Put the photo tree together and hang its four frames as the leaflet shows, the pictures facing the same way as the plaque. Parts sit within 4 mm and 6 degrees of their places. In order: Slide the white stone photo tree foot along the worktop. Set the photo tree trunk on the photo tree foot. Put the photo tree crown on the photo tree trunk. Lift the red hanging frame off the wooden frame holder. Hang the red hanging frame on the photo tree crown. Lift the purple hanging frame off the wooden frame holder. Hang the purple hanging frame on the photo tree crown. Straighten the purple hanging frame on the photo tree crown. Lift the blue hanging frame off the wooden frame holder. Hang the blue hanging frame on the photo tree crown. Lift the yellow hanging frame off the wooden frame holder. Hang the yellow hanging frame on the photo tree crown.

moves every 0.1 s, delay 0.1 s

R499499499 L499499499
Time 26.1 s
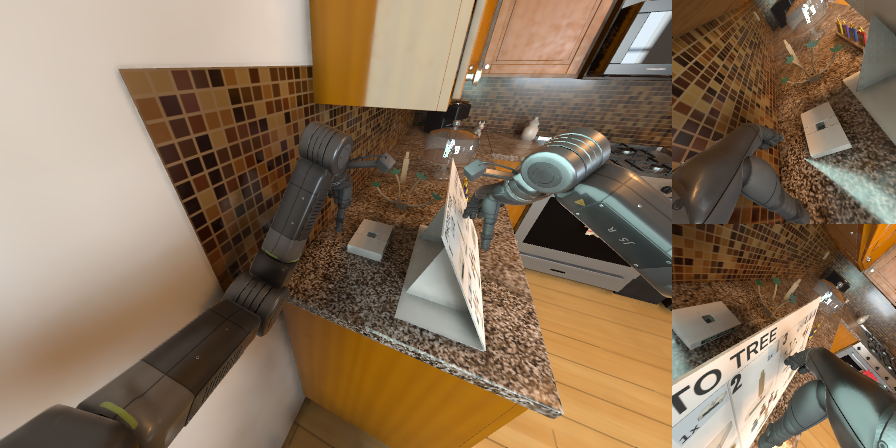C536 R582579355500600500517500598096t515488623i521606624m504606625r487607622l472604602e620566274 L505579371500600500483500402096t515512623i521394624m504394625r487393622l472396602e463591315 E510534

Lt500501499i500498499
Lt500508497i500491496m500495498r500498499
Lt499515492i500484491m500490494r500492495l499495497
Lt500520487i500479485m500481487r500485490l499489492
Lt499516487i500483488m500482486r500483488l498482484
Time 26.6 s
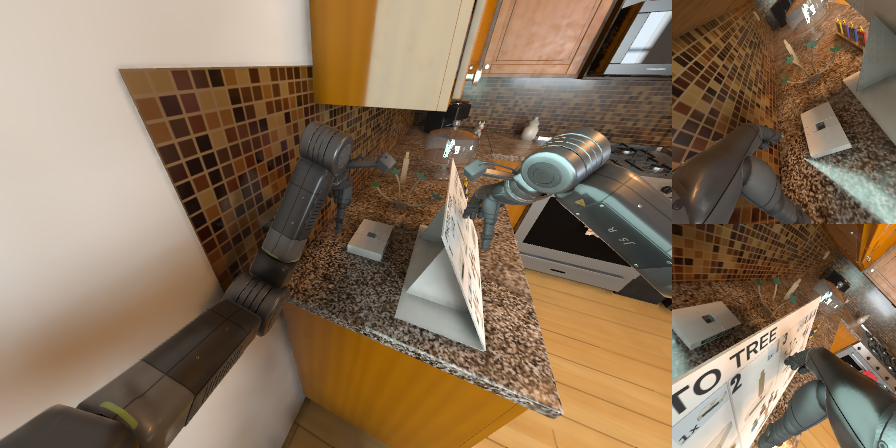C536 R582579355500600500517500598096t515488623i521606624m504606625r487607622l472604602e620566274 L505579371500600500483500402096t515519620i521388622m504389623r487390620l472395602e464591315 E510534

Lt499510491i500490490l499487488
Lt500506494i500495494m500493494r500492494
Li500498497m500497498r500494495l499496495
Lt501499500i500501500m500500501r500498499l500499499
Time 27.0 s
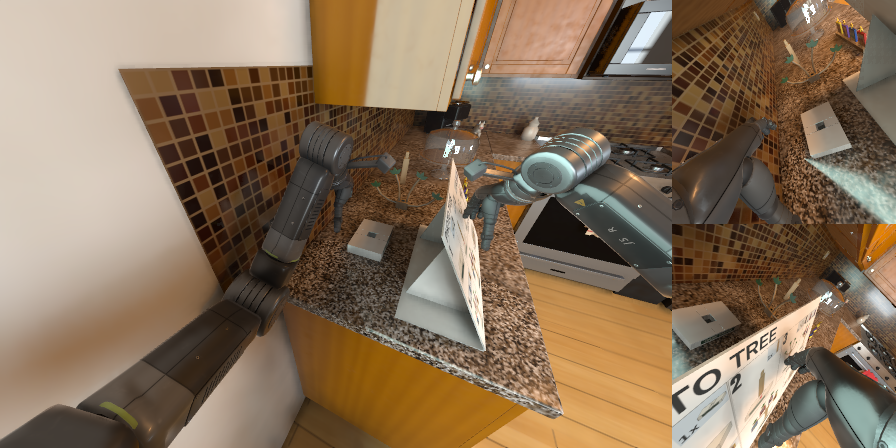C536 R582580355500600500517500598096t515488623i521606624m504606625r487607622l472604602e620566274 L505579371500600500483500402096t514536607i521371608m504371609r487373608l470378587e464591315 E510534

L503503503501504501500t501495504i500505504m500505504r500505504l501503503e495498502
L511509510503511503500m500505504r500505505e488495505
L517514516504515505500t500496504i500504504m500505504r500504503e483491507
L519515518504517505500t500498503i500503503e484489507
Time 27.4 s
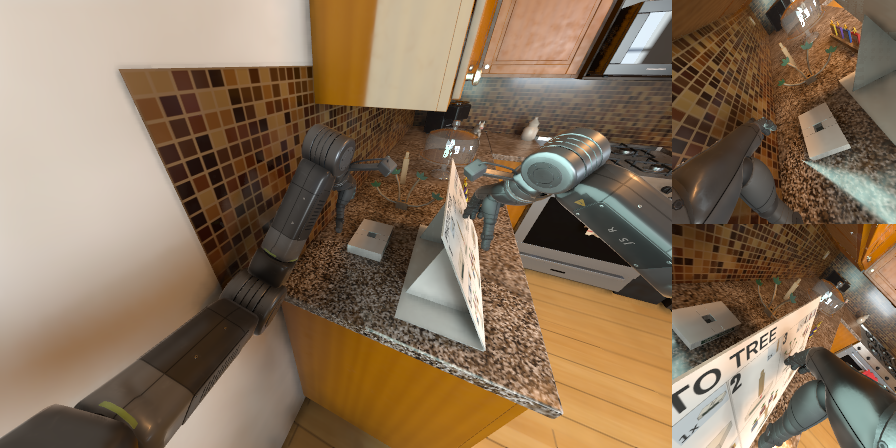C536 R582579355500600500517500598096t515488623i521606624m504606625r487607622l472604602e620566274 L508581373498600502476501403096t515533609i521375610m504374612r487375610l471380589e461591316 E510534

L519514517504517505500i500499500m501500500e486486507
L519515517505517505500t500494503i500504502m500503501e490487506
L499498499500500499500t500499500i500501500m500501500
Lt500496502i500505502m500502501
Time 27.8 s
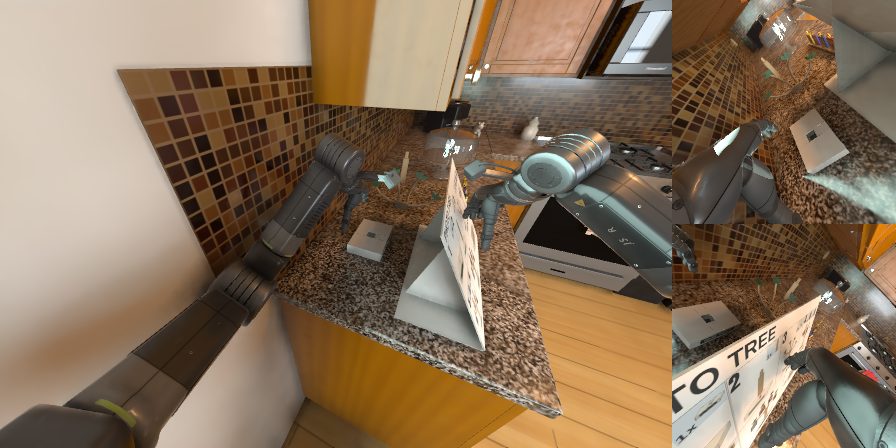C536 R582580355500600500518500598096t515488623i521606624m504606625r487607622l472604602e619566274 L513585378493600506461502408096t515530613i521376613m504376613r487376610l471380590e457587318 E510534

Lt500489506i500507504m500503502
Lt500482509i500511505m500505502
Lt500483507m500505502
Lt500512494i500492496m500496499
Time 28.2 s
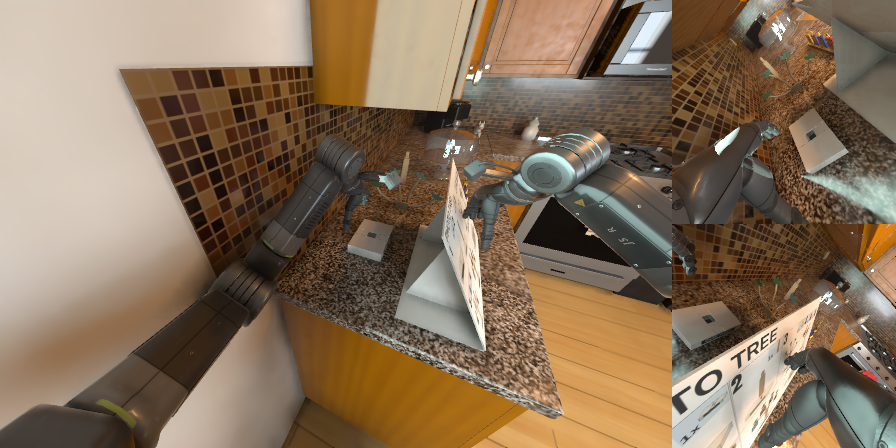C536 R582580355500600500517500598096t515488623i521606624m504606625r487607622l472604602e620566274 L514586378493600505461502408096t515518619i521385617m504380615r487376610l471380590e458588318 E510534

B499493500
Lt500516492 B497481500
Lm500499499 B494468500
B493457500
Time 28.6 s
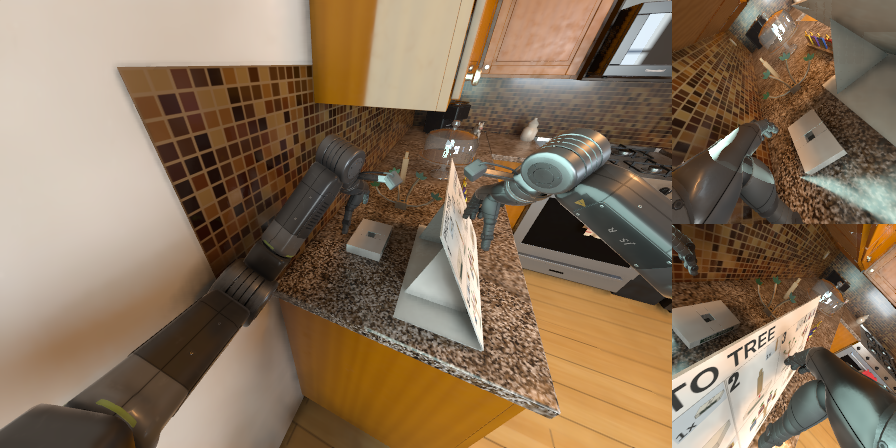C536 R582579355500600499517500598096t515488623i521606624m504606625r487607622l472604602e622566273 L514586378494600505461502408096t515528614i521378613m504377615r487376610l471380590e460588317 E510534

B492453500
B492454500
L495500501 B493459500
B496471500
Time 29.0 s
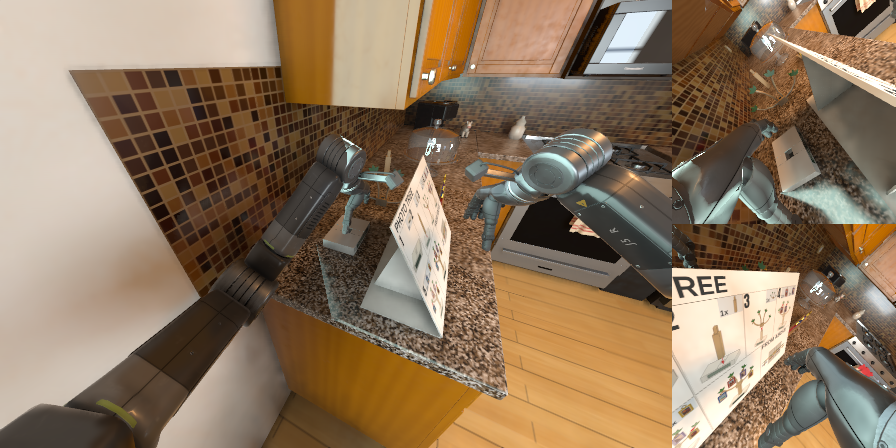C536 R582580355499600500518500598096t515488623i521606624m504606625r487607622l472604602e619566274 L513586378493600505461502408096t515529613i521377613m504377614r487376610l471380590e457588318 E510534

B498486500
hold
hold
hold
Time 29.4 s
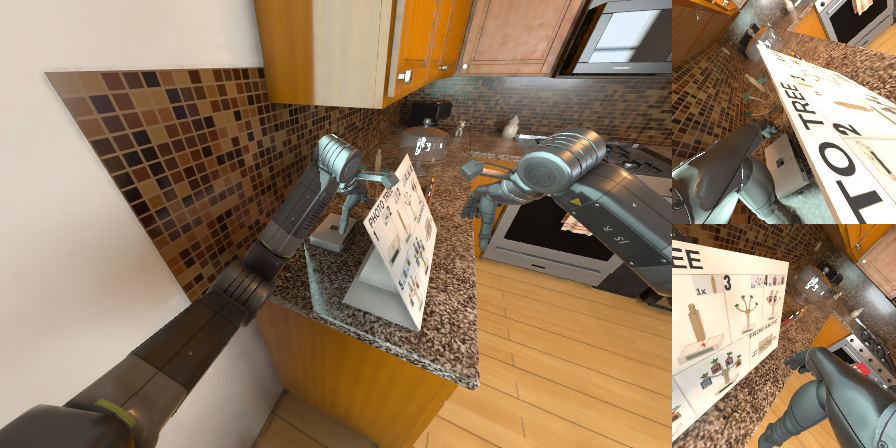C536 R580580356500600500517500598096t515488623i521606624m504606625r487607622l472604602e618566275 L512586379493600505461502408096t515529613i521377613m504377614r487376610l471380590e455588318 E510534

hold
hold
hold
hold
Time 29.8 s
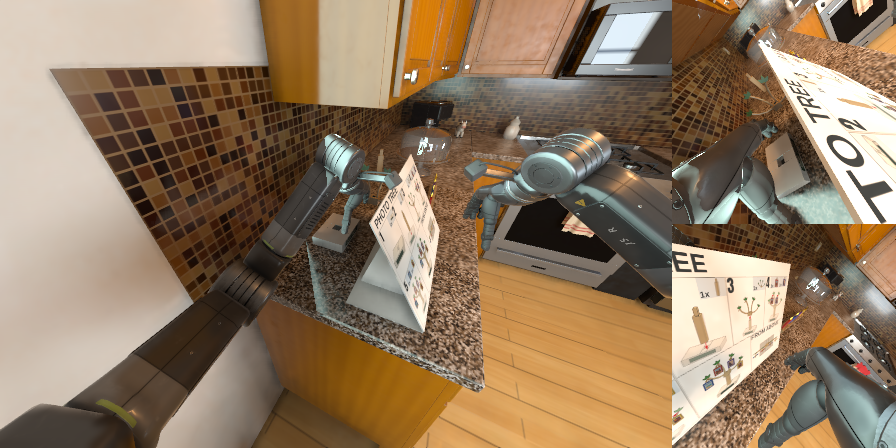C536 R582580355500600500518500598096t515488623i521606624m504606625r487607622l472604602e620566274 L514586378493600505461502408096t515529613i521377613m504377614r487376610l471380590e458588318 E510534

hold
hold
hold
L498499500500501500500
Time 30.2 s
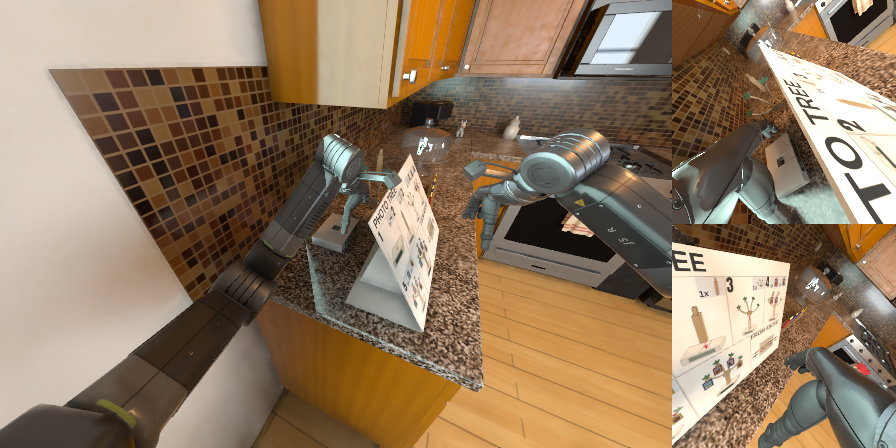C536 R582580355500600500517500598096t515488623i521606624m504606625r487607622l472604602e620566274 L513586378493600505461502408096t515529613i521377613m504377614r487376610l471380590e458588318 E510534

L489499507502507501500e483494504
L479499516503514502500e467488507
L472500521504518503500e463487507
L473501521504519503500e471491504
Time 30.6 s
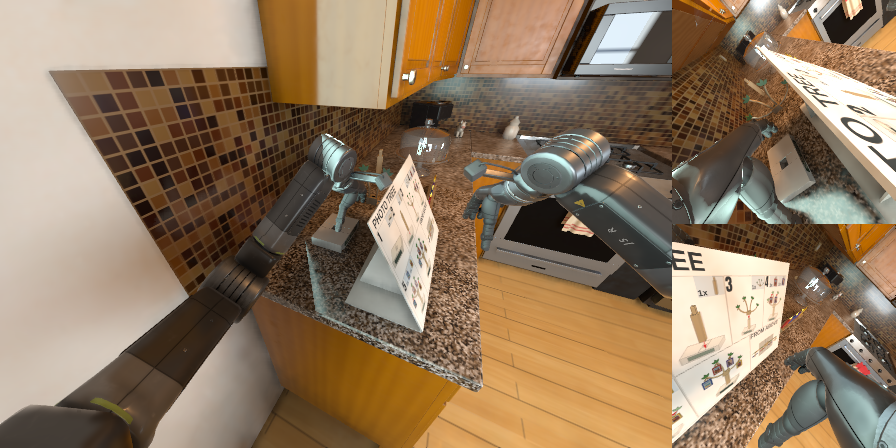C536 R582580355500600500518500598096t515488623i521606624m504606625r487607622l472604602e619566274 L510586382492599508452503412096t515529613i521377613m504377614r487376610l471380590e451586320 E510534

L478504520504519502500
L484506519504518502500
L489509516504518503500
L493511514504518503500
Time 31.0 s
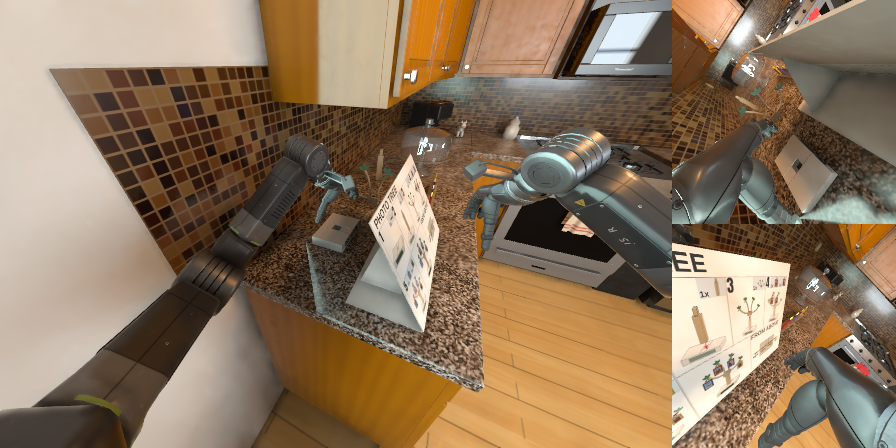C536 R582579355500600500517500598096t515488623i521606624m504606625r487607622l472604602e620566274 L501588390491598515431505428096t515529613i521377613m504377614r487376610l471380590e442583320 E510534

L497513512504518503500
L498514512504519503500
L500515512504519503500
L501516512504518503500
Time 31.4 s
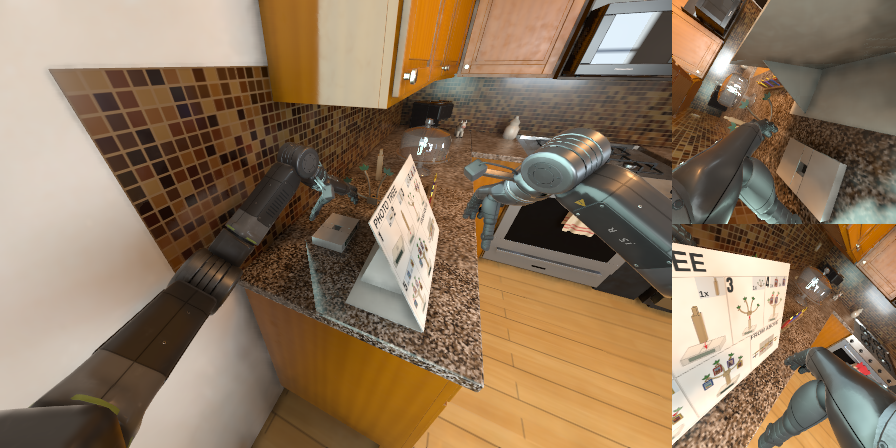C536 R582579355500600500517500598096t515488623i521606624m504606625r487607622l472604602e620566274 L500593396491597522414504448096t515529613i521377613m504377614r487376610l471380590e441583320 E510534

L502517512504518503500
L502517512504519503500
L501516512504519502500
L501515512504517502500
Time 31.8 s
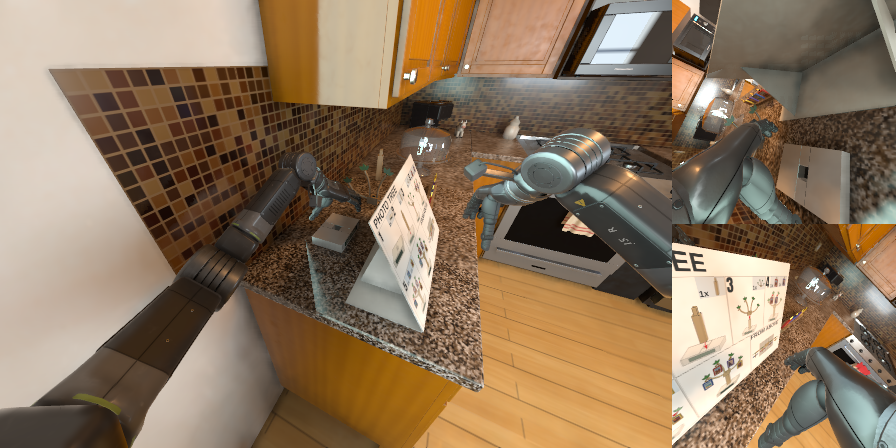C536 R582580355500600500517500598096t515488623i521606624m504606625r487607622l472604602e620566274 L501601402494595529404502473096t515529613i521377613m504377614r487376610l471380590e445581321 E510534

L500511508503512502500
L500506504502507502500
L499501501501503501500
L499500499500501500500
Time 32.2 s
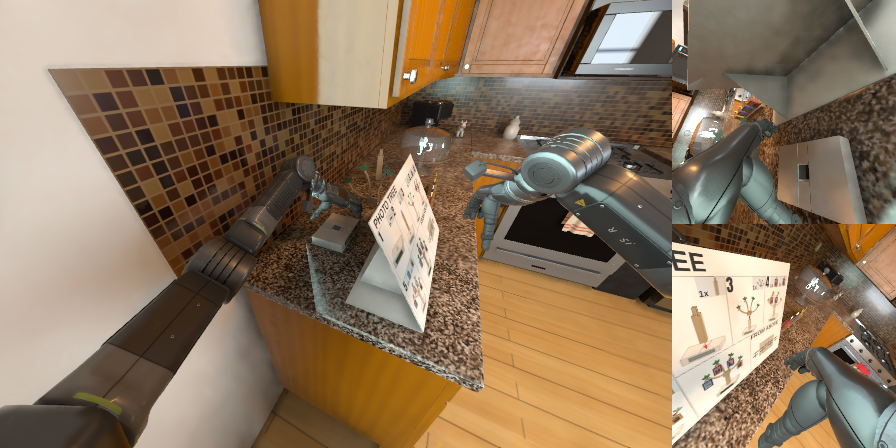C536 R582580355500600500517500598096t515488623i521606624m504606625r487607622l472604602e620566274 L501605406497594534400500491096t515529613i521377613m504377614r487376610l471380590e449577322 E510534

hold
hold
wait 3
L498498498
hold
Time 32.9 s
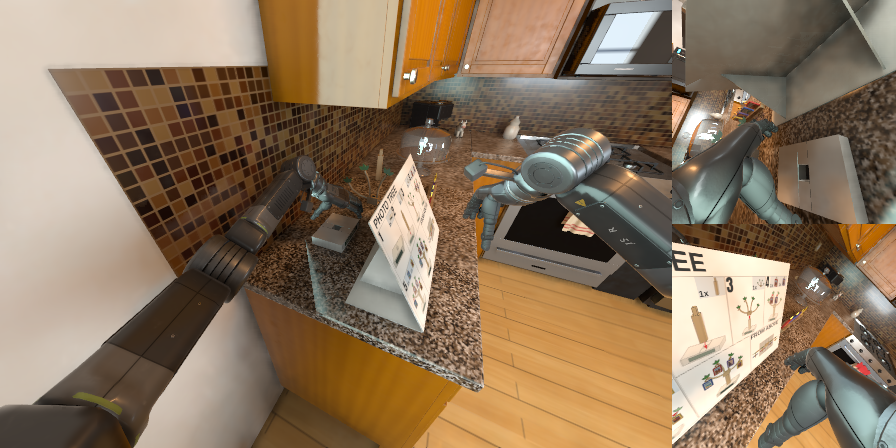C536 R582580355500600500517500598096t515488623i521606624m504606625r487607622l472604602e620566274 L501606406497594534400500492096t515529613i521377613m504377614r487376610l471380590e450576322 E510534

L498498498
hold
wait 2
L498499499
L497499499 B500500499
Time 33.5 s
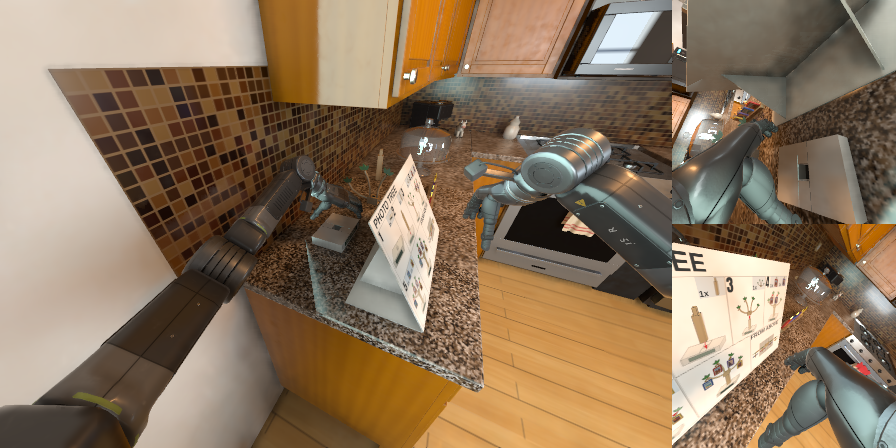C536 R582580355500600500517500598096t515488623i521606624m504606625r487607622l472604602e620566274 L501606406497594534400500492096t515529613i521377613m504377614r487376610l471380590e449577322 E510534

L495499499 B500499497
L493499498 B500499496
L491499498500499500500 B500498495
L489499498500498500500 B500498494
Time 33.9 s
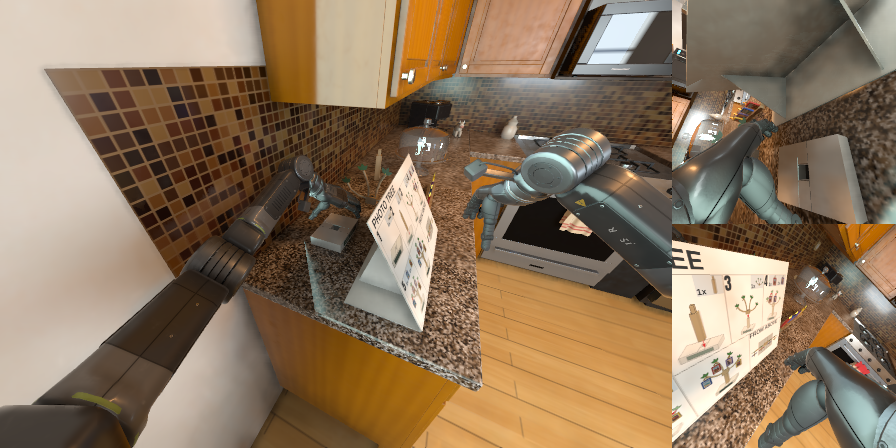C536 R582580355500600500517500598096t515488623i521606624m504606625r487607622l472604602e620566274 L500606406497594534400500492096t515529613i521377613m504377614r487376610l471380590e448577322 E510534

L487498499 B501498492
L484498499500498500500 B501498491
L482499499500498500500 B501497490
L480499498500497500500 B500497489
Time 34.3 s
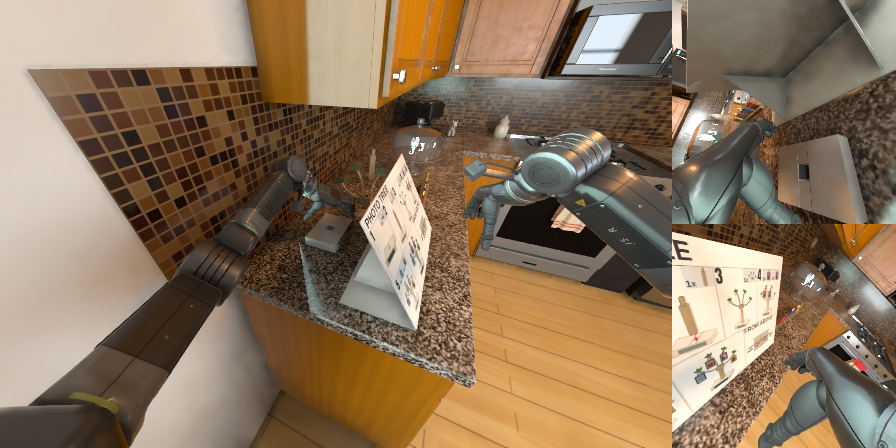C536 R582579355500600500517500598096t515488623i521606624m504606625r487607622l472604602e620566274 L495605406496594534401500489096t515529613i521377613m504377614r487376610l471380590e444579321 E510534

L479498497500497500500 B500496488
L477498496500497500500 B501496486
L475499497500497500500 B501496485
L474500498500497500500 B501496484
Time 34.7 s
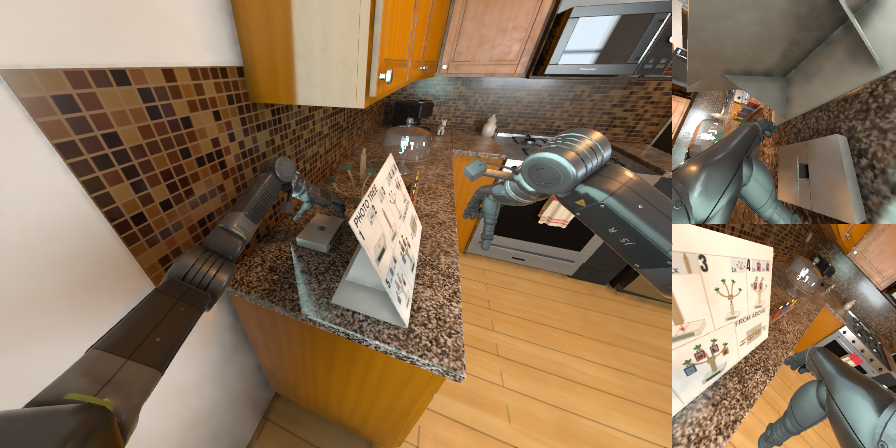C536 R582579355500600500517500598096t515488623i521606624m504606625r487607622l472604602e620566274 L486605405495594534401500485096t515529613i521377613m504377614r487376610l471380590e438582320 E510534

L472499497500496500500 B501495484
L470499495500496500500 B501495483
L469499494500496500500 B500495481
L468499494500496500500 B501494480
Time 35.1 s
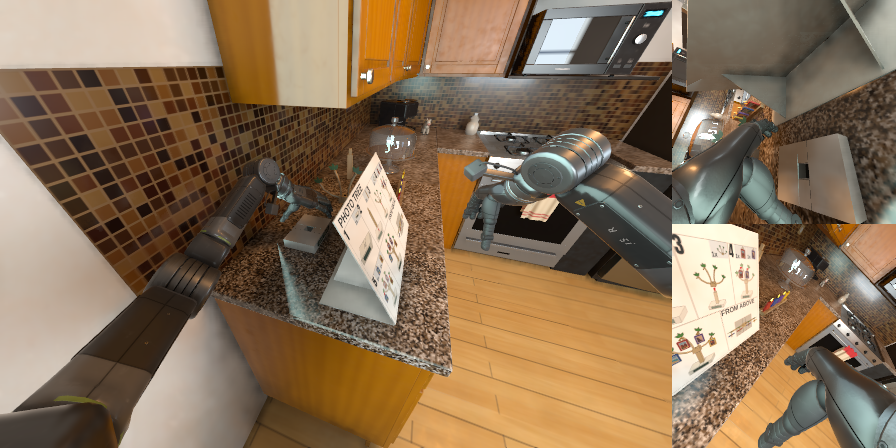C536 R582580355500600500517500598096t515488623i521606624m504606625r487607622l472604602e620566274 L475606404493594533402500480096t515529613i521377613m504377614r487376610l471380590e430584318 E510534

L467499494500496500500 B501494480
L466499494500495500500 B501494480
L465499493500495500500 B501494479
L463498491500495500500 B501494478
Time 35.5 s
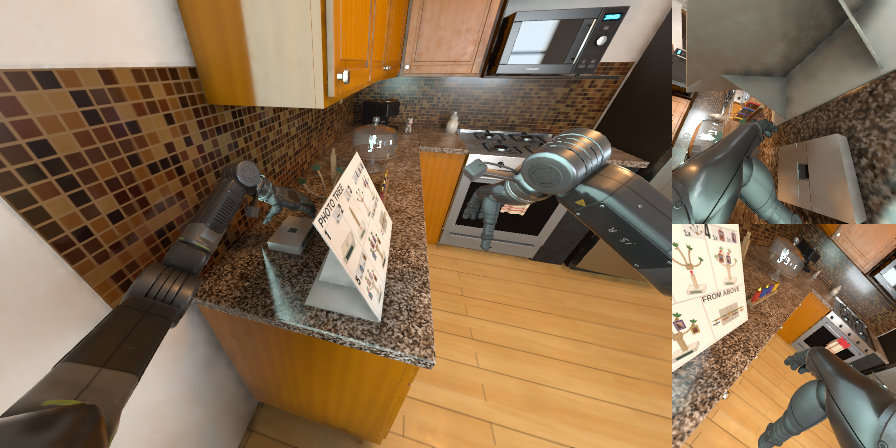C536 R582580355500600500517500598096t515488623i521606624m504606625r487607622l472604602e620566274 L462606402491594533403500474096t515529613i521377613m504377614r487376610l471380590e422587315 E510534

L463499490500495500500 B501494477
L463499490500495500500 B501493477
L462499489500495500500e475500487 B501493476
L462499488499495500500 B501493476
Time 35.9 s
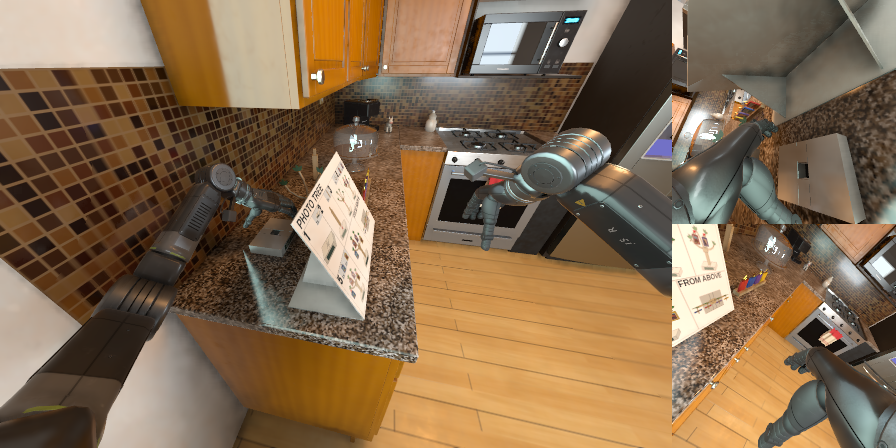C536 R582579355500600500517500598096t515488623i521606624m504606625r487607622l472604602e620566274 L447606399489594533405500468096t515529613i521377613m504377614r487376610l471380590e412589310 E510534

L462499487500495500500 B501493476
L461500487500495500500 B501493476
L462499486500494500500 B501494476
L461498485500494500500 B501493475
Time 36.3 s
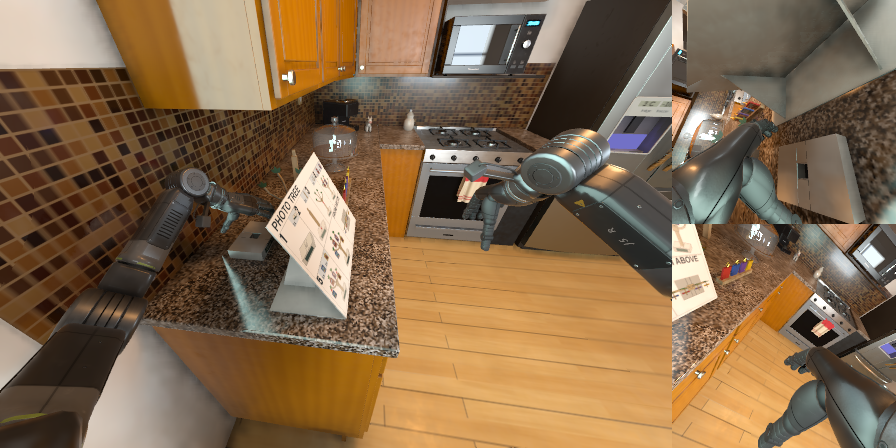C536 R582580355500600500517500598096t515488623i521606624m504606625r487607622l472604602e620566274 L431606395487594532408500461096t515529613i521377613m504377614r487376610l471380590e402590303 E510534

L461499484500495500500 B501493475
L463499484500495500500 B501493476
L463499483499495500500 B501493475
L463498482499494500500 B502493475
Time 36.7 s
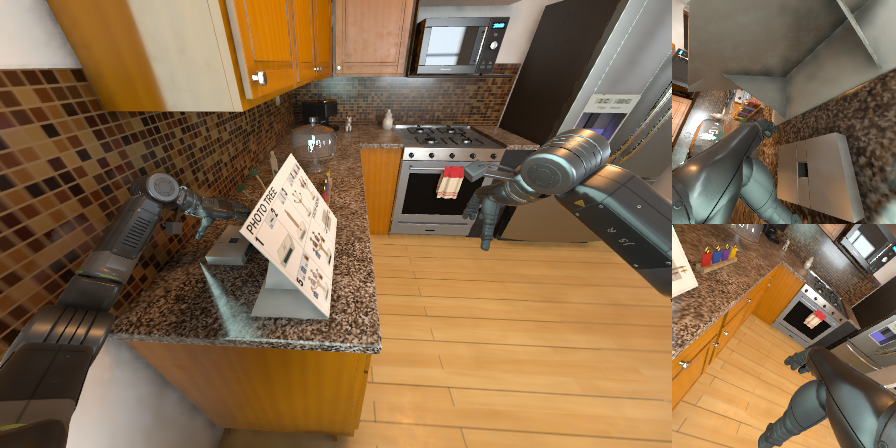C536 R582580355500600500517500598096t515488623i521606624m504606625r487607622l472604602e620566274 L416606389485594531411501454096t515529613i521377613m504377614r487376610l471380590e393590295 E510534

L465498482500494501500 B502493476
L465499482500495501500 B501493477
L467499481500495500500 B501494477
L467498480500495500500 B501494477
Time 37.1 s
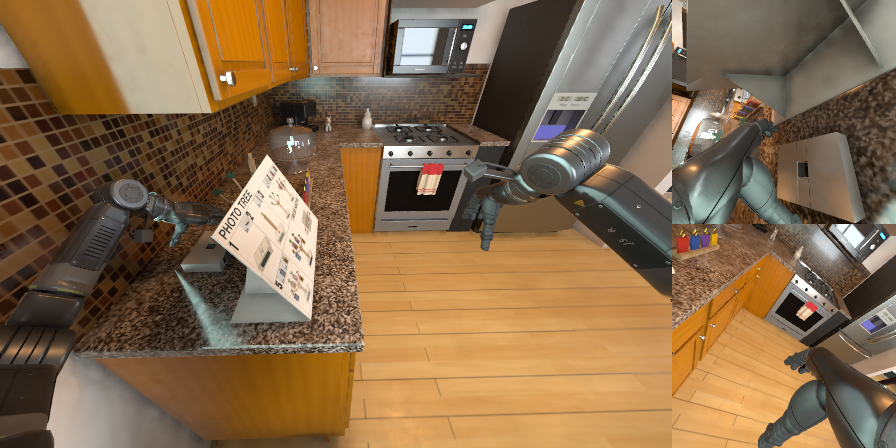C536 R582580355500600500517500598096t515488623i521606624m504606625r487607622l472604602e620566274 L401606382482594529415500447096t515529613i521377613m504377614r487376610l471380590e385588287 E510534

L468499480500495500500 B501493478
L469499481500495500500 B501493478
L472498481500495500500 B501494479
L473498481500496500500 B501495479
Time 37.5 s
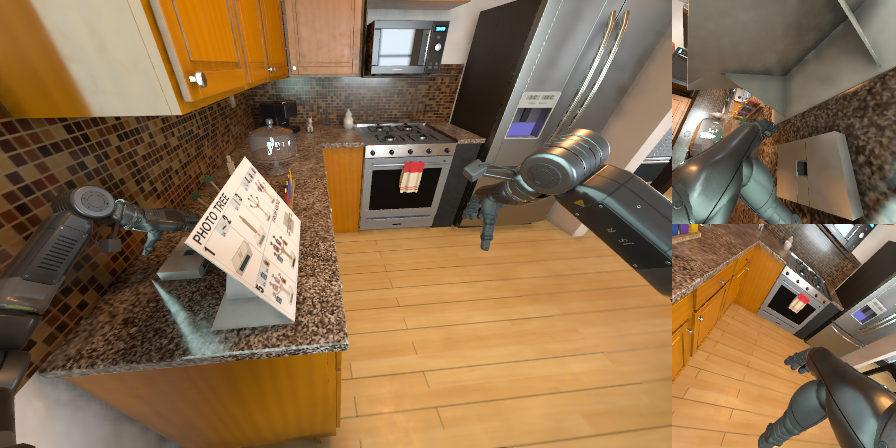C536 R582580355500600500517500598096t515488623i521606624m504606625r487607622l472604602e621566274 L387606374480594528419500441096t515529613i521377613m504377614r487376610l471380590e378586278 E510534

L473498480500496500500 B501495481
L475499481499496500500e489491479 B501495482
L476499482499496501500e490490480 B501495482
L479498483500496501500 B500495483
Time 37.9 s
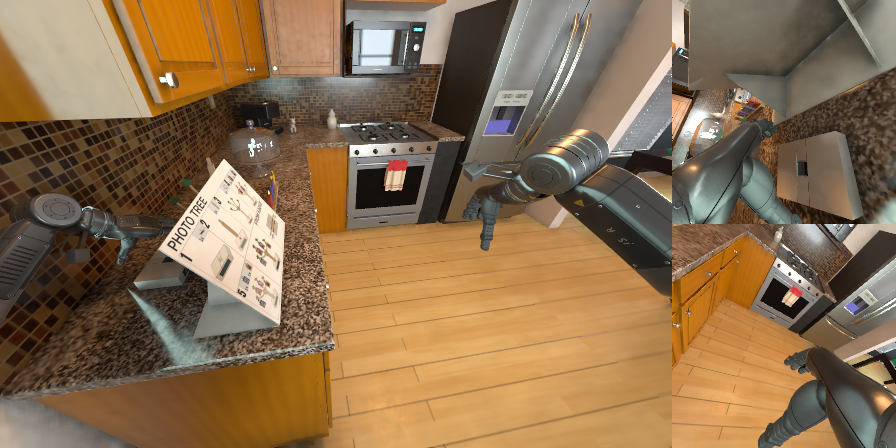C536 R582580355500600500517500598096t515488623i521606624m504606625r487607622l472604602e621566274 L376606367479594526423501437096t515529613i521377613m504377614r487376610l471380590e374583269 E510534

L480497483500496500500 B500495484
L481498483500497500500 B501495485
L482499485500497500500 B501496486
L485500487500497500500 B501497487
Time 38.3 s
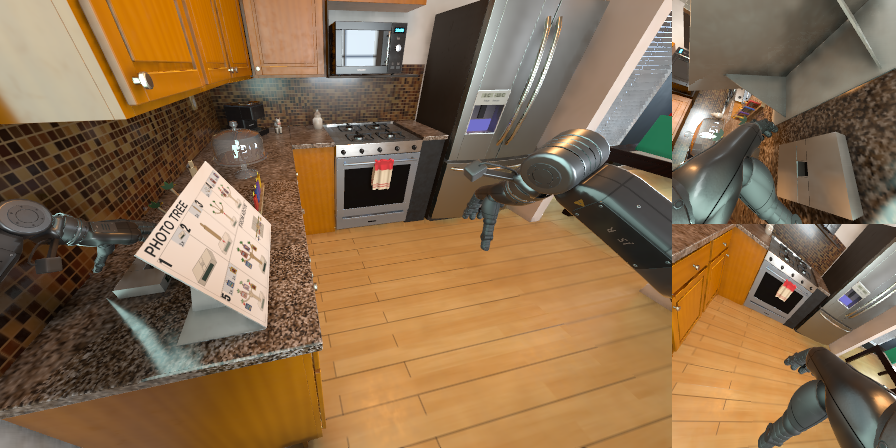C536 R582579356500600500517500598096t515488623i521606624m504606625r487607622l472604602e621566275 L367605361477594526426501433096t515529613i521377613m504377614r487376610l471380590e371582263 E510534

L485499487499497500500 B501497488
L487498488499498501500 B500497490
L489498489500498501500 B500497491
L492498490 B500498492
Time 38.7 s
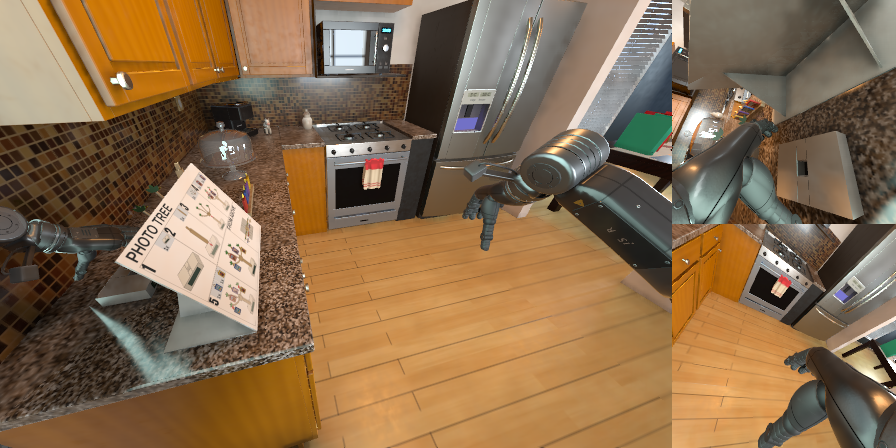C536 R582580355500600500517500598096t515488623i521606624m504606625r487607622l472604602e621566274 L361606356476594524428500430096t515529613i521377613m504377614r487376610l471380590e371585259 E510534

L493498492500498500500 B500498493
L493499493 B500498494
L495500494 B501499496
L497499496 B501499497
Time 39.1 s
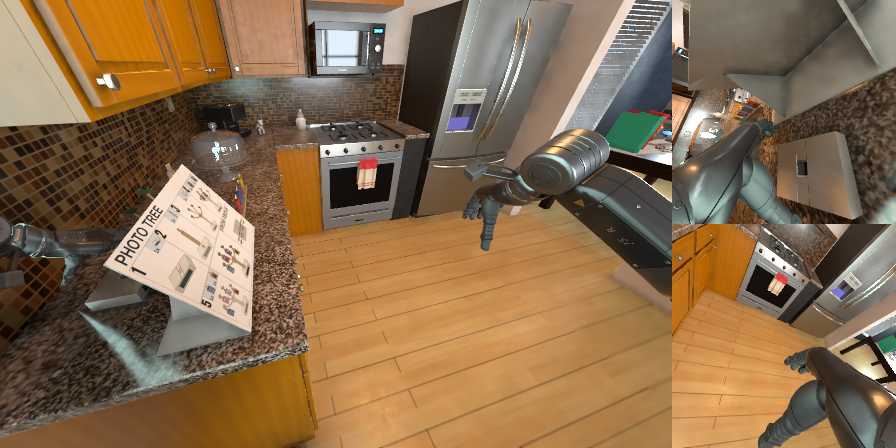C536 R582579355500600500517500598096t515488623i521606624m504606625r487607622l472604602e621566275 L357606352476594524430500428096t515529613i521377613m504377614r487376610l471380590e372586258 E510534

hold
L500498499500499500500
hold
hold
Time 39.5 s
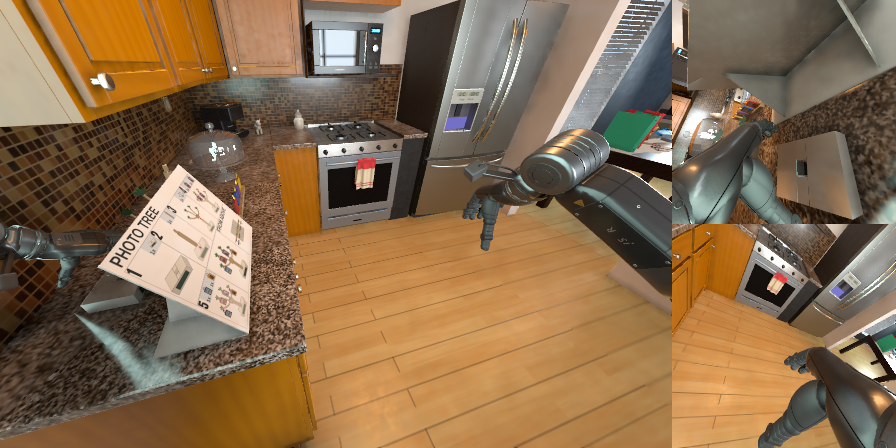C536 R582580355500600500517500598096t515488623i521606624m504606625r487607622l472604602e621566274 L356606352476594524430500428096t515529613i521377613m504377614r487376610l471380590e372587257 E510534

hold
L501503499500507500500
L501507499500514500500
L500509500500518500500
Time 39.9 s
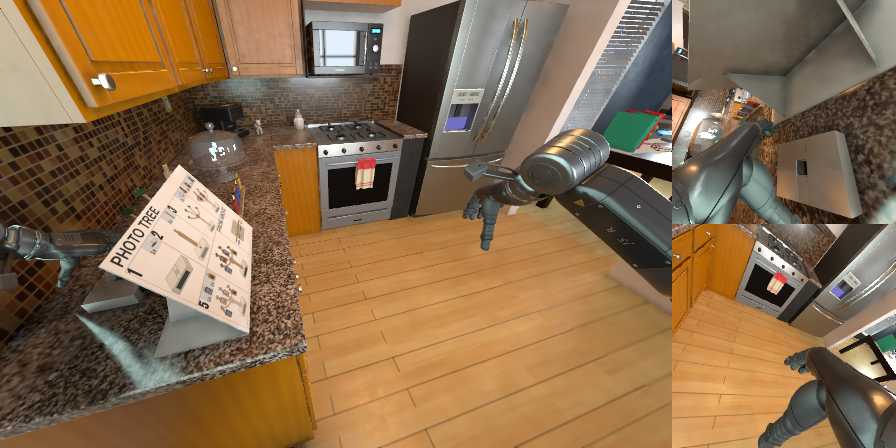C536 R582579355500600500517500598096t515488623i521606624m504606625r487607622l472604602e621566275 L356606352476594524429500430096t515529613i521377613m504377614r487376610l471380590e372587258 E510534

L500510500500519500500
L501510500500519500500
L501510499500518500500
L501510499500515500500
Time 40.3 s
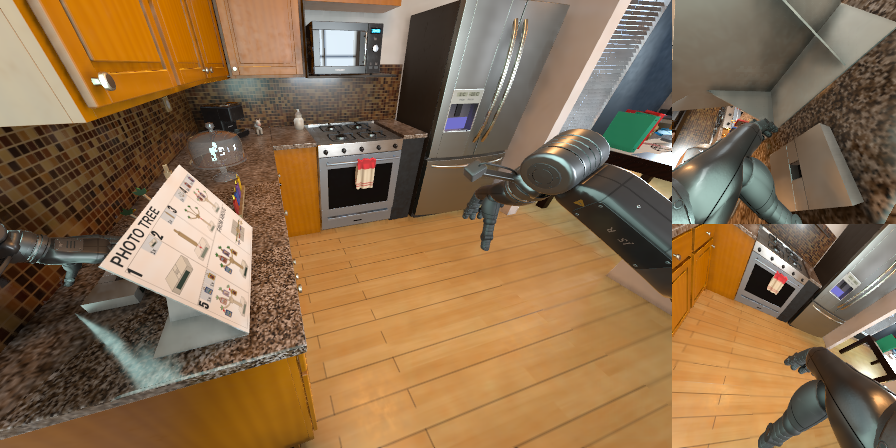C536 R582579355500600500517500598096t515488623i521606624m504606625r487607622l472604602e621566274 L356611352484594530413500451096t515529613i521377613m504377614r487376610l471380590e372584262 E510534

L500511499500511500500
L500513499500506501500
L501515499
L501516499
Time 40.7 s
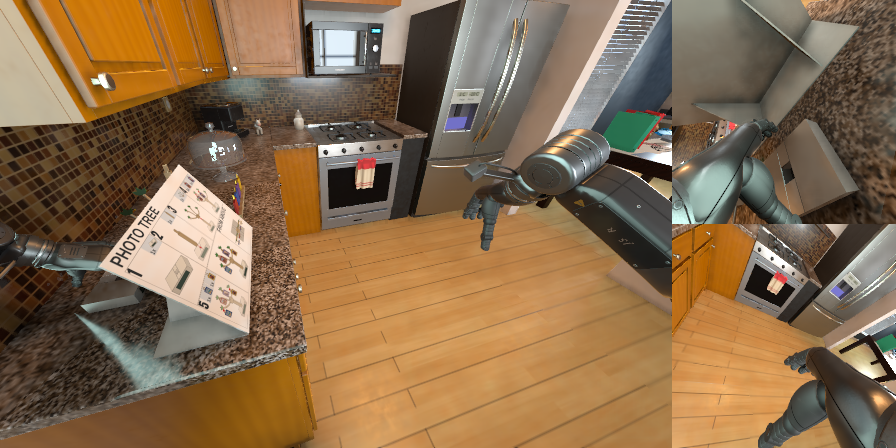C536 R582580355500600500517500598096t515488623i521606624m504606625r487607622l472604602e621566274 L356616352489594532406500466096t515529613i521377613m504377614r487376610l471380590e372583265 E510534

L501515499
L501509499
L501503499
hold
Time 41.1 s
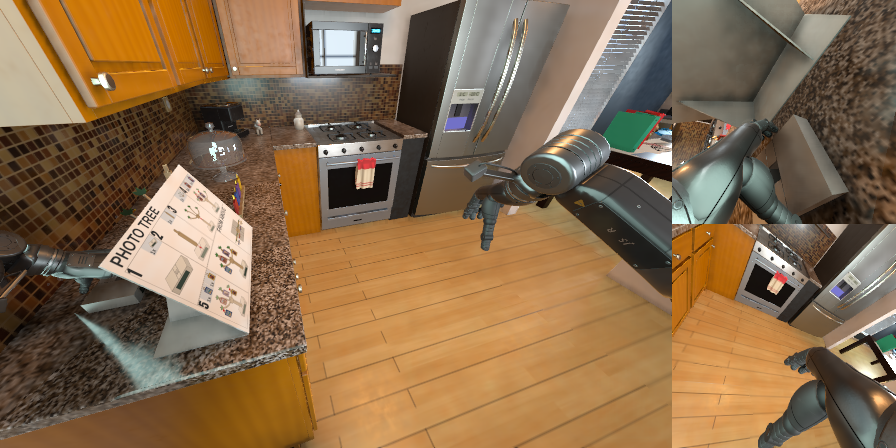C536 R582580355500600500517500598096t515488623i521606624m504606625r487607622l472604602e621566274 L356622352488594532406500466096t515529613i521377613m504377614r487376610l471380590e373586265 E510534

Lt500497502i500502502m500502502r500503502l500500501
Lt500493505i500508506m500508506r500508506l501505505
Lt500488507i500512508m500512508r500512508l501510509
Li500513509m500512508r500512508l501512510
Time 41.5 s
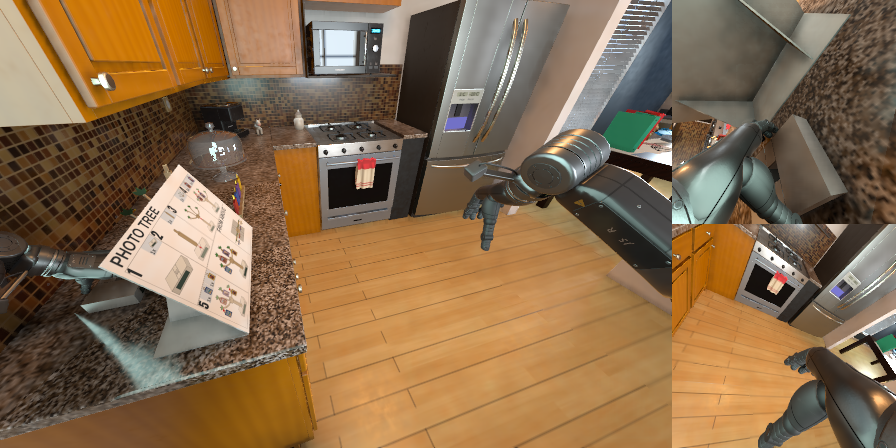C536 R582580355500600500517500598096t515488623i521606624m504606625r487607622l472604602e621566274 L356622352488594532406500466096t515527615i521380615m504379617r487379613l471382591e373586265 E510534

Li500512507m500512506r500512506l500511508
Lt500501500i500504501m500500499r500504503l500504502
L500499499500500500500t500502498i500505501r500501500
Li500504500m500496497r500501500
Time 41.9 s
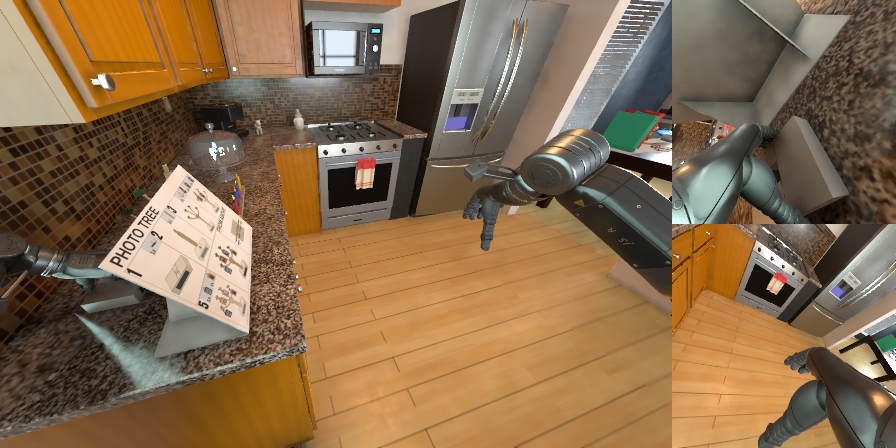C536 R582580355500600500517500598096t515488623i521606624m504606625r487607622l472604602e620566275 L357622352488594532406500466096t515521619i521387621m504392624r487392621l472396602e373586265 E510534

Lt501499500i500502500r500501500
Lt500496501i500508502m500505503l499498499
Lt500493503i500507503l499500500
Lt500493502m500505502
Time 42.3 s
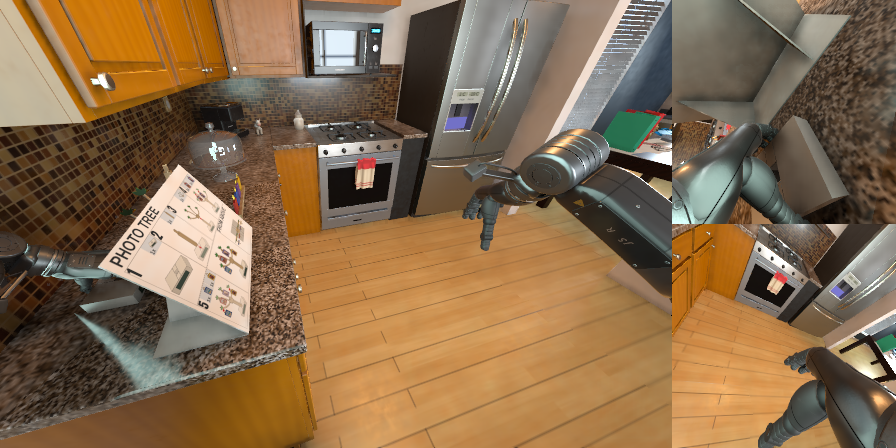C536 R582580355500600500517500598096t515488623i521606624m504606625r487607622l472604602e621566274 L357622352489594532406500466096t515521618i521390621m504389622r487391621l473397603e373586265 E510534

L500499499t500494502i500508503m500503501
L500500501500499500500t500493502i500511504m500504501l499500500
L499499507500493500500t500492502i500512504r500502501l500499500
L498500514500487500500t500492502i499513504m500505501
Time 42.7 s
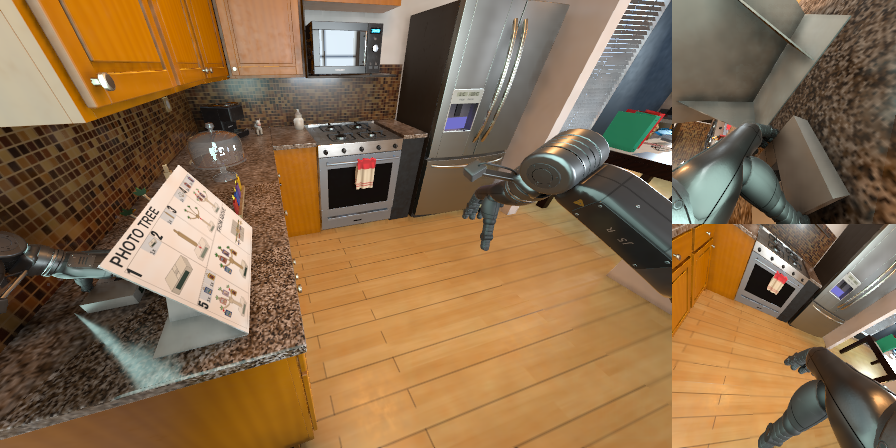C536 R582580355500600500517500598096t515488623i521606624m504606625r487607622l472604602e620566275 L356622352489594532406500466096t515516620i521390622m504393624r488392621l472400605e373586266 E510534

L498500519500484500500t500491503i498514505r500503501
L499500521500483501500
L499500521501483501500t500488503i498515505r500504501
L498501520501483500500t500486503i498517505r500502501
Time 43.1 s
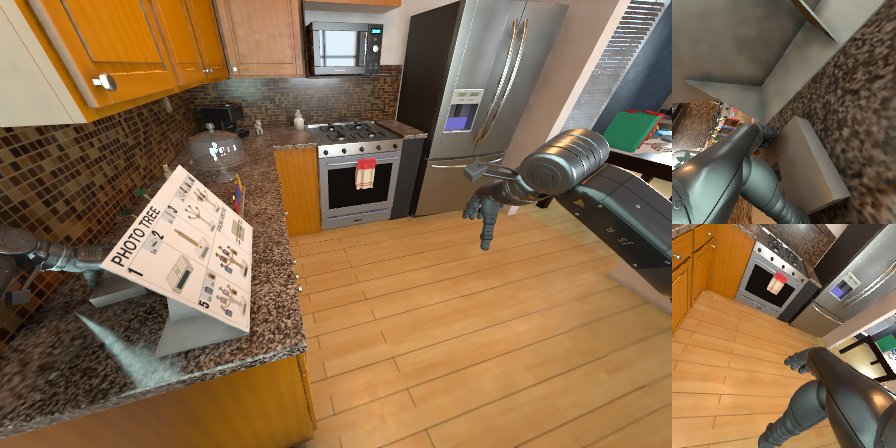C536 R582579356500600500517500598096t515488623i521606624m504606625r487607622l472604602e620566275 L355622358483594529414500449096t515517620i522389622m505394625r488393621l472399604e374586268 E510534

L498501520500483500500t500485504i498518506
L498501520500483500500t500484503i498519505m499505501r500503501
L498501521501483501500t500484503m499506501r500505501
L498501521501483501500t500482503i498519505m500507501
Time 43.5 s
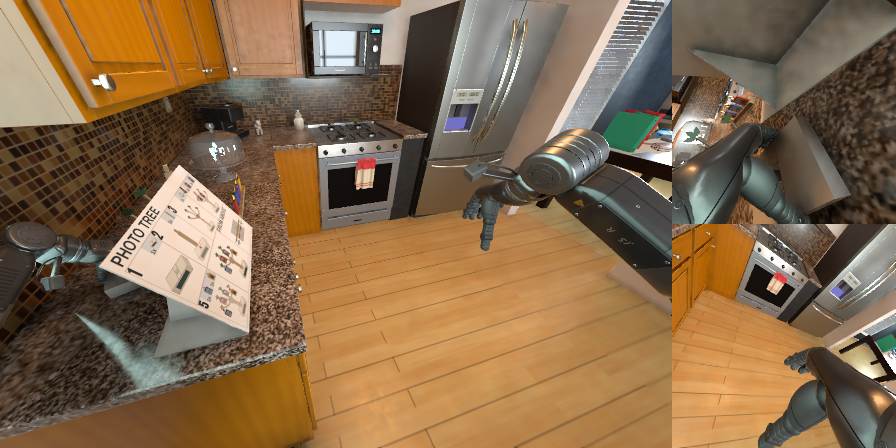C536 R582579356500600500517500598096t515488623i521606624m504606625r487607622l472604602e620566275 L354622366477594524428500431096t515516620i522389622m505393625r488392621l472399604e375587271 E510534

L498501521500483500500
L498501520500483499500t500482503i498519505m500508501
L498501520501484500500
L497501520501483500500
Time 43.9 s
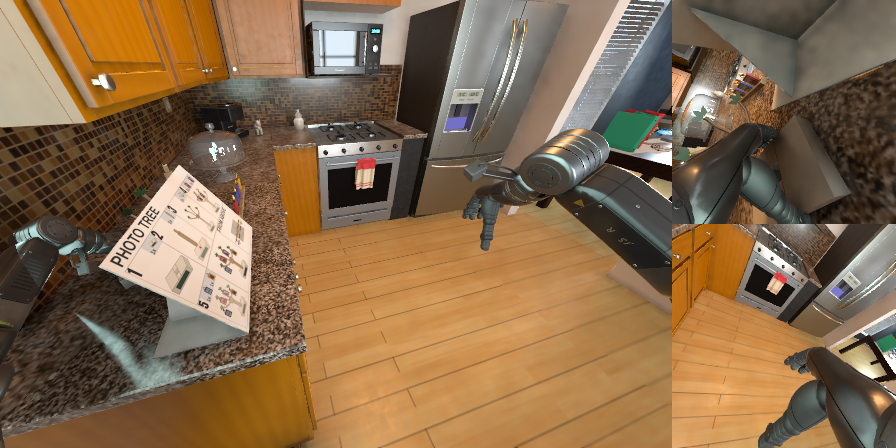C536 R582579356500600500518500598096t515488623i521606624m504606625r487607622l472604602e620566275 L353622373472594519443499418096t516515621i522391622m504393625r488392621l472399604e378587276 E510534

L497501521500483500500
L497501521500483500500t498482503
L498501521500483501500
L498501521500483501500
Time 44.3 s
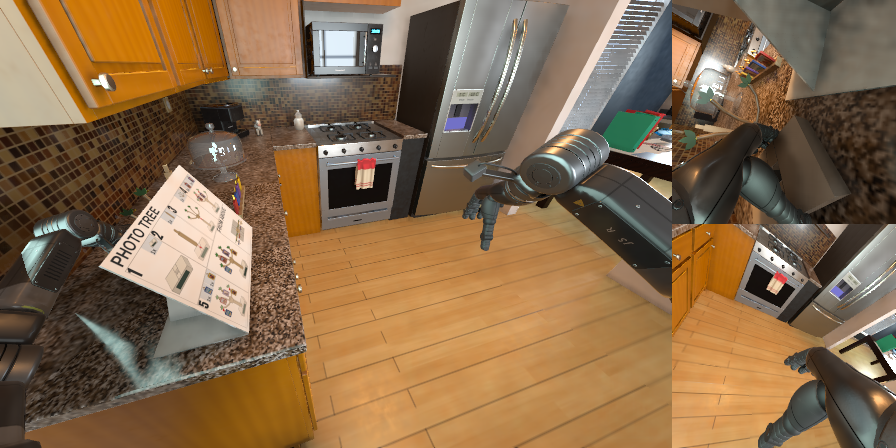C536 R582579356500600500518500598096t515488623i521606624m504606625r487607622l472604602e620566275 L352622381469594512465500406096t517515620i522391623m504394625r488393621l472399604e381587283 E510534

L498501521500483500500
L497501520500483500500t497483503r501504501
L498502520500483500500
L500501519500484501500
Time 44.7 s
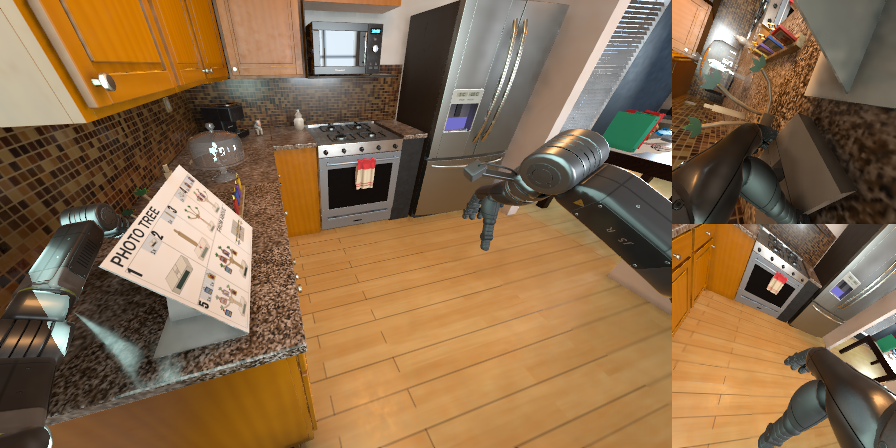C536 R582579356500600500517500598096t515488623i521606624m504606625r487607622l472604602e620566275 L350622388467594505487500401096t515515620i520392623m504394625r488393621l472399604e387586291 E510534

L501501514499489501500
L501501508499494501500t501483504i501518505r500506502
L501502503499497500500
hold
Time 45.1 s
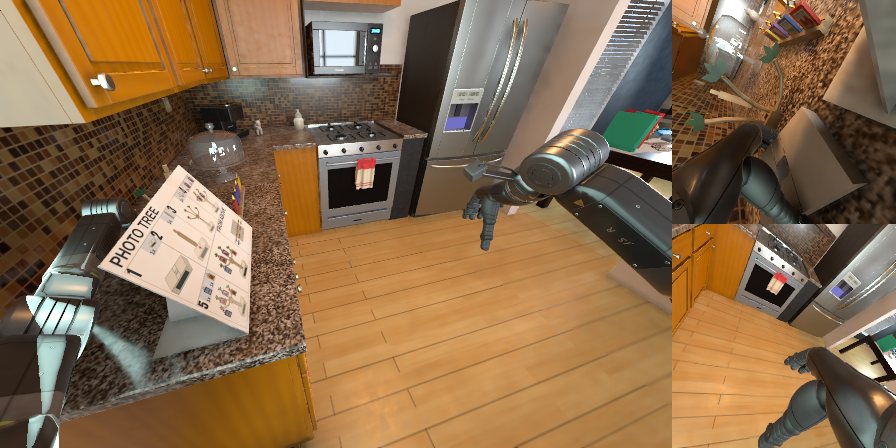C536 R582580355500600500517500598096t515488623i521606624m504606625r487607622l472604602e620566275 L349621394466594500502501400096t514516620i520392623m504394625r488394621l472399604e392584298 E510534

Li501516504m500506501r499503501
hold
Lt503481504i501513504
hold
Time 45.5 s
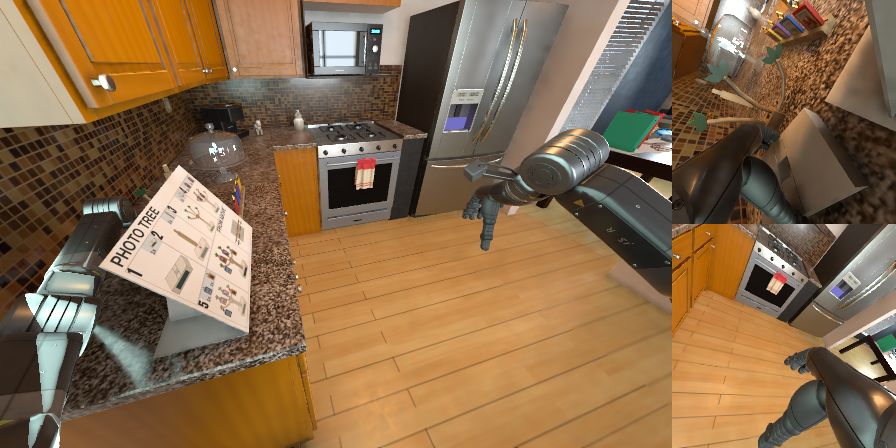C536 R582580356500600500517500598096t515488623i521606624m504606625r487607622l472604602e620566275 L349621394466594500503501400096t513517620i520395624m504395625r487394622l472399604e392583299 E510534

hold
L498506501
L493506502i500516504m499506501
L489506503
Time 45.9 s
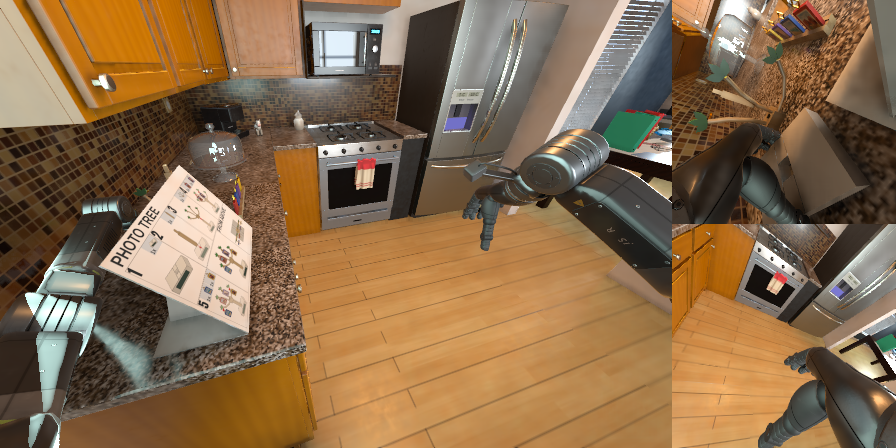C536 R582580356500600500517500598096t515488623i521606624m504606625r487607622l472604602e620566275 L349621395466594500503501400096t515516621i521393624m505395625r487394622l472399604e392583299 E510534

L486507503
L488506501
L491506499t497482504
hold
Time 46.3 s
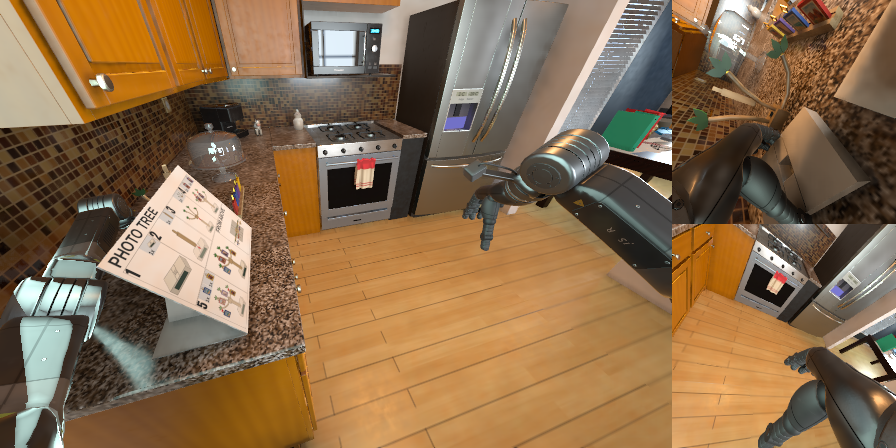C536 R582580356500600500517500598096t515488623i521606624m504606625r487607622l472604602e620566275 L345620396466594500503501400096t517516621i521394624m504395625r487395622l472399604e394578303 E510534

hold
Lt496481504i500514504m500506501
hold
Lt495482503
R498497498 Lt497488502i500511503m500504500r500502500
R496493492 Lt499497501i500504501m500501500r500501500
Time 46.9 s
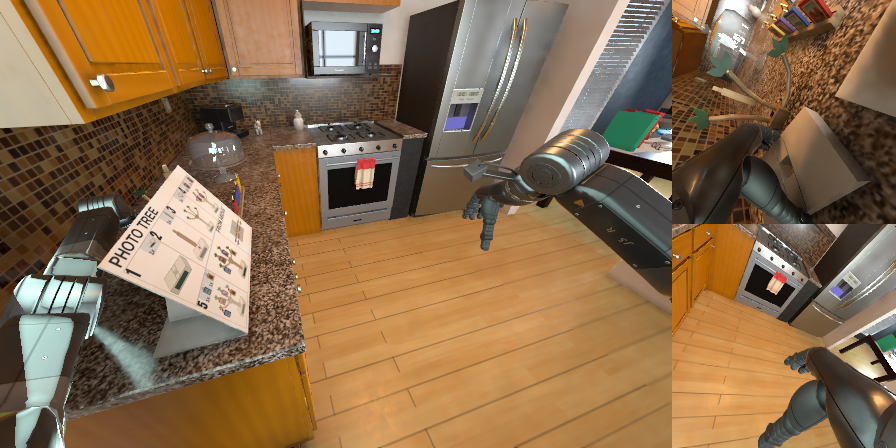C536 R582580356500600500517500598096t515488623i521606624m504606625r487607622l472604602e620566275 L345620396466594500503501400096t517516621i521392623m505395625r487395622l472399604e395577304 E510534

R494488485 L495504498t500501499i499500500m499500500r500499500l500499500
R494485481 L497494498t500502499i500499499m500499500r500499500l500498499
R494484479 L500482498t499502499i500499499m500498500r500498499l500497498
R495484479 L503472498t499502499i500499499m500497499r500497498l500496497
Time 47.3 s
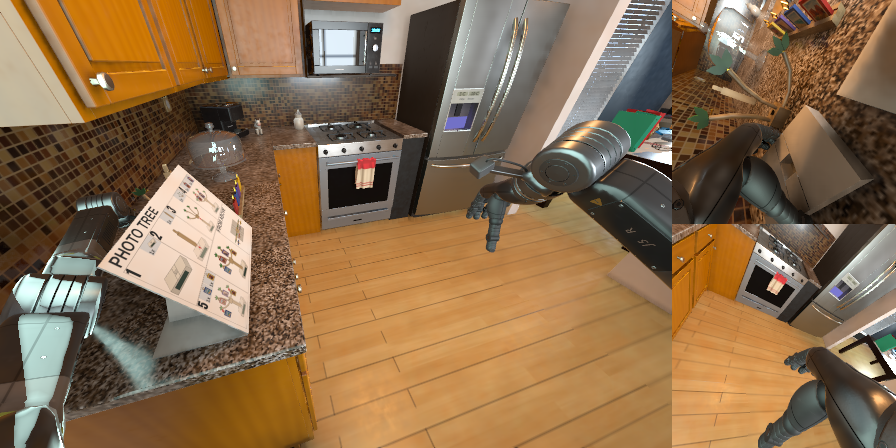C536 R581575349500600500518500598096t515488623i521606624m504606625r487607622l472604602e622565272 L345619395466594499503500400096t518518620i521391623m505393625r487393622l472398604e395577303 E510534

R497485479 L506469495501501500500t497497502i500503502m499501500r500501500l500498499
R499488482 L510469487502504502500t498495503r500501501l499498499
R498489484 L513471478503508503500t498494503i500504502m500501500
R497489485 L515471472503511504500i500503501m500502501e469512459
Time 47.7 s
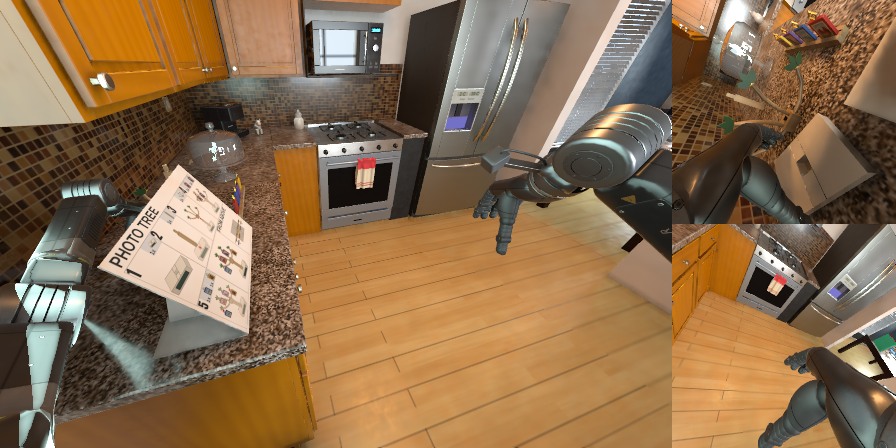C536 R579570342500600500518500598096t515488623i521606624m504606625r487607622l472604602e623562270 L347608393464593502500502400096t515516622i521394624m504393625r487393621l472396603e391578299 E510534

R496487483 L518468465504513505500t500499500i500499500m500500501
R497488482e504491495 L521465461504514505500t500498501i500499500
R499491486e504489494 L521465461504514505500
R501495492e503491495 L520467464503513504500m500501500e476481457
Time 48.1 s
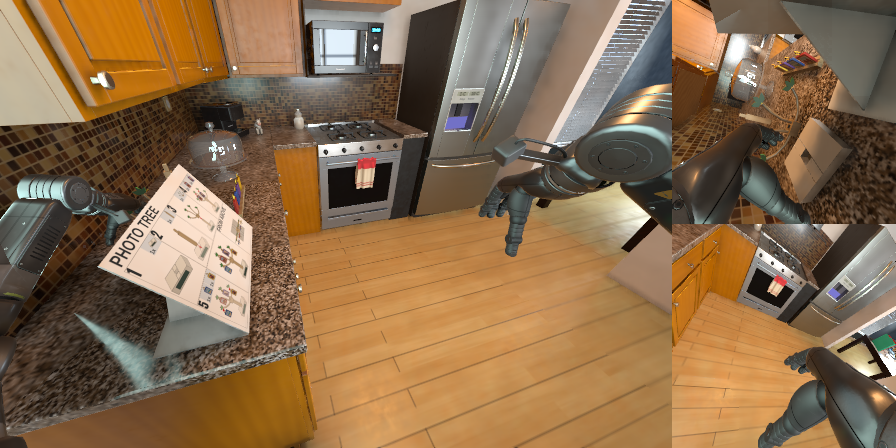C536 R578565336500600500518500598096t515488623i521606624m504606625r487607622l472604602e625559269 L354595379459590514482507402096t515513623i521394624m504393626r487393622l472396602e378580280 E510534

R500496497 L520468467503513504500e484489465
L519470469503513504500e493506476
L518469468503513504500e500518485
L519466464503513505500e503522489
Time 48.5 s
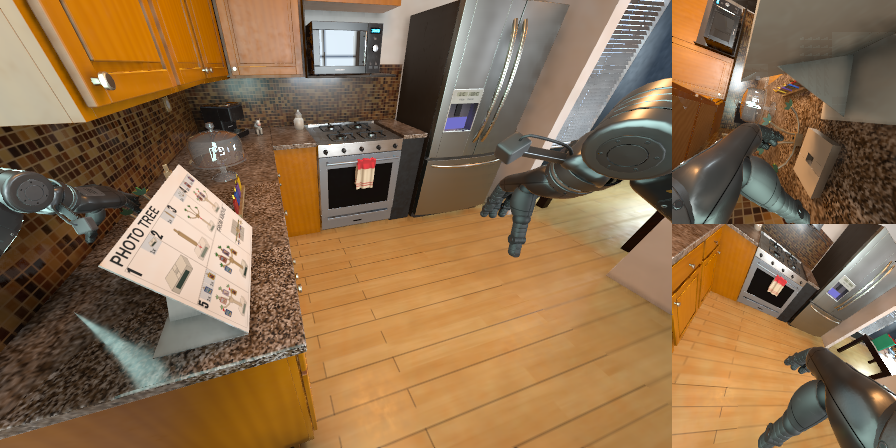C536 R577564335500600500517500598096t515488623i521606624m504606625r487607622l472604602e625557268 L362582367456586526464510407096t515512623i521394624m504394626r487393622l472396602e371577266 E510534

R502500499 L520463459504514506500
L521462457504515506500
L522461458504516506500
L525463465503516506500
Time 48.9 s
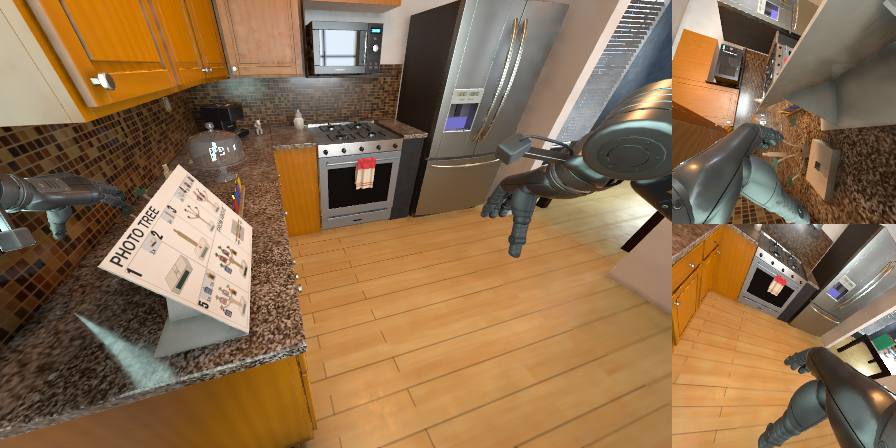C536 R577564335500600500517500598096t515488623i521606624m504606625r487607622l472604602e626557268 L370568352456580540445511417096t515512623i521394624m504394626r487393622l472396602e372586262 E510534

L528464474503516506500
L534466486504516506500
L540468497505517507500
L545469506505518507500
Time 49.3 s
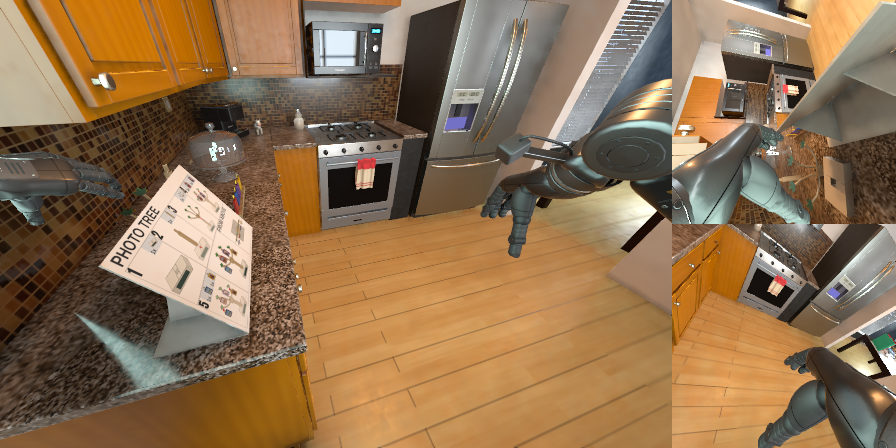C536 R577564335500600500517500598096t515488623i521606624m504606625r487607622l472604602e626557268 L382554343460574554427510432096t515512623i521394624m504394626r487393622l472396602e372583263 E510534

L547470512505518507500
L548470514505518507500
L548471514505518506500
L548470514505519506500
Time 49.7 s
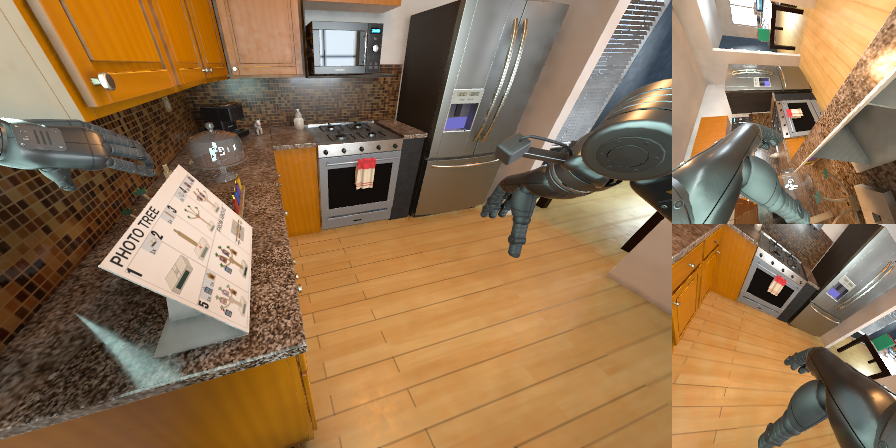C536 R577564335500600500517500598096t515488623i521606624m504606625r487607622l472604602e626557268 L401542348467566568412504453096t515512623i521394624m504394626r487393622l472396602e368568262 E510534

L544472514506517506500
L532480510505512504500
L518488506503507502500
L507495503501504500500
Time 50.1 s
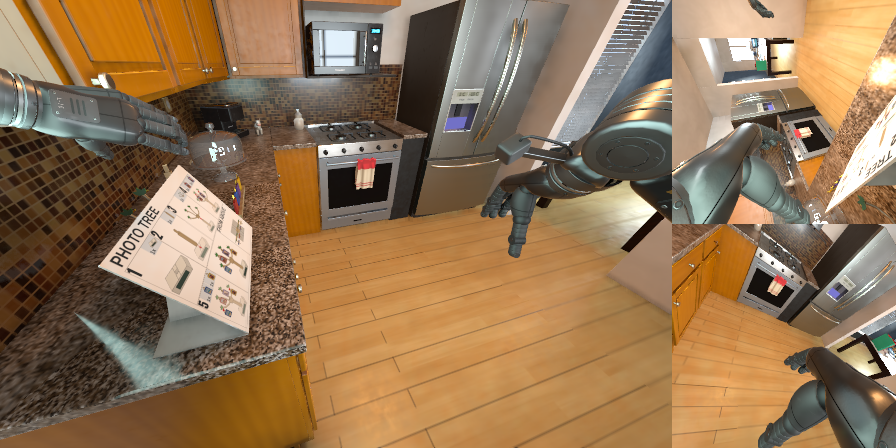C536 R577564335500600500517500598096t515488623i521606624m504606625r487607622l472604602e625557268 L416533353477560577404499471096t515512623i521394624m504394626r487393622l472396602e368545259 E510534

L502497501
hold
L500498500
hold
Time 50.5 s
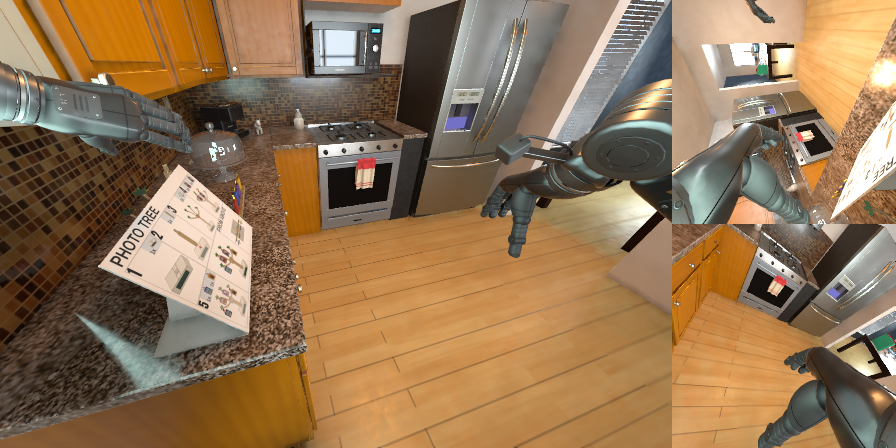C536 R577564335500600500517500598096t515488623i521606624m504606625r487607622l472604602e626557268 L418532354479559578403500474096t515512623i521394624m504394626r487393622l472396602e369542258 E510534

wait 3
L501499500
R501499499 L502499500
L503499500
hold
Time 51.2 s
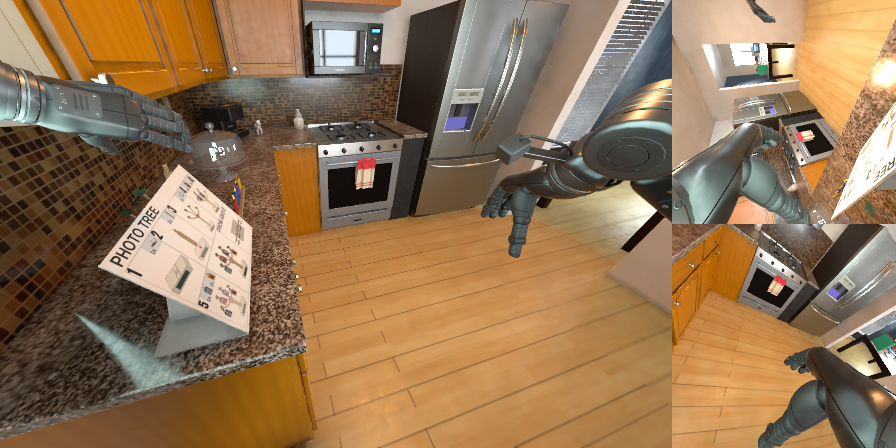C536 R577564335500600500517500598096t515488623i521606624m504606625r487607622l472604602e626557268 L418532354479559578403500474096t515512623i521394624m504394626r487393622l472396602e369542258 E510534

hold
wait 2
Li499500500m500508500r500503500
Li497500500m500535493r500526500l501510505
Li495500500m501556471r501556483l504539505
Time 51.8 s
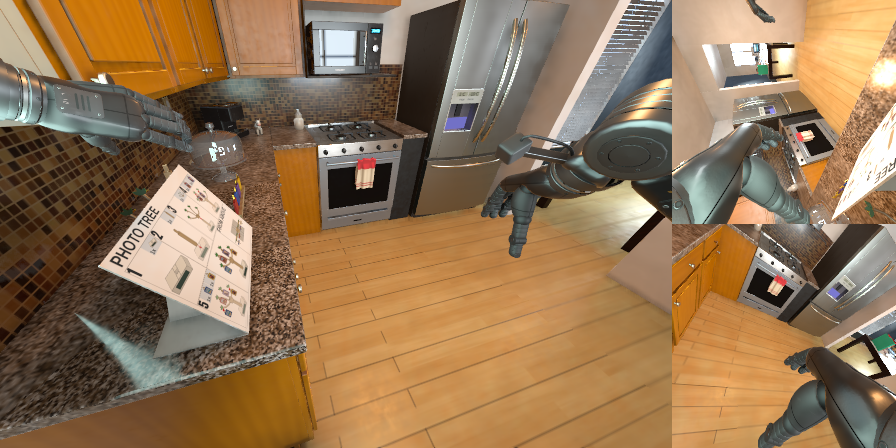C536 R577564335500600500517500598096t515488623i521606624m504606625r487607622l472604602e626557268 L418532354479559578403500474096t515512623i521394624m504396626r487394622l472396602e369542258 E510534

Li495501500m502549455r502559458l507562484
Li497500500m501526462r503537451l506551457
Lm501507481r501512466l502525456
Lm501502493r501502487l501503475
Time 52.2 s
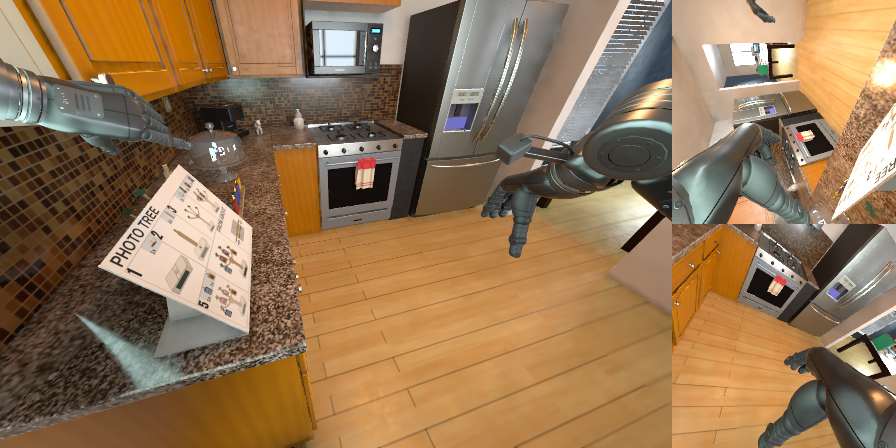C536 R577564335500600500517500598096t515488623i521606624m504606625r487607622l472604602e626557268 L418532354479559578403500474071t515512623i515395624m506456581r490460577l478462577e369542258 E510534

Lm501500495
Lm500500496r500500498l501500498
Lr500499496l500499497 B501498503
B504494509
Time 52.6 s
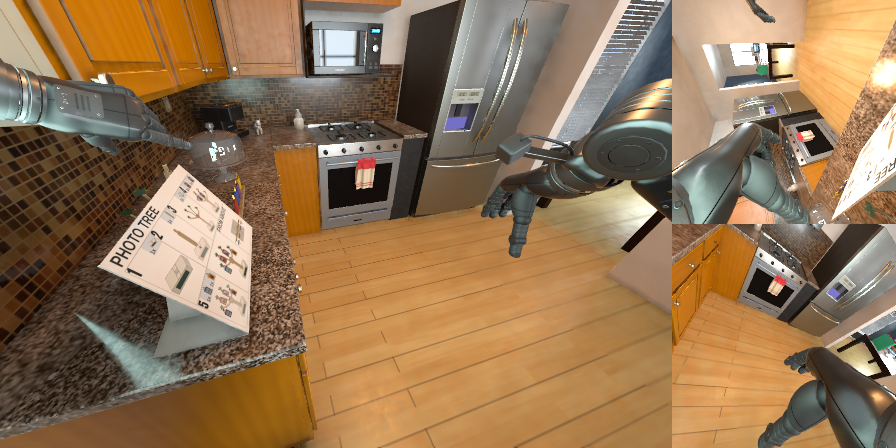C536 R577564335500600500517500598096t515488623i521606624m504606625r487607622l472604602e626557268 L418532354479559578403500474071t515512623i515395624m506457575r490461570l479462562e369542259 E510534

B506490515
Lr500500499 B508486521
L503499501 B511482527
B513479532
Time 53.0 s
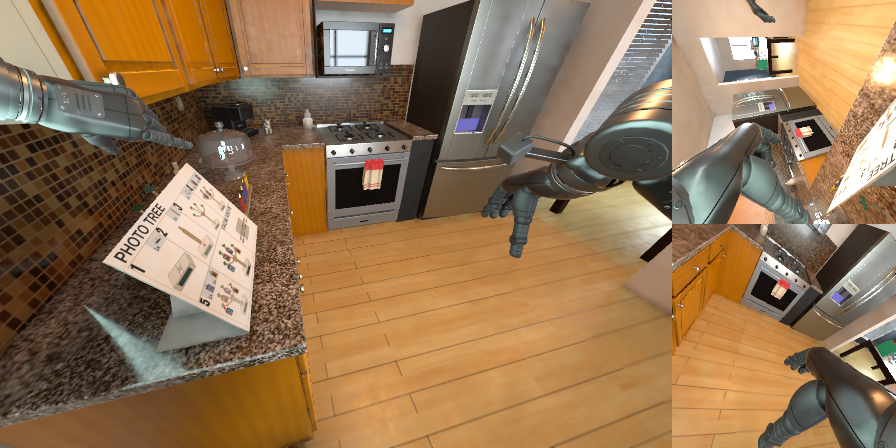C536 R578564335500600500518500598096t515488623i521606624m504606625r487607622l472604602e626557266 L418532354479559578403500474071t515512623i515395624m506457575r490460567l479461560e368541260 E510534

B515476537
B518472543
B520468549
B522466552
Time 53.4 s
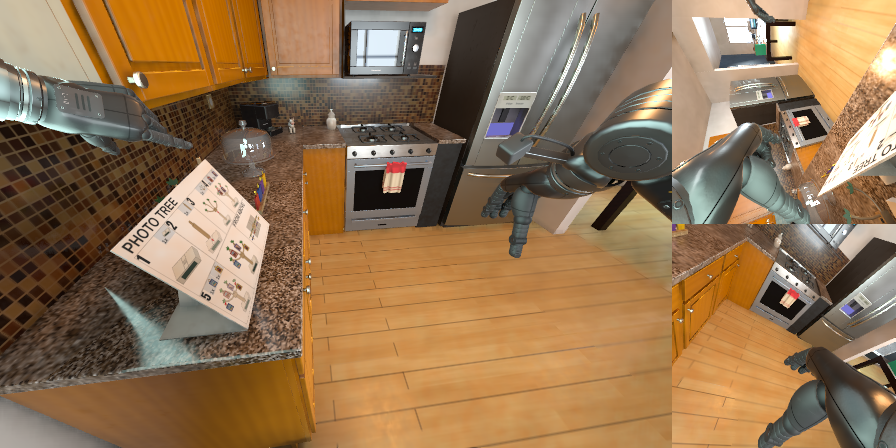C536 R578564335500600500517500598096t515488623i521606624m504606625r487607622l472604602e625557265 L418532354479559578403500474070t515512623i515395624m506457575r490460566l479461560e368542261 E510534

B524464556
B526461561
B528458565
B530456569
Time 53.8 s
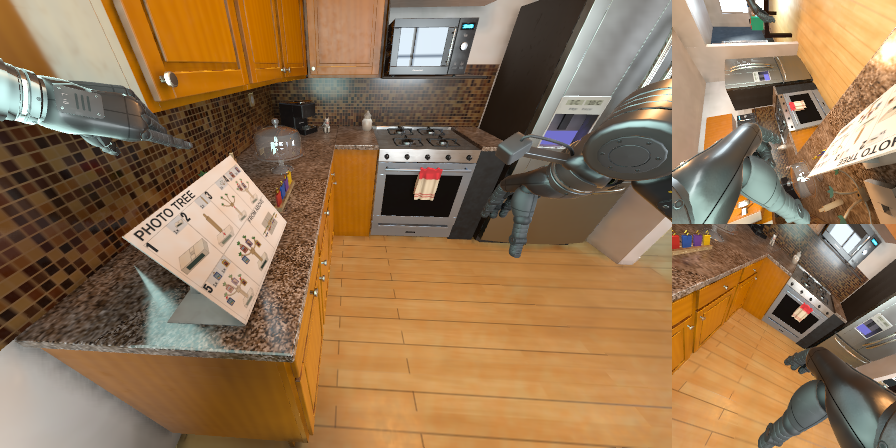C536 R577564335500600500517500598096t515488623i521606624m504606625r487607622l472604602e624557264 L418532354479559578403500474070t515512623i515395624m506457575r490460566l479461560e367542262 E510534

B531455571
B532453575
B533451578
B535449581
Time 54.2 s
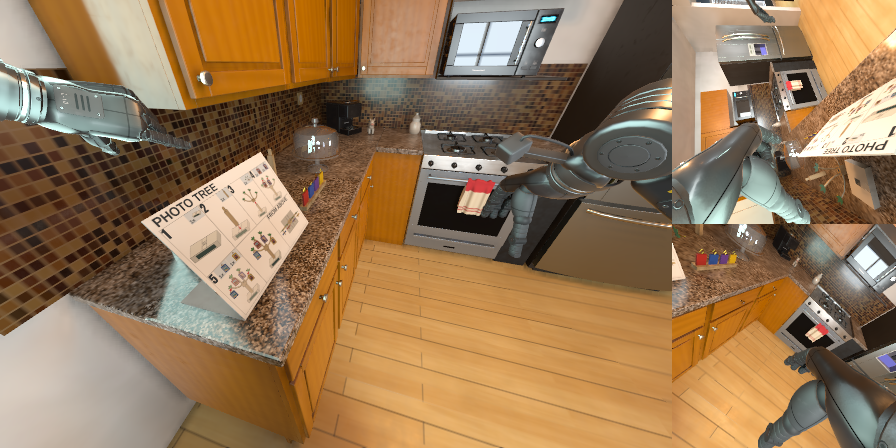C536 R577564335500600500518500598096t515488623i521606624m504606625r487607622l472604602e624557264 L418532354479559578403500474070t515512623i515395624m506457575r490460566l479461560e366542262 E510534

B535449581
B536447583
B537446585
B538446585
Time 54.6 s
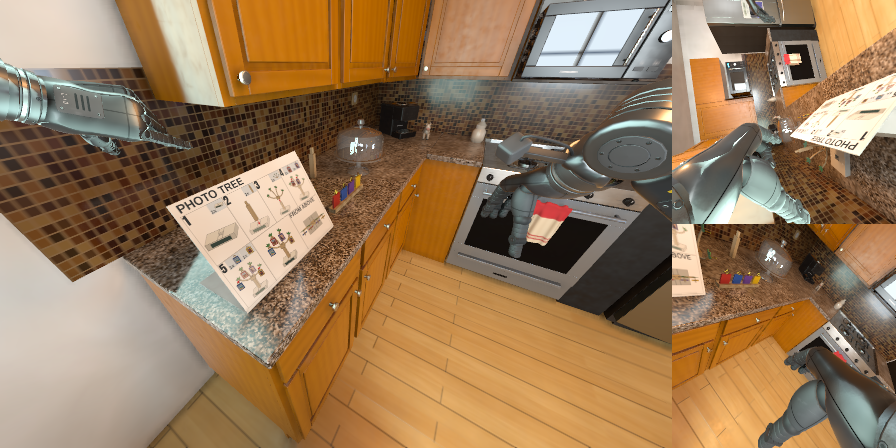C536 R577564335500600500517500598096t515488623i521606624m504606625r487607622l472604602e623557263 L418532354479559578403500474070t515512623i515395624m506457575r490460566l479461560e366542262 E510534

B537447583
B536447583
B537447585
B536449582
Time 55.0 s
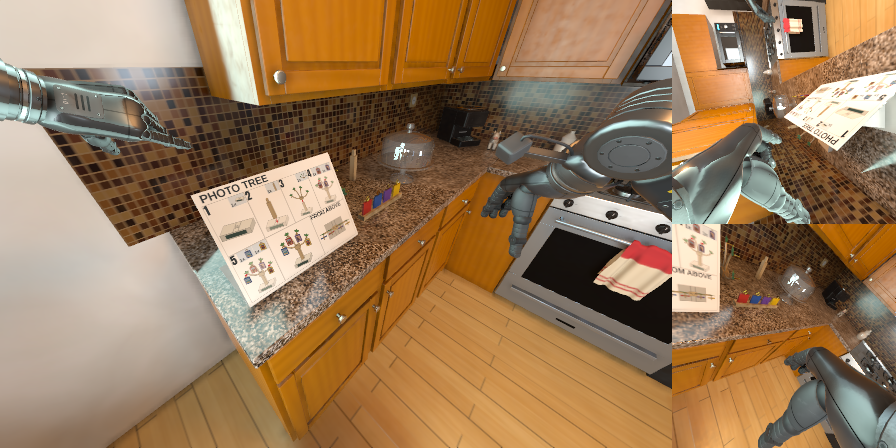C536 R577564335500600500517500598096t515488623i521606624m504606625r487607622l472604602e623557263 L418532354479559578403500474070t515512623i515395624m506457575r490460566l479461560e366542262 E510534

B535449580
B534450579
B533451577
B532453574
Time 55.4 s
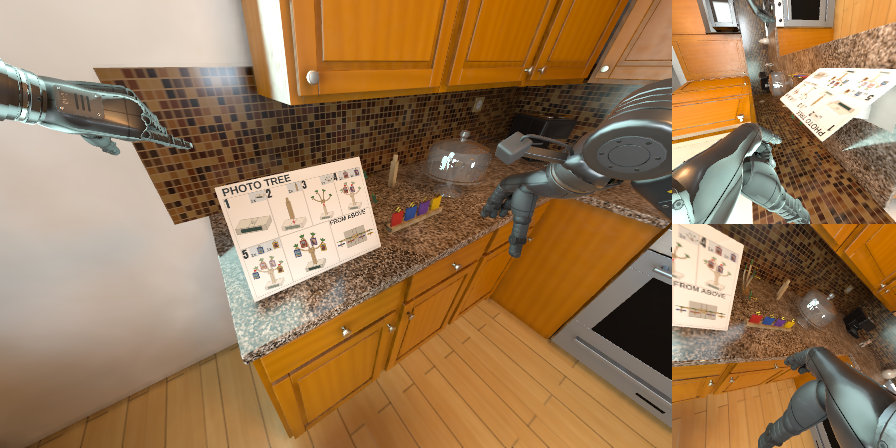C536 R577564335500600500517500598096t515488623i521606624m504606625r487607622l472604602e623557264 L418532354479559578403500474070t515512623i515395624m506457575r490460566l479461560e366542262 E510534

B531455570
B529457567
B527459564
B525462560
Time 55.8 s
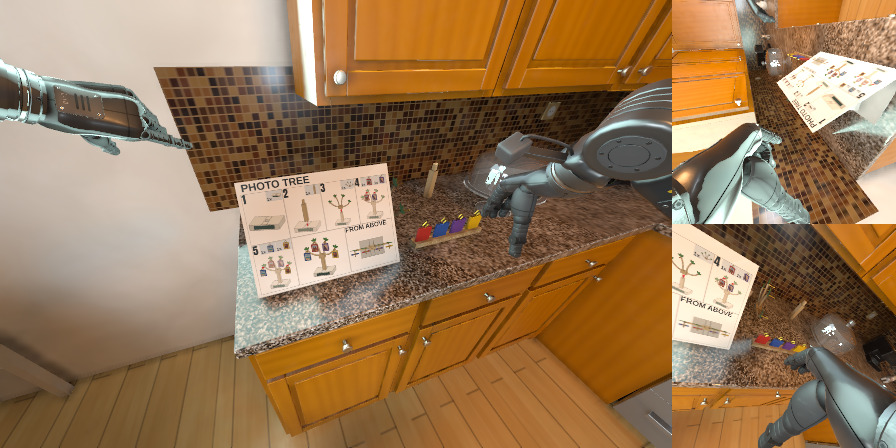C536 R577564335500600500517500598096t515488623i521606624m504606625r487607622l472604602e623557264 L418532354479559578403500474070t515512623i515395624m506457575r490460566l479461560e366542261 E510534

B523465555
B521467551
B519470546
B517473541
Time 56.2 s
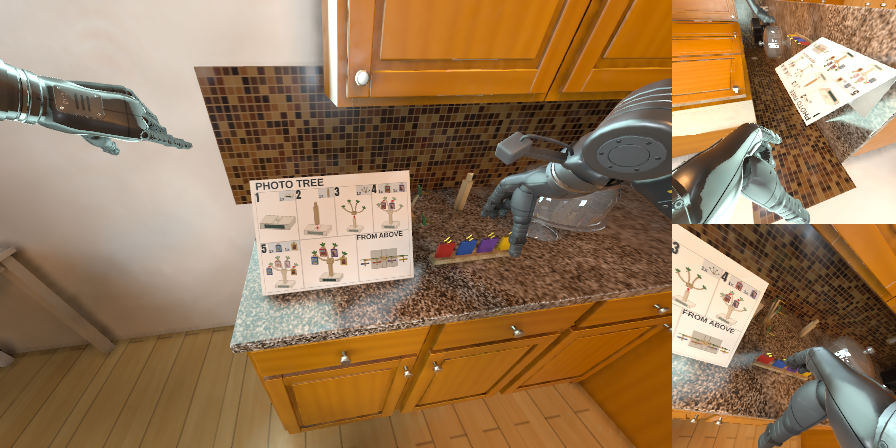C536 R577564335500600500517500598096t515488623i521606624m504606625r487607622l472604602e624557265 L418532354479559578403500474070t515512623i515395624m506457575r490460566l479461560e367542260 E510534

B515477535
B513480530
B510484525
B507488519
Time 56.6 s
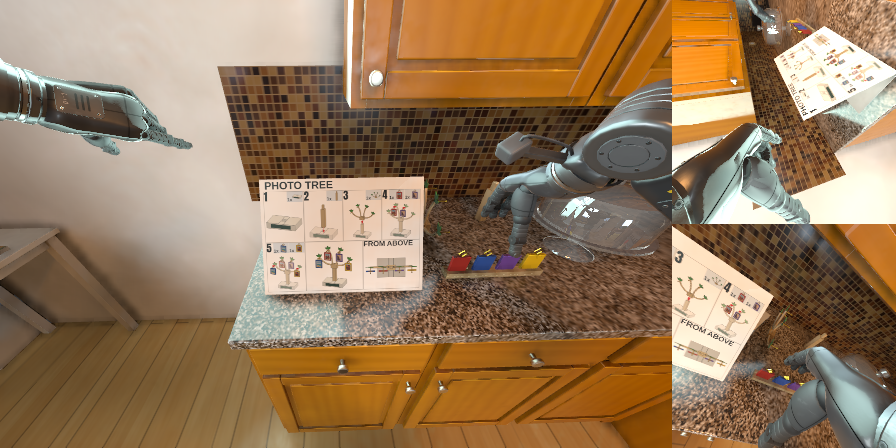C536 R577565335500600500517500598096t515488623i521606624m504606625r487607622l472604602e624557267 L418532354479559578403500474070t515512623i515395624m506457575r490460566l479461560e367542259 E510534

B505492513
B503495507
hold
B501495500
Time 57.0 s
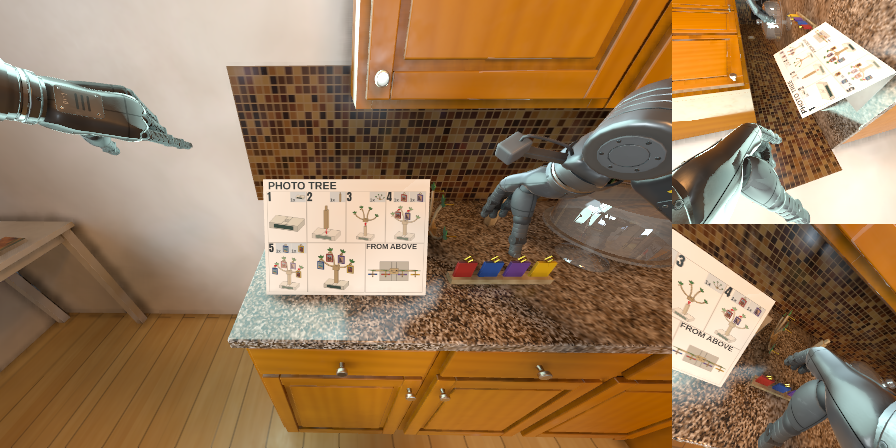C536 R577564335500600500517500598096t515488623i521606624m504606625r487607622l472604602e625557268 L418532354479559578403500474070t515512623i515395624m506457575r490460566l479461560e368542258 E510534

B503489500
B505483500
B506477500
B507471500
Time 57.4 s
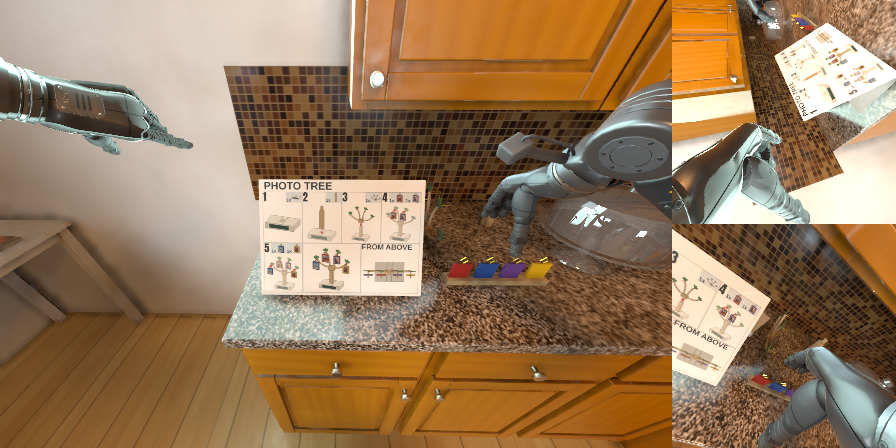C536 R578564335500600500518500598096t515488623i521606624m504606625r487607622l472604602e626557268 L419532354479559578403500474070t515512623i515395624m506457575r490460566l479461560e369541258 E510534

B509465500
B511460500
B512455500
B513451500
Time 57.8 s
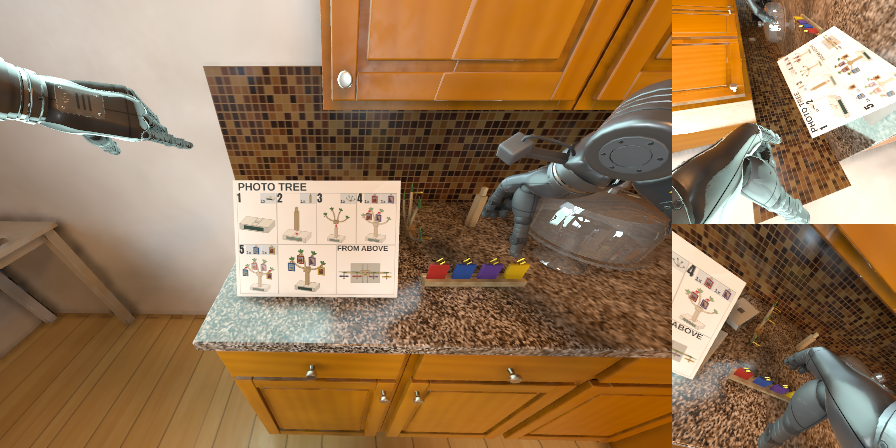C536 R578564335500600500518500598096t515488623i521606624m504606625r487607622l472604602e624557268 L418532354479559578403500474070t515512623i515395624m506457575r490460566l479461560e367541258 E510534

B514448500
B516444500
R501499500 B517440500
B517436500
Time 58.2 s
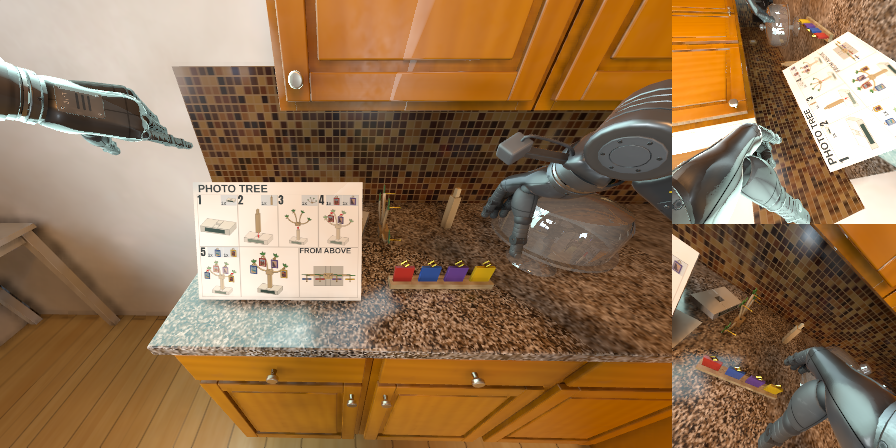C536 R578564335500600500518500598096t515488623i521606624m504606625r487607622l472604602e623557268 L418532354479559578403500474070t515512623i515395624m506457575r490460566l479461560e366541258 E510534

B517435500
B519432501
B519431501
B519430500
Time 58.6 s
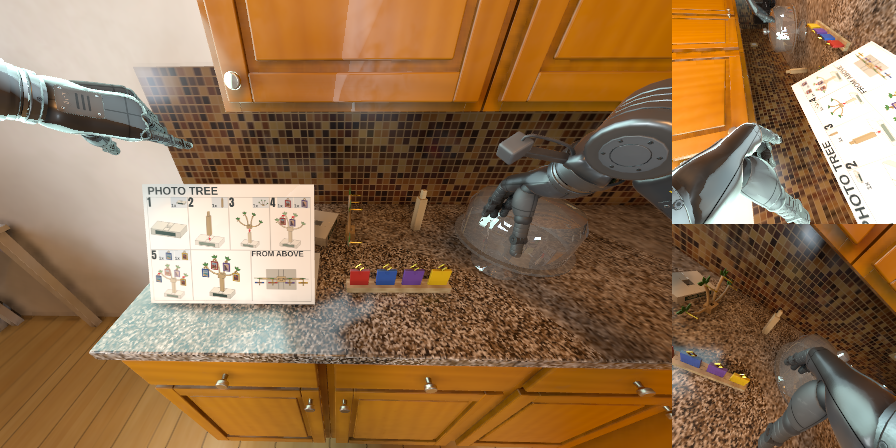C536 R578564335500600500518500598096t515488623i521606624m504606625r487607622l472604602e622557268 L418532354479559578403500474070t515512623i515395624m506457575r490460566l479461560e365541258 E510534

B519430500
B519430500
B518431500
B518432500
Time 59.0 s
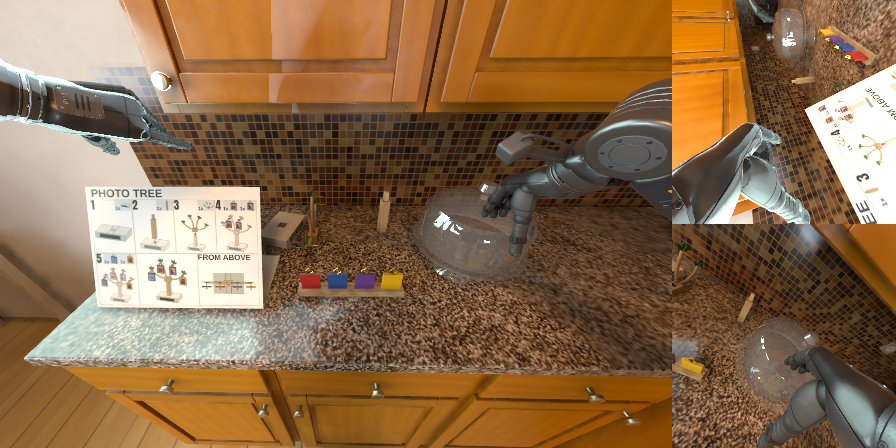C536 R577564335500600500517500598096t515488623i521606624m504606625r487607622l472604602e622557268 L418532354479559578403500474070t515512623i515395624m506457575r490460566l479461560e365542258 E510534

B518434500
B517436500
B516440501
B516443501
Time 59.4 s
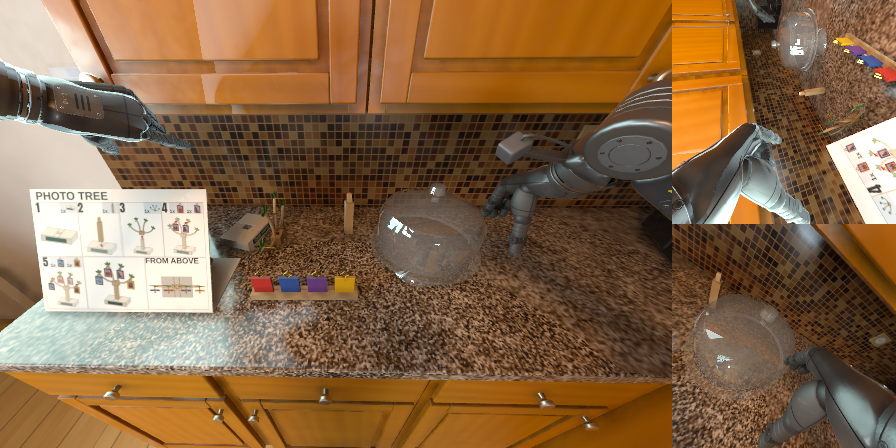C536 R577564335500600500517500598096t515488623i521606624m504606625r487607622l472604602e622557268 L418532354479559578403500474070t515512623i515395624m506457575r490460566l479461560e365542258 E510534

B515447500
B513451500
B512455500
B511460500
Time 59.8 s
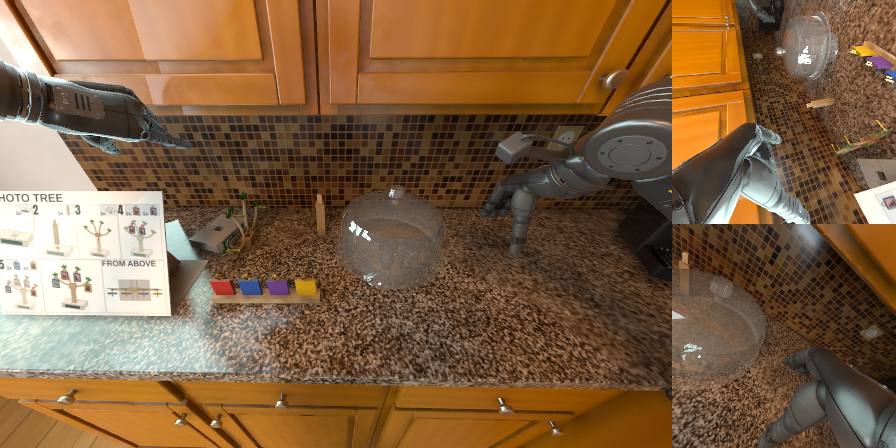C536 R577564335500600500517500598096t515488623i521606624m504606625r487607622l472604602e622557268 L418532354479559578403500474070t515512623i515395624m506457575r490460566l479461560e365542258 E510534

B509465500
B507471500
B506477500
B505482500
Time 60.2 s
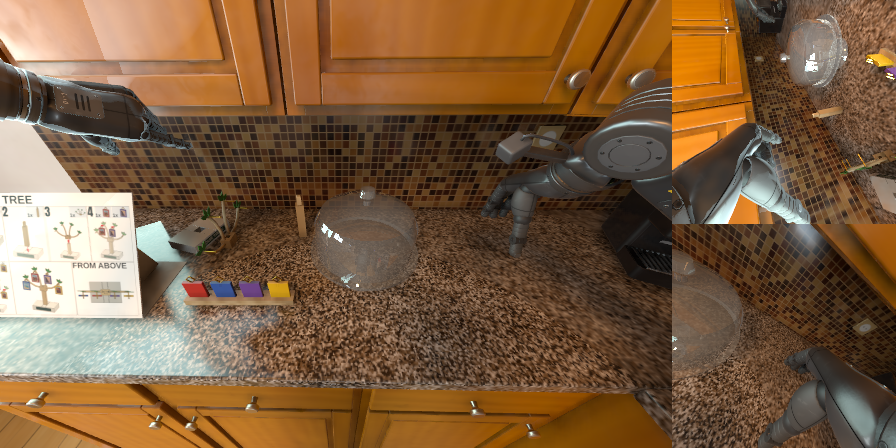C536 R577564335500600500517500598096t515488623i521606624m504606625r487607622l472604602e623557268 L418532354479559578404500474070t515512623i515395624m506457575r490460566l479461560e366542258 E510534

B503488500
hold
hold
hold
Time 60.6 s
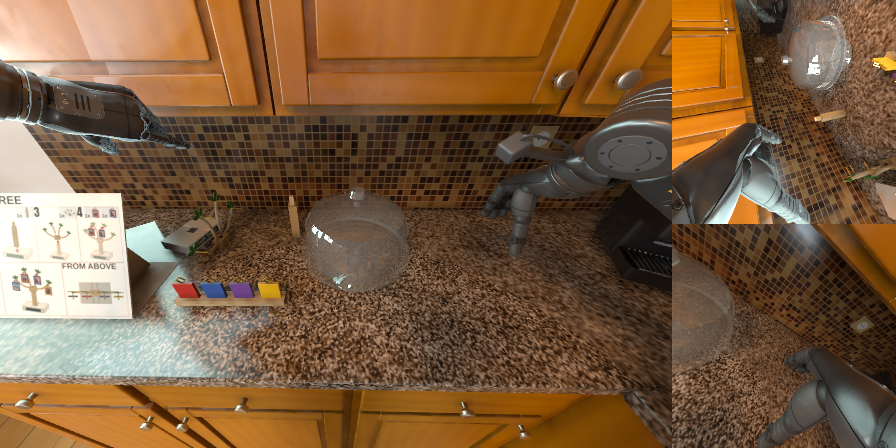C536 R577564335500600500517500598096t515488623i521606624m504606625r487607622l472604602e625557268 L418532354479559578404500474070t515512623i515395624m506457575r490460566l479461560e368542258 E510534

hold
hold
hold
hold
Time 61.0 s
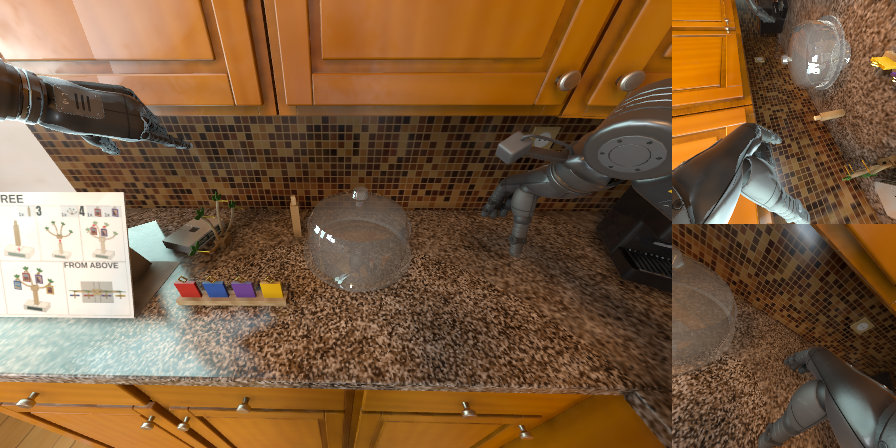C536 R577564335500600500517500598096t515488623i521606624m504606625r487607622l472604602e626557268 L418532354479559578403500474070t515512623i515395624m506457575r490460566l479461560e369542259 E510534

hold
hold
hold
E512495
E538484
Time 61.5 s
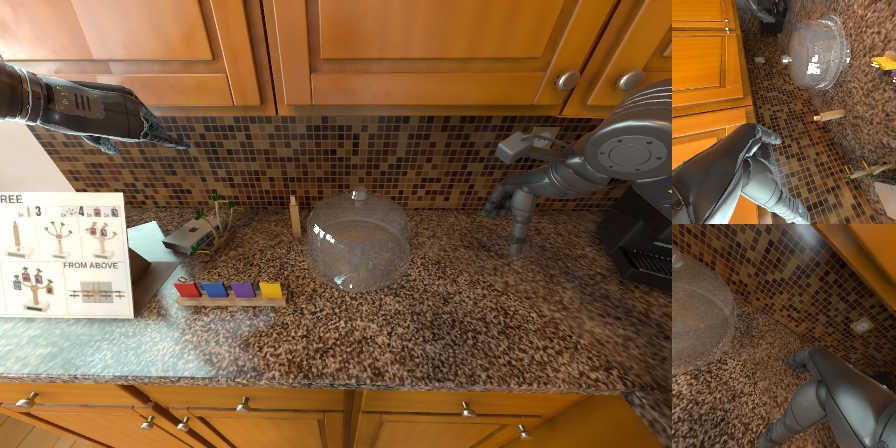C536 R577564335500600500517500598096t515488623i521606624m504606625r487607622l472604602e626557268 L418532354479559578403500474070t515512623i515395624m506457575r490460566l479461560e369542258 E510534

E568472
E587465
E584466
E560476
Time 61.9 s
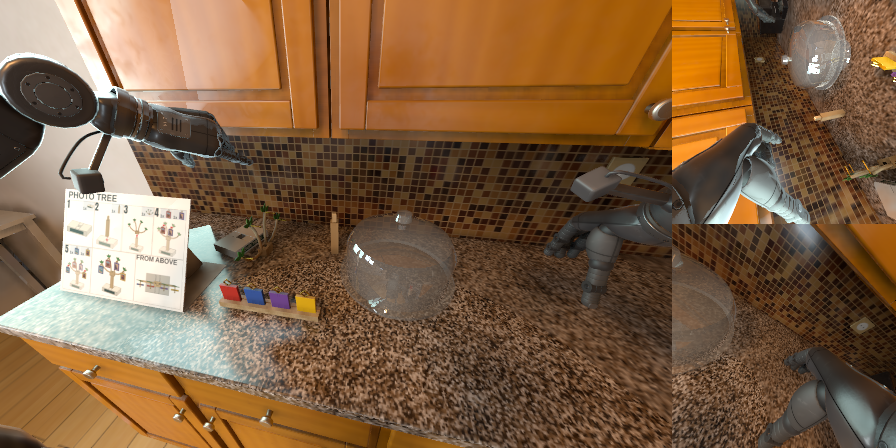C530 R599566314500600500540500592096t515488623i521606624m504606625r487607622l472604602e631559238 L449534370497559581400500497070t515512623i515395624m506457575r490460566l479461560e379544288 E523528

hold
hold
hold
hold
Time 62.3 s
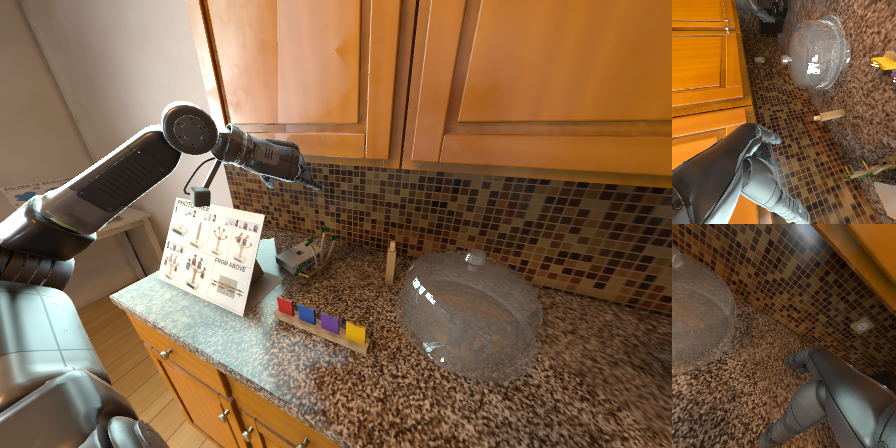C525 R615568292500600500557500582096t515488623i521606624m504606625r487607622l472604602e630561211 L478536377514559579401500517070t515512623i515395624m506457575r490460566l479461560e393545311 E535524

hold
hold
L502521500500501500500t500499500i500502500
L504543502500503500500t500494501i500507501
L505555503500504500500t500488501i500512501
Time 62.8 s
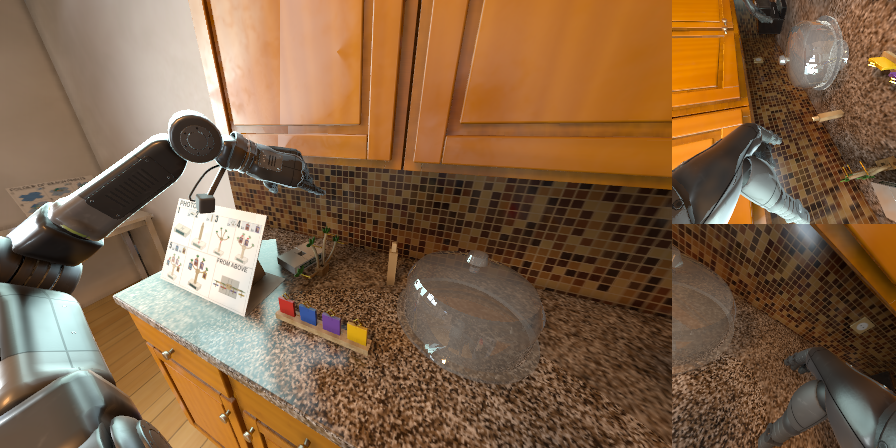C525 R615568292500600500558500582096t515488623i521606624m504606625r487607622l472604602e630561211 L479541378515559579402500518068t515511623i515399625m506457575r490460566l479461560e393548312 E535523

L505554503500503500500t500485501i500509500
L506553502500503500500t500487500
L509551502500503500500t500488500i500507499
L516544504500503500500t500487500i500509500e501523497
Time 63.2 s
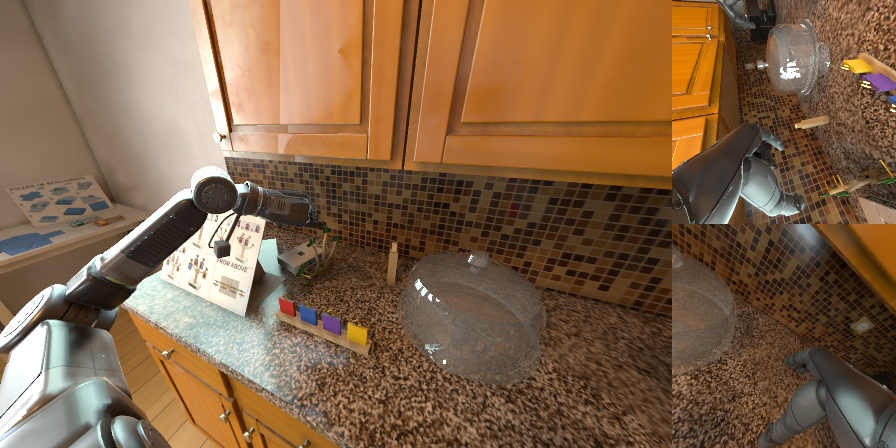C525 R615568292500600500558500582096t515488623i521606624m504606625r487607622l472604602e630561211 L482563379519559578403500523046t515494624i515410626m506457575r490460566l479461560e395571315 E535523

L523535505t500488500i500510500e498494499
L525521505500502501500t500490500i500511500
L524510505t500501500i500504500e494433501
L520505506501500500500t500495499i500507499m500500499r500500499l500500499e499416497
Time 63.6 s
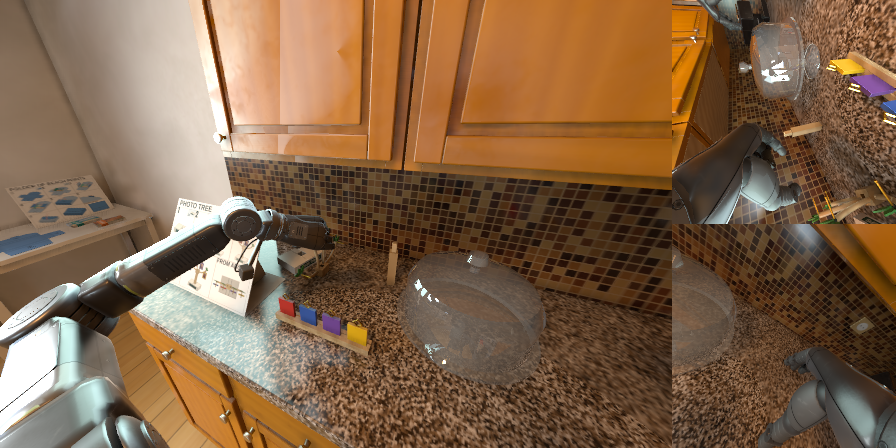C525 R615568292500600500558500582096t515488623i521606624m504606625r487607622l472604602e630561211 L490576381521559578403500526026t515481624i515423626m506457575r490460566l479461560e394572315 E535523

L521505505t500501500i500503500l501500500e512423501
L527503507t500497500i500504500e525433508
L540506510t500496499i500505499
L550506512t500499500i500502500
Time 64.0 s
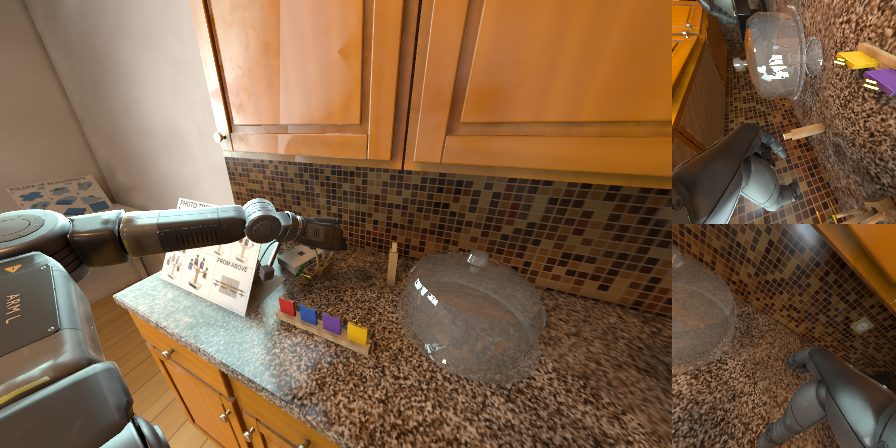C525 R615568292500600500558500582096t515488623i521606624m504606625r487607622l472604602e630561211 L500579384520559578403499525023t515480624i515427626m506457574r490460566l479461560e399541316 E535523

L555508512t500496499i500505499
L556507512t500488498i501513497m500500498r500499498l500500498
L554507512t500499500i500501500m500500501r500500501l499500500
L554506513i499495501r500500501
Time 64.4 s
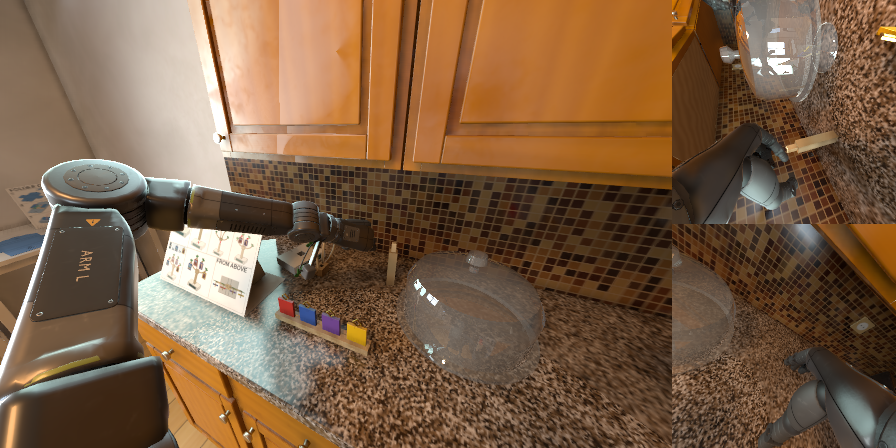C525 R615568292500600500558500582096t515488623i521606624m504606625r487607622l472604602e629561211 L521583390520559578403499526010t515472623i516437624m506457573r490460565l479461559e419527327 E535523

L553506513l500500501
L547505511t500503501
L532502506500500499500
L516499503i500499500
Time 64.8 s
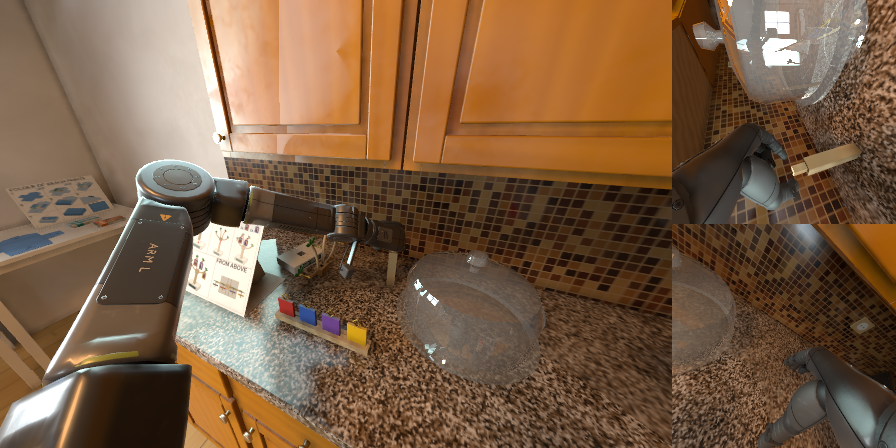C525 R615568292500600500558500582096t515488623i521606624m504606625r487607622l472604602e629561211 L540587394520559578403499526019t515477624i515429625m506457575r490460566l479461559e439529336 E535523

L505497501
hold
hold
hold
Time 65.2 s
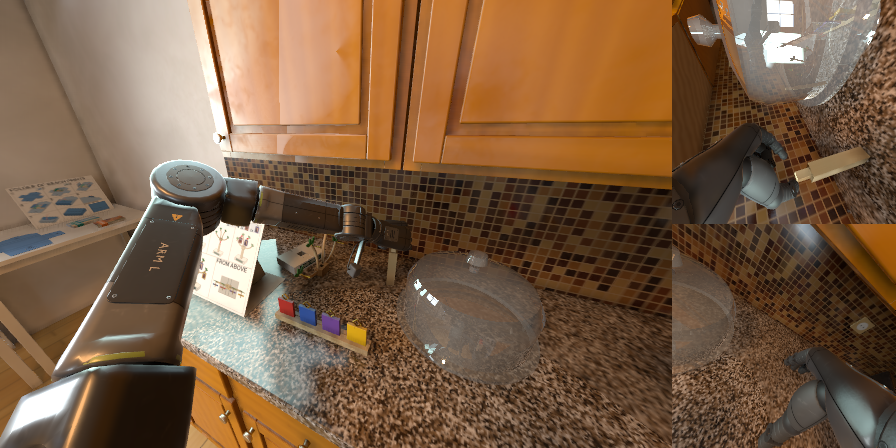C525 R615568291500600500558500582096t515488623i521606624m504606625r487607622l472604602e630561211 L543586395521559578403500526020t515478624i515429625m506457575r490460566l479461559e443529337 E535523

hold
L503505509501501500500
L505511518
L505513520
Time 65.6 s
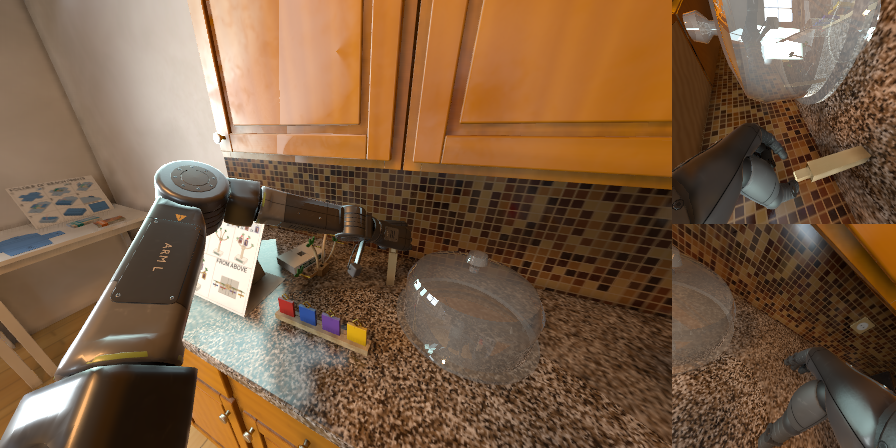C525 R615568292500600500558500582096t515488623i521606624m504606625r487607622l472604602e630561211 L544588398521559578404500526020t515478624i515429625m506457575r490460566l479461559e444530337 E535523

L504510516
L503509513
L502507511
L502504507
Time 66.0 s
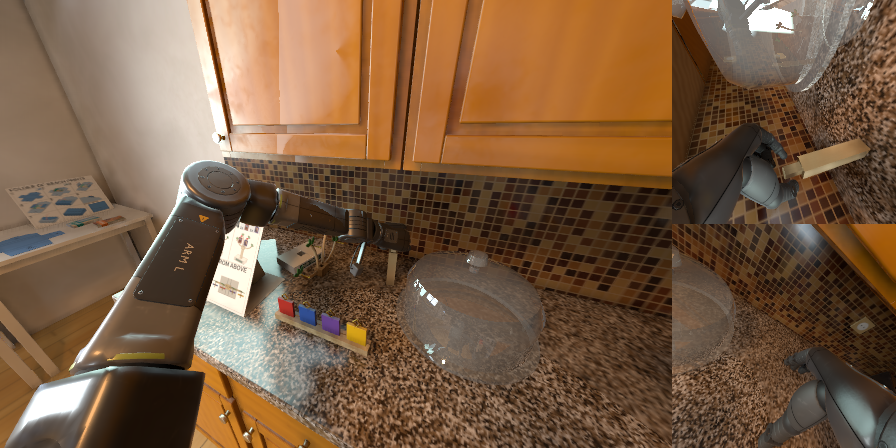C525 R615568291500600500558500582096t515488623i521606624m504606625r487607622l472604602e629561210 L546593404521559578404500527020t515478624i515429625m506457575r490460566l479461559e451530338 E535523

hold
hold
Lt500497500i500502500
Lt500494500i500504500
Li500504500
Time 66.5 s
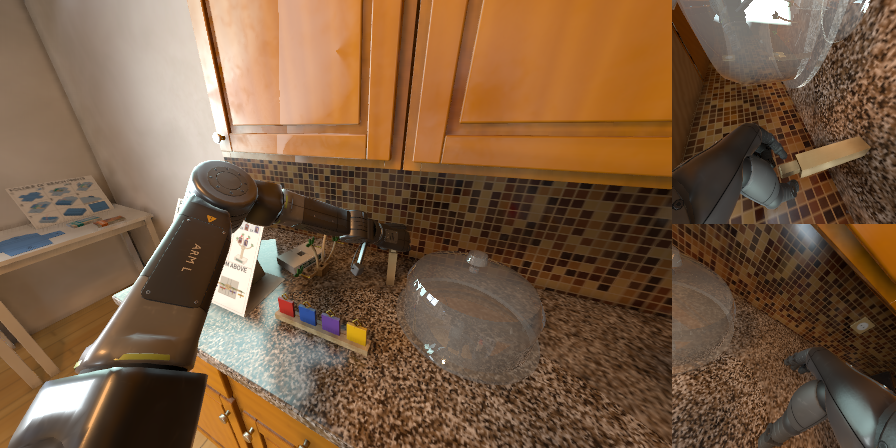C525 R615568291500600500558500582096t515488623i521606624m504606625r487607622l472604602e629561210 L546594406521559578404500527019t515477624i515429625m506457575r490460566l479461559e454530339 E535523

Lt500495500i500505500
Lt500496500i500505500
Lt500496500i500505500
Lt500496500i500505500
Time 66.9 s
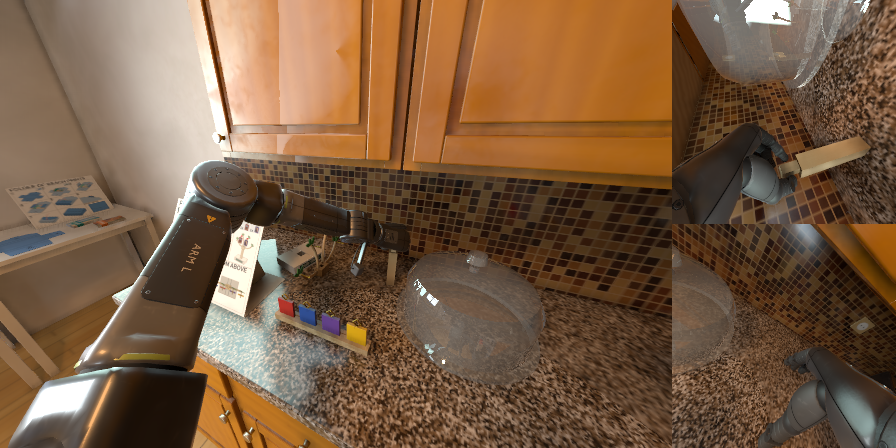C525 R615568291500600500558500582096t515488623i521606624m504606625r487607622l472604602e629561210 L546594406521559578404500527010t515470625i515434625m506457575r490460566l479461559e453530339 E535523

Lt500496500i500505500
Lt499495500i500505500
Lt499495500i500505500
Lt500497499i500504499
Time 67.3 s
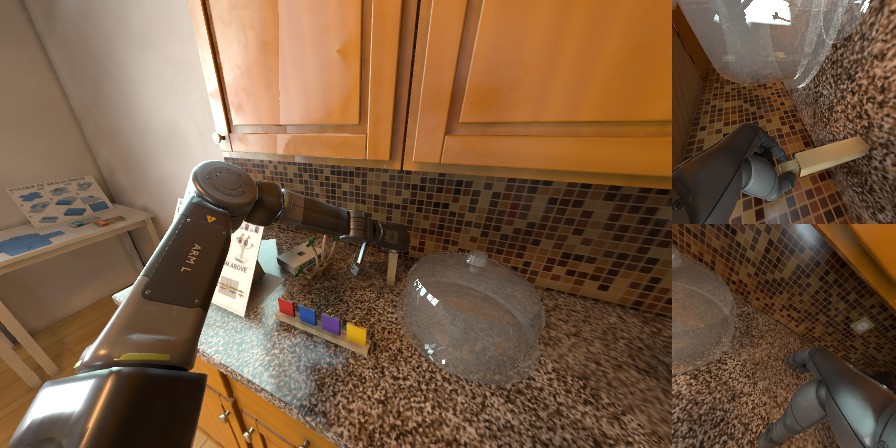C525 R615568291500600500558500582096t515488623i521606624m504606625r487607622l472604602e629561210 L546594406521559578404500527003t515466625i515440626m506457575r490460566l479461559e453530339 E535523

Lt501492497i501509497m500500498r500500498l500500498
Lt502486495i502514495m500500497r500500497l501500497
Lt502485495m500500497
Lt502484495i503515495m500500497r500500497l501499497
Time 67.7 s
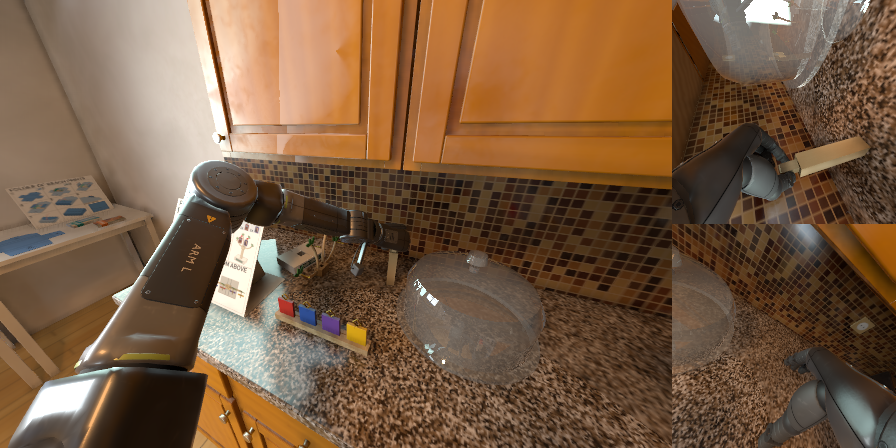C525 R615568291500600500558500582096t515488623i521606624m504606625r487607622l472604602e629561210 L546594406521559578404500527001t515465624i516441626m506457572r490460564l479461557e453530339 E535523

Lm500500497r500500497
Lt501485495m500500497r500500497l500500498
Lm500500497r500500497l500500498
L499499499
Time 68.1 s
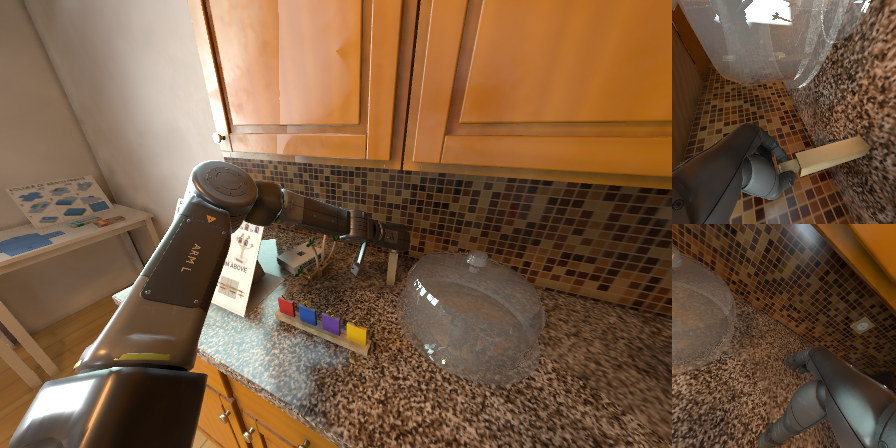C525 R615568291500600500558500582096t515488623i521606624m504606625r487607622l472604602e629561211 L546594406521559578404500527001t516465624i517441626m506457568r491460560l479460554e453530339 E535523

Lm500500497r500499497l500499498
hold
Lm500500497l500499498
L498499498t501485495m500500497r499499499
hold
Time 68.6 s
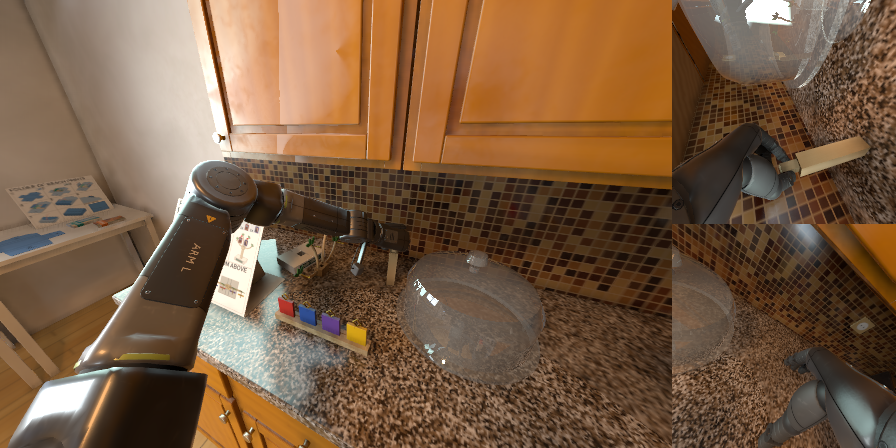C525 R615568291500600500558500582096t515488623i521606624m504606625r487607622l472604602e629561210 L546594406521559578404500527001t516465624i517441626m506456565r491459557l479459552e453530339 E535523

Lm500499498r499499499l500499499
L499500499
hold
Lm500499500r500498499
L499495499
L499486499
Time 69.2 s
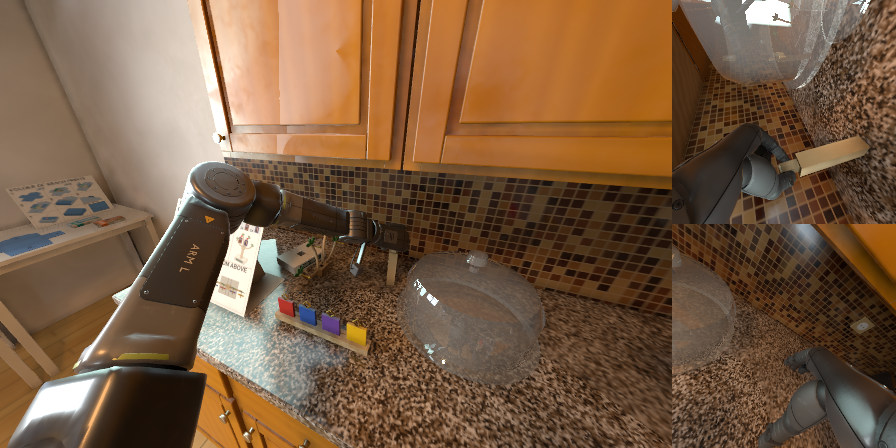C525 R615568291500600500558500582096t515488623i521606624m504606625r487607622l472604602e629561211 L546594406521558578404500527001t516465624i517441626m506455562r490458556l478458551e453530339 E535523

L497480496
L492479491
L482485482
L470490473t502486495i501515494e450506496
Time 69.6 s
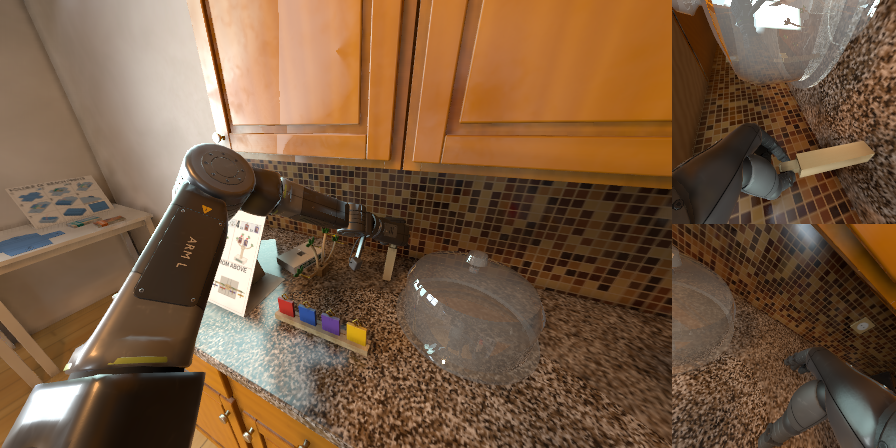C525 R615568291500600500558500582096t515488623i521606624m504606625r487607622l472604602e629561210 L544588404521558578404500527002t515465624i517441626m506455563r490457555l478458550e453523335 E535523

L462495465e439514495
L460495462
L461495462
L462496462
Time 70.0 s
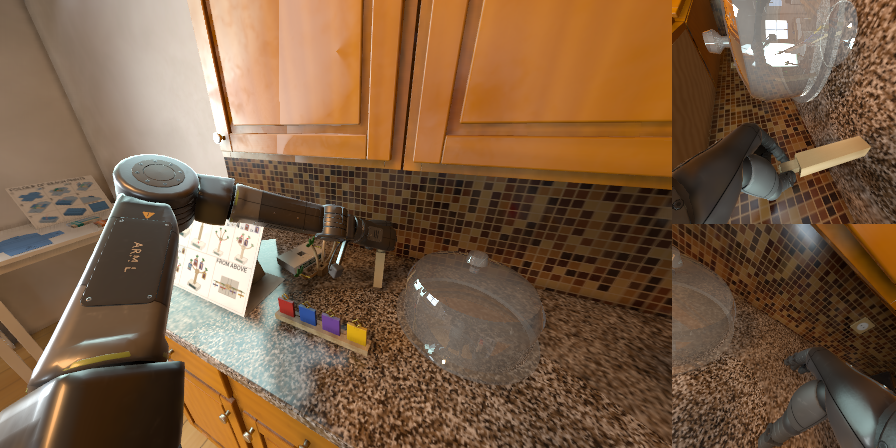C525 R615568291500600500558500582096t515488623i521606624m504606625r487607622l472604602e630561210 L531585392521558578404500526002t516465624i516442625m506455563r490457555l478458550e431527332 E535523

L461498465
L459499472
L456501483e457513473
L454503496
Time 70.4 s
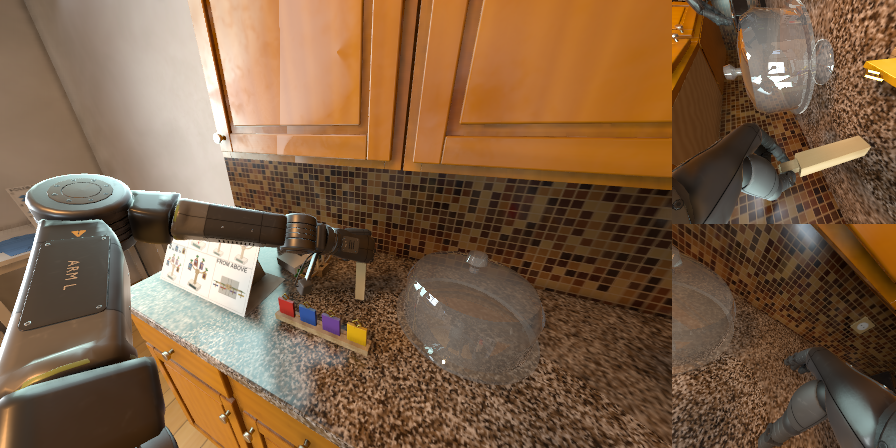C525 R615568292500600500558500582096t515488623i521606624m504606625r487607622l472604602e630561211 L515584379522558579404500527002t516465624i516442625m506455563r490457555l478458550e412532324 E535523

L452506506e469507472
L452506513e470516475
L458505513e474523480
L471503510500500500500e482521487
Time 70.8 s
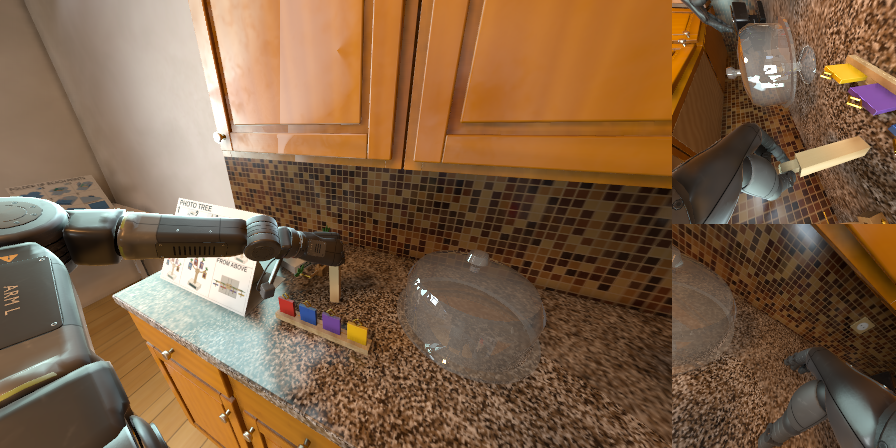C525 R615568292500600500558500582096t515488623i521606624m504606625r487607622l472604602e630561211 L497586379522558578404500527002t516465624i516442625m506455563r490457555l478458550e398537313 E535523

L484502505e491512493
L493501503e496505497
L497500501e500499499
hold
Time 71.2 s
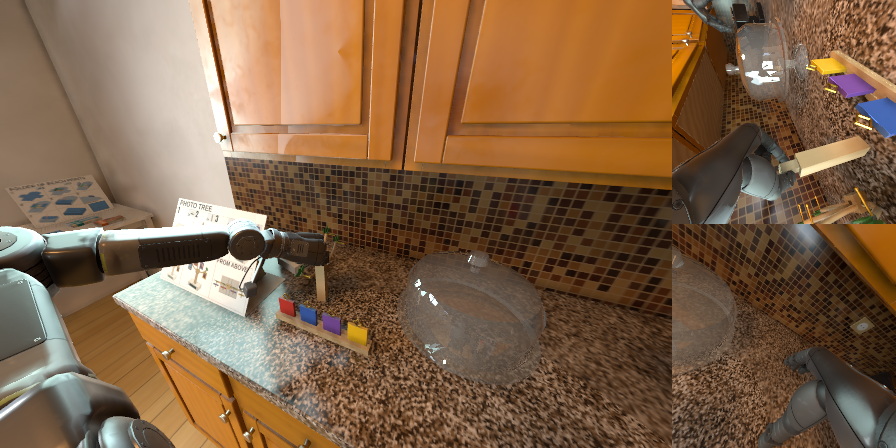C525 R615568292500600500558500582096t515488623i521606624m504606625r487607622l472604602e630561211 L489587382523558578404501527002t516465624i516442625m506455563r490457555l478458550e393544310 E535523

hold
hold
hold
hold
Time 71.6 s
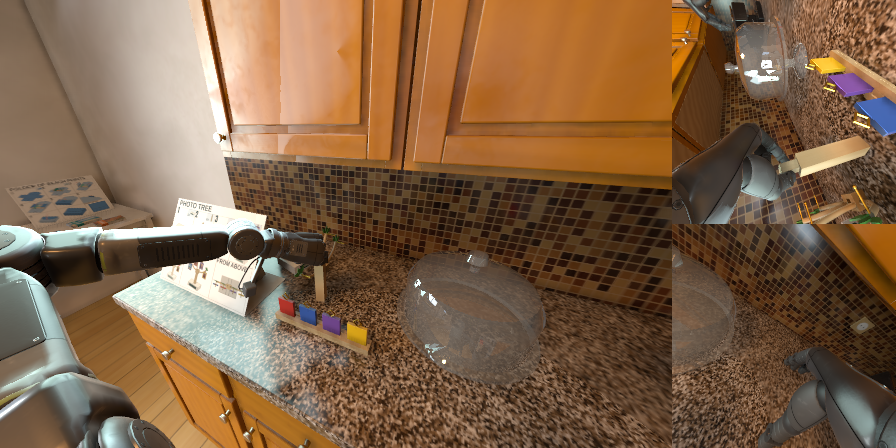C525 R615568292500600500558500582096t515488623i521606624m504606625r487607622l472604602e630561211 L488588382522558578404500527002t516465624i516442625m506455563r490457555l478458550e393543310 E535523

L501498500
hold
hold
L501499499
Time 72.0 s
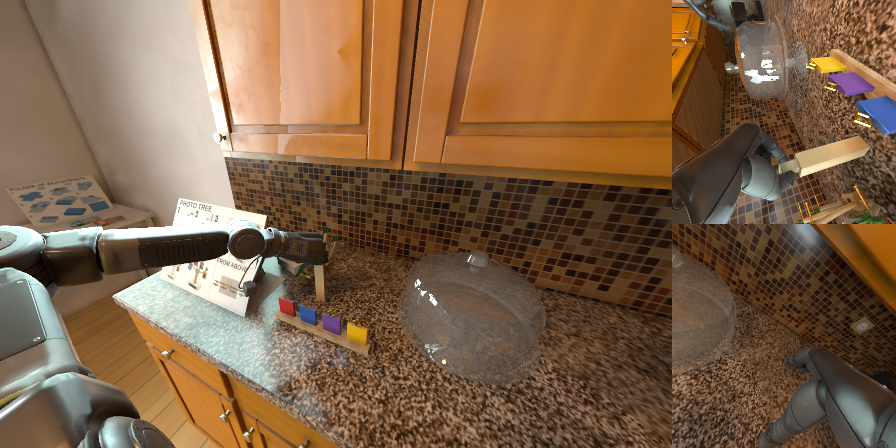C525 R615568292500600500558500582096t515488623i521606624m504606625r487607622l472604602e630561211 L488587383522558578404500527002t516465624i516442625m506455563r490457555l478458550e393543310 E535523

hold
hold
L499480499
L498461500
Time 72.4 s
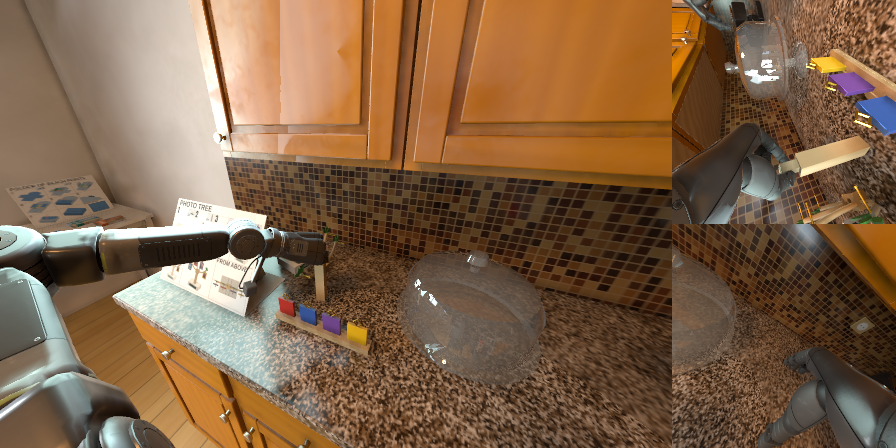C525 R615568292500600500558500582096t515488623i521606624m504606625r487607622l472604602e630561211 L489587382522558578404500527002t516465624i516442625m506455563r490457555l478458550e393543310 E535523

L497449501
L497453500e500494497
L498464500
L499479500
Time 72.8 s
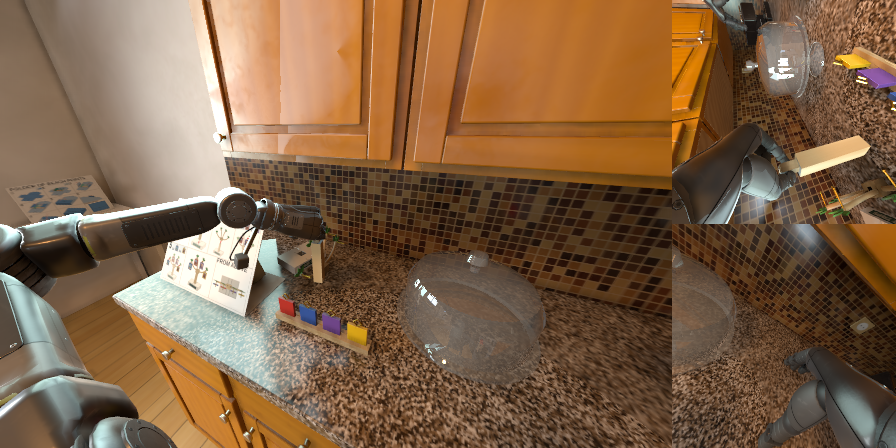C525 R615568292500600500558500582096t515488623i521606624m504606625r487607622l472604602e630561211 L487569383522558578404500527002t516465624i516442625m506455563r490457555l478458550e392542308 E535523

L500490500
hold
hold
hold
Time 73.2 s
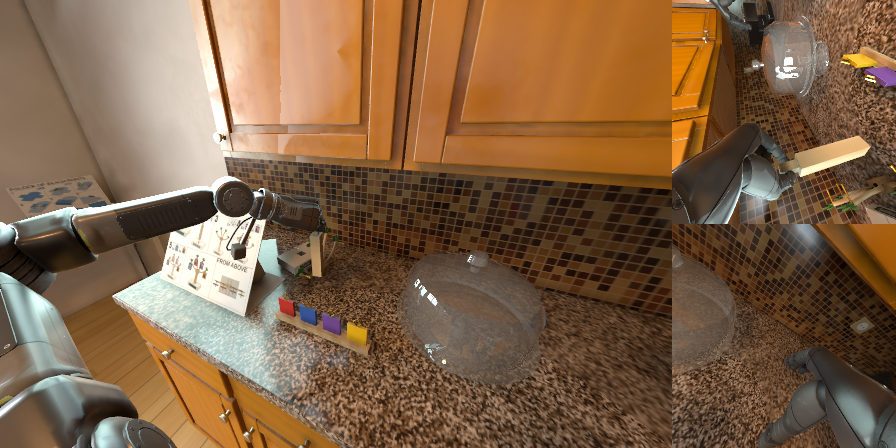C525 R615568292500600500558500582096t515488623i521606624m504606625r487607622l472604602e630561211 L487565383522558578404500527002t516465624i516442625m506455563r490457555l478458550e392541308 E535523

Le500508503
Le499523508
Le499538512
Le501542513
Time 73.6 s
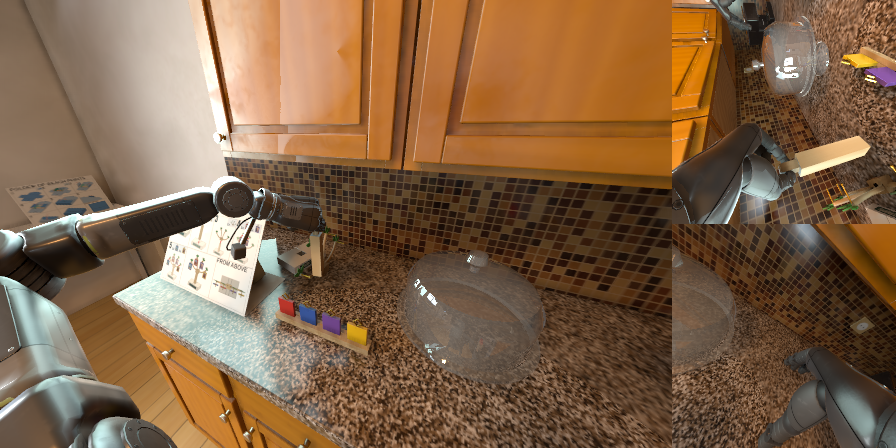C525 R615568292500600500558500582096t515488623i521606624m504606625r487607622l472604602e630561211 L487565383522558578404500527002t516465624i516442625m506455563r490457555l478458550e392545309 E535523

Le505541515
L501498500e510538514
Le511541514
Le516543515
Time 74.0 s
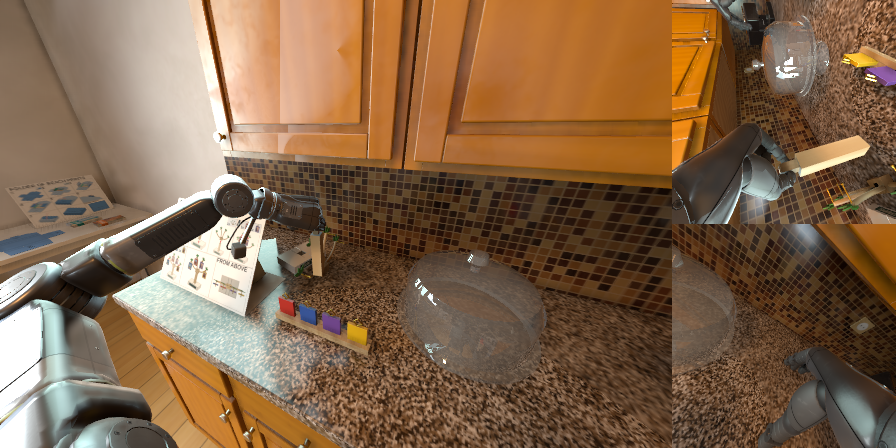C525 R615568291500600500558500582096t515488623i521606624m504606625r487607622l472604602e630561211 L487565383522558578404500527002t516465624i516442625m506455563r490457555l478458550e394561315 E535523

Le520543515
Le522539514
Le519529511
hold
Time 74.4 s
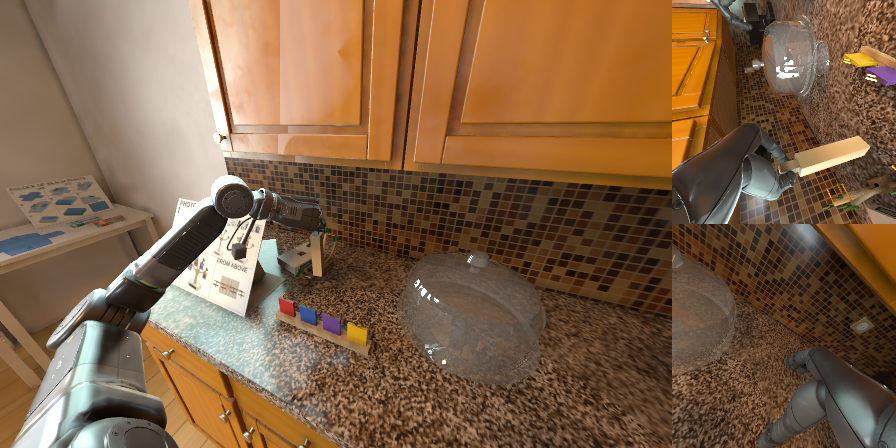C525 R615568292500600500558500582096t515488623i521606624m504606625r487607622l472604602e630561211 L487565383522558578404501527002t516465624i516442625m506455563r490457555l478458550e401579321 E535523

L500498498
hold
hold
hold
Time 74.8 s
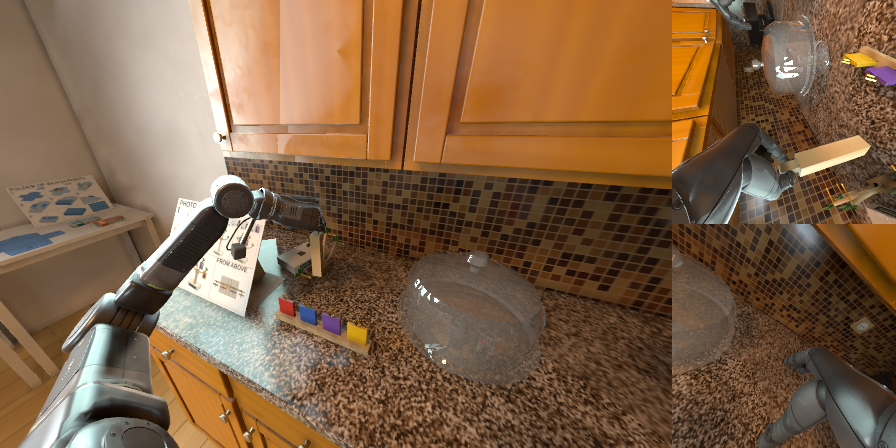C525 R615568292500600500558500582096t515488623i521606624m504606625r487607622l472604602e630561211 L487565383522558578404500527002t516465624i516442625m506455563r490457555l478458550e404582322 E535523

L492497505500492500500
L484494512500484500500
L479493514500480500500
L479492514500480500500e496491499
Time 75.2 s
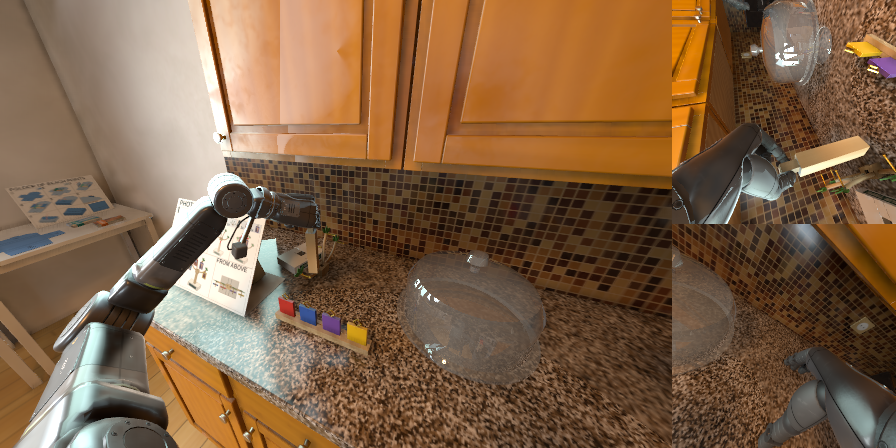C525 R615568292500600500558500582096t515488623i521606624m504606625r487607622l472604602e630561211 L482564387511558580401500513002t516465624i516442625m506455563r490457555l478458550e402581321 E535523

L479493514500480500500
L479493516500480500500
L480494516500480500500
L481494516500480500500
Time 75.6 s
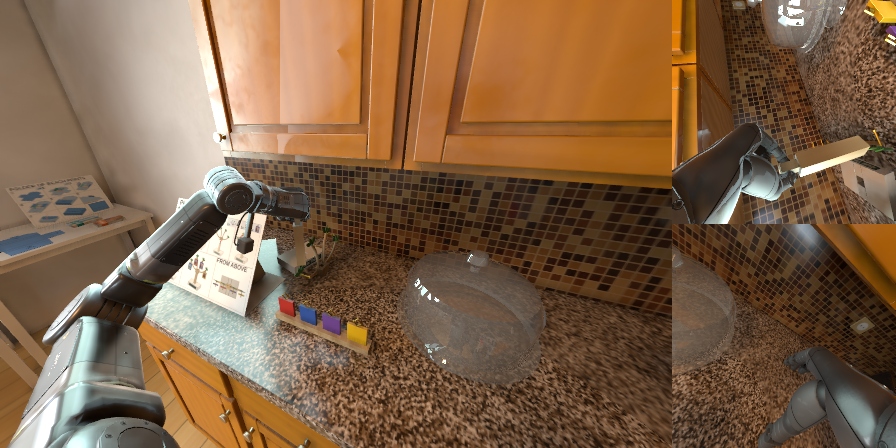C525 R615568292500600500558500582096t515488623i521606624m504606625r487607622l472604602e630561211 L473562393488559580401500485002t516465624i516442625m506455563r490457555l478458550e401576321 E535523

L483496516500480500500
L487500520500480500500
L492509529501482500500
L497517539501484501500
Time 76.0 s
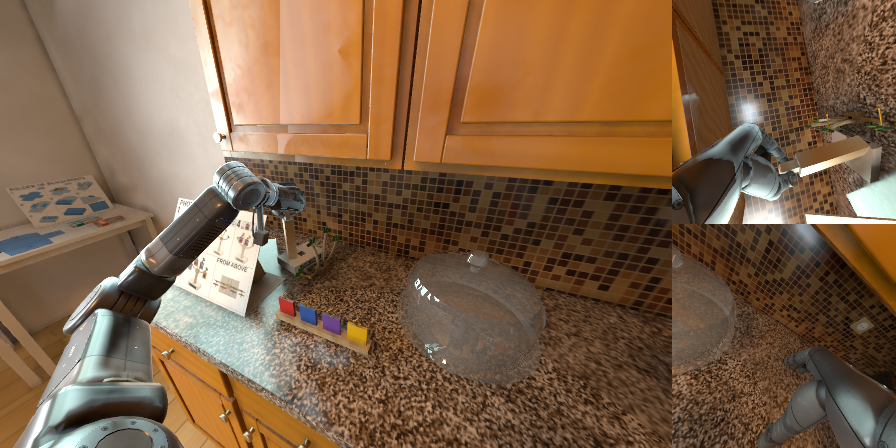C525 R615568292500600500558500582096t515488623i521606624m504606625r487607622l472604602e630561211 L465561401467559573409501458002t516465624i516442625m506455563r490457555l478458550e405576325 E535523

L502524545500485501500
L506527548500486500500
L507527549501486500500
L506526549501487501500
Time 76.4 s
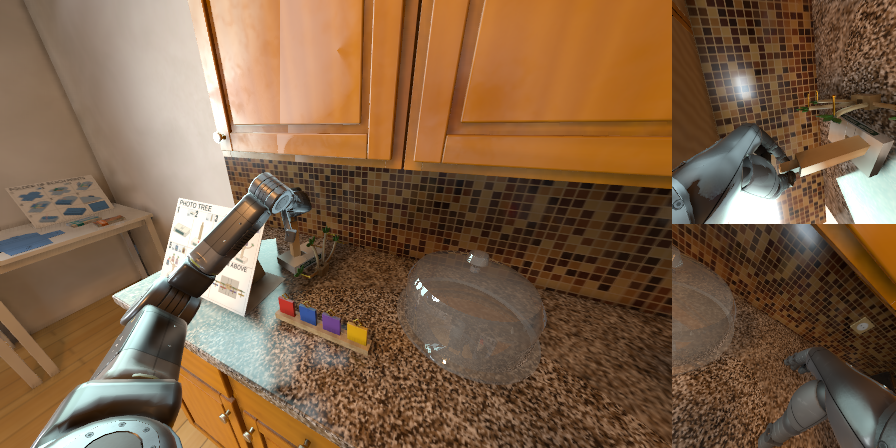C525 R615568291500600500558500582096t515488623i521606624m504606625r487607622l472604602e630561211 L465571419452560564420500440002t516465624i516442625m506455563r490457555l478458550e418582332 E535523

L503525550501489501500
L501522548501492500500
L500515534501495500500
L500507518
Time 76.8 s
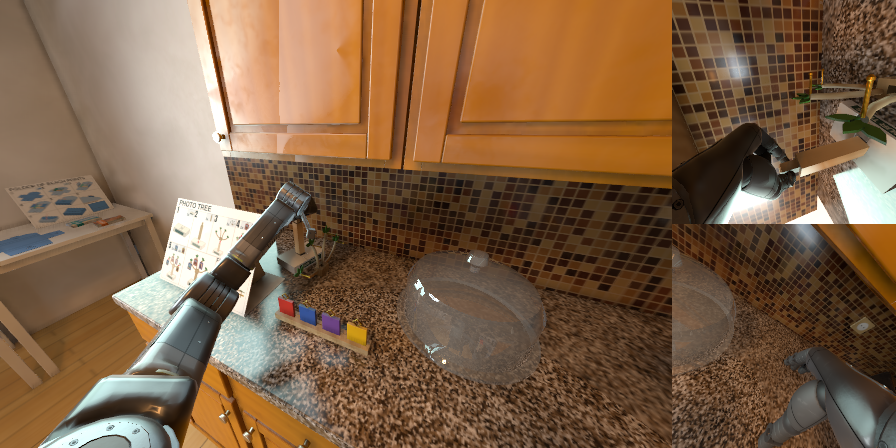C525 R615568291500600500558500582096t515488623i521606624m504606625r487607622l472604602e630561210 L465580437443560557429500429002t516465624i516442625m506455563r490457555l478458550e434585339 E535523

L500502507501499500500
hold
L500499500
hold
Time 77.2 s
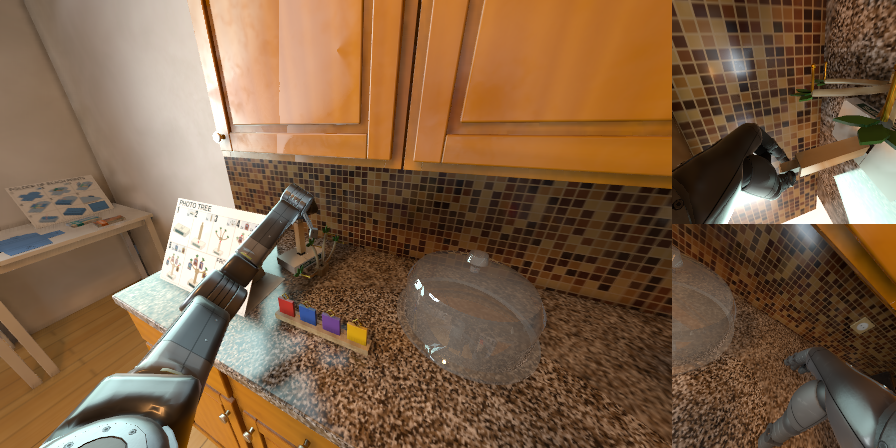C525 R615568291500600500558500582096t515488623i521606624m504606625r487607622l472604602e630561210 L465583442442559556431500427002t516465624i516442625m506455563r490457555l478458550e438584340 E535523

hold
hold
hold
hold
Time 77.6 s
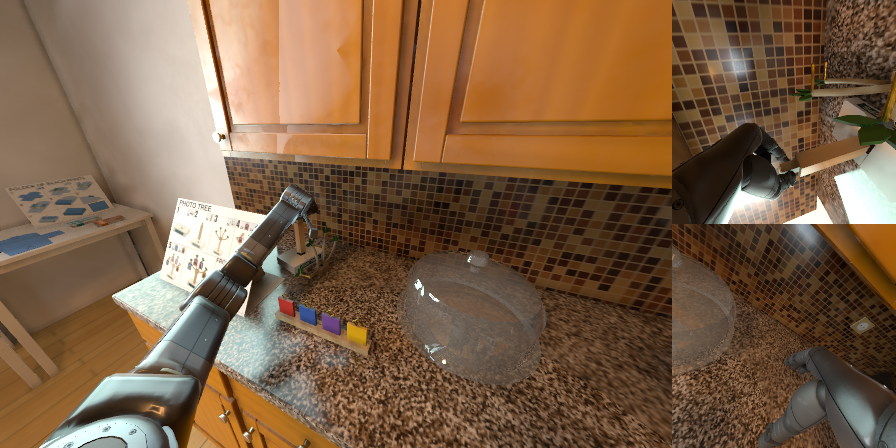C525 R615568291500600500558500582096t515488623i521606624m504606625r487607622l472604602e630561210 L465583443442559556431500428002t516465624i516442625m506455563r490457555l478458550e438584340 E535523

L500498498
L500498497
hold
hold
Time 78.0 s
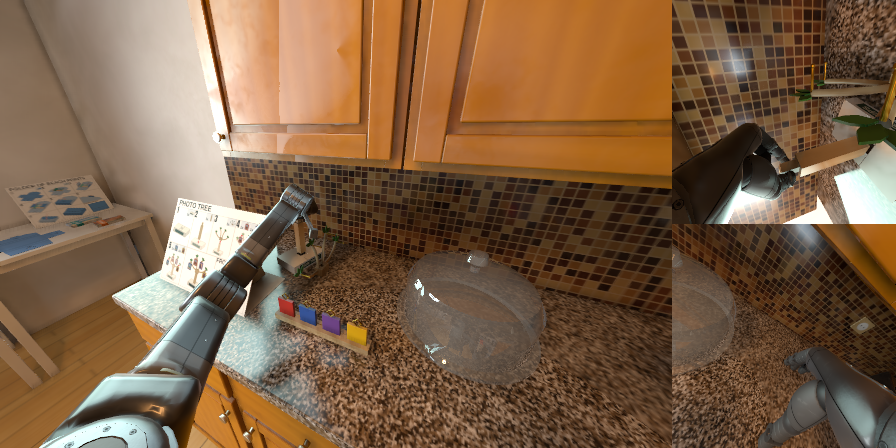C525 R615568291500600500558500582096t515488623i521606624m504606625r487607622l472604602e630561210 L465583442442559556431500428002t516465624i516442625m506455563r490457555l478458550e438584340 E535523

hold
L500501499
L500504499500500501500
L500507499
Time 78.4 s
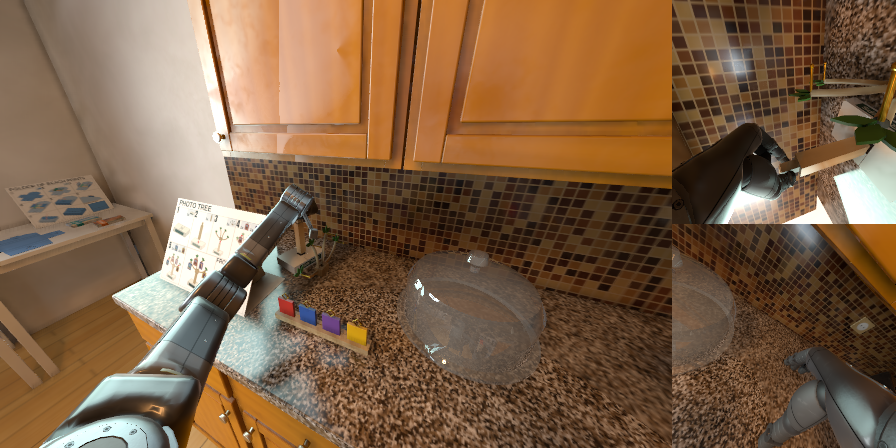C525 R615568291500600500558500582096t515488623i521606624m504606625r487607622l472604602e630561210 L465584442442559556431500428002t516465624i516442625m506455563r490457555l478458550e438585340 E535523

L501508499
L501509499
L500510498
L500512498
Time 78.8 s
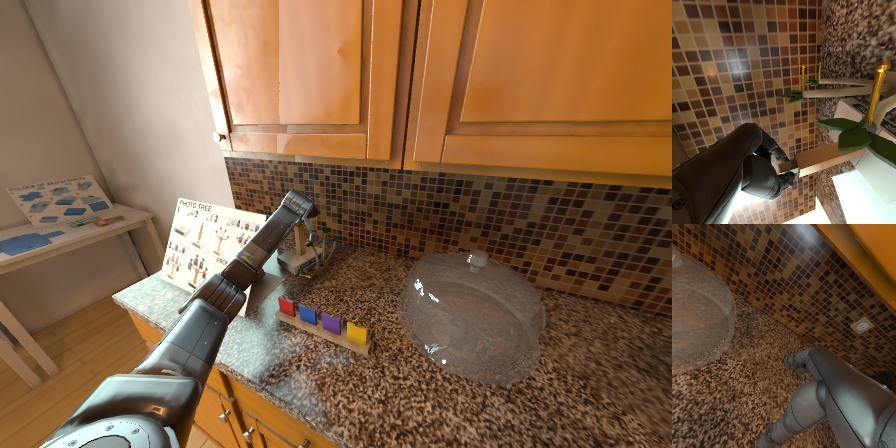C525 R615568291500600500558500582096t515488623i521606624m504606625r487607622l472604602e630561211 L465587443441558556431500428002t514465624i516442625m506455563r490457555l478458550e437586340 E535523

L500511499499500500500
L500509499
hold
hold
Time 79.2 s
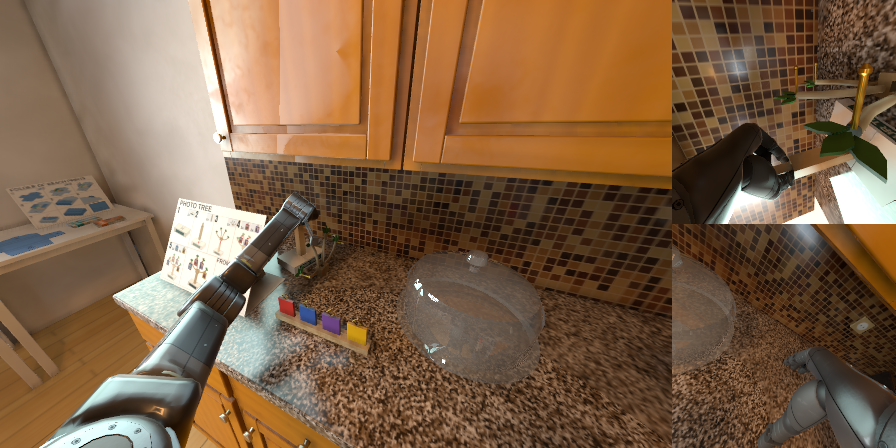C525 R615568292500600500558500582096t515488623i521606624m504606625r487607622l472604602e630561211 L465588443441558557431501428002t514465624i516441626m506455563r490457555l478458550e437587340 E535523

hold
hold
L499505500
L499501500
L499497500t505486496
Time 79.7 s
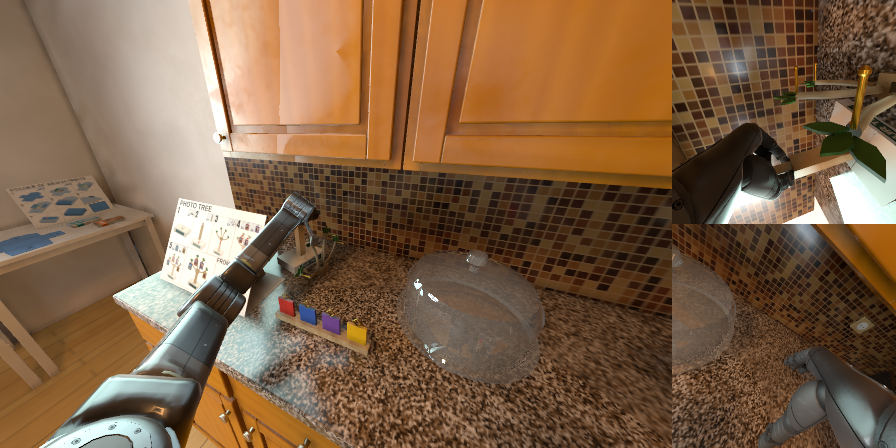C525 R615568292500600500558500582096t515488623i521606624m504606625r487607622l472604602e630561211 L465588443441558556431501428002t514465624i516441626m506455563r490457555l478458550e437587339 E535523

L500494500
L500490499
L500488498
L500490498
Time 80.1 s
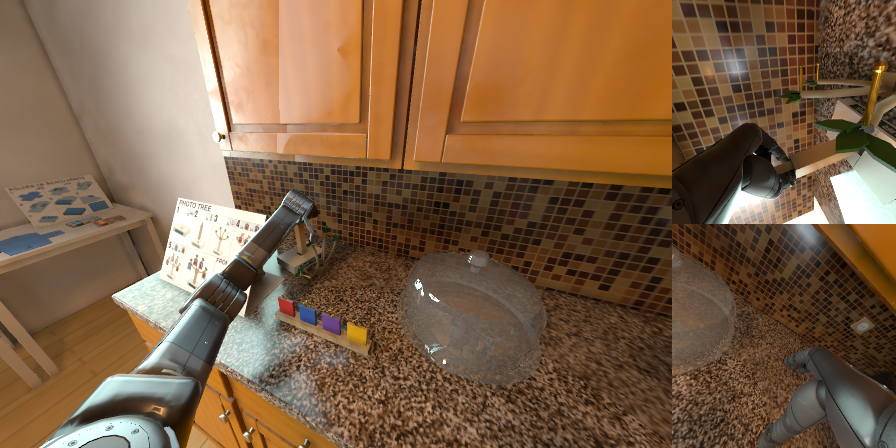C525 R615568291500600500558500582096t515488623i521606624m504606625r487607622l472604602e630561210 L465586442441559555431499428002t516465624i516441625m506455563r490457555l478458550e438586339 E535523

L500494498
hold
hold
L500500499500501501500
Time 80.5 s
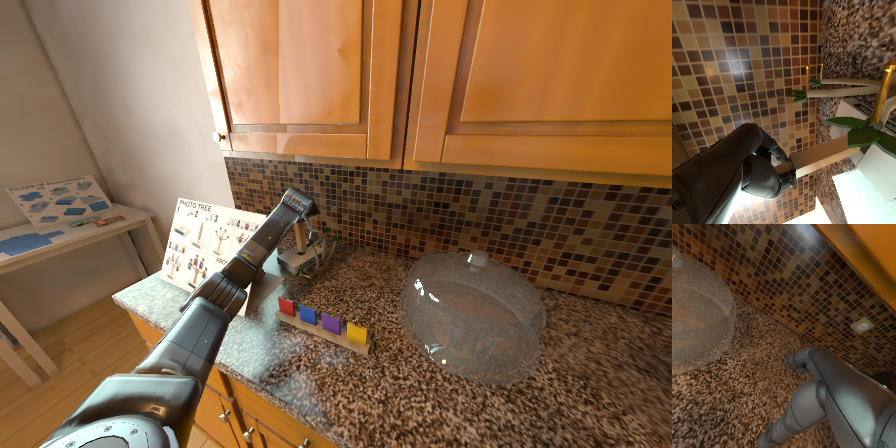C525 R615568291500600500558500582096t515488623i521606624m504606625r487607622l472604602e630561210 L465585442441559556431500428002t516465624i516441625m506455563r490457555l478458550e438585340 E535523

L500501498500502503500
L500501498499503504500
L500500498499503503500
L500500499
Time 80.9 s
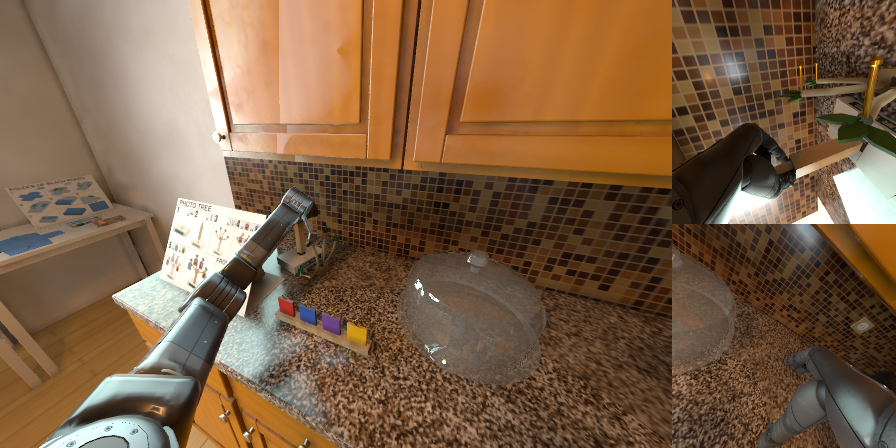C525 R615568291500600500558500582096t515488623i521606624m504606625r487607622l472604602e630561210 L465585442441557557429496430002t516465624i516441625m506455563r490457555l478458550e437585340 E535523

L500499499500501501500
hold
hold
Lt501486495
hold
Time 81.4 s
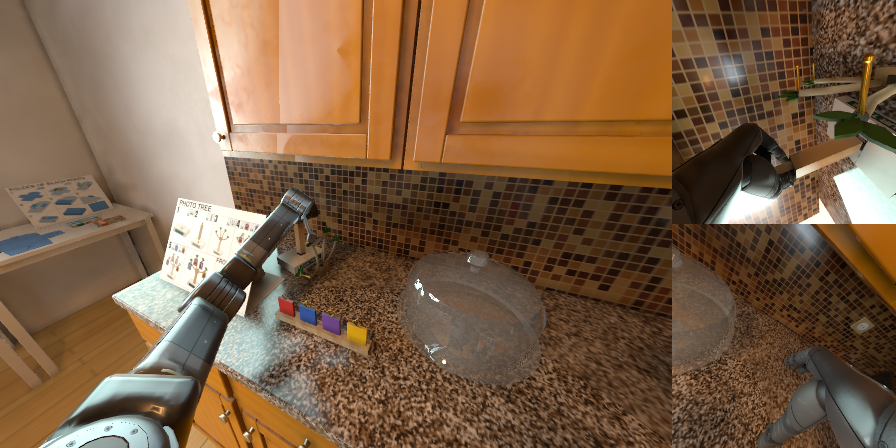C525 R615568291500600500558500582096t515488623i521606624m504606625r487607622l472604602e630561210 L465586442441557557428495431002t516465624i516441625m506455563r490457555l478458550e437585340 E535523

hold
L500500498
L500501498
L500502498
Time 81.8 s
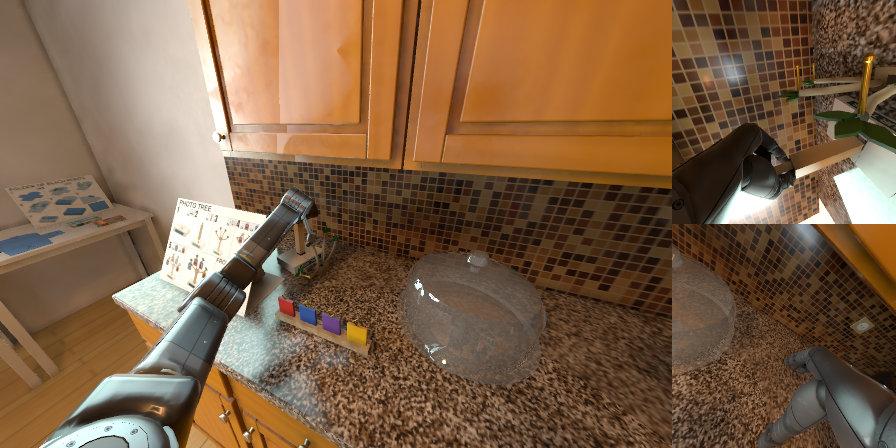C525 R615568291500600500558500582096t515488623i521606624m504606625r487607622l472604602e630561210 L465586442441557557428495431002t516465624i516441625m506455563r490457555l478458550e437585339 E535523

L500501499
L500500499
hold
hold
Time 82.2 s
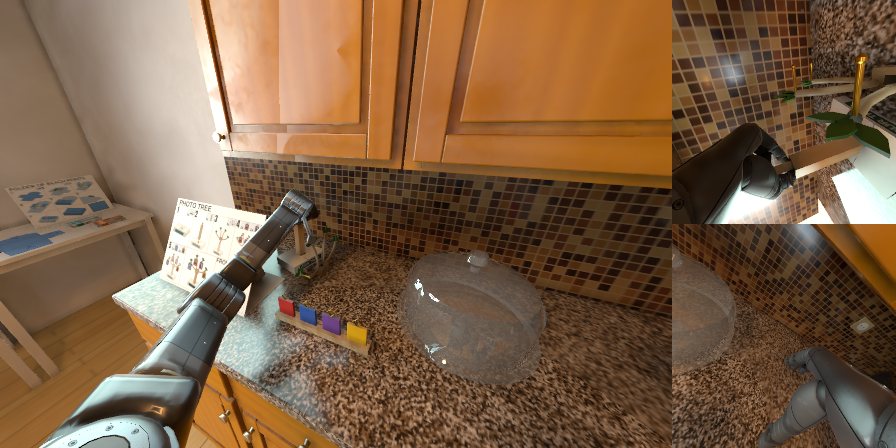C525 R615568291500600500558500582096t515488623i521606624m504606625r487607622l472604602e630561210 L465587442441557557428495431002t516465624i516441625m506455563r490457555l478458550e437586339 E535523

L501498499
L502498499
hold
hold
hold
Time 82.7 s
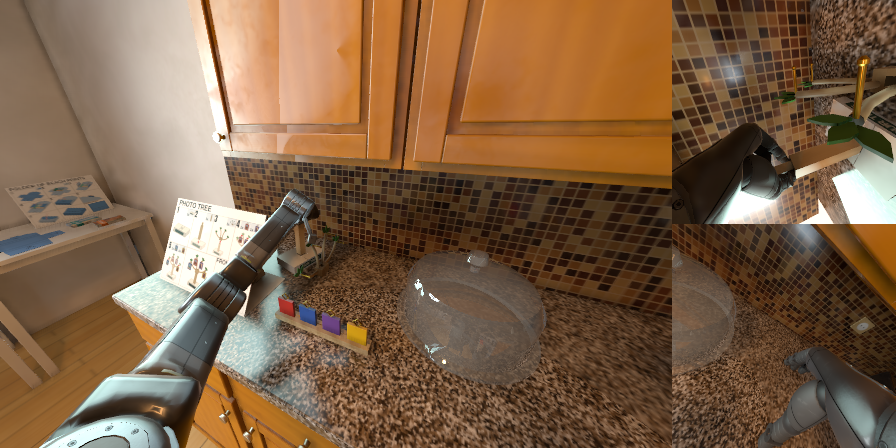C525 R615568291500600500558500582096t515488623i521606624m504606625r487607622l472604602e630561210 L466587443441557557428495431002t516465624i516441625m506455563r490457555l478458550e437586339 E535523

L500500499
L500501499
L500502499
L500502498
hold
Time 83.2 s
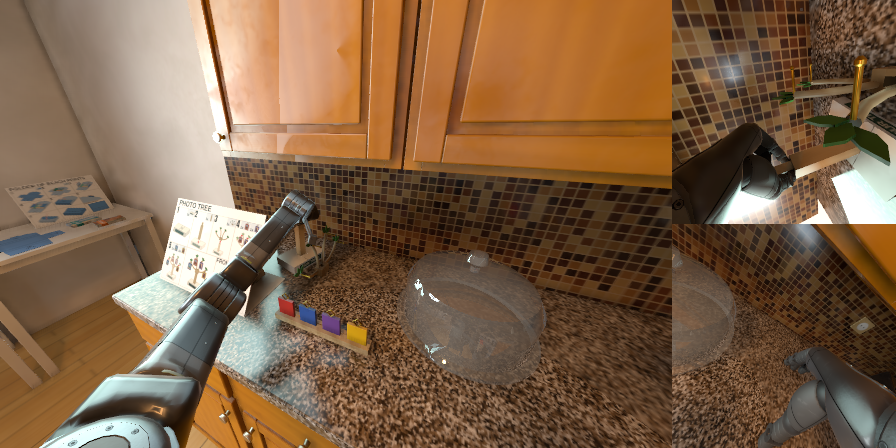C525 R615568291500600500558500582096t515488623i521606624m504606625r487607622l472604602e630561210 L466588443441557557428495431002t516465624i516441625m506455563r490457555l478458550e437586339 E535523

hold
hold
L500503499
L500507499
L500510498
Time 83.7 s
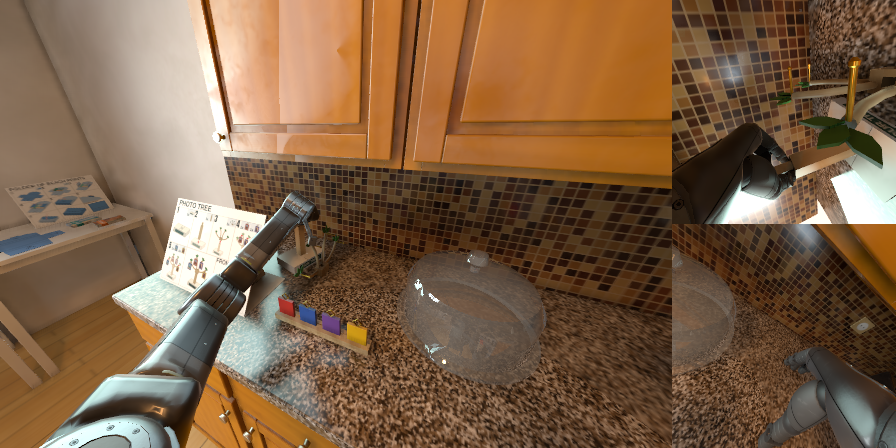C525 R615568291500600500558500582096t515488623i521606624m504606625r487607622l472604602e630561210 L466589443441557557428495431002t516465624i516441625m506455563r490457555l478458550e437586339 E535523

L500509498
hold
L500501498
hold
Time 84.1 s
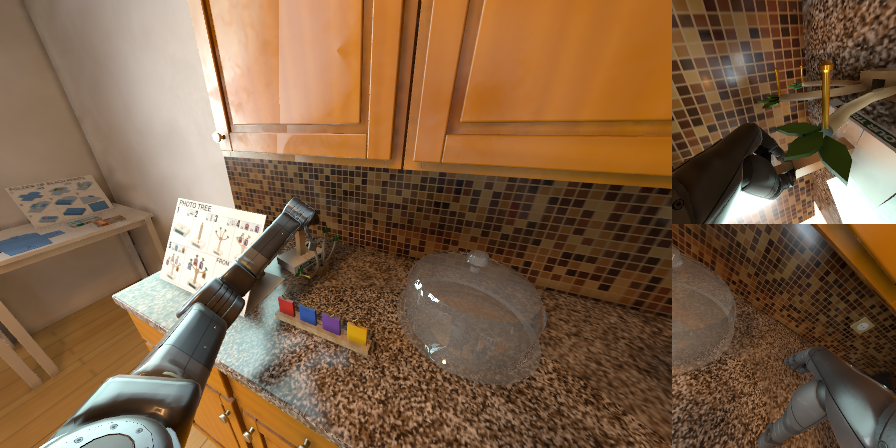C525 R615568291500600500558500582096t515488623i521606624m504606625r487607622l472604602e630561210 L466593443441557557428495431002t516465624i516441625m506455563r490457555l478458550e436588338 E535523

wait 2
Lt500493498i501508498
Lt500501500i500501500
Li500499500
Lt500501500i500498500
Lt500502500
Lt500503500i499497500
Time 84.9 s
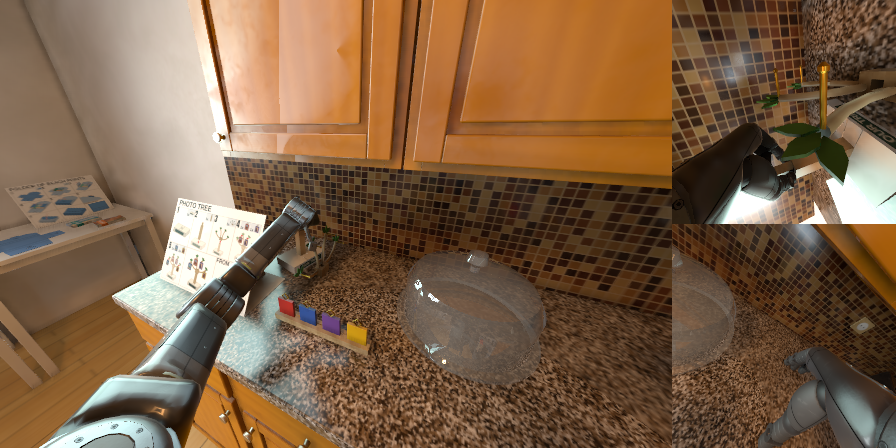C525 R615568291500600500558500582096t515488623i521606624m504606625r487607622l472604602e630561210 L466593442441557557428495431005t516467624i516439626m506455563r490457555l478458550e436588338 E535523

Lt500508500i499491499m500502503r500502504l500502503
Lt500511500i500485499m500501504l500501503
Li500489499m500501507r500502507l501502505
Li500496500m500500506r500500504l501501503
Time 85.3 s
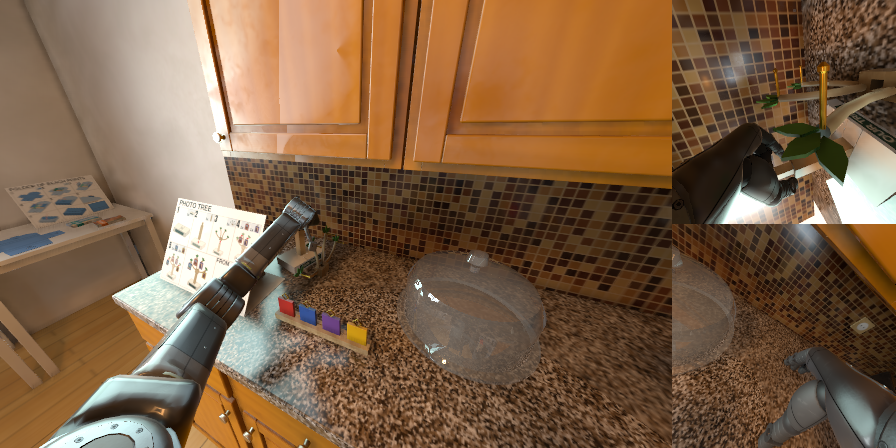C525 R615568291500600500558500582096t515488623i521606624m504606625r487607622l472604602e630561210 L466593442441557557428495431019t515476625i515428625m506456566r490459559l478459553e436588338 E535523

Lm500500506r500500504l501502503
Lm500500504r500500502l501501503
Lm500500503r500500502
Lr500500502l500500502
hold
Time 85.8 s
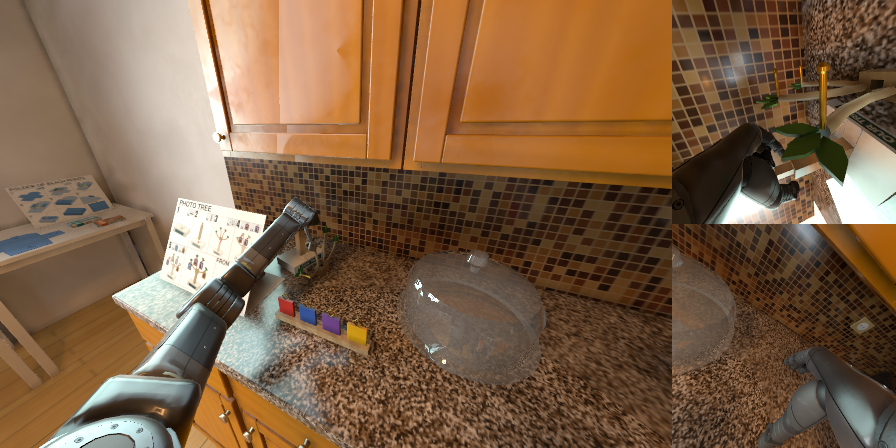C525 R615568291500600500558500582096t515488623i521606624m504606625r487607622l472604602e630561210 L466593442441557557428495431023t515479624i515426625m506456574r490459565l479461558e436588338 E535523

Lr500501501l500500501
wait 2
Le494492501
L500498499e489485501
Le487481501
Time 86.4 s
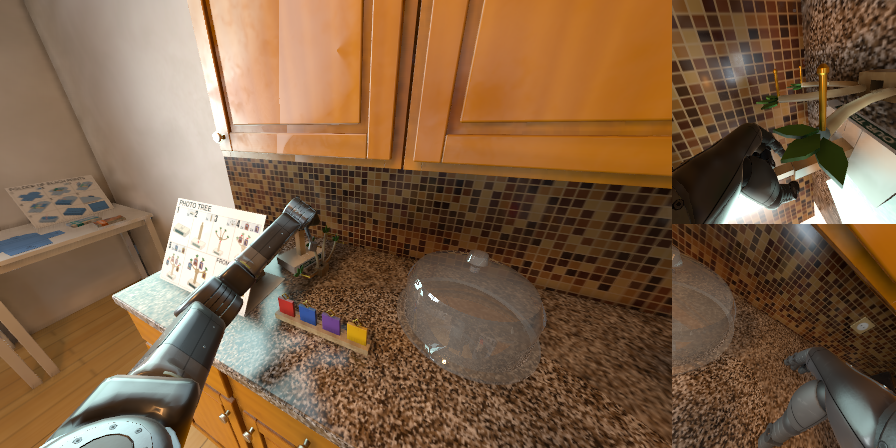C525 R615568291500600500558500582096t515488623i521606624m504606625r487607622l472604602e630561210 L466593442441557557428495431023t515479625i515426625m506456574r490460566l479461559e435587338 E535523

Le489482501
Le490482501
Le492483501
Le493483501
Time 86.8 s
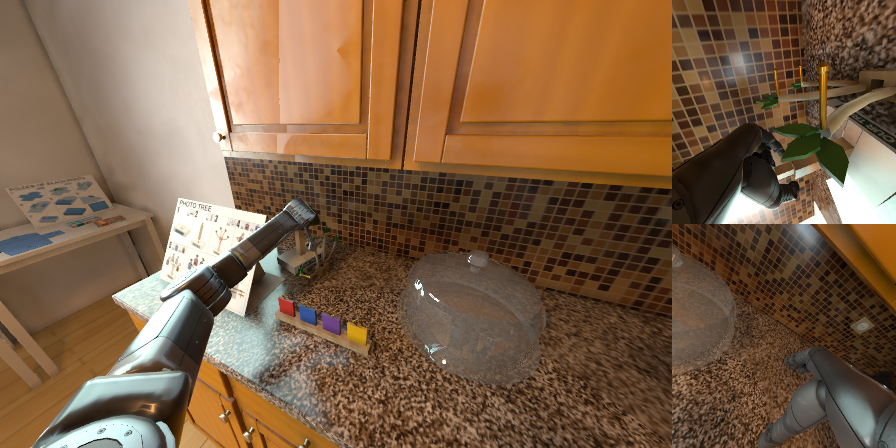C525 R615568291500600500558500582096t515488623i521606624m504606625r487607622l472604602e630561210 L466593443441557557428495431023t515479625i515426625m506456574r490460566l479461559e431580339 E535523

Le494483501
Le494483500
Le495483500
hold
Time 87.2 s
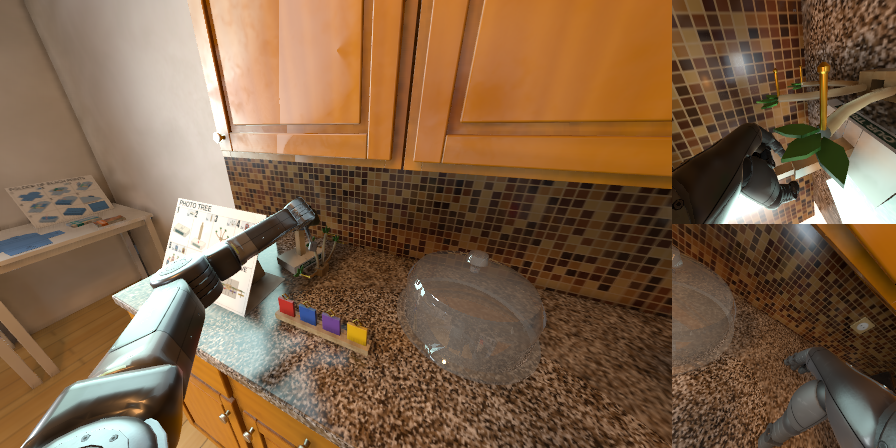C525 R615568291500600500558500582096t515488623i521606624m504606625r487607622l472604602e630561210 L466593443441557557428495431023t515479625i515426625m506456574r490460566l479461559e428573339 E535523

hold
hold
L501497497t500501500
L506490489499502497500t500507500i500494500
L511482480497504494500t500512500i500488500
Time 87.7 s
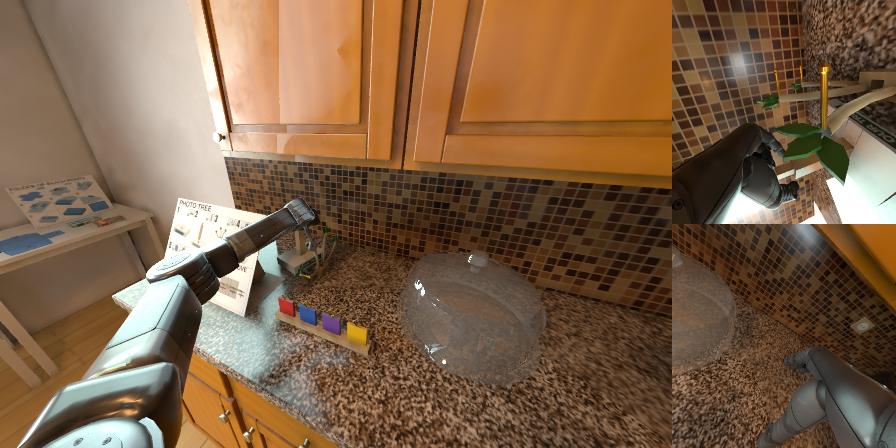C525 R615568291500600500558500582096t515488623i521606624m504606625r487607622l472604602e630561210 L466593442441557557428495431023t515480625i515426625m506456574r490460566l479461559e427571339 E535523

L514476475496505492500t500516500i500484500
L515476474496505492500t500517500i500484500
L516478475497505492500
L519482477497504493500
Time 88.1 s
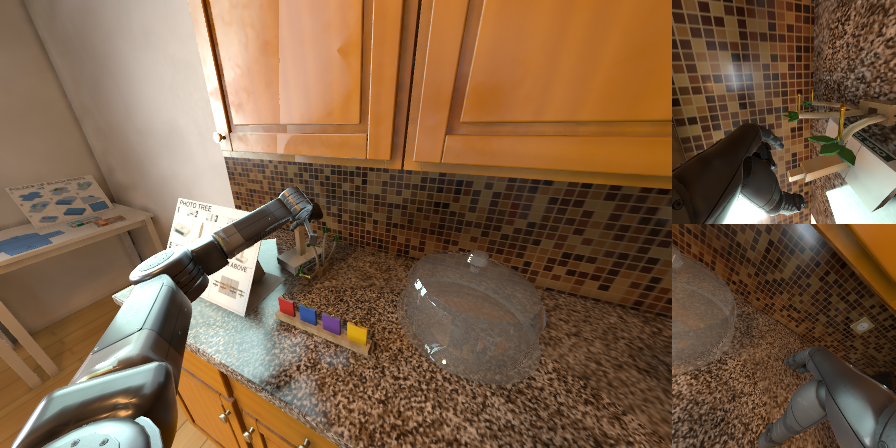C525 R615568291500600500558500582096t515488623i521606624m504606625r487607622l472604602e630561211 L472585433452565558423500436052t515498625i515407625m506456574r490460566l479461559e423568337 E535523

L527485477499500500500
L535489477501495507500
L542494478504491512500
L544499481505489514500e547498516
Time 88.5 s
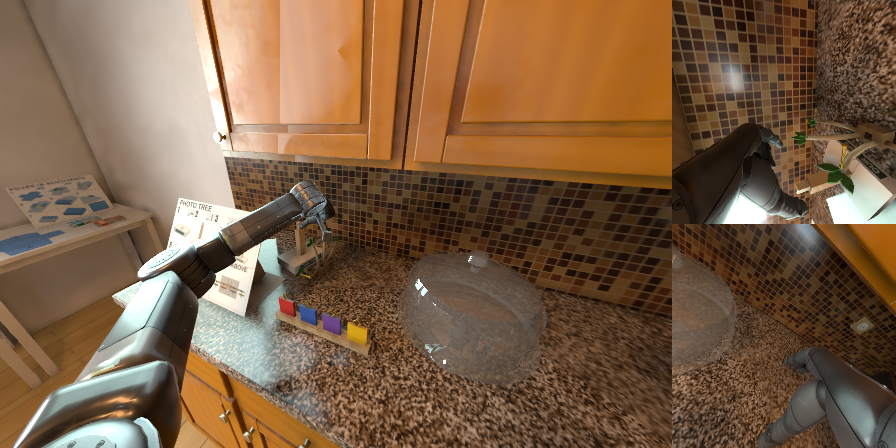C525 R615568292500600500558500582096t515488623i521606624m504606625r487607622l472604602e630561211 L484580424449565557424498435057t515502625i515405625m506456574r490460566l479461559e426567339 E535523

L540509488505488513500e551501514
L534518495506487512500e550505510
L527530503507486510500e549511506
L521537509508485508500
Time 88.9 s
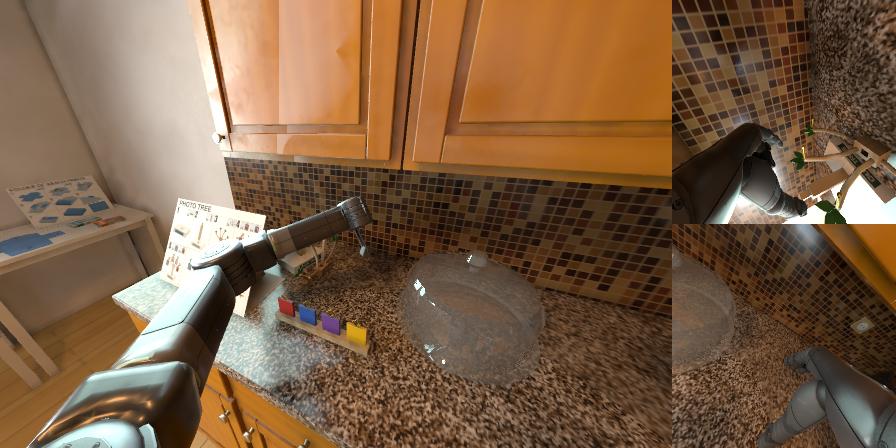C525 R615568291500600500558500582096t515488623i521606624m504606625r487607622l472604602e629561211 L498585420430550551438491422057t515502625i515405625m506456574r490460566l479461559e444568344 E535523

L514539510509485508500
L506535506509487508500
L492526494511494510500
L479518484511501511500
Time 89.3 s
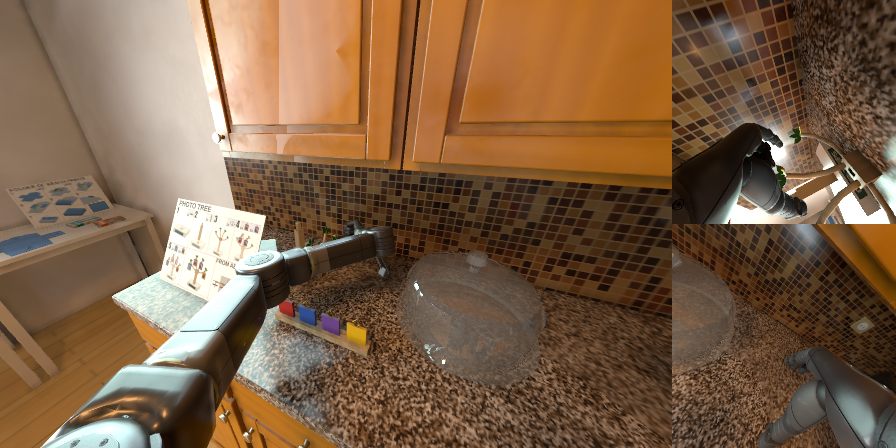C525 R615568291500600500558500582096t515488623i521606624m504606625r487607622l472604602e629561210 L502599423416535541455495411057t515502625i515405625m506456574r490460566l479461559e462575344 E535523

L477509483509503509500
L484504488505502505500
L494501494502501503500
L498500498
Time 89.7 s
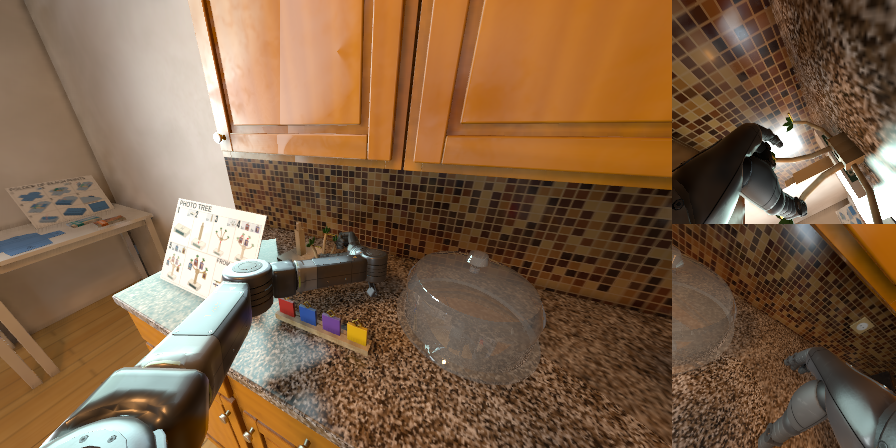C525 R615568291500600500558500582096t515488623i521606624m504606625r487607622l472604602e630561210 L496602418414522547452500412057t515502625i515405625m506456574r490460566l479461559e455579344 E535523

hold
hold
hold
hold
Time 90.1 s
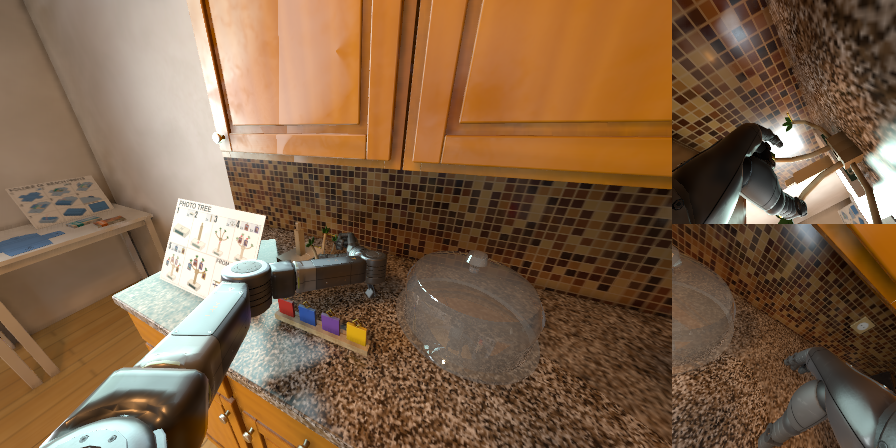C525 R615568291500600500558500582096t515488623i521606624m504606625r487607622l472604602e629561210 L495603418414521547452500412057t515502625i515405625m506456574r490460566l479461559e454579344 E535523

hold
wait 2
L499499500
hold
hold
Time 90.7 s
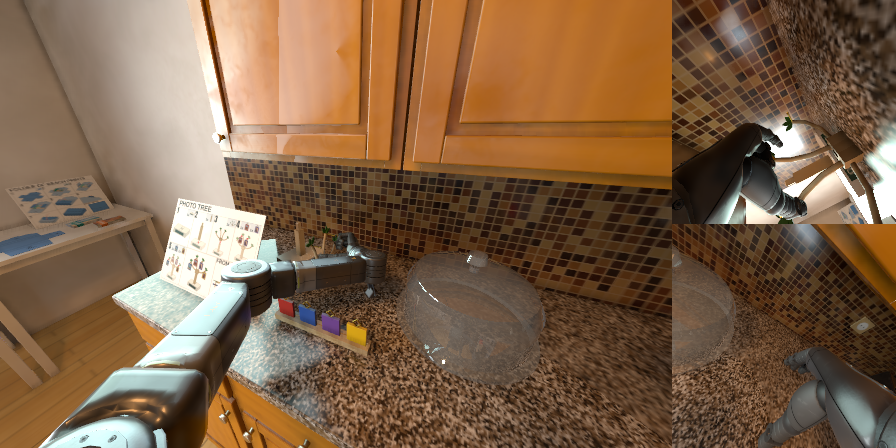C525 R615568291500600500558500582096t515488623i521606624m504606625r487607622l472604602e629561210 L495603418414521547452500412057t515502625i515405625m506456574r490460566l479461559e454579344 E535523

hold
L489501505
L478504510e486498500
L475505512e483497499
L479504510
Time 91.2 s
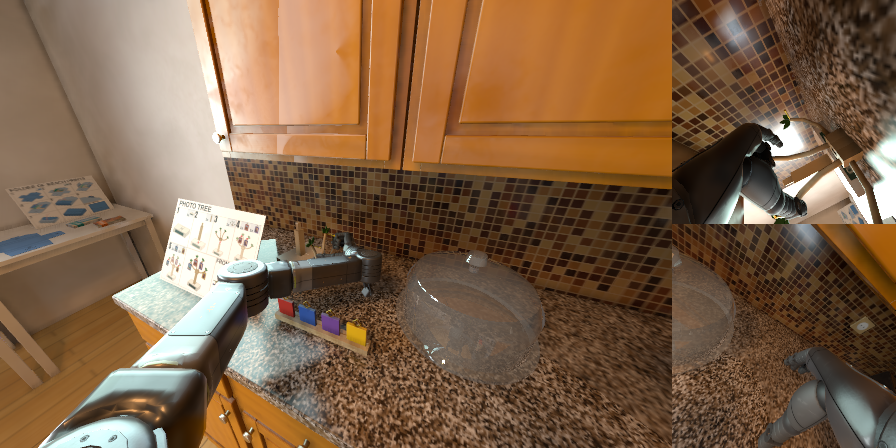C525 R615568291500600500558500582096t515488623i521606624m504606625r487607622l472604602e629561210 L491603420414521546452500412057t515502625i515405625m506456574r490460566l479461559e451579344 E535523

L483503508500500499500
L485502507
L491501504
L496500501
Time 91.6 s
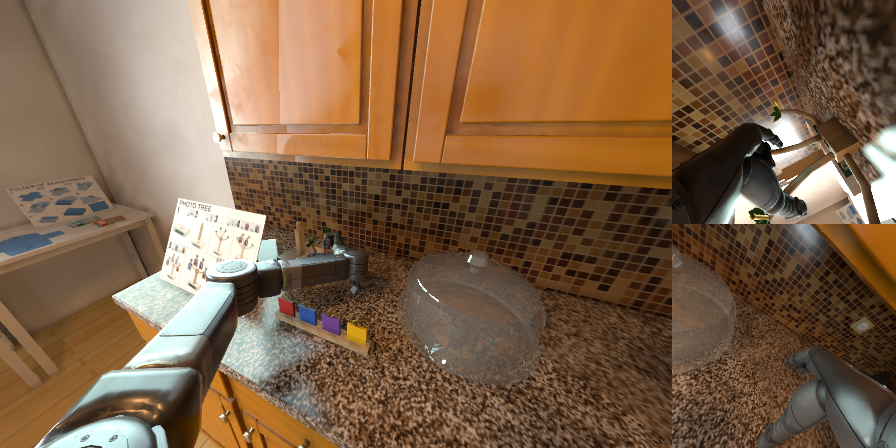C525 R615568291500600500558500582096t515488623i521606624m504606625r487607622l472604602e630561210 L484605424414521546452500412057t515502625i515405625m506456574r490460566l479461559e446579343 E535523

hold
Lt500498500i500503500
Lt500492500i500509500
Lt500489500i500512500
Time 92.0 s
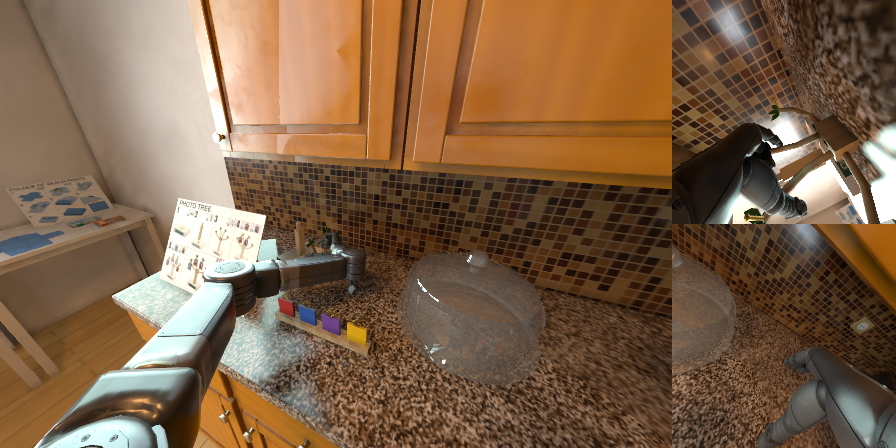C525 R615568291500600500558500582096t515488623i521606624m504606625r487607622l472604602e630561210 L483606425414521547452500412056t515502625i515405625m506456574r490460566l479461559e446579343 E535523

Lt499489500i500512500
Lt499490500i500512500
Lt500490500i500505500
Lt500501500i500501500
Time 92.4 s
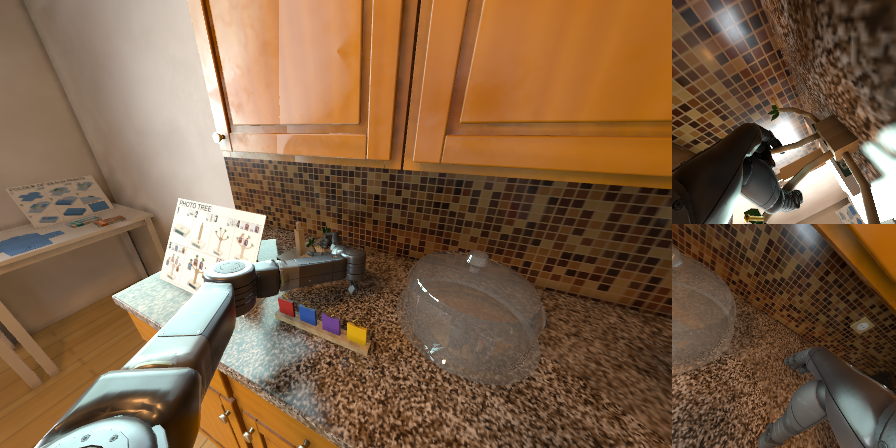C525 R615568291500600500558500582096t515488623i521606624m504606625r487607622l472604602e630561210 L483606424414521547452500412036t515490625i515420625m506456574r490460566l479461559e446579343 E535523

Lt501497500i501505500m500500499r500500499l500499499
Lt500492499i501512499m500500497r500500497l501500498
Lt500487498i501514498l501500497
Lm500500497r500500497l501500497
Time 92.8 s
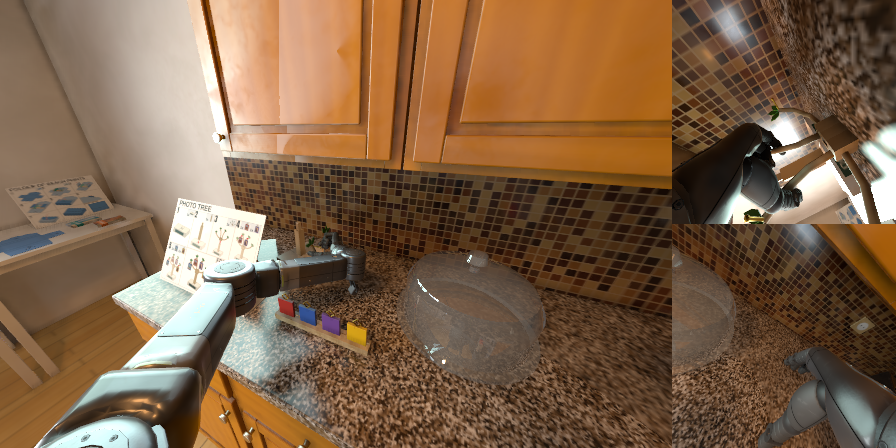C525 R615568291500600500558500582096t515488623i521606624m504606625r487607622l472604602e630561210 L483606424414521547452500412034t515489625i515422625m506456573r490460565l479461558e446579343 E535523

Lt501485498i501514498m500500497r500500497
Lt501485499m500500497r500500497l500500498
Lt501486499m500500497r500500497l500500498
hold
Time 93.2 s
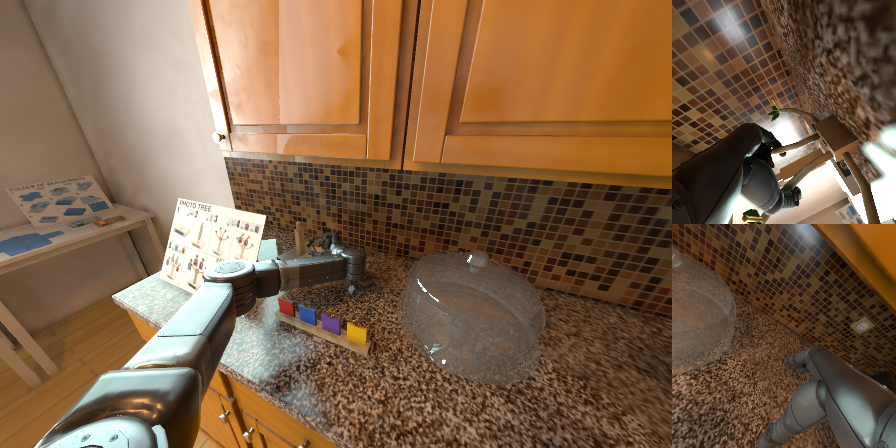C525 R615568291500600500558500582096t515488623i521606624m504606625r487607622l472604602e630561210 L483606424414521547452500412031t515486624i515424625m506456569r490460561l479461555e446579343 E535523

Lm500500497r500499497l500499498
L500492499
L500481499m500500497l500499498
L497468503501501500500
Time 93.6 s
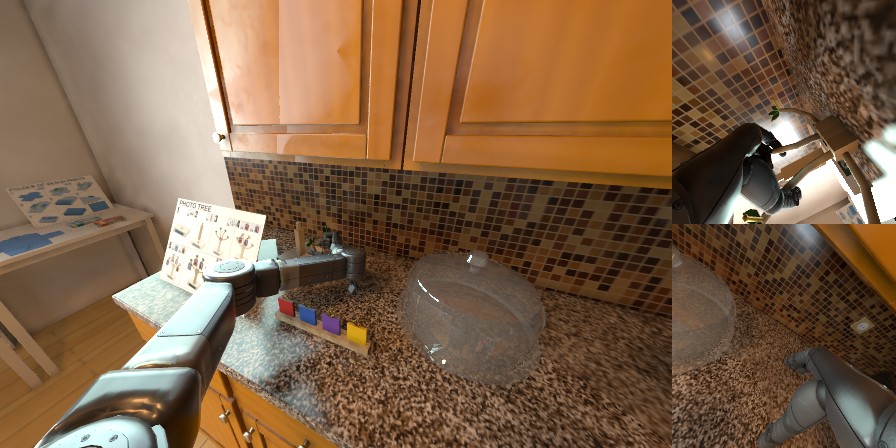C525 R615568291500600500558500582096t515488623i521606624m504606625r487607622l472604602e630561210 L483604424414521547452500412031t515487624i515424625m506456565r490459558l479460552e446579343 E535523

L494458509502502500500m500499498r500499499l500499499
L491451515503503500500
L488448520504503500500e492477501
L487447522504503499500r499499499l500499500e494477501
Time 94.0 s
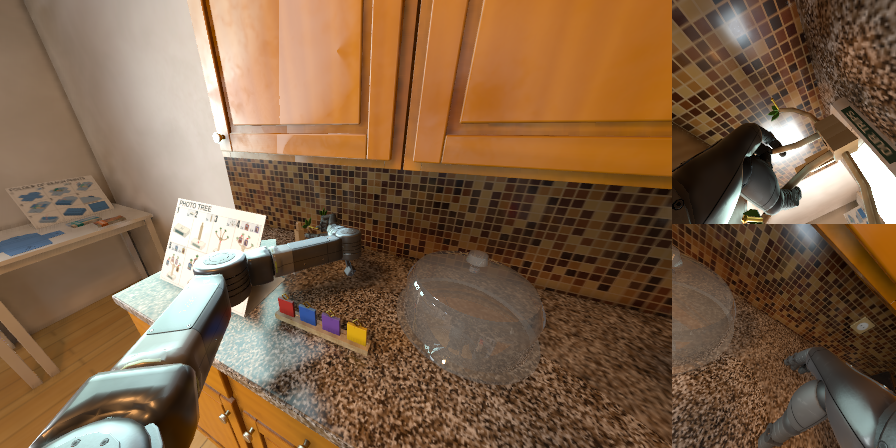C525 R615568291500600500558500582096t515488623i521606624m504606625r487607622l472604602e630561210 L480587429416520550450502414032t515487624i515424625m506455563r490458557l478459551e443573343 E535523

L487445522504504499500
L487448521504504500500
L484452520505504500500
L478466519501507500500
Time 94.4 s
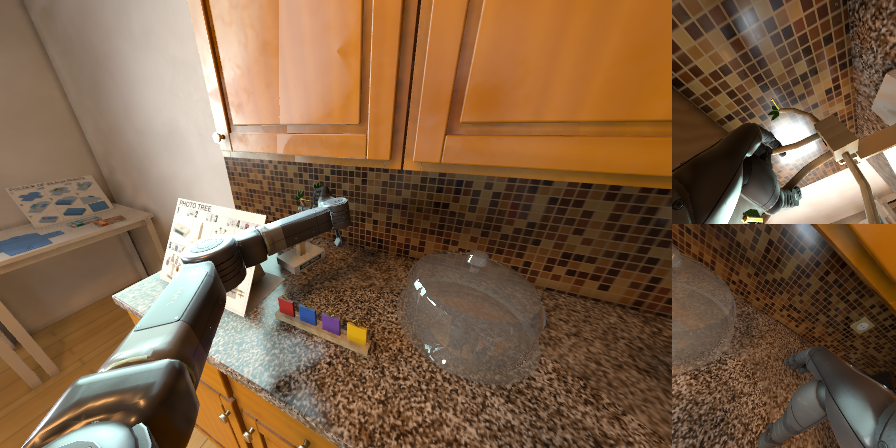C525 R615568291500600500558500582096t515488623i521606624m504606625r487607622l472604602e630561210 L475566439418518555446507416032t515487624i515424625m506455563r490458556l478458551e441565344 E535523

L467481517495511501500
L466494512493512502500
L475500506495509501500
L488501502497505500500
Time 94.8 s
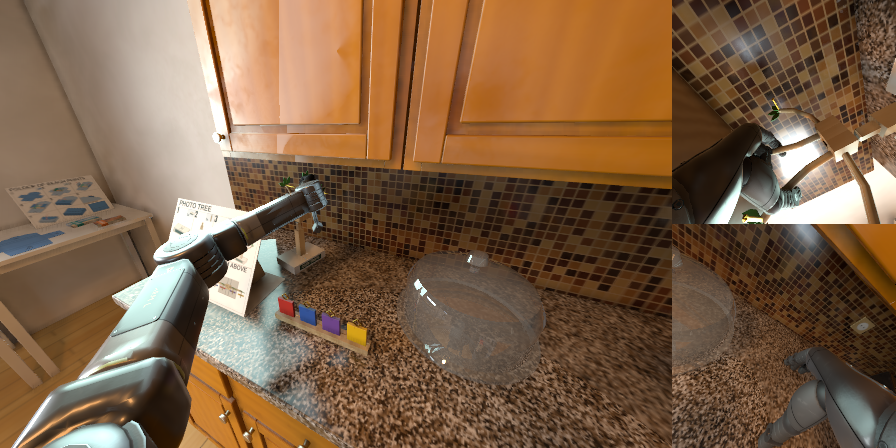C525 R615568291500600500558500582096t515488623i521606624m504606625r487607622l472604602e630561210 L464560446426520564435502424032t515487624i515424625m506455563r490458556l478458551e432562341 E535523

L497500499
L500499499
hold
hold
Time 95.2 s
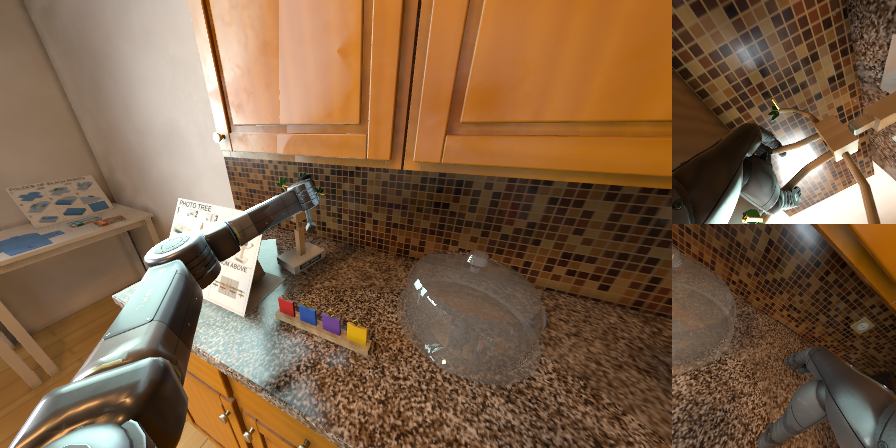C525 R615568292500600500558500582096t515488623i521606624m504606625r487607622l472604602e630561210 L462561446427521565433501426032t515487624i515424625m506455563r490458556l478458551e429562340 E535523

hold
hold
hold
L501498497
hold
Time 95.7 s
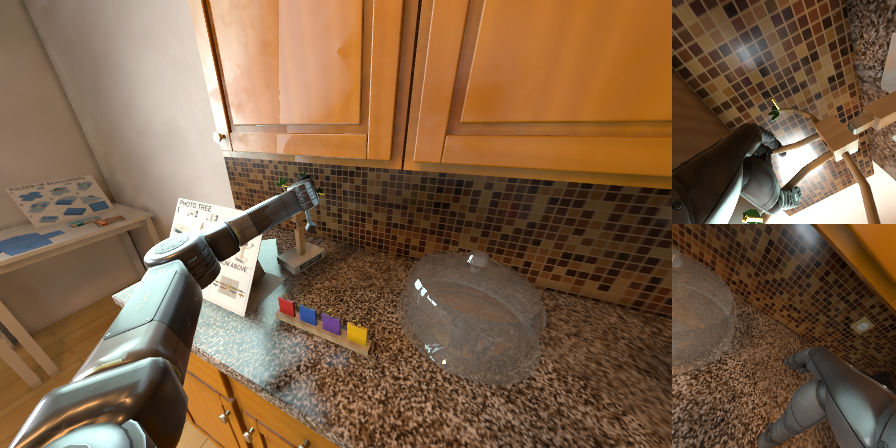C525 R615568291500600500558500582096t515488623i521606624m504606625r487607622l472604602e630561210 L462561446427521565433501426032t515487624i515424625m506455563r490458556l478458551e429562340 E535523

hold
hold
L500502499500502501500
L499505500500503501500
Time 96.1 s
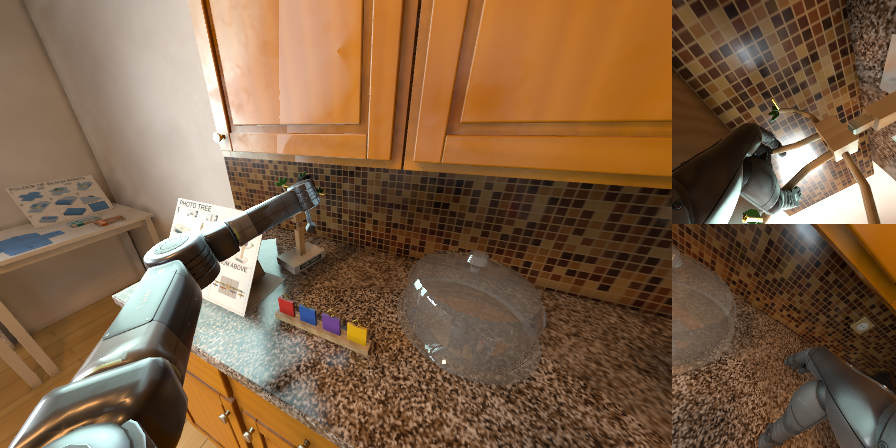C525 R615568291500600500558500582096t515488623i521606624m504606625r487607622l472604602e630561210 L462561446427521565433501426032t515487624i515424625m506455563r490458556l478458551e429562340 E535523

L499507500
L500507499
L501508498
L500509498
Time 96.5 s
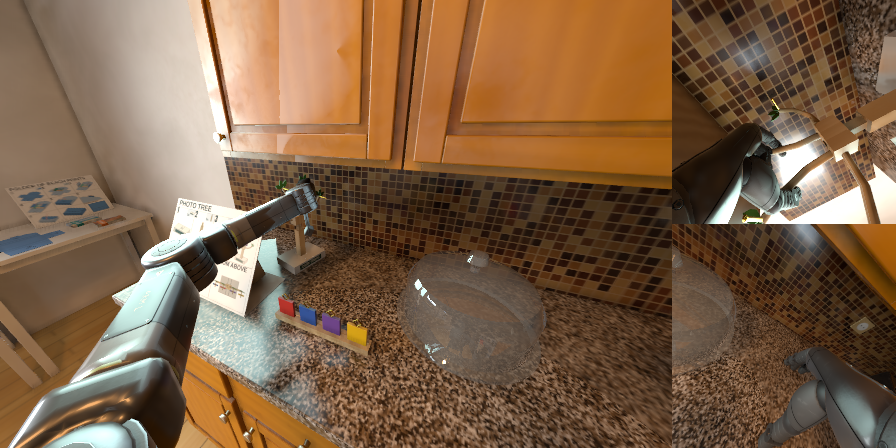C525 R615568291500600500558500582096t515488623i521606624m504606625r487607622l472604602e630561210 L462564447429521567431500427032t515487624i515424625m506455563r490458556l478458551e428563340 E535523

L500509499
L500508499
L500508499e500500500
L500508498
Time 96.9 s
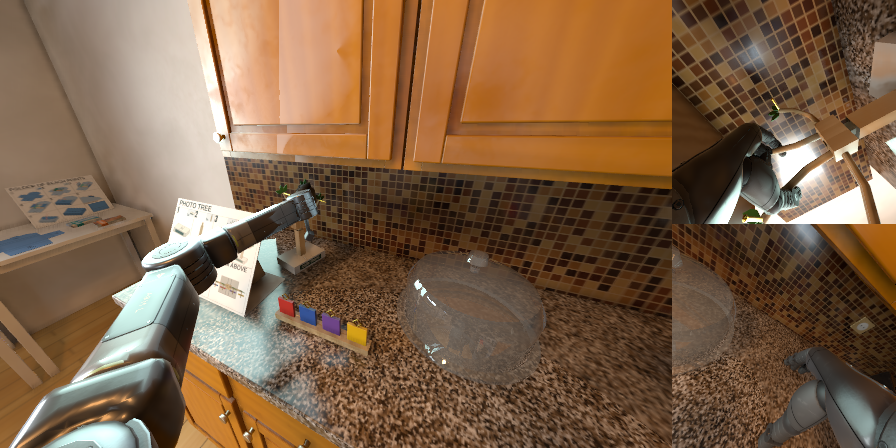C525 R615568291500600500558500582096t515488623i521606624m504606625r487607622l472604602e630561210 L462568447429521567431500427032t515487624i515424625m506455563r490458556l478458551e427564340 E535523

L500504498
hold
hold
hold
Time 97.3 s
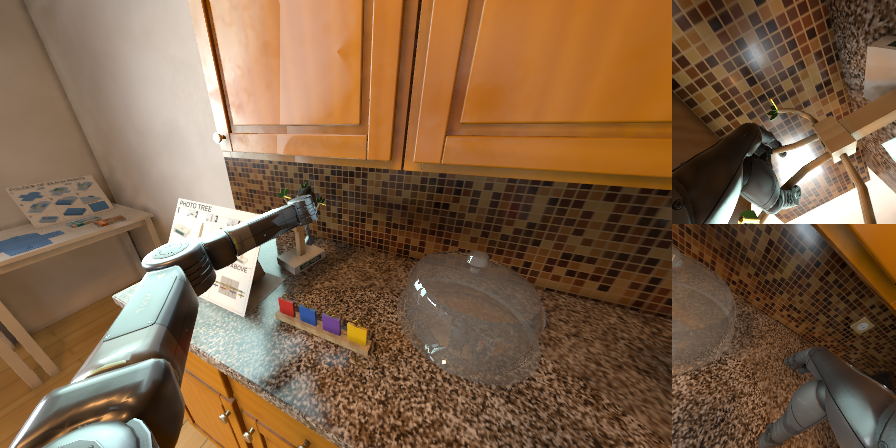C525 R615568291500600500558500582096t515488623i521606624m504606625r487607622l472604602e630561210 L462571447429521567431500427029t516485624i515426625m506455563r490458556l478458551e427565339 E535523

Lt499489499r500499500
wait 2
L500501498
L500503498
L500503498499500500500
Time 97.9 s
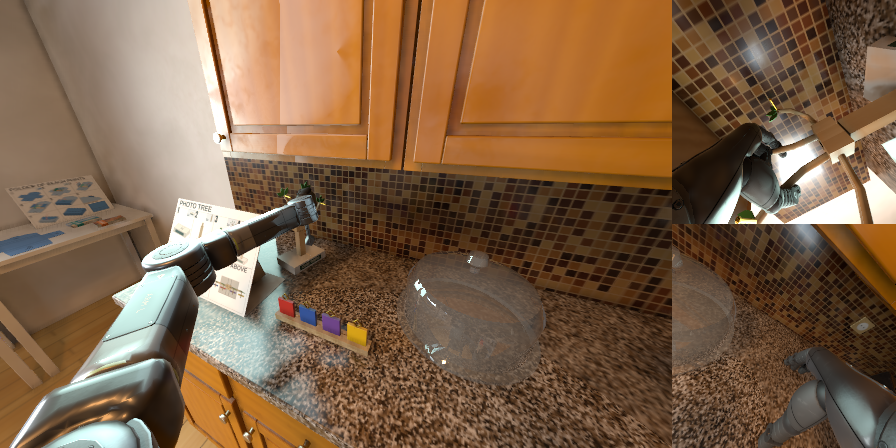C525 R615568291500600500558500582096t515488623i521606624m504606625r487607622l472604602e630561210 L462572447429521567431500427028t515484624i515426625m506455563r490457556l478458551e427565339 E535523

L500500499
L500499499
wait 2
Lt500494500i501506500
Lt501500500i500501500
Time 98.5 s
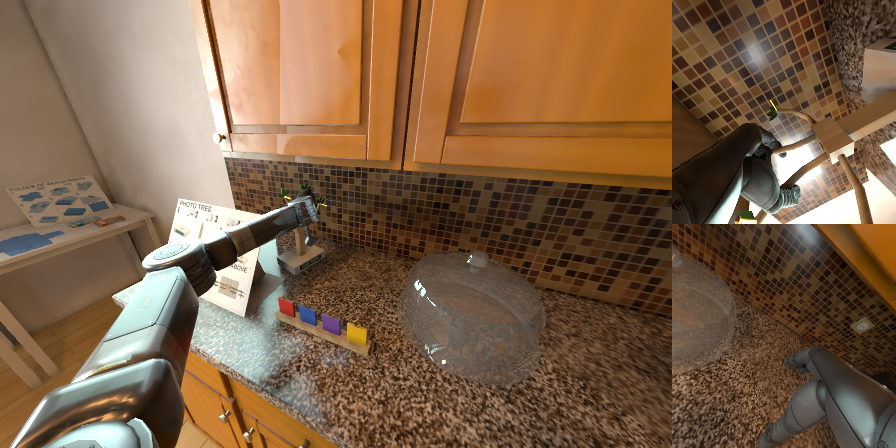C525 R615568291500600500558500582096t515488623i521606624m504606625r487607622l472604602e630561210 L462572447429521567431500427030t515485624i515425625m506455563r490457556l478458551e427565340 E535523

Lt500501500i500499500
Lt500501500i500499500
Lt500501500i500499500
Lt500502500i500498500
Lt500509500i500490500m500501504r500502503l501502502
Lt500515500i500482500m500502507r500503504l500501503
Lm500502508r500502507l501502505
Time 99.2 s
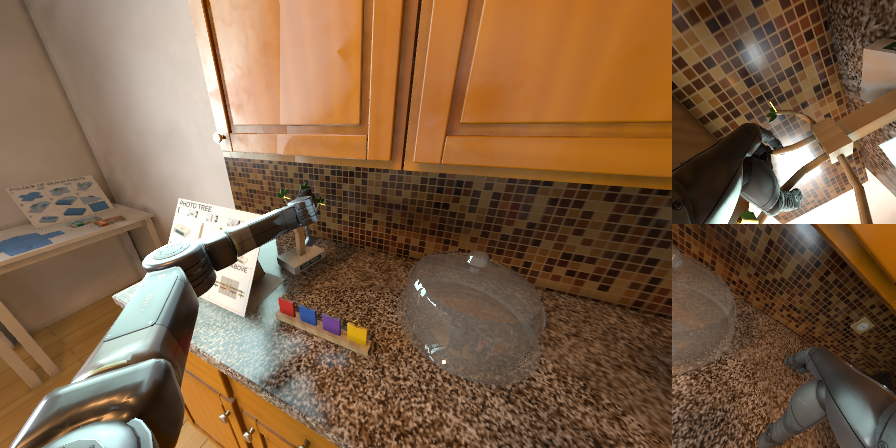C525 R615568291500600500558500582096t515488623i521606624m504606625r487607622l472604602e630561210 L462573447429521567431500427040t515492624i515417625m506456565r490458558l478459552e427565339 E535523

Lt500507500i500492500m500500506l500501504
Lm500499504r500500504
Lm500499503l500500502
Lr500500502
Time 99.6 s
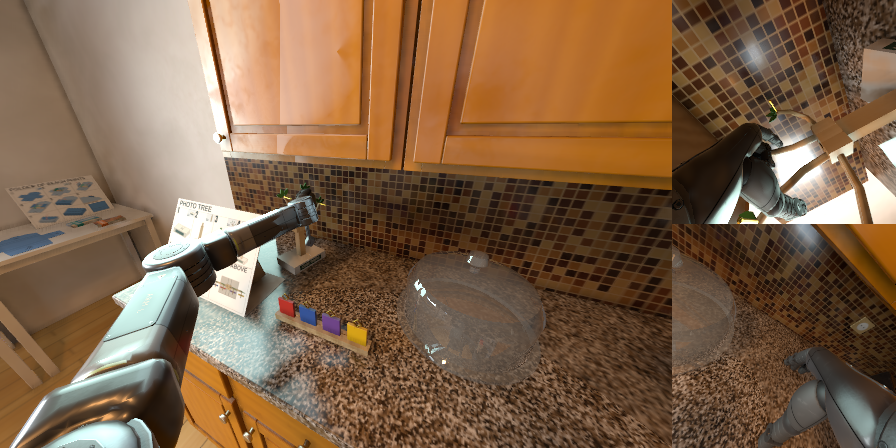C525 R615568291500600500558500582096t515488623i521606624m504606625r487607622l472604602e630561210 L462573447429521567431500427056t515502624i515405625m506457573r490460564l478460557e427565339 E535523

Lr500500502l501500502
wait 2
R501493495503500505500 L510498490
R501488492505499510500 L519498481
R502485490507499514500 L525498475
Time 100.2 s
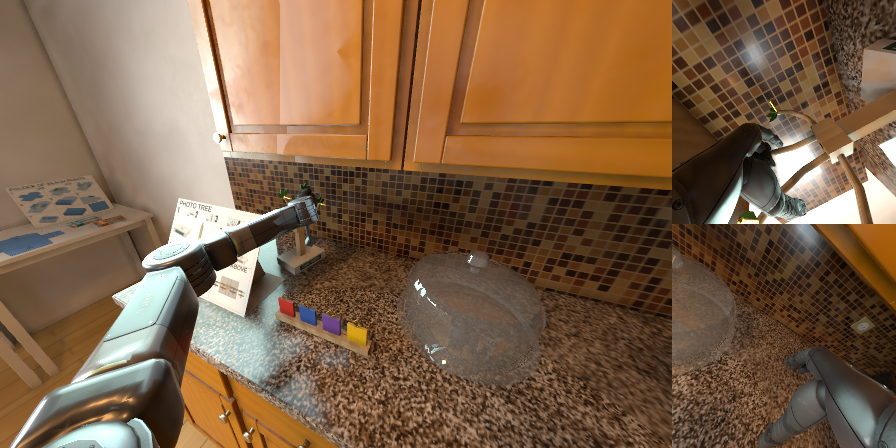C525 R615568291499600500558500582096t515488623i521606624m504606625r487607622l472604602e630561210 L462573446429521567431500427056t515502624i515405625m506456574r490460566l479461559e427565339 E535523

R502485490507499514500 L525498474500501500500
R501485490507499513500 L525497471499504500500
R501485491507499513500 L526496466497508500500e492496497
R500485491507498514500 L525494460495513500500e485493494
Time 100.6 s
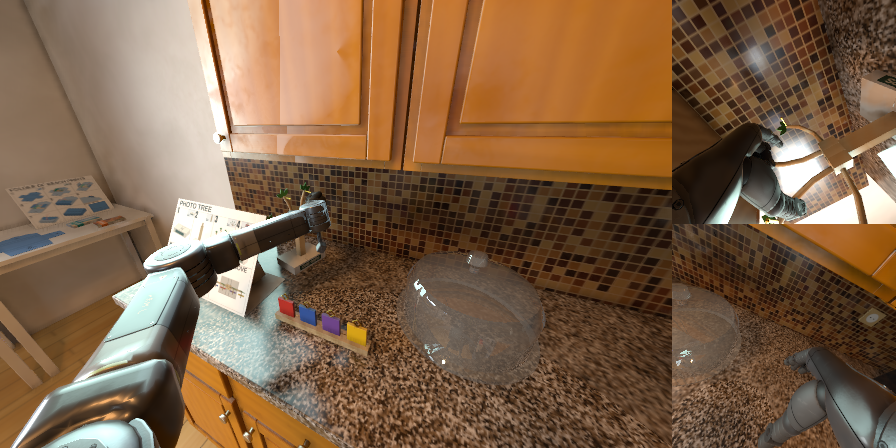C525 R614562288479597510556503583096t515488623i521606624m504606625r487607622l472604602e630562204 L473572436431522569429499429056t515502624i515405625m506456574r490460566l479460559e427566340 E535523

R501485490506499514500 L526492456494516500500e480493491
R501485490506499513500 L526491454494518500500
R501486491507499513500 L527491453493519500500
R501486492507499513500 L527492453493519500500
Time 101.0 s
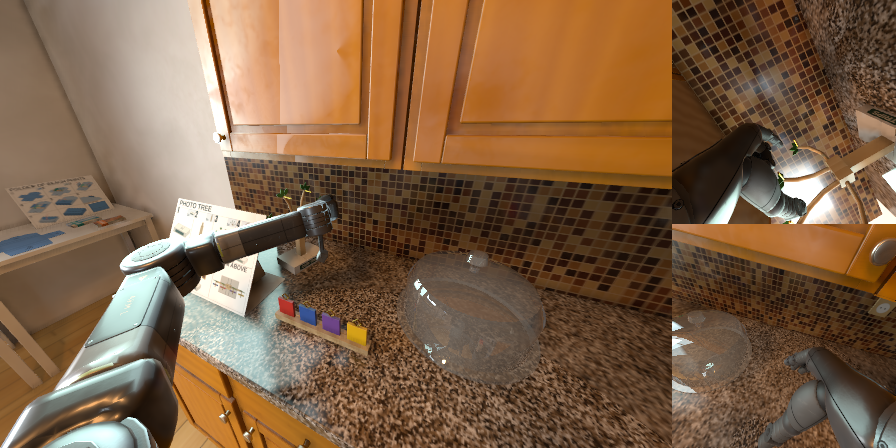C525 R614556285461590518554506584096t515488623i521606624m504606625r487607622l472604602e631564198 L485570419446527580416495446056t515502624i515405625m506456574r490460566l479460559e420563336 E535523

R501486491507499514500 L527492454493519500500t500496500i500503500
R500486491507499514500 L526492455493519499500t500490500i500509500
R500487491507499513500 L526491456493519499500t500497500i500502500
R500486492506499513500 L527491455493519500500t500493501i500506501m500500499r500500499
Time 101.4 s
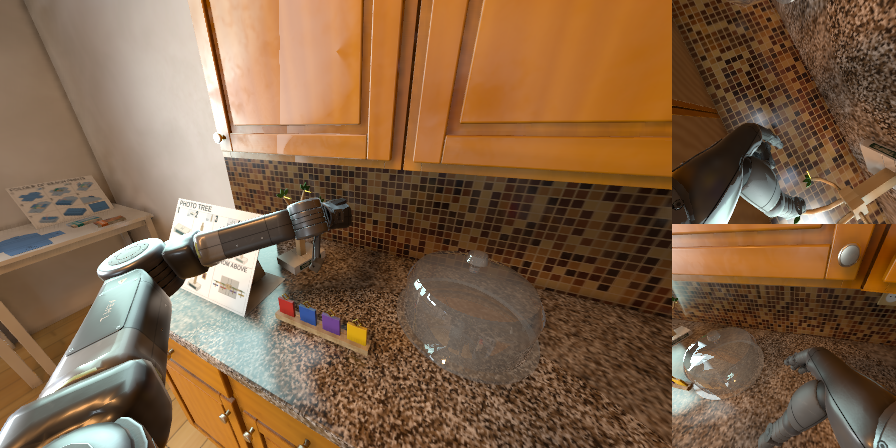C525 R614550282445579526551508586096t515488623i521606624m504606625r487607622l472604602e630566193 L496568401469535589405491470050t515498624i515409625m506456574r490460566l479460559e415562334 E535523

R501487492506499513500 L527491455493519500500t500497500i500503500m499500500r501500500
R501486492507499514500 L527492455493519500500t500495500i500504500r501500500e500492500
R500488492507499513500 L527492456493519499500i500503500m500500501r500500501e501491500
R500491494504499509500 L527492456493520499500i500502500r499500500
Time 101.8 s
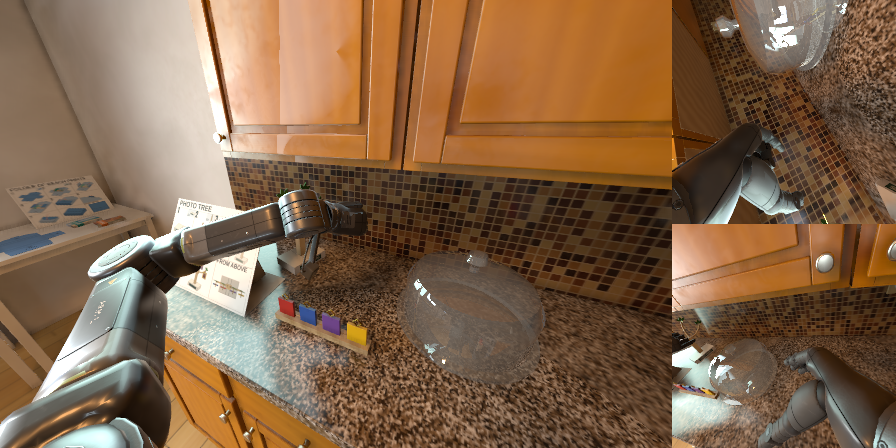C525 R614544280431565532548509587096t515488623i521606624m504606625r487607622l472604602e630568189 L508565383492543590401489497041t515492624i515414626m506456574r491460566l479460559e414559333 E535523

R499494497502499505500 L526491457493519500500t500493500i500508500m501500498r499500498l500500499
L526492457493519500500t500501500i500499500m501500500r500500499l500501500
R499498500501500501500 L527493458493519500500t500494500i500505500m500500499
L527492457493519500500t500502500i500498500m500500501r500500501l500500501
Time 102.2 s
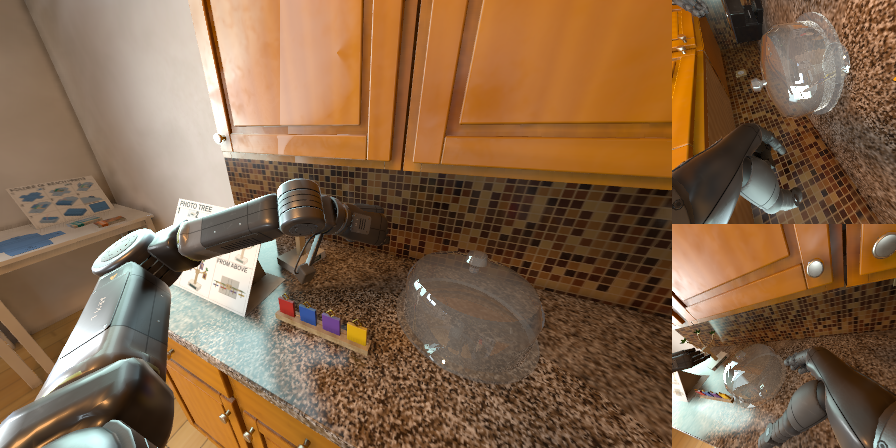C525 R613542278425557533546510588096t515488623i521606624m504606625r487607622l472604602e629569187 L520562366516551584403490524035t515488624i515419626m507456573r490460565l479461559e416557335 E535523

L527492457493519500500
Re500500499 L527492457493519499500e517493508
L527493458493519499500
L527492458493519500500
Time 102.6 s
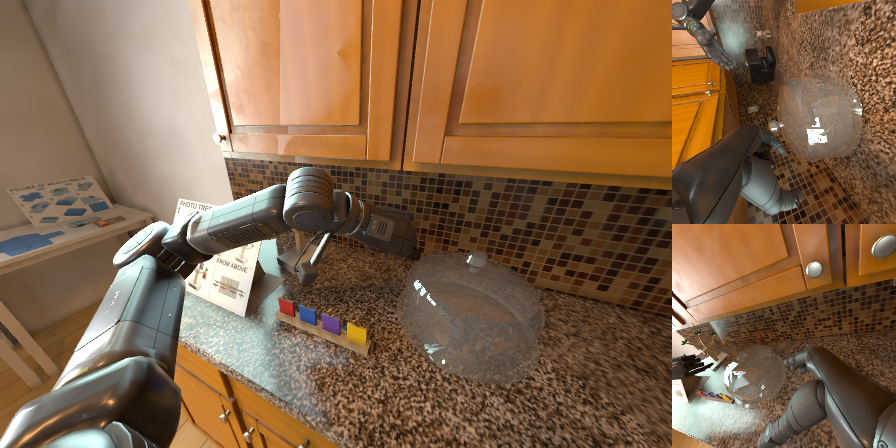C525 R613541278425556534547509588096t515488623i521606624m504606625r487607622l472604602e629569186 L532560348537558572413494550037t515489624i515417626m507456574r490460566l478461560e423555338 E535523

L525493461493518500500
L519495471495514500500
L510497484497508499500
R499499500 L503498494
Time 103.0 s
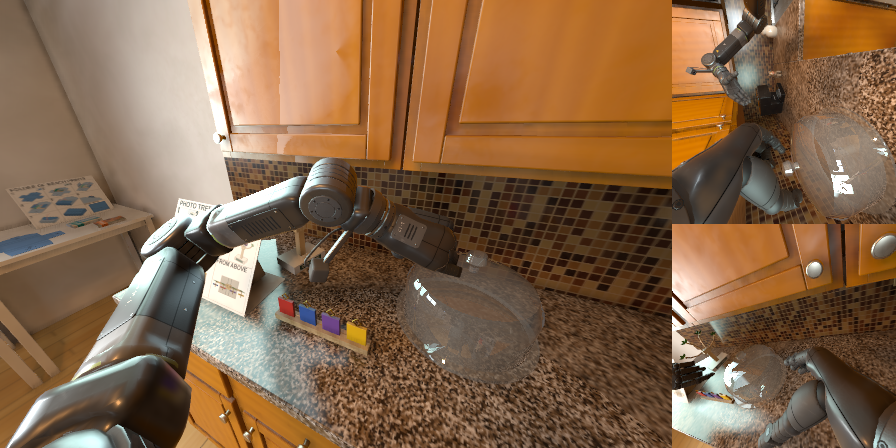C525 R613541278425556534547509588096t515488623i521606624m504606625r487607622l472604602e629569186 L542558332552564556428499569037t515489624i515417626m507456574r490460566l478461560e432553341 E535523

L500499498499501500500
L499499499
hold
hold
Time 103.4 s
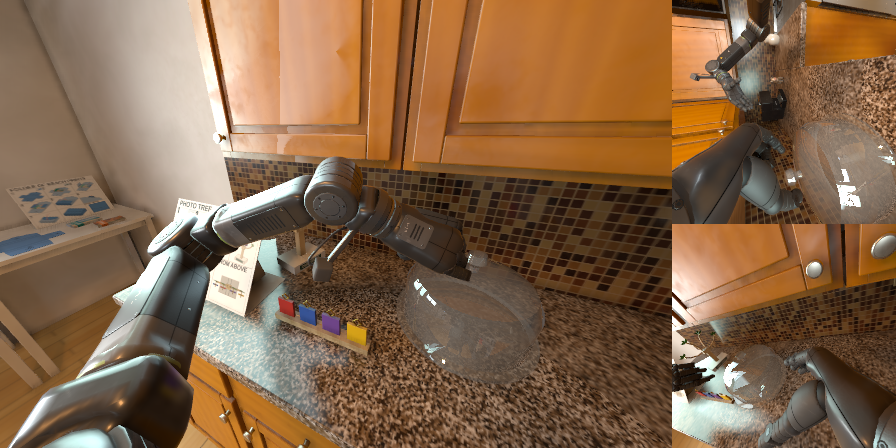C525 R613541278425556534547509588096t515488623i521606624m504606625r487607622l472604602e629569186 L544557330554565554430500571037t515489624i515417626m507456574r490460566l478461560e433553342 E535523

hold
hold
R497499500 L498500501
hold
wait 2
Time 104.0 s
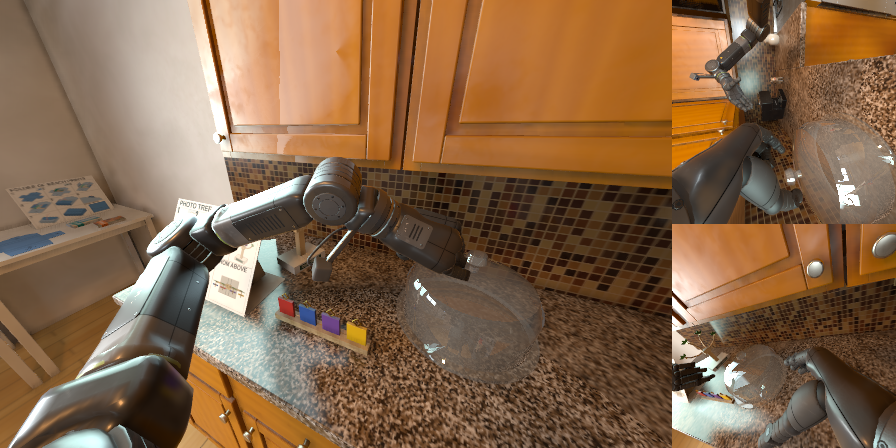C525 R613541278425556534547509588096t515488623i521606624m504606625r487607622l472604602e629569186 L543557330554565554430500571037t515489624i515417626m507456574r490460566l478461560e433553342 E535523

hold
Ri499500500m500495500r500499500
Ri497500500m500471496r500482501l500495503
Ri495500500m501447477r501452490l503467506
Rm502448460r502438461l507440489
Ri497500500m502469456r502457449l507443460
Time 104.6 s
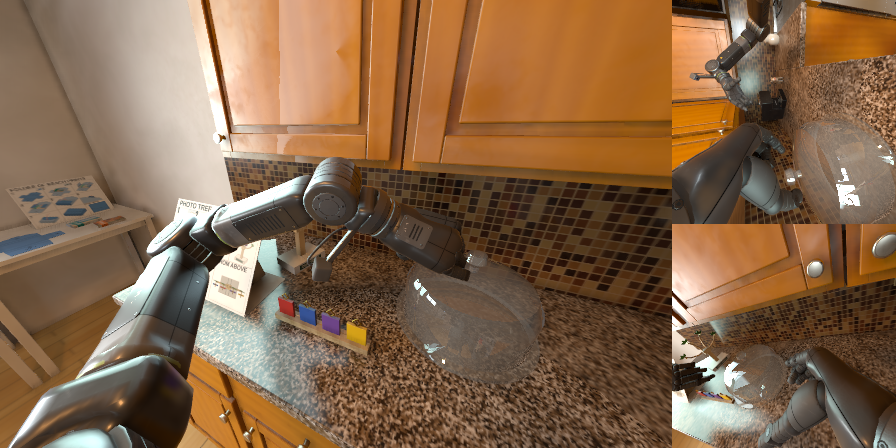C525 R613541278425556534547509588081t515488623i517605624m505563612r488570618l474582609e629569186 L543557330554565554430500571037t515489624i515417626m507456574r490460566l478461560e433553342 E535523

Rr501483462l502471455
Rm500499489r501498481l500496471
Rm500500496l500501489
Rr500500495l501500496
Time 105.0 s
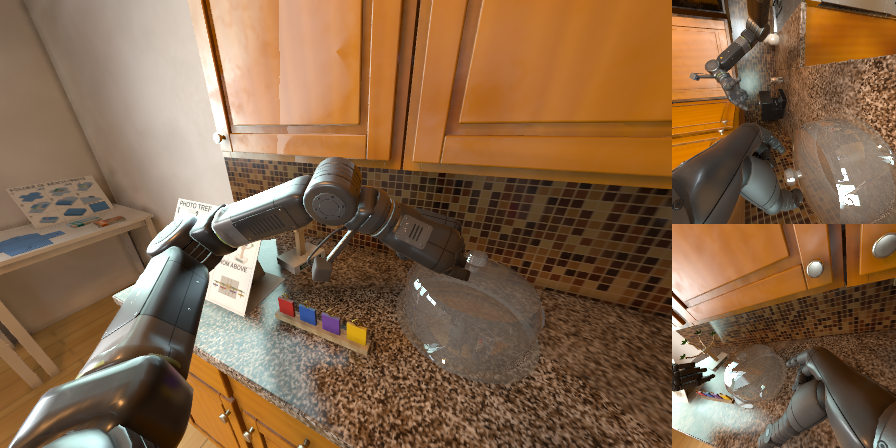C525 R613541278425556534547509588072t515488623i515605624m506544576r490540569l478539563e629569186 L543557330554565554430500571037t515489624i515417626m507456574r490460566l478461560e433553342 E535523

Rm500499499r500500498 B500504502
B499511505
B498520510
B496529514
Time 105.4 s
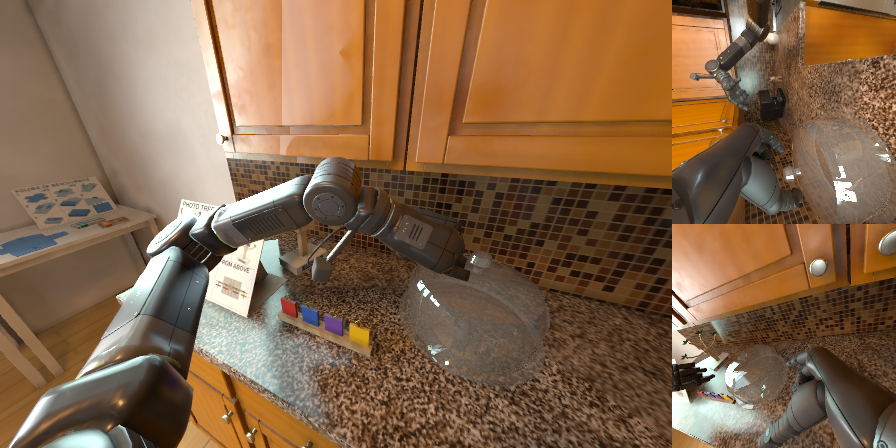C525 R613542279424556534547509588072t515488623i515605624m506543574r490540566l479539560e628569186 L543557330554565554430500571037t515489624i515417626m507456574r490460566l478461560e433553342 E535523

L494499503 B495537518
B495544521
B494550524
B493556527
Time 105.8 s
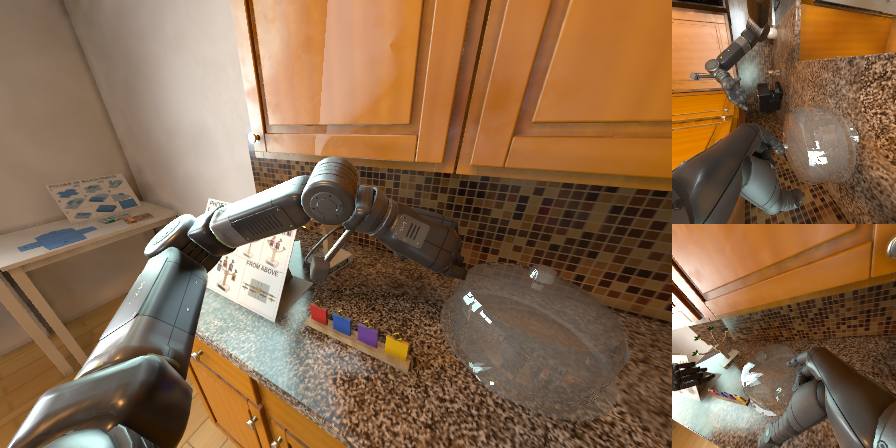C525 R612541279425556534546509588072t515488623i515605624m506543574r490540566l479539560e631569185 L543557331554565554430500571037t515489624i515417626m507456574r490460566l478461560e435554341 E535523

B492559529
B492562530
B492565531
B491566532
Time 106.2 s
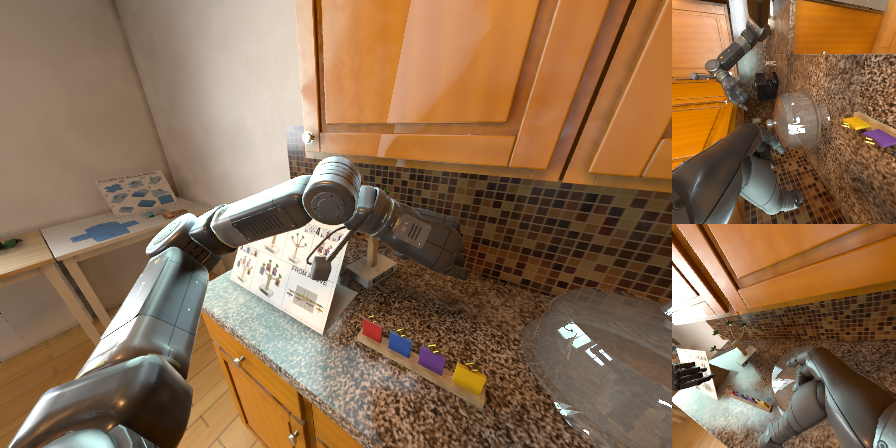C525 R613541278425556534546509588072t515488623i515605624m506543574r490540566l479539560e631569183 L543557330554565554430500571037t515489624i515417626m507456574r490460566l478461560e437553340 E535523

B491566532
L498499499 B492563531
B492562530
B492557528
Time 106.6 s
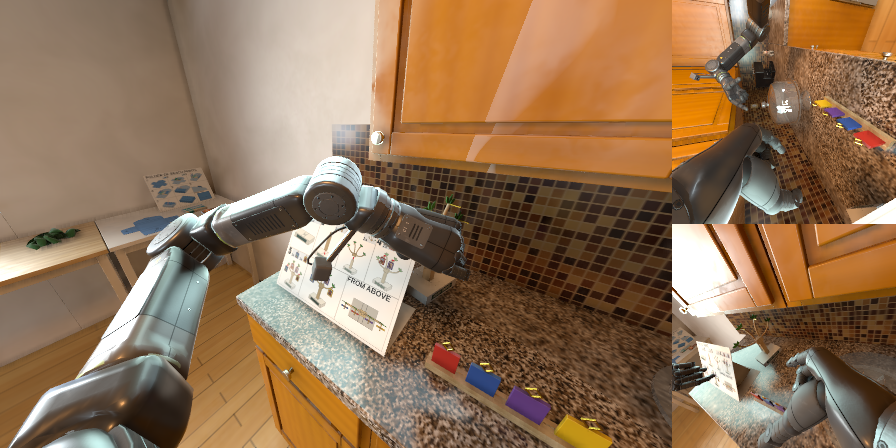C525 R613541278425556534546509588072t515488623i515605624m506543574r490540566l479539560e629569186 L543557330554565554430500571037t515489624i515417626m507456574r490460566l478461560e433553341 E535523

B493553526
B494547523
R501499498 B495540519
B496532515
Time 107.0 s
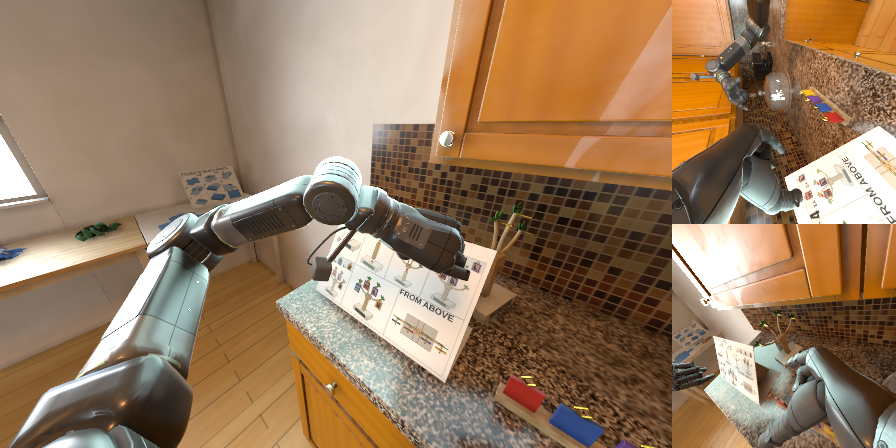C525 R613541278425557534547509588072t515488623i515605624m506543574r490540566l479539560e632569184 L544557330554565553430500571037t515489624i515417626m507456574r490460566l478461560e437553340 E535523

B498524512
B499516508
B499507504
hold
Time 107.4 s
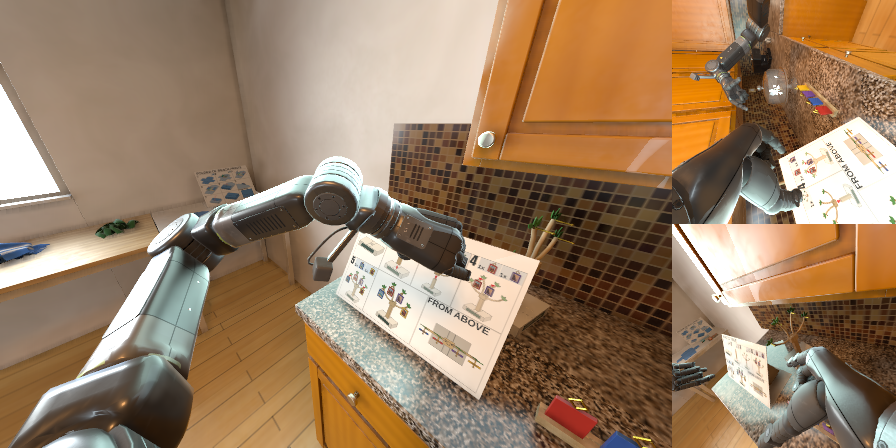C525 R613541278425557534547509588072t515488623i515605624m506543574r490540566l479539560e630569185 L544557330554565553430500571037t515489624i515417626m507456574r490460566l478461560e435553341 E535523

hold
hold
hold
hold
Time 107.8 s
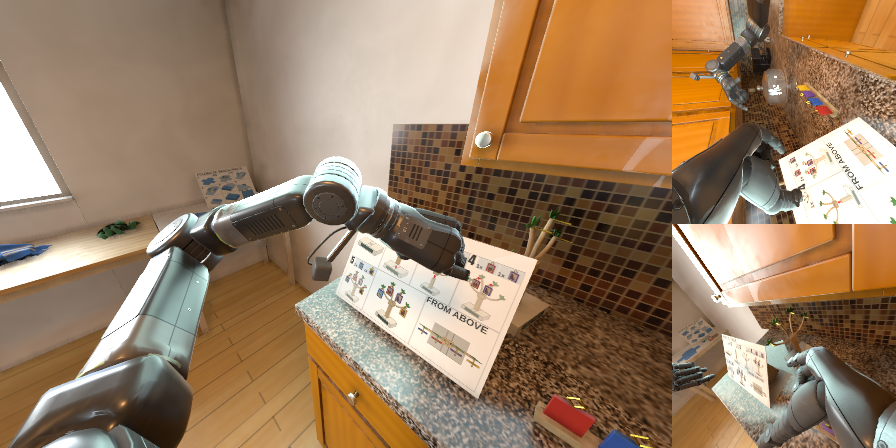C525 R613541278425556534547509588072t515488623i515605624m506543574r490540566l479539560e629569187 L543557330554565554430500571037t515489624i515417626m507456574r490460566l478461560e433553342 E535523

hold
hold
hold
E499500
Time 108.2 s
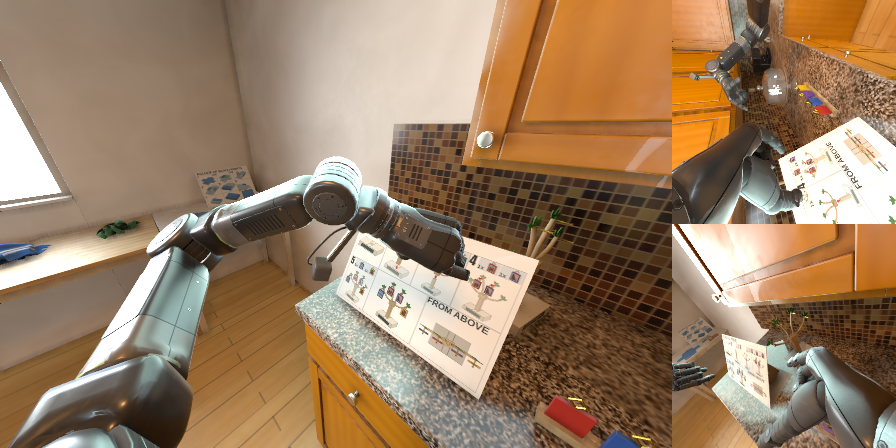C525 R613541278425556534547509588072t515488623i515605624m506543574r490540566l479539560e629569186 L543557330554565554430500571037t515489624i515417626m507456574r490460566l478461560e433553342 E535523

E487502
E461506
E428511
E396516
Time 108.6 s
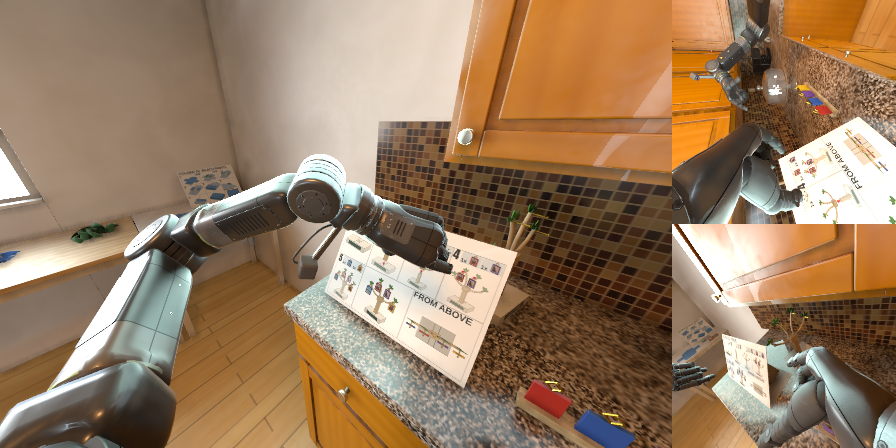C526 R608541288422556527538509592072t515488623i515605624m506543574r490540566l479539560e632569198 L534557334549565558423500564037t515489624i515417626m507456574r490460566l478461560e423553335 E530524

E373519
E363520
E367519
E385517
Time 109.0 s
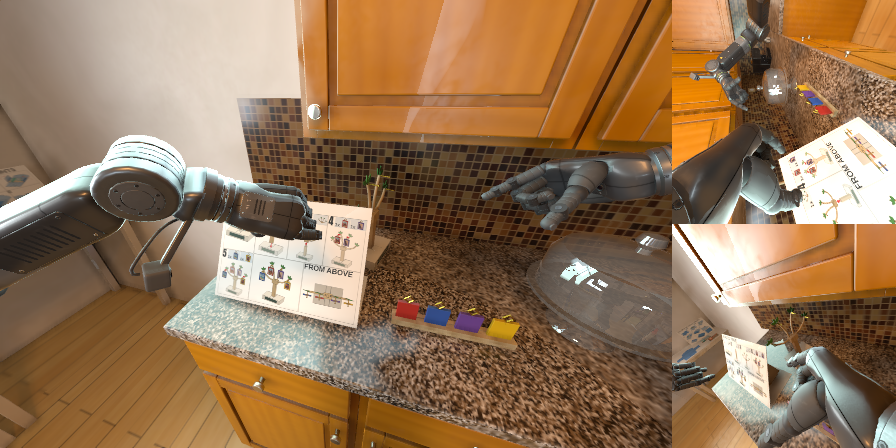C531 R563539335419556483486509599072t515488623i515605624m506543574r490540566l479539560e630567270 L476555336512565575401500516037t515489624i515417626m507456574r490460566l478461560e380551280 E499529

E416513
E452507
hold
hold
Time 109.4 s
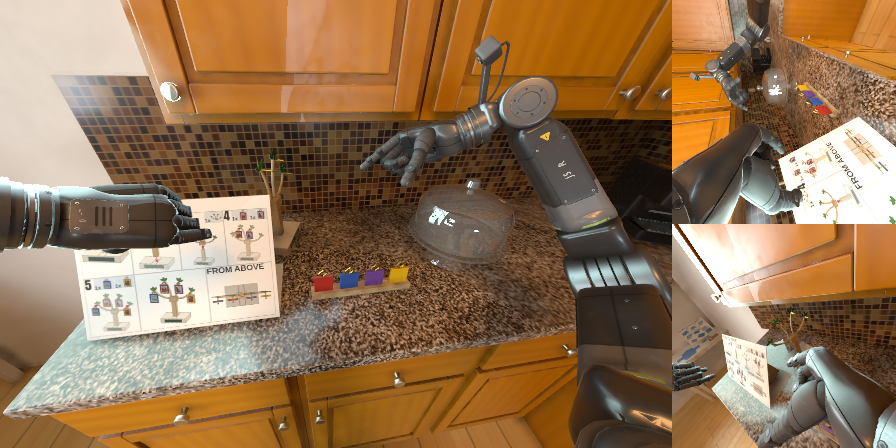C534 R522538350430556456453509588072t515488623i515605624m506543574r490540566l479539560e608566312 L441554321486565575402500481037t515489624i515417626m507456574r490460566l478461560e370550235 E479532

hold
hold
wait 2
L514513505
L528526512
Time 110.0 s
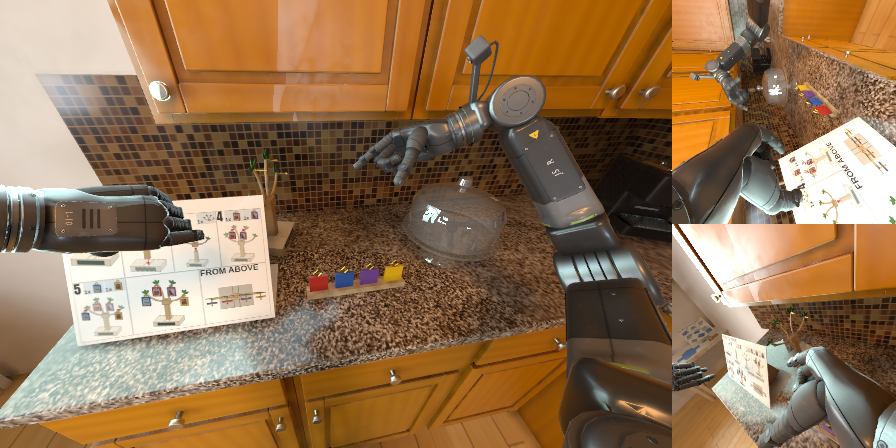C534 R521538350431556455451509587072t515488623i515605624m506543574r490540566l479539560e607566314 L439554320485565575402500480037t515489624i515417626m507456574r490460566l478461560e370550234 E478532

L537534515
L538533516
L537533515
L536533514501501500500
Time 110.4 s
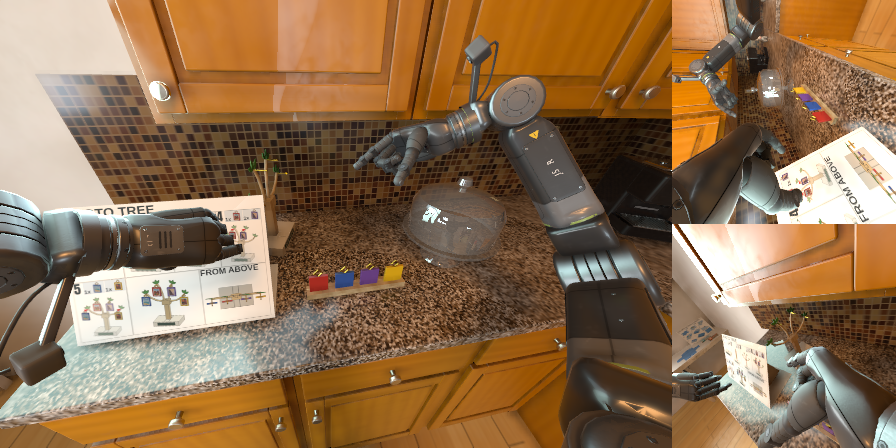C534 R521538350431556455451509587072t515488623i515605624m506543574r490540566l479539560e607566314 L452566326484565574402500480037t515489624i515417626m507456574r490460566l478461560e374553245 E478532

L536533514
L536533514
L536533515
L536533514e525520530
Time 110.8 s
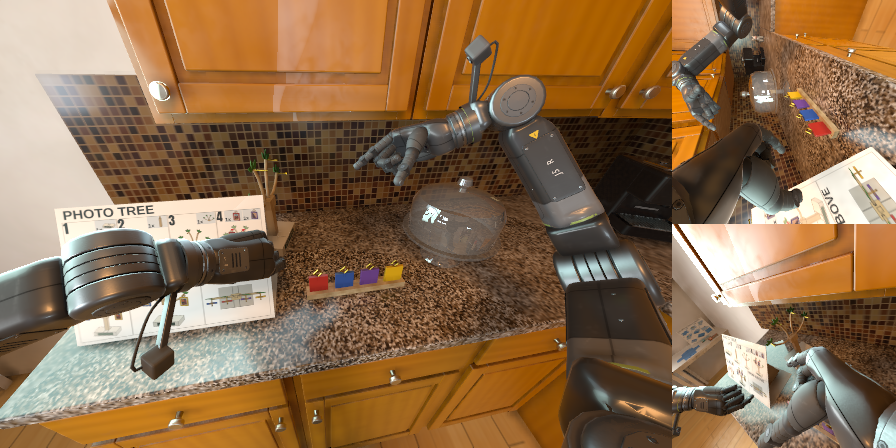C534 R521538350431556455451509587072t515488623i515605624m506543574r490540566l479539560e606566314 L467580332485565575402500480037t515489624i515417626m507456574r490460566l478461560e382560260 E478532

L536533514
L535532514
L536533514501501500500
L534531513
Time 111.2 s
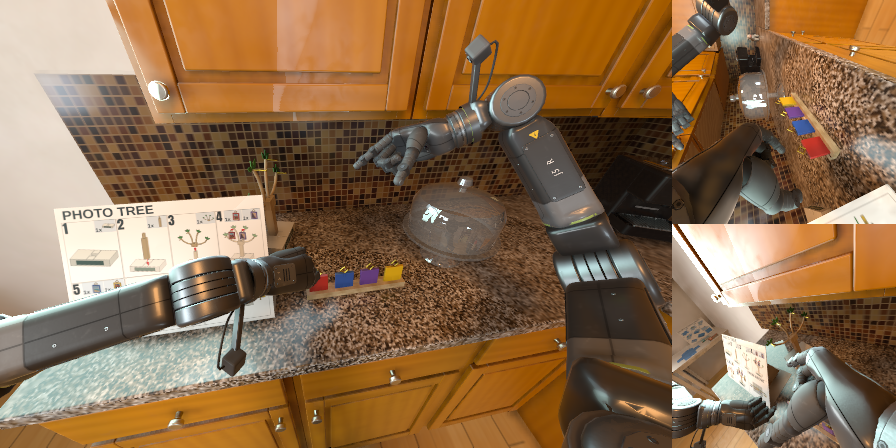C534 R521538350431556455451509587072t515488623i515605624m506543574r490540566l479539560e606566313 L482594339485565575402500480037t515489624i515417626m507456574r490460566l478461560e393569272 E478532

L525522509
L514512505
L505504501
L501502499
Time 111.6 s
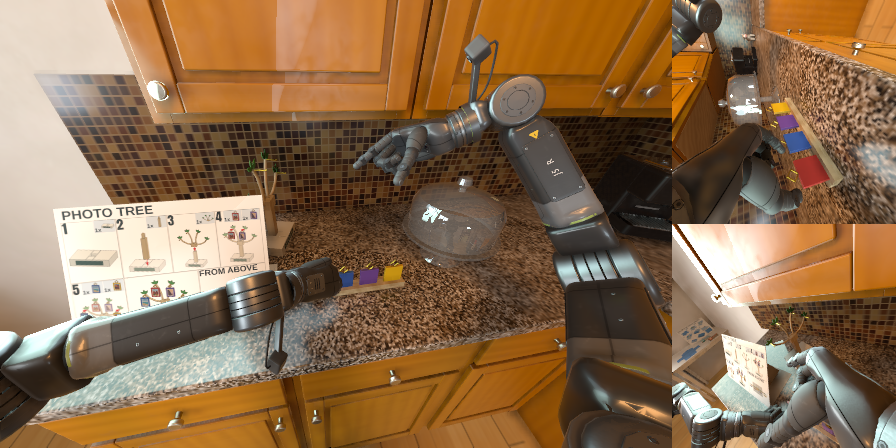C534 R520538350431556455451509587072t515488623i515605624m506543574r490540566l479539560e606566313 L493604343485564575402500481037t515489624i515417626m507456574r490460566l478461560e402577277 E478532

hold
hold
hold
L498506508
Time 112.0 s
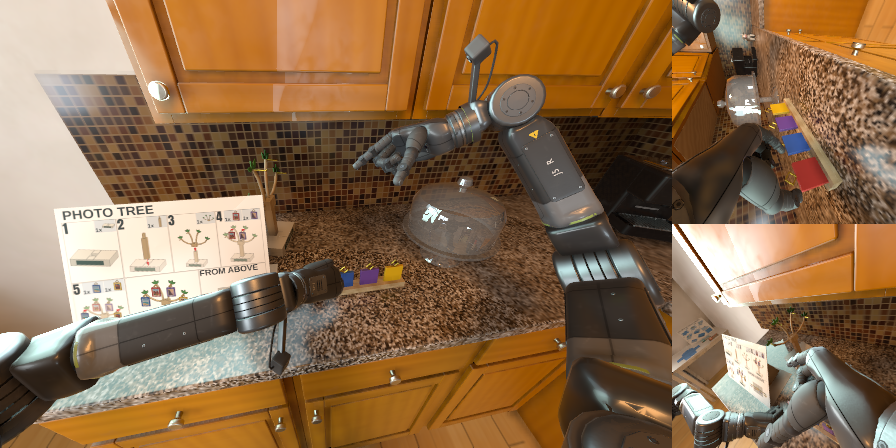C534 R520538350431556455451509587072t515488623i515605624m506543574r490540566l479539560e606566314 L493604343485564575402500481037t515489624i515417626m507456574r490460566l478461560e403577278 E478532

L496512516
L495514517
L497511513
L497509510
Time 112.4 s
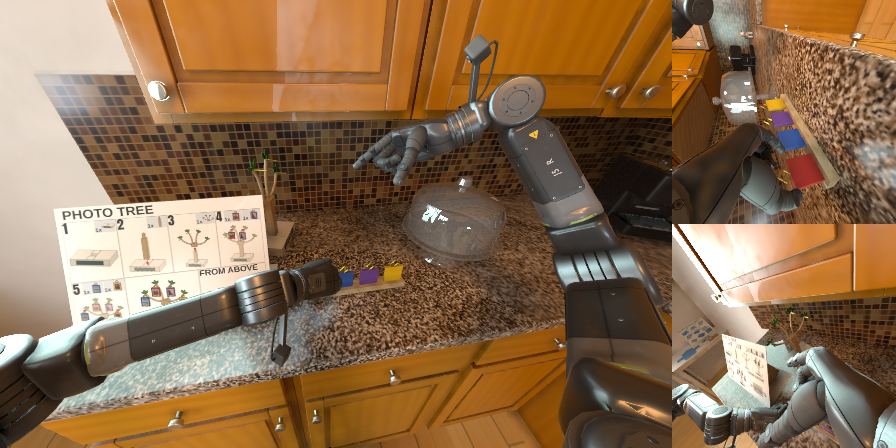C534 R520538350431556455451509587072t515488623i515605624m506543574r490540566l479539560e606566314 L492608349485564575402500481037t515489624i515417626m507456574r490460566l478461560e404579278 E478532

L498508509
L498505506
hold
hold
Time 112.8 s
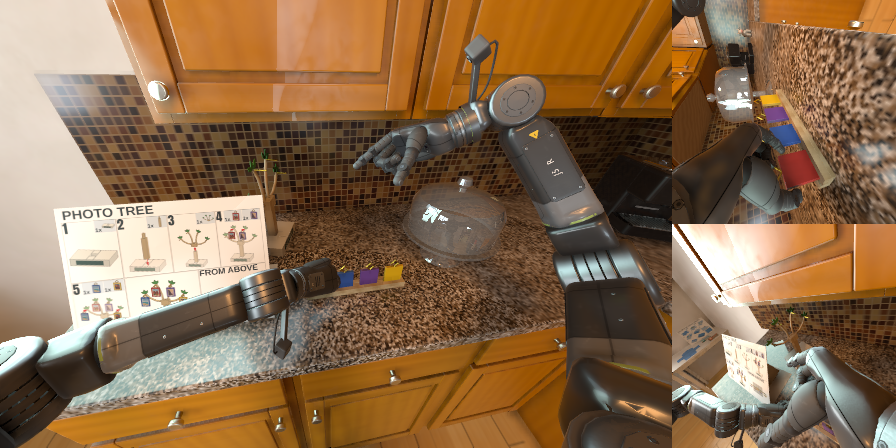C534 R520538350431556455451509587072t515488623i515605624m506543574r490540566l479539560e606566313 L492612353485564575402500481037t515489624i515417626m507456574r490460566l478461560e405580278 E478532

Lt500497500i500502500
Lt500491500i500508500
Lt500499500i500501500
Lt500494499i500505499m500500499r500500499l501500499
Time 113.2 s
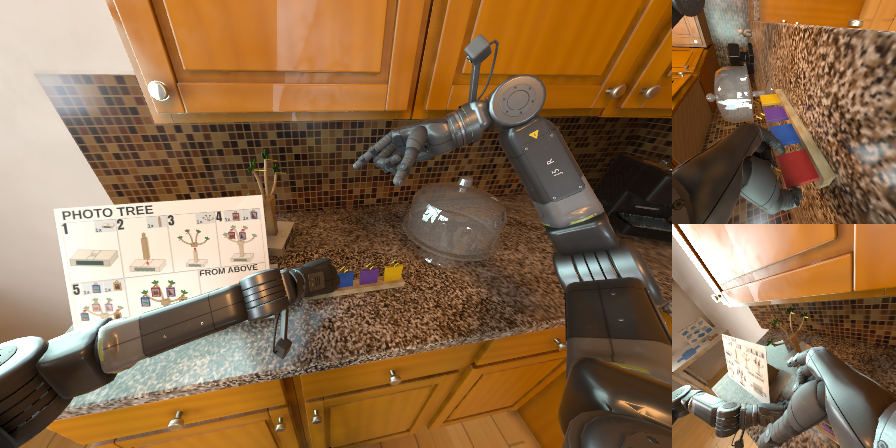C534 R520538350431556455451509587072t515488623i515605624m506543574r490540566l479539560e606566313 L492612353485564575402500481033t515486624i515420626m507456574r490460566l478461560e405580278 E478532

Lt500490499i501509499m500500497r500500497l501500497
Lt500488498i501512498
Lm500500497r500500497l501500497
Lt501488498i501512498m500500497r500500497l501500498
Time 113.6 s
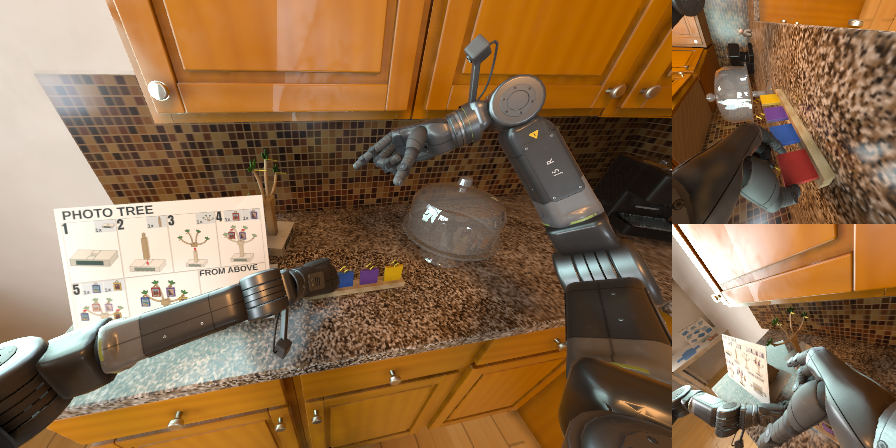C534 R520538350431556455451509587072t515488623i515605624m506543574r490540566l479539560e606566313 L491612353485564575402500481029t515483624i515423625m507456572r490460564l479461557e405580278 E478532

Lm500500497l500500498
Li501511499m500500497r500500497l500500498
Lm500500497l500500498
Lm500500497r500499497l500499498
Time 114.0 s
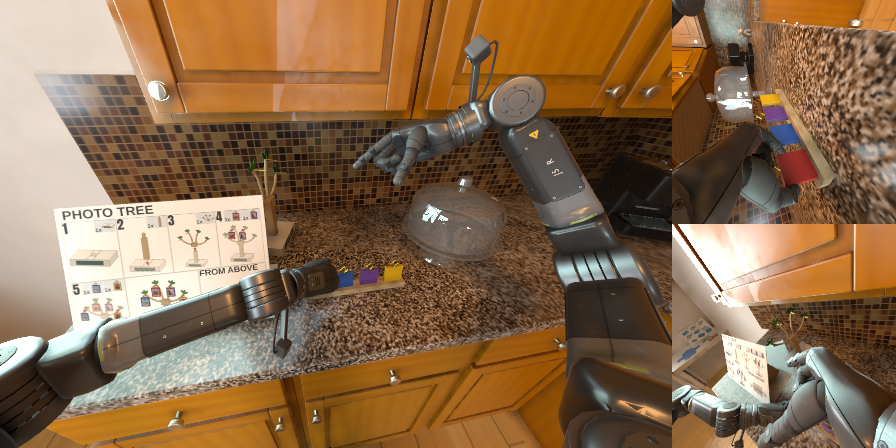C534 R520538350431556455451509587072t515488623i515605624m506543574r490540566l479539560e606566313 L491612353485564575402500481028t515483624i515423625m507456568r490460561l479461555e405580278 E478532

hold
L499497499m500500497r500499498l500499498
L500488499
L500477498
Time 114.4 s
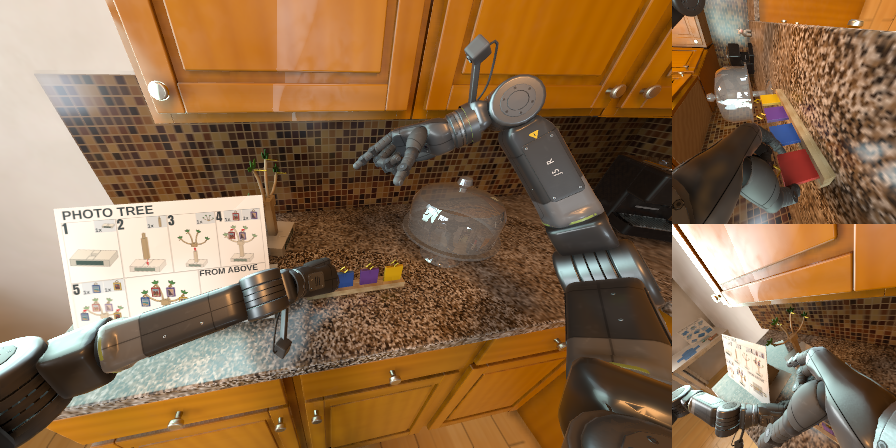C534 R520538350431556455451509587072t515488623i515605624m506543574r490540566l479539560e606566313 L491612353485564575402500481028t515483624i515423625m507456564r490459557l478459552e405580278 E478532

L500471497500502499500m500499499r500499499l500499499
L498472496499504500500
L496473494498510500500
R498501498500500501500t500503501i500493502 L496473491497515500500r499498499e487465496
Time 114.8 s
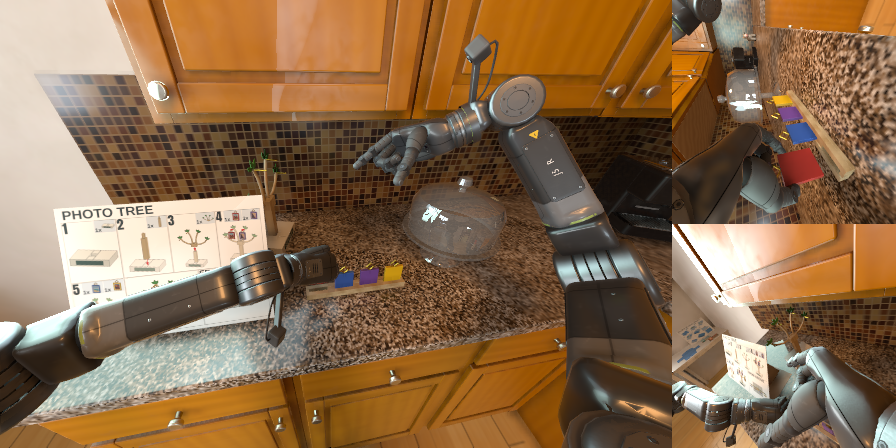C534 R520538350431556455451509587072t515488623i515605624m506543574r490540566l479539560e606566313 L491601352488565575401500485029t515483624i515423625m507455563r490458556l478458551e404574279 E478532

R493510498496500506500t500508501i500487501 L495473490497518500500e485462493
R488521498493499512500t500511501i500485501 L495473490496519500500e488467493
R486527499491499516500t500512501i500489500 L495474490496519500500
R486529498490499517500t500512500 L496473490496520500500
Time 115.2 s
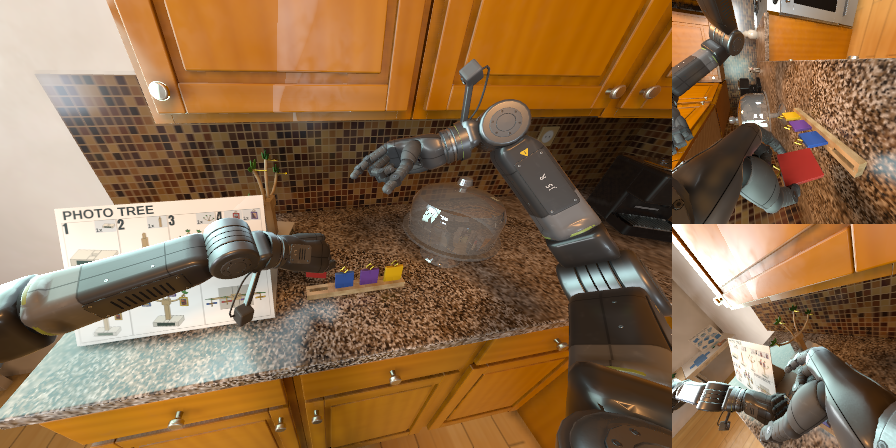C534 R517544350426545451450510586055t515497624i515590625m506543574r490540566l479539560e608569311 L491591348507568573400499510029t515483624i515423625m507455563r490457556l478458551e398560277 E478532

R485528498490499517500t500511500i500495500 L495473490496520500500
R485528498491499517500t500504500i500496500 L495473490496520500500
R485527498491499516500t500504500i500496500 L496474490496519500500
R487527498490499516500t500505500i500495500r500500499l500500499 L496474490496519500500
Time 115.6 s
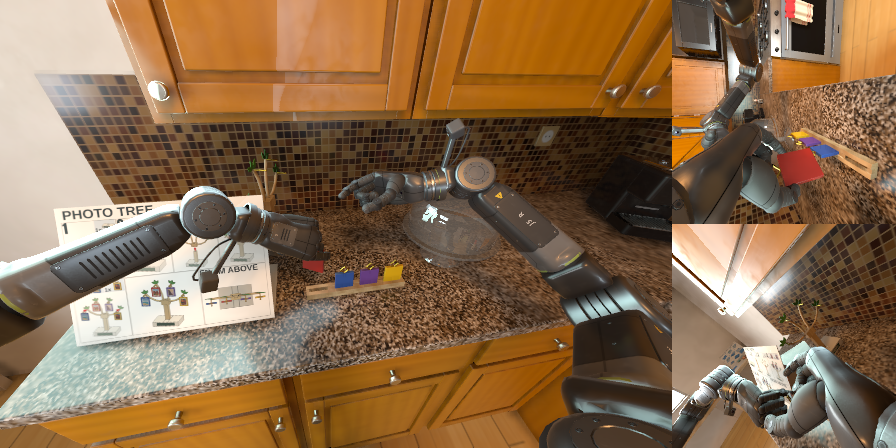C534 R511554349418520446446508584041t515508625i515584625m506543574r490540566l479539560e612579305 L489581345526572565407500536029t515483624i515423625m507455563r490457556l478458551e397558276 E478532

R490529498490499516500t501519498i501483498m500500497r500500498l500500498 L496475490496519500500e511494508
R491532497490499517500t500501500i500501500m501500500r500501500l501500500 L496474490496520501500
R491529496491499516500m500500501r500500501 L497473490497519501500
R490524494492499514500i499509501l500500501 L497474491496519500500
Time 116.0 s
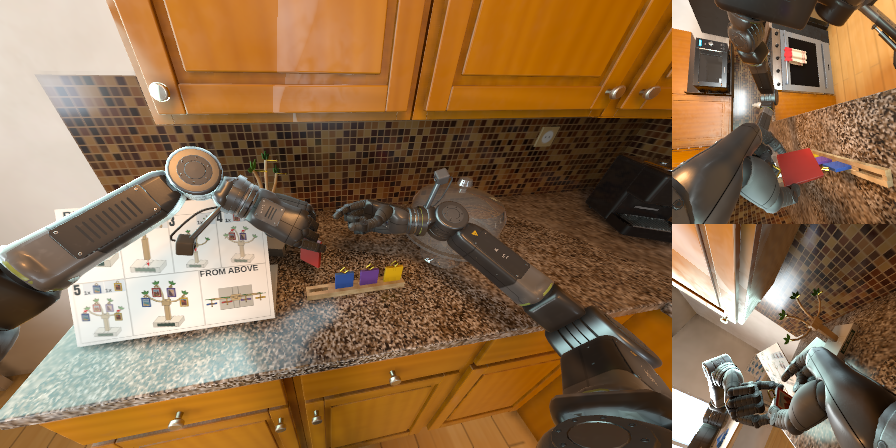C534 R507566349418493444443507582029t516517624i516577625m506543573r490540565l479539559e609593301 L489571341541575552420502560029t515483624i515423625m507455563r490457556l478458551e401557278 E478532

R485513489495499509500 L496474491496519500500
R479504484 L496476491496518501500
R482497485e499500502 L497482493498513501500
R488497490e501497503 L499489495499507500500
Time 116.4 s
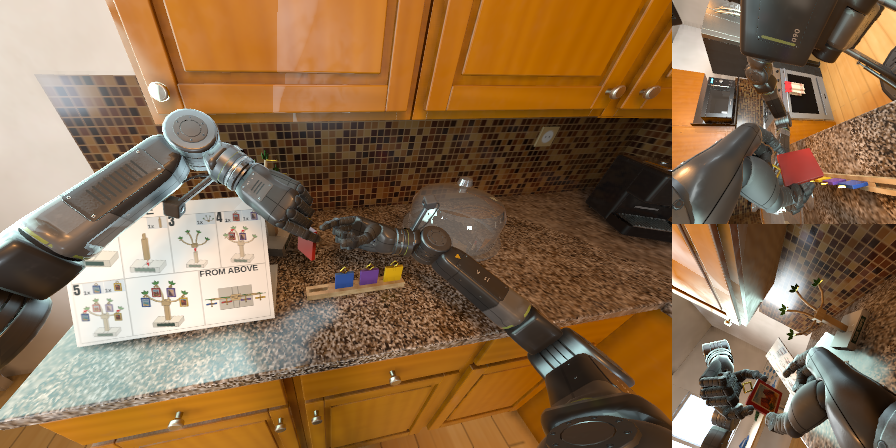C534 R501571345420481443441506581037t515511625i515583626m506543575r490540566l478539560e604604297 L488561337552577536438506578029t515483624i515423625m507455563r490457556l478458551e408553283 E478532

L499495497499503500500
R497498498
hold
hold
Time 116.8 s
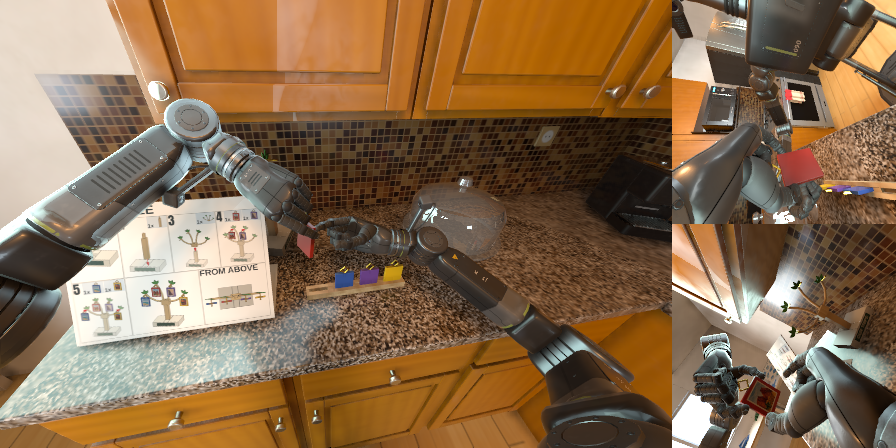C534 R499570343420481443442506581037t515511625i515583626m506543575r490540566l478539560e604603298 L488559336554578533442507581029t515483624i515423625m507455563r490457556l478458551e411552284 E478532

hold
R491496491501500499500
R482493485502500498500
R480492484
R484494488
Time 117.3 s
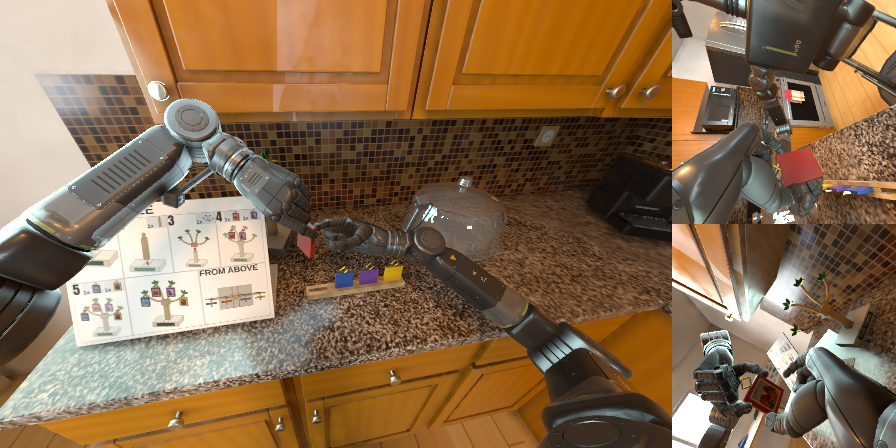C534 R495569341420482443442506581037t515511625i515583626m506543575r490540566l478539560e604602299 L488559336554578533442506581029t515483624i515423625m507455563r490457556l478458551e411552284 E478532

R487496489
R488497490
R492497493
R496498497
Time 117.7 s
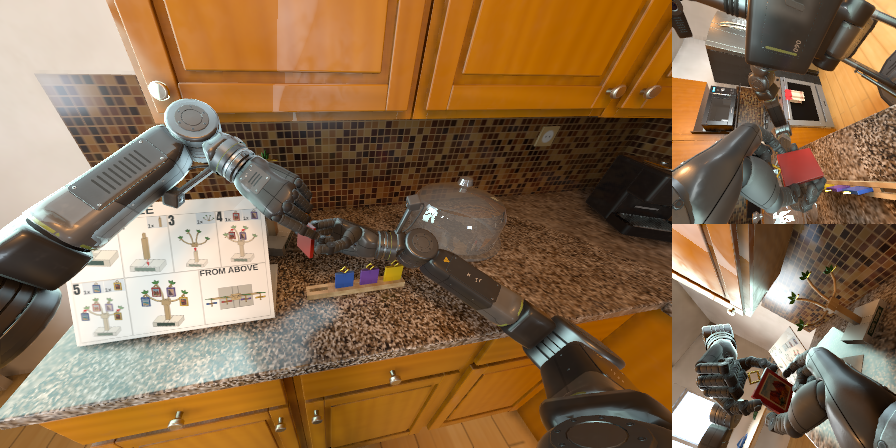C534 R490567336420483443442506581037t515511625i515583626m506543575r490540566l478539560e603601301 L488559336554578533441507581029t515483624i515423625m507455563r490457556l478458551e411552284 E478532

hold
Rt500503500i500498500
Rt500509500i500492500
Rt500502500i500499500
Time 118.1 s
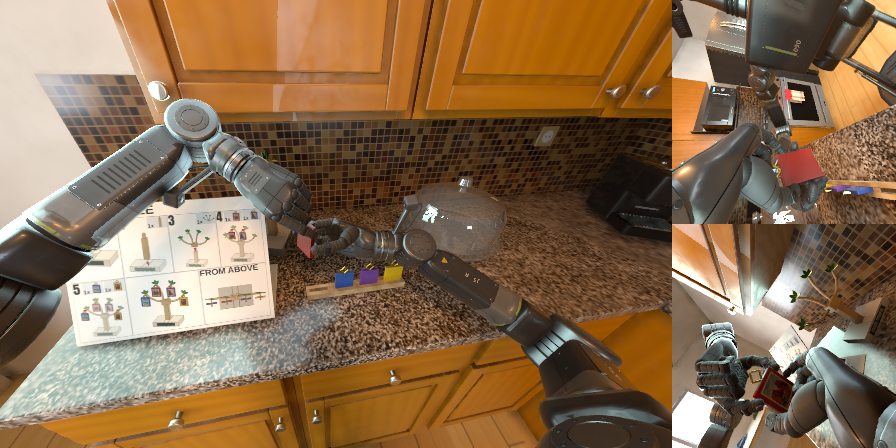C534 R489567336419483443442506581037t515511625i515582626m506543575r490540566l478539560e603601302 L488559336554578533441507581029t515483624i515423625m507455563r490457556l478458551e411552284 E478532

Rt500506499i501495499m500500498r500501498l500500498
Rt500507499i501494499m500500497r500500497l501500497
Rt500508499m500500497r500500497
Rt500508499i500493499m500500497r500500497l501501497
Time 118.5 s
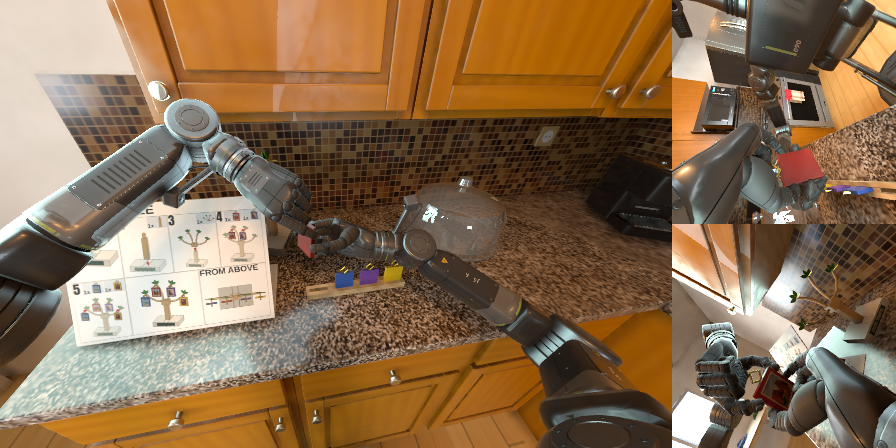C534 R489567336419483443442506581030t515516624i515578625m506543573r490540565l479539558e603601302 L488559336554578533441506581029t515483624i515423625m507455563r490457556l478458551e411552284 E478532

Rm500500497r500500497
Rm500500497r500500497l500500498
Rm500500497r500500497l500500498
Rt501511499i501490499m500500497l500501498
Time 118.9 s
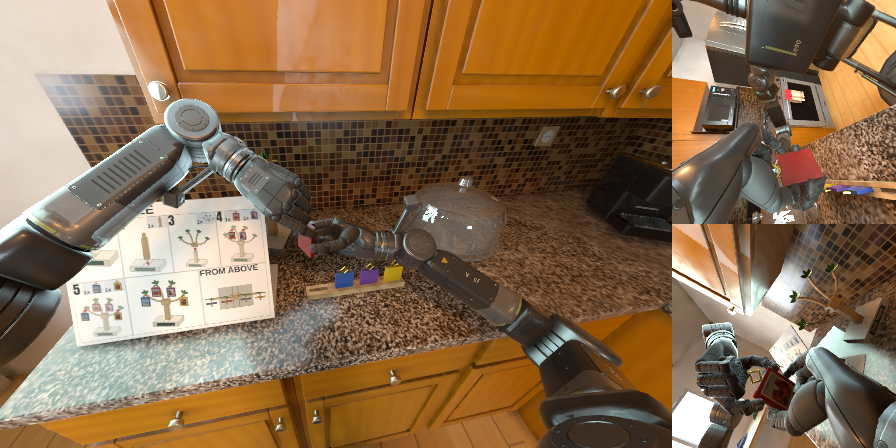C534 R489567336419483443442506581029t515517624i515578625m506544569r490540561l479540555e603601302 L488559336554578533441506581029t515483624i515423625m507455563r490457556l478458551e411552284 E478532

Rt501512499i501489499m500500497r500501498l500501498
Rm501500497r500501498l500501498 Lt501494499i501506499
Rt501512498 Lt500499500i500500501
Ri501488498m500501498r500501498 Lt500501500i500499500
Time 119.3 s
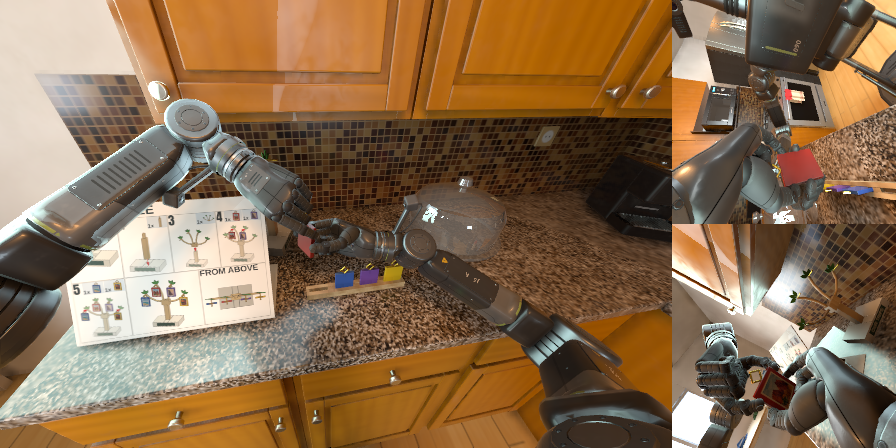C534 R489567336419483443442506581029t515517625i515577625m506544565r490541558l478541553e603601302 L488559336554578533441507581029t515483624i515423625m507455563r490457556l478458551e411552284 E478532

Rl500501499 Lt500501500i500498500
Rr499501499 Lt500502500i500498499
Lt500503500i500497500
Lt500505500i500496500m500501504r500502504l500501503
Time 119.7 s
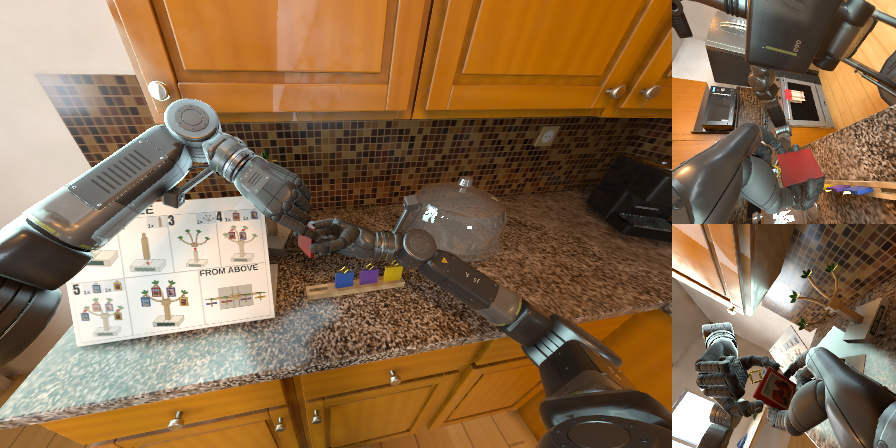C534 R489567336419483443442506581029t515517624i515577625m506545563r490542556l478542551e603601302 L488559336554578533441507581032t515485624i515420625m507455563r490457556l478458551e411552284 E478532

Rm500501499r500501499 Lm500501506r500501503
Lm500500506r500502507l501502506
Lm500500506r500500504l501501503
R501499503501501499500 L496493496m500500506r500500504l500500503
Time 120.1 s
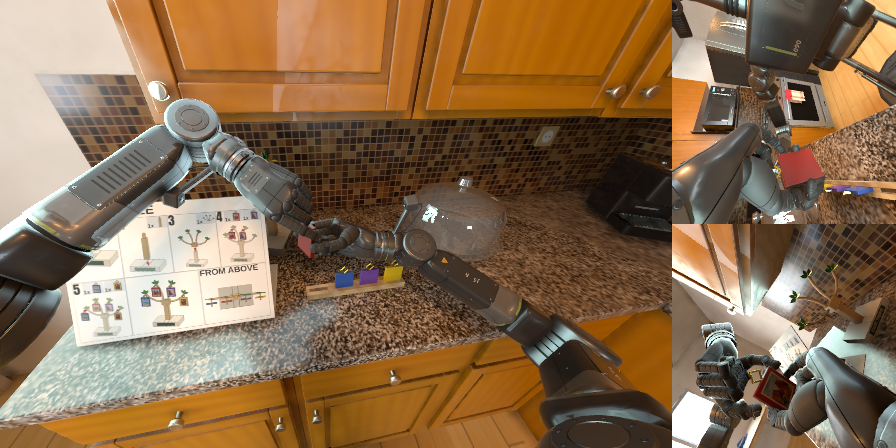C534 R489567336419483443442506581029t515517624i515577625m506545563r490543556l478542551e603601302 L488559336554578533441507581038t515490624i515417625m507456568r490458560l478460554e411552284 E478532

R504500513502503498500 L489484492r500500502l500500502e492490494
R501500524503506496500 L488482491501498500500r500500502
R490499534505511493500 L494489493501495500500r500500502
R481499540506514491500 L504502497502491500500l501500501
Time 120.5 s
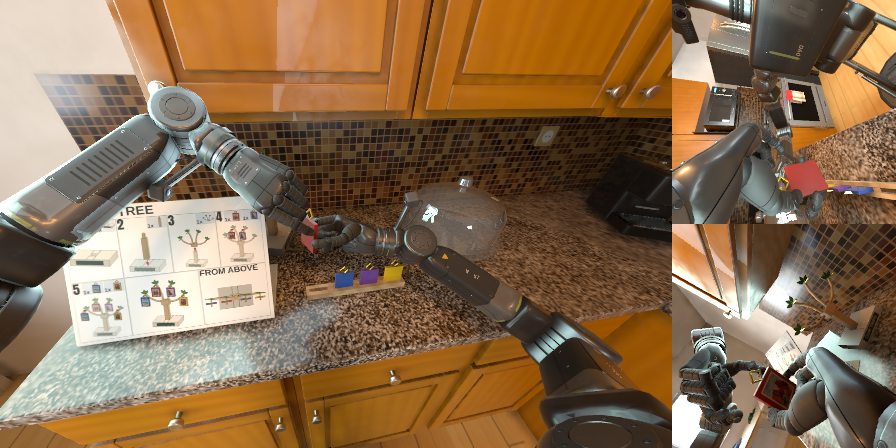C534 R490568341417487446445505583029t515517624i515577625m506546562r490543556l478542551e602599303 L485555334554577534441506580039t515490624i515417625m507456574r490459564l478460558e408549282 E478532

R478498542506516490500 L515515502503487500500r500501501
R478498543506516490500 L521524505503484500500r500501501
R479498542506516490500 L524527506503484499500l500501501
R478499542505516493500 L524526506504483499500
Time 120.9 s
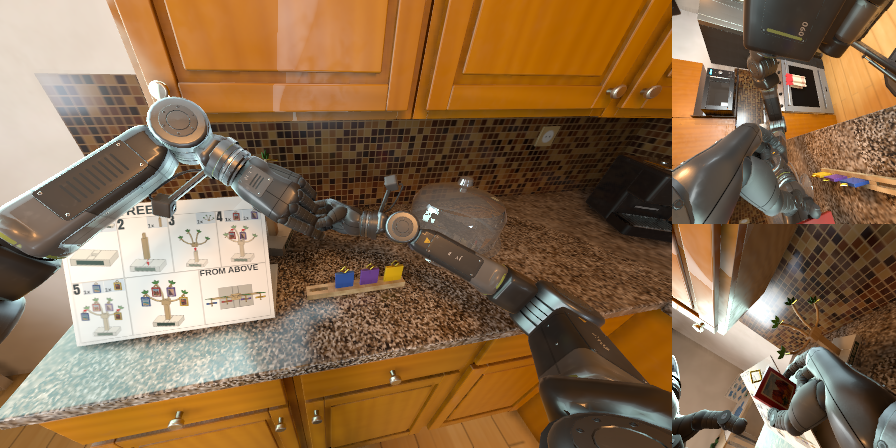C534 R482568359407502463464504593029t515517624i515577625m506546562r490543556l478542551e598589313 L490560335547577544428504569039t515490624i515417625m507456574r490459566l479460559e405551280 E478532

R476499543503517498500 L524527505504483499500e498503499
R475500544502517502500 L520522504503486499500
R474501544501517504500 L513514502502491499500
R474503544500517504500 L506507501502495499500
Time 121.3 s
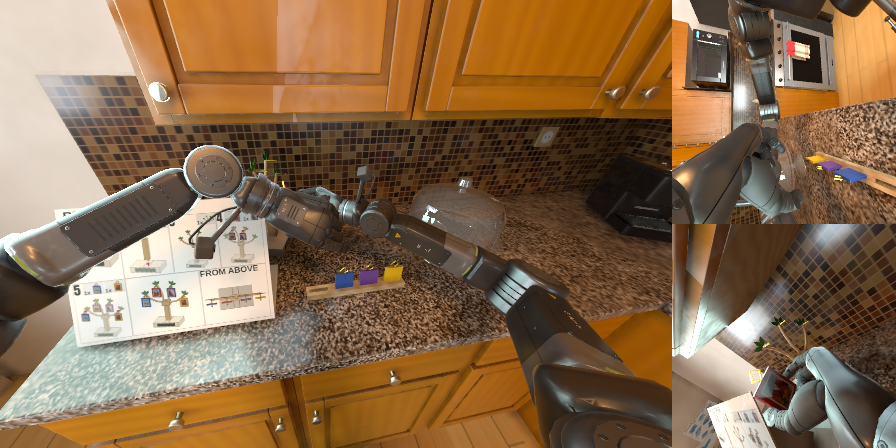C534 R472569378401507485485500599029t515517624i515577625m506546562r490543556l478542551e587586322 L499571339536574557415502552039t515490624i515417625m507456574r490460566l478461560e404554280 E478532

R473501545500517505500 L502502500501497500500
R477501537500514504500 L501500499
R485502523500510503500 L500499498
R493500511
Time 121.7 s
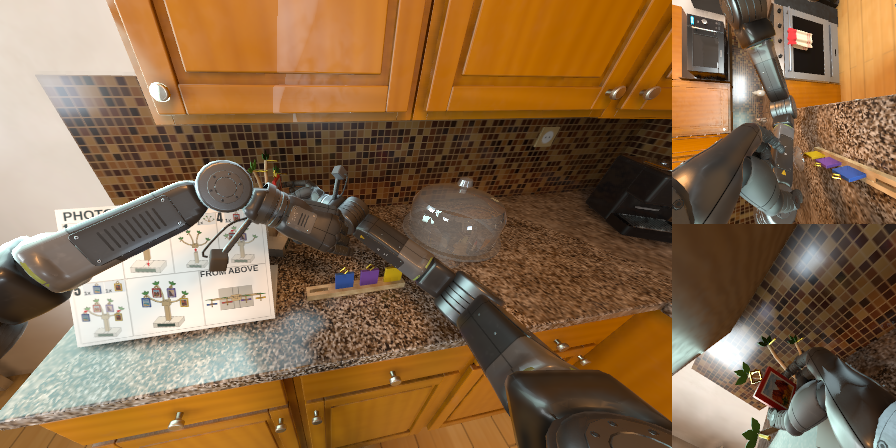C534 R462570396400502505505500600029t515517624i515577625m506546562r490543556l478542551e567597324 L501573339533573559412501547039t515490624i515417625m507456574r490460566l478461560e405554280 E478532

R497500503500503501500
R499498500
hold
hold
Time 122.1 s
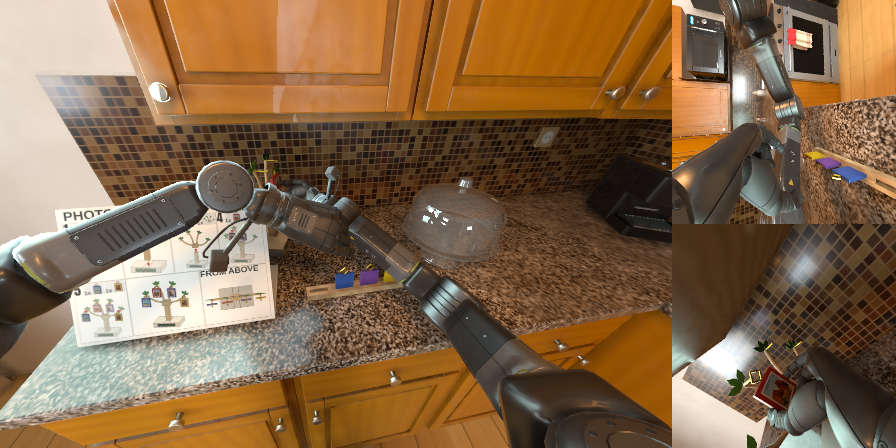C534 R461570400401500511511500599029t515517624i515577625m506546562r490543556l478542551e561600324 L501573339533573559412501548039t515490624i515417625m507456574r490460566l478461560e404554280 E478532

R494498500
R488498501500499501500
R485498501
R486498500t500513498i502489499
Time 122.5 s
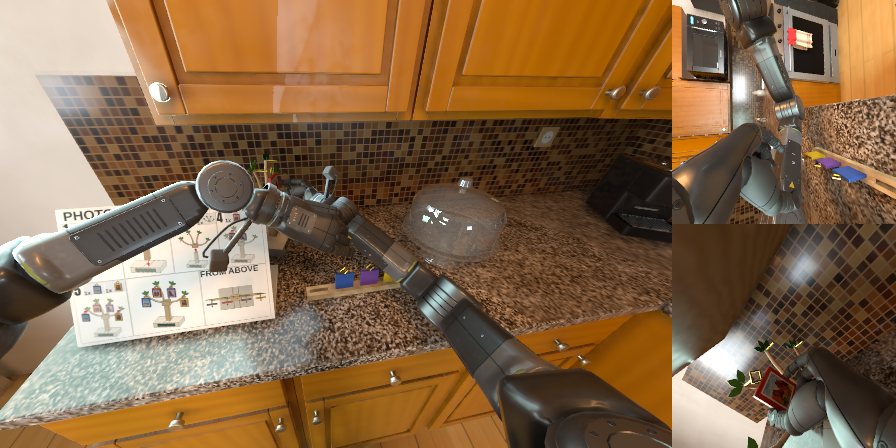C534 R459570401401500510510500599029t515517624i515577625m506546562r490543556l478542551e559599324 L501573339533573559412501548039t515490624i515417625m507456574r490460566l478461560e404554280 E478532

R487498499
R488499499
R492501499
R496502499
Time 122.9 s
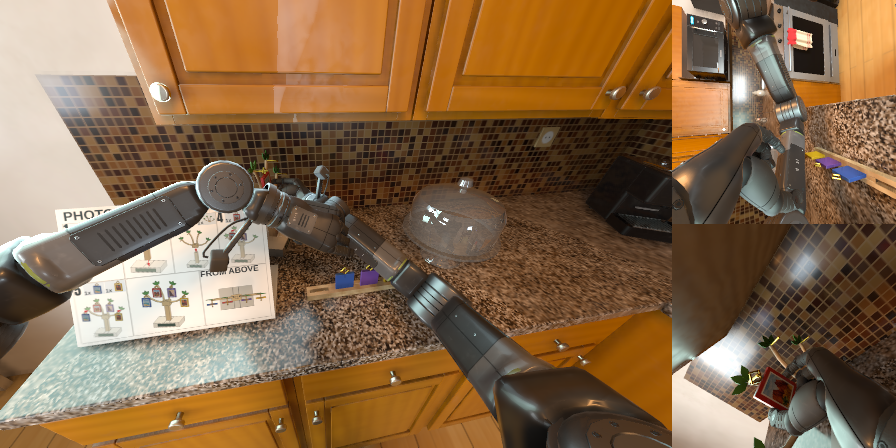C534 R454570401400499510510500600029t514518624i516578625m506546562r490543556l478542551e555599325 L501573339533573559412501548039t515490624i515417625m507456574r490460566l478461560e405554280 E478532

R500502499
R500501499
hold
hold
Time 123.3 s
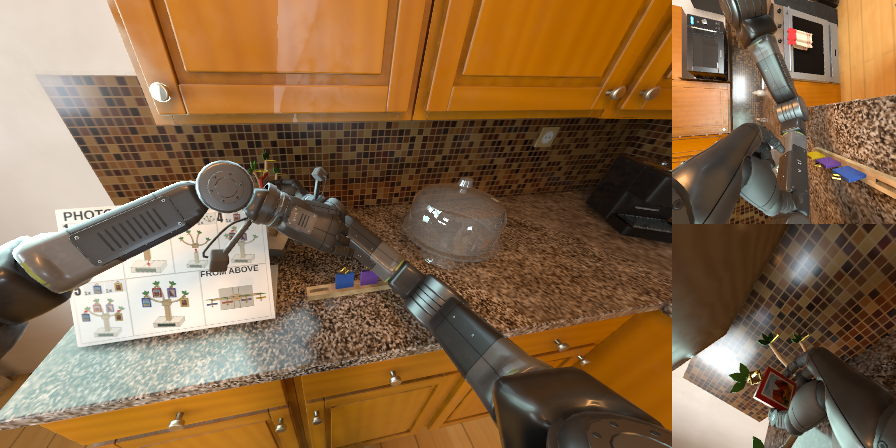C534 R453571401400499510510500600029t514518624i516578626m506546562r490543556l478542551e554599324 L501573339533573559412501548039t515490624i515417625m507456574r490460566l478461560e404554280 E478532

hold
Rt501506499i500494499
Rt499500500i500499500
Rt500499500i500501500
Rt500499500i500502500
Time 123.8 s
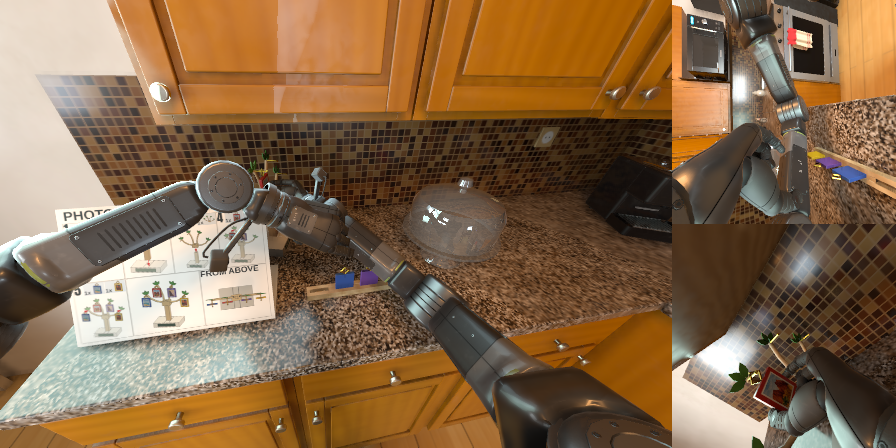C534 R453571401400499510510500600031t514516624i515578625m506546562r490543556l478542551e554599324 L501573339533573559412501548039t515490624i515417625m507456574r490460566l478461560e404554280 E478532

Rt500498500i500502500
Rt500497500i500503500
Rt501494500i500505500m500499504r500500503l501498502
Ri500503500m500499506r500499504l501498503
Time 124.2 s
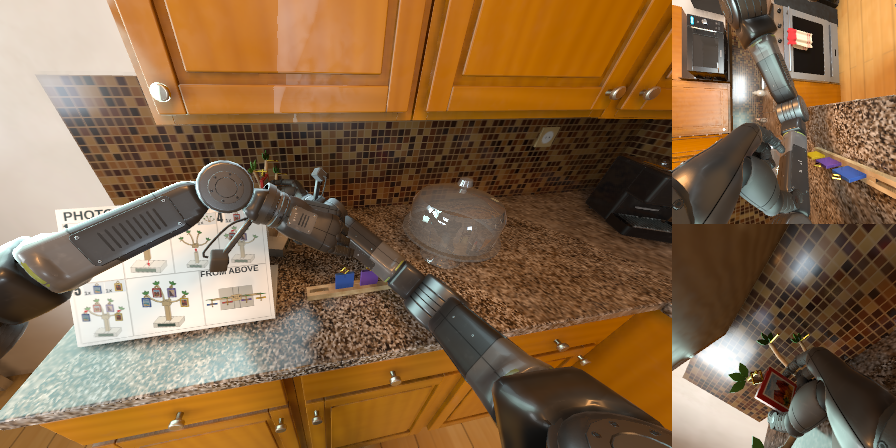C534 R453571401400499510510500600035t514514624i515582626m506545563r490543556l478542551e554599324 L501573339533573559412501548039t515490624i515417625m507456574r490460566l478461560e404554280 E478532

Ri500502500m500500506r500498507l501498506
Rm500500506
Rm500499505r500500504l500499503
Rm500499504r500500502l500500502
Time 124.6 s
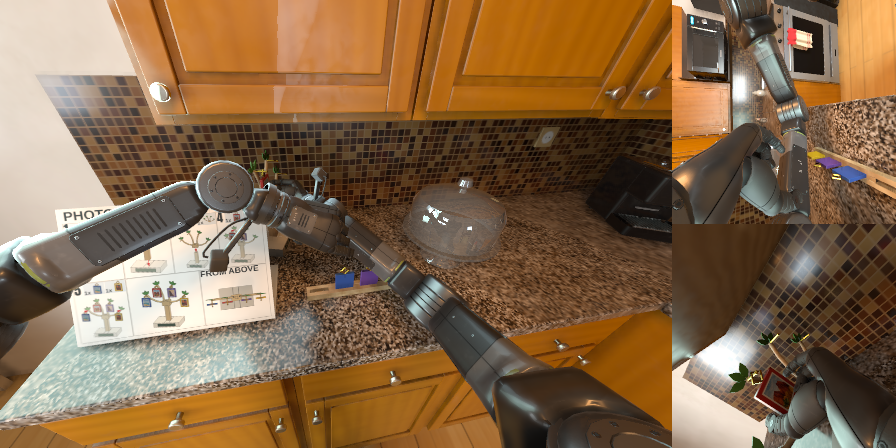C534 R453571401400499510510500600040t515510624i515584626m506545571r490541563l479539557e554599324 L501573339533573559412501548039t515490624i515417625m507456574r490460566l478461560e404554280 E478532

Rm500499503r500500502l500500502
hold
Rr500500502
R502498498
R512498497
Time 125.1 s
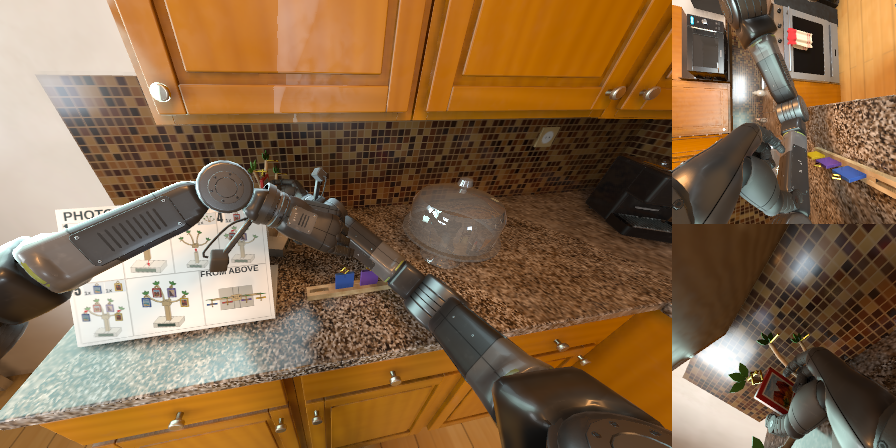C534 R453571401400499510510500600040t515509624i515584626m506543574r490541566l478539559e554599324 L501573339533573559412501548039t515490624i515417625m507456574r490460566l478461560e404554280 E478532

R522499496 L502501499501499500500t500499500i500501500
R528497494499499500500 L511511502502493500500
R529493491498497500500 L521522505503486500500
R528485483496492499500 L526528507503482500500e514486507
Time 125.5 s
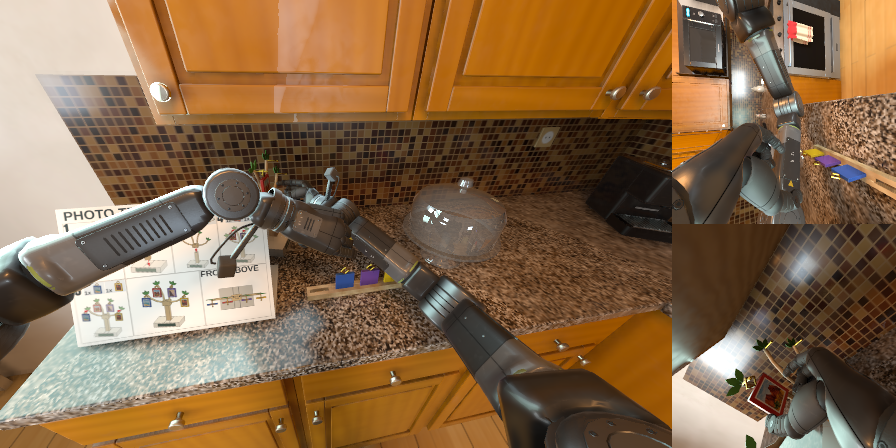C534 R461570400400499509509501600040t515509624i515584626m506543574r490541566l479539559e561599324 L503576340529573562409500542038t515490624i515417625m507456574r490460566l478461560e405553280 E478532

R527478475494487497500 L527528507503482499500e518482508
R527474470492485497500e533471505 L527529507504482499500e525483510
R527473470491485497500e543457498 L527528506504482500500e529495513
R524473468491483497500e537460497 L527529506504482500500
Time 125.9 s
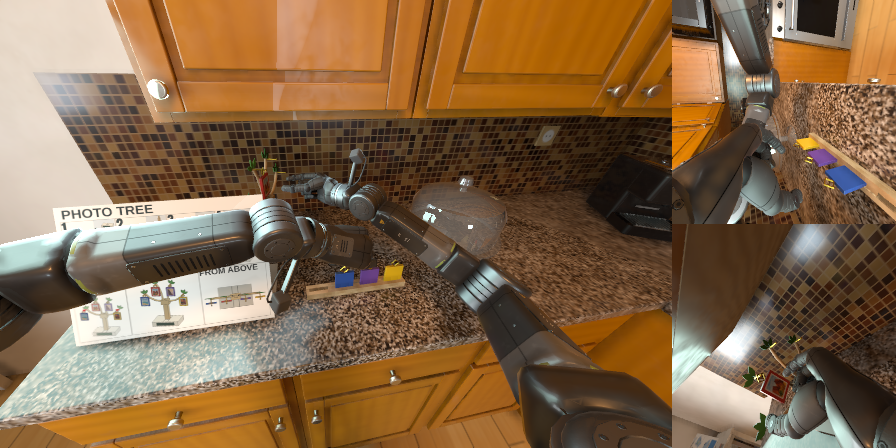C534 R472562390400502493493510599040t515509624i515584626m506543574r490541566l479539559e578589325 L513588344512570571402499518038t515490624i515417625m507456574r490460566l478461560e412547284 E478532

R526472472492485497500 L527529507504482499500
R516480476494487498500 L527529508505482499500e536548515
R509487486497492499500 L525527508504482499500e537551511
R503494492499496499500 L518519506503486499500
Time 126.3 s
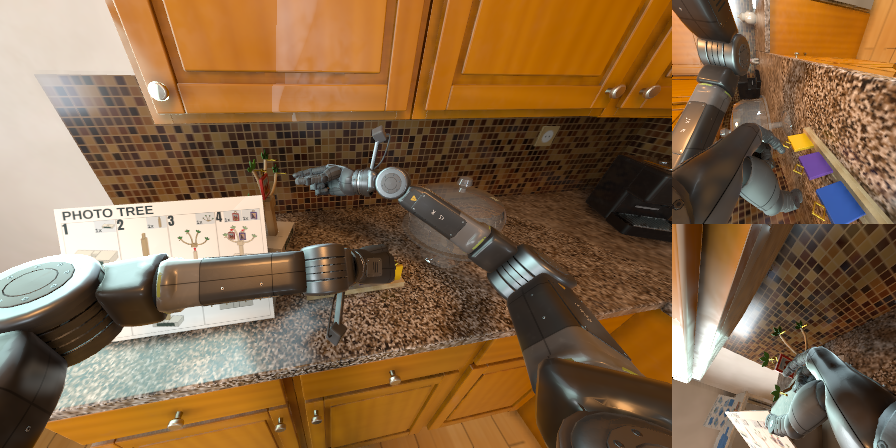C534 R481554380403503474476521595040t515509624i515584626m506543574r490541566l479539559e589578323 L523600348495566575400499493038t515490624i515417625m507456574r490460566l478461560e425557290 E478532

L510510503503492499500
L504504500502496500500
L501501499
hold
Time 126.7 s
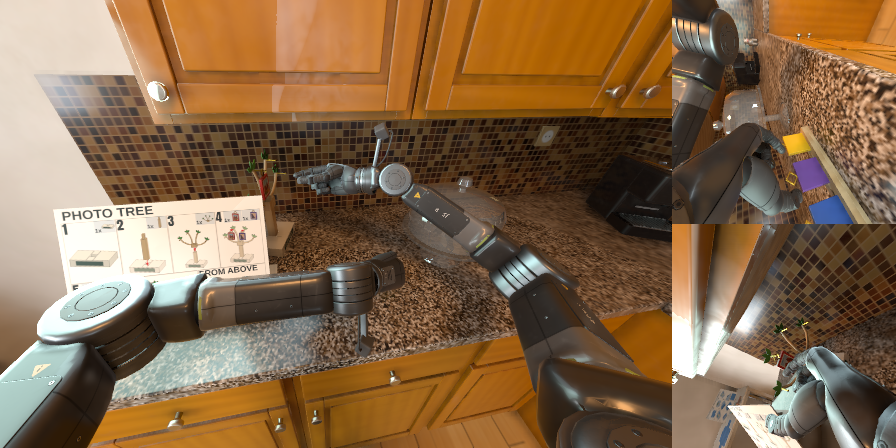C534 R481553378404504472474521594040t515509624i515584626m506543574r490541566l479539559e590577323 L527604349487564576402500483037t515490624i515417625m507456574r490460566l478461560e433567292 E478532

R499498499
hold
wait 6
R499498498 L497506507
L496513515e503515499
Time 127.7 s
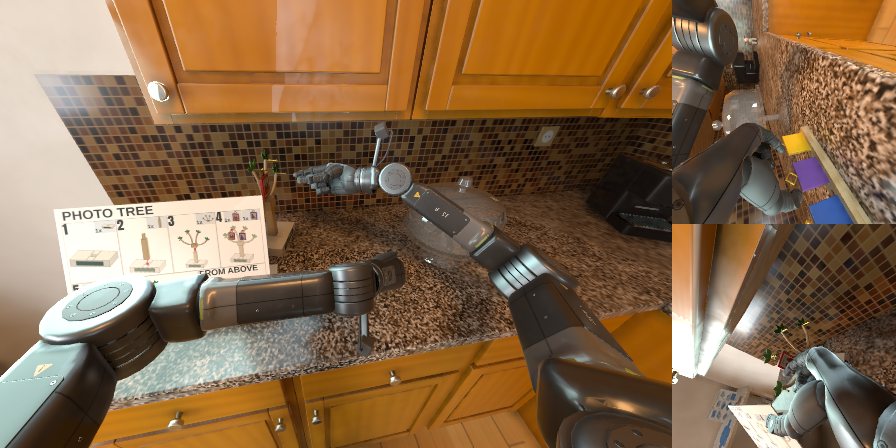C534 R481553378404504472474521594040t515509624i515584626m506543574r490541566l479539559e590577323 L527604350487564576402500483037t515490624i515417625m507456574r490460566l478461560e434567292 E478532

R499499498 L496515517e504522498
L497512514
L497509511
L497508509
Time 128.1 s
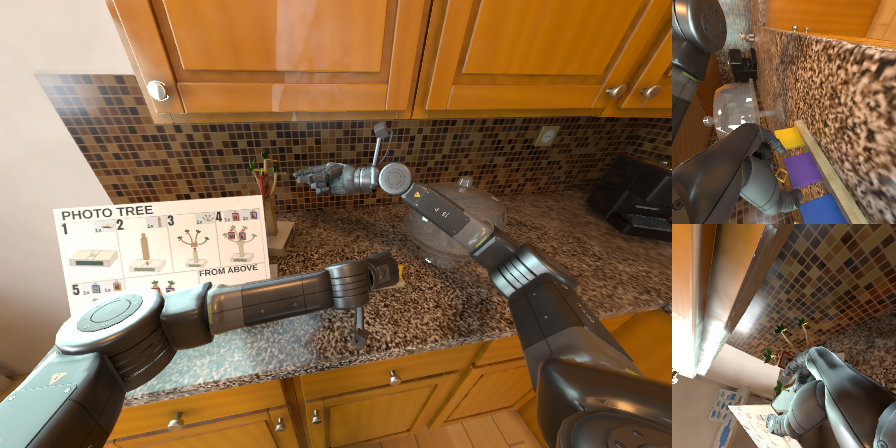C534 R481553378404504472474521594040t515509624i515584626m506543574r490541566l479539559e590577323 L526610356487564575402500482037t515490624i515417625m507456574r490460566l478461560e435573291 E478532

L498504505
L499501501
hold
Lt500497500i500503500
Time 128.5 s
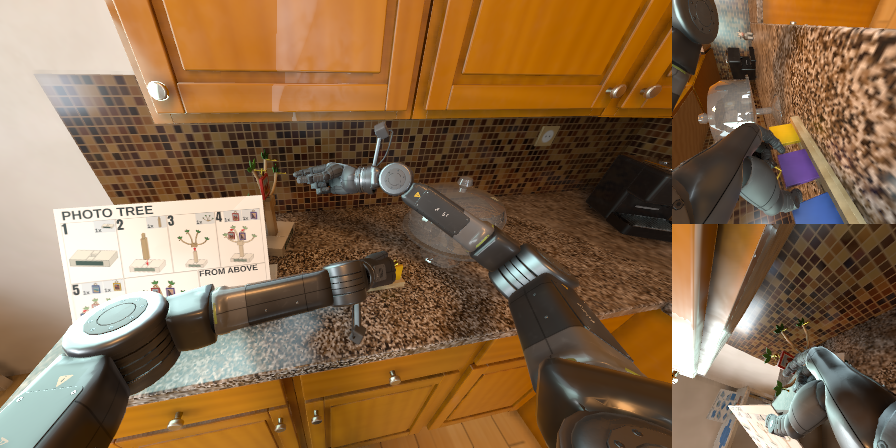C534 R481553378404504472474521594040t515509624i515584626m506543574r490541566l479539559e590577323 L526612359487564576402500483037t515489624i515417625m507456574r490460566l478461560e435574291 E478532

Lt500491500i500508500
Lt500498500i500502500
Lt500494500i500506500m500500499r500500499l501499499
Lt500491499i501509499m500500497r500500497l501500497
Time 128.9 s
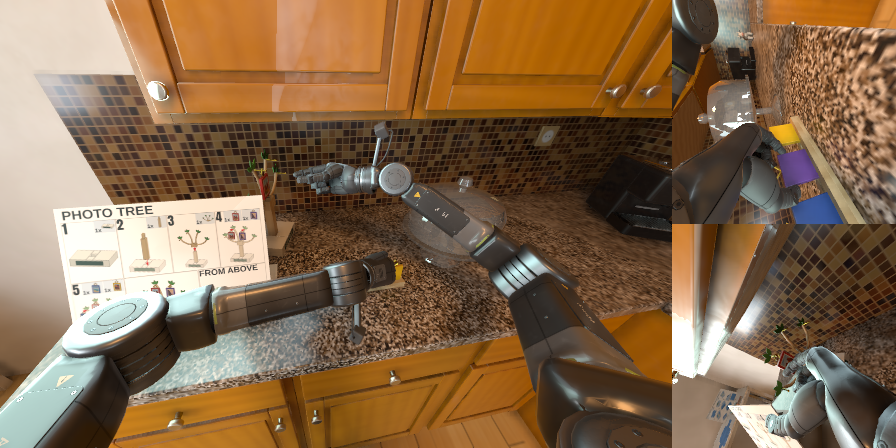C534 R481553378404504472474521594040t515509624i515584626m506543574r490541566l479539559e590577323 L526612359487564576402500483031t515485624i515422626m507456574r490460566l478461560e435574291 E478532

Lt500488499i501511498l501500497
Lt501487498i501512498m500500497r500500497l501500497
Lm500500497r500500497l501500497
Lm500500497
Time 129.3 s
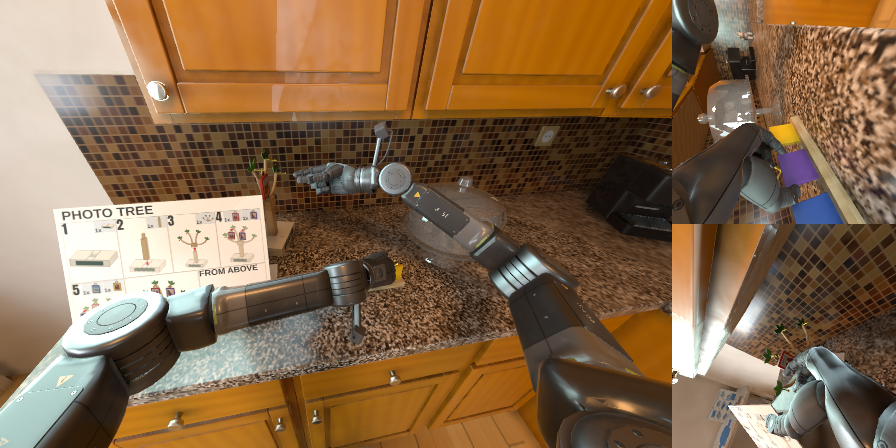C534 R481553378404504472474521594040t515509624i515584626m506543574r490541566l479539559e590577323 L526612359487564576402500483029t515484624i515424625m507456571r490460563l479461557e435574291 E478532

Lm500500497r500500497l500500498
hold
Lm500500497r500499497l500499498
L500493499
L500482499m500500497r500499498
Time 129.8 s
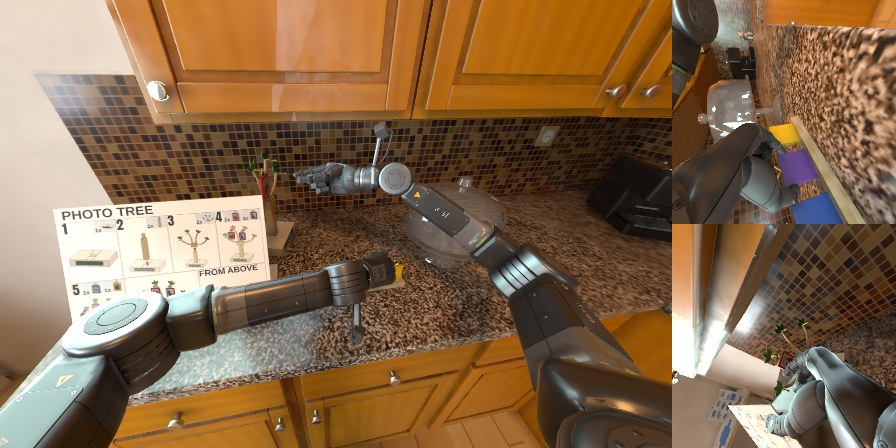C534 R481553378404504472474521594040t515509624i515584626m506543574r490541566l479539559e590577323 L526612359487564576402500483028t515483624i515423625m507456567r490460559l479461553e435574291 E478532

L500474497500501500500r500499498l500499499
L500471495499502500500
L500471489499506500500m500499499r500499499l500499499
L501470480498512500500
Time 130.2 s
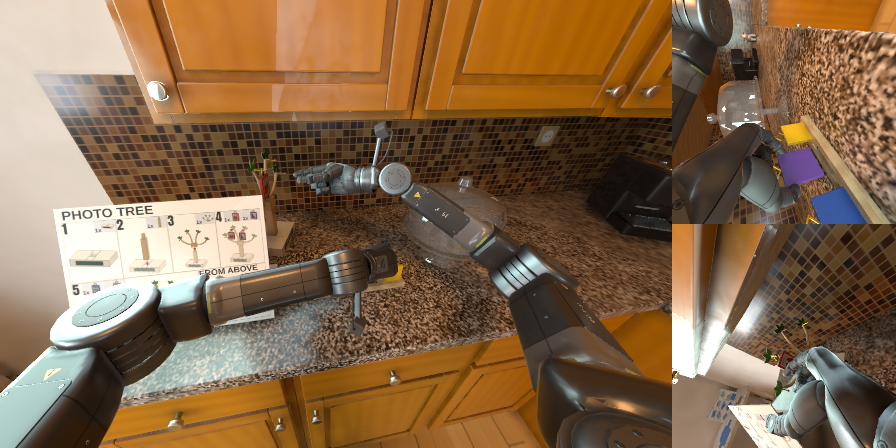C534 R481553378404504472474521594040t515509624i515584626m506543574r490541566l479539559e590577323 L526604358488565575401500484028t515483624i515423625m507456564r490459557l479459552e435569291 E478532

L498471476497517500500
L492471477496519500500r499499499l500499500
L485472481496519500500
L479474485496519500500
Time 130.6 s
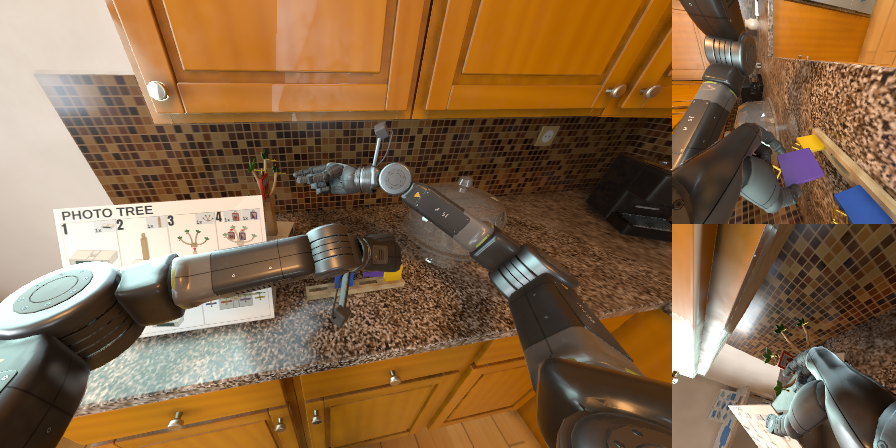C534 R481553378404504472474521594040t515509624i515584626m506543574r490541566l479539559e590577323 L526593350503567574400499505029t515483624i515423625m507455563r490458556l478459551e427559290 E478532

L473475488496519500500
L470475490496519500500
R506504491500498502500t500502500i500498500 L468475490496519500500
R518513477501493506500t500507500i500494500m500500498r500500498l500500499 L468475490496519500500
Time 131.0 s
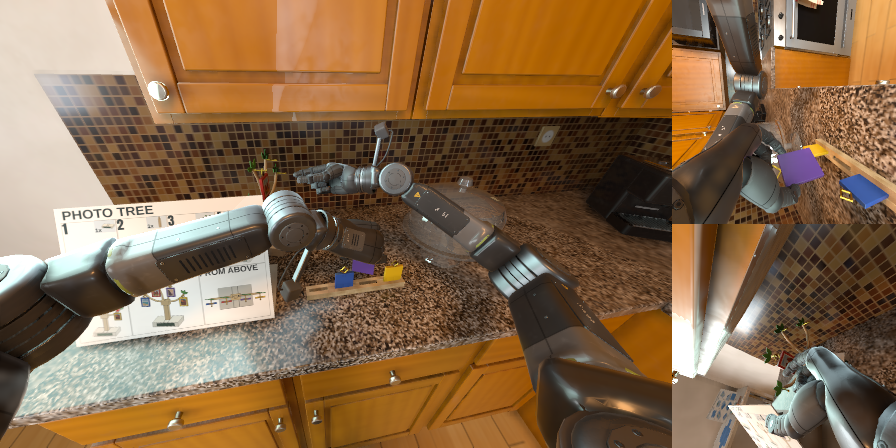C534 R481553378404504472474521594040t515509624i515584626m506543574r490541566l479539559e590577323 L518584345519570568404500527029t515483624i515423625m507455563r490457556l478458551e416555286 E478532

R528521467501490509500t500502500i500499500m500501500r500499500l501500500 L468475491496519501500
R532523463502488510500t500499500l500500501 L469475491496519501500
R532524462502488510500m500500501 L468475491496519500500
R531525462502488510500 L467475491496520500500e499496499
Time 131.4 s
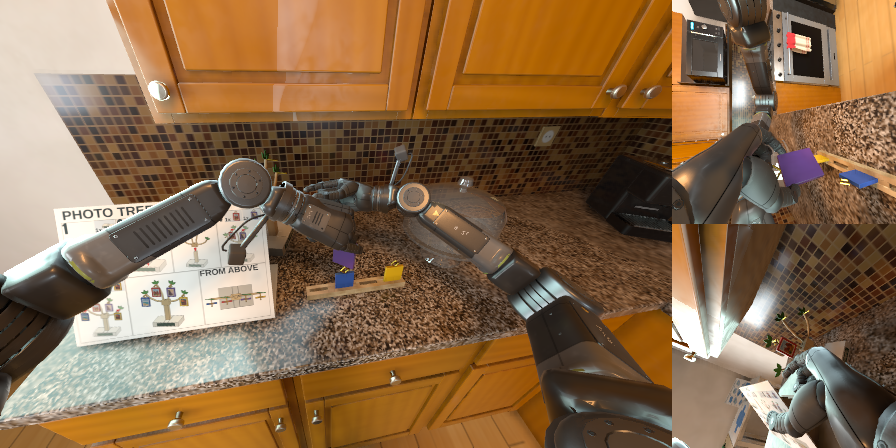C534 R489559369407496464464518591035t515513624i515581626m506544574r490540566l479539559e599587314 L506574342536574558414501551029t515483624i515423625m507455563r490457556l478458551e411558284 E478532

R527523463502488511500 L466475491496520500500e502490501
R522519465502488511500 L467475491496519501500
R510513468501490508500 L473480493496516501500
R494504471 L483486495498510501500
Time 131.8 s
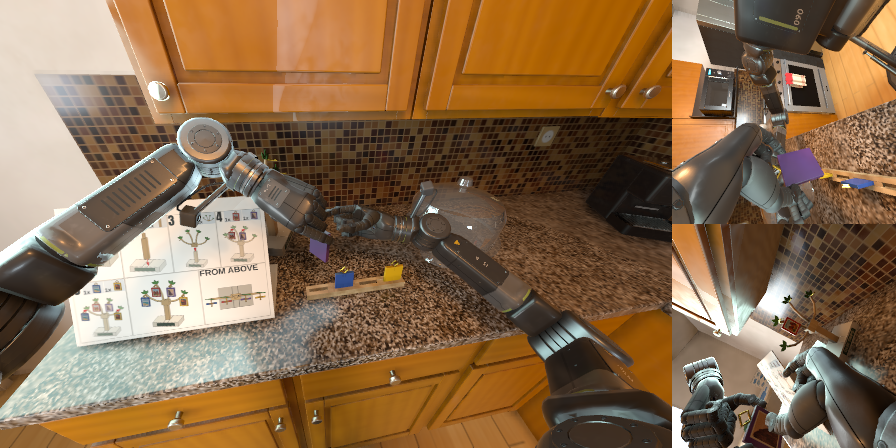C534 R503569352416483448446509584038t515511624i515583626m506544574r490540566l478539560e605600301 L492563337551576540434505575029t515483624i515423625m507455563r490457556l478458551e410555284 E478532

R486498478 L491494497499505501500
R487497485 L495497498499502501500
R492497493
R496498496
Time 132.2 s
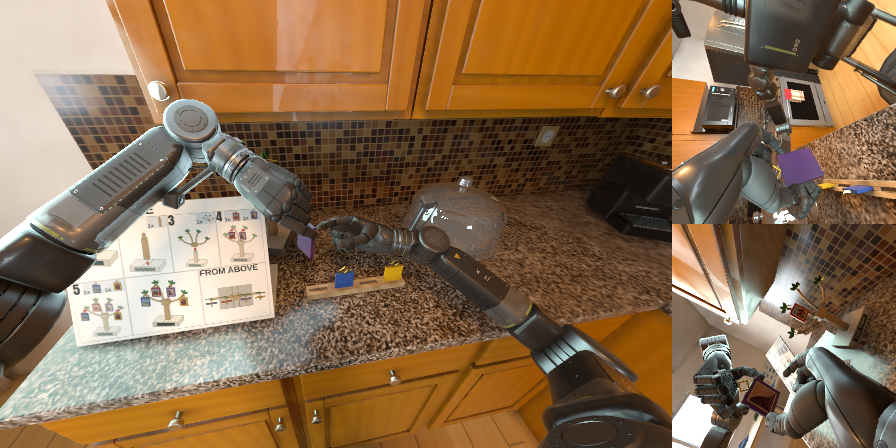C534 R500570344419481444442507581038t515511624i515583626m506544574r490540566l478539560e605602298 L488559336554577533441506581029t515483624i515423625m507455563r490457556l478458551e412553284 E478532

hold
hold
hold
R490497492
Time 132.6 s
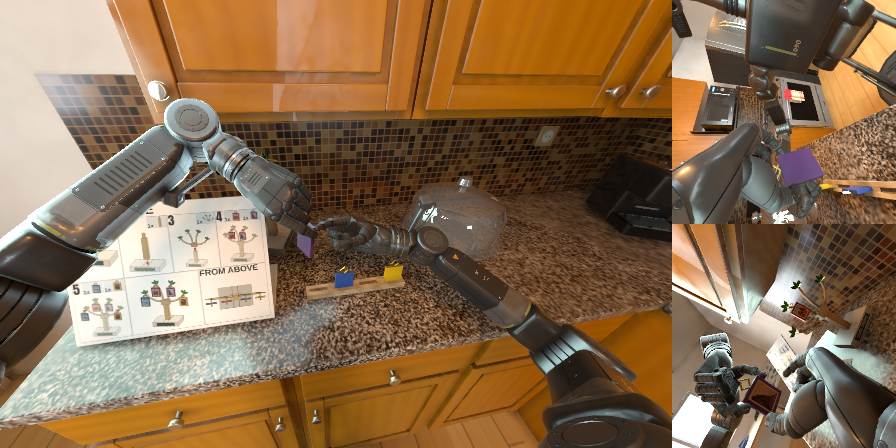C534 R499570343420481444442506581038t515511624i515583626m506544574r490540566l478539560e605603298 L488559336554578533441506581029t515483624i515423625m507455563r490457556l478458551e412553285 E478532

R481495487501499499500
R480494486
R484494488
R486496489
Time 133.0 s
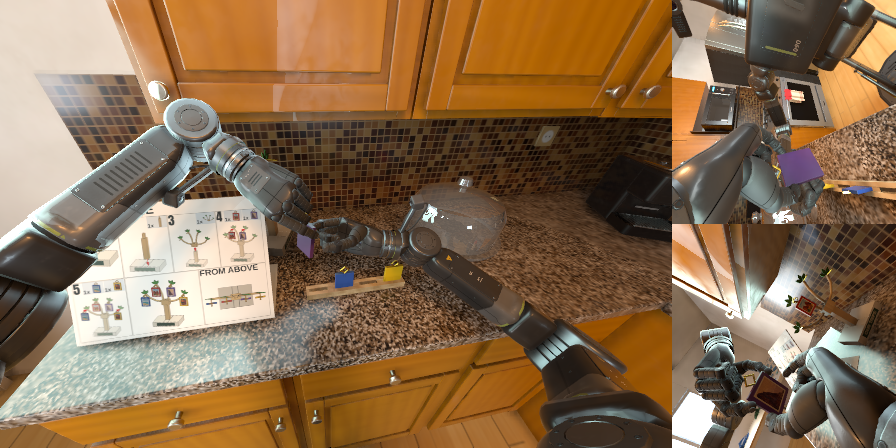C534 R493568339420482443441506580038t515511624i515583626m506544574r490540566l478539560e603602300 L488559336554578533441506581029t515483624i515423625m507455563r490457556l478458551e412553285 E478532

R488496490
R492497493
hold
hold
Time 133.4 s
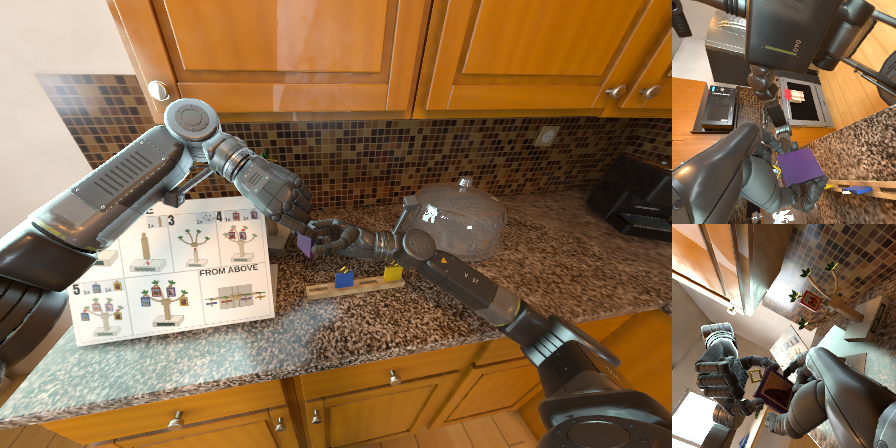C534 R489567336420482443441506580038t515511624i515583626m506544574r490540566l478539560e602601302 L488559336554578533441506581029t515483624i515423625m507455563r490457556l478458551e412553285 E478532

Rt500503500i499497500
Rt500509500i499492500
Rt500502500i500499500
Rt501507499i501494499m500500498r500501498l501500498
Rt501507499i501494499m500500497r500500497
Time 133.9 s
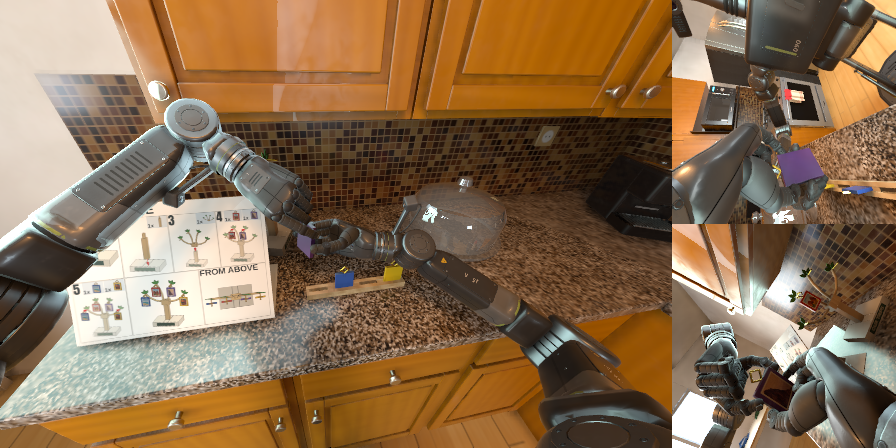C534 R489567336420482443441506581032t515515624i515579626m506543574r490540566l478539560e602601302 L488559336554578533441506581029t515483624i515423625m507455563r490457556l478458551e412553285 E478532

Ri501493499m500500497r500500497l501500497
Rt500507500i500493500m500500497r500500497
Rm500500497r500500497l501500497
Rm500500497r500500497
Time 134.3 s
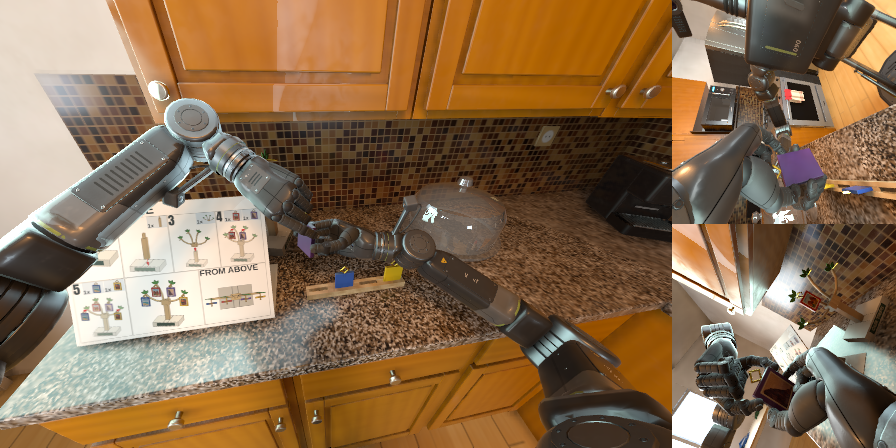C534 R489567336420482443441506581029t515517624i515578625m506544570r490540562l479539557e602601302 L488559336554578533441506581029t515483624i515423625m507455563r490457556l478458551e412553285 E478532

Rm500500497r500500497l500500498
Rt500511498i501490498m500500497l500500498 Lt500494499i501506499
Rt501512498i502489498m500500497r500501498l500501498 Lt499500500i500501500
Rt501513498i502488498m500500497r500501498l500501498 Lt500501500i500499500
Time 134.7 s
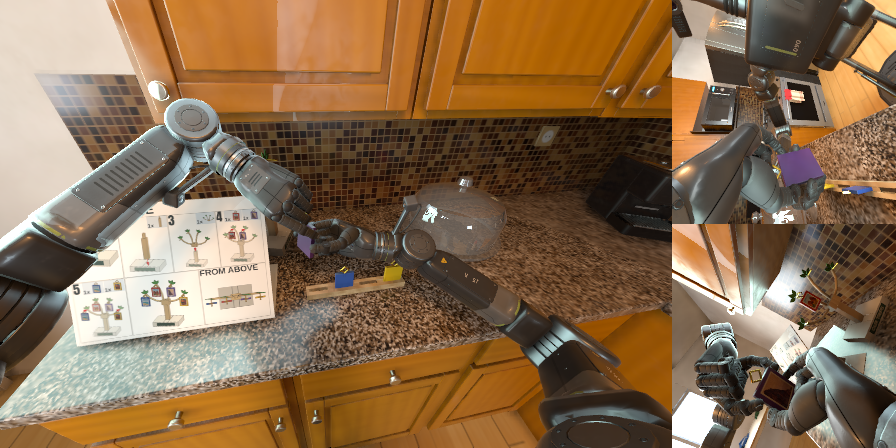C534 R489567336420482443441506581029t515517624i515577625m506544566r490540559l479539554e602601302 L488559336554578533441506581030t515484624i515423625m507455563r490457556l478458551e412553285 E478532

Lt500501500i500498500
Rm500501498r500501498l500501499 Lt501502500i500498500
Rl500501499 Lt500503500i500497500
Rm500501499r499501499 Lt500505500i500496500m500501504r500500503l501502502
Li500496500m500502507r500501504l500501503
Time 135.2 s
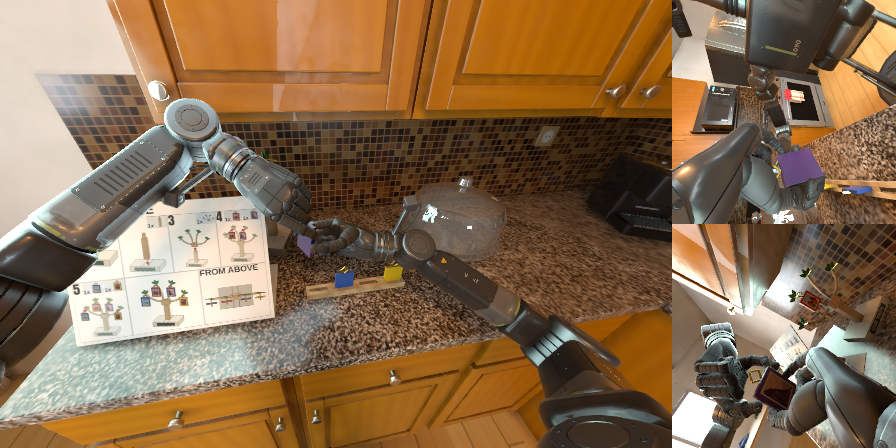C534 R489567336420482443441506581029t515517624i516577625m506545563r490541557l478541552e602601302 L488559336554578533441506581035t515487624i515419625m507455563r490457556l478458551e412553285 E478532

Lm500502508r500502507l501502505
Rr500502499l500501499 Lm500500506l500501504
L495493496m499499504r500499503
L488483491r500500502l500500502
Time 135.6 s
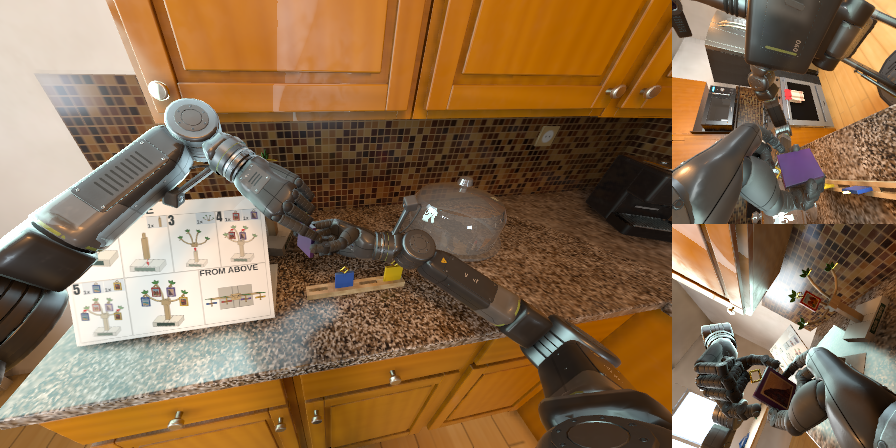C534 R489567336420482443441506581029t515517624i516577625m506545563r490543556l478542551e602601302 L488559336554578533441506581038t515490624i515416625m507457572r490459563l478460556e412553285 E478532

R501499504500501499500e502495502 L487482490501498499500m500500502r500500502
R504500516502503497500e502491505 L494494493502493499500l501500502
R502500530504506493500 L504510498502487500500r500500502
R494499542507509489500 L512522503503483500500r500501501e484511491
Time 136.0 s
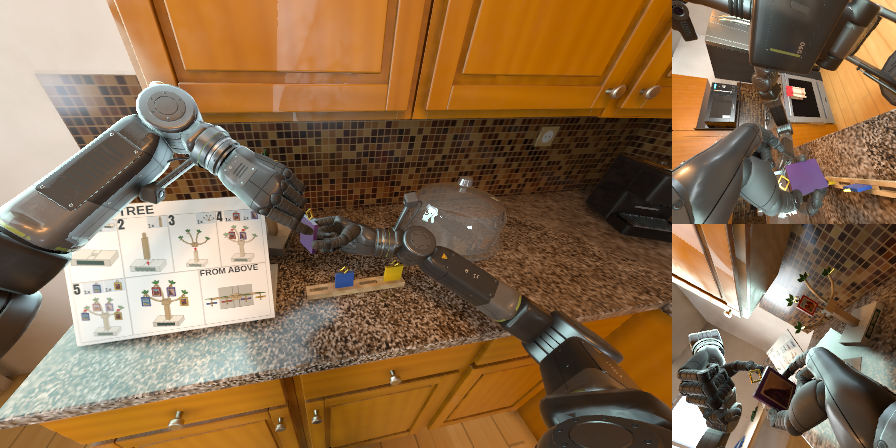C534 R490568341418485445444507582029t515517624i516577625m506545563r490543556l478542551e603600303 L485556334552577538436505577039t515491624i515416625m506457574r490459565l479460558e408552282 E478532

R486498548508512487500 L516528505504481500500l500501501e485512491
R483497551509513486500 L517530505504481499500e488511493
R482497551508513487500 L517531505504481499500e489509493
R482498550507513490500 L517530505504481499500e494506496
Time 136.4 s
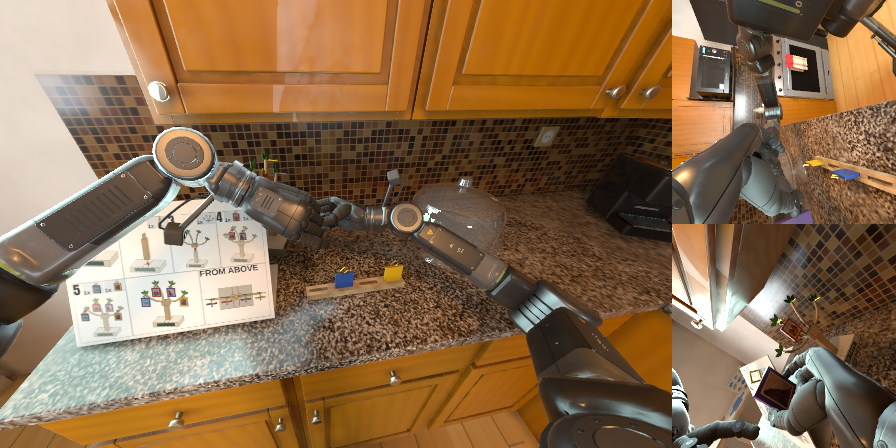C534 R485568361410506458458506591029t515517624i516577625m506545563r490543556l478542551e598590312 L491567337540575553419502558039t515491624i515416625m506457574r490460566l478461560e402556279 E478532

R482499551505514495500 L518531505504480500500
R481499552503515500500 L518531505504480500500
R480500552501515504500 L518531506504480499500
R479501553501515505500 L518530506504481499500
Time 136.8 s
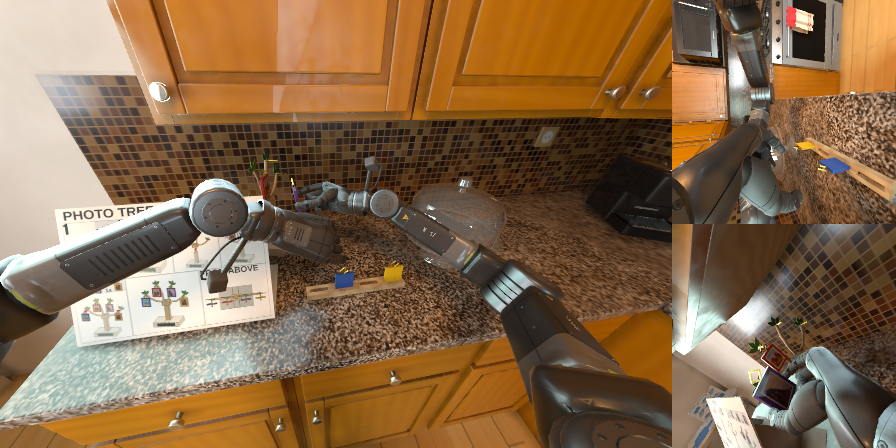C534 R477569384404512476476502597029t515517624i516577625m506545563r490543556l478542551e588586321 L497580340523572566406500533039t515491624i515416625m506457574r490460566l478461560e400558278 E478532

R478502552501515505500 L515524504504484499500
R478500552501515505500 L510515502503490499500
R478500552501515505500 L505507500502495500500e504499503
R478500553501515505500 L502502499501498500500e503497502
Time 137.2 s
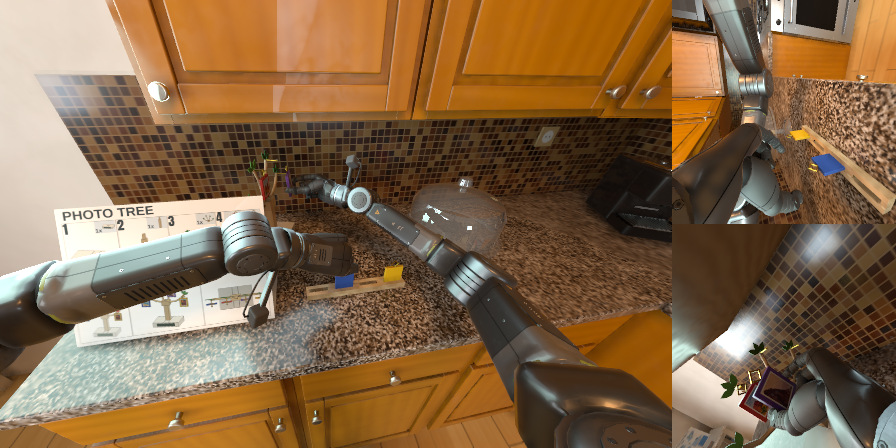C534 R469569406400506495495500600029t515517624i516577625m506545563r490543556l478542551e572586327 L502589342511569572401500515039t515491624i515416625m506457574r490460566l478461560e403557280 E478532

R482501544501513505500t502513498i500488498 L500500499
R489500528500509503500
R495500513500505502500
R498499505
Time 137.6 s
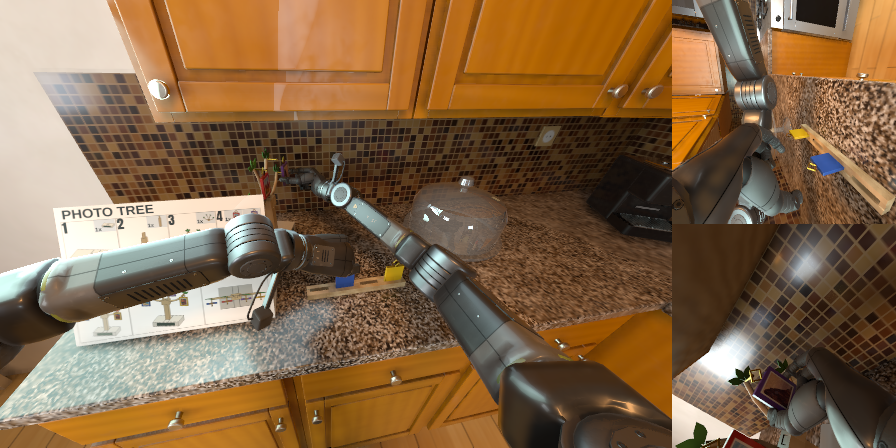C534 R464569422400501509509499600029t516517624i514577625m506545563r490543556l478542551e555584330 L503589342510569572401500514039t515491624i515416625m506457574r490460566l478461560e405556280 E478532

hold
hold
hold
hold
hold
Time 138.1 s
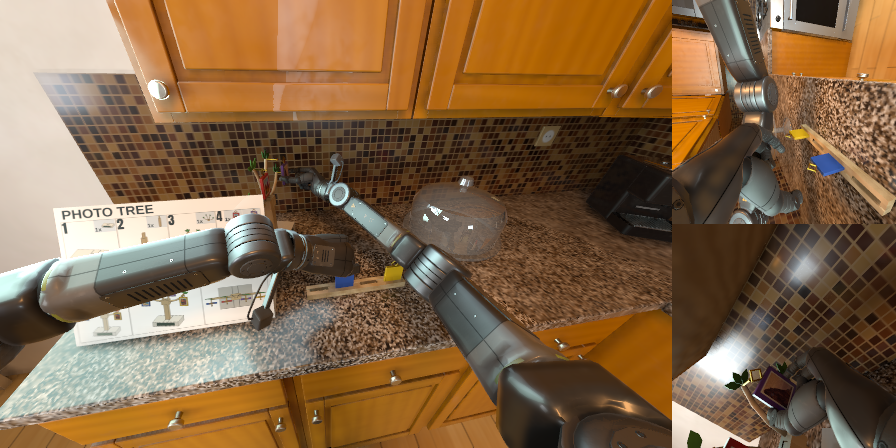C534 R463569423401500510510499599029t516517624i514577625m506545563r490543556l478542551e553584331 L503589342510569572401500514039t515491624i515416625m506457574r490460566l478461560e404556280 E478532

R496498498
R493498498501500499500
R491499497
R490499497502499499500t500513498
R489498498
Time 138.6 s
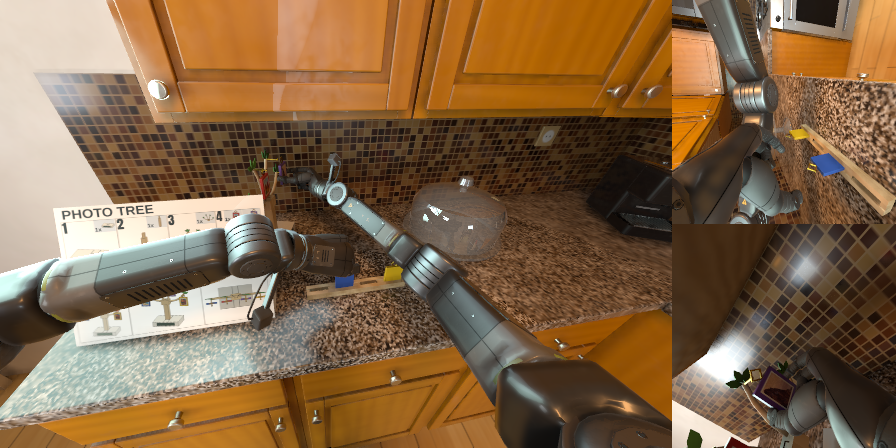C534 R461570423401500510510499599029t516517624i514577625m506545563r490543556l478542551e551584331 L503589342510569572401500514039t515491624i515416625m506457574r490460566l478461560e404556280 E478532

R488498499
R487498499
R487499500
R491500499
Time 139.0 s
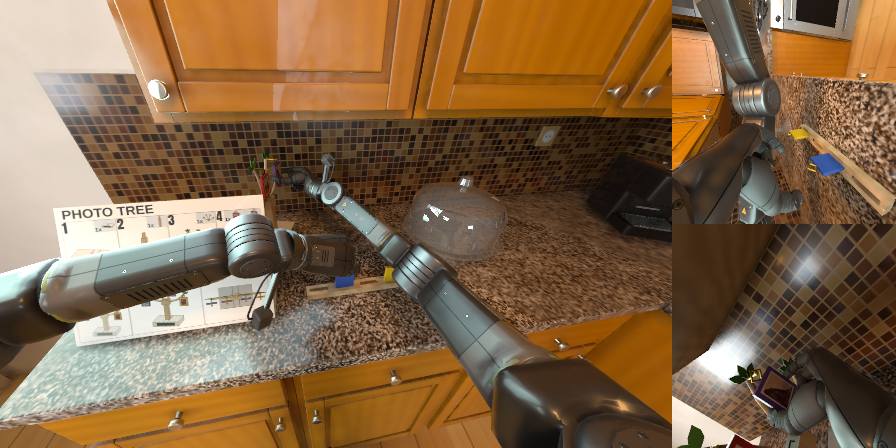C534 R457570423400500509509497600029t515517624i514577625m506545563r490543556l478542551e545584330 L503589342510569572401500514039t515491624i515416625m506457574r490460566l478461560e404556280 E478532

R496502498
hold
R501500498
hold
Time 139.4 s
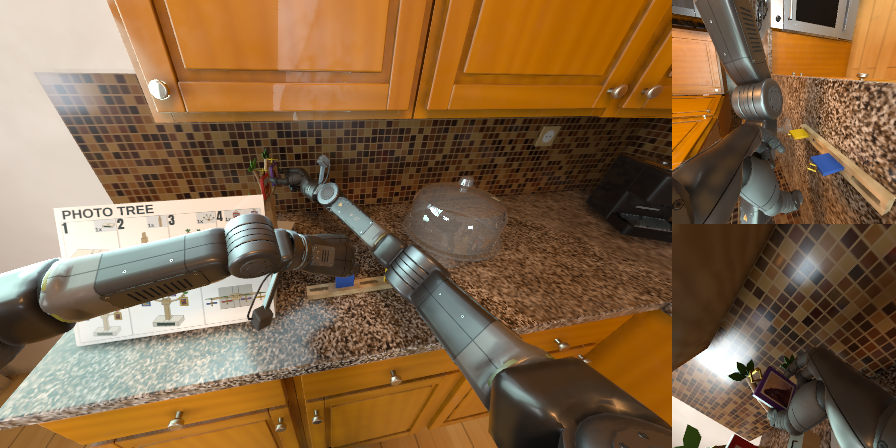C534 R454571423400501509509497600029t515517624i514577625m506545563r490543556l478542551e543584330 L503589342510569572401500514039t515491624i515416625m506457574r490460566l478461560e404556280 E478532

hold
Rt499513498
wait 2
Rt500506499i501494499
Rt501500500i500499500
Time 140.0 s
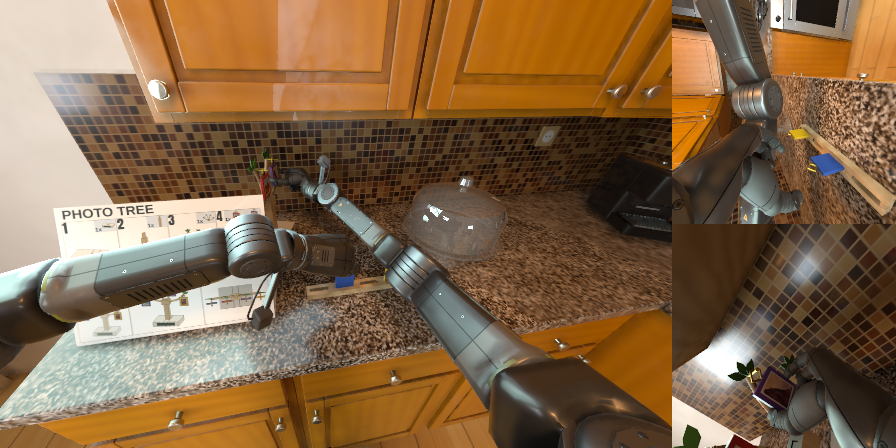C534 R454571424400500509509497600029t515517624i514577625m506545563r490543556l478542551e543584330 L503589342510569572401500514039t515491624i515416625m506457574r490460566l478461560e404556280 E478532

Rt500499500i500501500
Rt500498500i500501500
Rt500498500i500502500
Rt500497500i500503500
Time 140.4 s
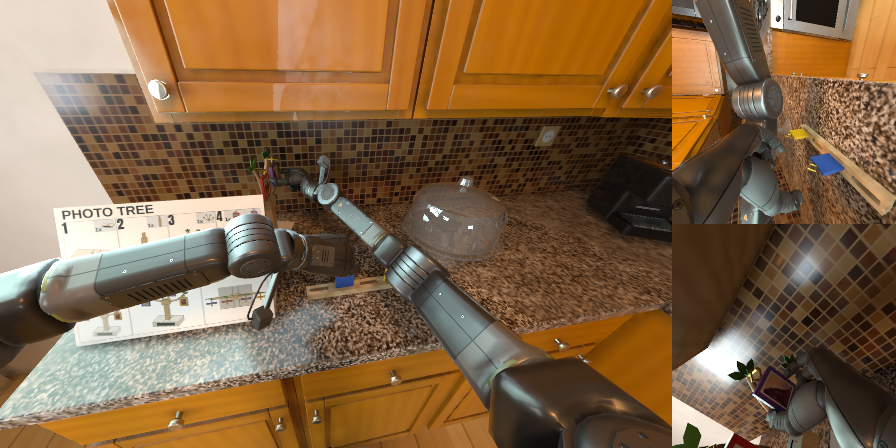C534 R454571424400501509509497600032t516515624i514579625m506545563r490543556l478542551e543584330 L503589342510569572401500514039t515491624i515416625m506457574r490460566l478461560e404556280 E478532

Rt499494500i500505500m500499504r500498504l500498503
Rm500500506r500499503l500499503
Rt500497500m500500506r500498507l501498506
Rt500499500m500500506r500500504l501499503
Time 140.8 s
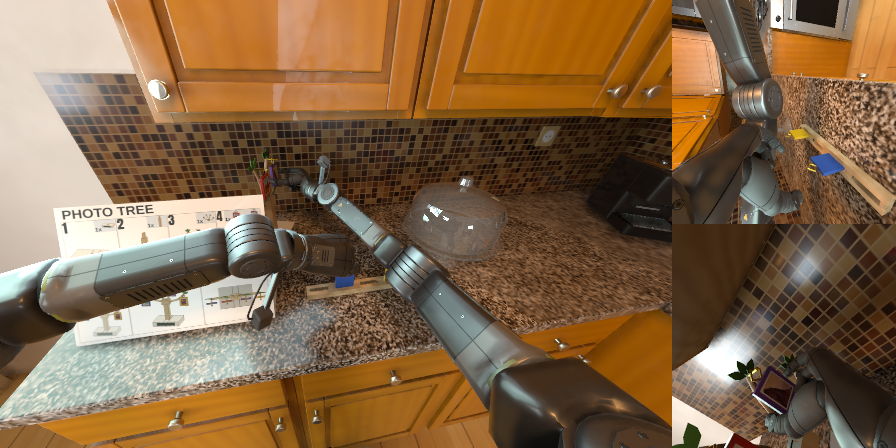C534 R454571423400501509509497600040t515510624i514584625m506544567r490542559l478541553e543584330 L503589342510569572401500514039t515491624i515416625m506457574r490460566l478461560e404556280 E478532

Ri501500500m500499505r500500504
Rm500499504r500500502l500500502
Rr500500502
Rr500500502
Rr500499501l500500502
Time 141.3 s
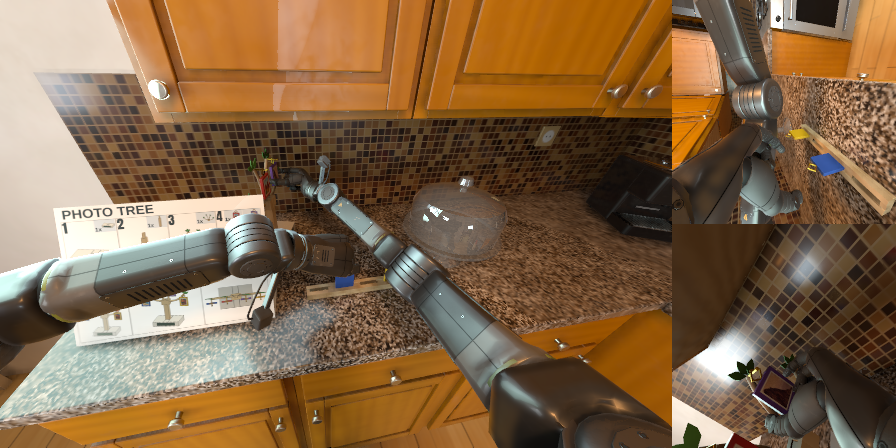C534 R455571424400501509509497600040t515509624i515584625m506543574r490541564l478540558e543584330 L503589342510569572401500514039t515491624i515416625m506457574r490460566l478461560e404556280 E478532

Rr500499501
Rr500499501
hold
Rl501499500
R500498497
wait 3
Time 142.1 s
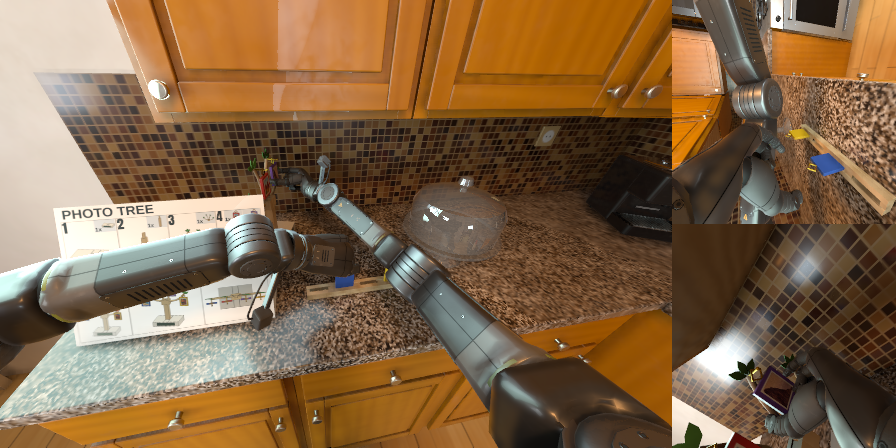C534 R455571423400500509509497600040t515509624i515584625m506543574r490540566l479539559e543584330 L503589342510569572401500514039t515491624i515416625m506457574r490460566l478461560e404556280 E478532

Rt500505500i500494500
Rt500511500i500488500
Rt500511500
Rt500508500i500495500
Rt500501500
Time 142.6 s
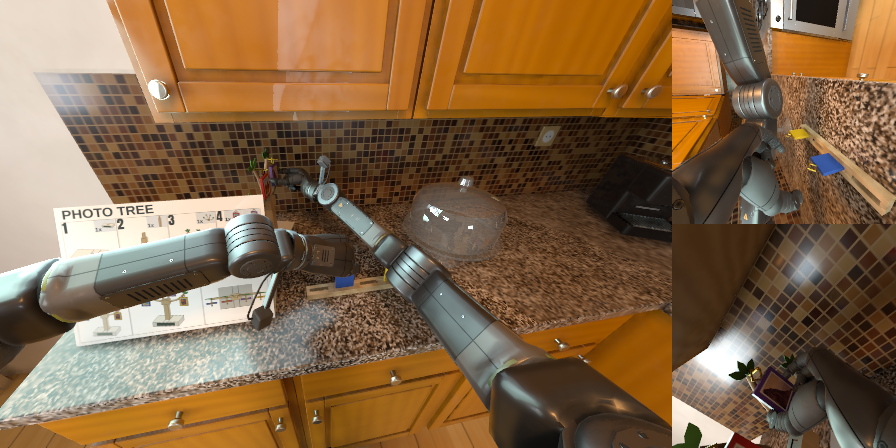C534 R455571423400500509509497600030t515515625i515577625m506543574r490540566l479539559e543584330 L503589342510569572401500514039t515491624i515416625m506457574r490460566l478461560e404556280 E478532

Rt501505499i501492499m500500497r500500497l500501498
Rt501506499i501491499l501500497
R500497498t501509499i501490499m500500497r500500497l501500497
R500496498t500510499m500500497r500500497l501500497
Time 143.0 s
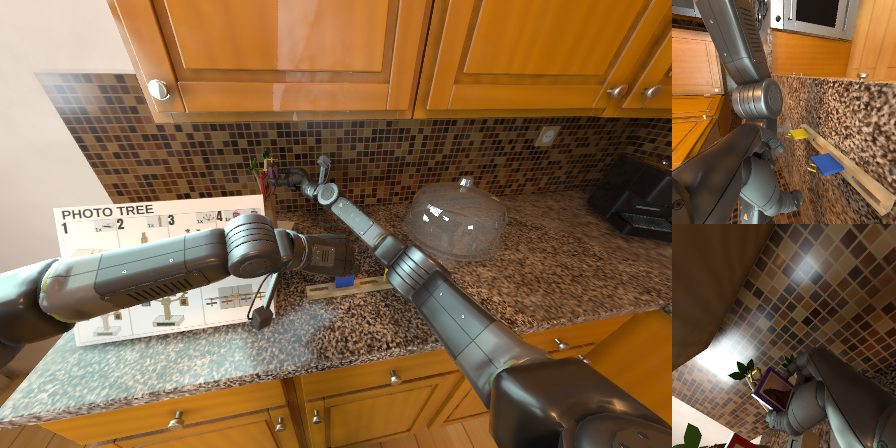C534 R455571423400501509509497600030t515515625i515576625m506543572r490540564l479539558e543584330 L503589342510569572401500514039t515491624i515416625m506457574r490460566l478461560e404556280 E478532

R502496498m500500497r500500497
R502498497m500500497r500500497l500500498
R502500497m500500497r500500497l500500498
R500500498
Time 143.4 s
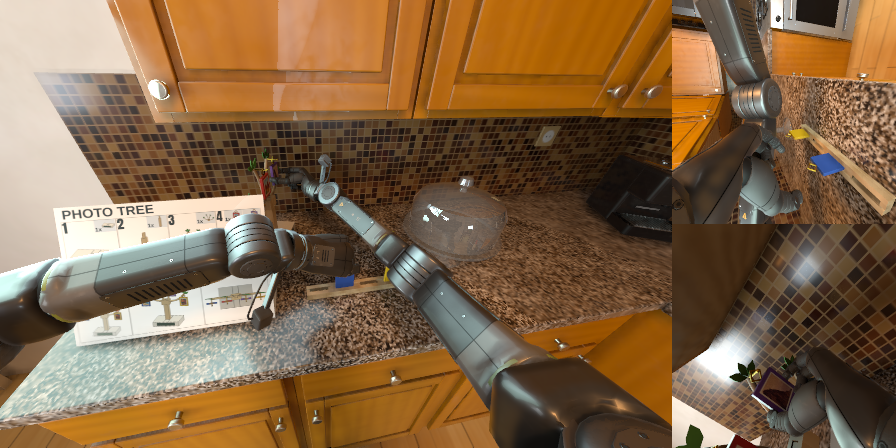C534 R455570423400500509509497600030t515515624i515576626m506543568r490540560l479539555e544584330 L503589342510569572401500514039t515491624i515416625m506457574r490460566l478461560e404556280 E478532

R499499498m500500497r500501498l500501498
Rt500505499i500495499m500500499r500500499l500500499
Rt501500500i500499500m500500501r500500501l500500501
Rt500499500i500501500m500500502
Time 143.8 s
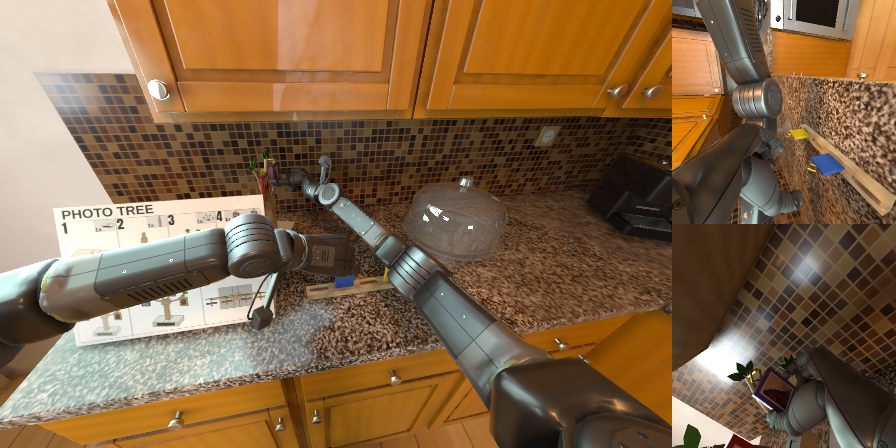C534 R455571423400500509509497600030t515515624i515576626m506543565r491540558l479540552e544584330 L503589342510569572401500514039t515491624i515416625m506457574r490460566l478461560e404556280 E478532

Rt500498500i500502500
Ri500502500
Rt500497500i501503500
Rt500495500i500507500m500500503r500500502l500500502
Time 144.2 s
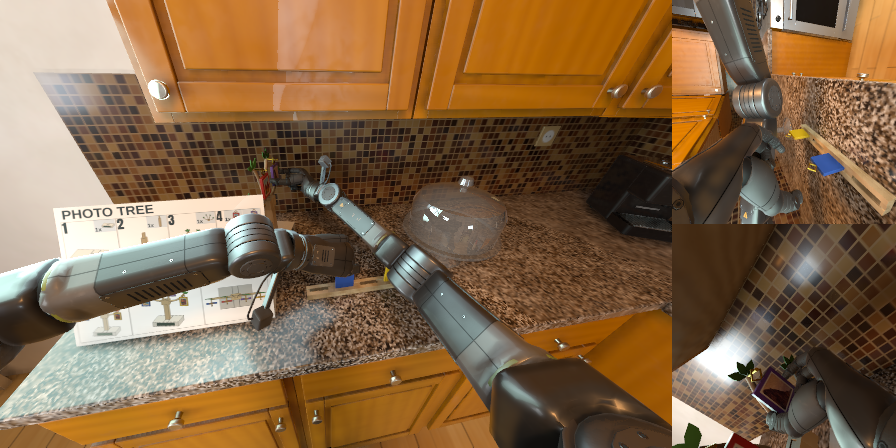C534 R455571423400501509509497600034t515513624i515578626m506543567r491540559l479540554e544584330 L503589342510569572401500514039t515491624i515416625m506457574r490460566l478461560e404556280 E478532

Rt500497500i500506500m500500505l501499503
Rm500500506
Rr500500502l500499502
Rl500500502
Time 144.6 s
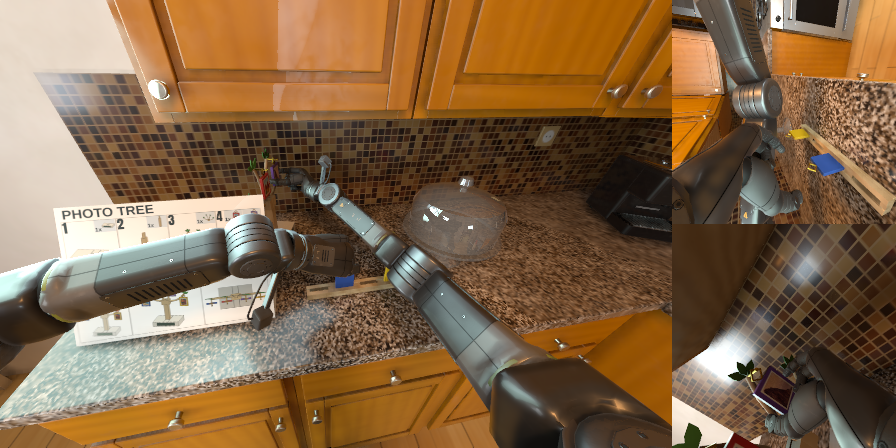C534 R455571423400501509509497600040t515509624i515584626m506543572r491540561l479539556e544584330 L503589342510569572401500514039t515491624i515416625m506457574r490460566l478461560e404556280 E478532

Rm500500501r500500502
Rm500500501r500500502l500500502
hold
Rr499500502l500500501
R502498498 L501501499500498500500t500499500i500501500
R512498497 L507513502501492500500
R524499495r500501501 L515525505503485500500
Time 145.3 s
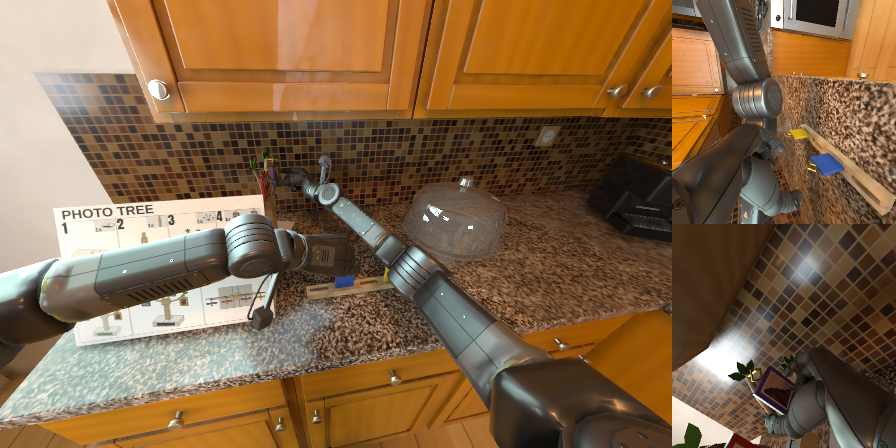C534 R456571423400500509509497600040t515509624i515584626m506543574r490540565l479539559e544584330 L503589343509569572401500513039t515490624i515416625m506457574r490460566l478461560e405556280 E478532

R531499491499499499500 L521532506504480500500
R532498485498498498500 L521530506504480500500
R529497472497495496500 L514520504503485500500
R527499459495492494500 L507511502502491500500
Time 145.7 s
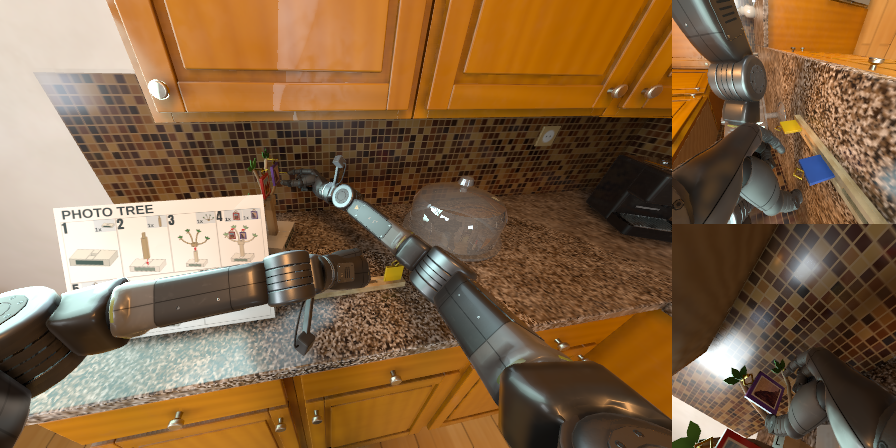C534 R466571421400502508508499600040t515509624i515585626m506543574r490540566l479539559e558585330 L509601345492566575401499489038t515490624i515417625m506457574r490460566l478461560e415567285 E478532

R525500452494491492500
R523500453494491492500 L500501499501499500500
R517499465496493494500
R509499479498495497500
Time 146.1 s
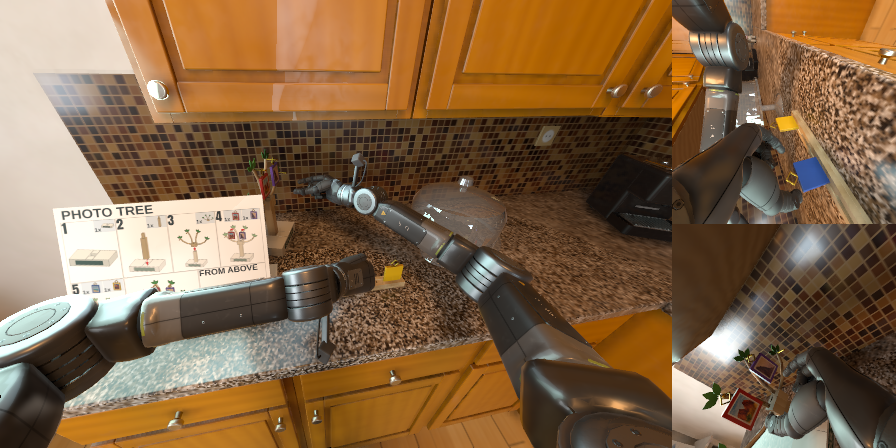C534 R477571404401511498499506600040t515509624i515585626m506543574r490540566l479539559e579582326 L511604346486565575402500481038t515490624i515417625m506457574r490460566l478461560e418571287 E478532

R502498490499497499500 L499499499
R500499495
R499498497
hold
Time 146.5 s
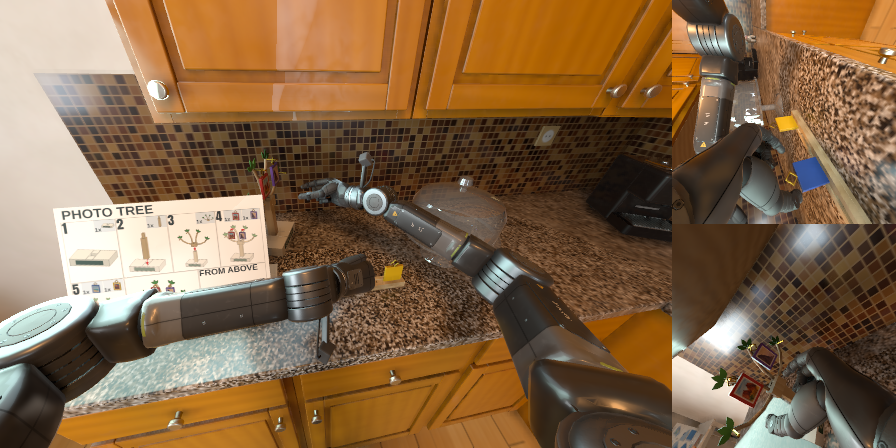C534 R480572399401514493494509599040t515509624i515585626m506543574r490540566l479539559e584582325 L511604347486565575402500481038t515490624i515417625m506457574r490460566l478461560e418571287 E478532

hold
hold
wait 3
R499499499
hold
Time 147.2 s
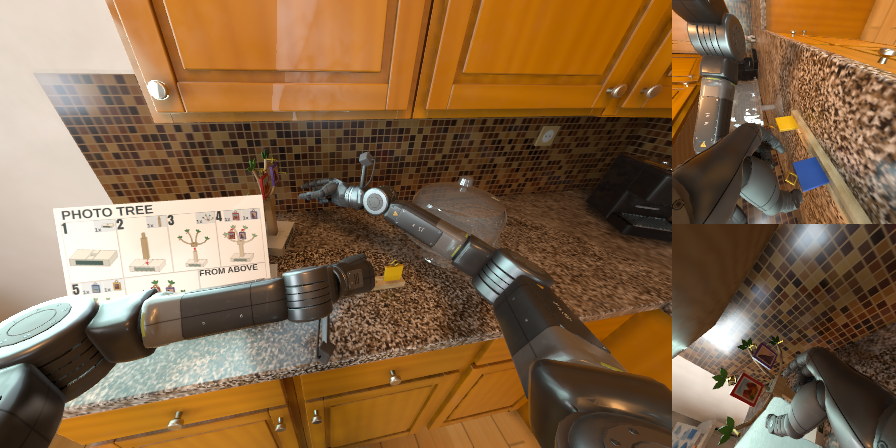C534 R480572399401514493494508599040t515509624i515585626m506543574r490540566l479539559e584582324 L511604346486565575402500481038t515490624i515417625m506457574r490460566l478461560e418571287 E478532

hold
hold
L498506507
L496513515
R499499498 L495515517
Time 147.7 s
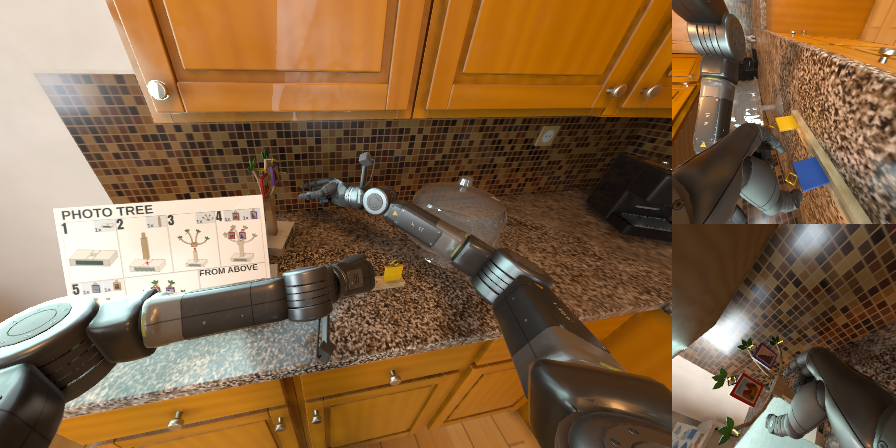C534 R480572399401514493494508599040t515509624i515585626m506543574r490540566l479539559e584582325 L511605348486564575402500482038t515490624i515417625m506457574r490460566l478461560e418572287 E478532

L496512513501500499500
L497509510
L497508509
L498505506
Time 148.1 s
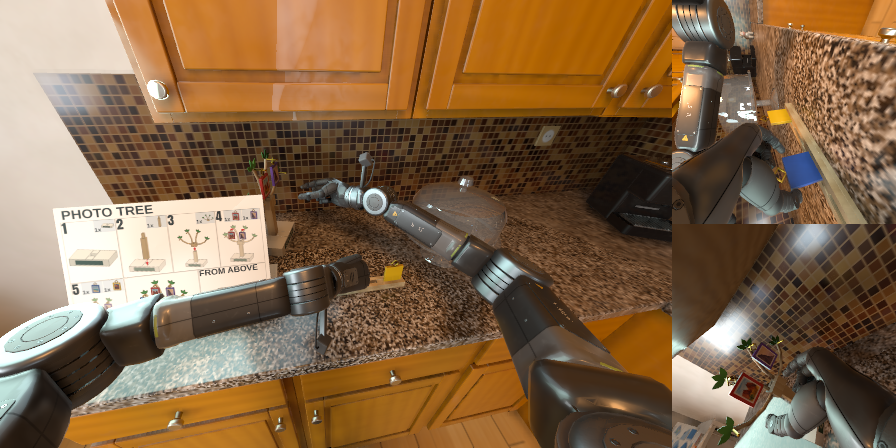C534 R480572399401514493494508599040t515509624i515585626m506543574r490540566l479539559e584582324 L509610354486564575402500481038t515490624i515417625m506457574r490460566l478461560e419575286 E478532

hold
hold
Lt500497500i500503500
Lt500492500i500509500
Lt500499500i500501500
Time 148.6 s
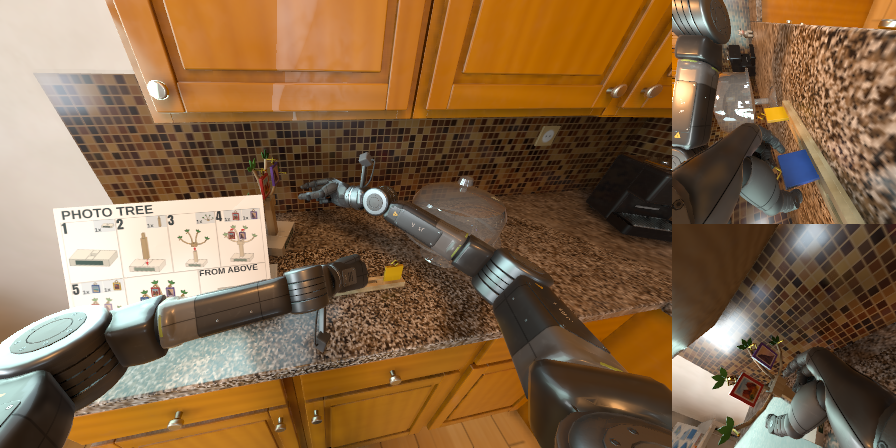C534 R480572399401514493494508599040t515509624i515585626m506543574r490540566l479539559e584582324 L509612356486564575402501482037t515489624i515418625m506457574r490460566l478461560e419576286 E478532

Lt500494500i500505500m500500499r500500499l501499499
Lt500491499i501509499m500500497r500500497l501500497
Lt500488499i501512499l501500497
Lt501489499m500500497r500500497l501500497
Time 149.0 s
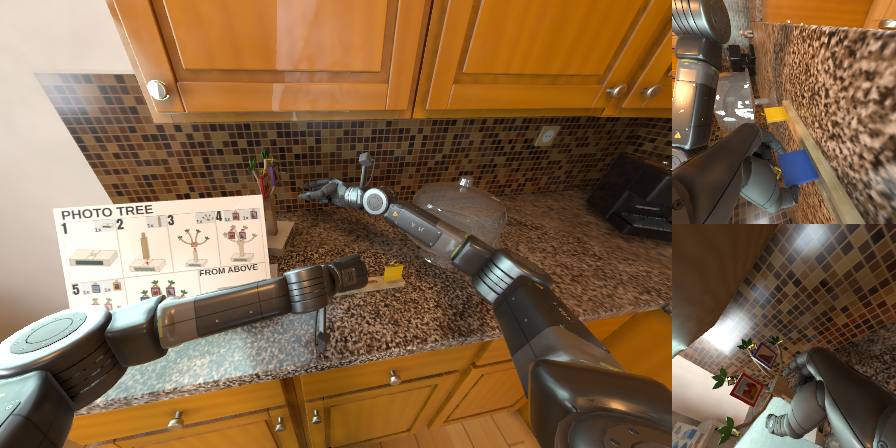C534 R480572399401514493494508599040t515509624i515585626m506543574r490540566l479539559e584582325 L509612356486564575402501481029t515484624i515423625m506457572r490460564l479461558e419576286 E478532

Lt501488498i501512498m500500497r500500497l501499497
Lm500500497
Lm500500497r500500497l500500498
Lm500500497r500499497l500500498
hold
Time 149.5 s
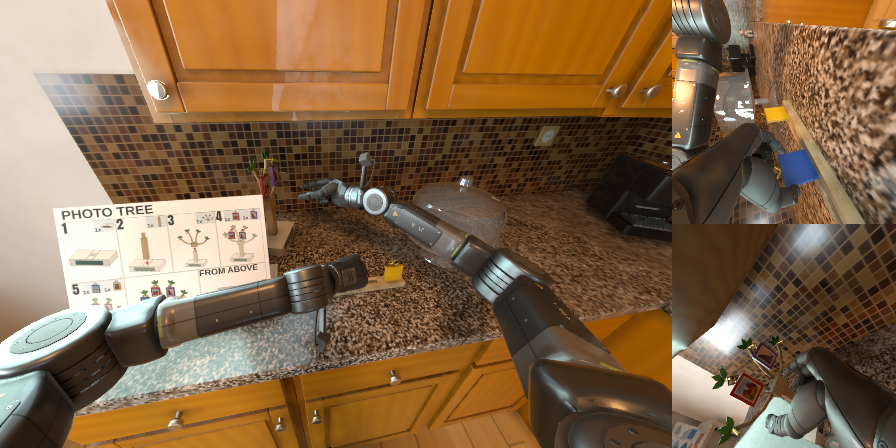C534 R480572399401514493494508599040t515509624i515585626m506543574r490540566l479539559e584582324 L509612356486564575402501481028t515484624i515424625m506456568r490460560l479460554e419576286 E478532

L500493499t501488499m500500497r500499498l500499498
L500482499
L499473498
L497471496499502500500m500499498r500499499l500499499
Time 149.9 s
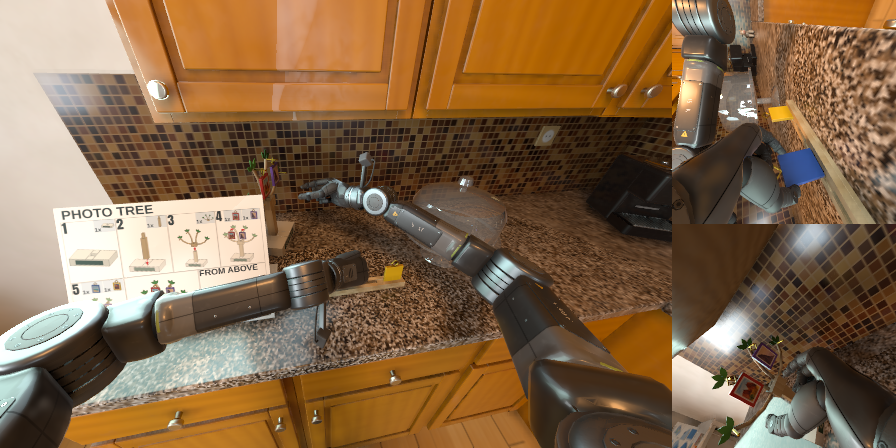C534 R480572399401514493494508599040t515509624i515585626m506543574r490540566l479539559e584582324 L509608356486564576402501481029t515484624i515424625m507456565r490459557l479459552e419574286 E478532

L494473494498507500500
R499498498500500499500 L489473491497513500500
L486474489497517501500m500499499r499499499e477464491
L485473488497519501500
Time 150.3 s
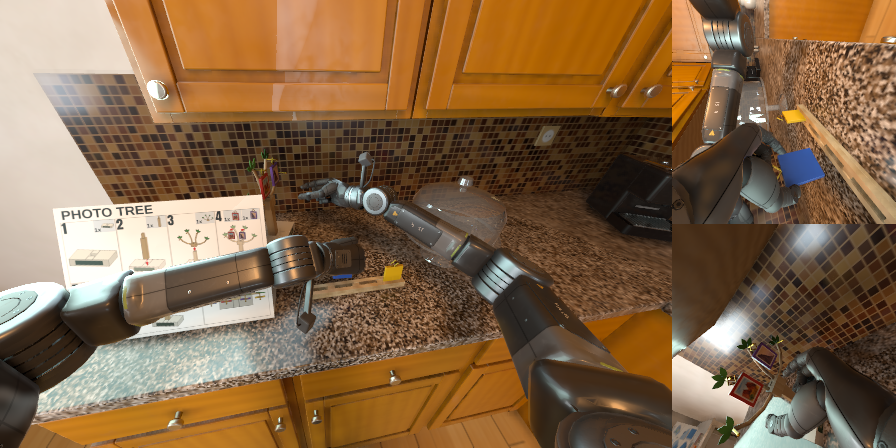C534 R480572399401514493494509599040t515509624i515585626m506543574r490540566l479539559e584582324 L506597353495566575400500494029t515484624i515424625m507455563r490458557l478459551e415564286 E478532

R504499488500497502500t500502500i500498500 L485473487496519500500
R514499470498492506500t500507500i500494500m500500498r500500498l500501499 L485474488496519500500
R522499455497487509500t500501500i500499500m500501500r500500499l500501500 L486474488496519500500
R524498449498486510500m500500501r500499500 L487474488496519500500
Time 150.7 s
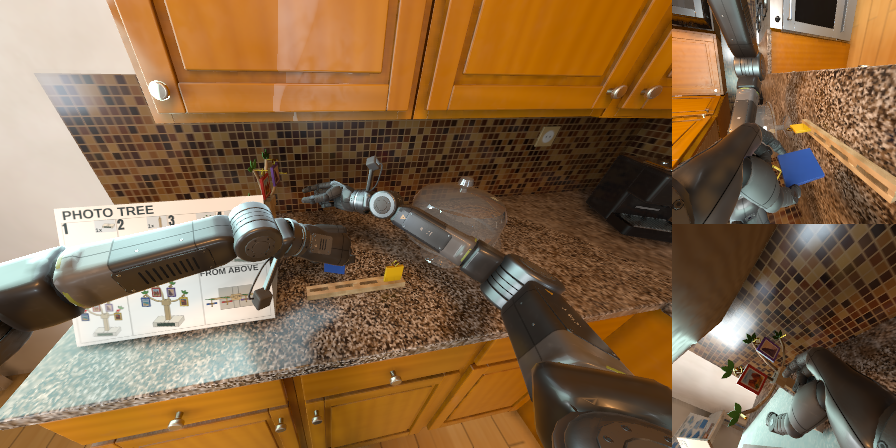C534 R483572391401509486487510599035t515513624i515581626m506543573r490540565l478539559e588583322 L501587349514570570402499520029t515484624i515424625m506455562r490458556l478458551e407553281 E478532

R523498447498485510500i500502500m500500501r500500501 L486474488496520500500
R523498447498485510500t500499500 L485474488496520500500e498506499
R523498449498484510500 L485474488496520500500e500502500
R525499451498484510500 L486474488496519500500
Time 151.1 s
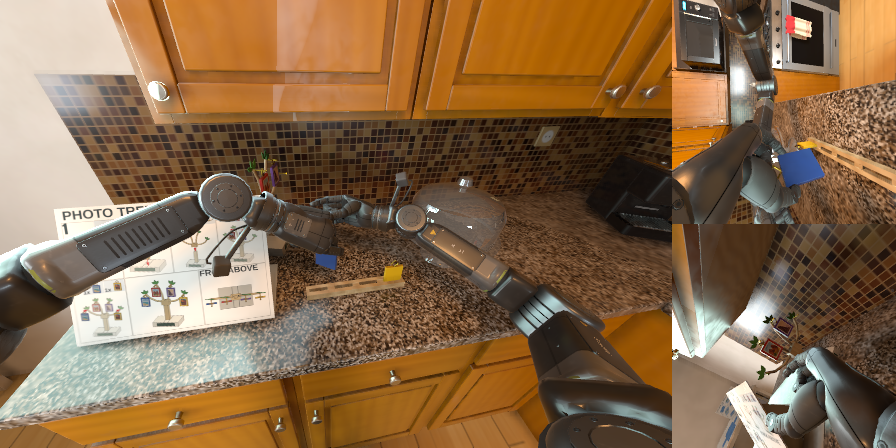C534 R493571370406496467467510594038t515511624i515583626m506544574r490540566l478540559e599592311 L496577344532573561411501545029t515484624i515424625m506455562r490458556l478458551e403556280 E478532

R525500454498483510500 L486475489496519500500
R524500457498482509500 L486475489496519500500
R513499462499486507500 L486475489496520501500
R495496467500492504500 L486475489496520501500
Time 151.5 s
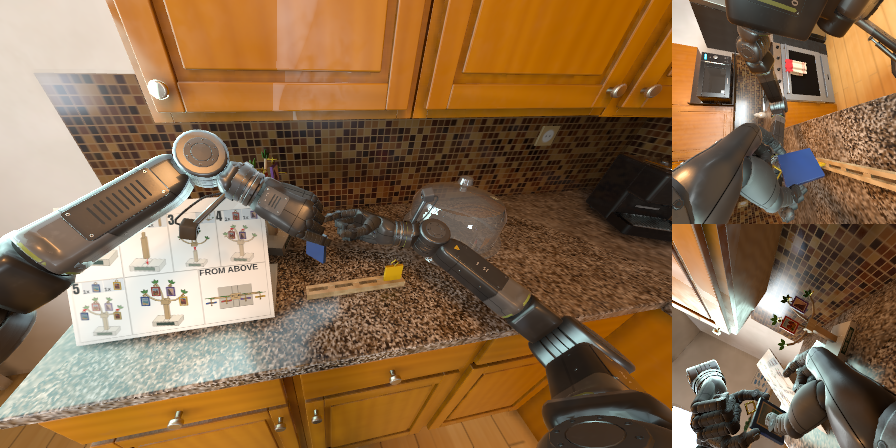C534 R503571352417483447446507584038t515511624i515583626m506544574r490540566l478540559e605600300 L491566339546575547426504567029t515484624i515424625m506455562r490458556l478458551e405555281 E478532

R485495476 L488479490497516501500
R487496485 L492486493498510500500e509489504
R493497493 L496493496498506500500e507493503
R496498496
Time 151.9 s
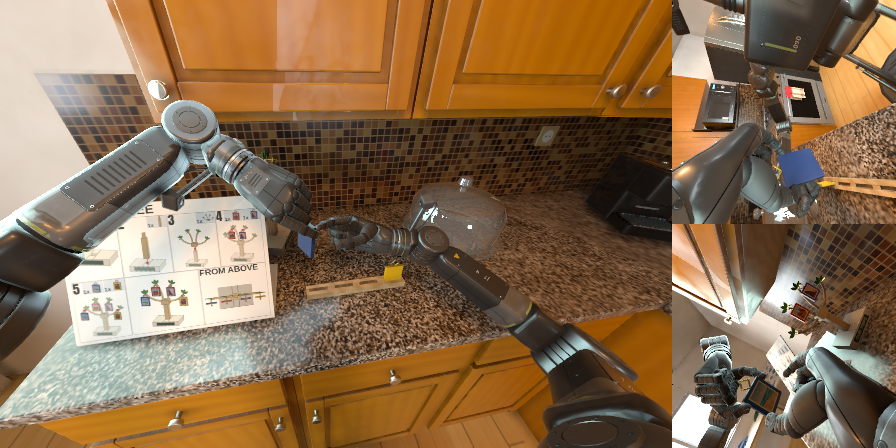C534 R499570343419481444442506581038t515511624i515583626m506544574r490540566l478540559e605602298 L488559336554577534440506580029t515484624i515424625m506455562r490458556l478458551e410551283 E478532

hold
hold
L498499498
hold
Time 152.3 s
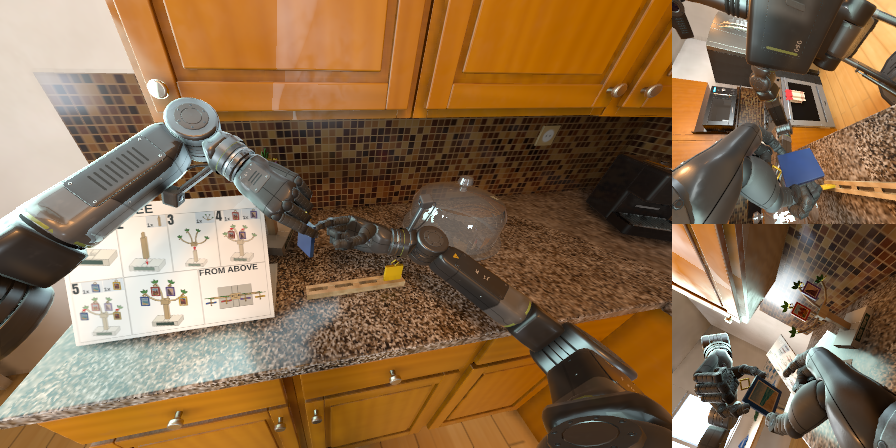C534 R499569343420481444442506581038t515511624i515583626m506544574r490540566l478540559e605602298 L488559336554577533442507581029t515484624i515424625m506455562r490458556l478458551e411550283 E478532

hold
R491497493
R483495487499501499500e501491505 L500499499
R481494485e501490506
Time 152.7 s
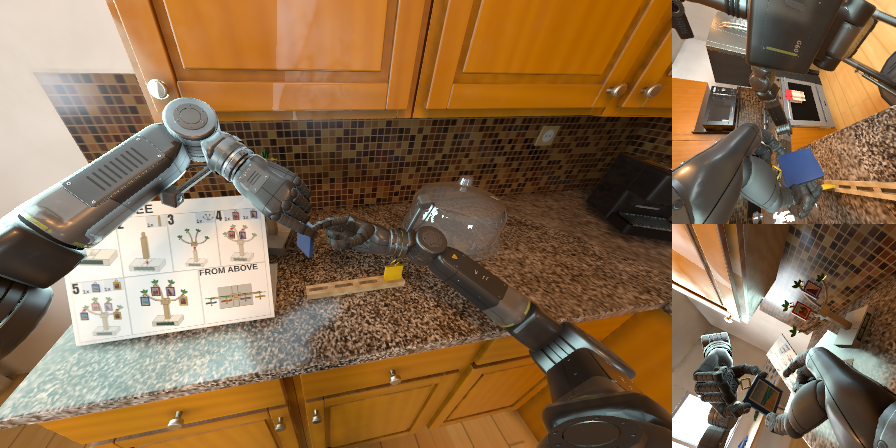C534 R497569342419481444442506581038t515511624i515583626m506544574r490540566l478540559e605602298 L488559336554577533442507581029t515484624i515424625m506455562r490458556l478458551e410550283 E478532

R484495487e499493506
R486496490500500499500e497498505
R488496491e497498505
R492497493
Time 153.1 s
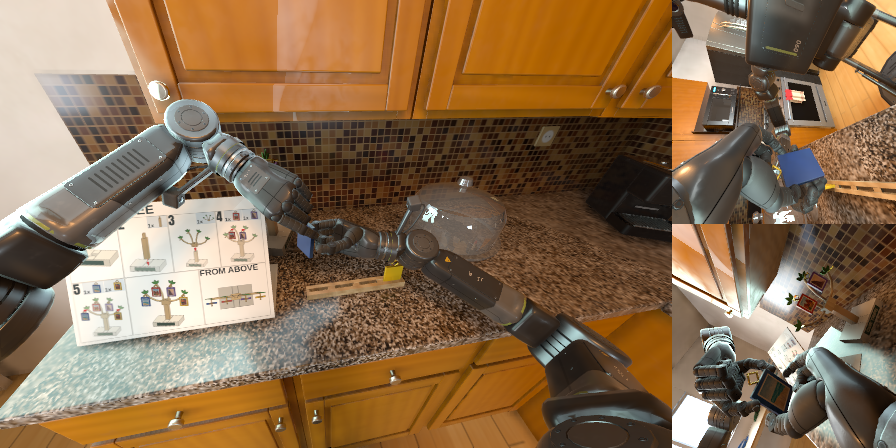C534 R490568337419482444442507581038t515511624i515583626m506544574r490540566l478540559e604600301 L488559336554577533442507581029t515484624i515424625m506455562r490458556l478458551e411550284 E478532

hold
hold
Rt500503500i500498500
Rt500508500i500492500
Rt500502500i500499500
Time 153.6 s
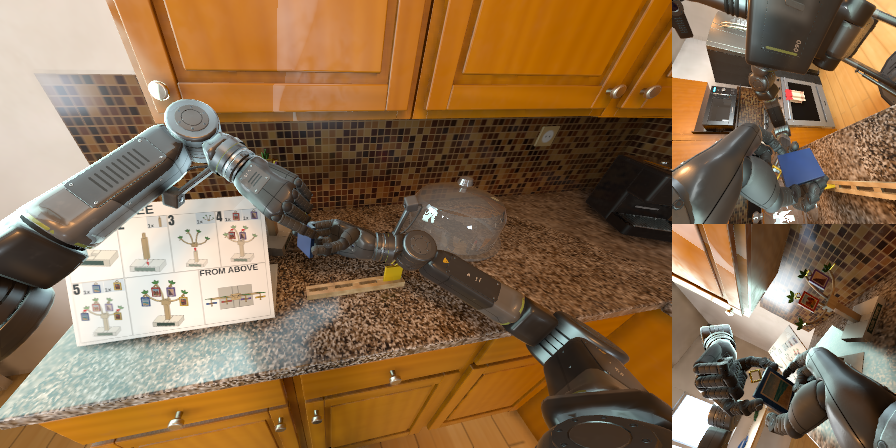C534 R489567336419482444442508581037t515511624i515582626m506544574r490540566l478540559e604599302 L488559336554577533442507581029t515484624i515424625m506455562r490458556l478458551e411550284 E478532

Rt500506499i500494499m500500498r500500498l501500499
Rt500507499i500493499m500500497r500500497l501500497
Rm500500497
Rt501507500i501493500m500500497r500500497
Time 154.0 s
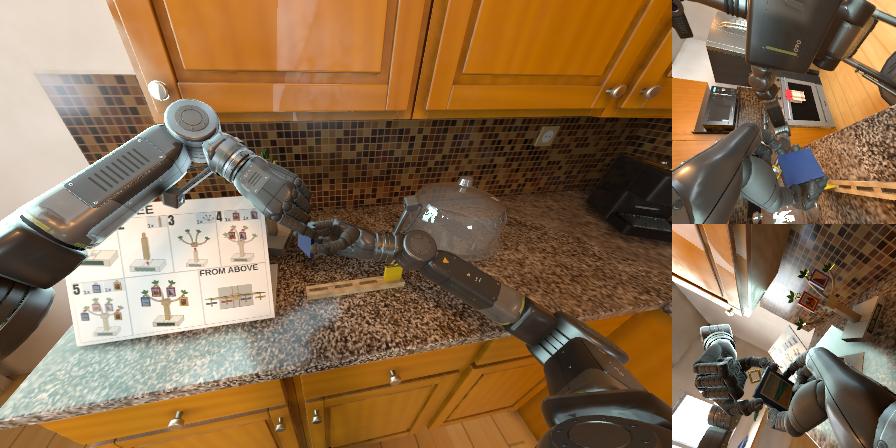C534 R489567336419482444442508581030t515516624i515578625m506544572r490540564l479540558e604599302 L488559336554577533442507581029t515484624i515424625m506455562r490458556l478458551e411550284 E478532

Rm500500497r500500497l500500498 Lt500487498r500499500
Ri501493499m500500497l500500498
Rt500507499m500500497r500500497l500500498
Rm500500497l500501498
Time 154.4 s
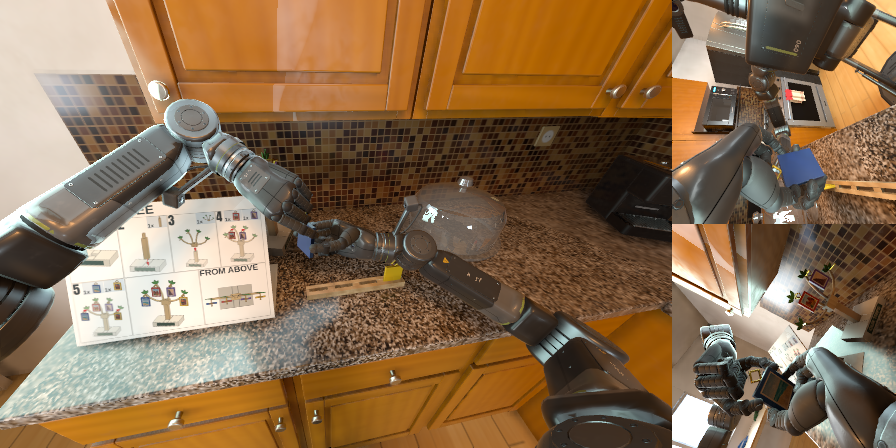C534 R489567336419482444442508581029t515517625i515577626m506544569r490540561l479540555e604599302 L488559336554577533442507581029t515484624i515424625m506455562r490457556l478458551e411550284 E478532

hold
Rt501510499i501490499m500501498r500501498l500501498 Lt500494499i501506499
Rt501511499i501489499m500501498 Lt501500500i500501500
Rt501512498i501488498m500501498r500501498l500501498 Lt500501500i500499500
Rr500501499 Lt500501500i500498500
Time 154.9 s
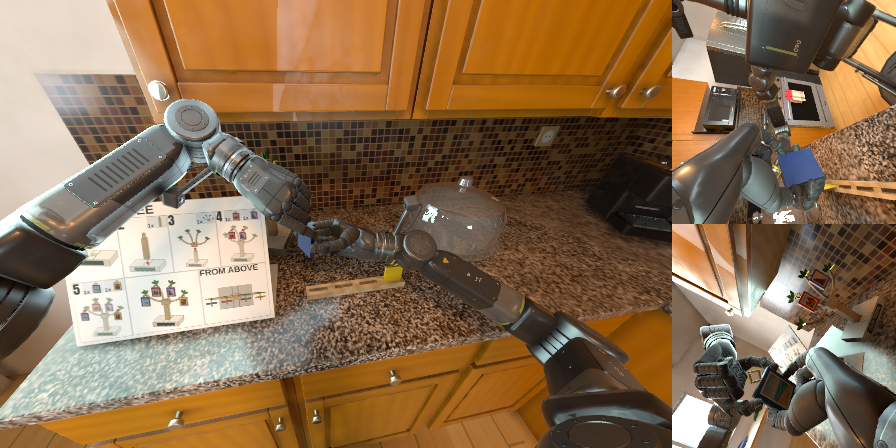C534 R489567336419482444442508581029t515517624i515577625m506545565r490541558l478541552e604599302 L488559336554577533442507581030t515484624i515423625m506455562r490457556l478458551e411550284 E478532

Rm500500499 Lt500502500i500498500
Rm500500499r499501499 Lt500503500i500498500
Rr499501499 Lt500505500i500495500m500501504r500502503l500500502
Lm500502507r500503504l500501503
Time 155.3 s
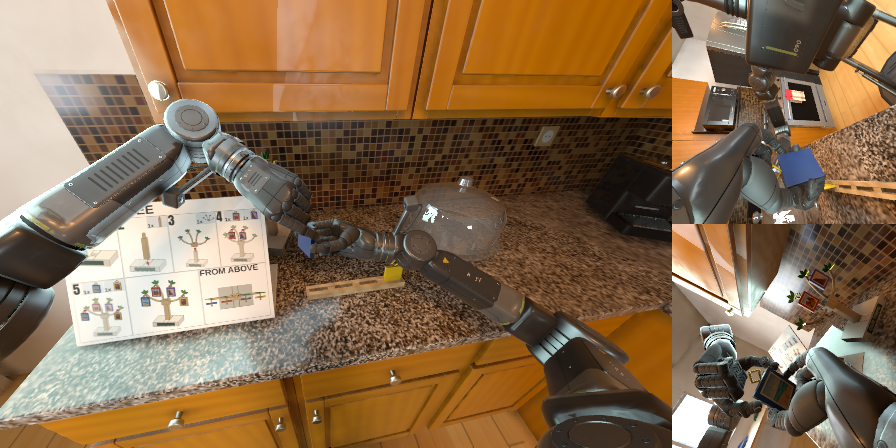C534 R489567336419482444442508581029t515517624i515577625m506545563r490542557l478542551e604599302 L488559336554577533442507581034t515487624i515421625m506455562r490457556l478458551e411550284 E478532

Lt500502500m500501508r500502506l501502506
Lm500501507r500500504
L495492495m500500505r500500503l500500503
L487481490r500500502l500500502
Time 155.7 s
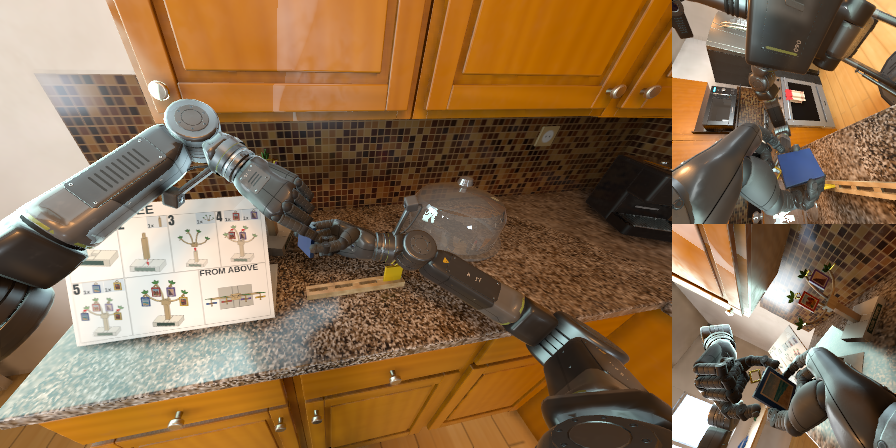C534 R489567336419482444442508581029t515517624i515577625m506545563r490542556l478542551e604599302 L488559336554577533442507581039t515490624i515416625m506456571r490460562l479460556e411550284 E478532

R502500504500501500500 L480471487501500500500r500500502l500500502
R507502513500504500500 L477468487r500500502l501501502
R508505524499508500500 L477468488r500500502
R504508534498514500500 L477469489e492482491
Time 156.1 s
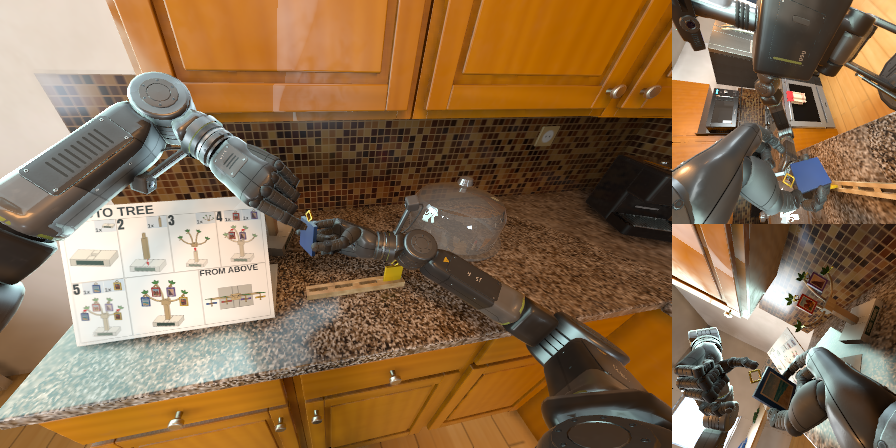C534 R490568339418482446444508583029t515517624i515577625m506545563r490542556l478542551e604599301 L481550332554577533441506581039t515490624i515416625m506456574r490460565l478461559e407546281 E478532

R499509539498518500500 L480473491
R496509540498519500500 L487483493
R494509539497519500500 L494492496
R492509535497519500500 L498496498
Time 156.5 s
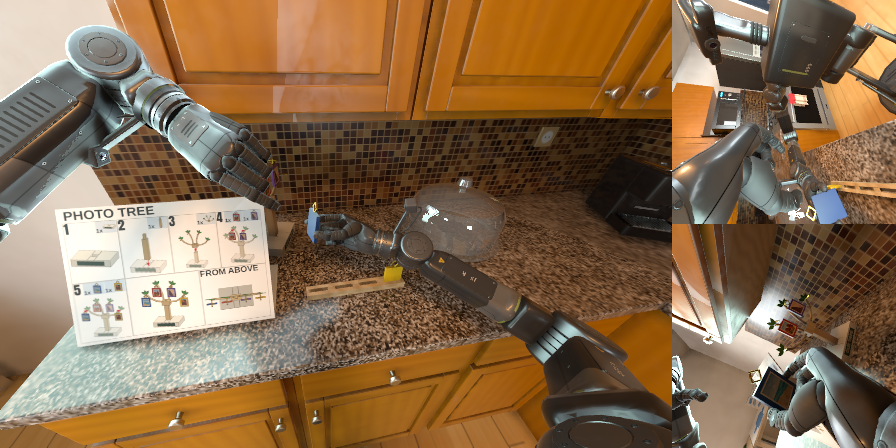C534 R490572355408481466463510593029t515517624i515577625m506545563r490542556l478542551e604599303 L474540329554577533441506581039t515490624i515416625m506456574r490460566l479461560e404541278 E478532

R490509530499517499500
R486510525502515497500e495460526
R482512523504513494500e487465527
R475516522505513491500e478472528
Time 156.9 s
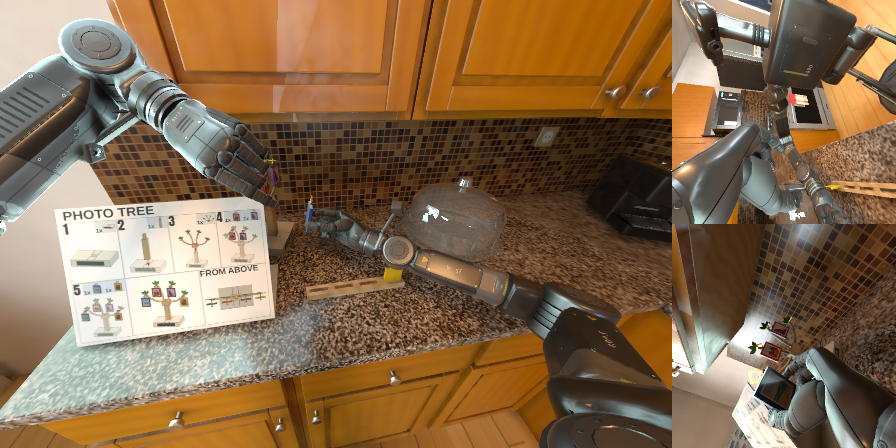C534 R486576369403481488486511598029t515517624i515577625m506545563r490542556l478542551e602586311 L473539329554577533441506581039t515490624i515416625m506456574r490460566l479461560e404541278 E478532

R467518521506513489500
R462519517507512489500 L499499498
R460516514506510490500e458486526
R463510509504507493500e460485522
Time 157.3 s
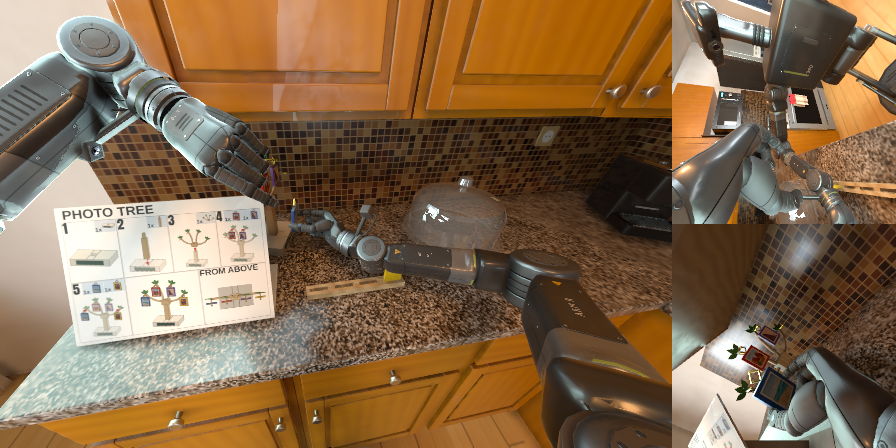C534 R474583379400494504504504600029t515517624i515577625m506545563r490542556l478542551e591578322 L473539329554577533442506581039t515490624i515416625m506456574r490460566l479461560e404540278 E478532

R467503505e465488517
R475501501
R484499500
R493498499
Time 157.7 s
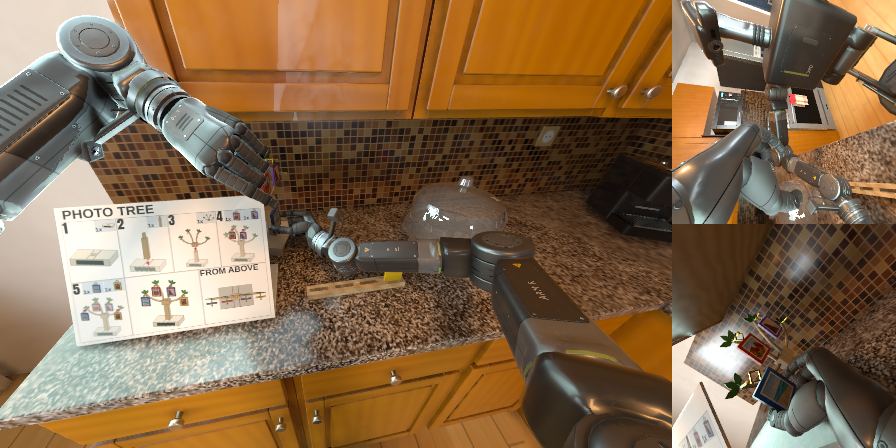C534 R461587382400500510510500600029t515517624i515577625m506545563r490542556l478542551e578573329 L474539329554577533442506581039t515490624i515416625m506456574r490460566l479461560e405540278 E478532

hold
R499499499
R499499499
hold
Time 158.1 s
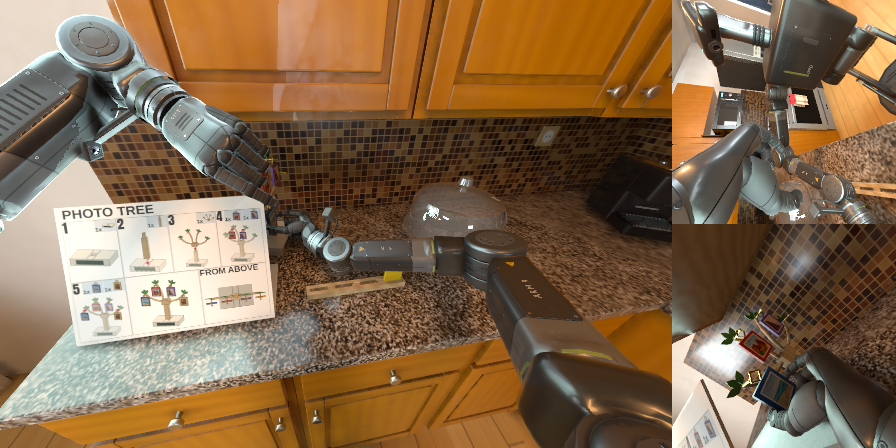C534 R459587382401500510510500599029t515517624i515577625m506545563r490542556l478542551e576573330 L474539329554577533442506581039t515490624i515416625m506456574r490460566l479461560e404540278 E478532

hold
R499499498
R494499498
R488500499500500501500
R485499500
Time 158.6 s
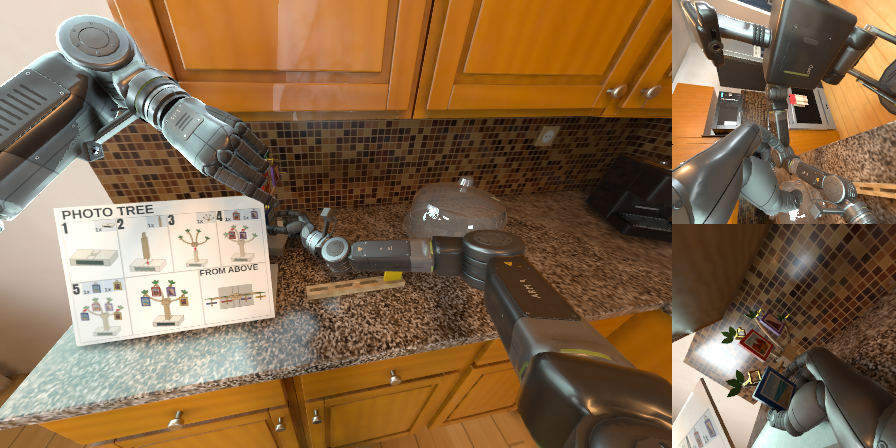C534 R458587382401500510510500599029t515517624i515577625m506545563r490542556l478542551e575574330 L474539329554577533442506581039t515490624i515416625m506456574r490460566l479461560e404540278 E478532

R486499500
R486498499
R488499500500500500500
R492501500
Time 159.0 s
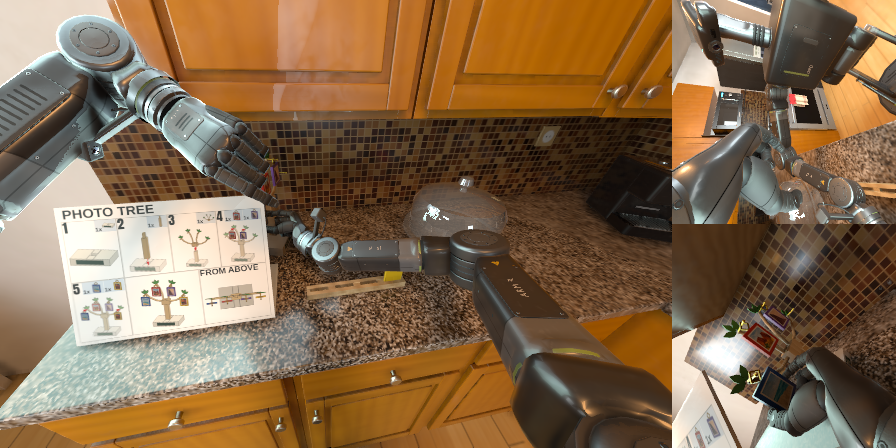C534 R452587383401499510510500600029t515517624i515577625m506545563r490542556l478542551e570574331 L474539329554577533442506581039t515490624i515416625m506456574r490460566l479461560e405540278 E478532

R497502499
R500502499
hold
hold
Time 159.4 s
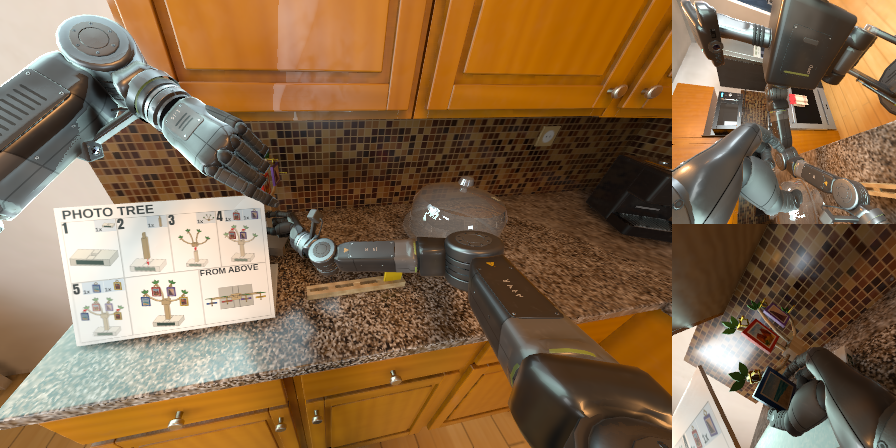C534 R451588383401499510510500600029t515517624i515577625m506545563r490542556l478542551e568575331 L474539329554577533442506581039t515490624i515416625m506456574r490460566l479461560e405540278 E478532

R500499498
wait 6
R501499499
hold
R500499499
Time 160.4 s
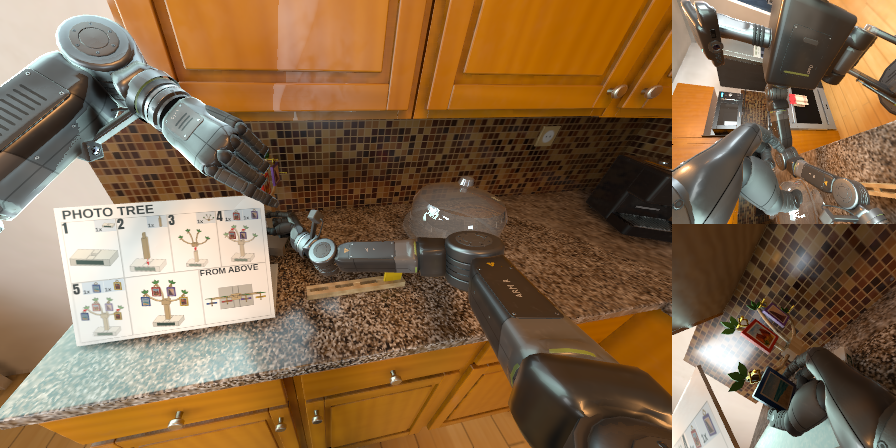C534 R451588383401499510510500600029t515517624i515577625m506545563r490542556l478542551e568575331 L474539329554577533442506581039t515490624i515416625m506456574r490460566l479461560e405540278 E478532

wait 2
Rt500506499i500494499
Rt501500500i500499500
Rt500499500i500501500
Rt500499500i500502500
R500498499t500498500i500502500
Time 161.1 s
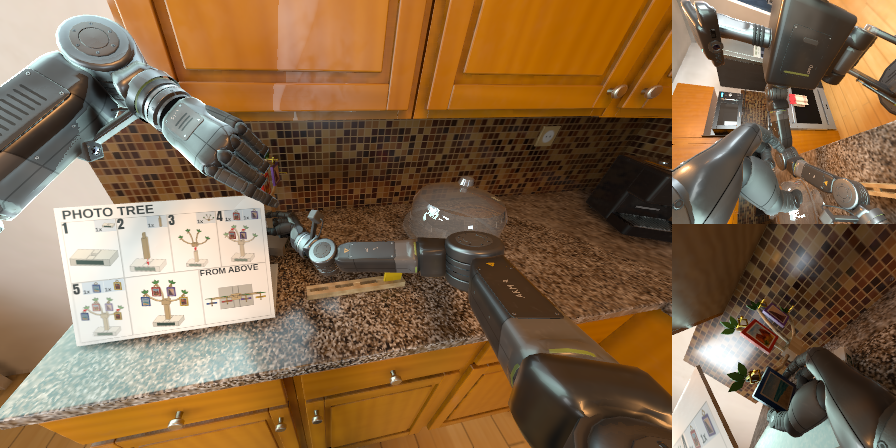C534 R451588383401499510510500600031t515515624i515578625m506545563r490542556l478542551e568575331 L474539329554577533442506581039t515490624i515416625m506456574r490460566l479461560e405540278 E478532

Rt500497500i500503500
Rt500492500i500508500m500499504r500500503l501498502
Rt500492500m500499506r500499504l501498503
Rm500500506r501497504l501498506
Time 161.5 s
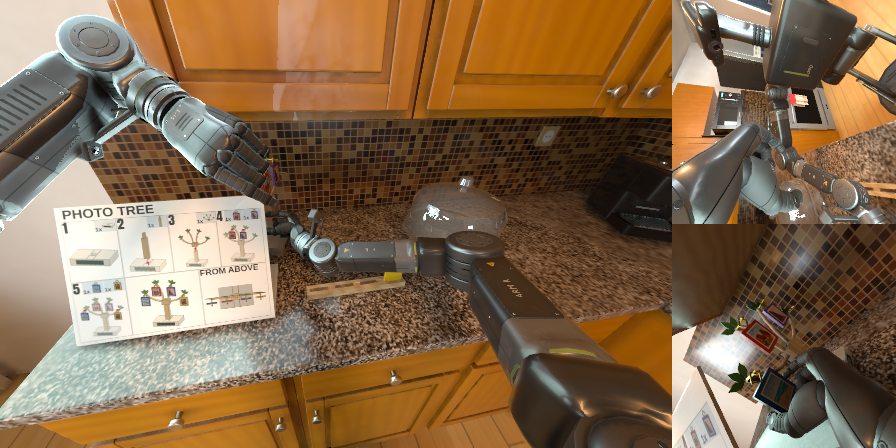C534 R451588383400499510510500600035t515513624i515581625m506545563r490542556l478542551e568575331 L474539329554577533442506581039t515490624i515416625m506456574r490460566l479461560e405540278 E478532

Rm500500506r500499505
Rm500500505r500500504l500499503
Rm500499504r500501503l500500502
Rr500500502l500500502
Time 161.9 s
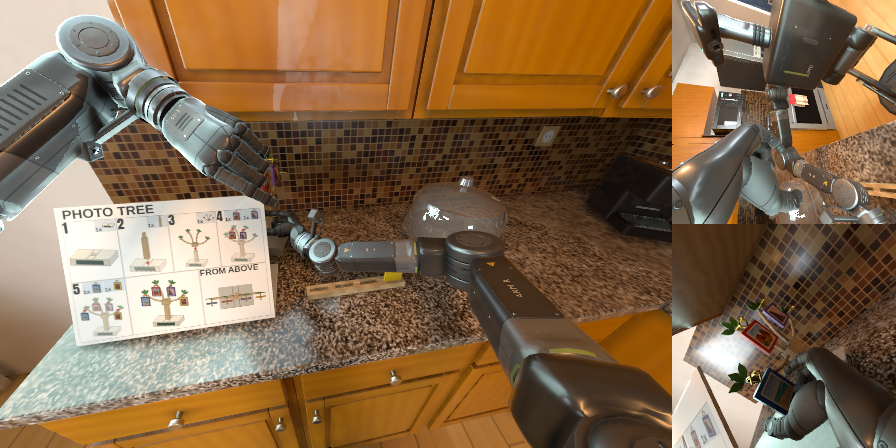C534 R451588383401499510510500600045t515506624i515587625m506544572r490540563l479539557e568575331 L474539329554577533442506581039t515490624i515416625m506456574r490460566l479461560e405540278 E478532

Rm500500501r500500502
hold
hold
R513499497 L510512501501492500500t500498500i500503500
R526499496 L520524505502485500500t501493500i501507500m500500499r500500498l500500499
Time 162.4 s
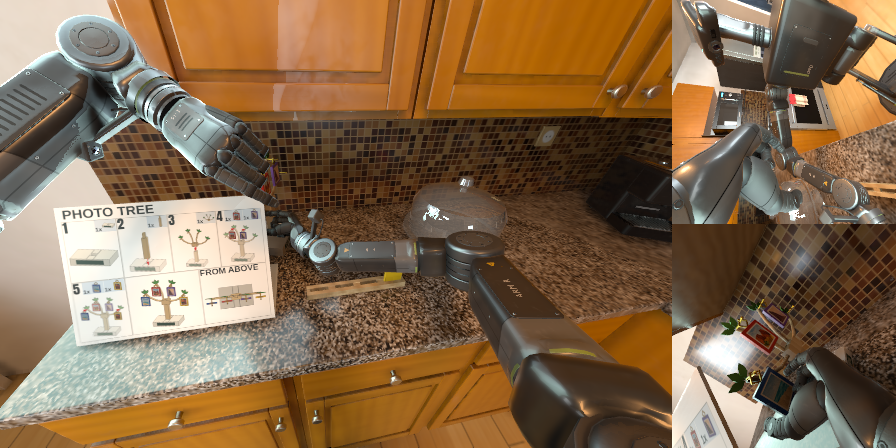C534 R452588383400499510510500600045t515505624i515587625m506544574r490541565l478539559e568575331 L474539329554577534441506580039t515490624i515416625m506456574r490460566l479461560e405540278 E478532

R533498496 L525531506503481500500t500499500i500501500m500500501r501500500l500499500e485513493
R533495495500499500500 L526531507504481500500i500498500r500500501l500500501
R534486493500495501500 L526531507504480500500r500500501l500500501
R536475491501491501500 L526532507504480500500
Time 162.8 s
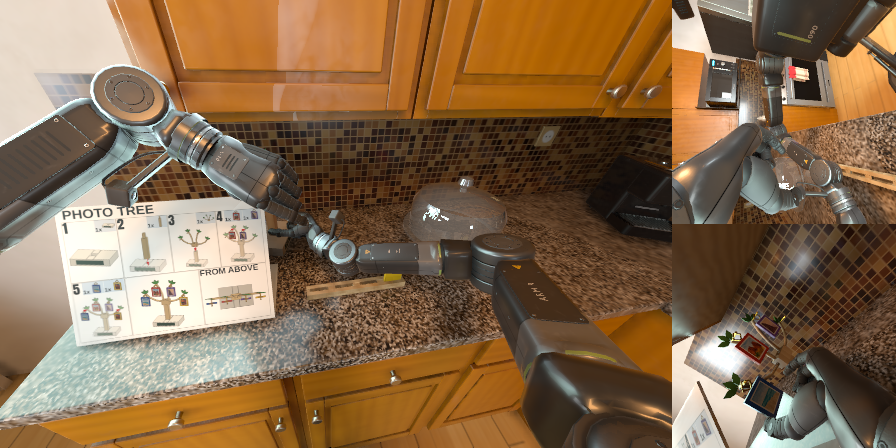C534 R464587381400499509509500600045t515505624i515587625m506544574r490541566l478539559e579575329 L483552333542576549422503563036t515488624i515418625m506457574r490460566l479461560e399545275 E478532

R537465489502488501500 L525531507504480500500
R536460487502487502500e524495487 L525531507504481499500e500497499
R534459487502487502500e532507478 L525530507503481499500
R532462487502487501500 L524528506503482499500
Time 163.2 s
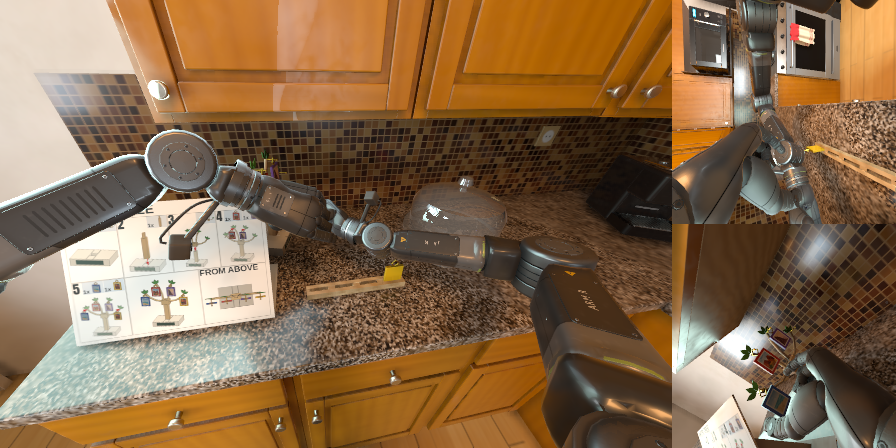C534 R479573377400496493493498600045t515506624i515587625m506544574r490541566l478539559e595571321 L493565337527573562408500539037t515489624i515418625m506457575r490460566l479461560e398546275 E478532

R533462488502487501500 L523527506504483500500
R533462488501487502500 L523529507504482500500
R534459487502487502500 L525530507504481500500
R535457486503486502500 L526531507504481499500
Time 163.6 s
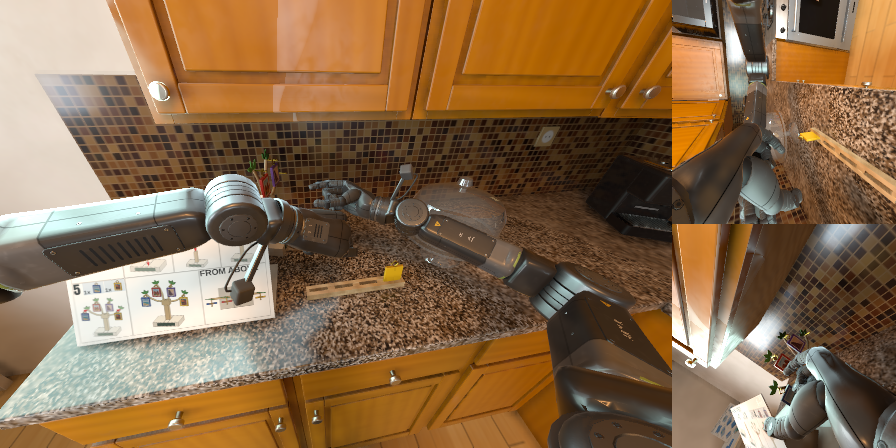C534 R493559372403495476476497597045t515506624i515587625m506544574r490541566l478539559e604579313 L502577341510571570401499515037t515489624i515418625m506457575r490460566l479461560e403539277 E478532

R529464488502488502500 L527531507504481499500
R517477492501493502500e505496497 L526531509504481500500
R506489496501496501500 L527530509504481500500
R501494498 L526530509504480499500e543546522
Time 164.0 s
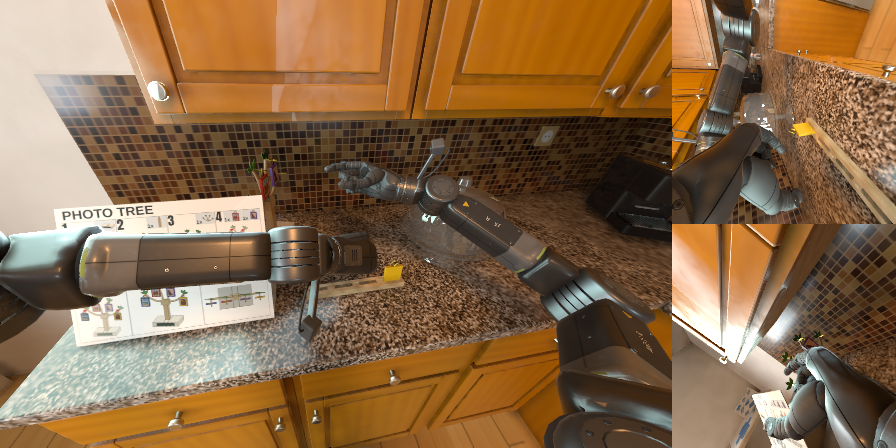C534 R503547368407494463463494593045t515506624i515587625m506544574r490541566l478539559e607579310 L512590344491568573401498489037t515489624i515418625m506457575r490460566l479461560e416542285 E478532

L522524507504484499500e537546516
R499498498 L513514504503489500500e526534509
L506505501502494500500e514520504
L502502499e505514501
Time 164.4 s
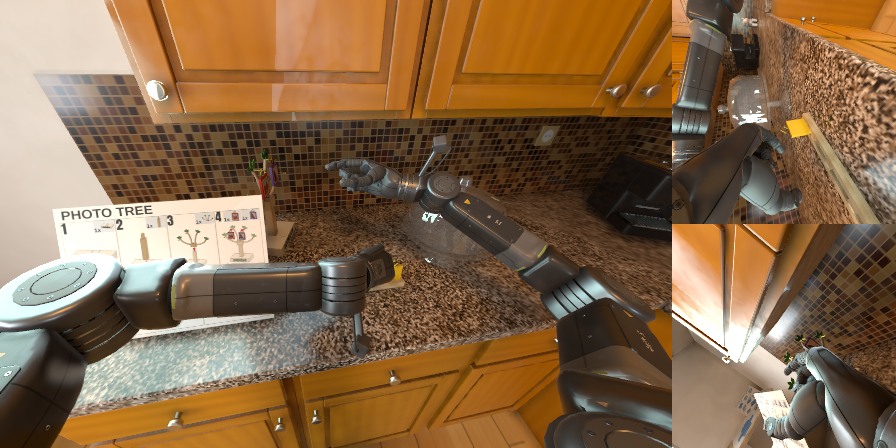C534 R503547367408494462462493592045t515506624i515587625m506544574r490541566l478539559e606579310 L519599347477565572405499470037t515489624i515418625m506457575r490460566l479461560e429558291 E478532

R499498498 Le502509500
hold
hold
hold
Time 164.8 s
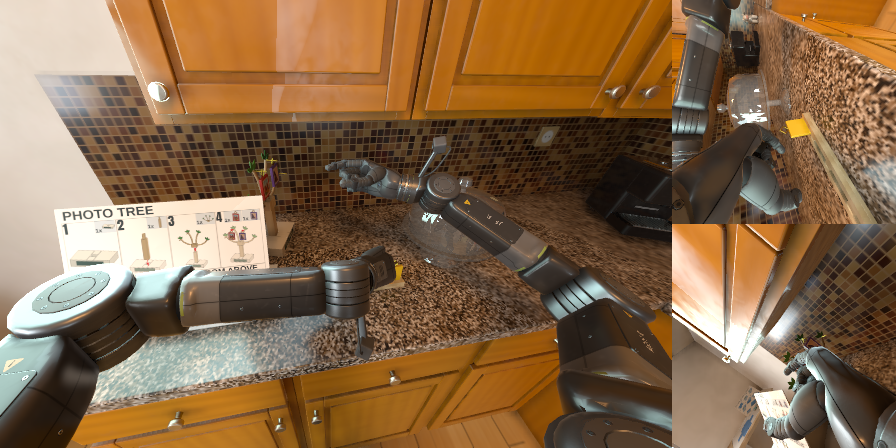C534 R503547367408494462462493592045t515506624i515587625m506544574r490541566l478539559e607579310 L519599347476565573405500469037t515489624i515418625m506457575r490460566l479461560e430562291 E478532

hold
B500499498
B499493487
B498484471
B497478459
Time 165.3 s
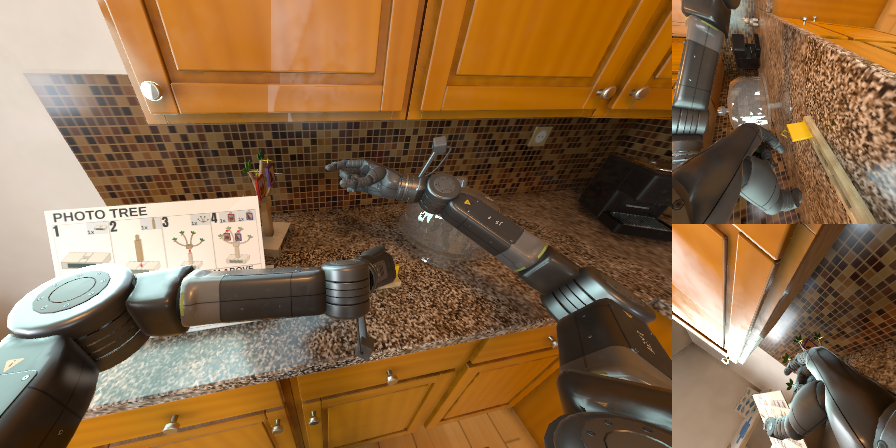C534 R504547367408494462462493592045t515506624i515587625m506544574r490541566l478539559e607579311 L520599347477565573405500469037t515489624i515418625m506457575r490460566l479461560e431562291 E478532

B497477457
B498482468
B499492486
hold
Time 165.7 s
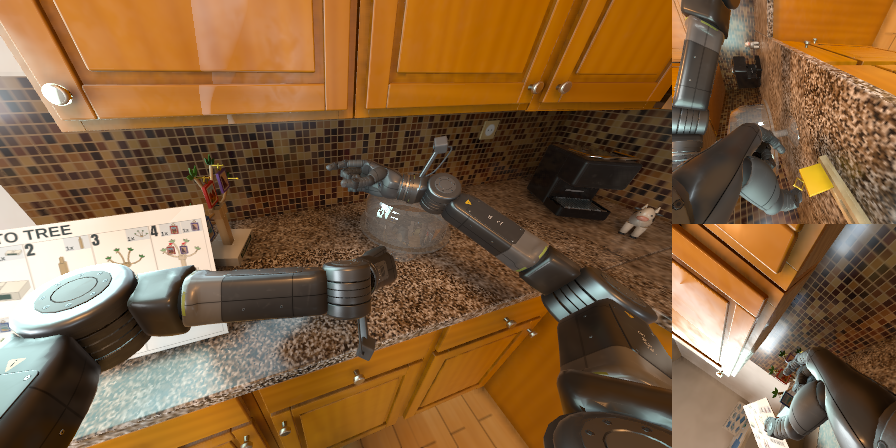C534 R503547367408493462462493592045t515506624i515587625m506544574r490541566l478539559e603579309 L519600347476565572405499469037t515489624i515417625m506457575r490460566l479461560e428562290 E478532

hold
hold
hold
hold
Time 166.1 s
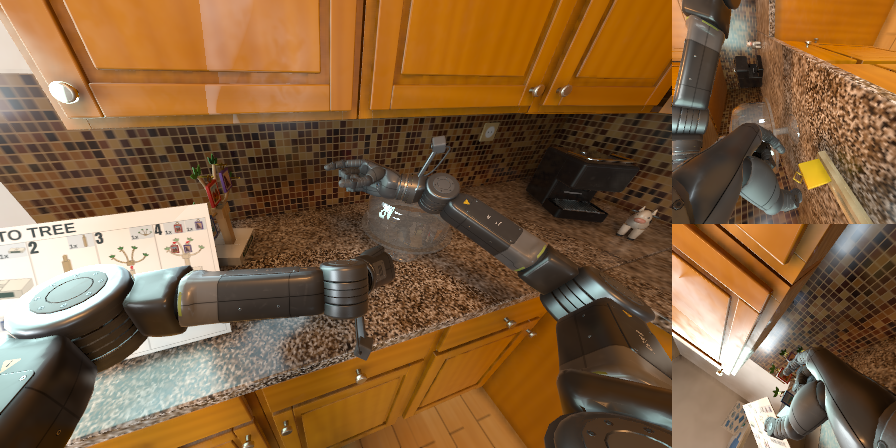C534 R503547367408494462462493592045t515506624i515587625m506544574r490541566l478539559e608579310 L520599347477565573405500469037t515489624i515418625m506457575r490460566l479461560e431562292 E478532

hold
hold
hold
hold
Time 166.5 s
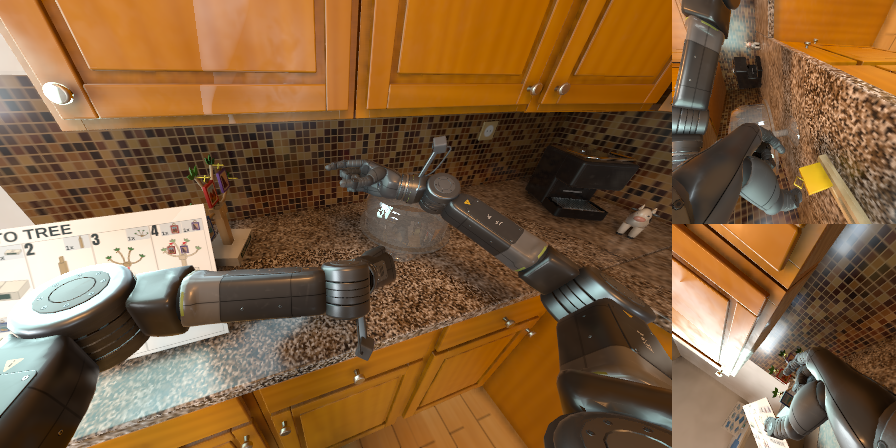C534 R503547367408494462462493592045t515506624i515587625m506544574r490541566l478539559e606579310 L519600347476565573405500469037t515489624i515418625m506457575r490460566l479461560e430562291 E478532

hold
L498505507
L494511514
L492515518e499517499
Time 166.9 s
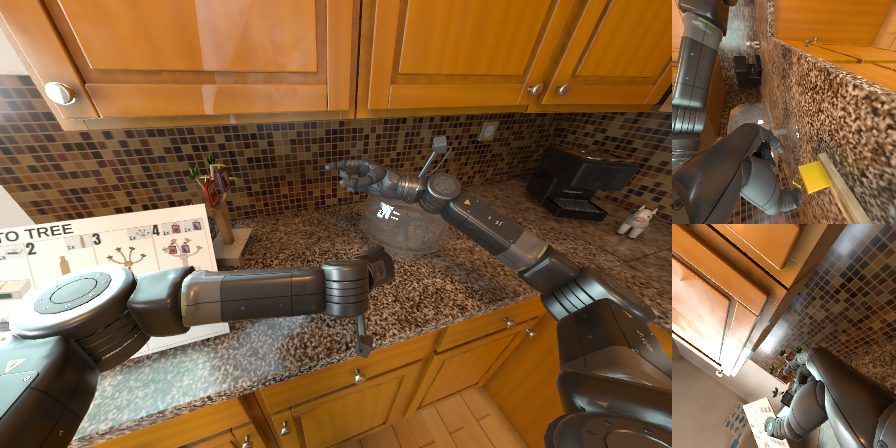C534 R503547367408494462462493592045t515506624i515587625m506544574r490541566l478539559e607579310 L519601349476565572405500469037t515489624i515418625m506457575r490460566l479461560e430562291 E478532

L491514519e499522498
L492514518e501519498
L493512516
L495511513
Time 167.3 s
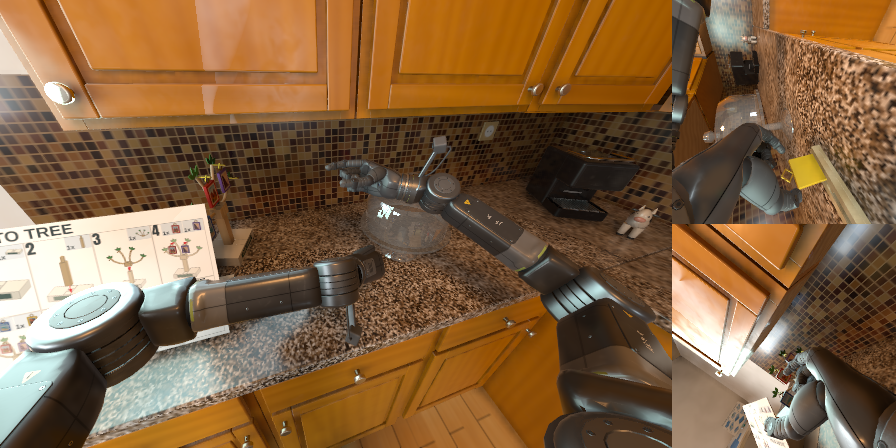C534 R503547367408494462462493592045t515506624i515587625m506544574r490541566l478539559e607579310 L516607357476565572405500469037t515489624i515418625m506457575r490460566l479461560e430569291 E478532

L496509510
L496508509
L496507508
L498504504
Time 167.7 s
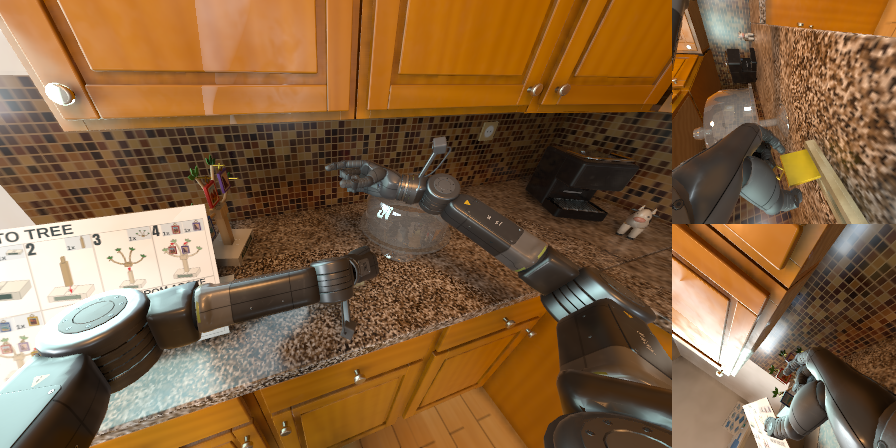C534 R503547367408494462462493592045t515506624i515587625m506544574r490541566l478539559e607579310 L514612362476565572405500469037t515489624i515418625m506457575r490460566l479461560e430572290 E478532

hold
L499499499
Lt500497500i500503500
Lt500491500i500509500
Lt500497500i500502500
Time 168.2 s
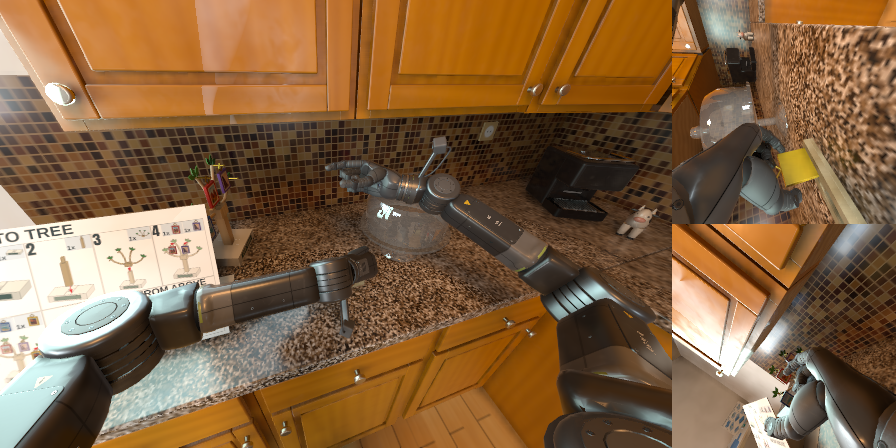C534 R503547367408494462462493592045t515506624i515587625m506544574r490541566l478539559e607579310 L514613363476565573405500469036t515489624i515418625m506457575r490460566l479461560e430573290 E478532

Lt500493500i500506500m500500498r500500498l500500498
Lt501490499i501509499m500500497r500500497l501500497
Lt501489499i501511499m500500497r500500497
Lt501488498i501513498m500500497r500500497l501499497
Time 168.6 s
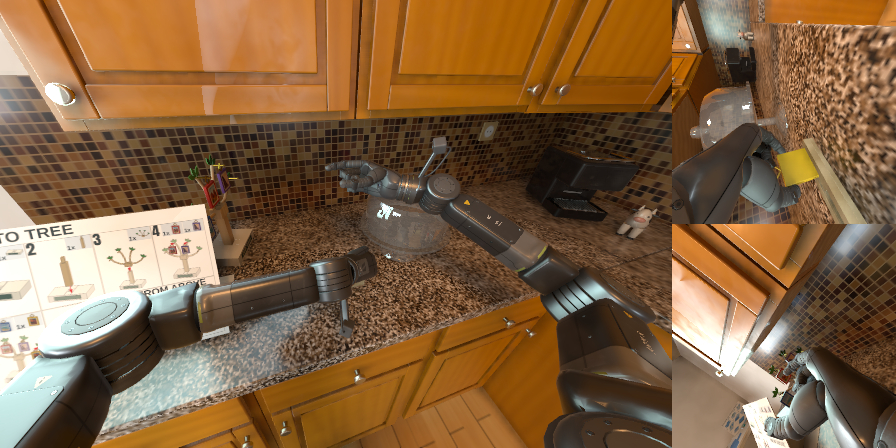C534 R503547367408494462462493592045t515506624i515587625m506544574r490541566l478539559e607579310 L514613363476565573405500469029t515483625i515422625m506456573r490460564l479461558e430573290 E478532

Lm500500497r500500497
Lm500500497r500500497l500500498
Lm500500497r500500497l500500498
hold
Lm500500497r500499497l500499498
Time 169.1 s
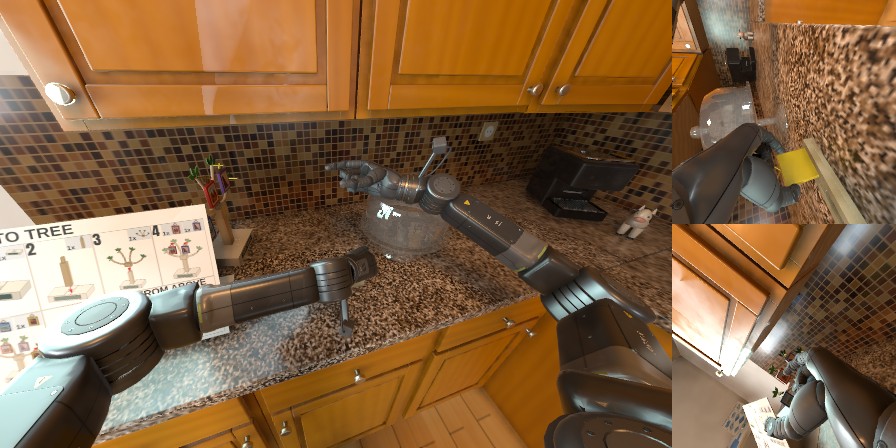C534 R503547367408494462462493592045t515506624i515587625m506544574r490541566l478539559e607579310 L514613363476565573405500469028t515483624i515423625m507456567r490460559l479460554e430573290 E478532

hold
Lm500500497l500499498
L500498498
Lm500499498r499499499
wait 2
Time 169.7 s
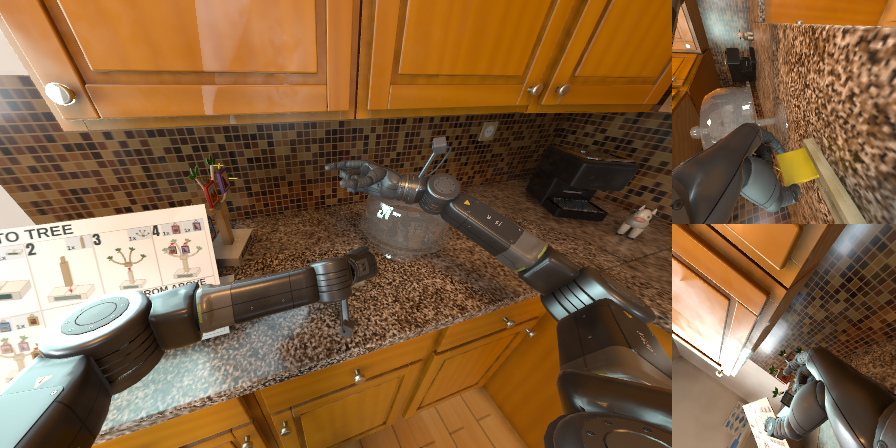C534 R503547367408494462462493592045t515506624i515587625m506544574r490541566l478539559e607579310 L514612363476565573405500469028t515483624i515423625m507456563r490459557l478459552e430573290 E478532

L500487499t500488498r500498499l500499499
L500476498500501500500
L498470495500503500500
L495471492499505500500
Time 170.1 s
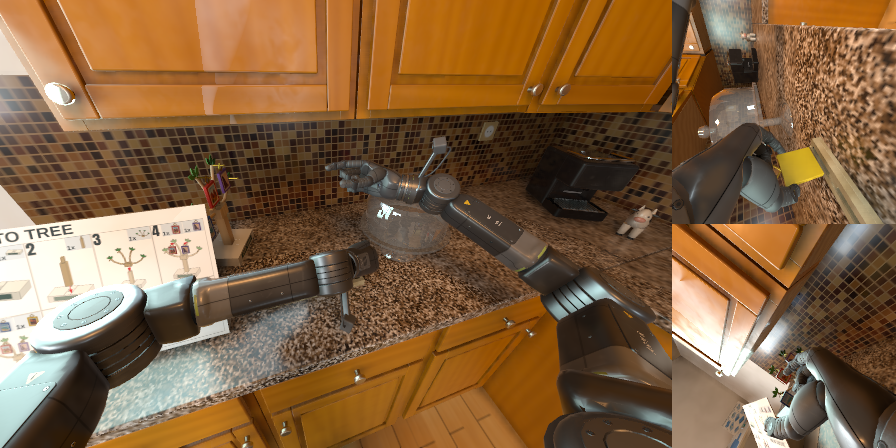C534 R503547367408494462462493592045t515506624i515587625m506544574r490541566l478539559e607579310 L514607363477565573405500470029t515483624i515423625m507455563r490457556l478458551e430570291 E478532

L490472485499510500500
L486472479498516499500
L483473475497520499500
L483473475497521500500
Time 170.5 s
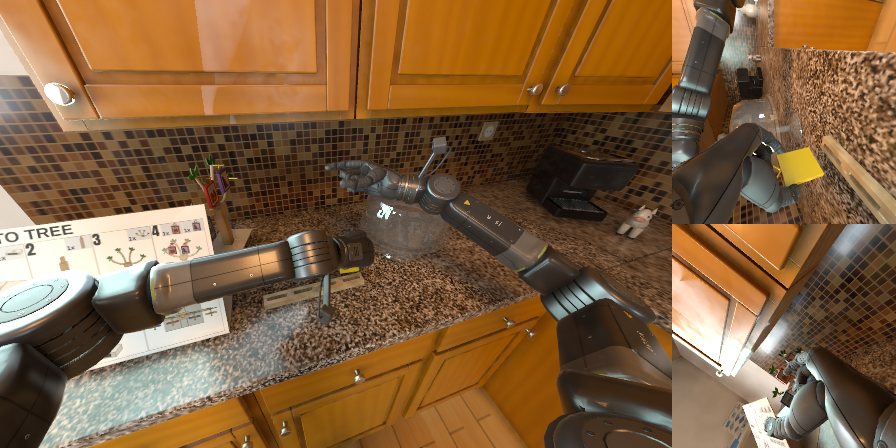C534 R503547367408494462462493592045t515506624i515587625m506544574r490541566l478539559e607579310 L510596357490566574401500486029t515483624i515423625m507455563r490457556l478458551e422562289 E478532

L484474475497520500500
R500500497t500503500i500496500 L484474475497520500500
R501506489499497500500t500505500 L484473476497520499500
R501512479498495500500t500501500i500498500 L484473476497520499500
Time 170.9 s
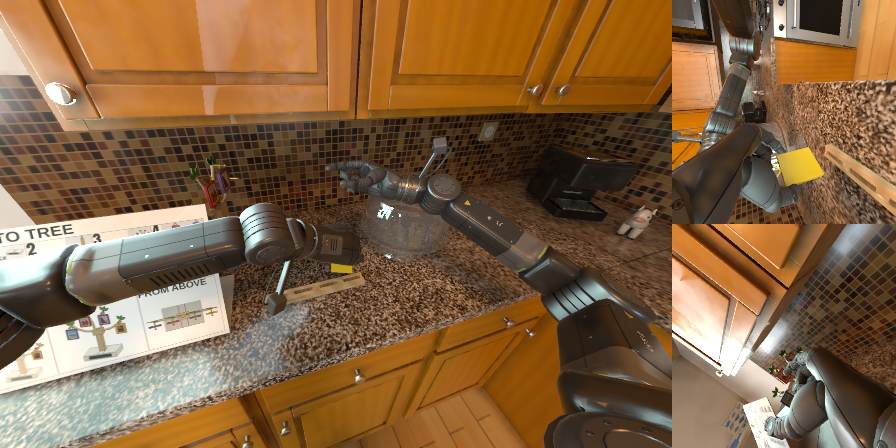C534 R503547367408494462462493592044t515506624i515586625m506544574r490541566l478539559e607579310 L506587348507569572401499511029t515483624i515423625m506455563r490457556l478458551e409553283 E478532

R501515474497494500500t500505500i500494500m500500499 L484474476497520499500
R501516473497493500500t500502500i500499500m500500501 L484473475497521499500
R501516473497493500500t500503500i500496500m500499500 L484473475497521499500
R501516473497493500500t500500501i500502500m500500501 L484474476497520500500
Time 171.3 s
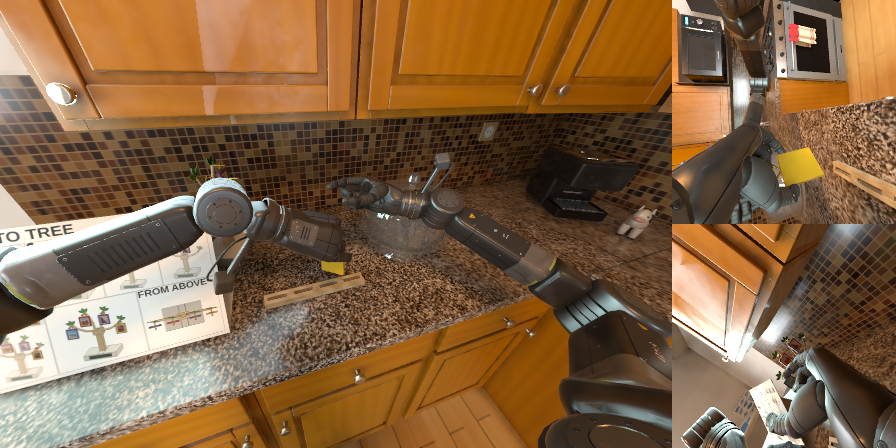C534 R504554357412492454454497589037t515511624i515581625m506544574r490541566l478539559e610582305 L500575337530571564409502541029t515483624i515423625m507455563r490457556l478458551e401554278 E478532

R501516473497493500500t500499500e505513488 L484474477497520500500
R501516473496493500500e502519488 L484474477497521500500e499499499
R501516473496493500500e502519487 L484475477497520500500
R501516473497493500500e501517487 L485475478497519500500
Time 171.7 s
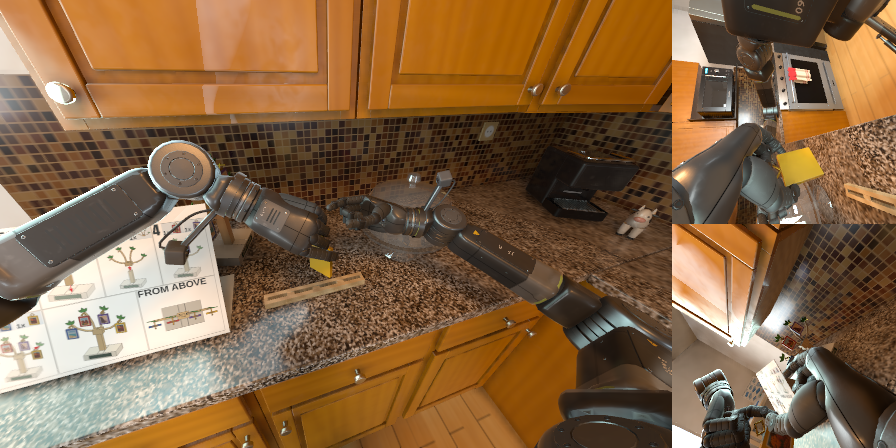C534 R505561346416489447446502584038t515510624i515582625m506544575r490541566l478539559e613586300 L494565328547573550424504565029t515483624i515423625m506455563r490457556l478458551e399556277 E478532

R500514475497492500500e500515490 L489482483497514500500
R498513477497493500500t500501500e498515491 L494489490498509500500
R493510476498495500500e497514493
R488506475499497500500 L499498498
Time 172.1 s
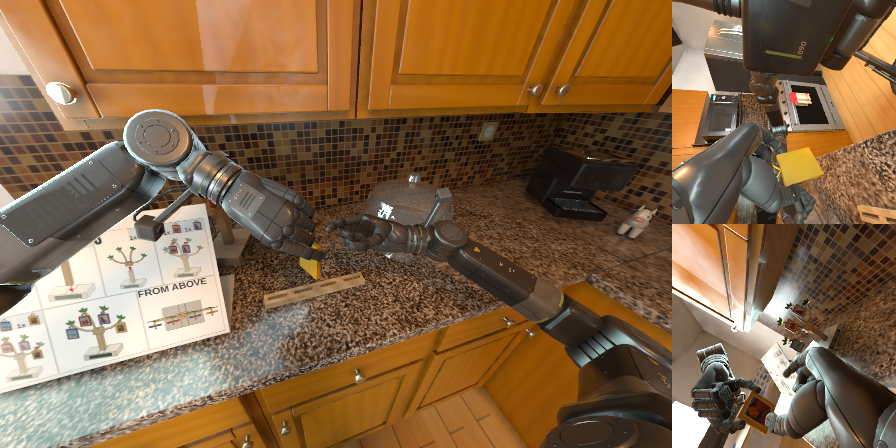C534 R505567336422487439438505579038t515510624i515583625m506544575r490541566l478539559e613593296 L491559322555574540436506577029t515483624i515423625m506455563r490457556l478458551e399554277 E478532

R489502481
R492499489
R496499496
R497499498
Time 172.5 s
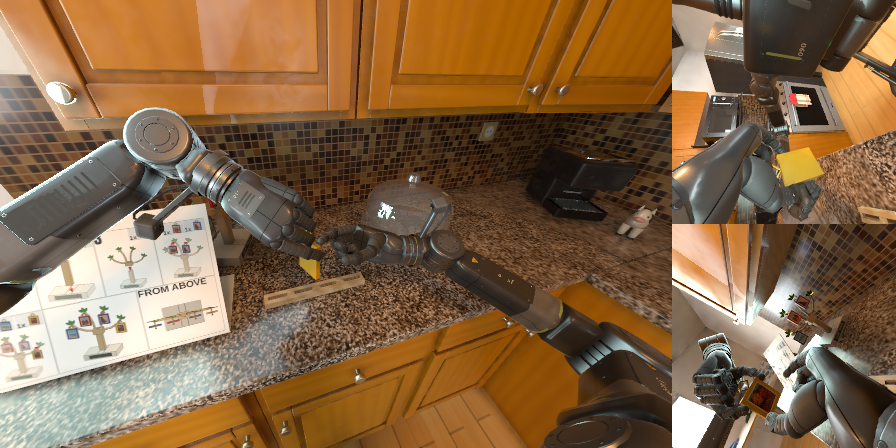C534 R502568330423486438437506577037t515511624i515583625m506544575r490541566l478539559e613595294 L491558322555574539437506577029t515483624i515423625m506455563r490457556l478458551e399554277 E478532

hold
hold
hold
B500500503
B501502514
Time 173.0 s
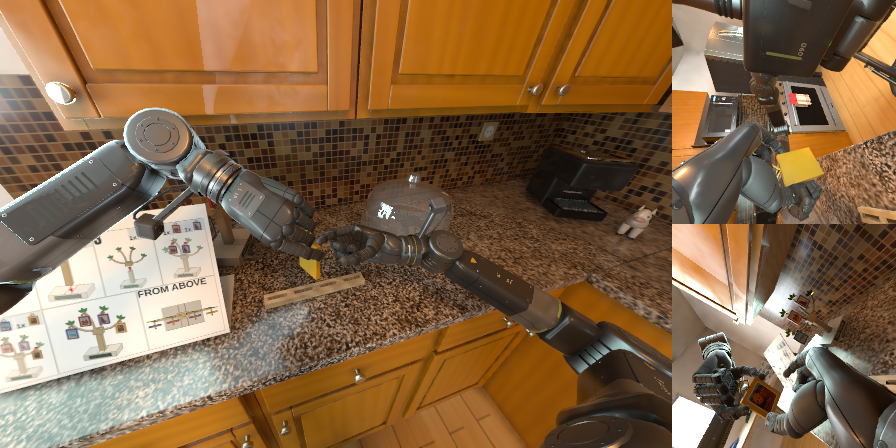C534 R501568330423486438437506577037t515511624i515583625m506544575r490541566l478539559e613595294 L491558322555574539437506577029t515483624i515423625m506455563r490457556l478458551e400554277 E478532

B502504528
B503505542
B504507553
B504508562
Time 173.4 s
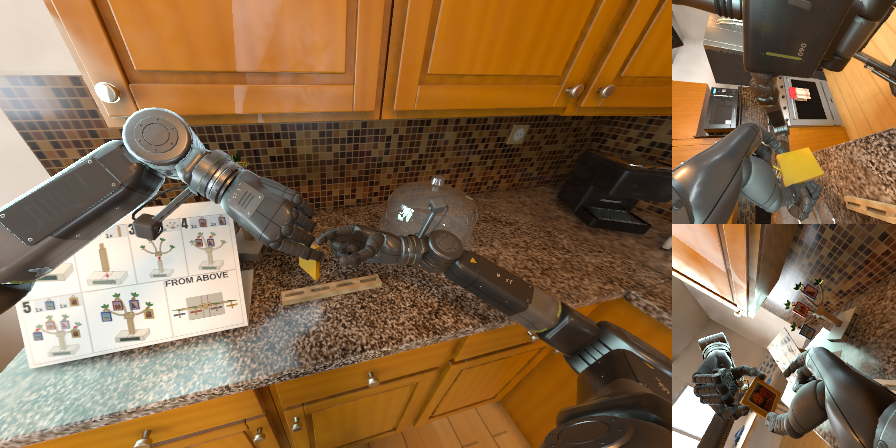C534 R501568330423486438437506577037t515511624i515583625m506544575r490541566l478539559e612595295 L490558322554574539436506577029t515483624i515423625m506455563r490457556l478458551e399554277 E478532

B504509568
B505510572
B505510570
B504509568
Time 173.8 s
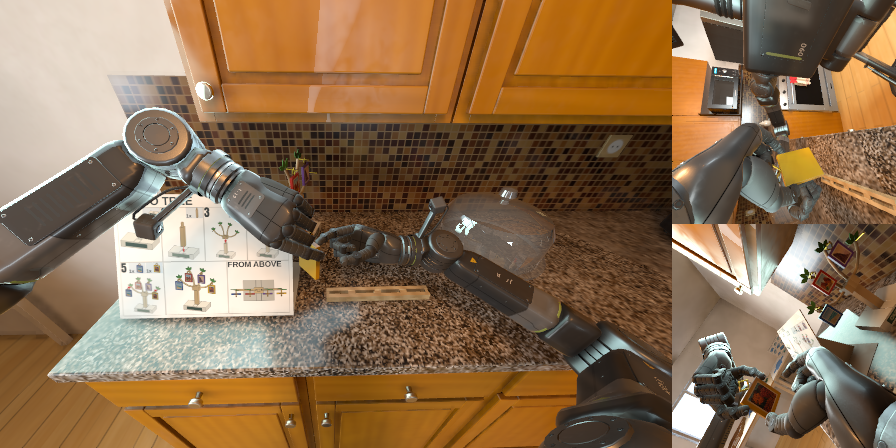C534 R501568330423486438437506577037t515511624i515583625m506544575r490541566l478539559e615595291 L491558322555574539437506577029t515483624i515423625m507455563r490457556l478458551e401554280 E478532

B503507559
B503506551
B503505538
B502504525
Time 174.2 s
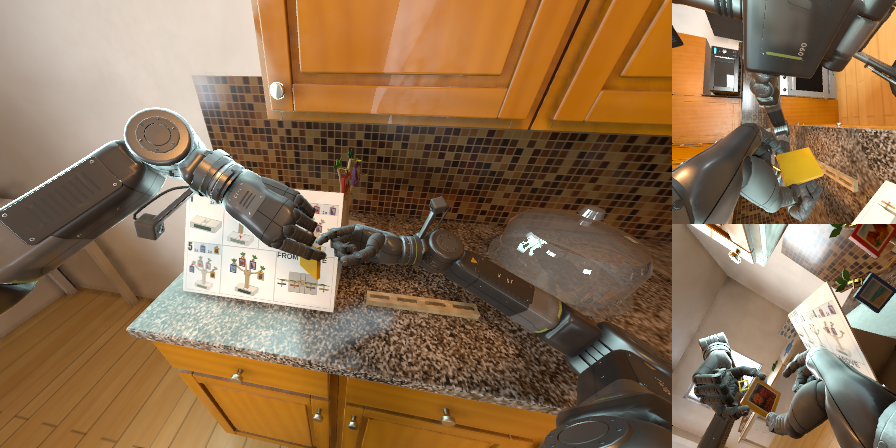C534 R501568330423486438437506577037t515511624i515583625m506544575r490541566l478539559e615595292 L491558322555574539437506577029t515483624i515423625m507455563r490457556l478458551e401554279 E478532

L499499499
hold
hold
hold
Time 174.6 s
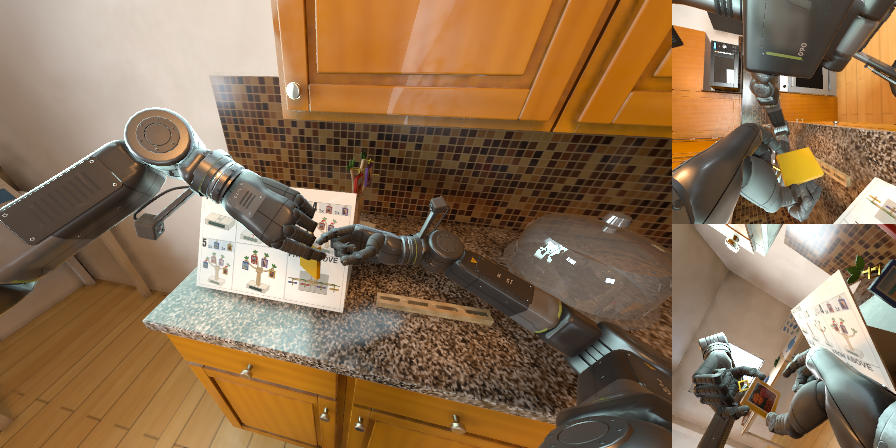C534 R501568330423486438437506577037t515511624i515583625m506544575r490541566l478539559e613595294 L491558322555574539437506577029t515483624i515423625m507455563r490457556l478458551e400554277 E478532

hold
hold
R491497491500499499500
R484495484
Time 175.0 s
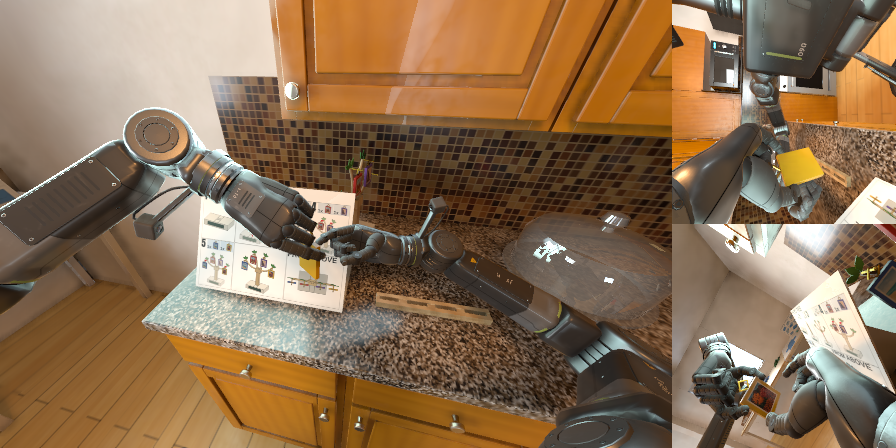C534 R501568330423486438437506577037t515511624i515583625m506544575r490541566l478539559e613595294 L491558322555574539437506577029t515483624i515423625m507455563r490457556l478458551e399554277 E478532

R483494483500499499500
R486495486
R488496488
R489497490
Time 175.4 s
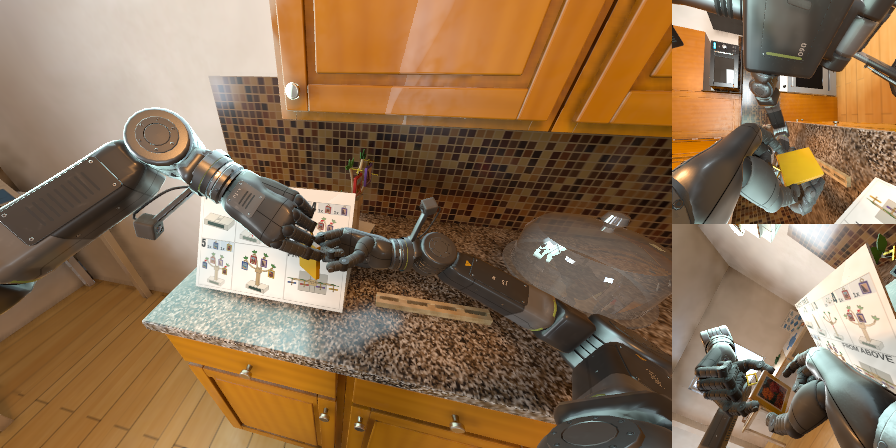C534 R495566324423487437436507576037t515511624i515583625m506544575r490541566l478539559e612594297 L491558322555574539437506577029t515483624i515423625m507455563r490457556l478458551e400554277 E478532

R492498493
hold
hold
Rt500503500i500497500
Rt500508500i500491500
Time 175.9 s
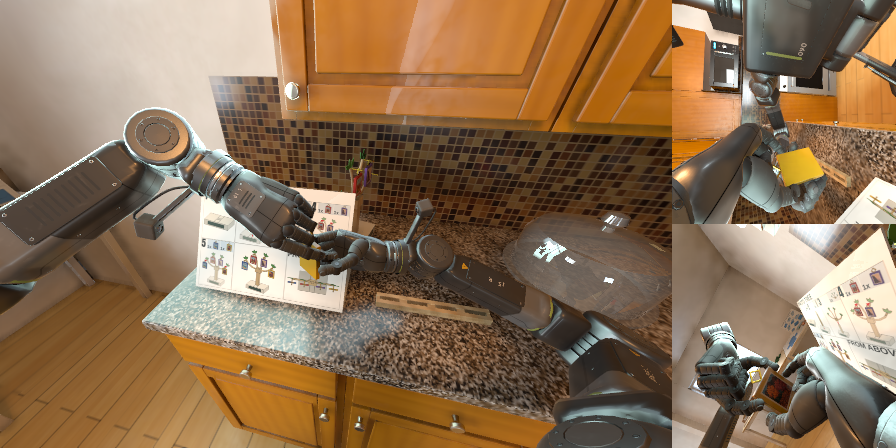C534 R492566322423487437436507577037t515511624i515583625m506544575r490541566l478539559e611593298 L491558322555574539437506577029t515483624i515423625m507455563r490457556l478458551e400554277 E478532

Rt500501500i500498500
Rt500506500i500494500m500500498r500500499l500500499
Rt501506499i501494499m500500497r500500497l501500497
Rt501507499i501493499m500500497
Rt501507499i501493499m500500497r500500497
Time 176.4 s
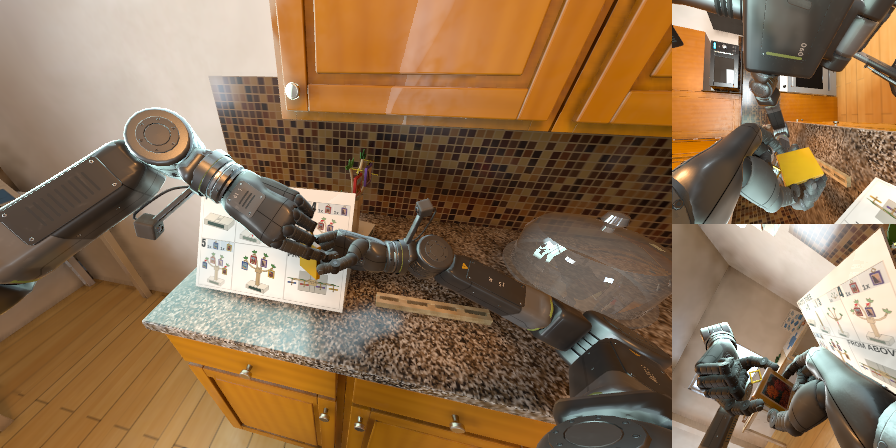C534 R492566322423487437436507577030t515516624i515577625m506544573r490541564l479539558e611593298 L491558322555574539437506577028t515483624i515423625m507455563r490457556l478458551e400554277 E478532

Rm500500497r500500497l500500498
Rt500507500m500500497l500500498
Rm500500497r500500497l500501498
Rt500510499i501489499m500500497l501501498
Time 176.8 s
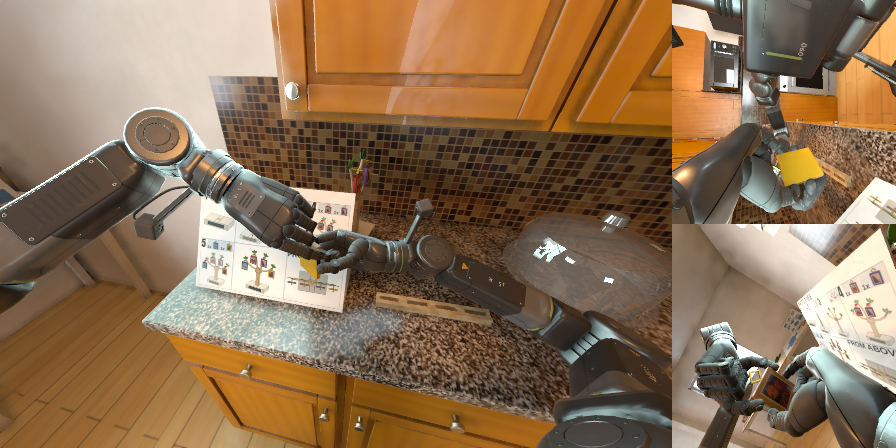C534 R492566322423487437436507577029t515516624i515577625m506544569r490540561l479539555e611593298 L491558322555574539437506577028t515483624i515423625m507455563r490457556l478458551e400554277 E478532

Rt501511498m500500497r500501497l501501498
Rt501512498i501488499m500500497l500501498 Lt500494499i501506499
Rm500500497 Lt501500500i500501500
Rm500501498r499501499 Lt500501500i500499500
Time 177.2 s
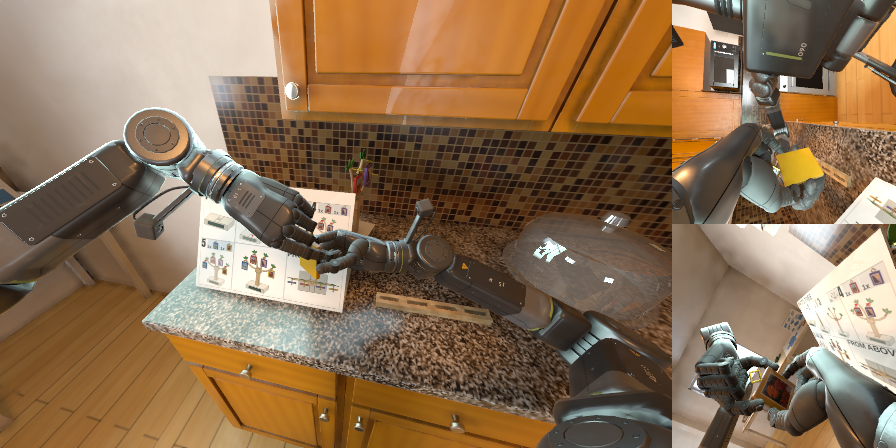C534 R492566322423487437436507577029t515517624i515577625m506544565r490541558l479541552e611593298 L491558322555574539437506577029t514483624i515423625m507455563r490457556l478458551e400554277 E478532

Rr499501499l500501499 Lt500501500i500498500
Rm500501499 Lt500502500i500498500
Lt500503500i500497500
Lt500505500i500496500m500501504r500502504l500502503
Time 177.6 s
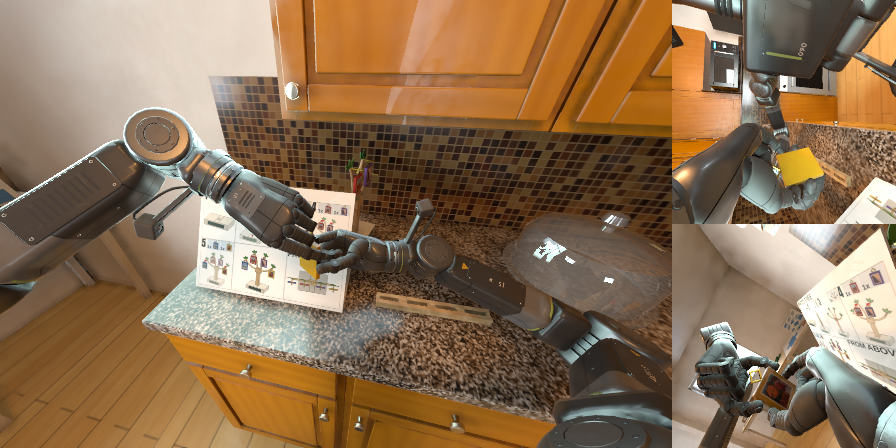C534 R492566322423487437436507577029t515517624i515577625m506545563r490542557l478542551e611593298 L491558322555574539437506577032t515485624i515420625m507455563r490457556l478458551e400554277 E478532

Lm500500506r500501503l500501503
Lm500500506r500502507l501502506
Lm500500506r500500504l501500504
L496494496m500501505r500500504l500500503
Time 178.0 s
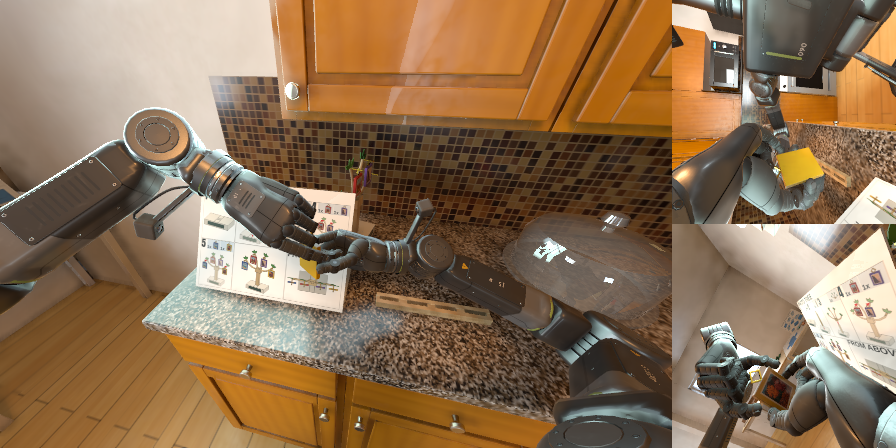C534 R492566322423487437436507577029t515517624i515577625m506545563r490542556l478542551e611593298 L491558322555574539437506577038t515490624i515417625m507456569r490458560l478460554e400554277 E478532

L489484491r500500502l500500502
R505499503500501500500 L482475485m500500502r500500502
R516501512500503501500 L478470480
R528502522500507502500 L476469476r500501501l501500501e485485485
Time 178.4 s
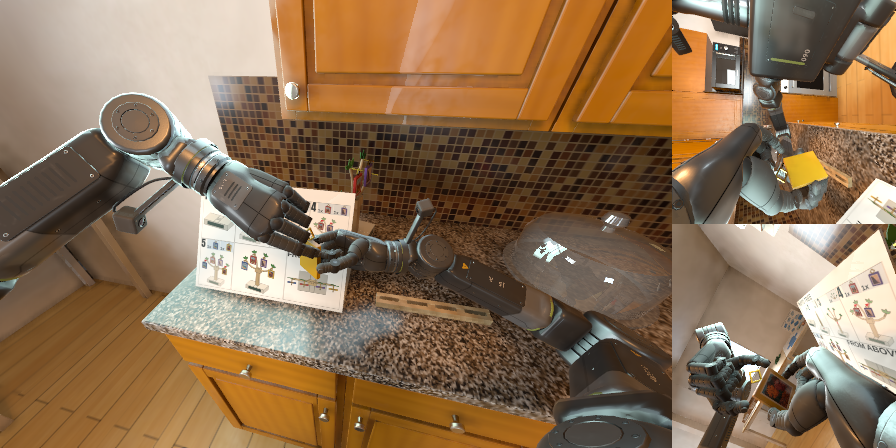C534 R493566323423487437436507577029t515517624i515577625m506545563r490542556l478542551e611593298 L487553319555574539437506577038t515490624i515417625m506457574r490459564l478460558e397552275 E478532

R537501529500512504500 L474467473r500501501e483483481
R540501532500515505500e510513470 L478471476l500501501
R541501534500516506500e502524470 L485481483r500500501l500501501
R541501535500516506500e497528473 L492491491r500500501
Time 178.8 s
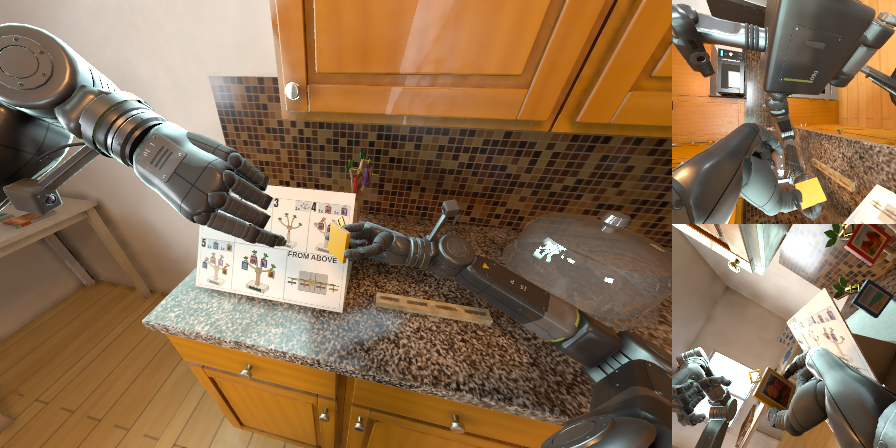C534 R507567334415483449448504585029t515517624i515577625m506545563r490542556l478542551e616595288 L477541310555574540436506577038t515490624i515416625m506456574r490460565l479460559e391546269 E478532

R541502536500516506500e496523478 L496496497
R537503538500516505500e496515486
R531504540500515503500 L499498499
R523506544500515500500
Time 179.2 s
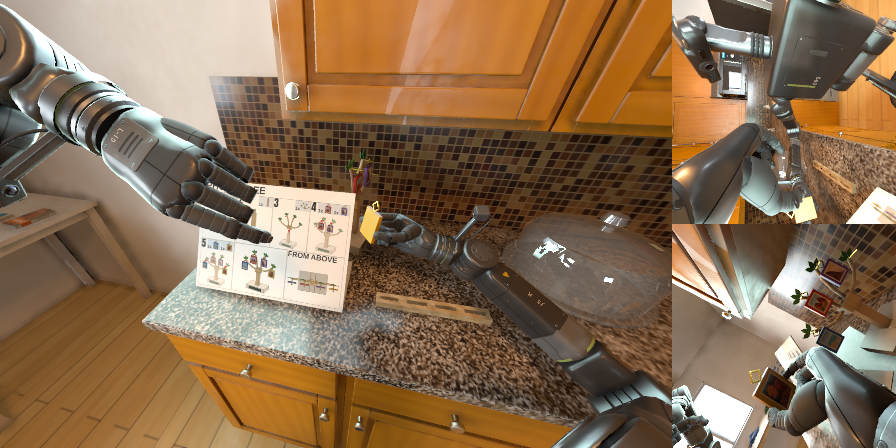C534 R523568350408477469468501595029t515517624i515577625m506545563r490542556l478542551e615604279 L476539308555574539436506577038t515490624i515416625m506456574r490460566l479461560e390545267 E478532

R517508547500514497500
R513510549500514495500
R511510550500514495500
R511511550500514495500
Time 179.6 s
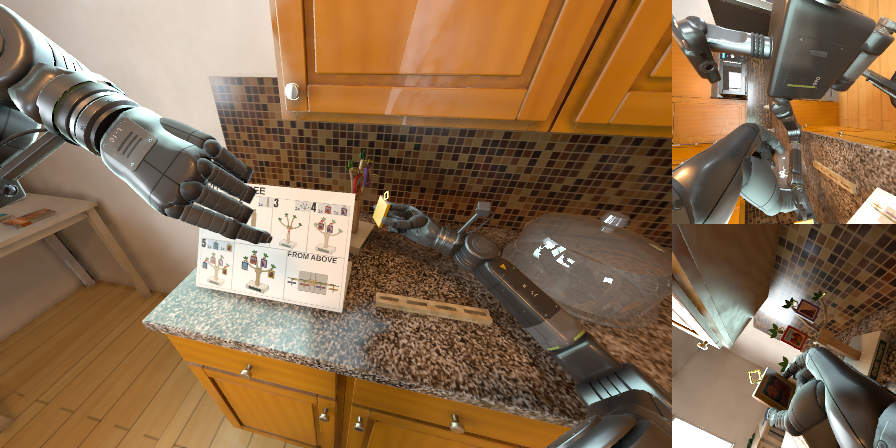C534 R530571367403478485485501599029t515517624i515577625m506545563r490542556l478542551e613604284 L475539308555574539437506577038t515490624i515416625m506456574r490460566l479461560e389545267 E478532

R511511550499514495500
R511511550499515495500
R511510550499515495500
R511510550500515495500
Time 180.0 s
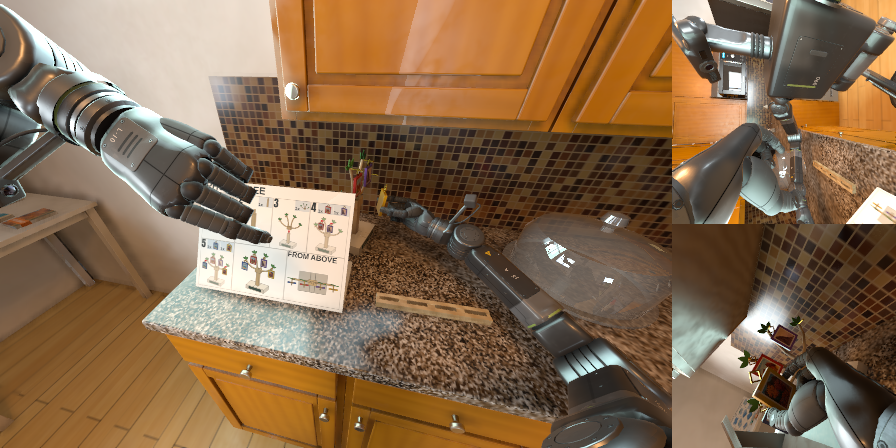C534 R536577391401486507506502600029t515517624i515577625m506545563r490542556l478542551e610601293 L475539308555574539436506577038t515490624i515416625m506456574r490460566l479461560e389545267 E478532

R511510550500514495500e487490525
R511511550499514495500e484489527
R511510549499515495500e481490526
R510509549499515495500
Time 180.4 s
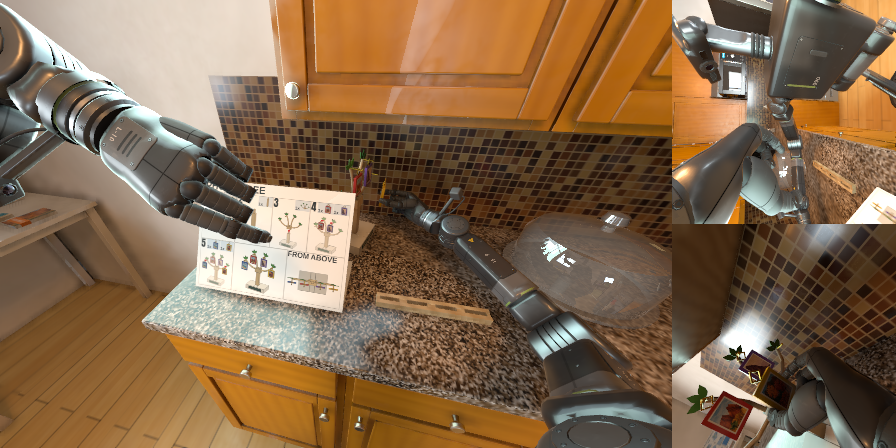C534 R541582413404492525525502597029t515517624i515577625m506545563r490542556l478542551e603598303 L475538308555574539436506577038t515490624i515416625m506456574r490460566l479461560e390545267 E478532

R510510549499515494500
R508508541500512495500
R504505526500508497500
R501502512
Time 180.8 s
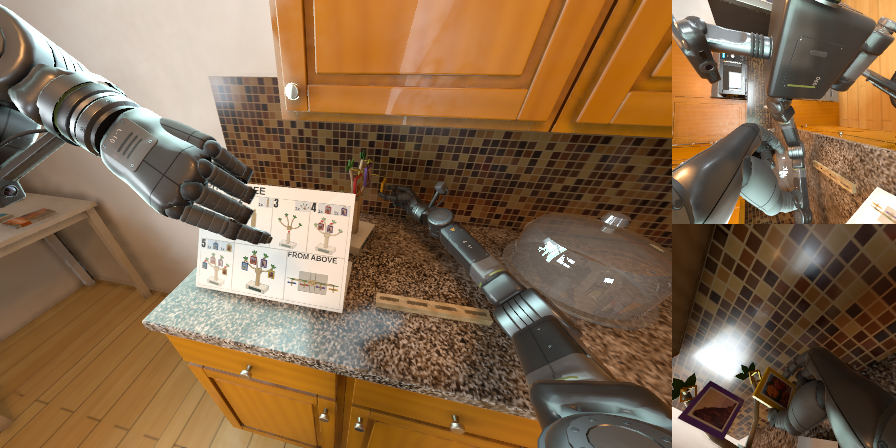C534 R545587433410499543543500590029t515517624i515577625m506545563r490542556l478542551e592596314 L475539308555574539437506577038t515490624i515416625m506456574r490460566l479461560e390545267 E478532

R501499504500503499500
hold
R499498499
hold
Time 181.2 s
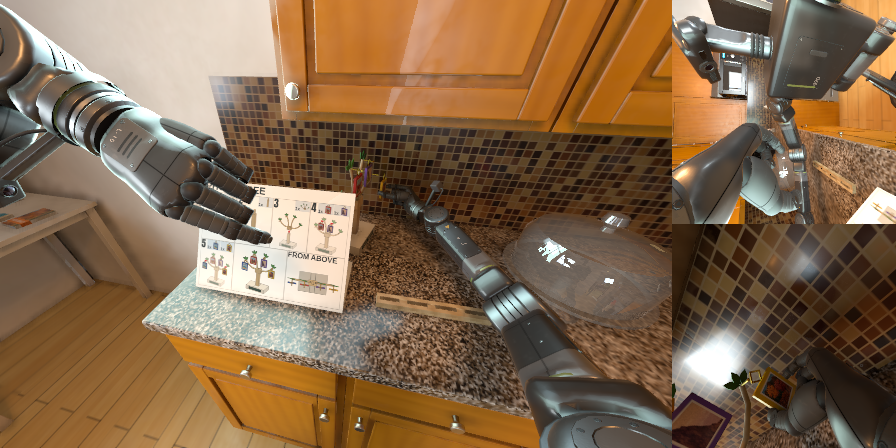C534 R546588437412500547547499588029t515517624i515577625m506545563r490542556l478542551e590595316 L476539307555574539437506577038t515490624i515416625m506456574r490460566l479461560e390545267 E478532

hold
hold
hold
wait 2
L499500498
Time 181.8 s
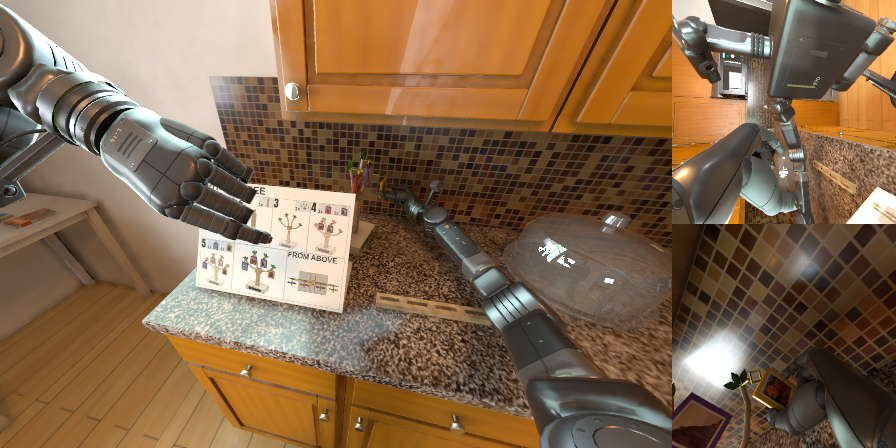C534 R546588437412500547547500588029t515517624i515577625m506545563r490542556l478542551e590595316 L476539307555574539437506577038t515490624i515416625m506456574r490460566l479461560e390545267 E478532

hold
R499497498
hold
hold
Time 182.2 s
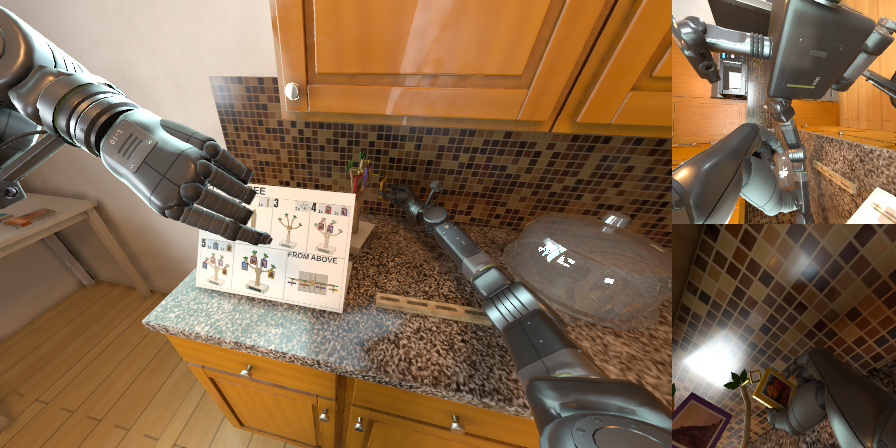C534 R546588437412500547547500588029t515517624i515577625m506545563r490542556l478542551e590595316 L475539307555574539437506577038t515490624i515416625m506456574r490460566l479461560e389545267 E478532

R494498501500499500500
R489497503
R487497505
R487497505
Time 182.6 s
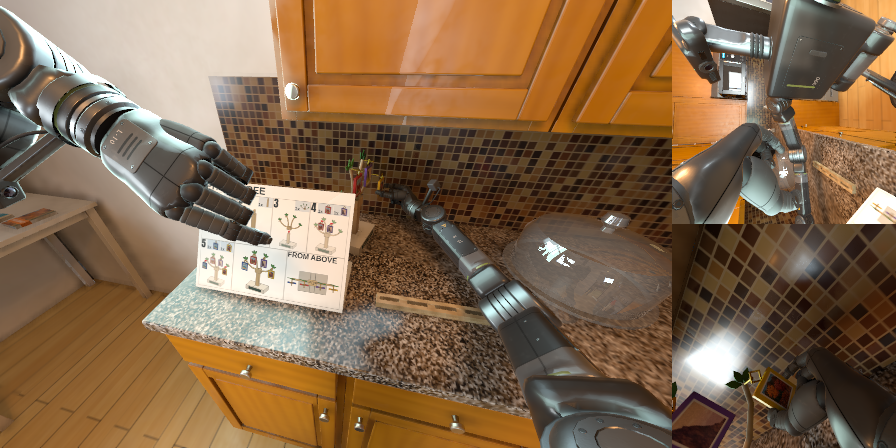C534 R543587438411500546546500589029t515517624i515577625m506545563r490542556l478542551e588595317 L475539307555574539437506577038t515490624i515416625m506456574r490460566l479461560e389545267 E478532

R488498504
R489498503
R493500502
R497502500
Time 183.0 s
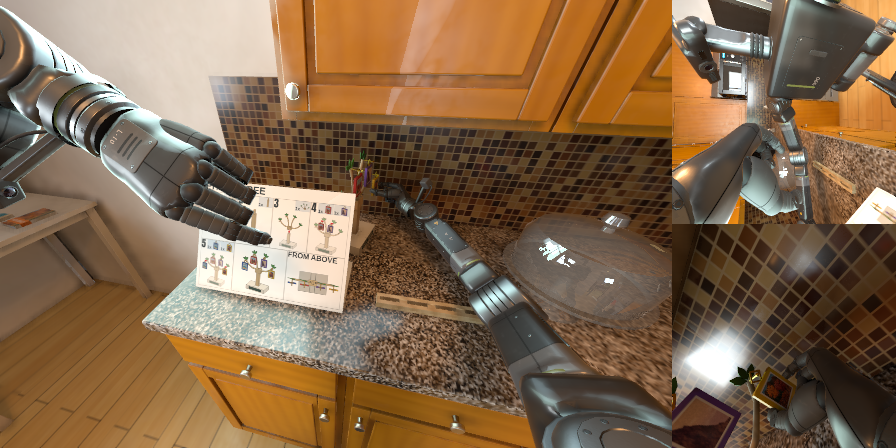C534 R539587440411500546546500589029t515517624i515577625m506545563r490542556l478542551e584594319 L475539307555574539437506577038t515490624i515416625m506456574r490460566l479461560e389545267 E478532

R499502499
hold
hold
hold
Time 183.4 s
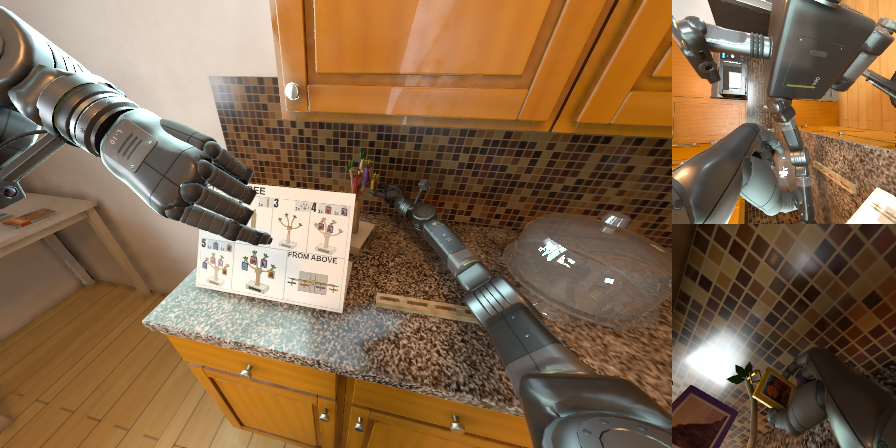C534 R539588440411500546546500589029t515517624i515577625m506545563r490542556l478542551e583595320 L476539307555574539437506577038t515490624i515416625m506456574r490460566l479461560e389545267 E478532

hold
R499499498t501508499i501490499r500501499
Rt500503500i500497500r500501500
Rt500499500i500501500r500499500
Rt500499500i500501500r500499500
Rt500498500i500502500
Rt500498500i500502500
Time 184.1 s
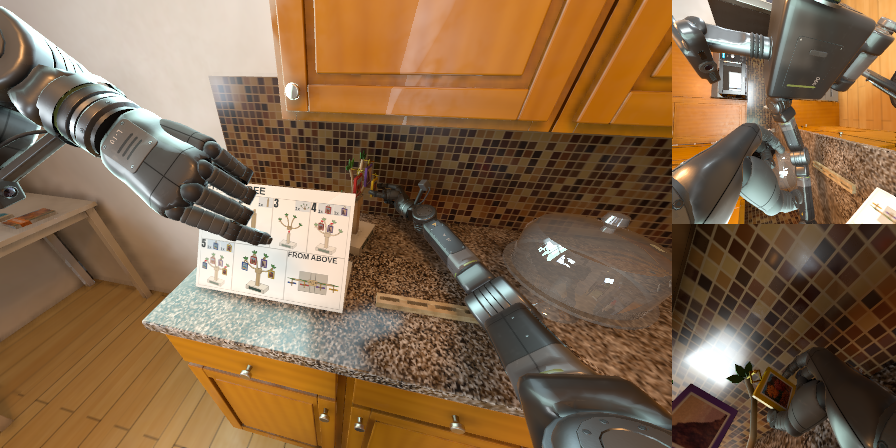C534 R539589440411500546546500589031t515516624i515579626m506545563r490542556l478542551e583595320 L476539307555574539437506577038t515490624i515416625m506456574r490460566l479461560e389545267 E478532

Rt500494500i500505500m500499502r500500502l500499501
Rm500499506r500499504
Rm500498507l501498505
Rm500499507r500499506l501499504
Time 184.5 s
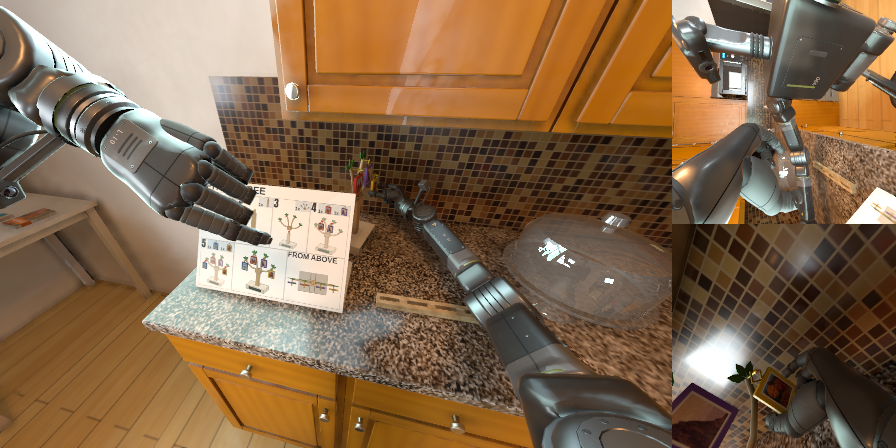C534 R539589440411500546546500589038t515511624i515583626m506544565r490541558l478541552e583595320 L476539307555574539437506577038t515490624i515416625m506456574r490460566l479461560e390545267 E478532

Rm500500505
Rm500501504r500500504l500500502
Rr500500502
Rr500500502l500500502
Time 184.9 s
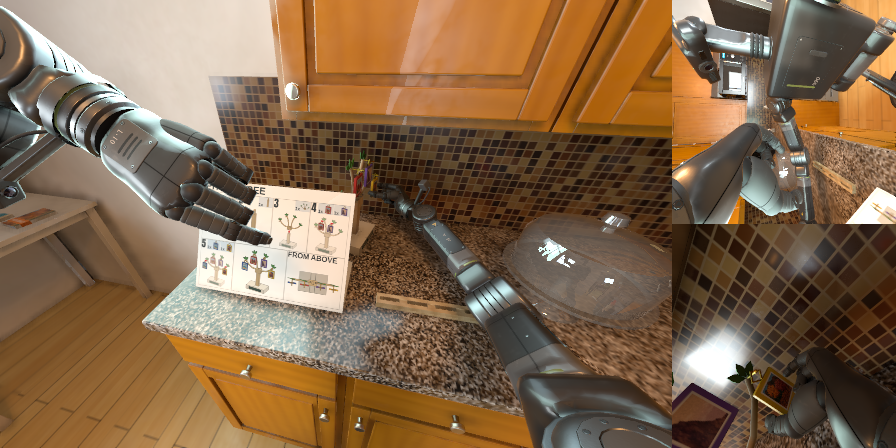C534 R539589440411500546546500589040t515509624i515584626m506543573r490540564l479540556e583595320 L476539307555574539437506577038t515490624i515416625m506456574r490460566l479461560e390545267 E478532

hold
Rl500500502
R506498495
R517498490
R523498483501499500500l501499501
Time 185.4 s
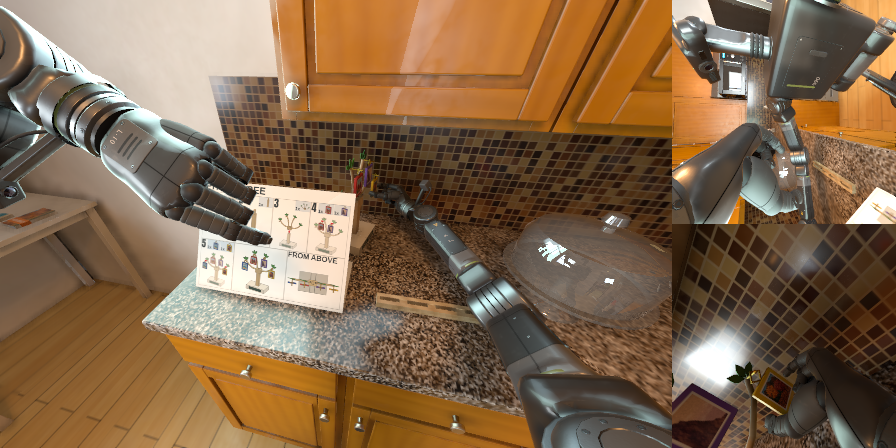C534 R541589439411500546546500589040t515509624i515584626m506544574r490540566l478540559e584596319 L476539307555574539437506577038t515490624i515416625m506456574r490460566l479461560e390545267 E478532

R521497476501498501500
R512497467502497500500
R499496456503495500500 L499499498
R490496447504493499500
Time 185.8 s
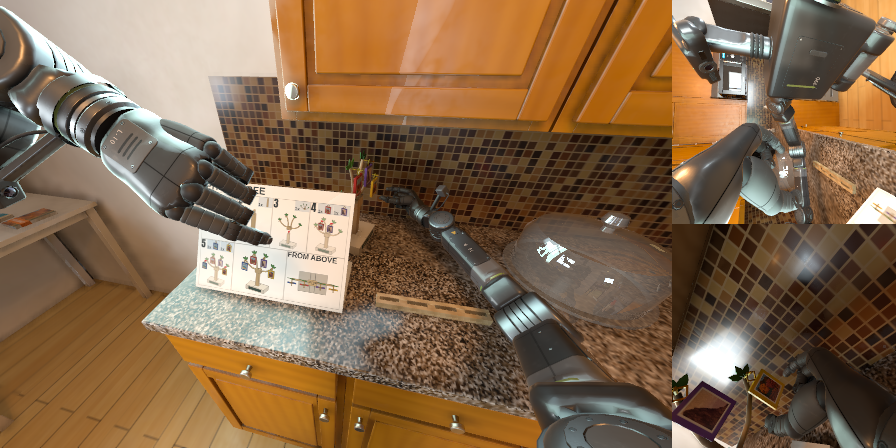C534 R547588429410499544544498590040t515509624i515584626m506544574r490540566l479539560e594597312 L476539307555574539437506577038t515490624i515416625m506456574r490460566l479461560e389545267 E478532

R487496444505492499500
R487495444505492500500
R487496446504492500500e514519465
R488495446505492500500e511519465
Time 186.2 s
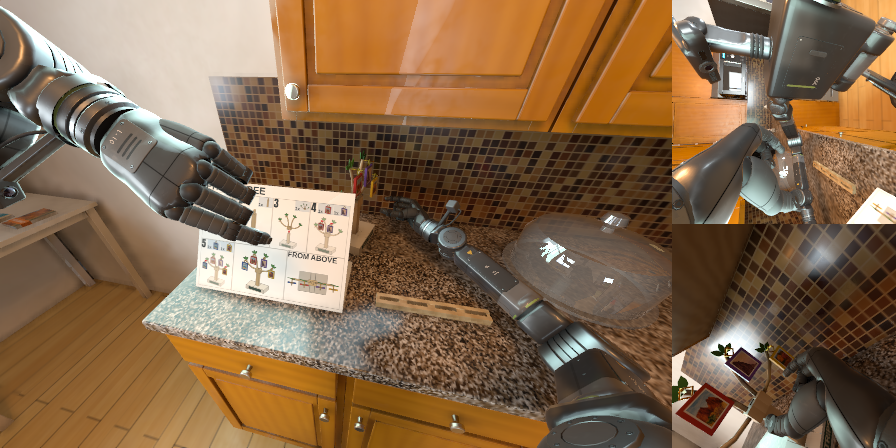C534 R543587407406498535535493594040t515509624i515584626m506544574r490540566l479539560e607600298 L475539307555574539437506577038t515490624i515416625m506456574r490460566l479461560e389545267 E478532

R487496445505491500500e508521464
R487496445505492499500e505521463
R488496445504492499500
R488496446504492500500
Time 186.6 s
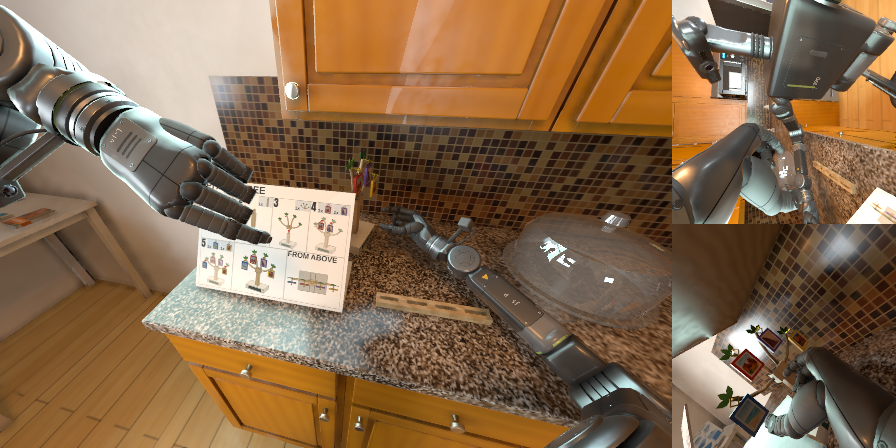C534 R537586385403498524524487596040t515509624i515584626m506544574r490540566l479539560e612606283 L475539307555574539437506577038t515490624i515416625m506456574r490460566l479461560e389545267 E478532

R488496445505492500500
R490497454504493500500
R493497470
R496498486502498500500
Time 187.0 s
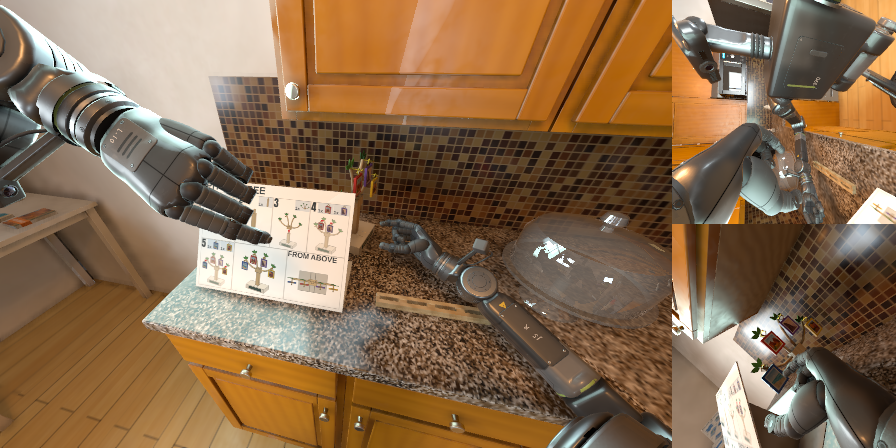C534 R533585365401497515515482597040t515509624i515584626m506544574r490540566l479539560e613612269 L475539308555574539437506577038t515490624i515416625m506456574r490460566l479461560e389545267 E478532

R498499495
R499500498500499500500
R499499499500499500500
hold
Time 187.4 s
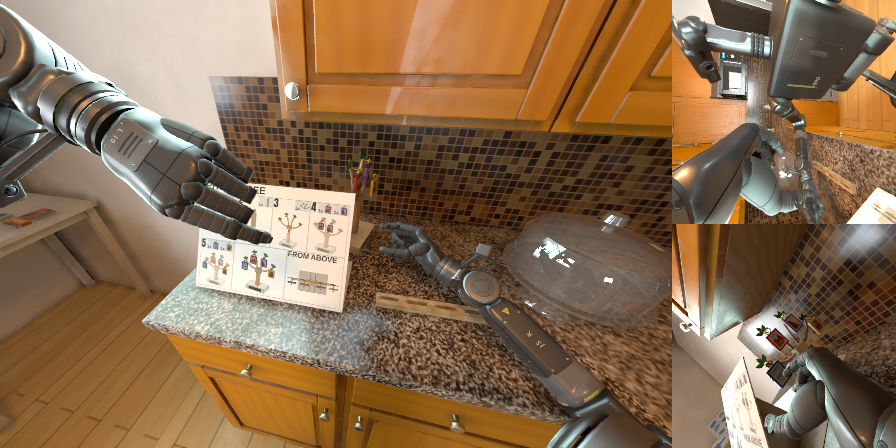C534 R533585363401497513514481597040t515509624i515584626m506544574r490540566l479539560e612613266 L476539308555574539437506577038t515490624i515416625m506456574r490460566l479461560e390545267 E478532

hold
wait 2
R499499500
R499500501
hold
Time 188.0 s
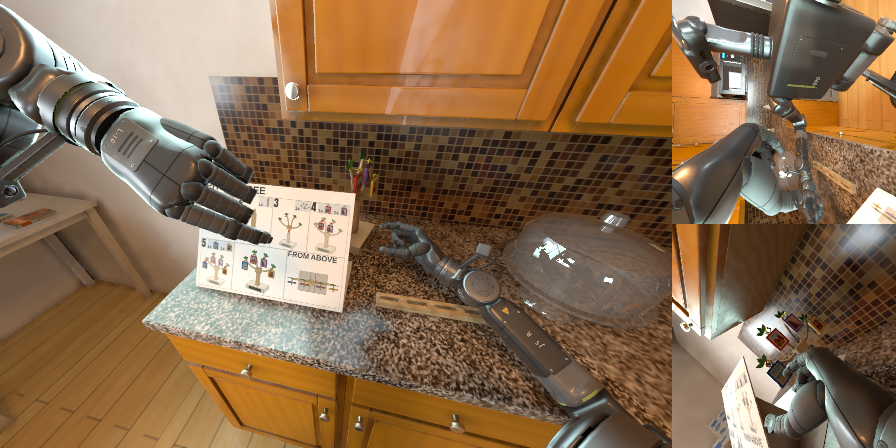C534 R533585363401497513513481597040t515509624i515584626m506544574r490540566l479539560e612614267 L476539308555574539437506577038t515490624i515416625m506456574r490460566l479461560e390545267 E478532

hold
hold
hold
hold
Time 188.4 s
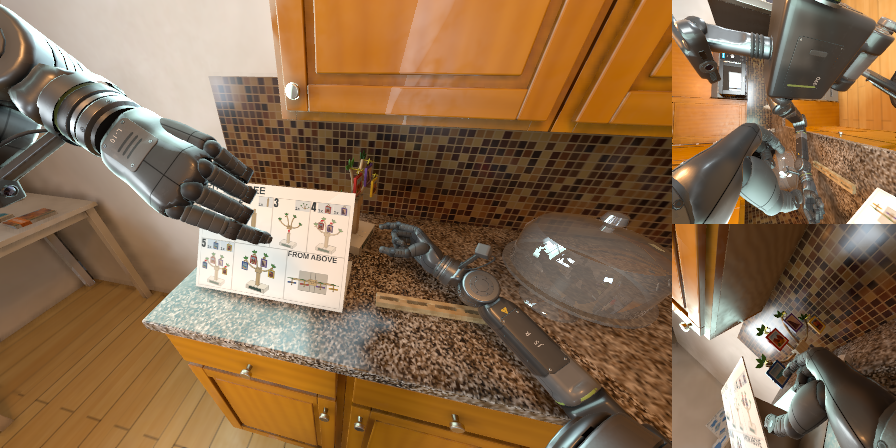C534 R533586363401497513513481597040t515509624i515584626m506544574r490540566l479539560e611614267 L476539308555574539437506577038t515490624i515416625m506456574r490460566l479461560e389545267 E478532

hold
hold
hold
hold
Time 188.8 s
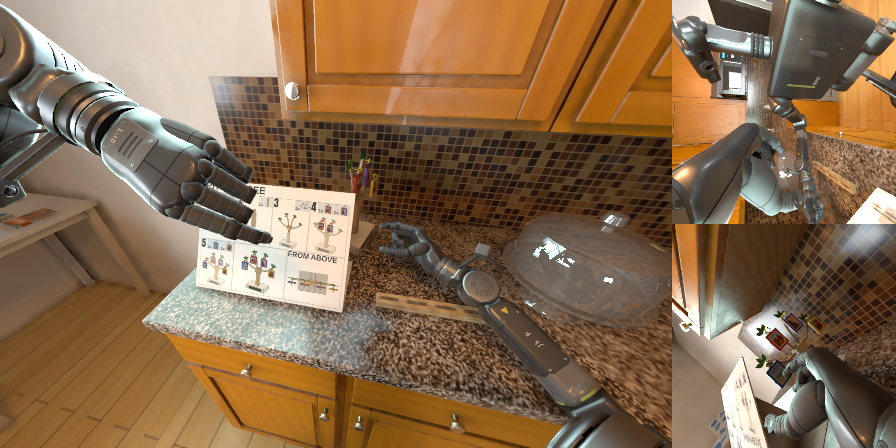C534 R533586363401497513513481597040t515509624i515584626m506544574r490540566l479539560e611614267 L476539308555574539437506577038t515490624i515416625m506456574r490460566l479461560e390545267 E478532

done
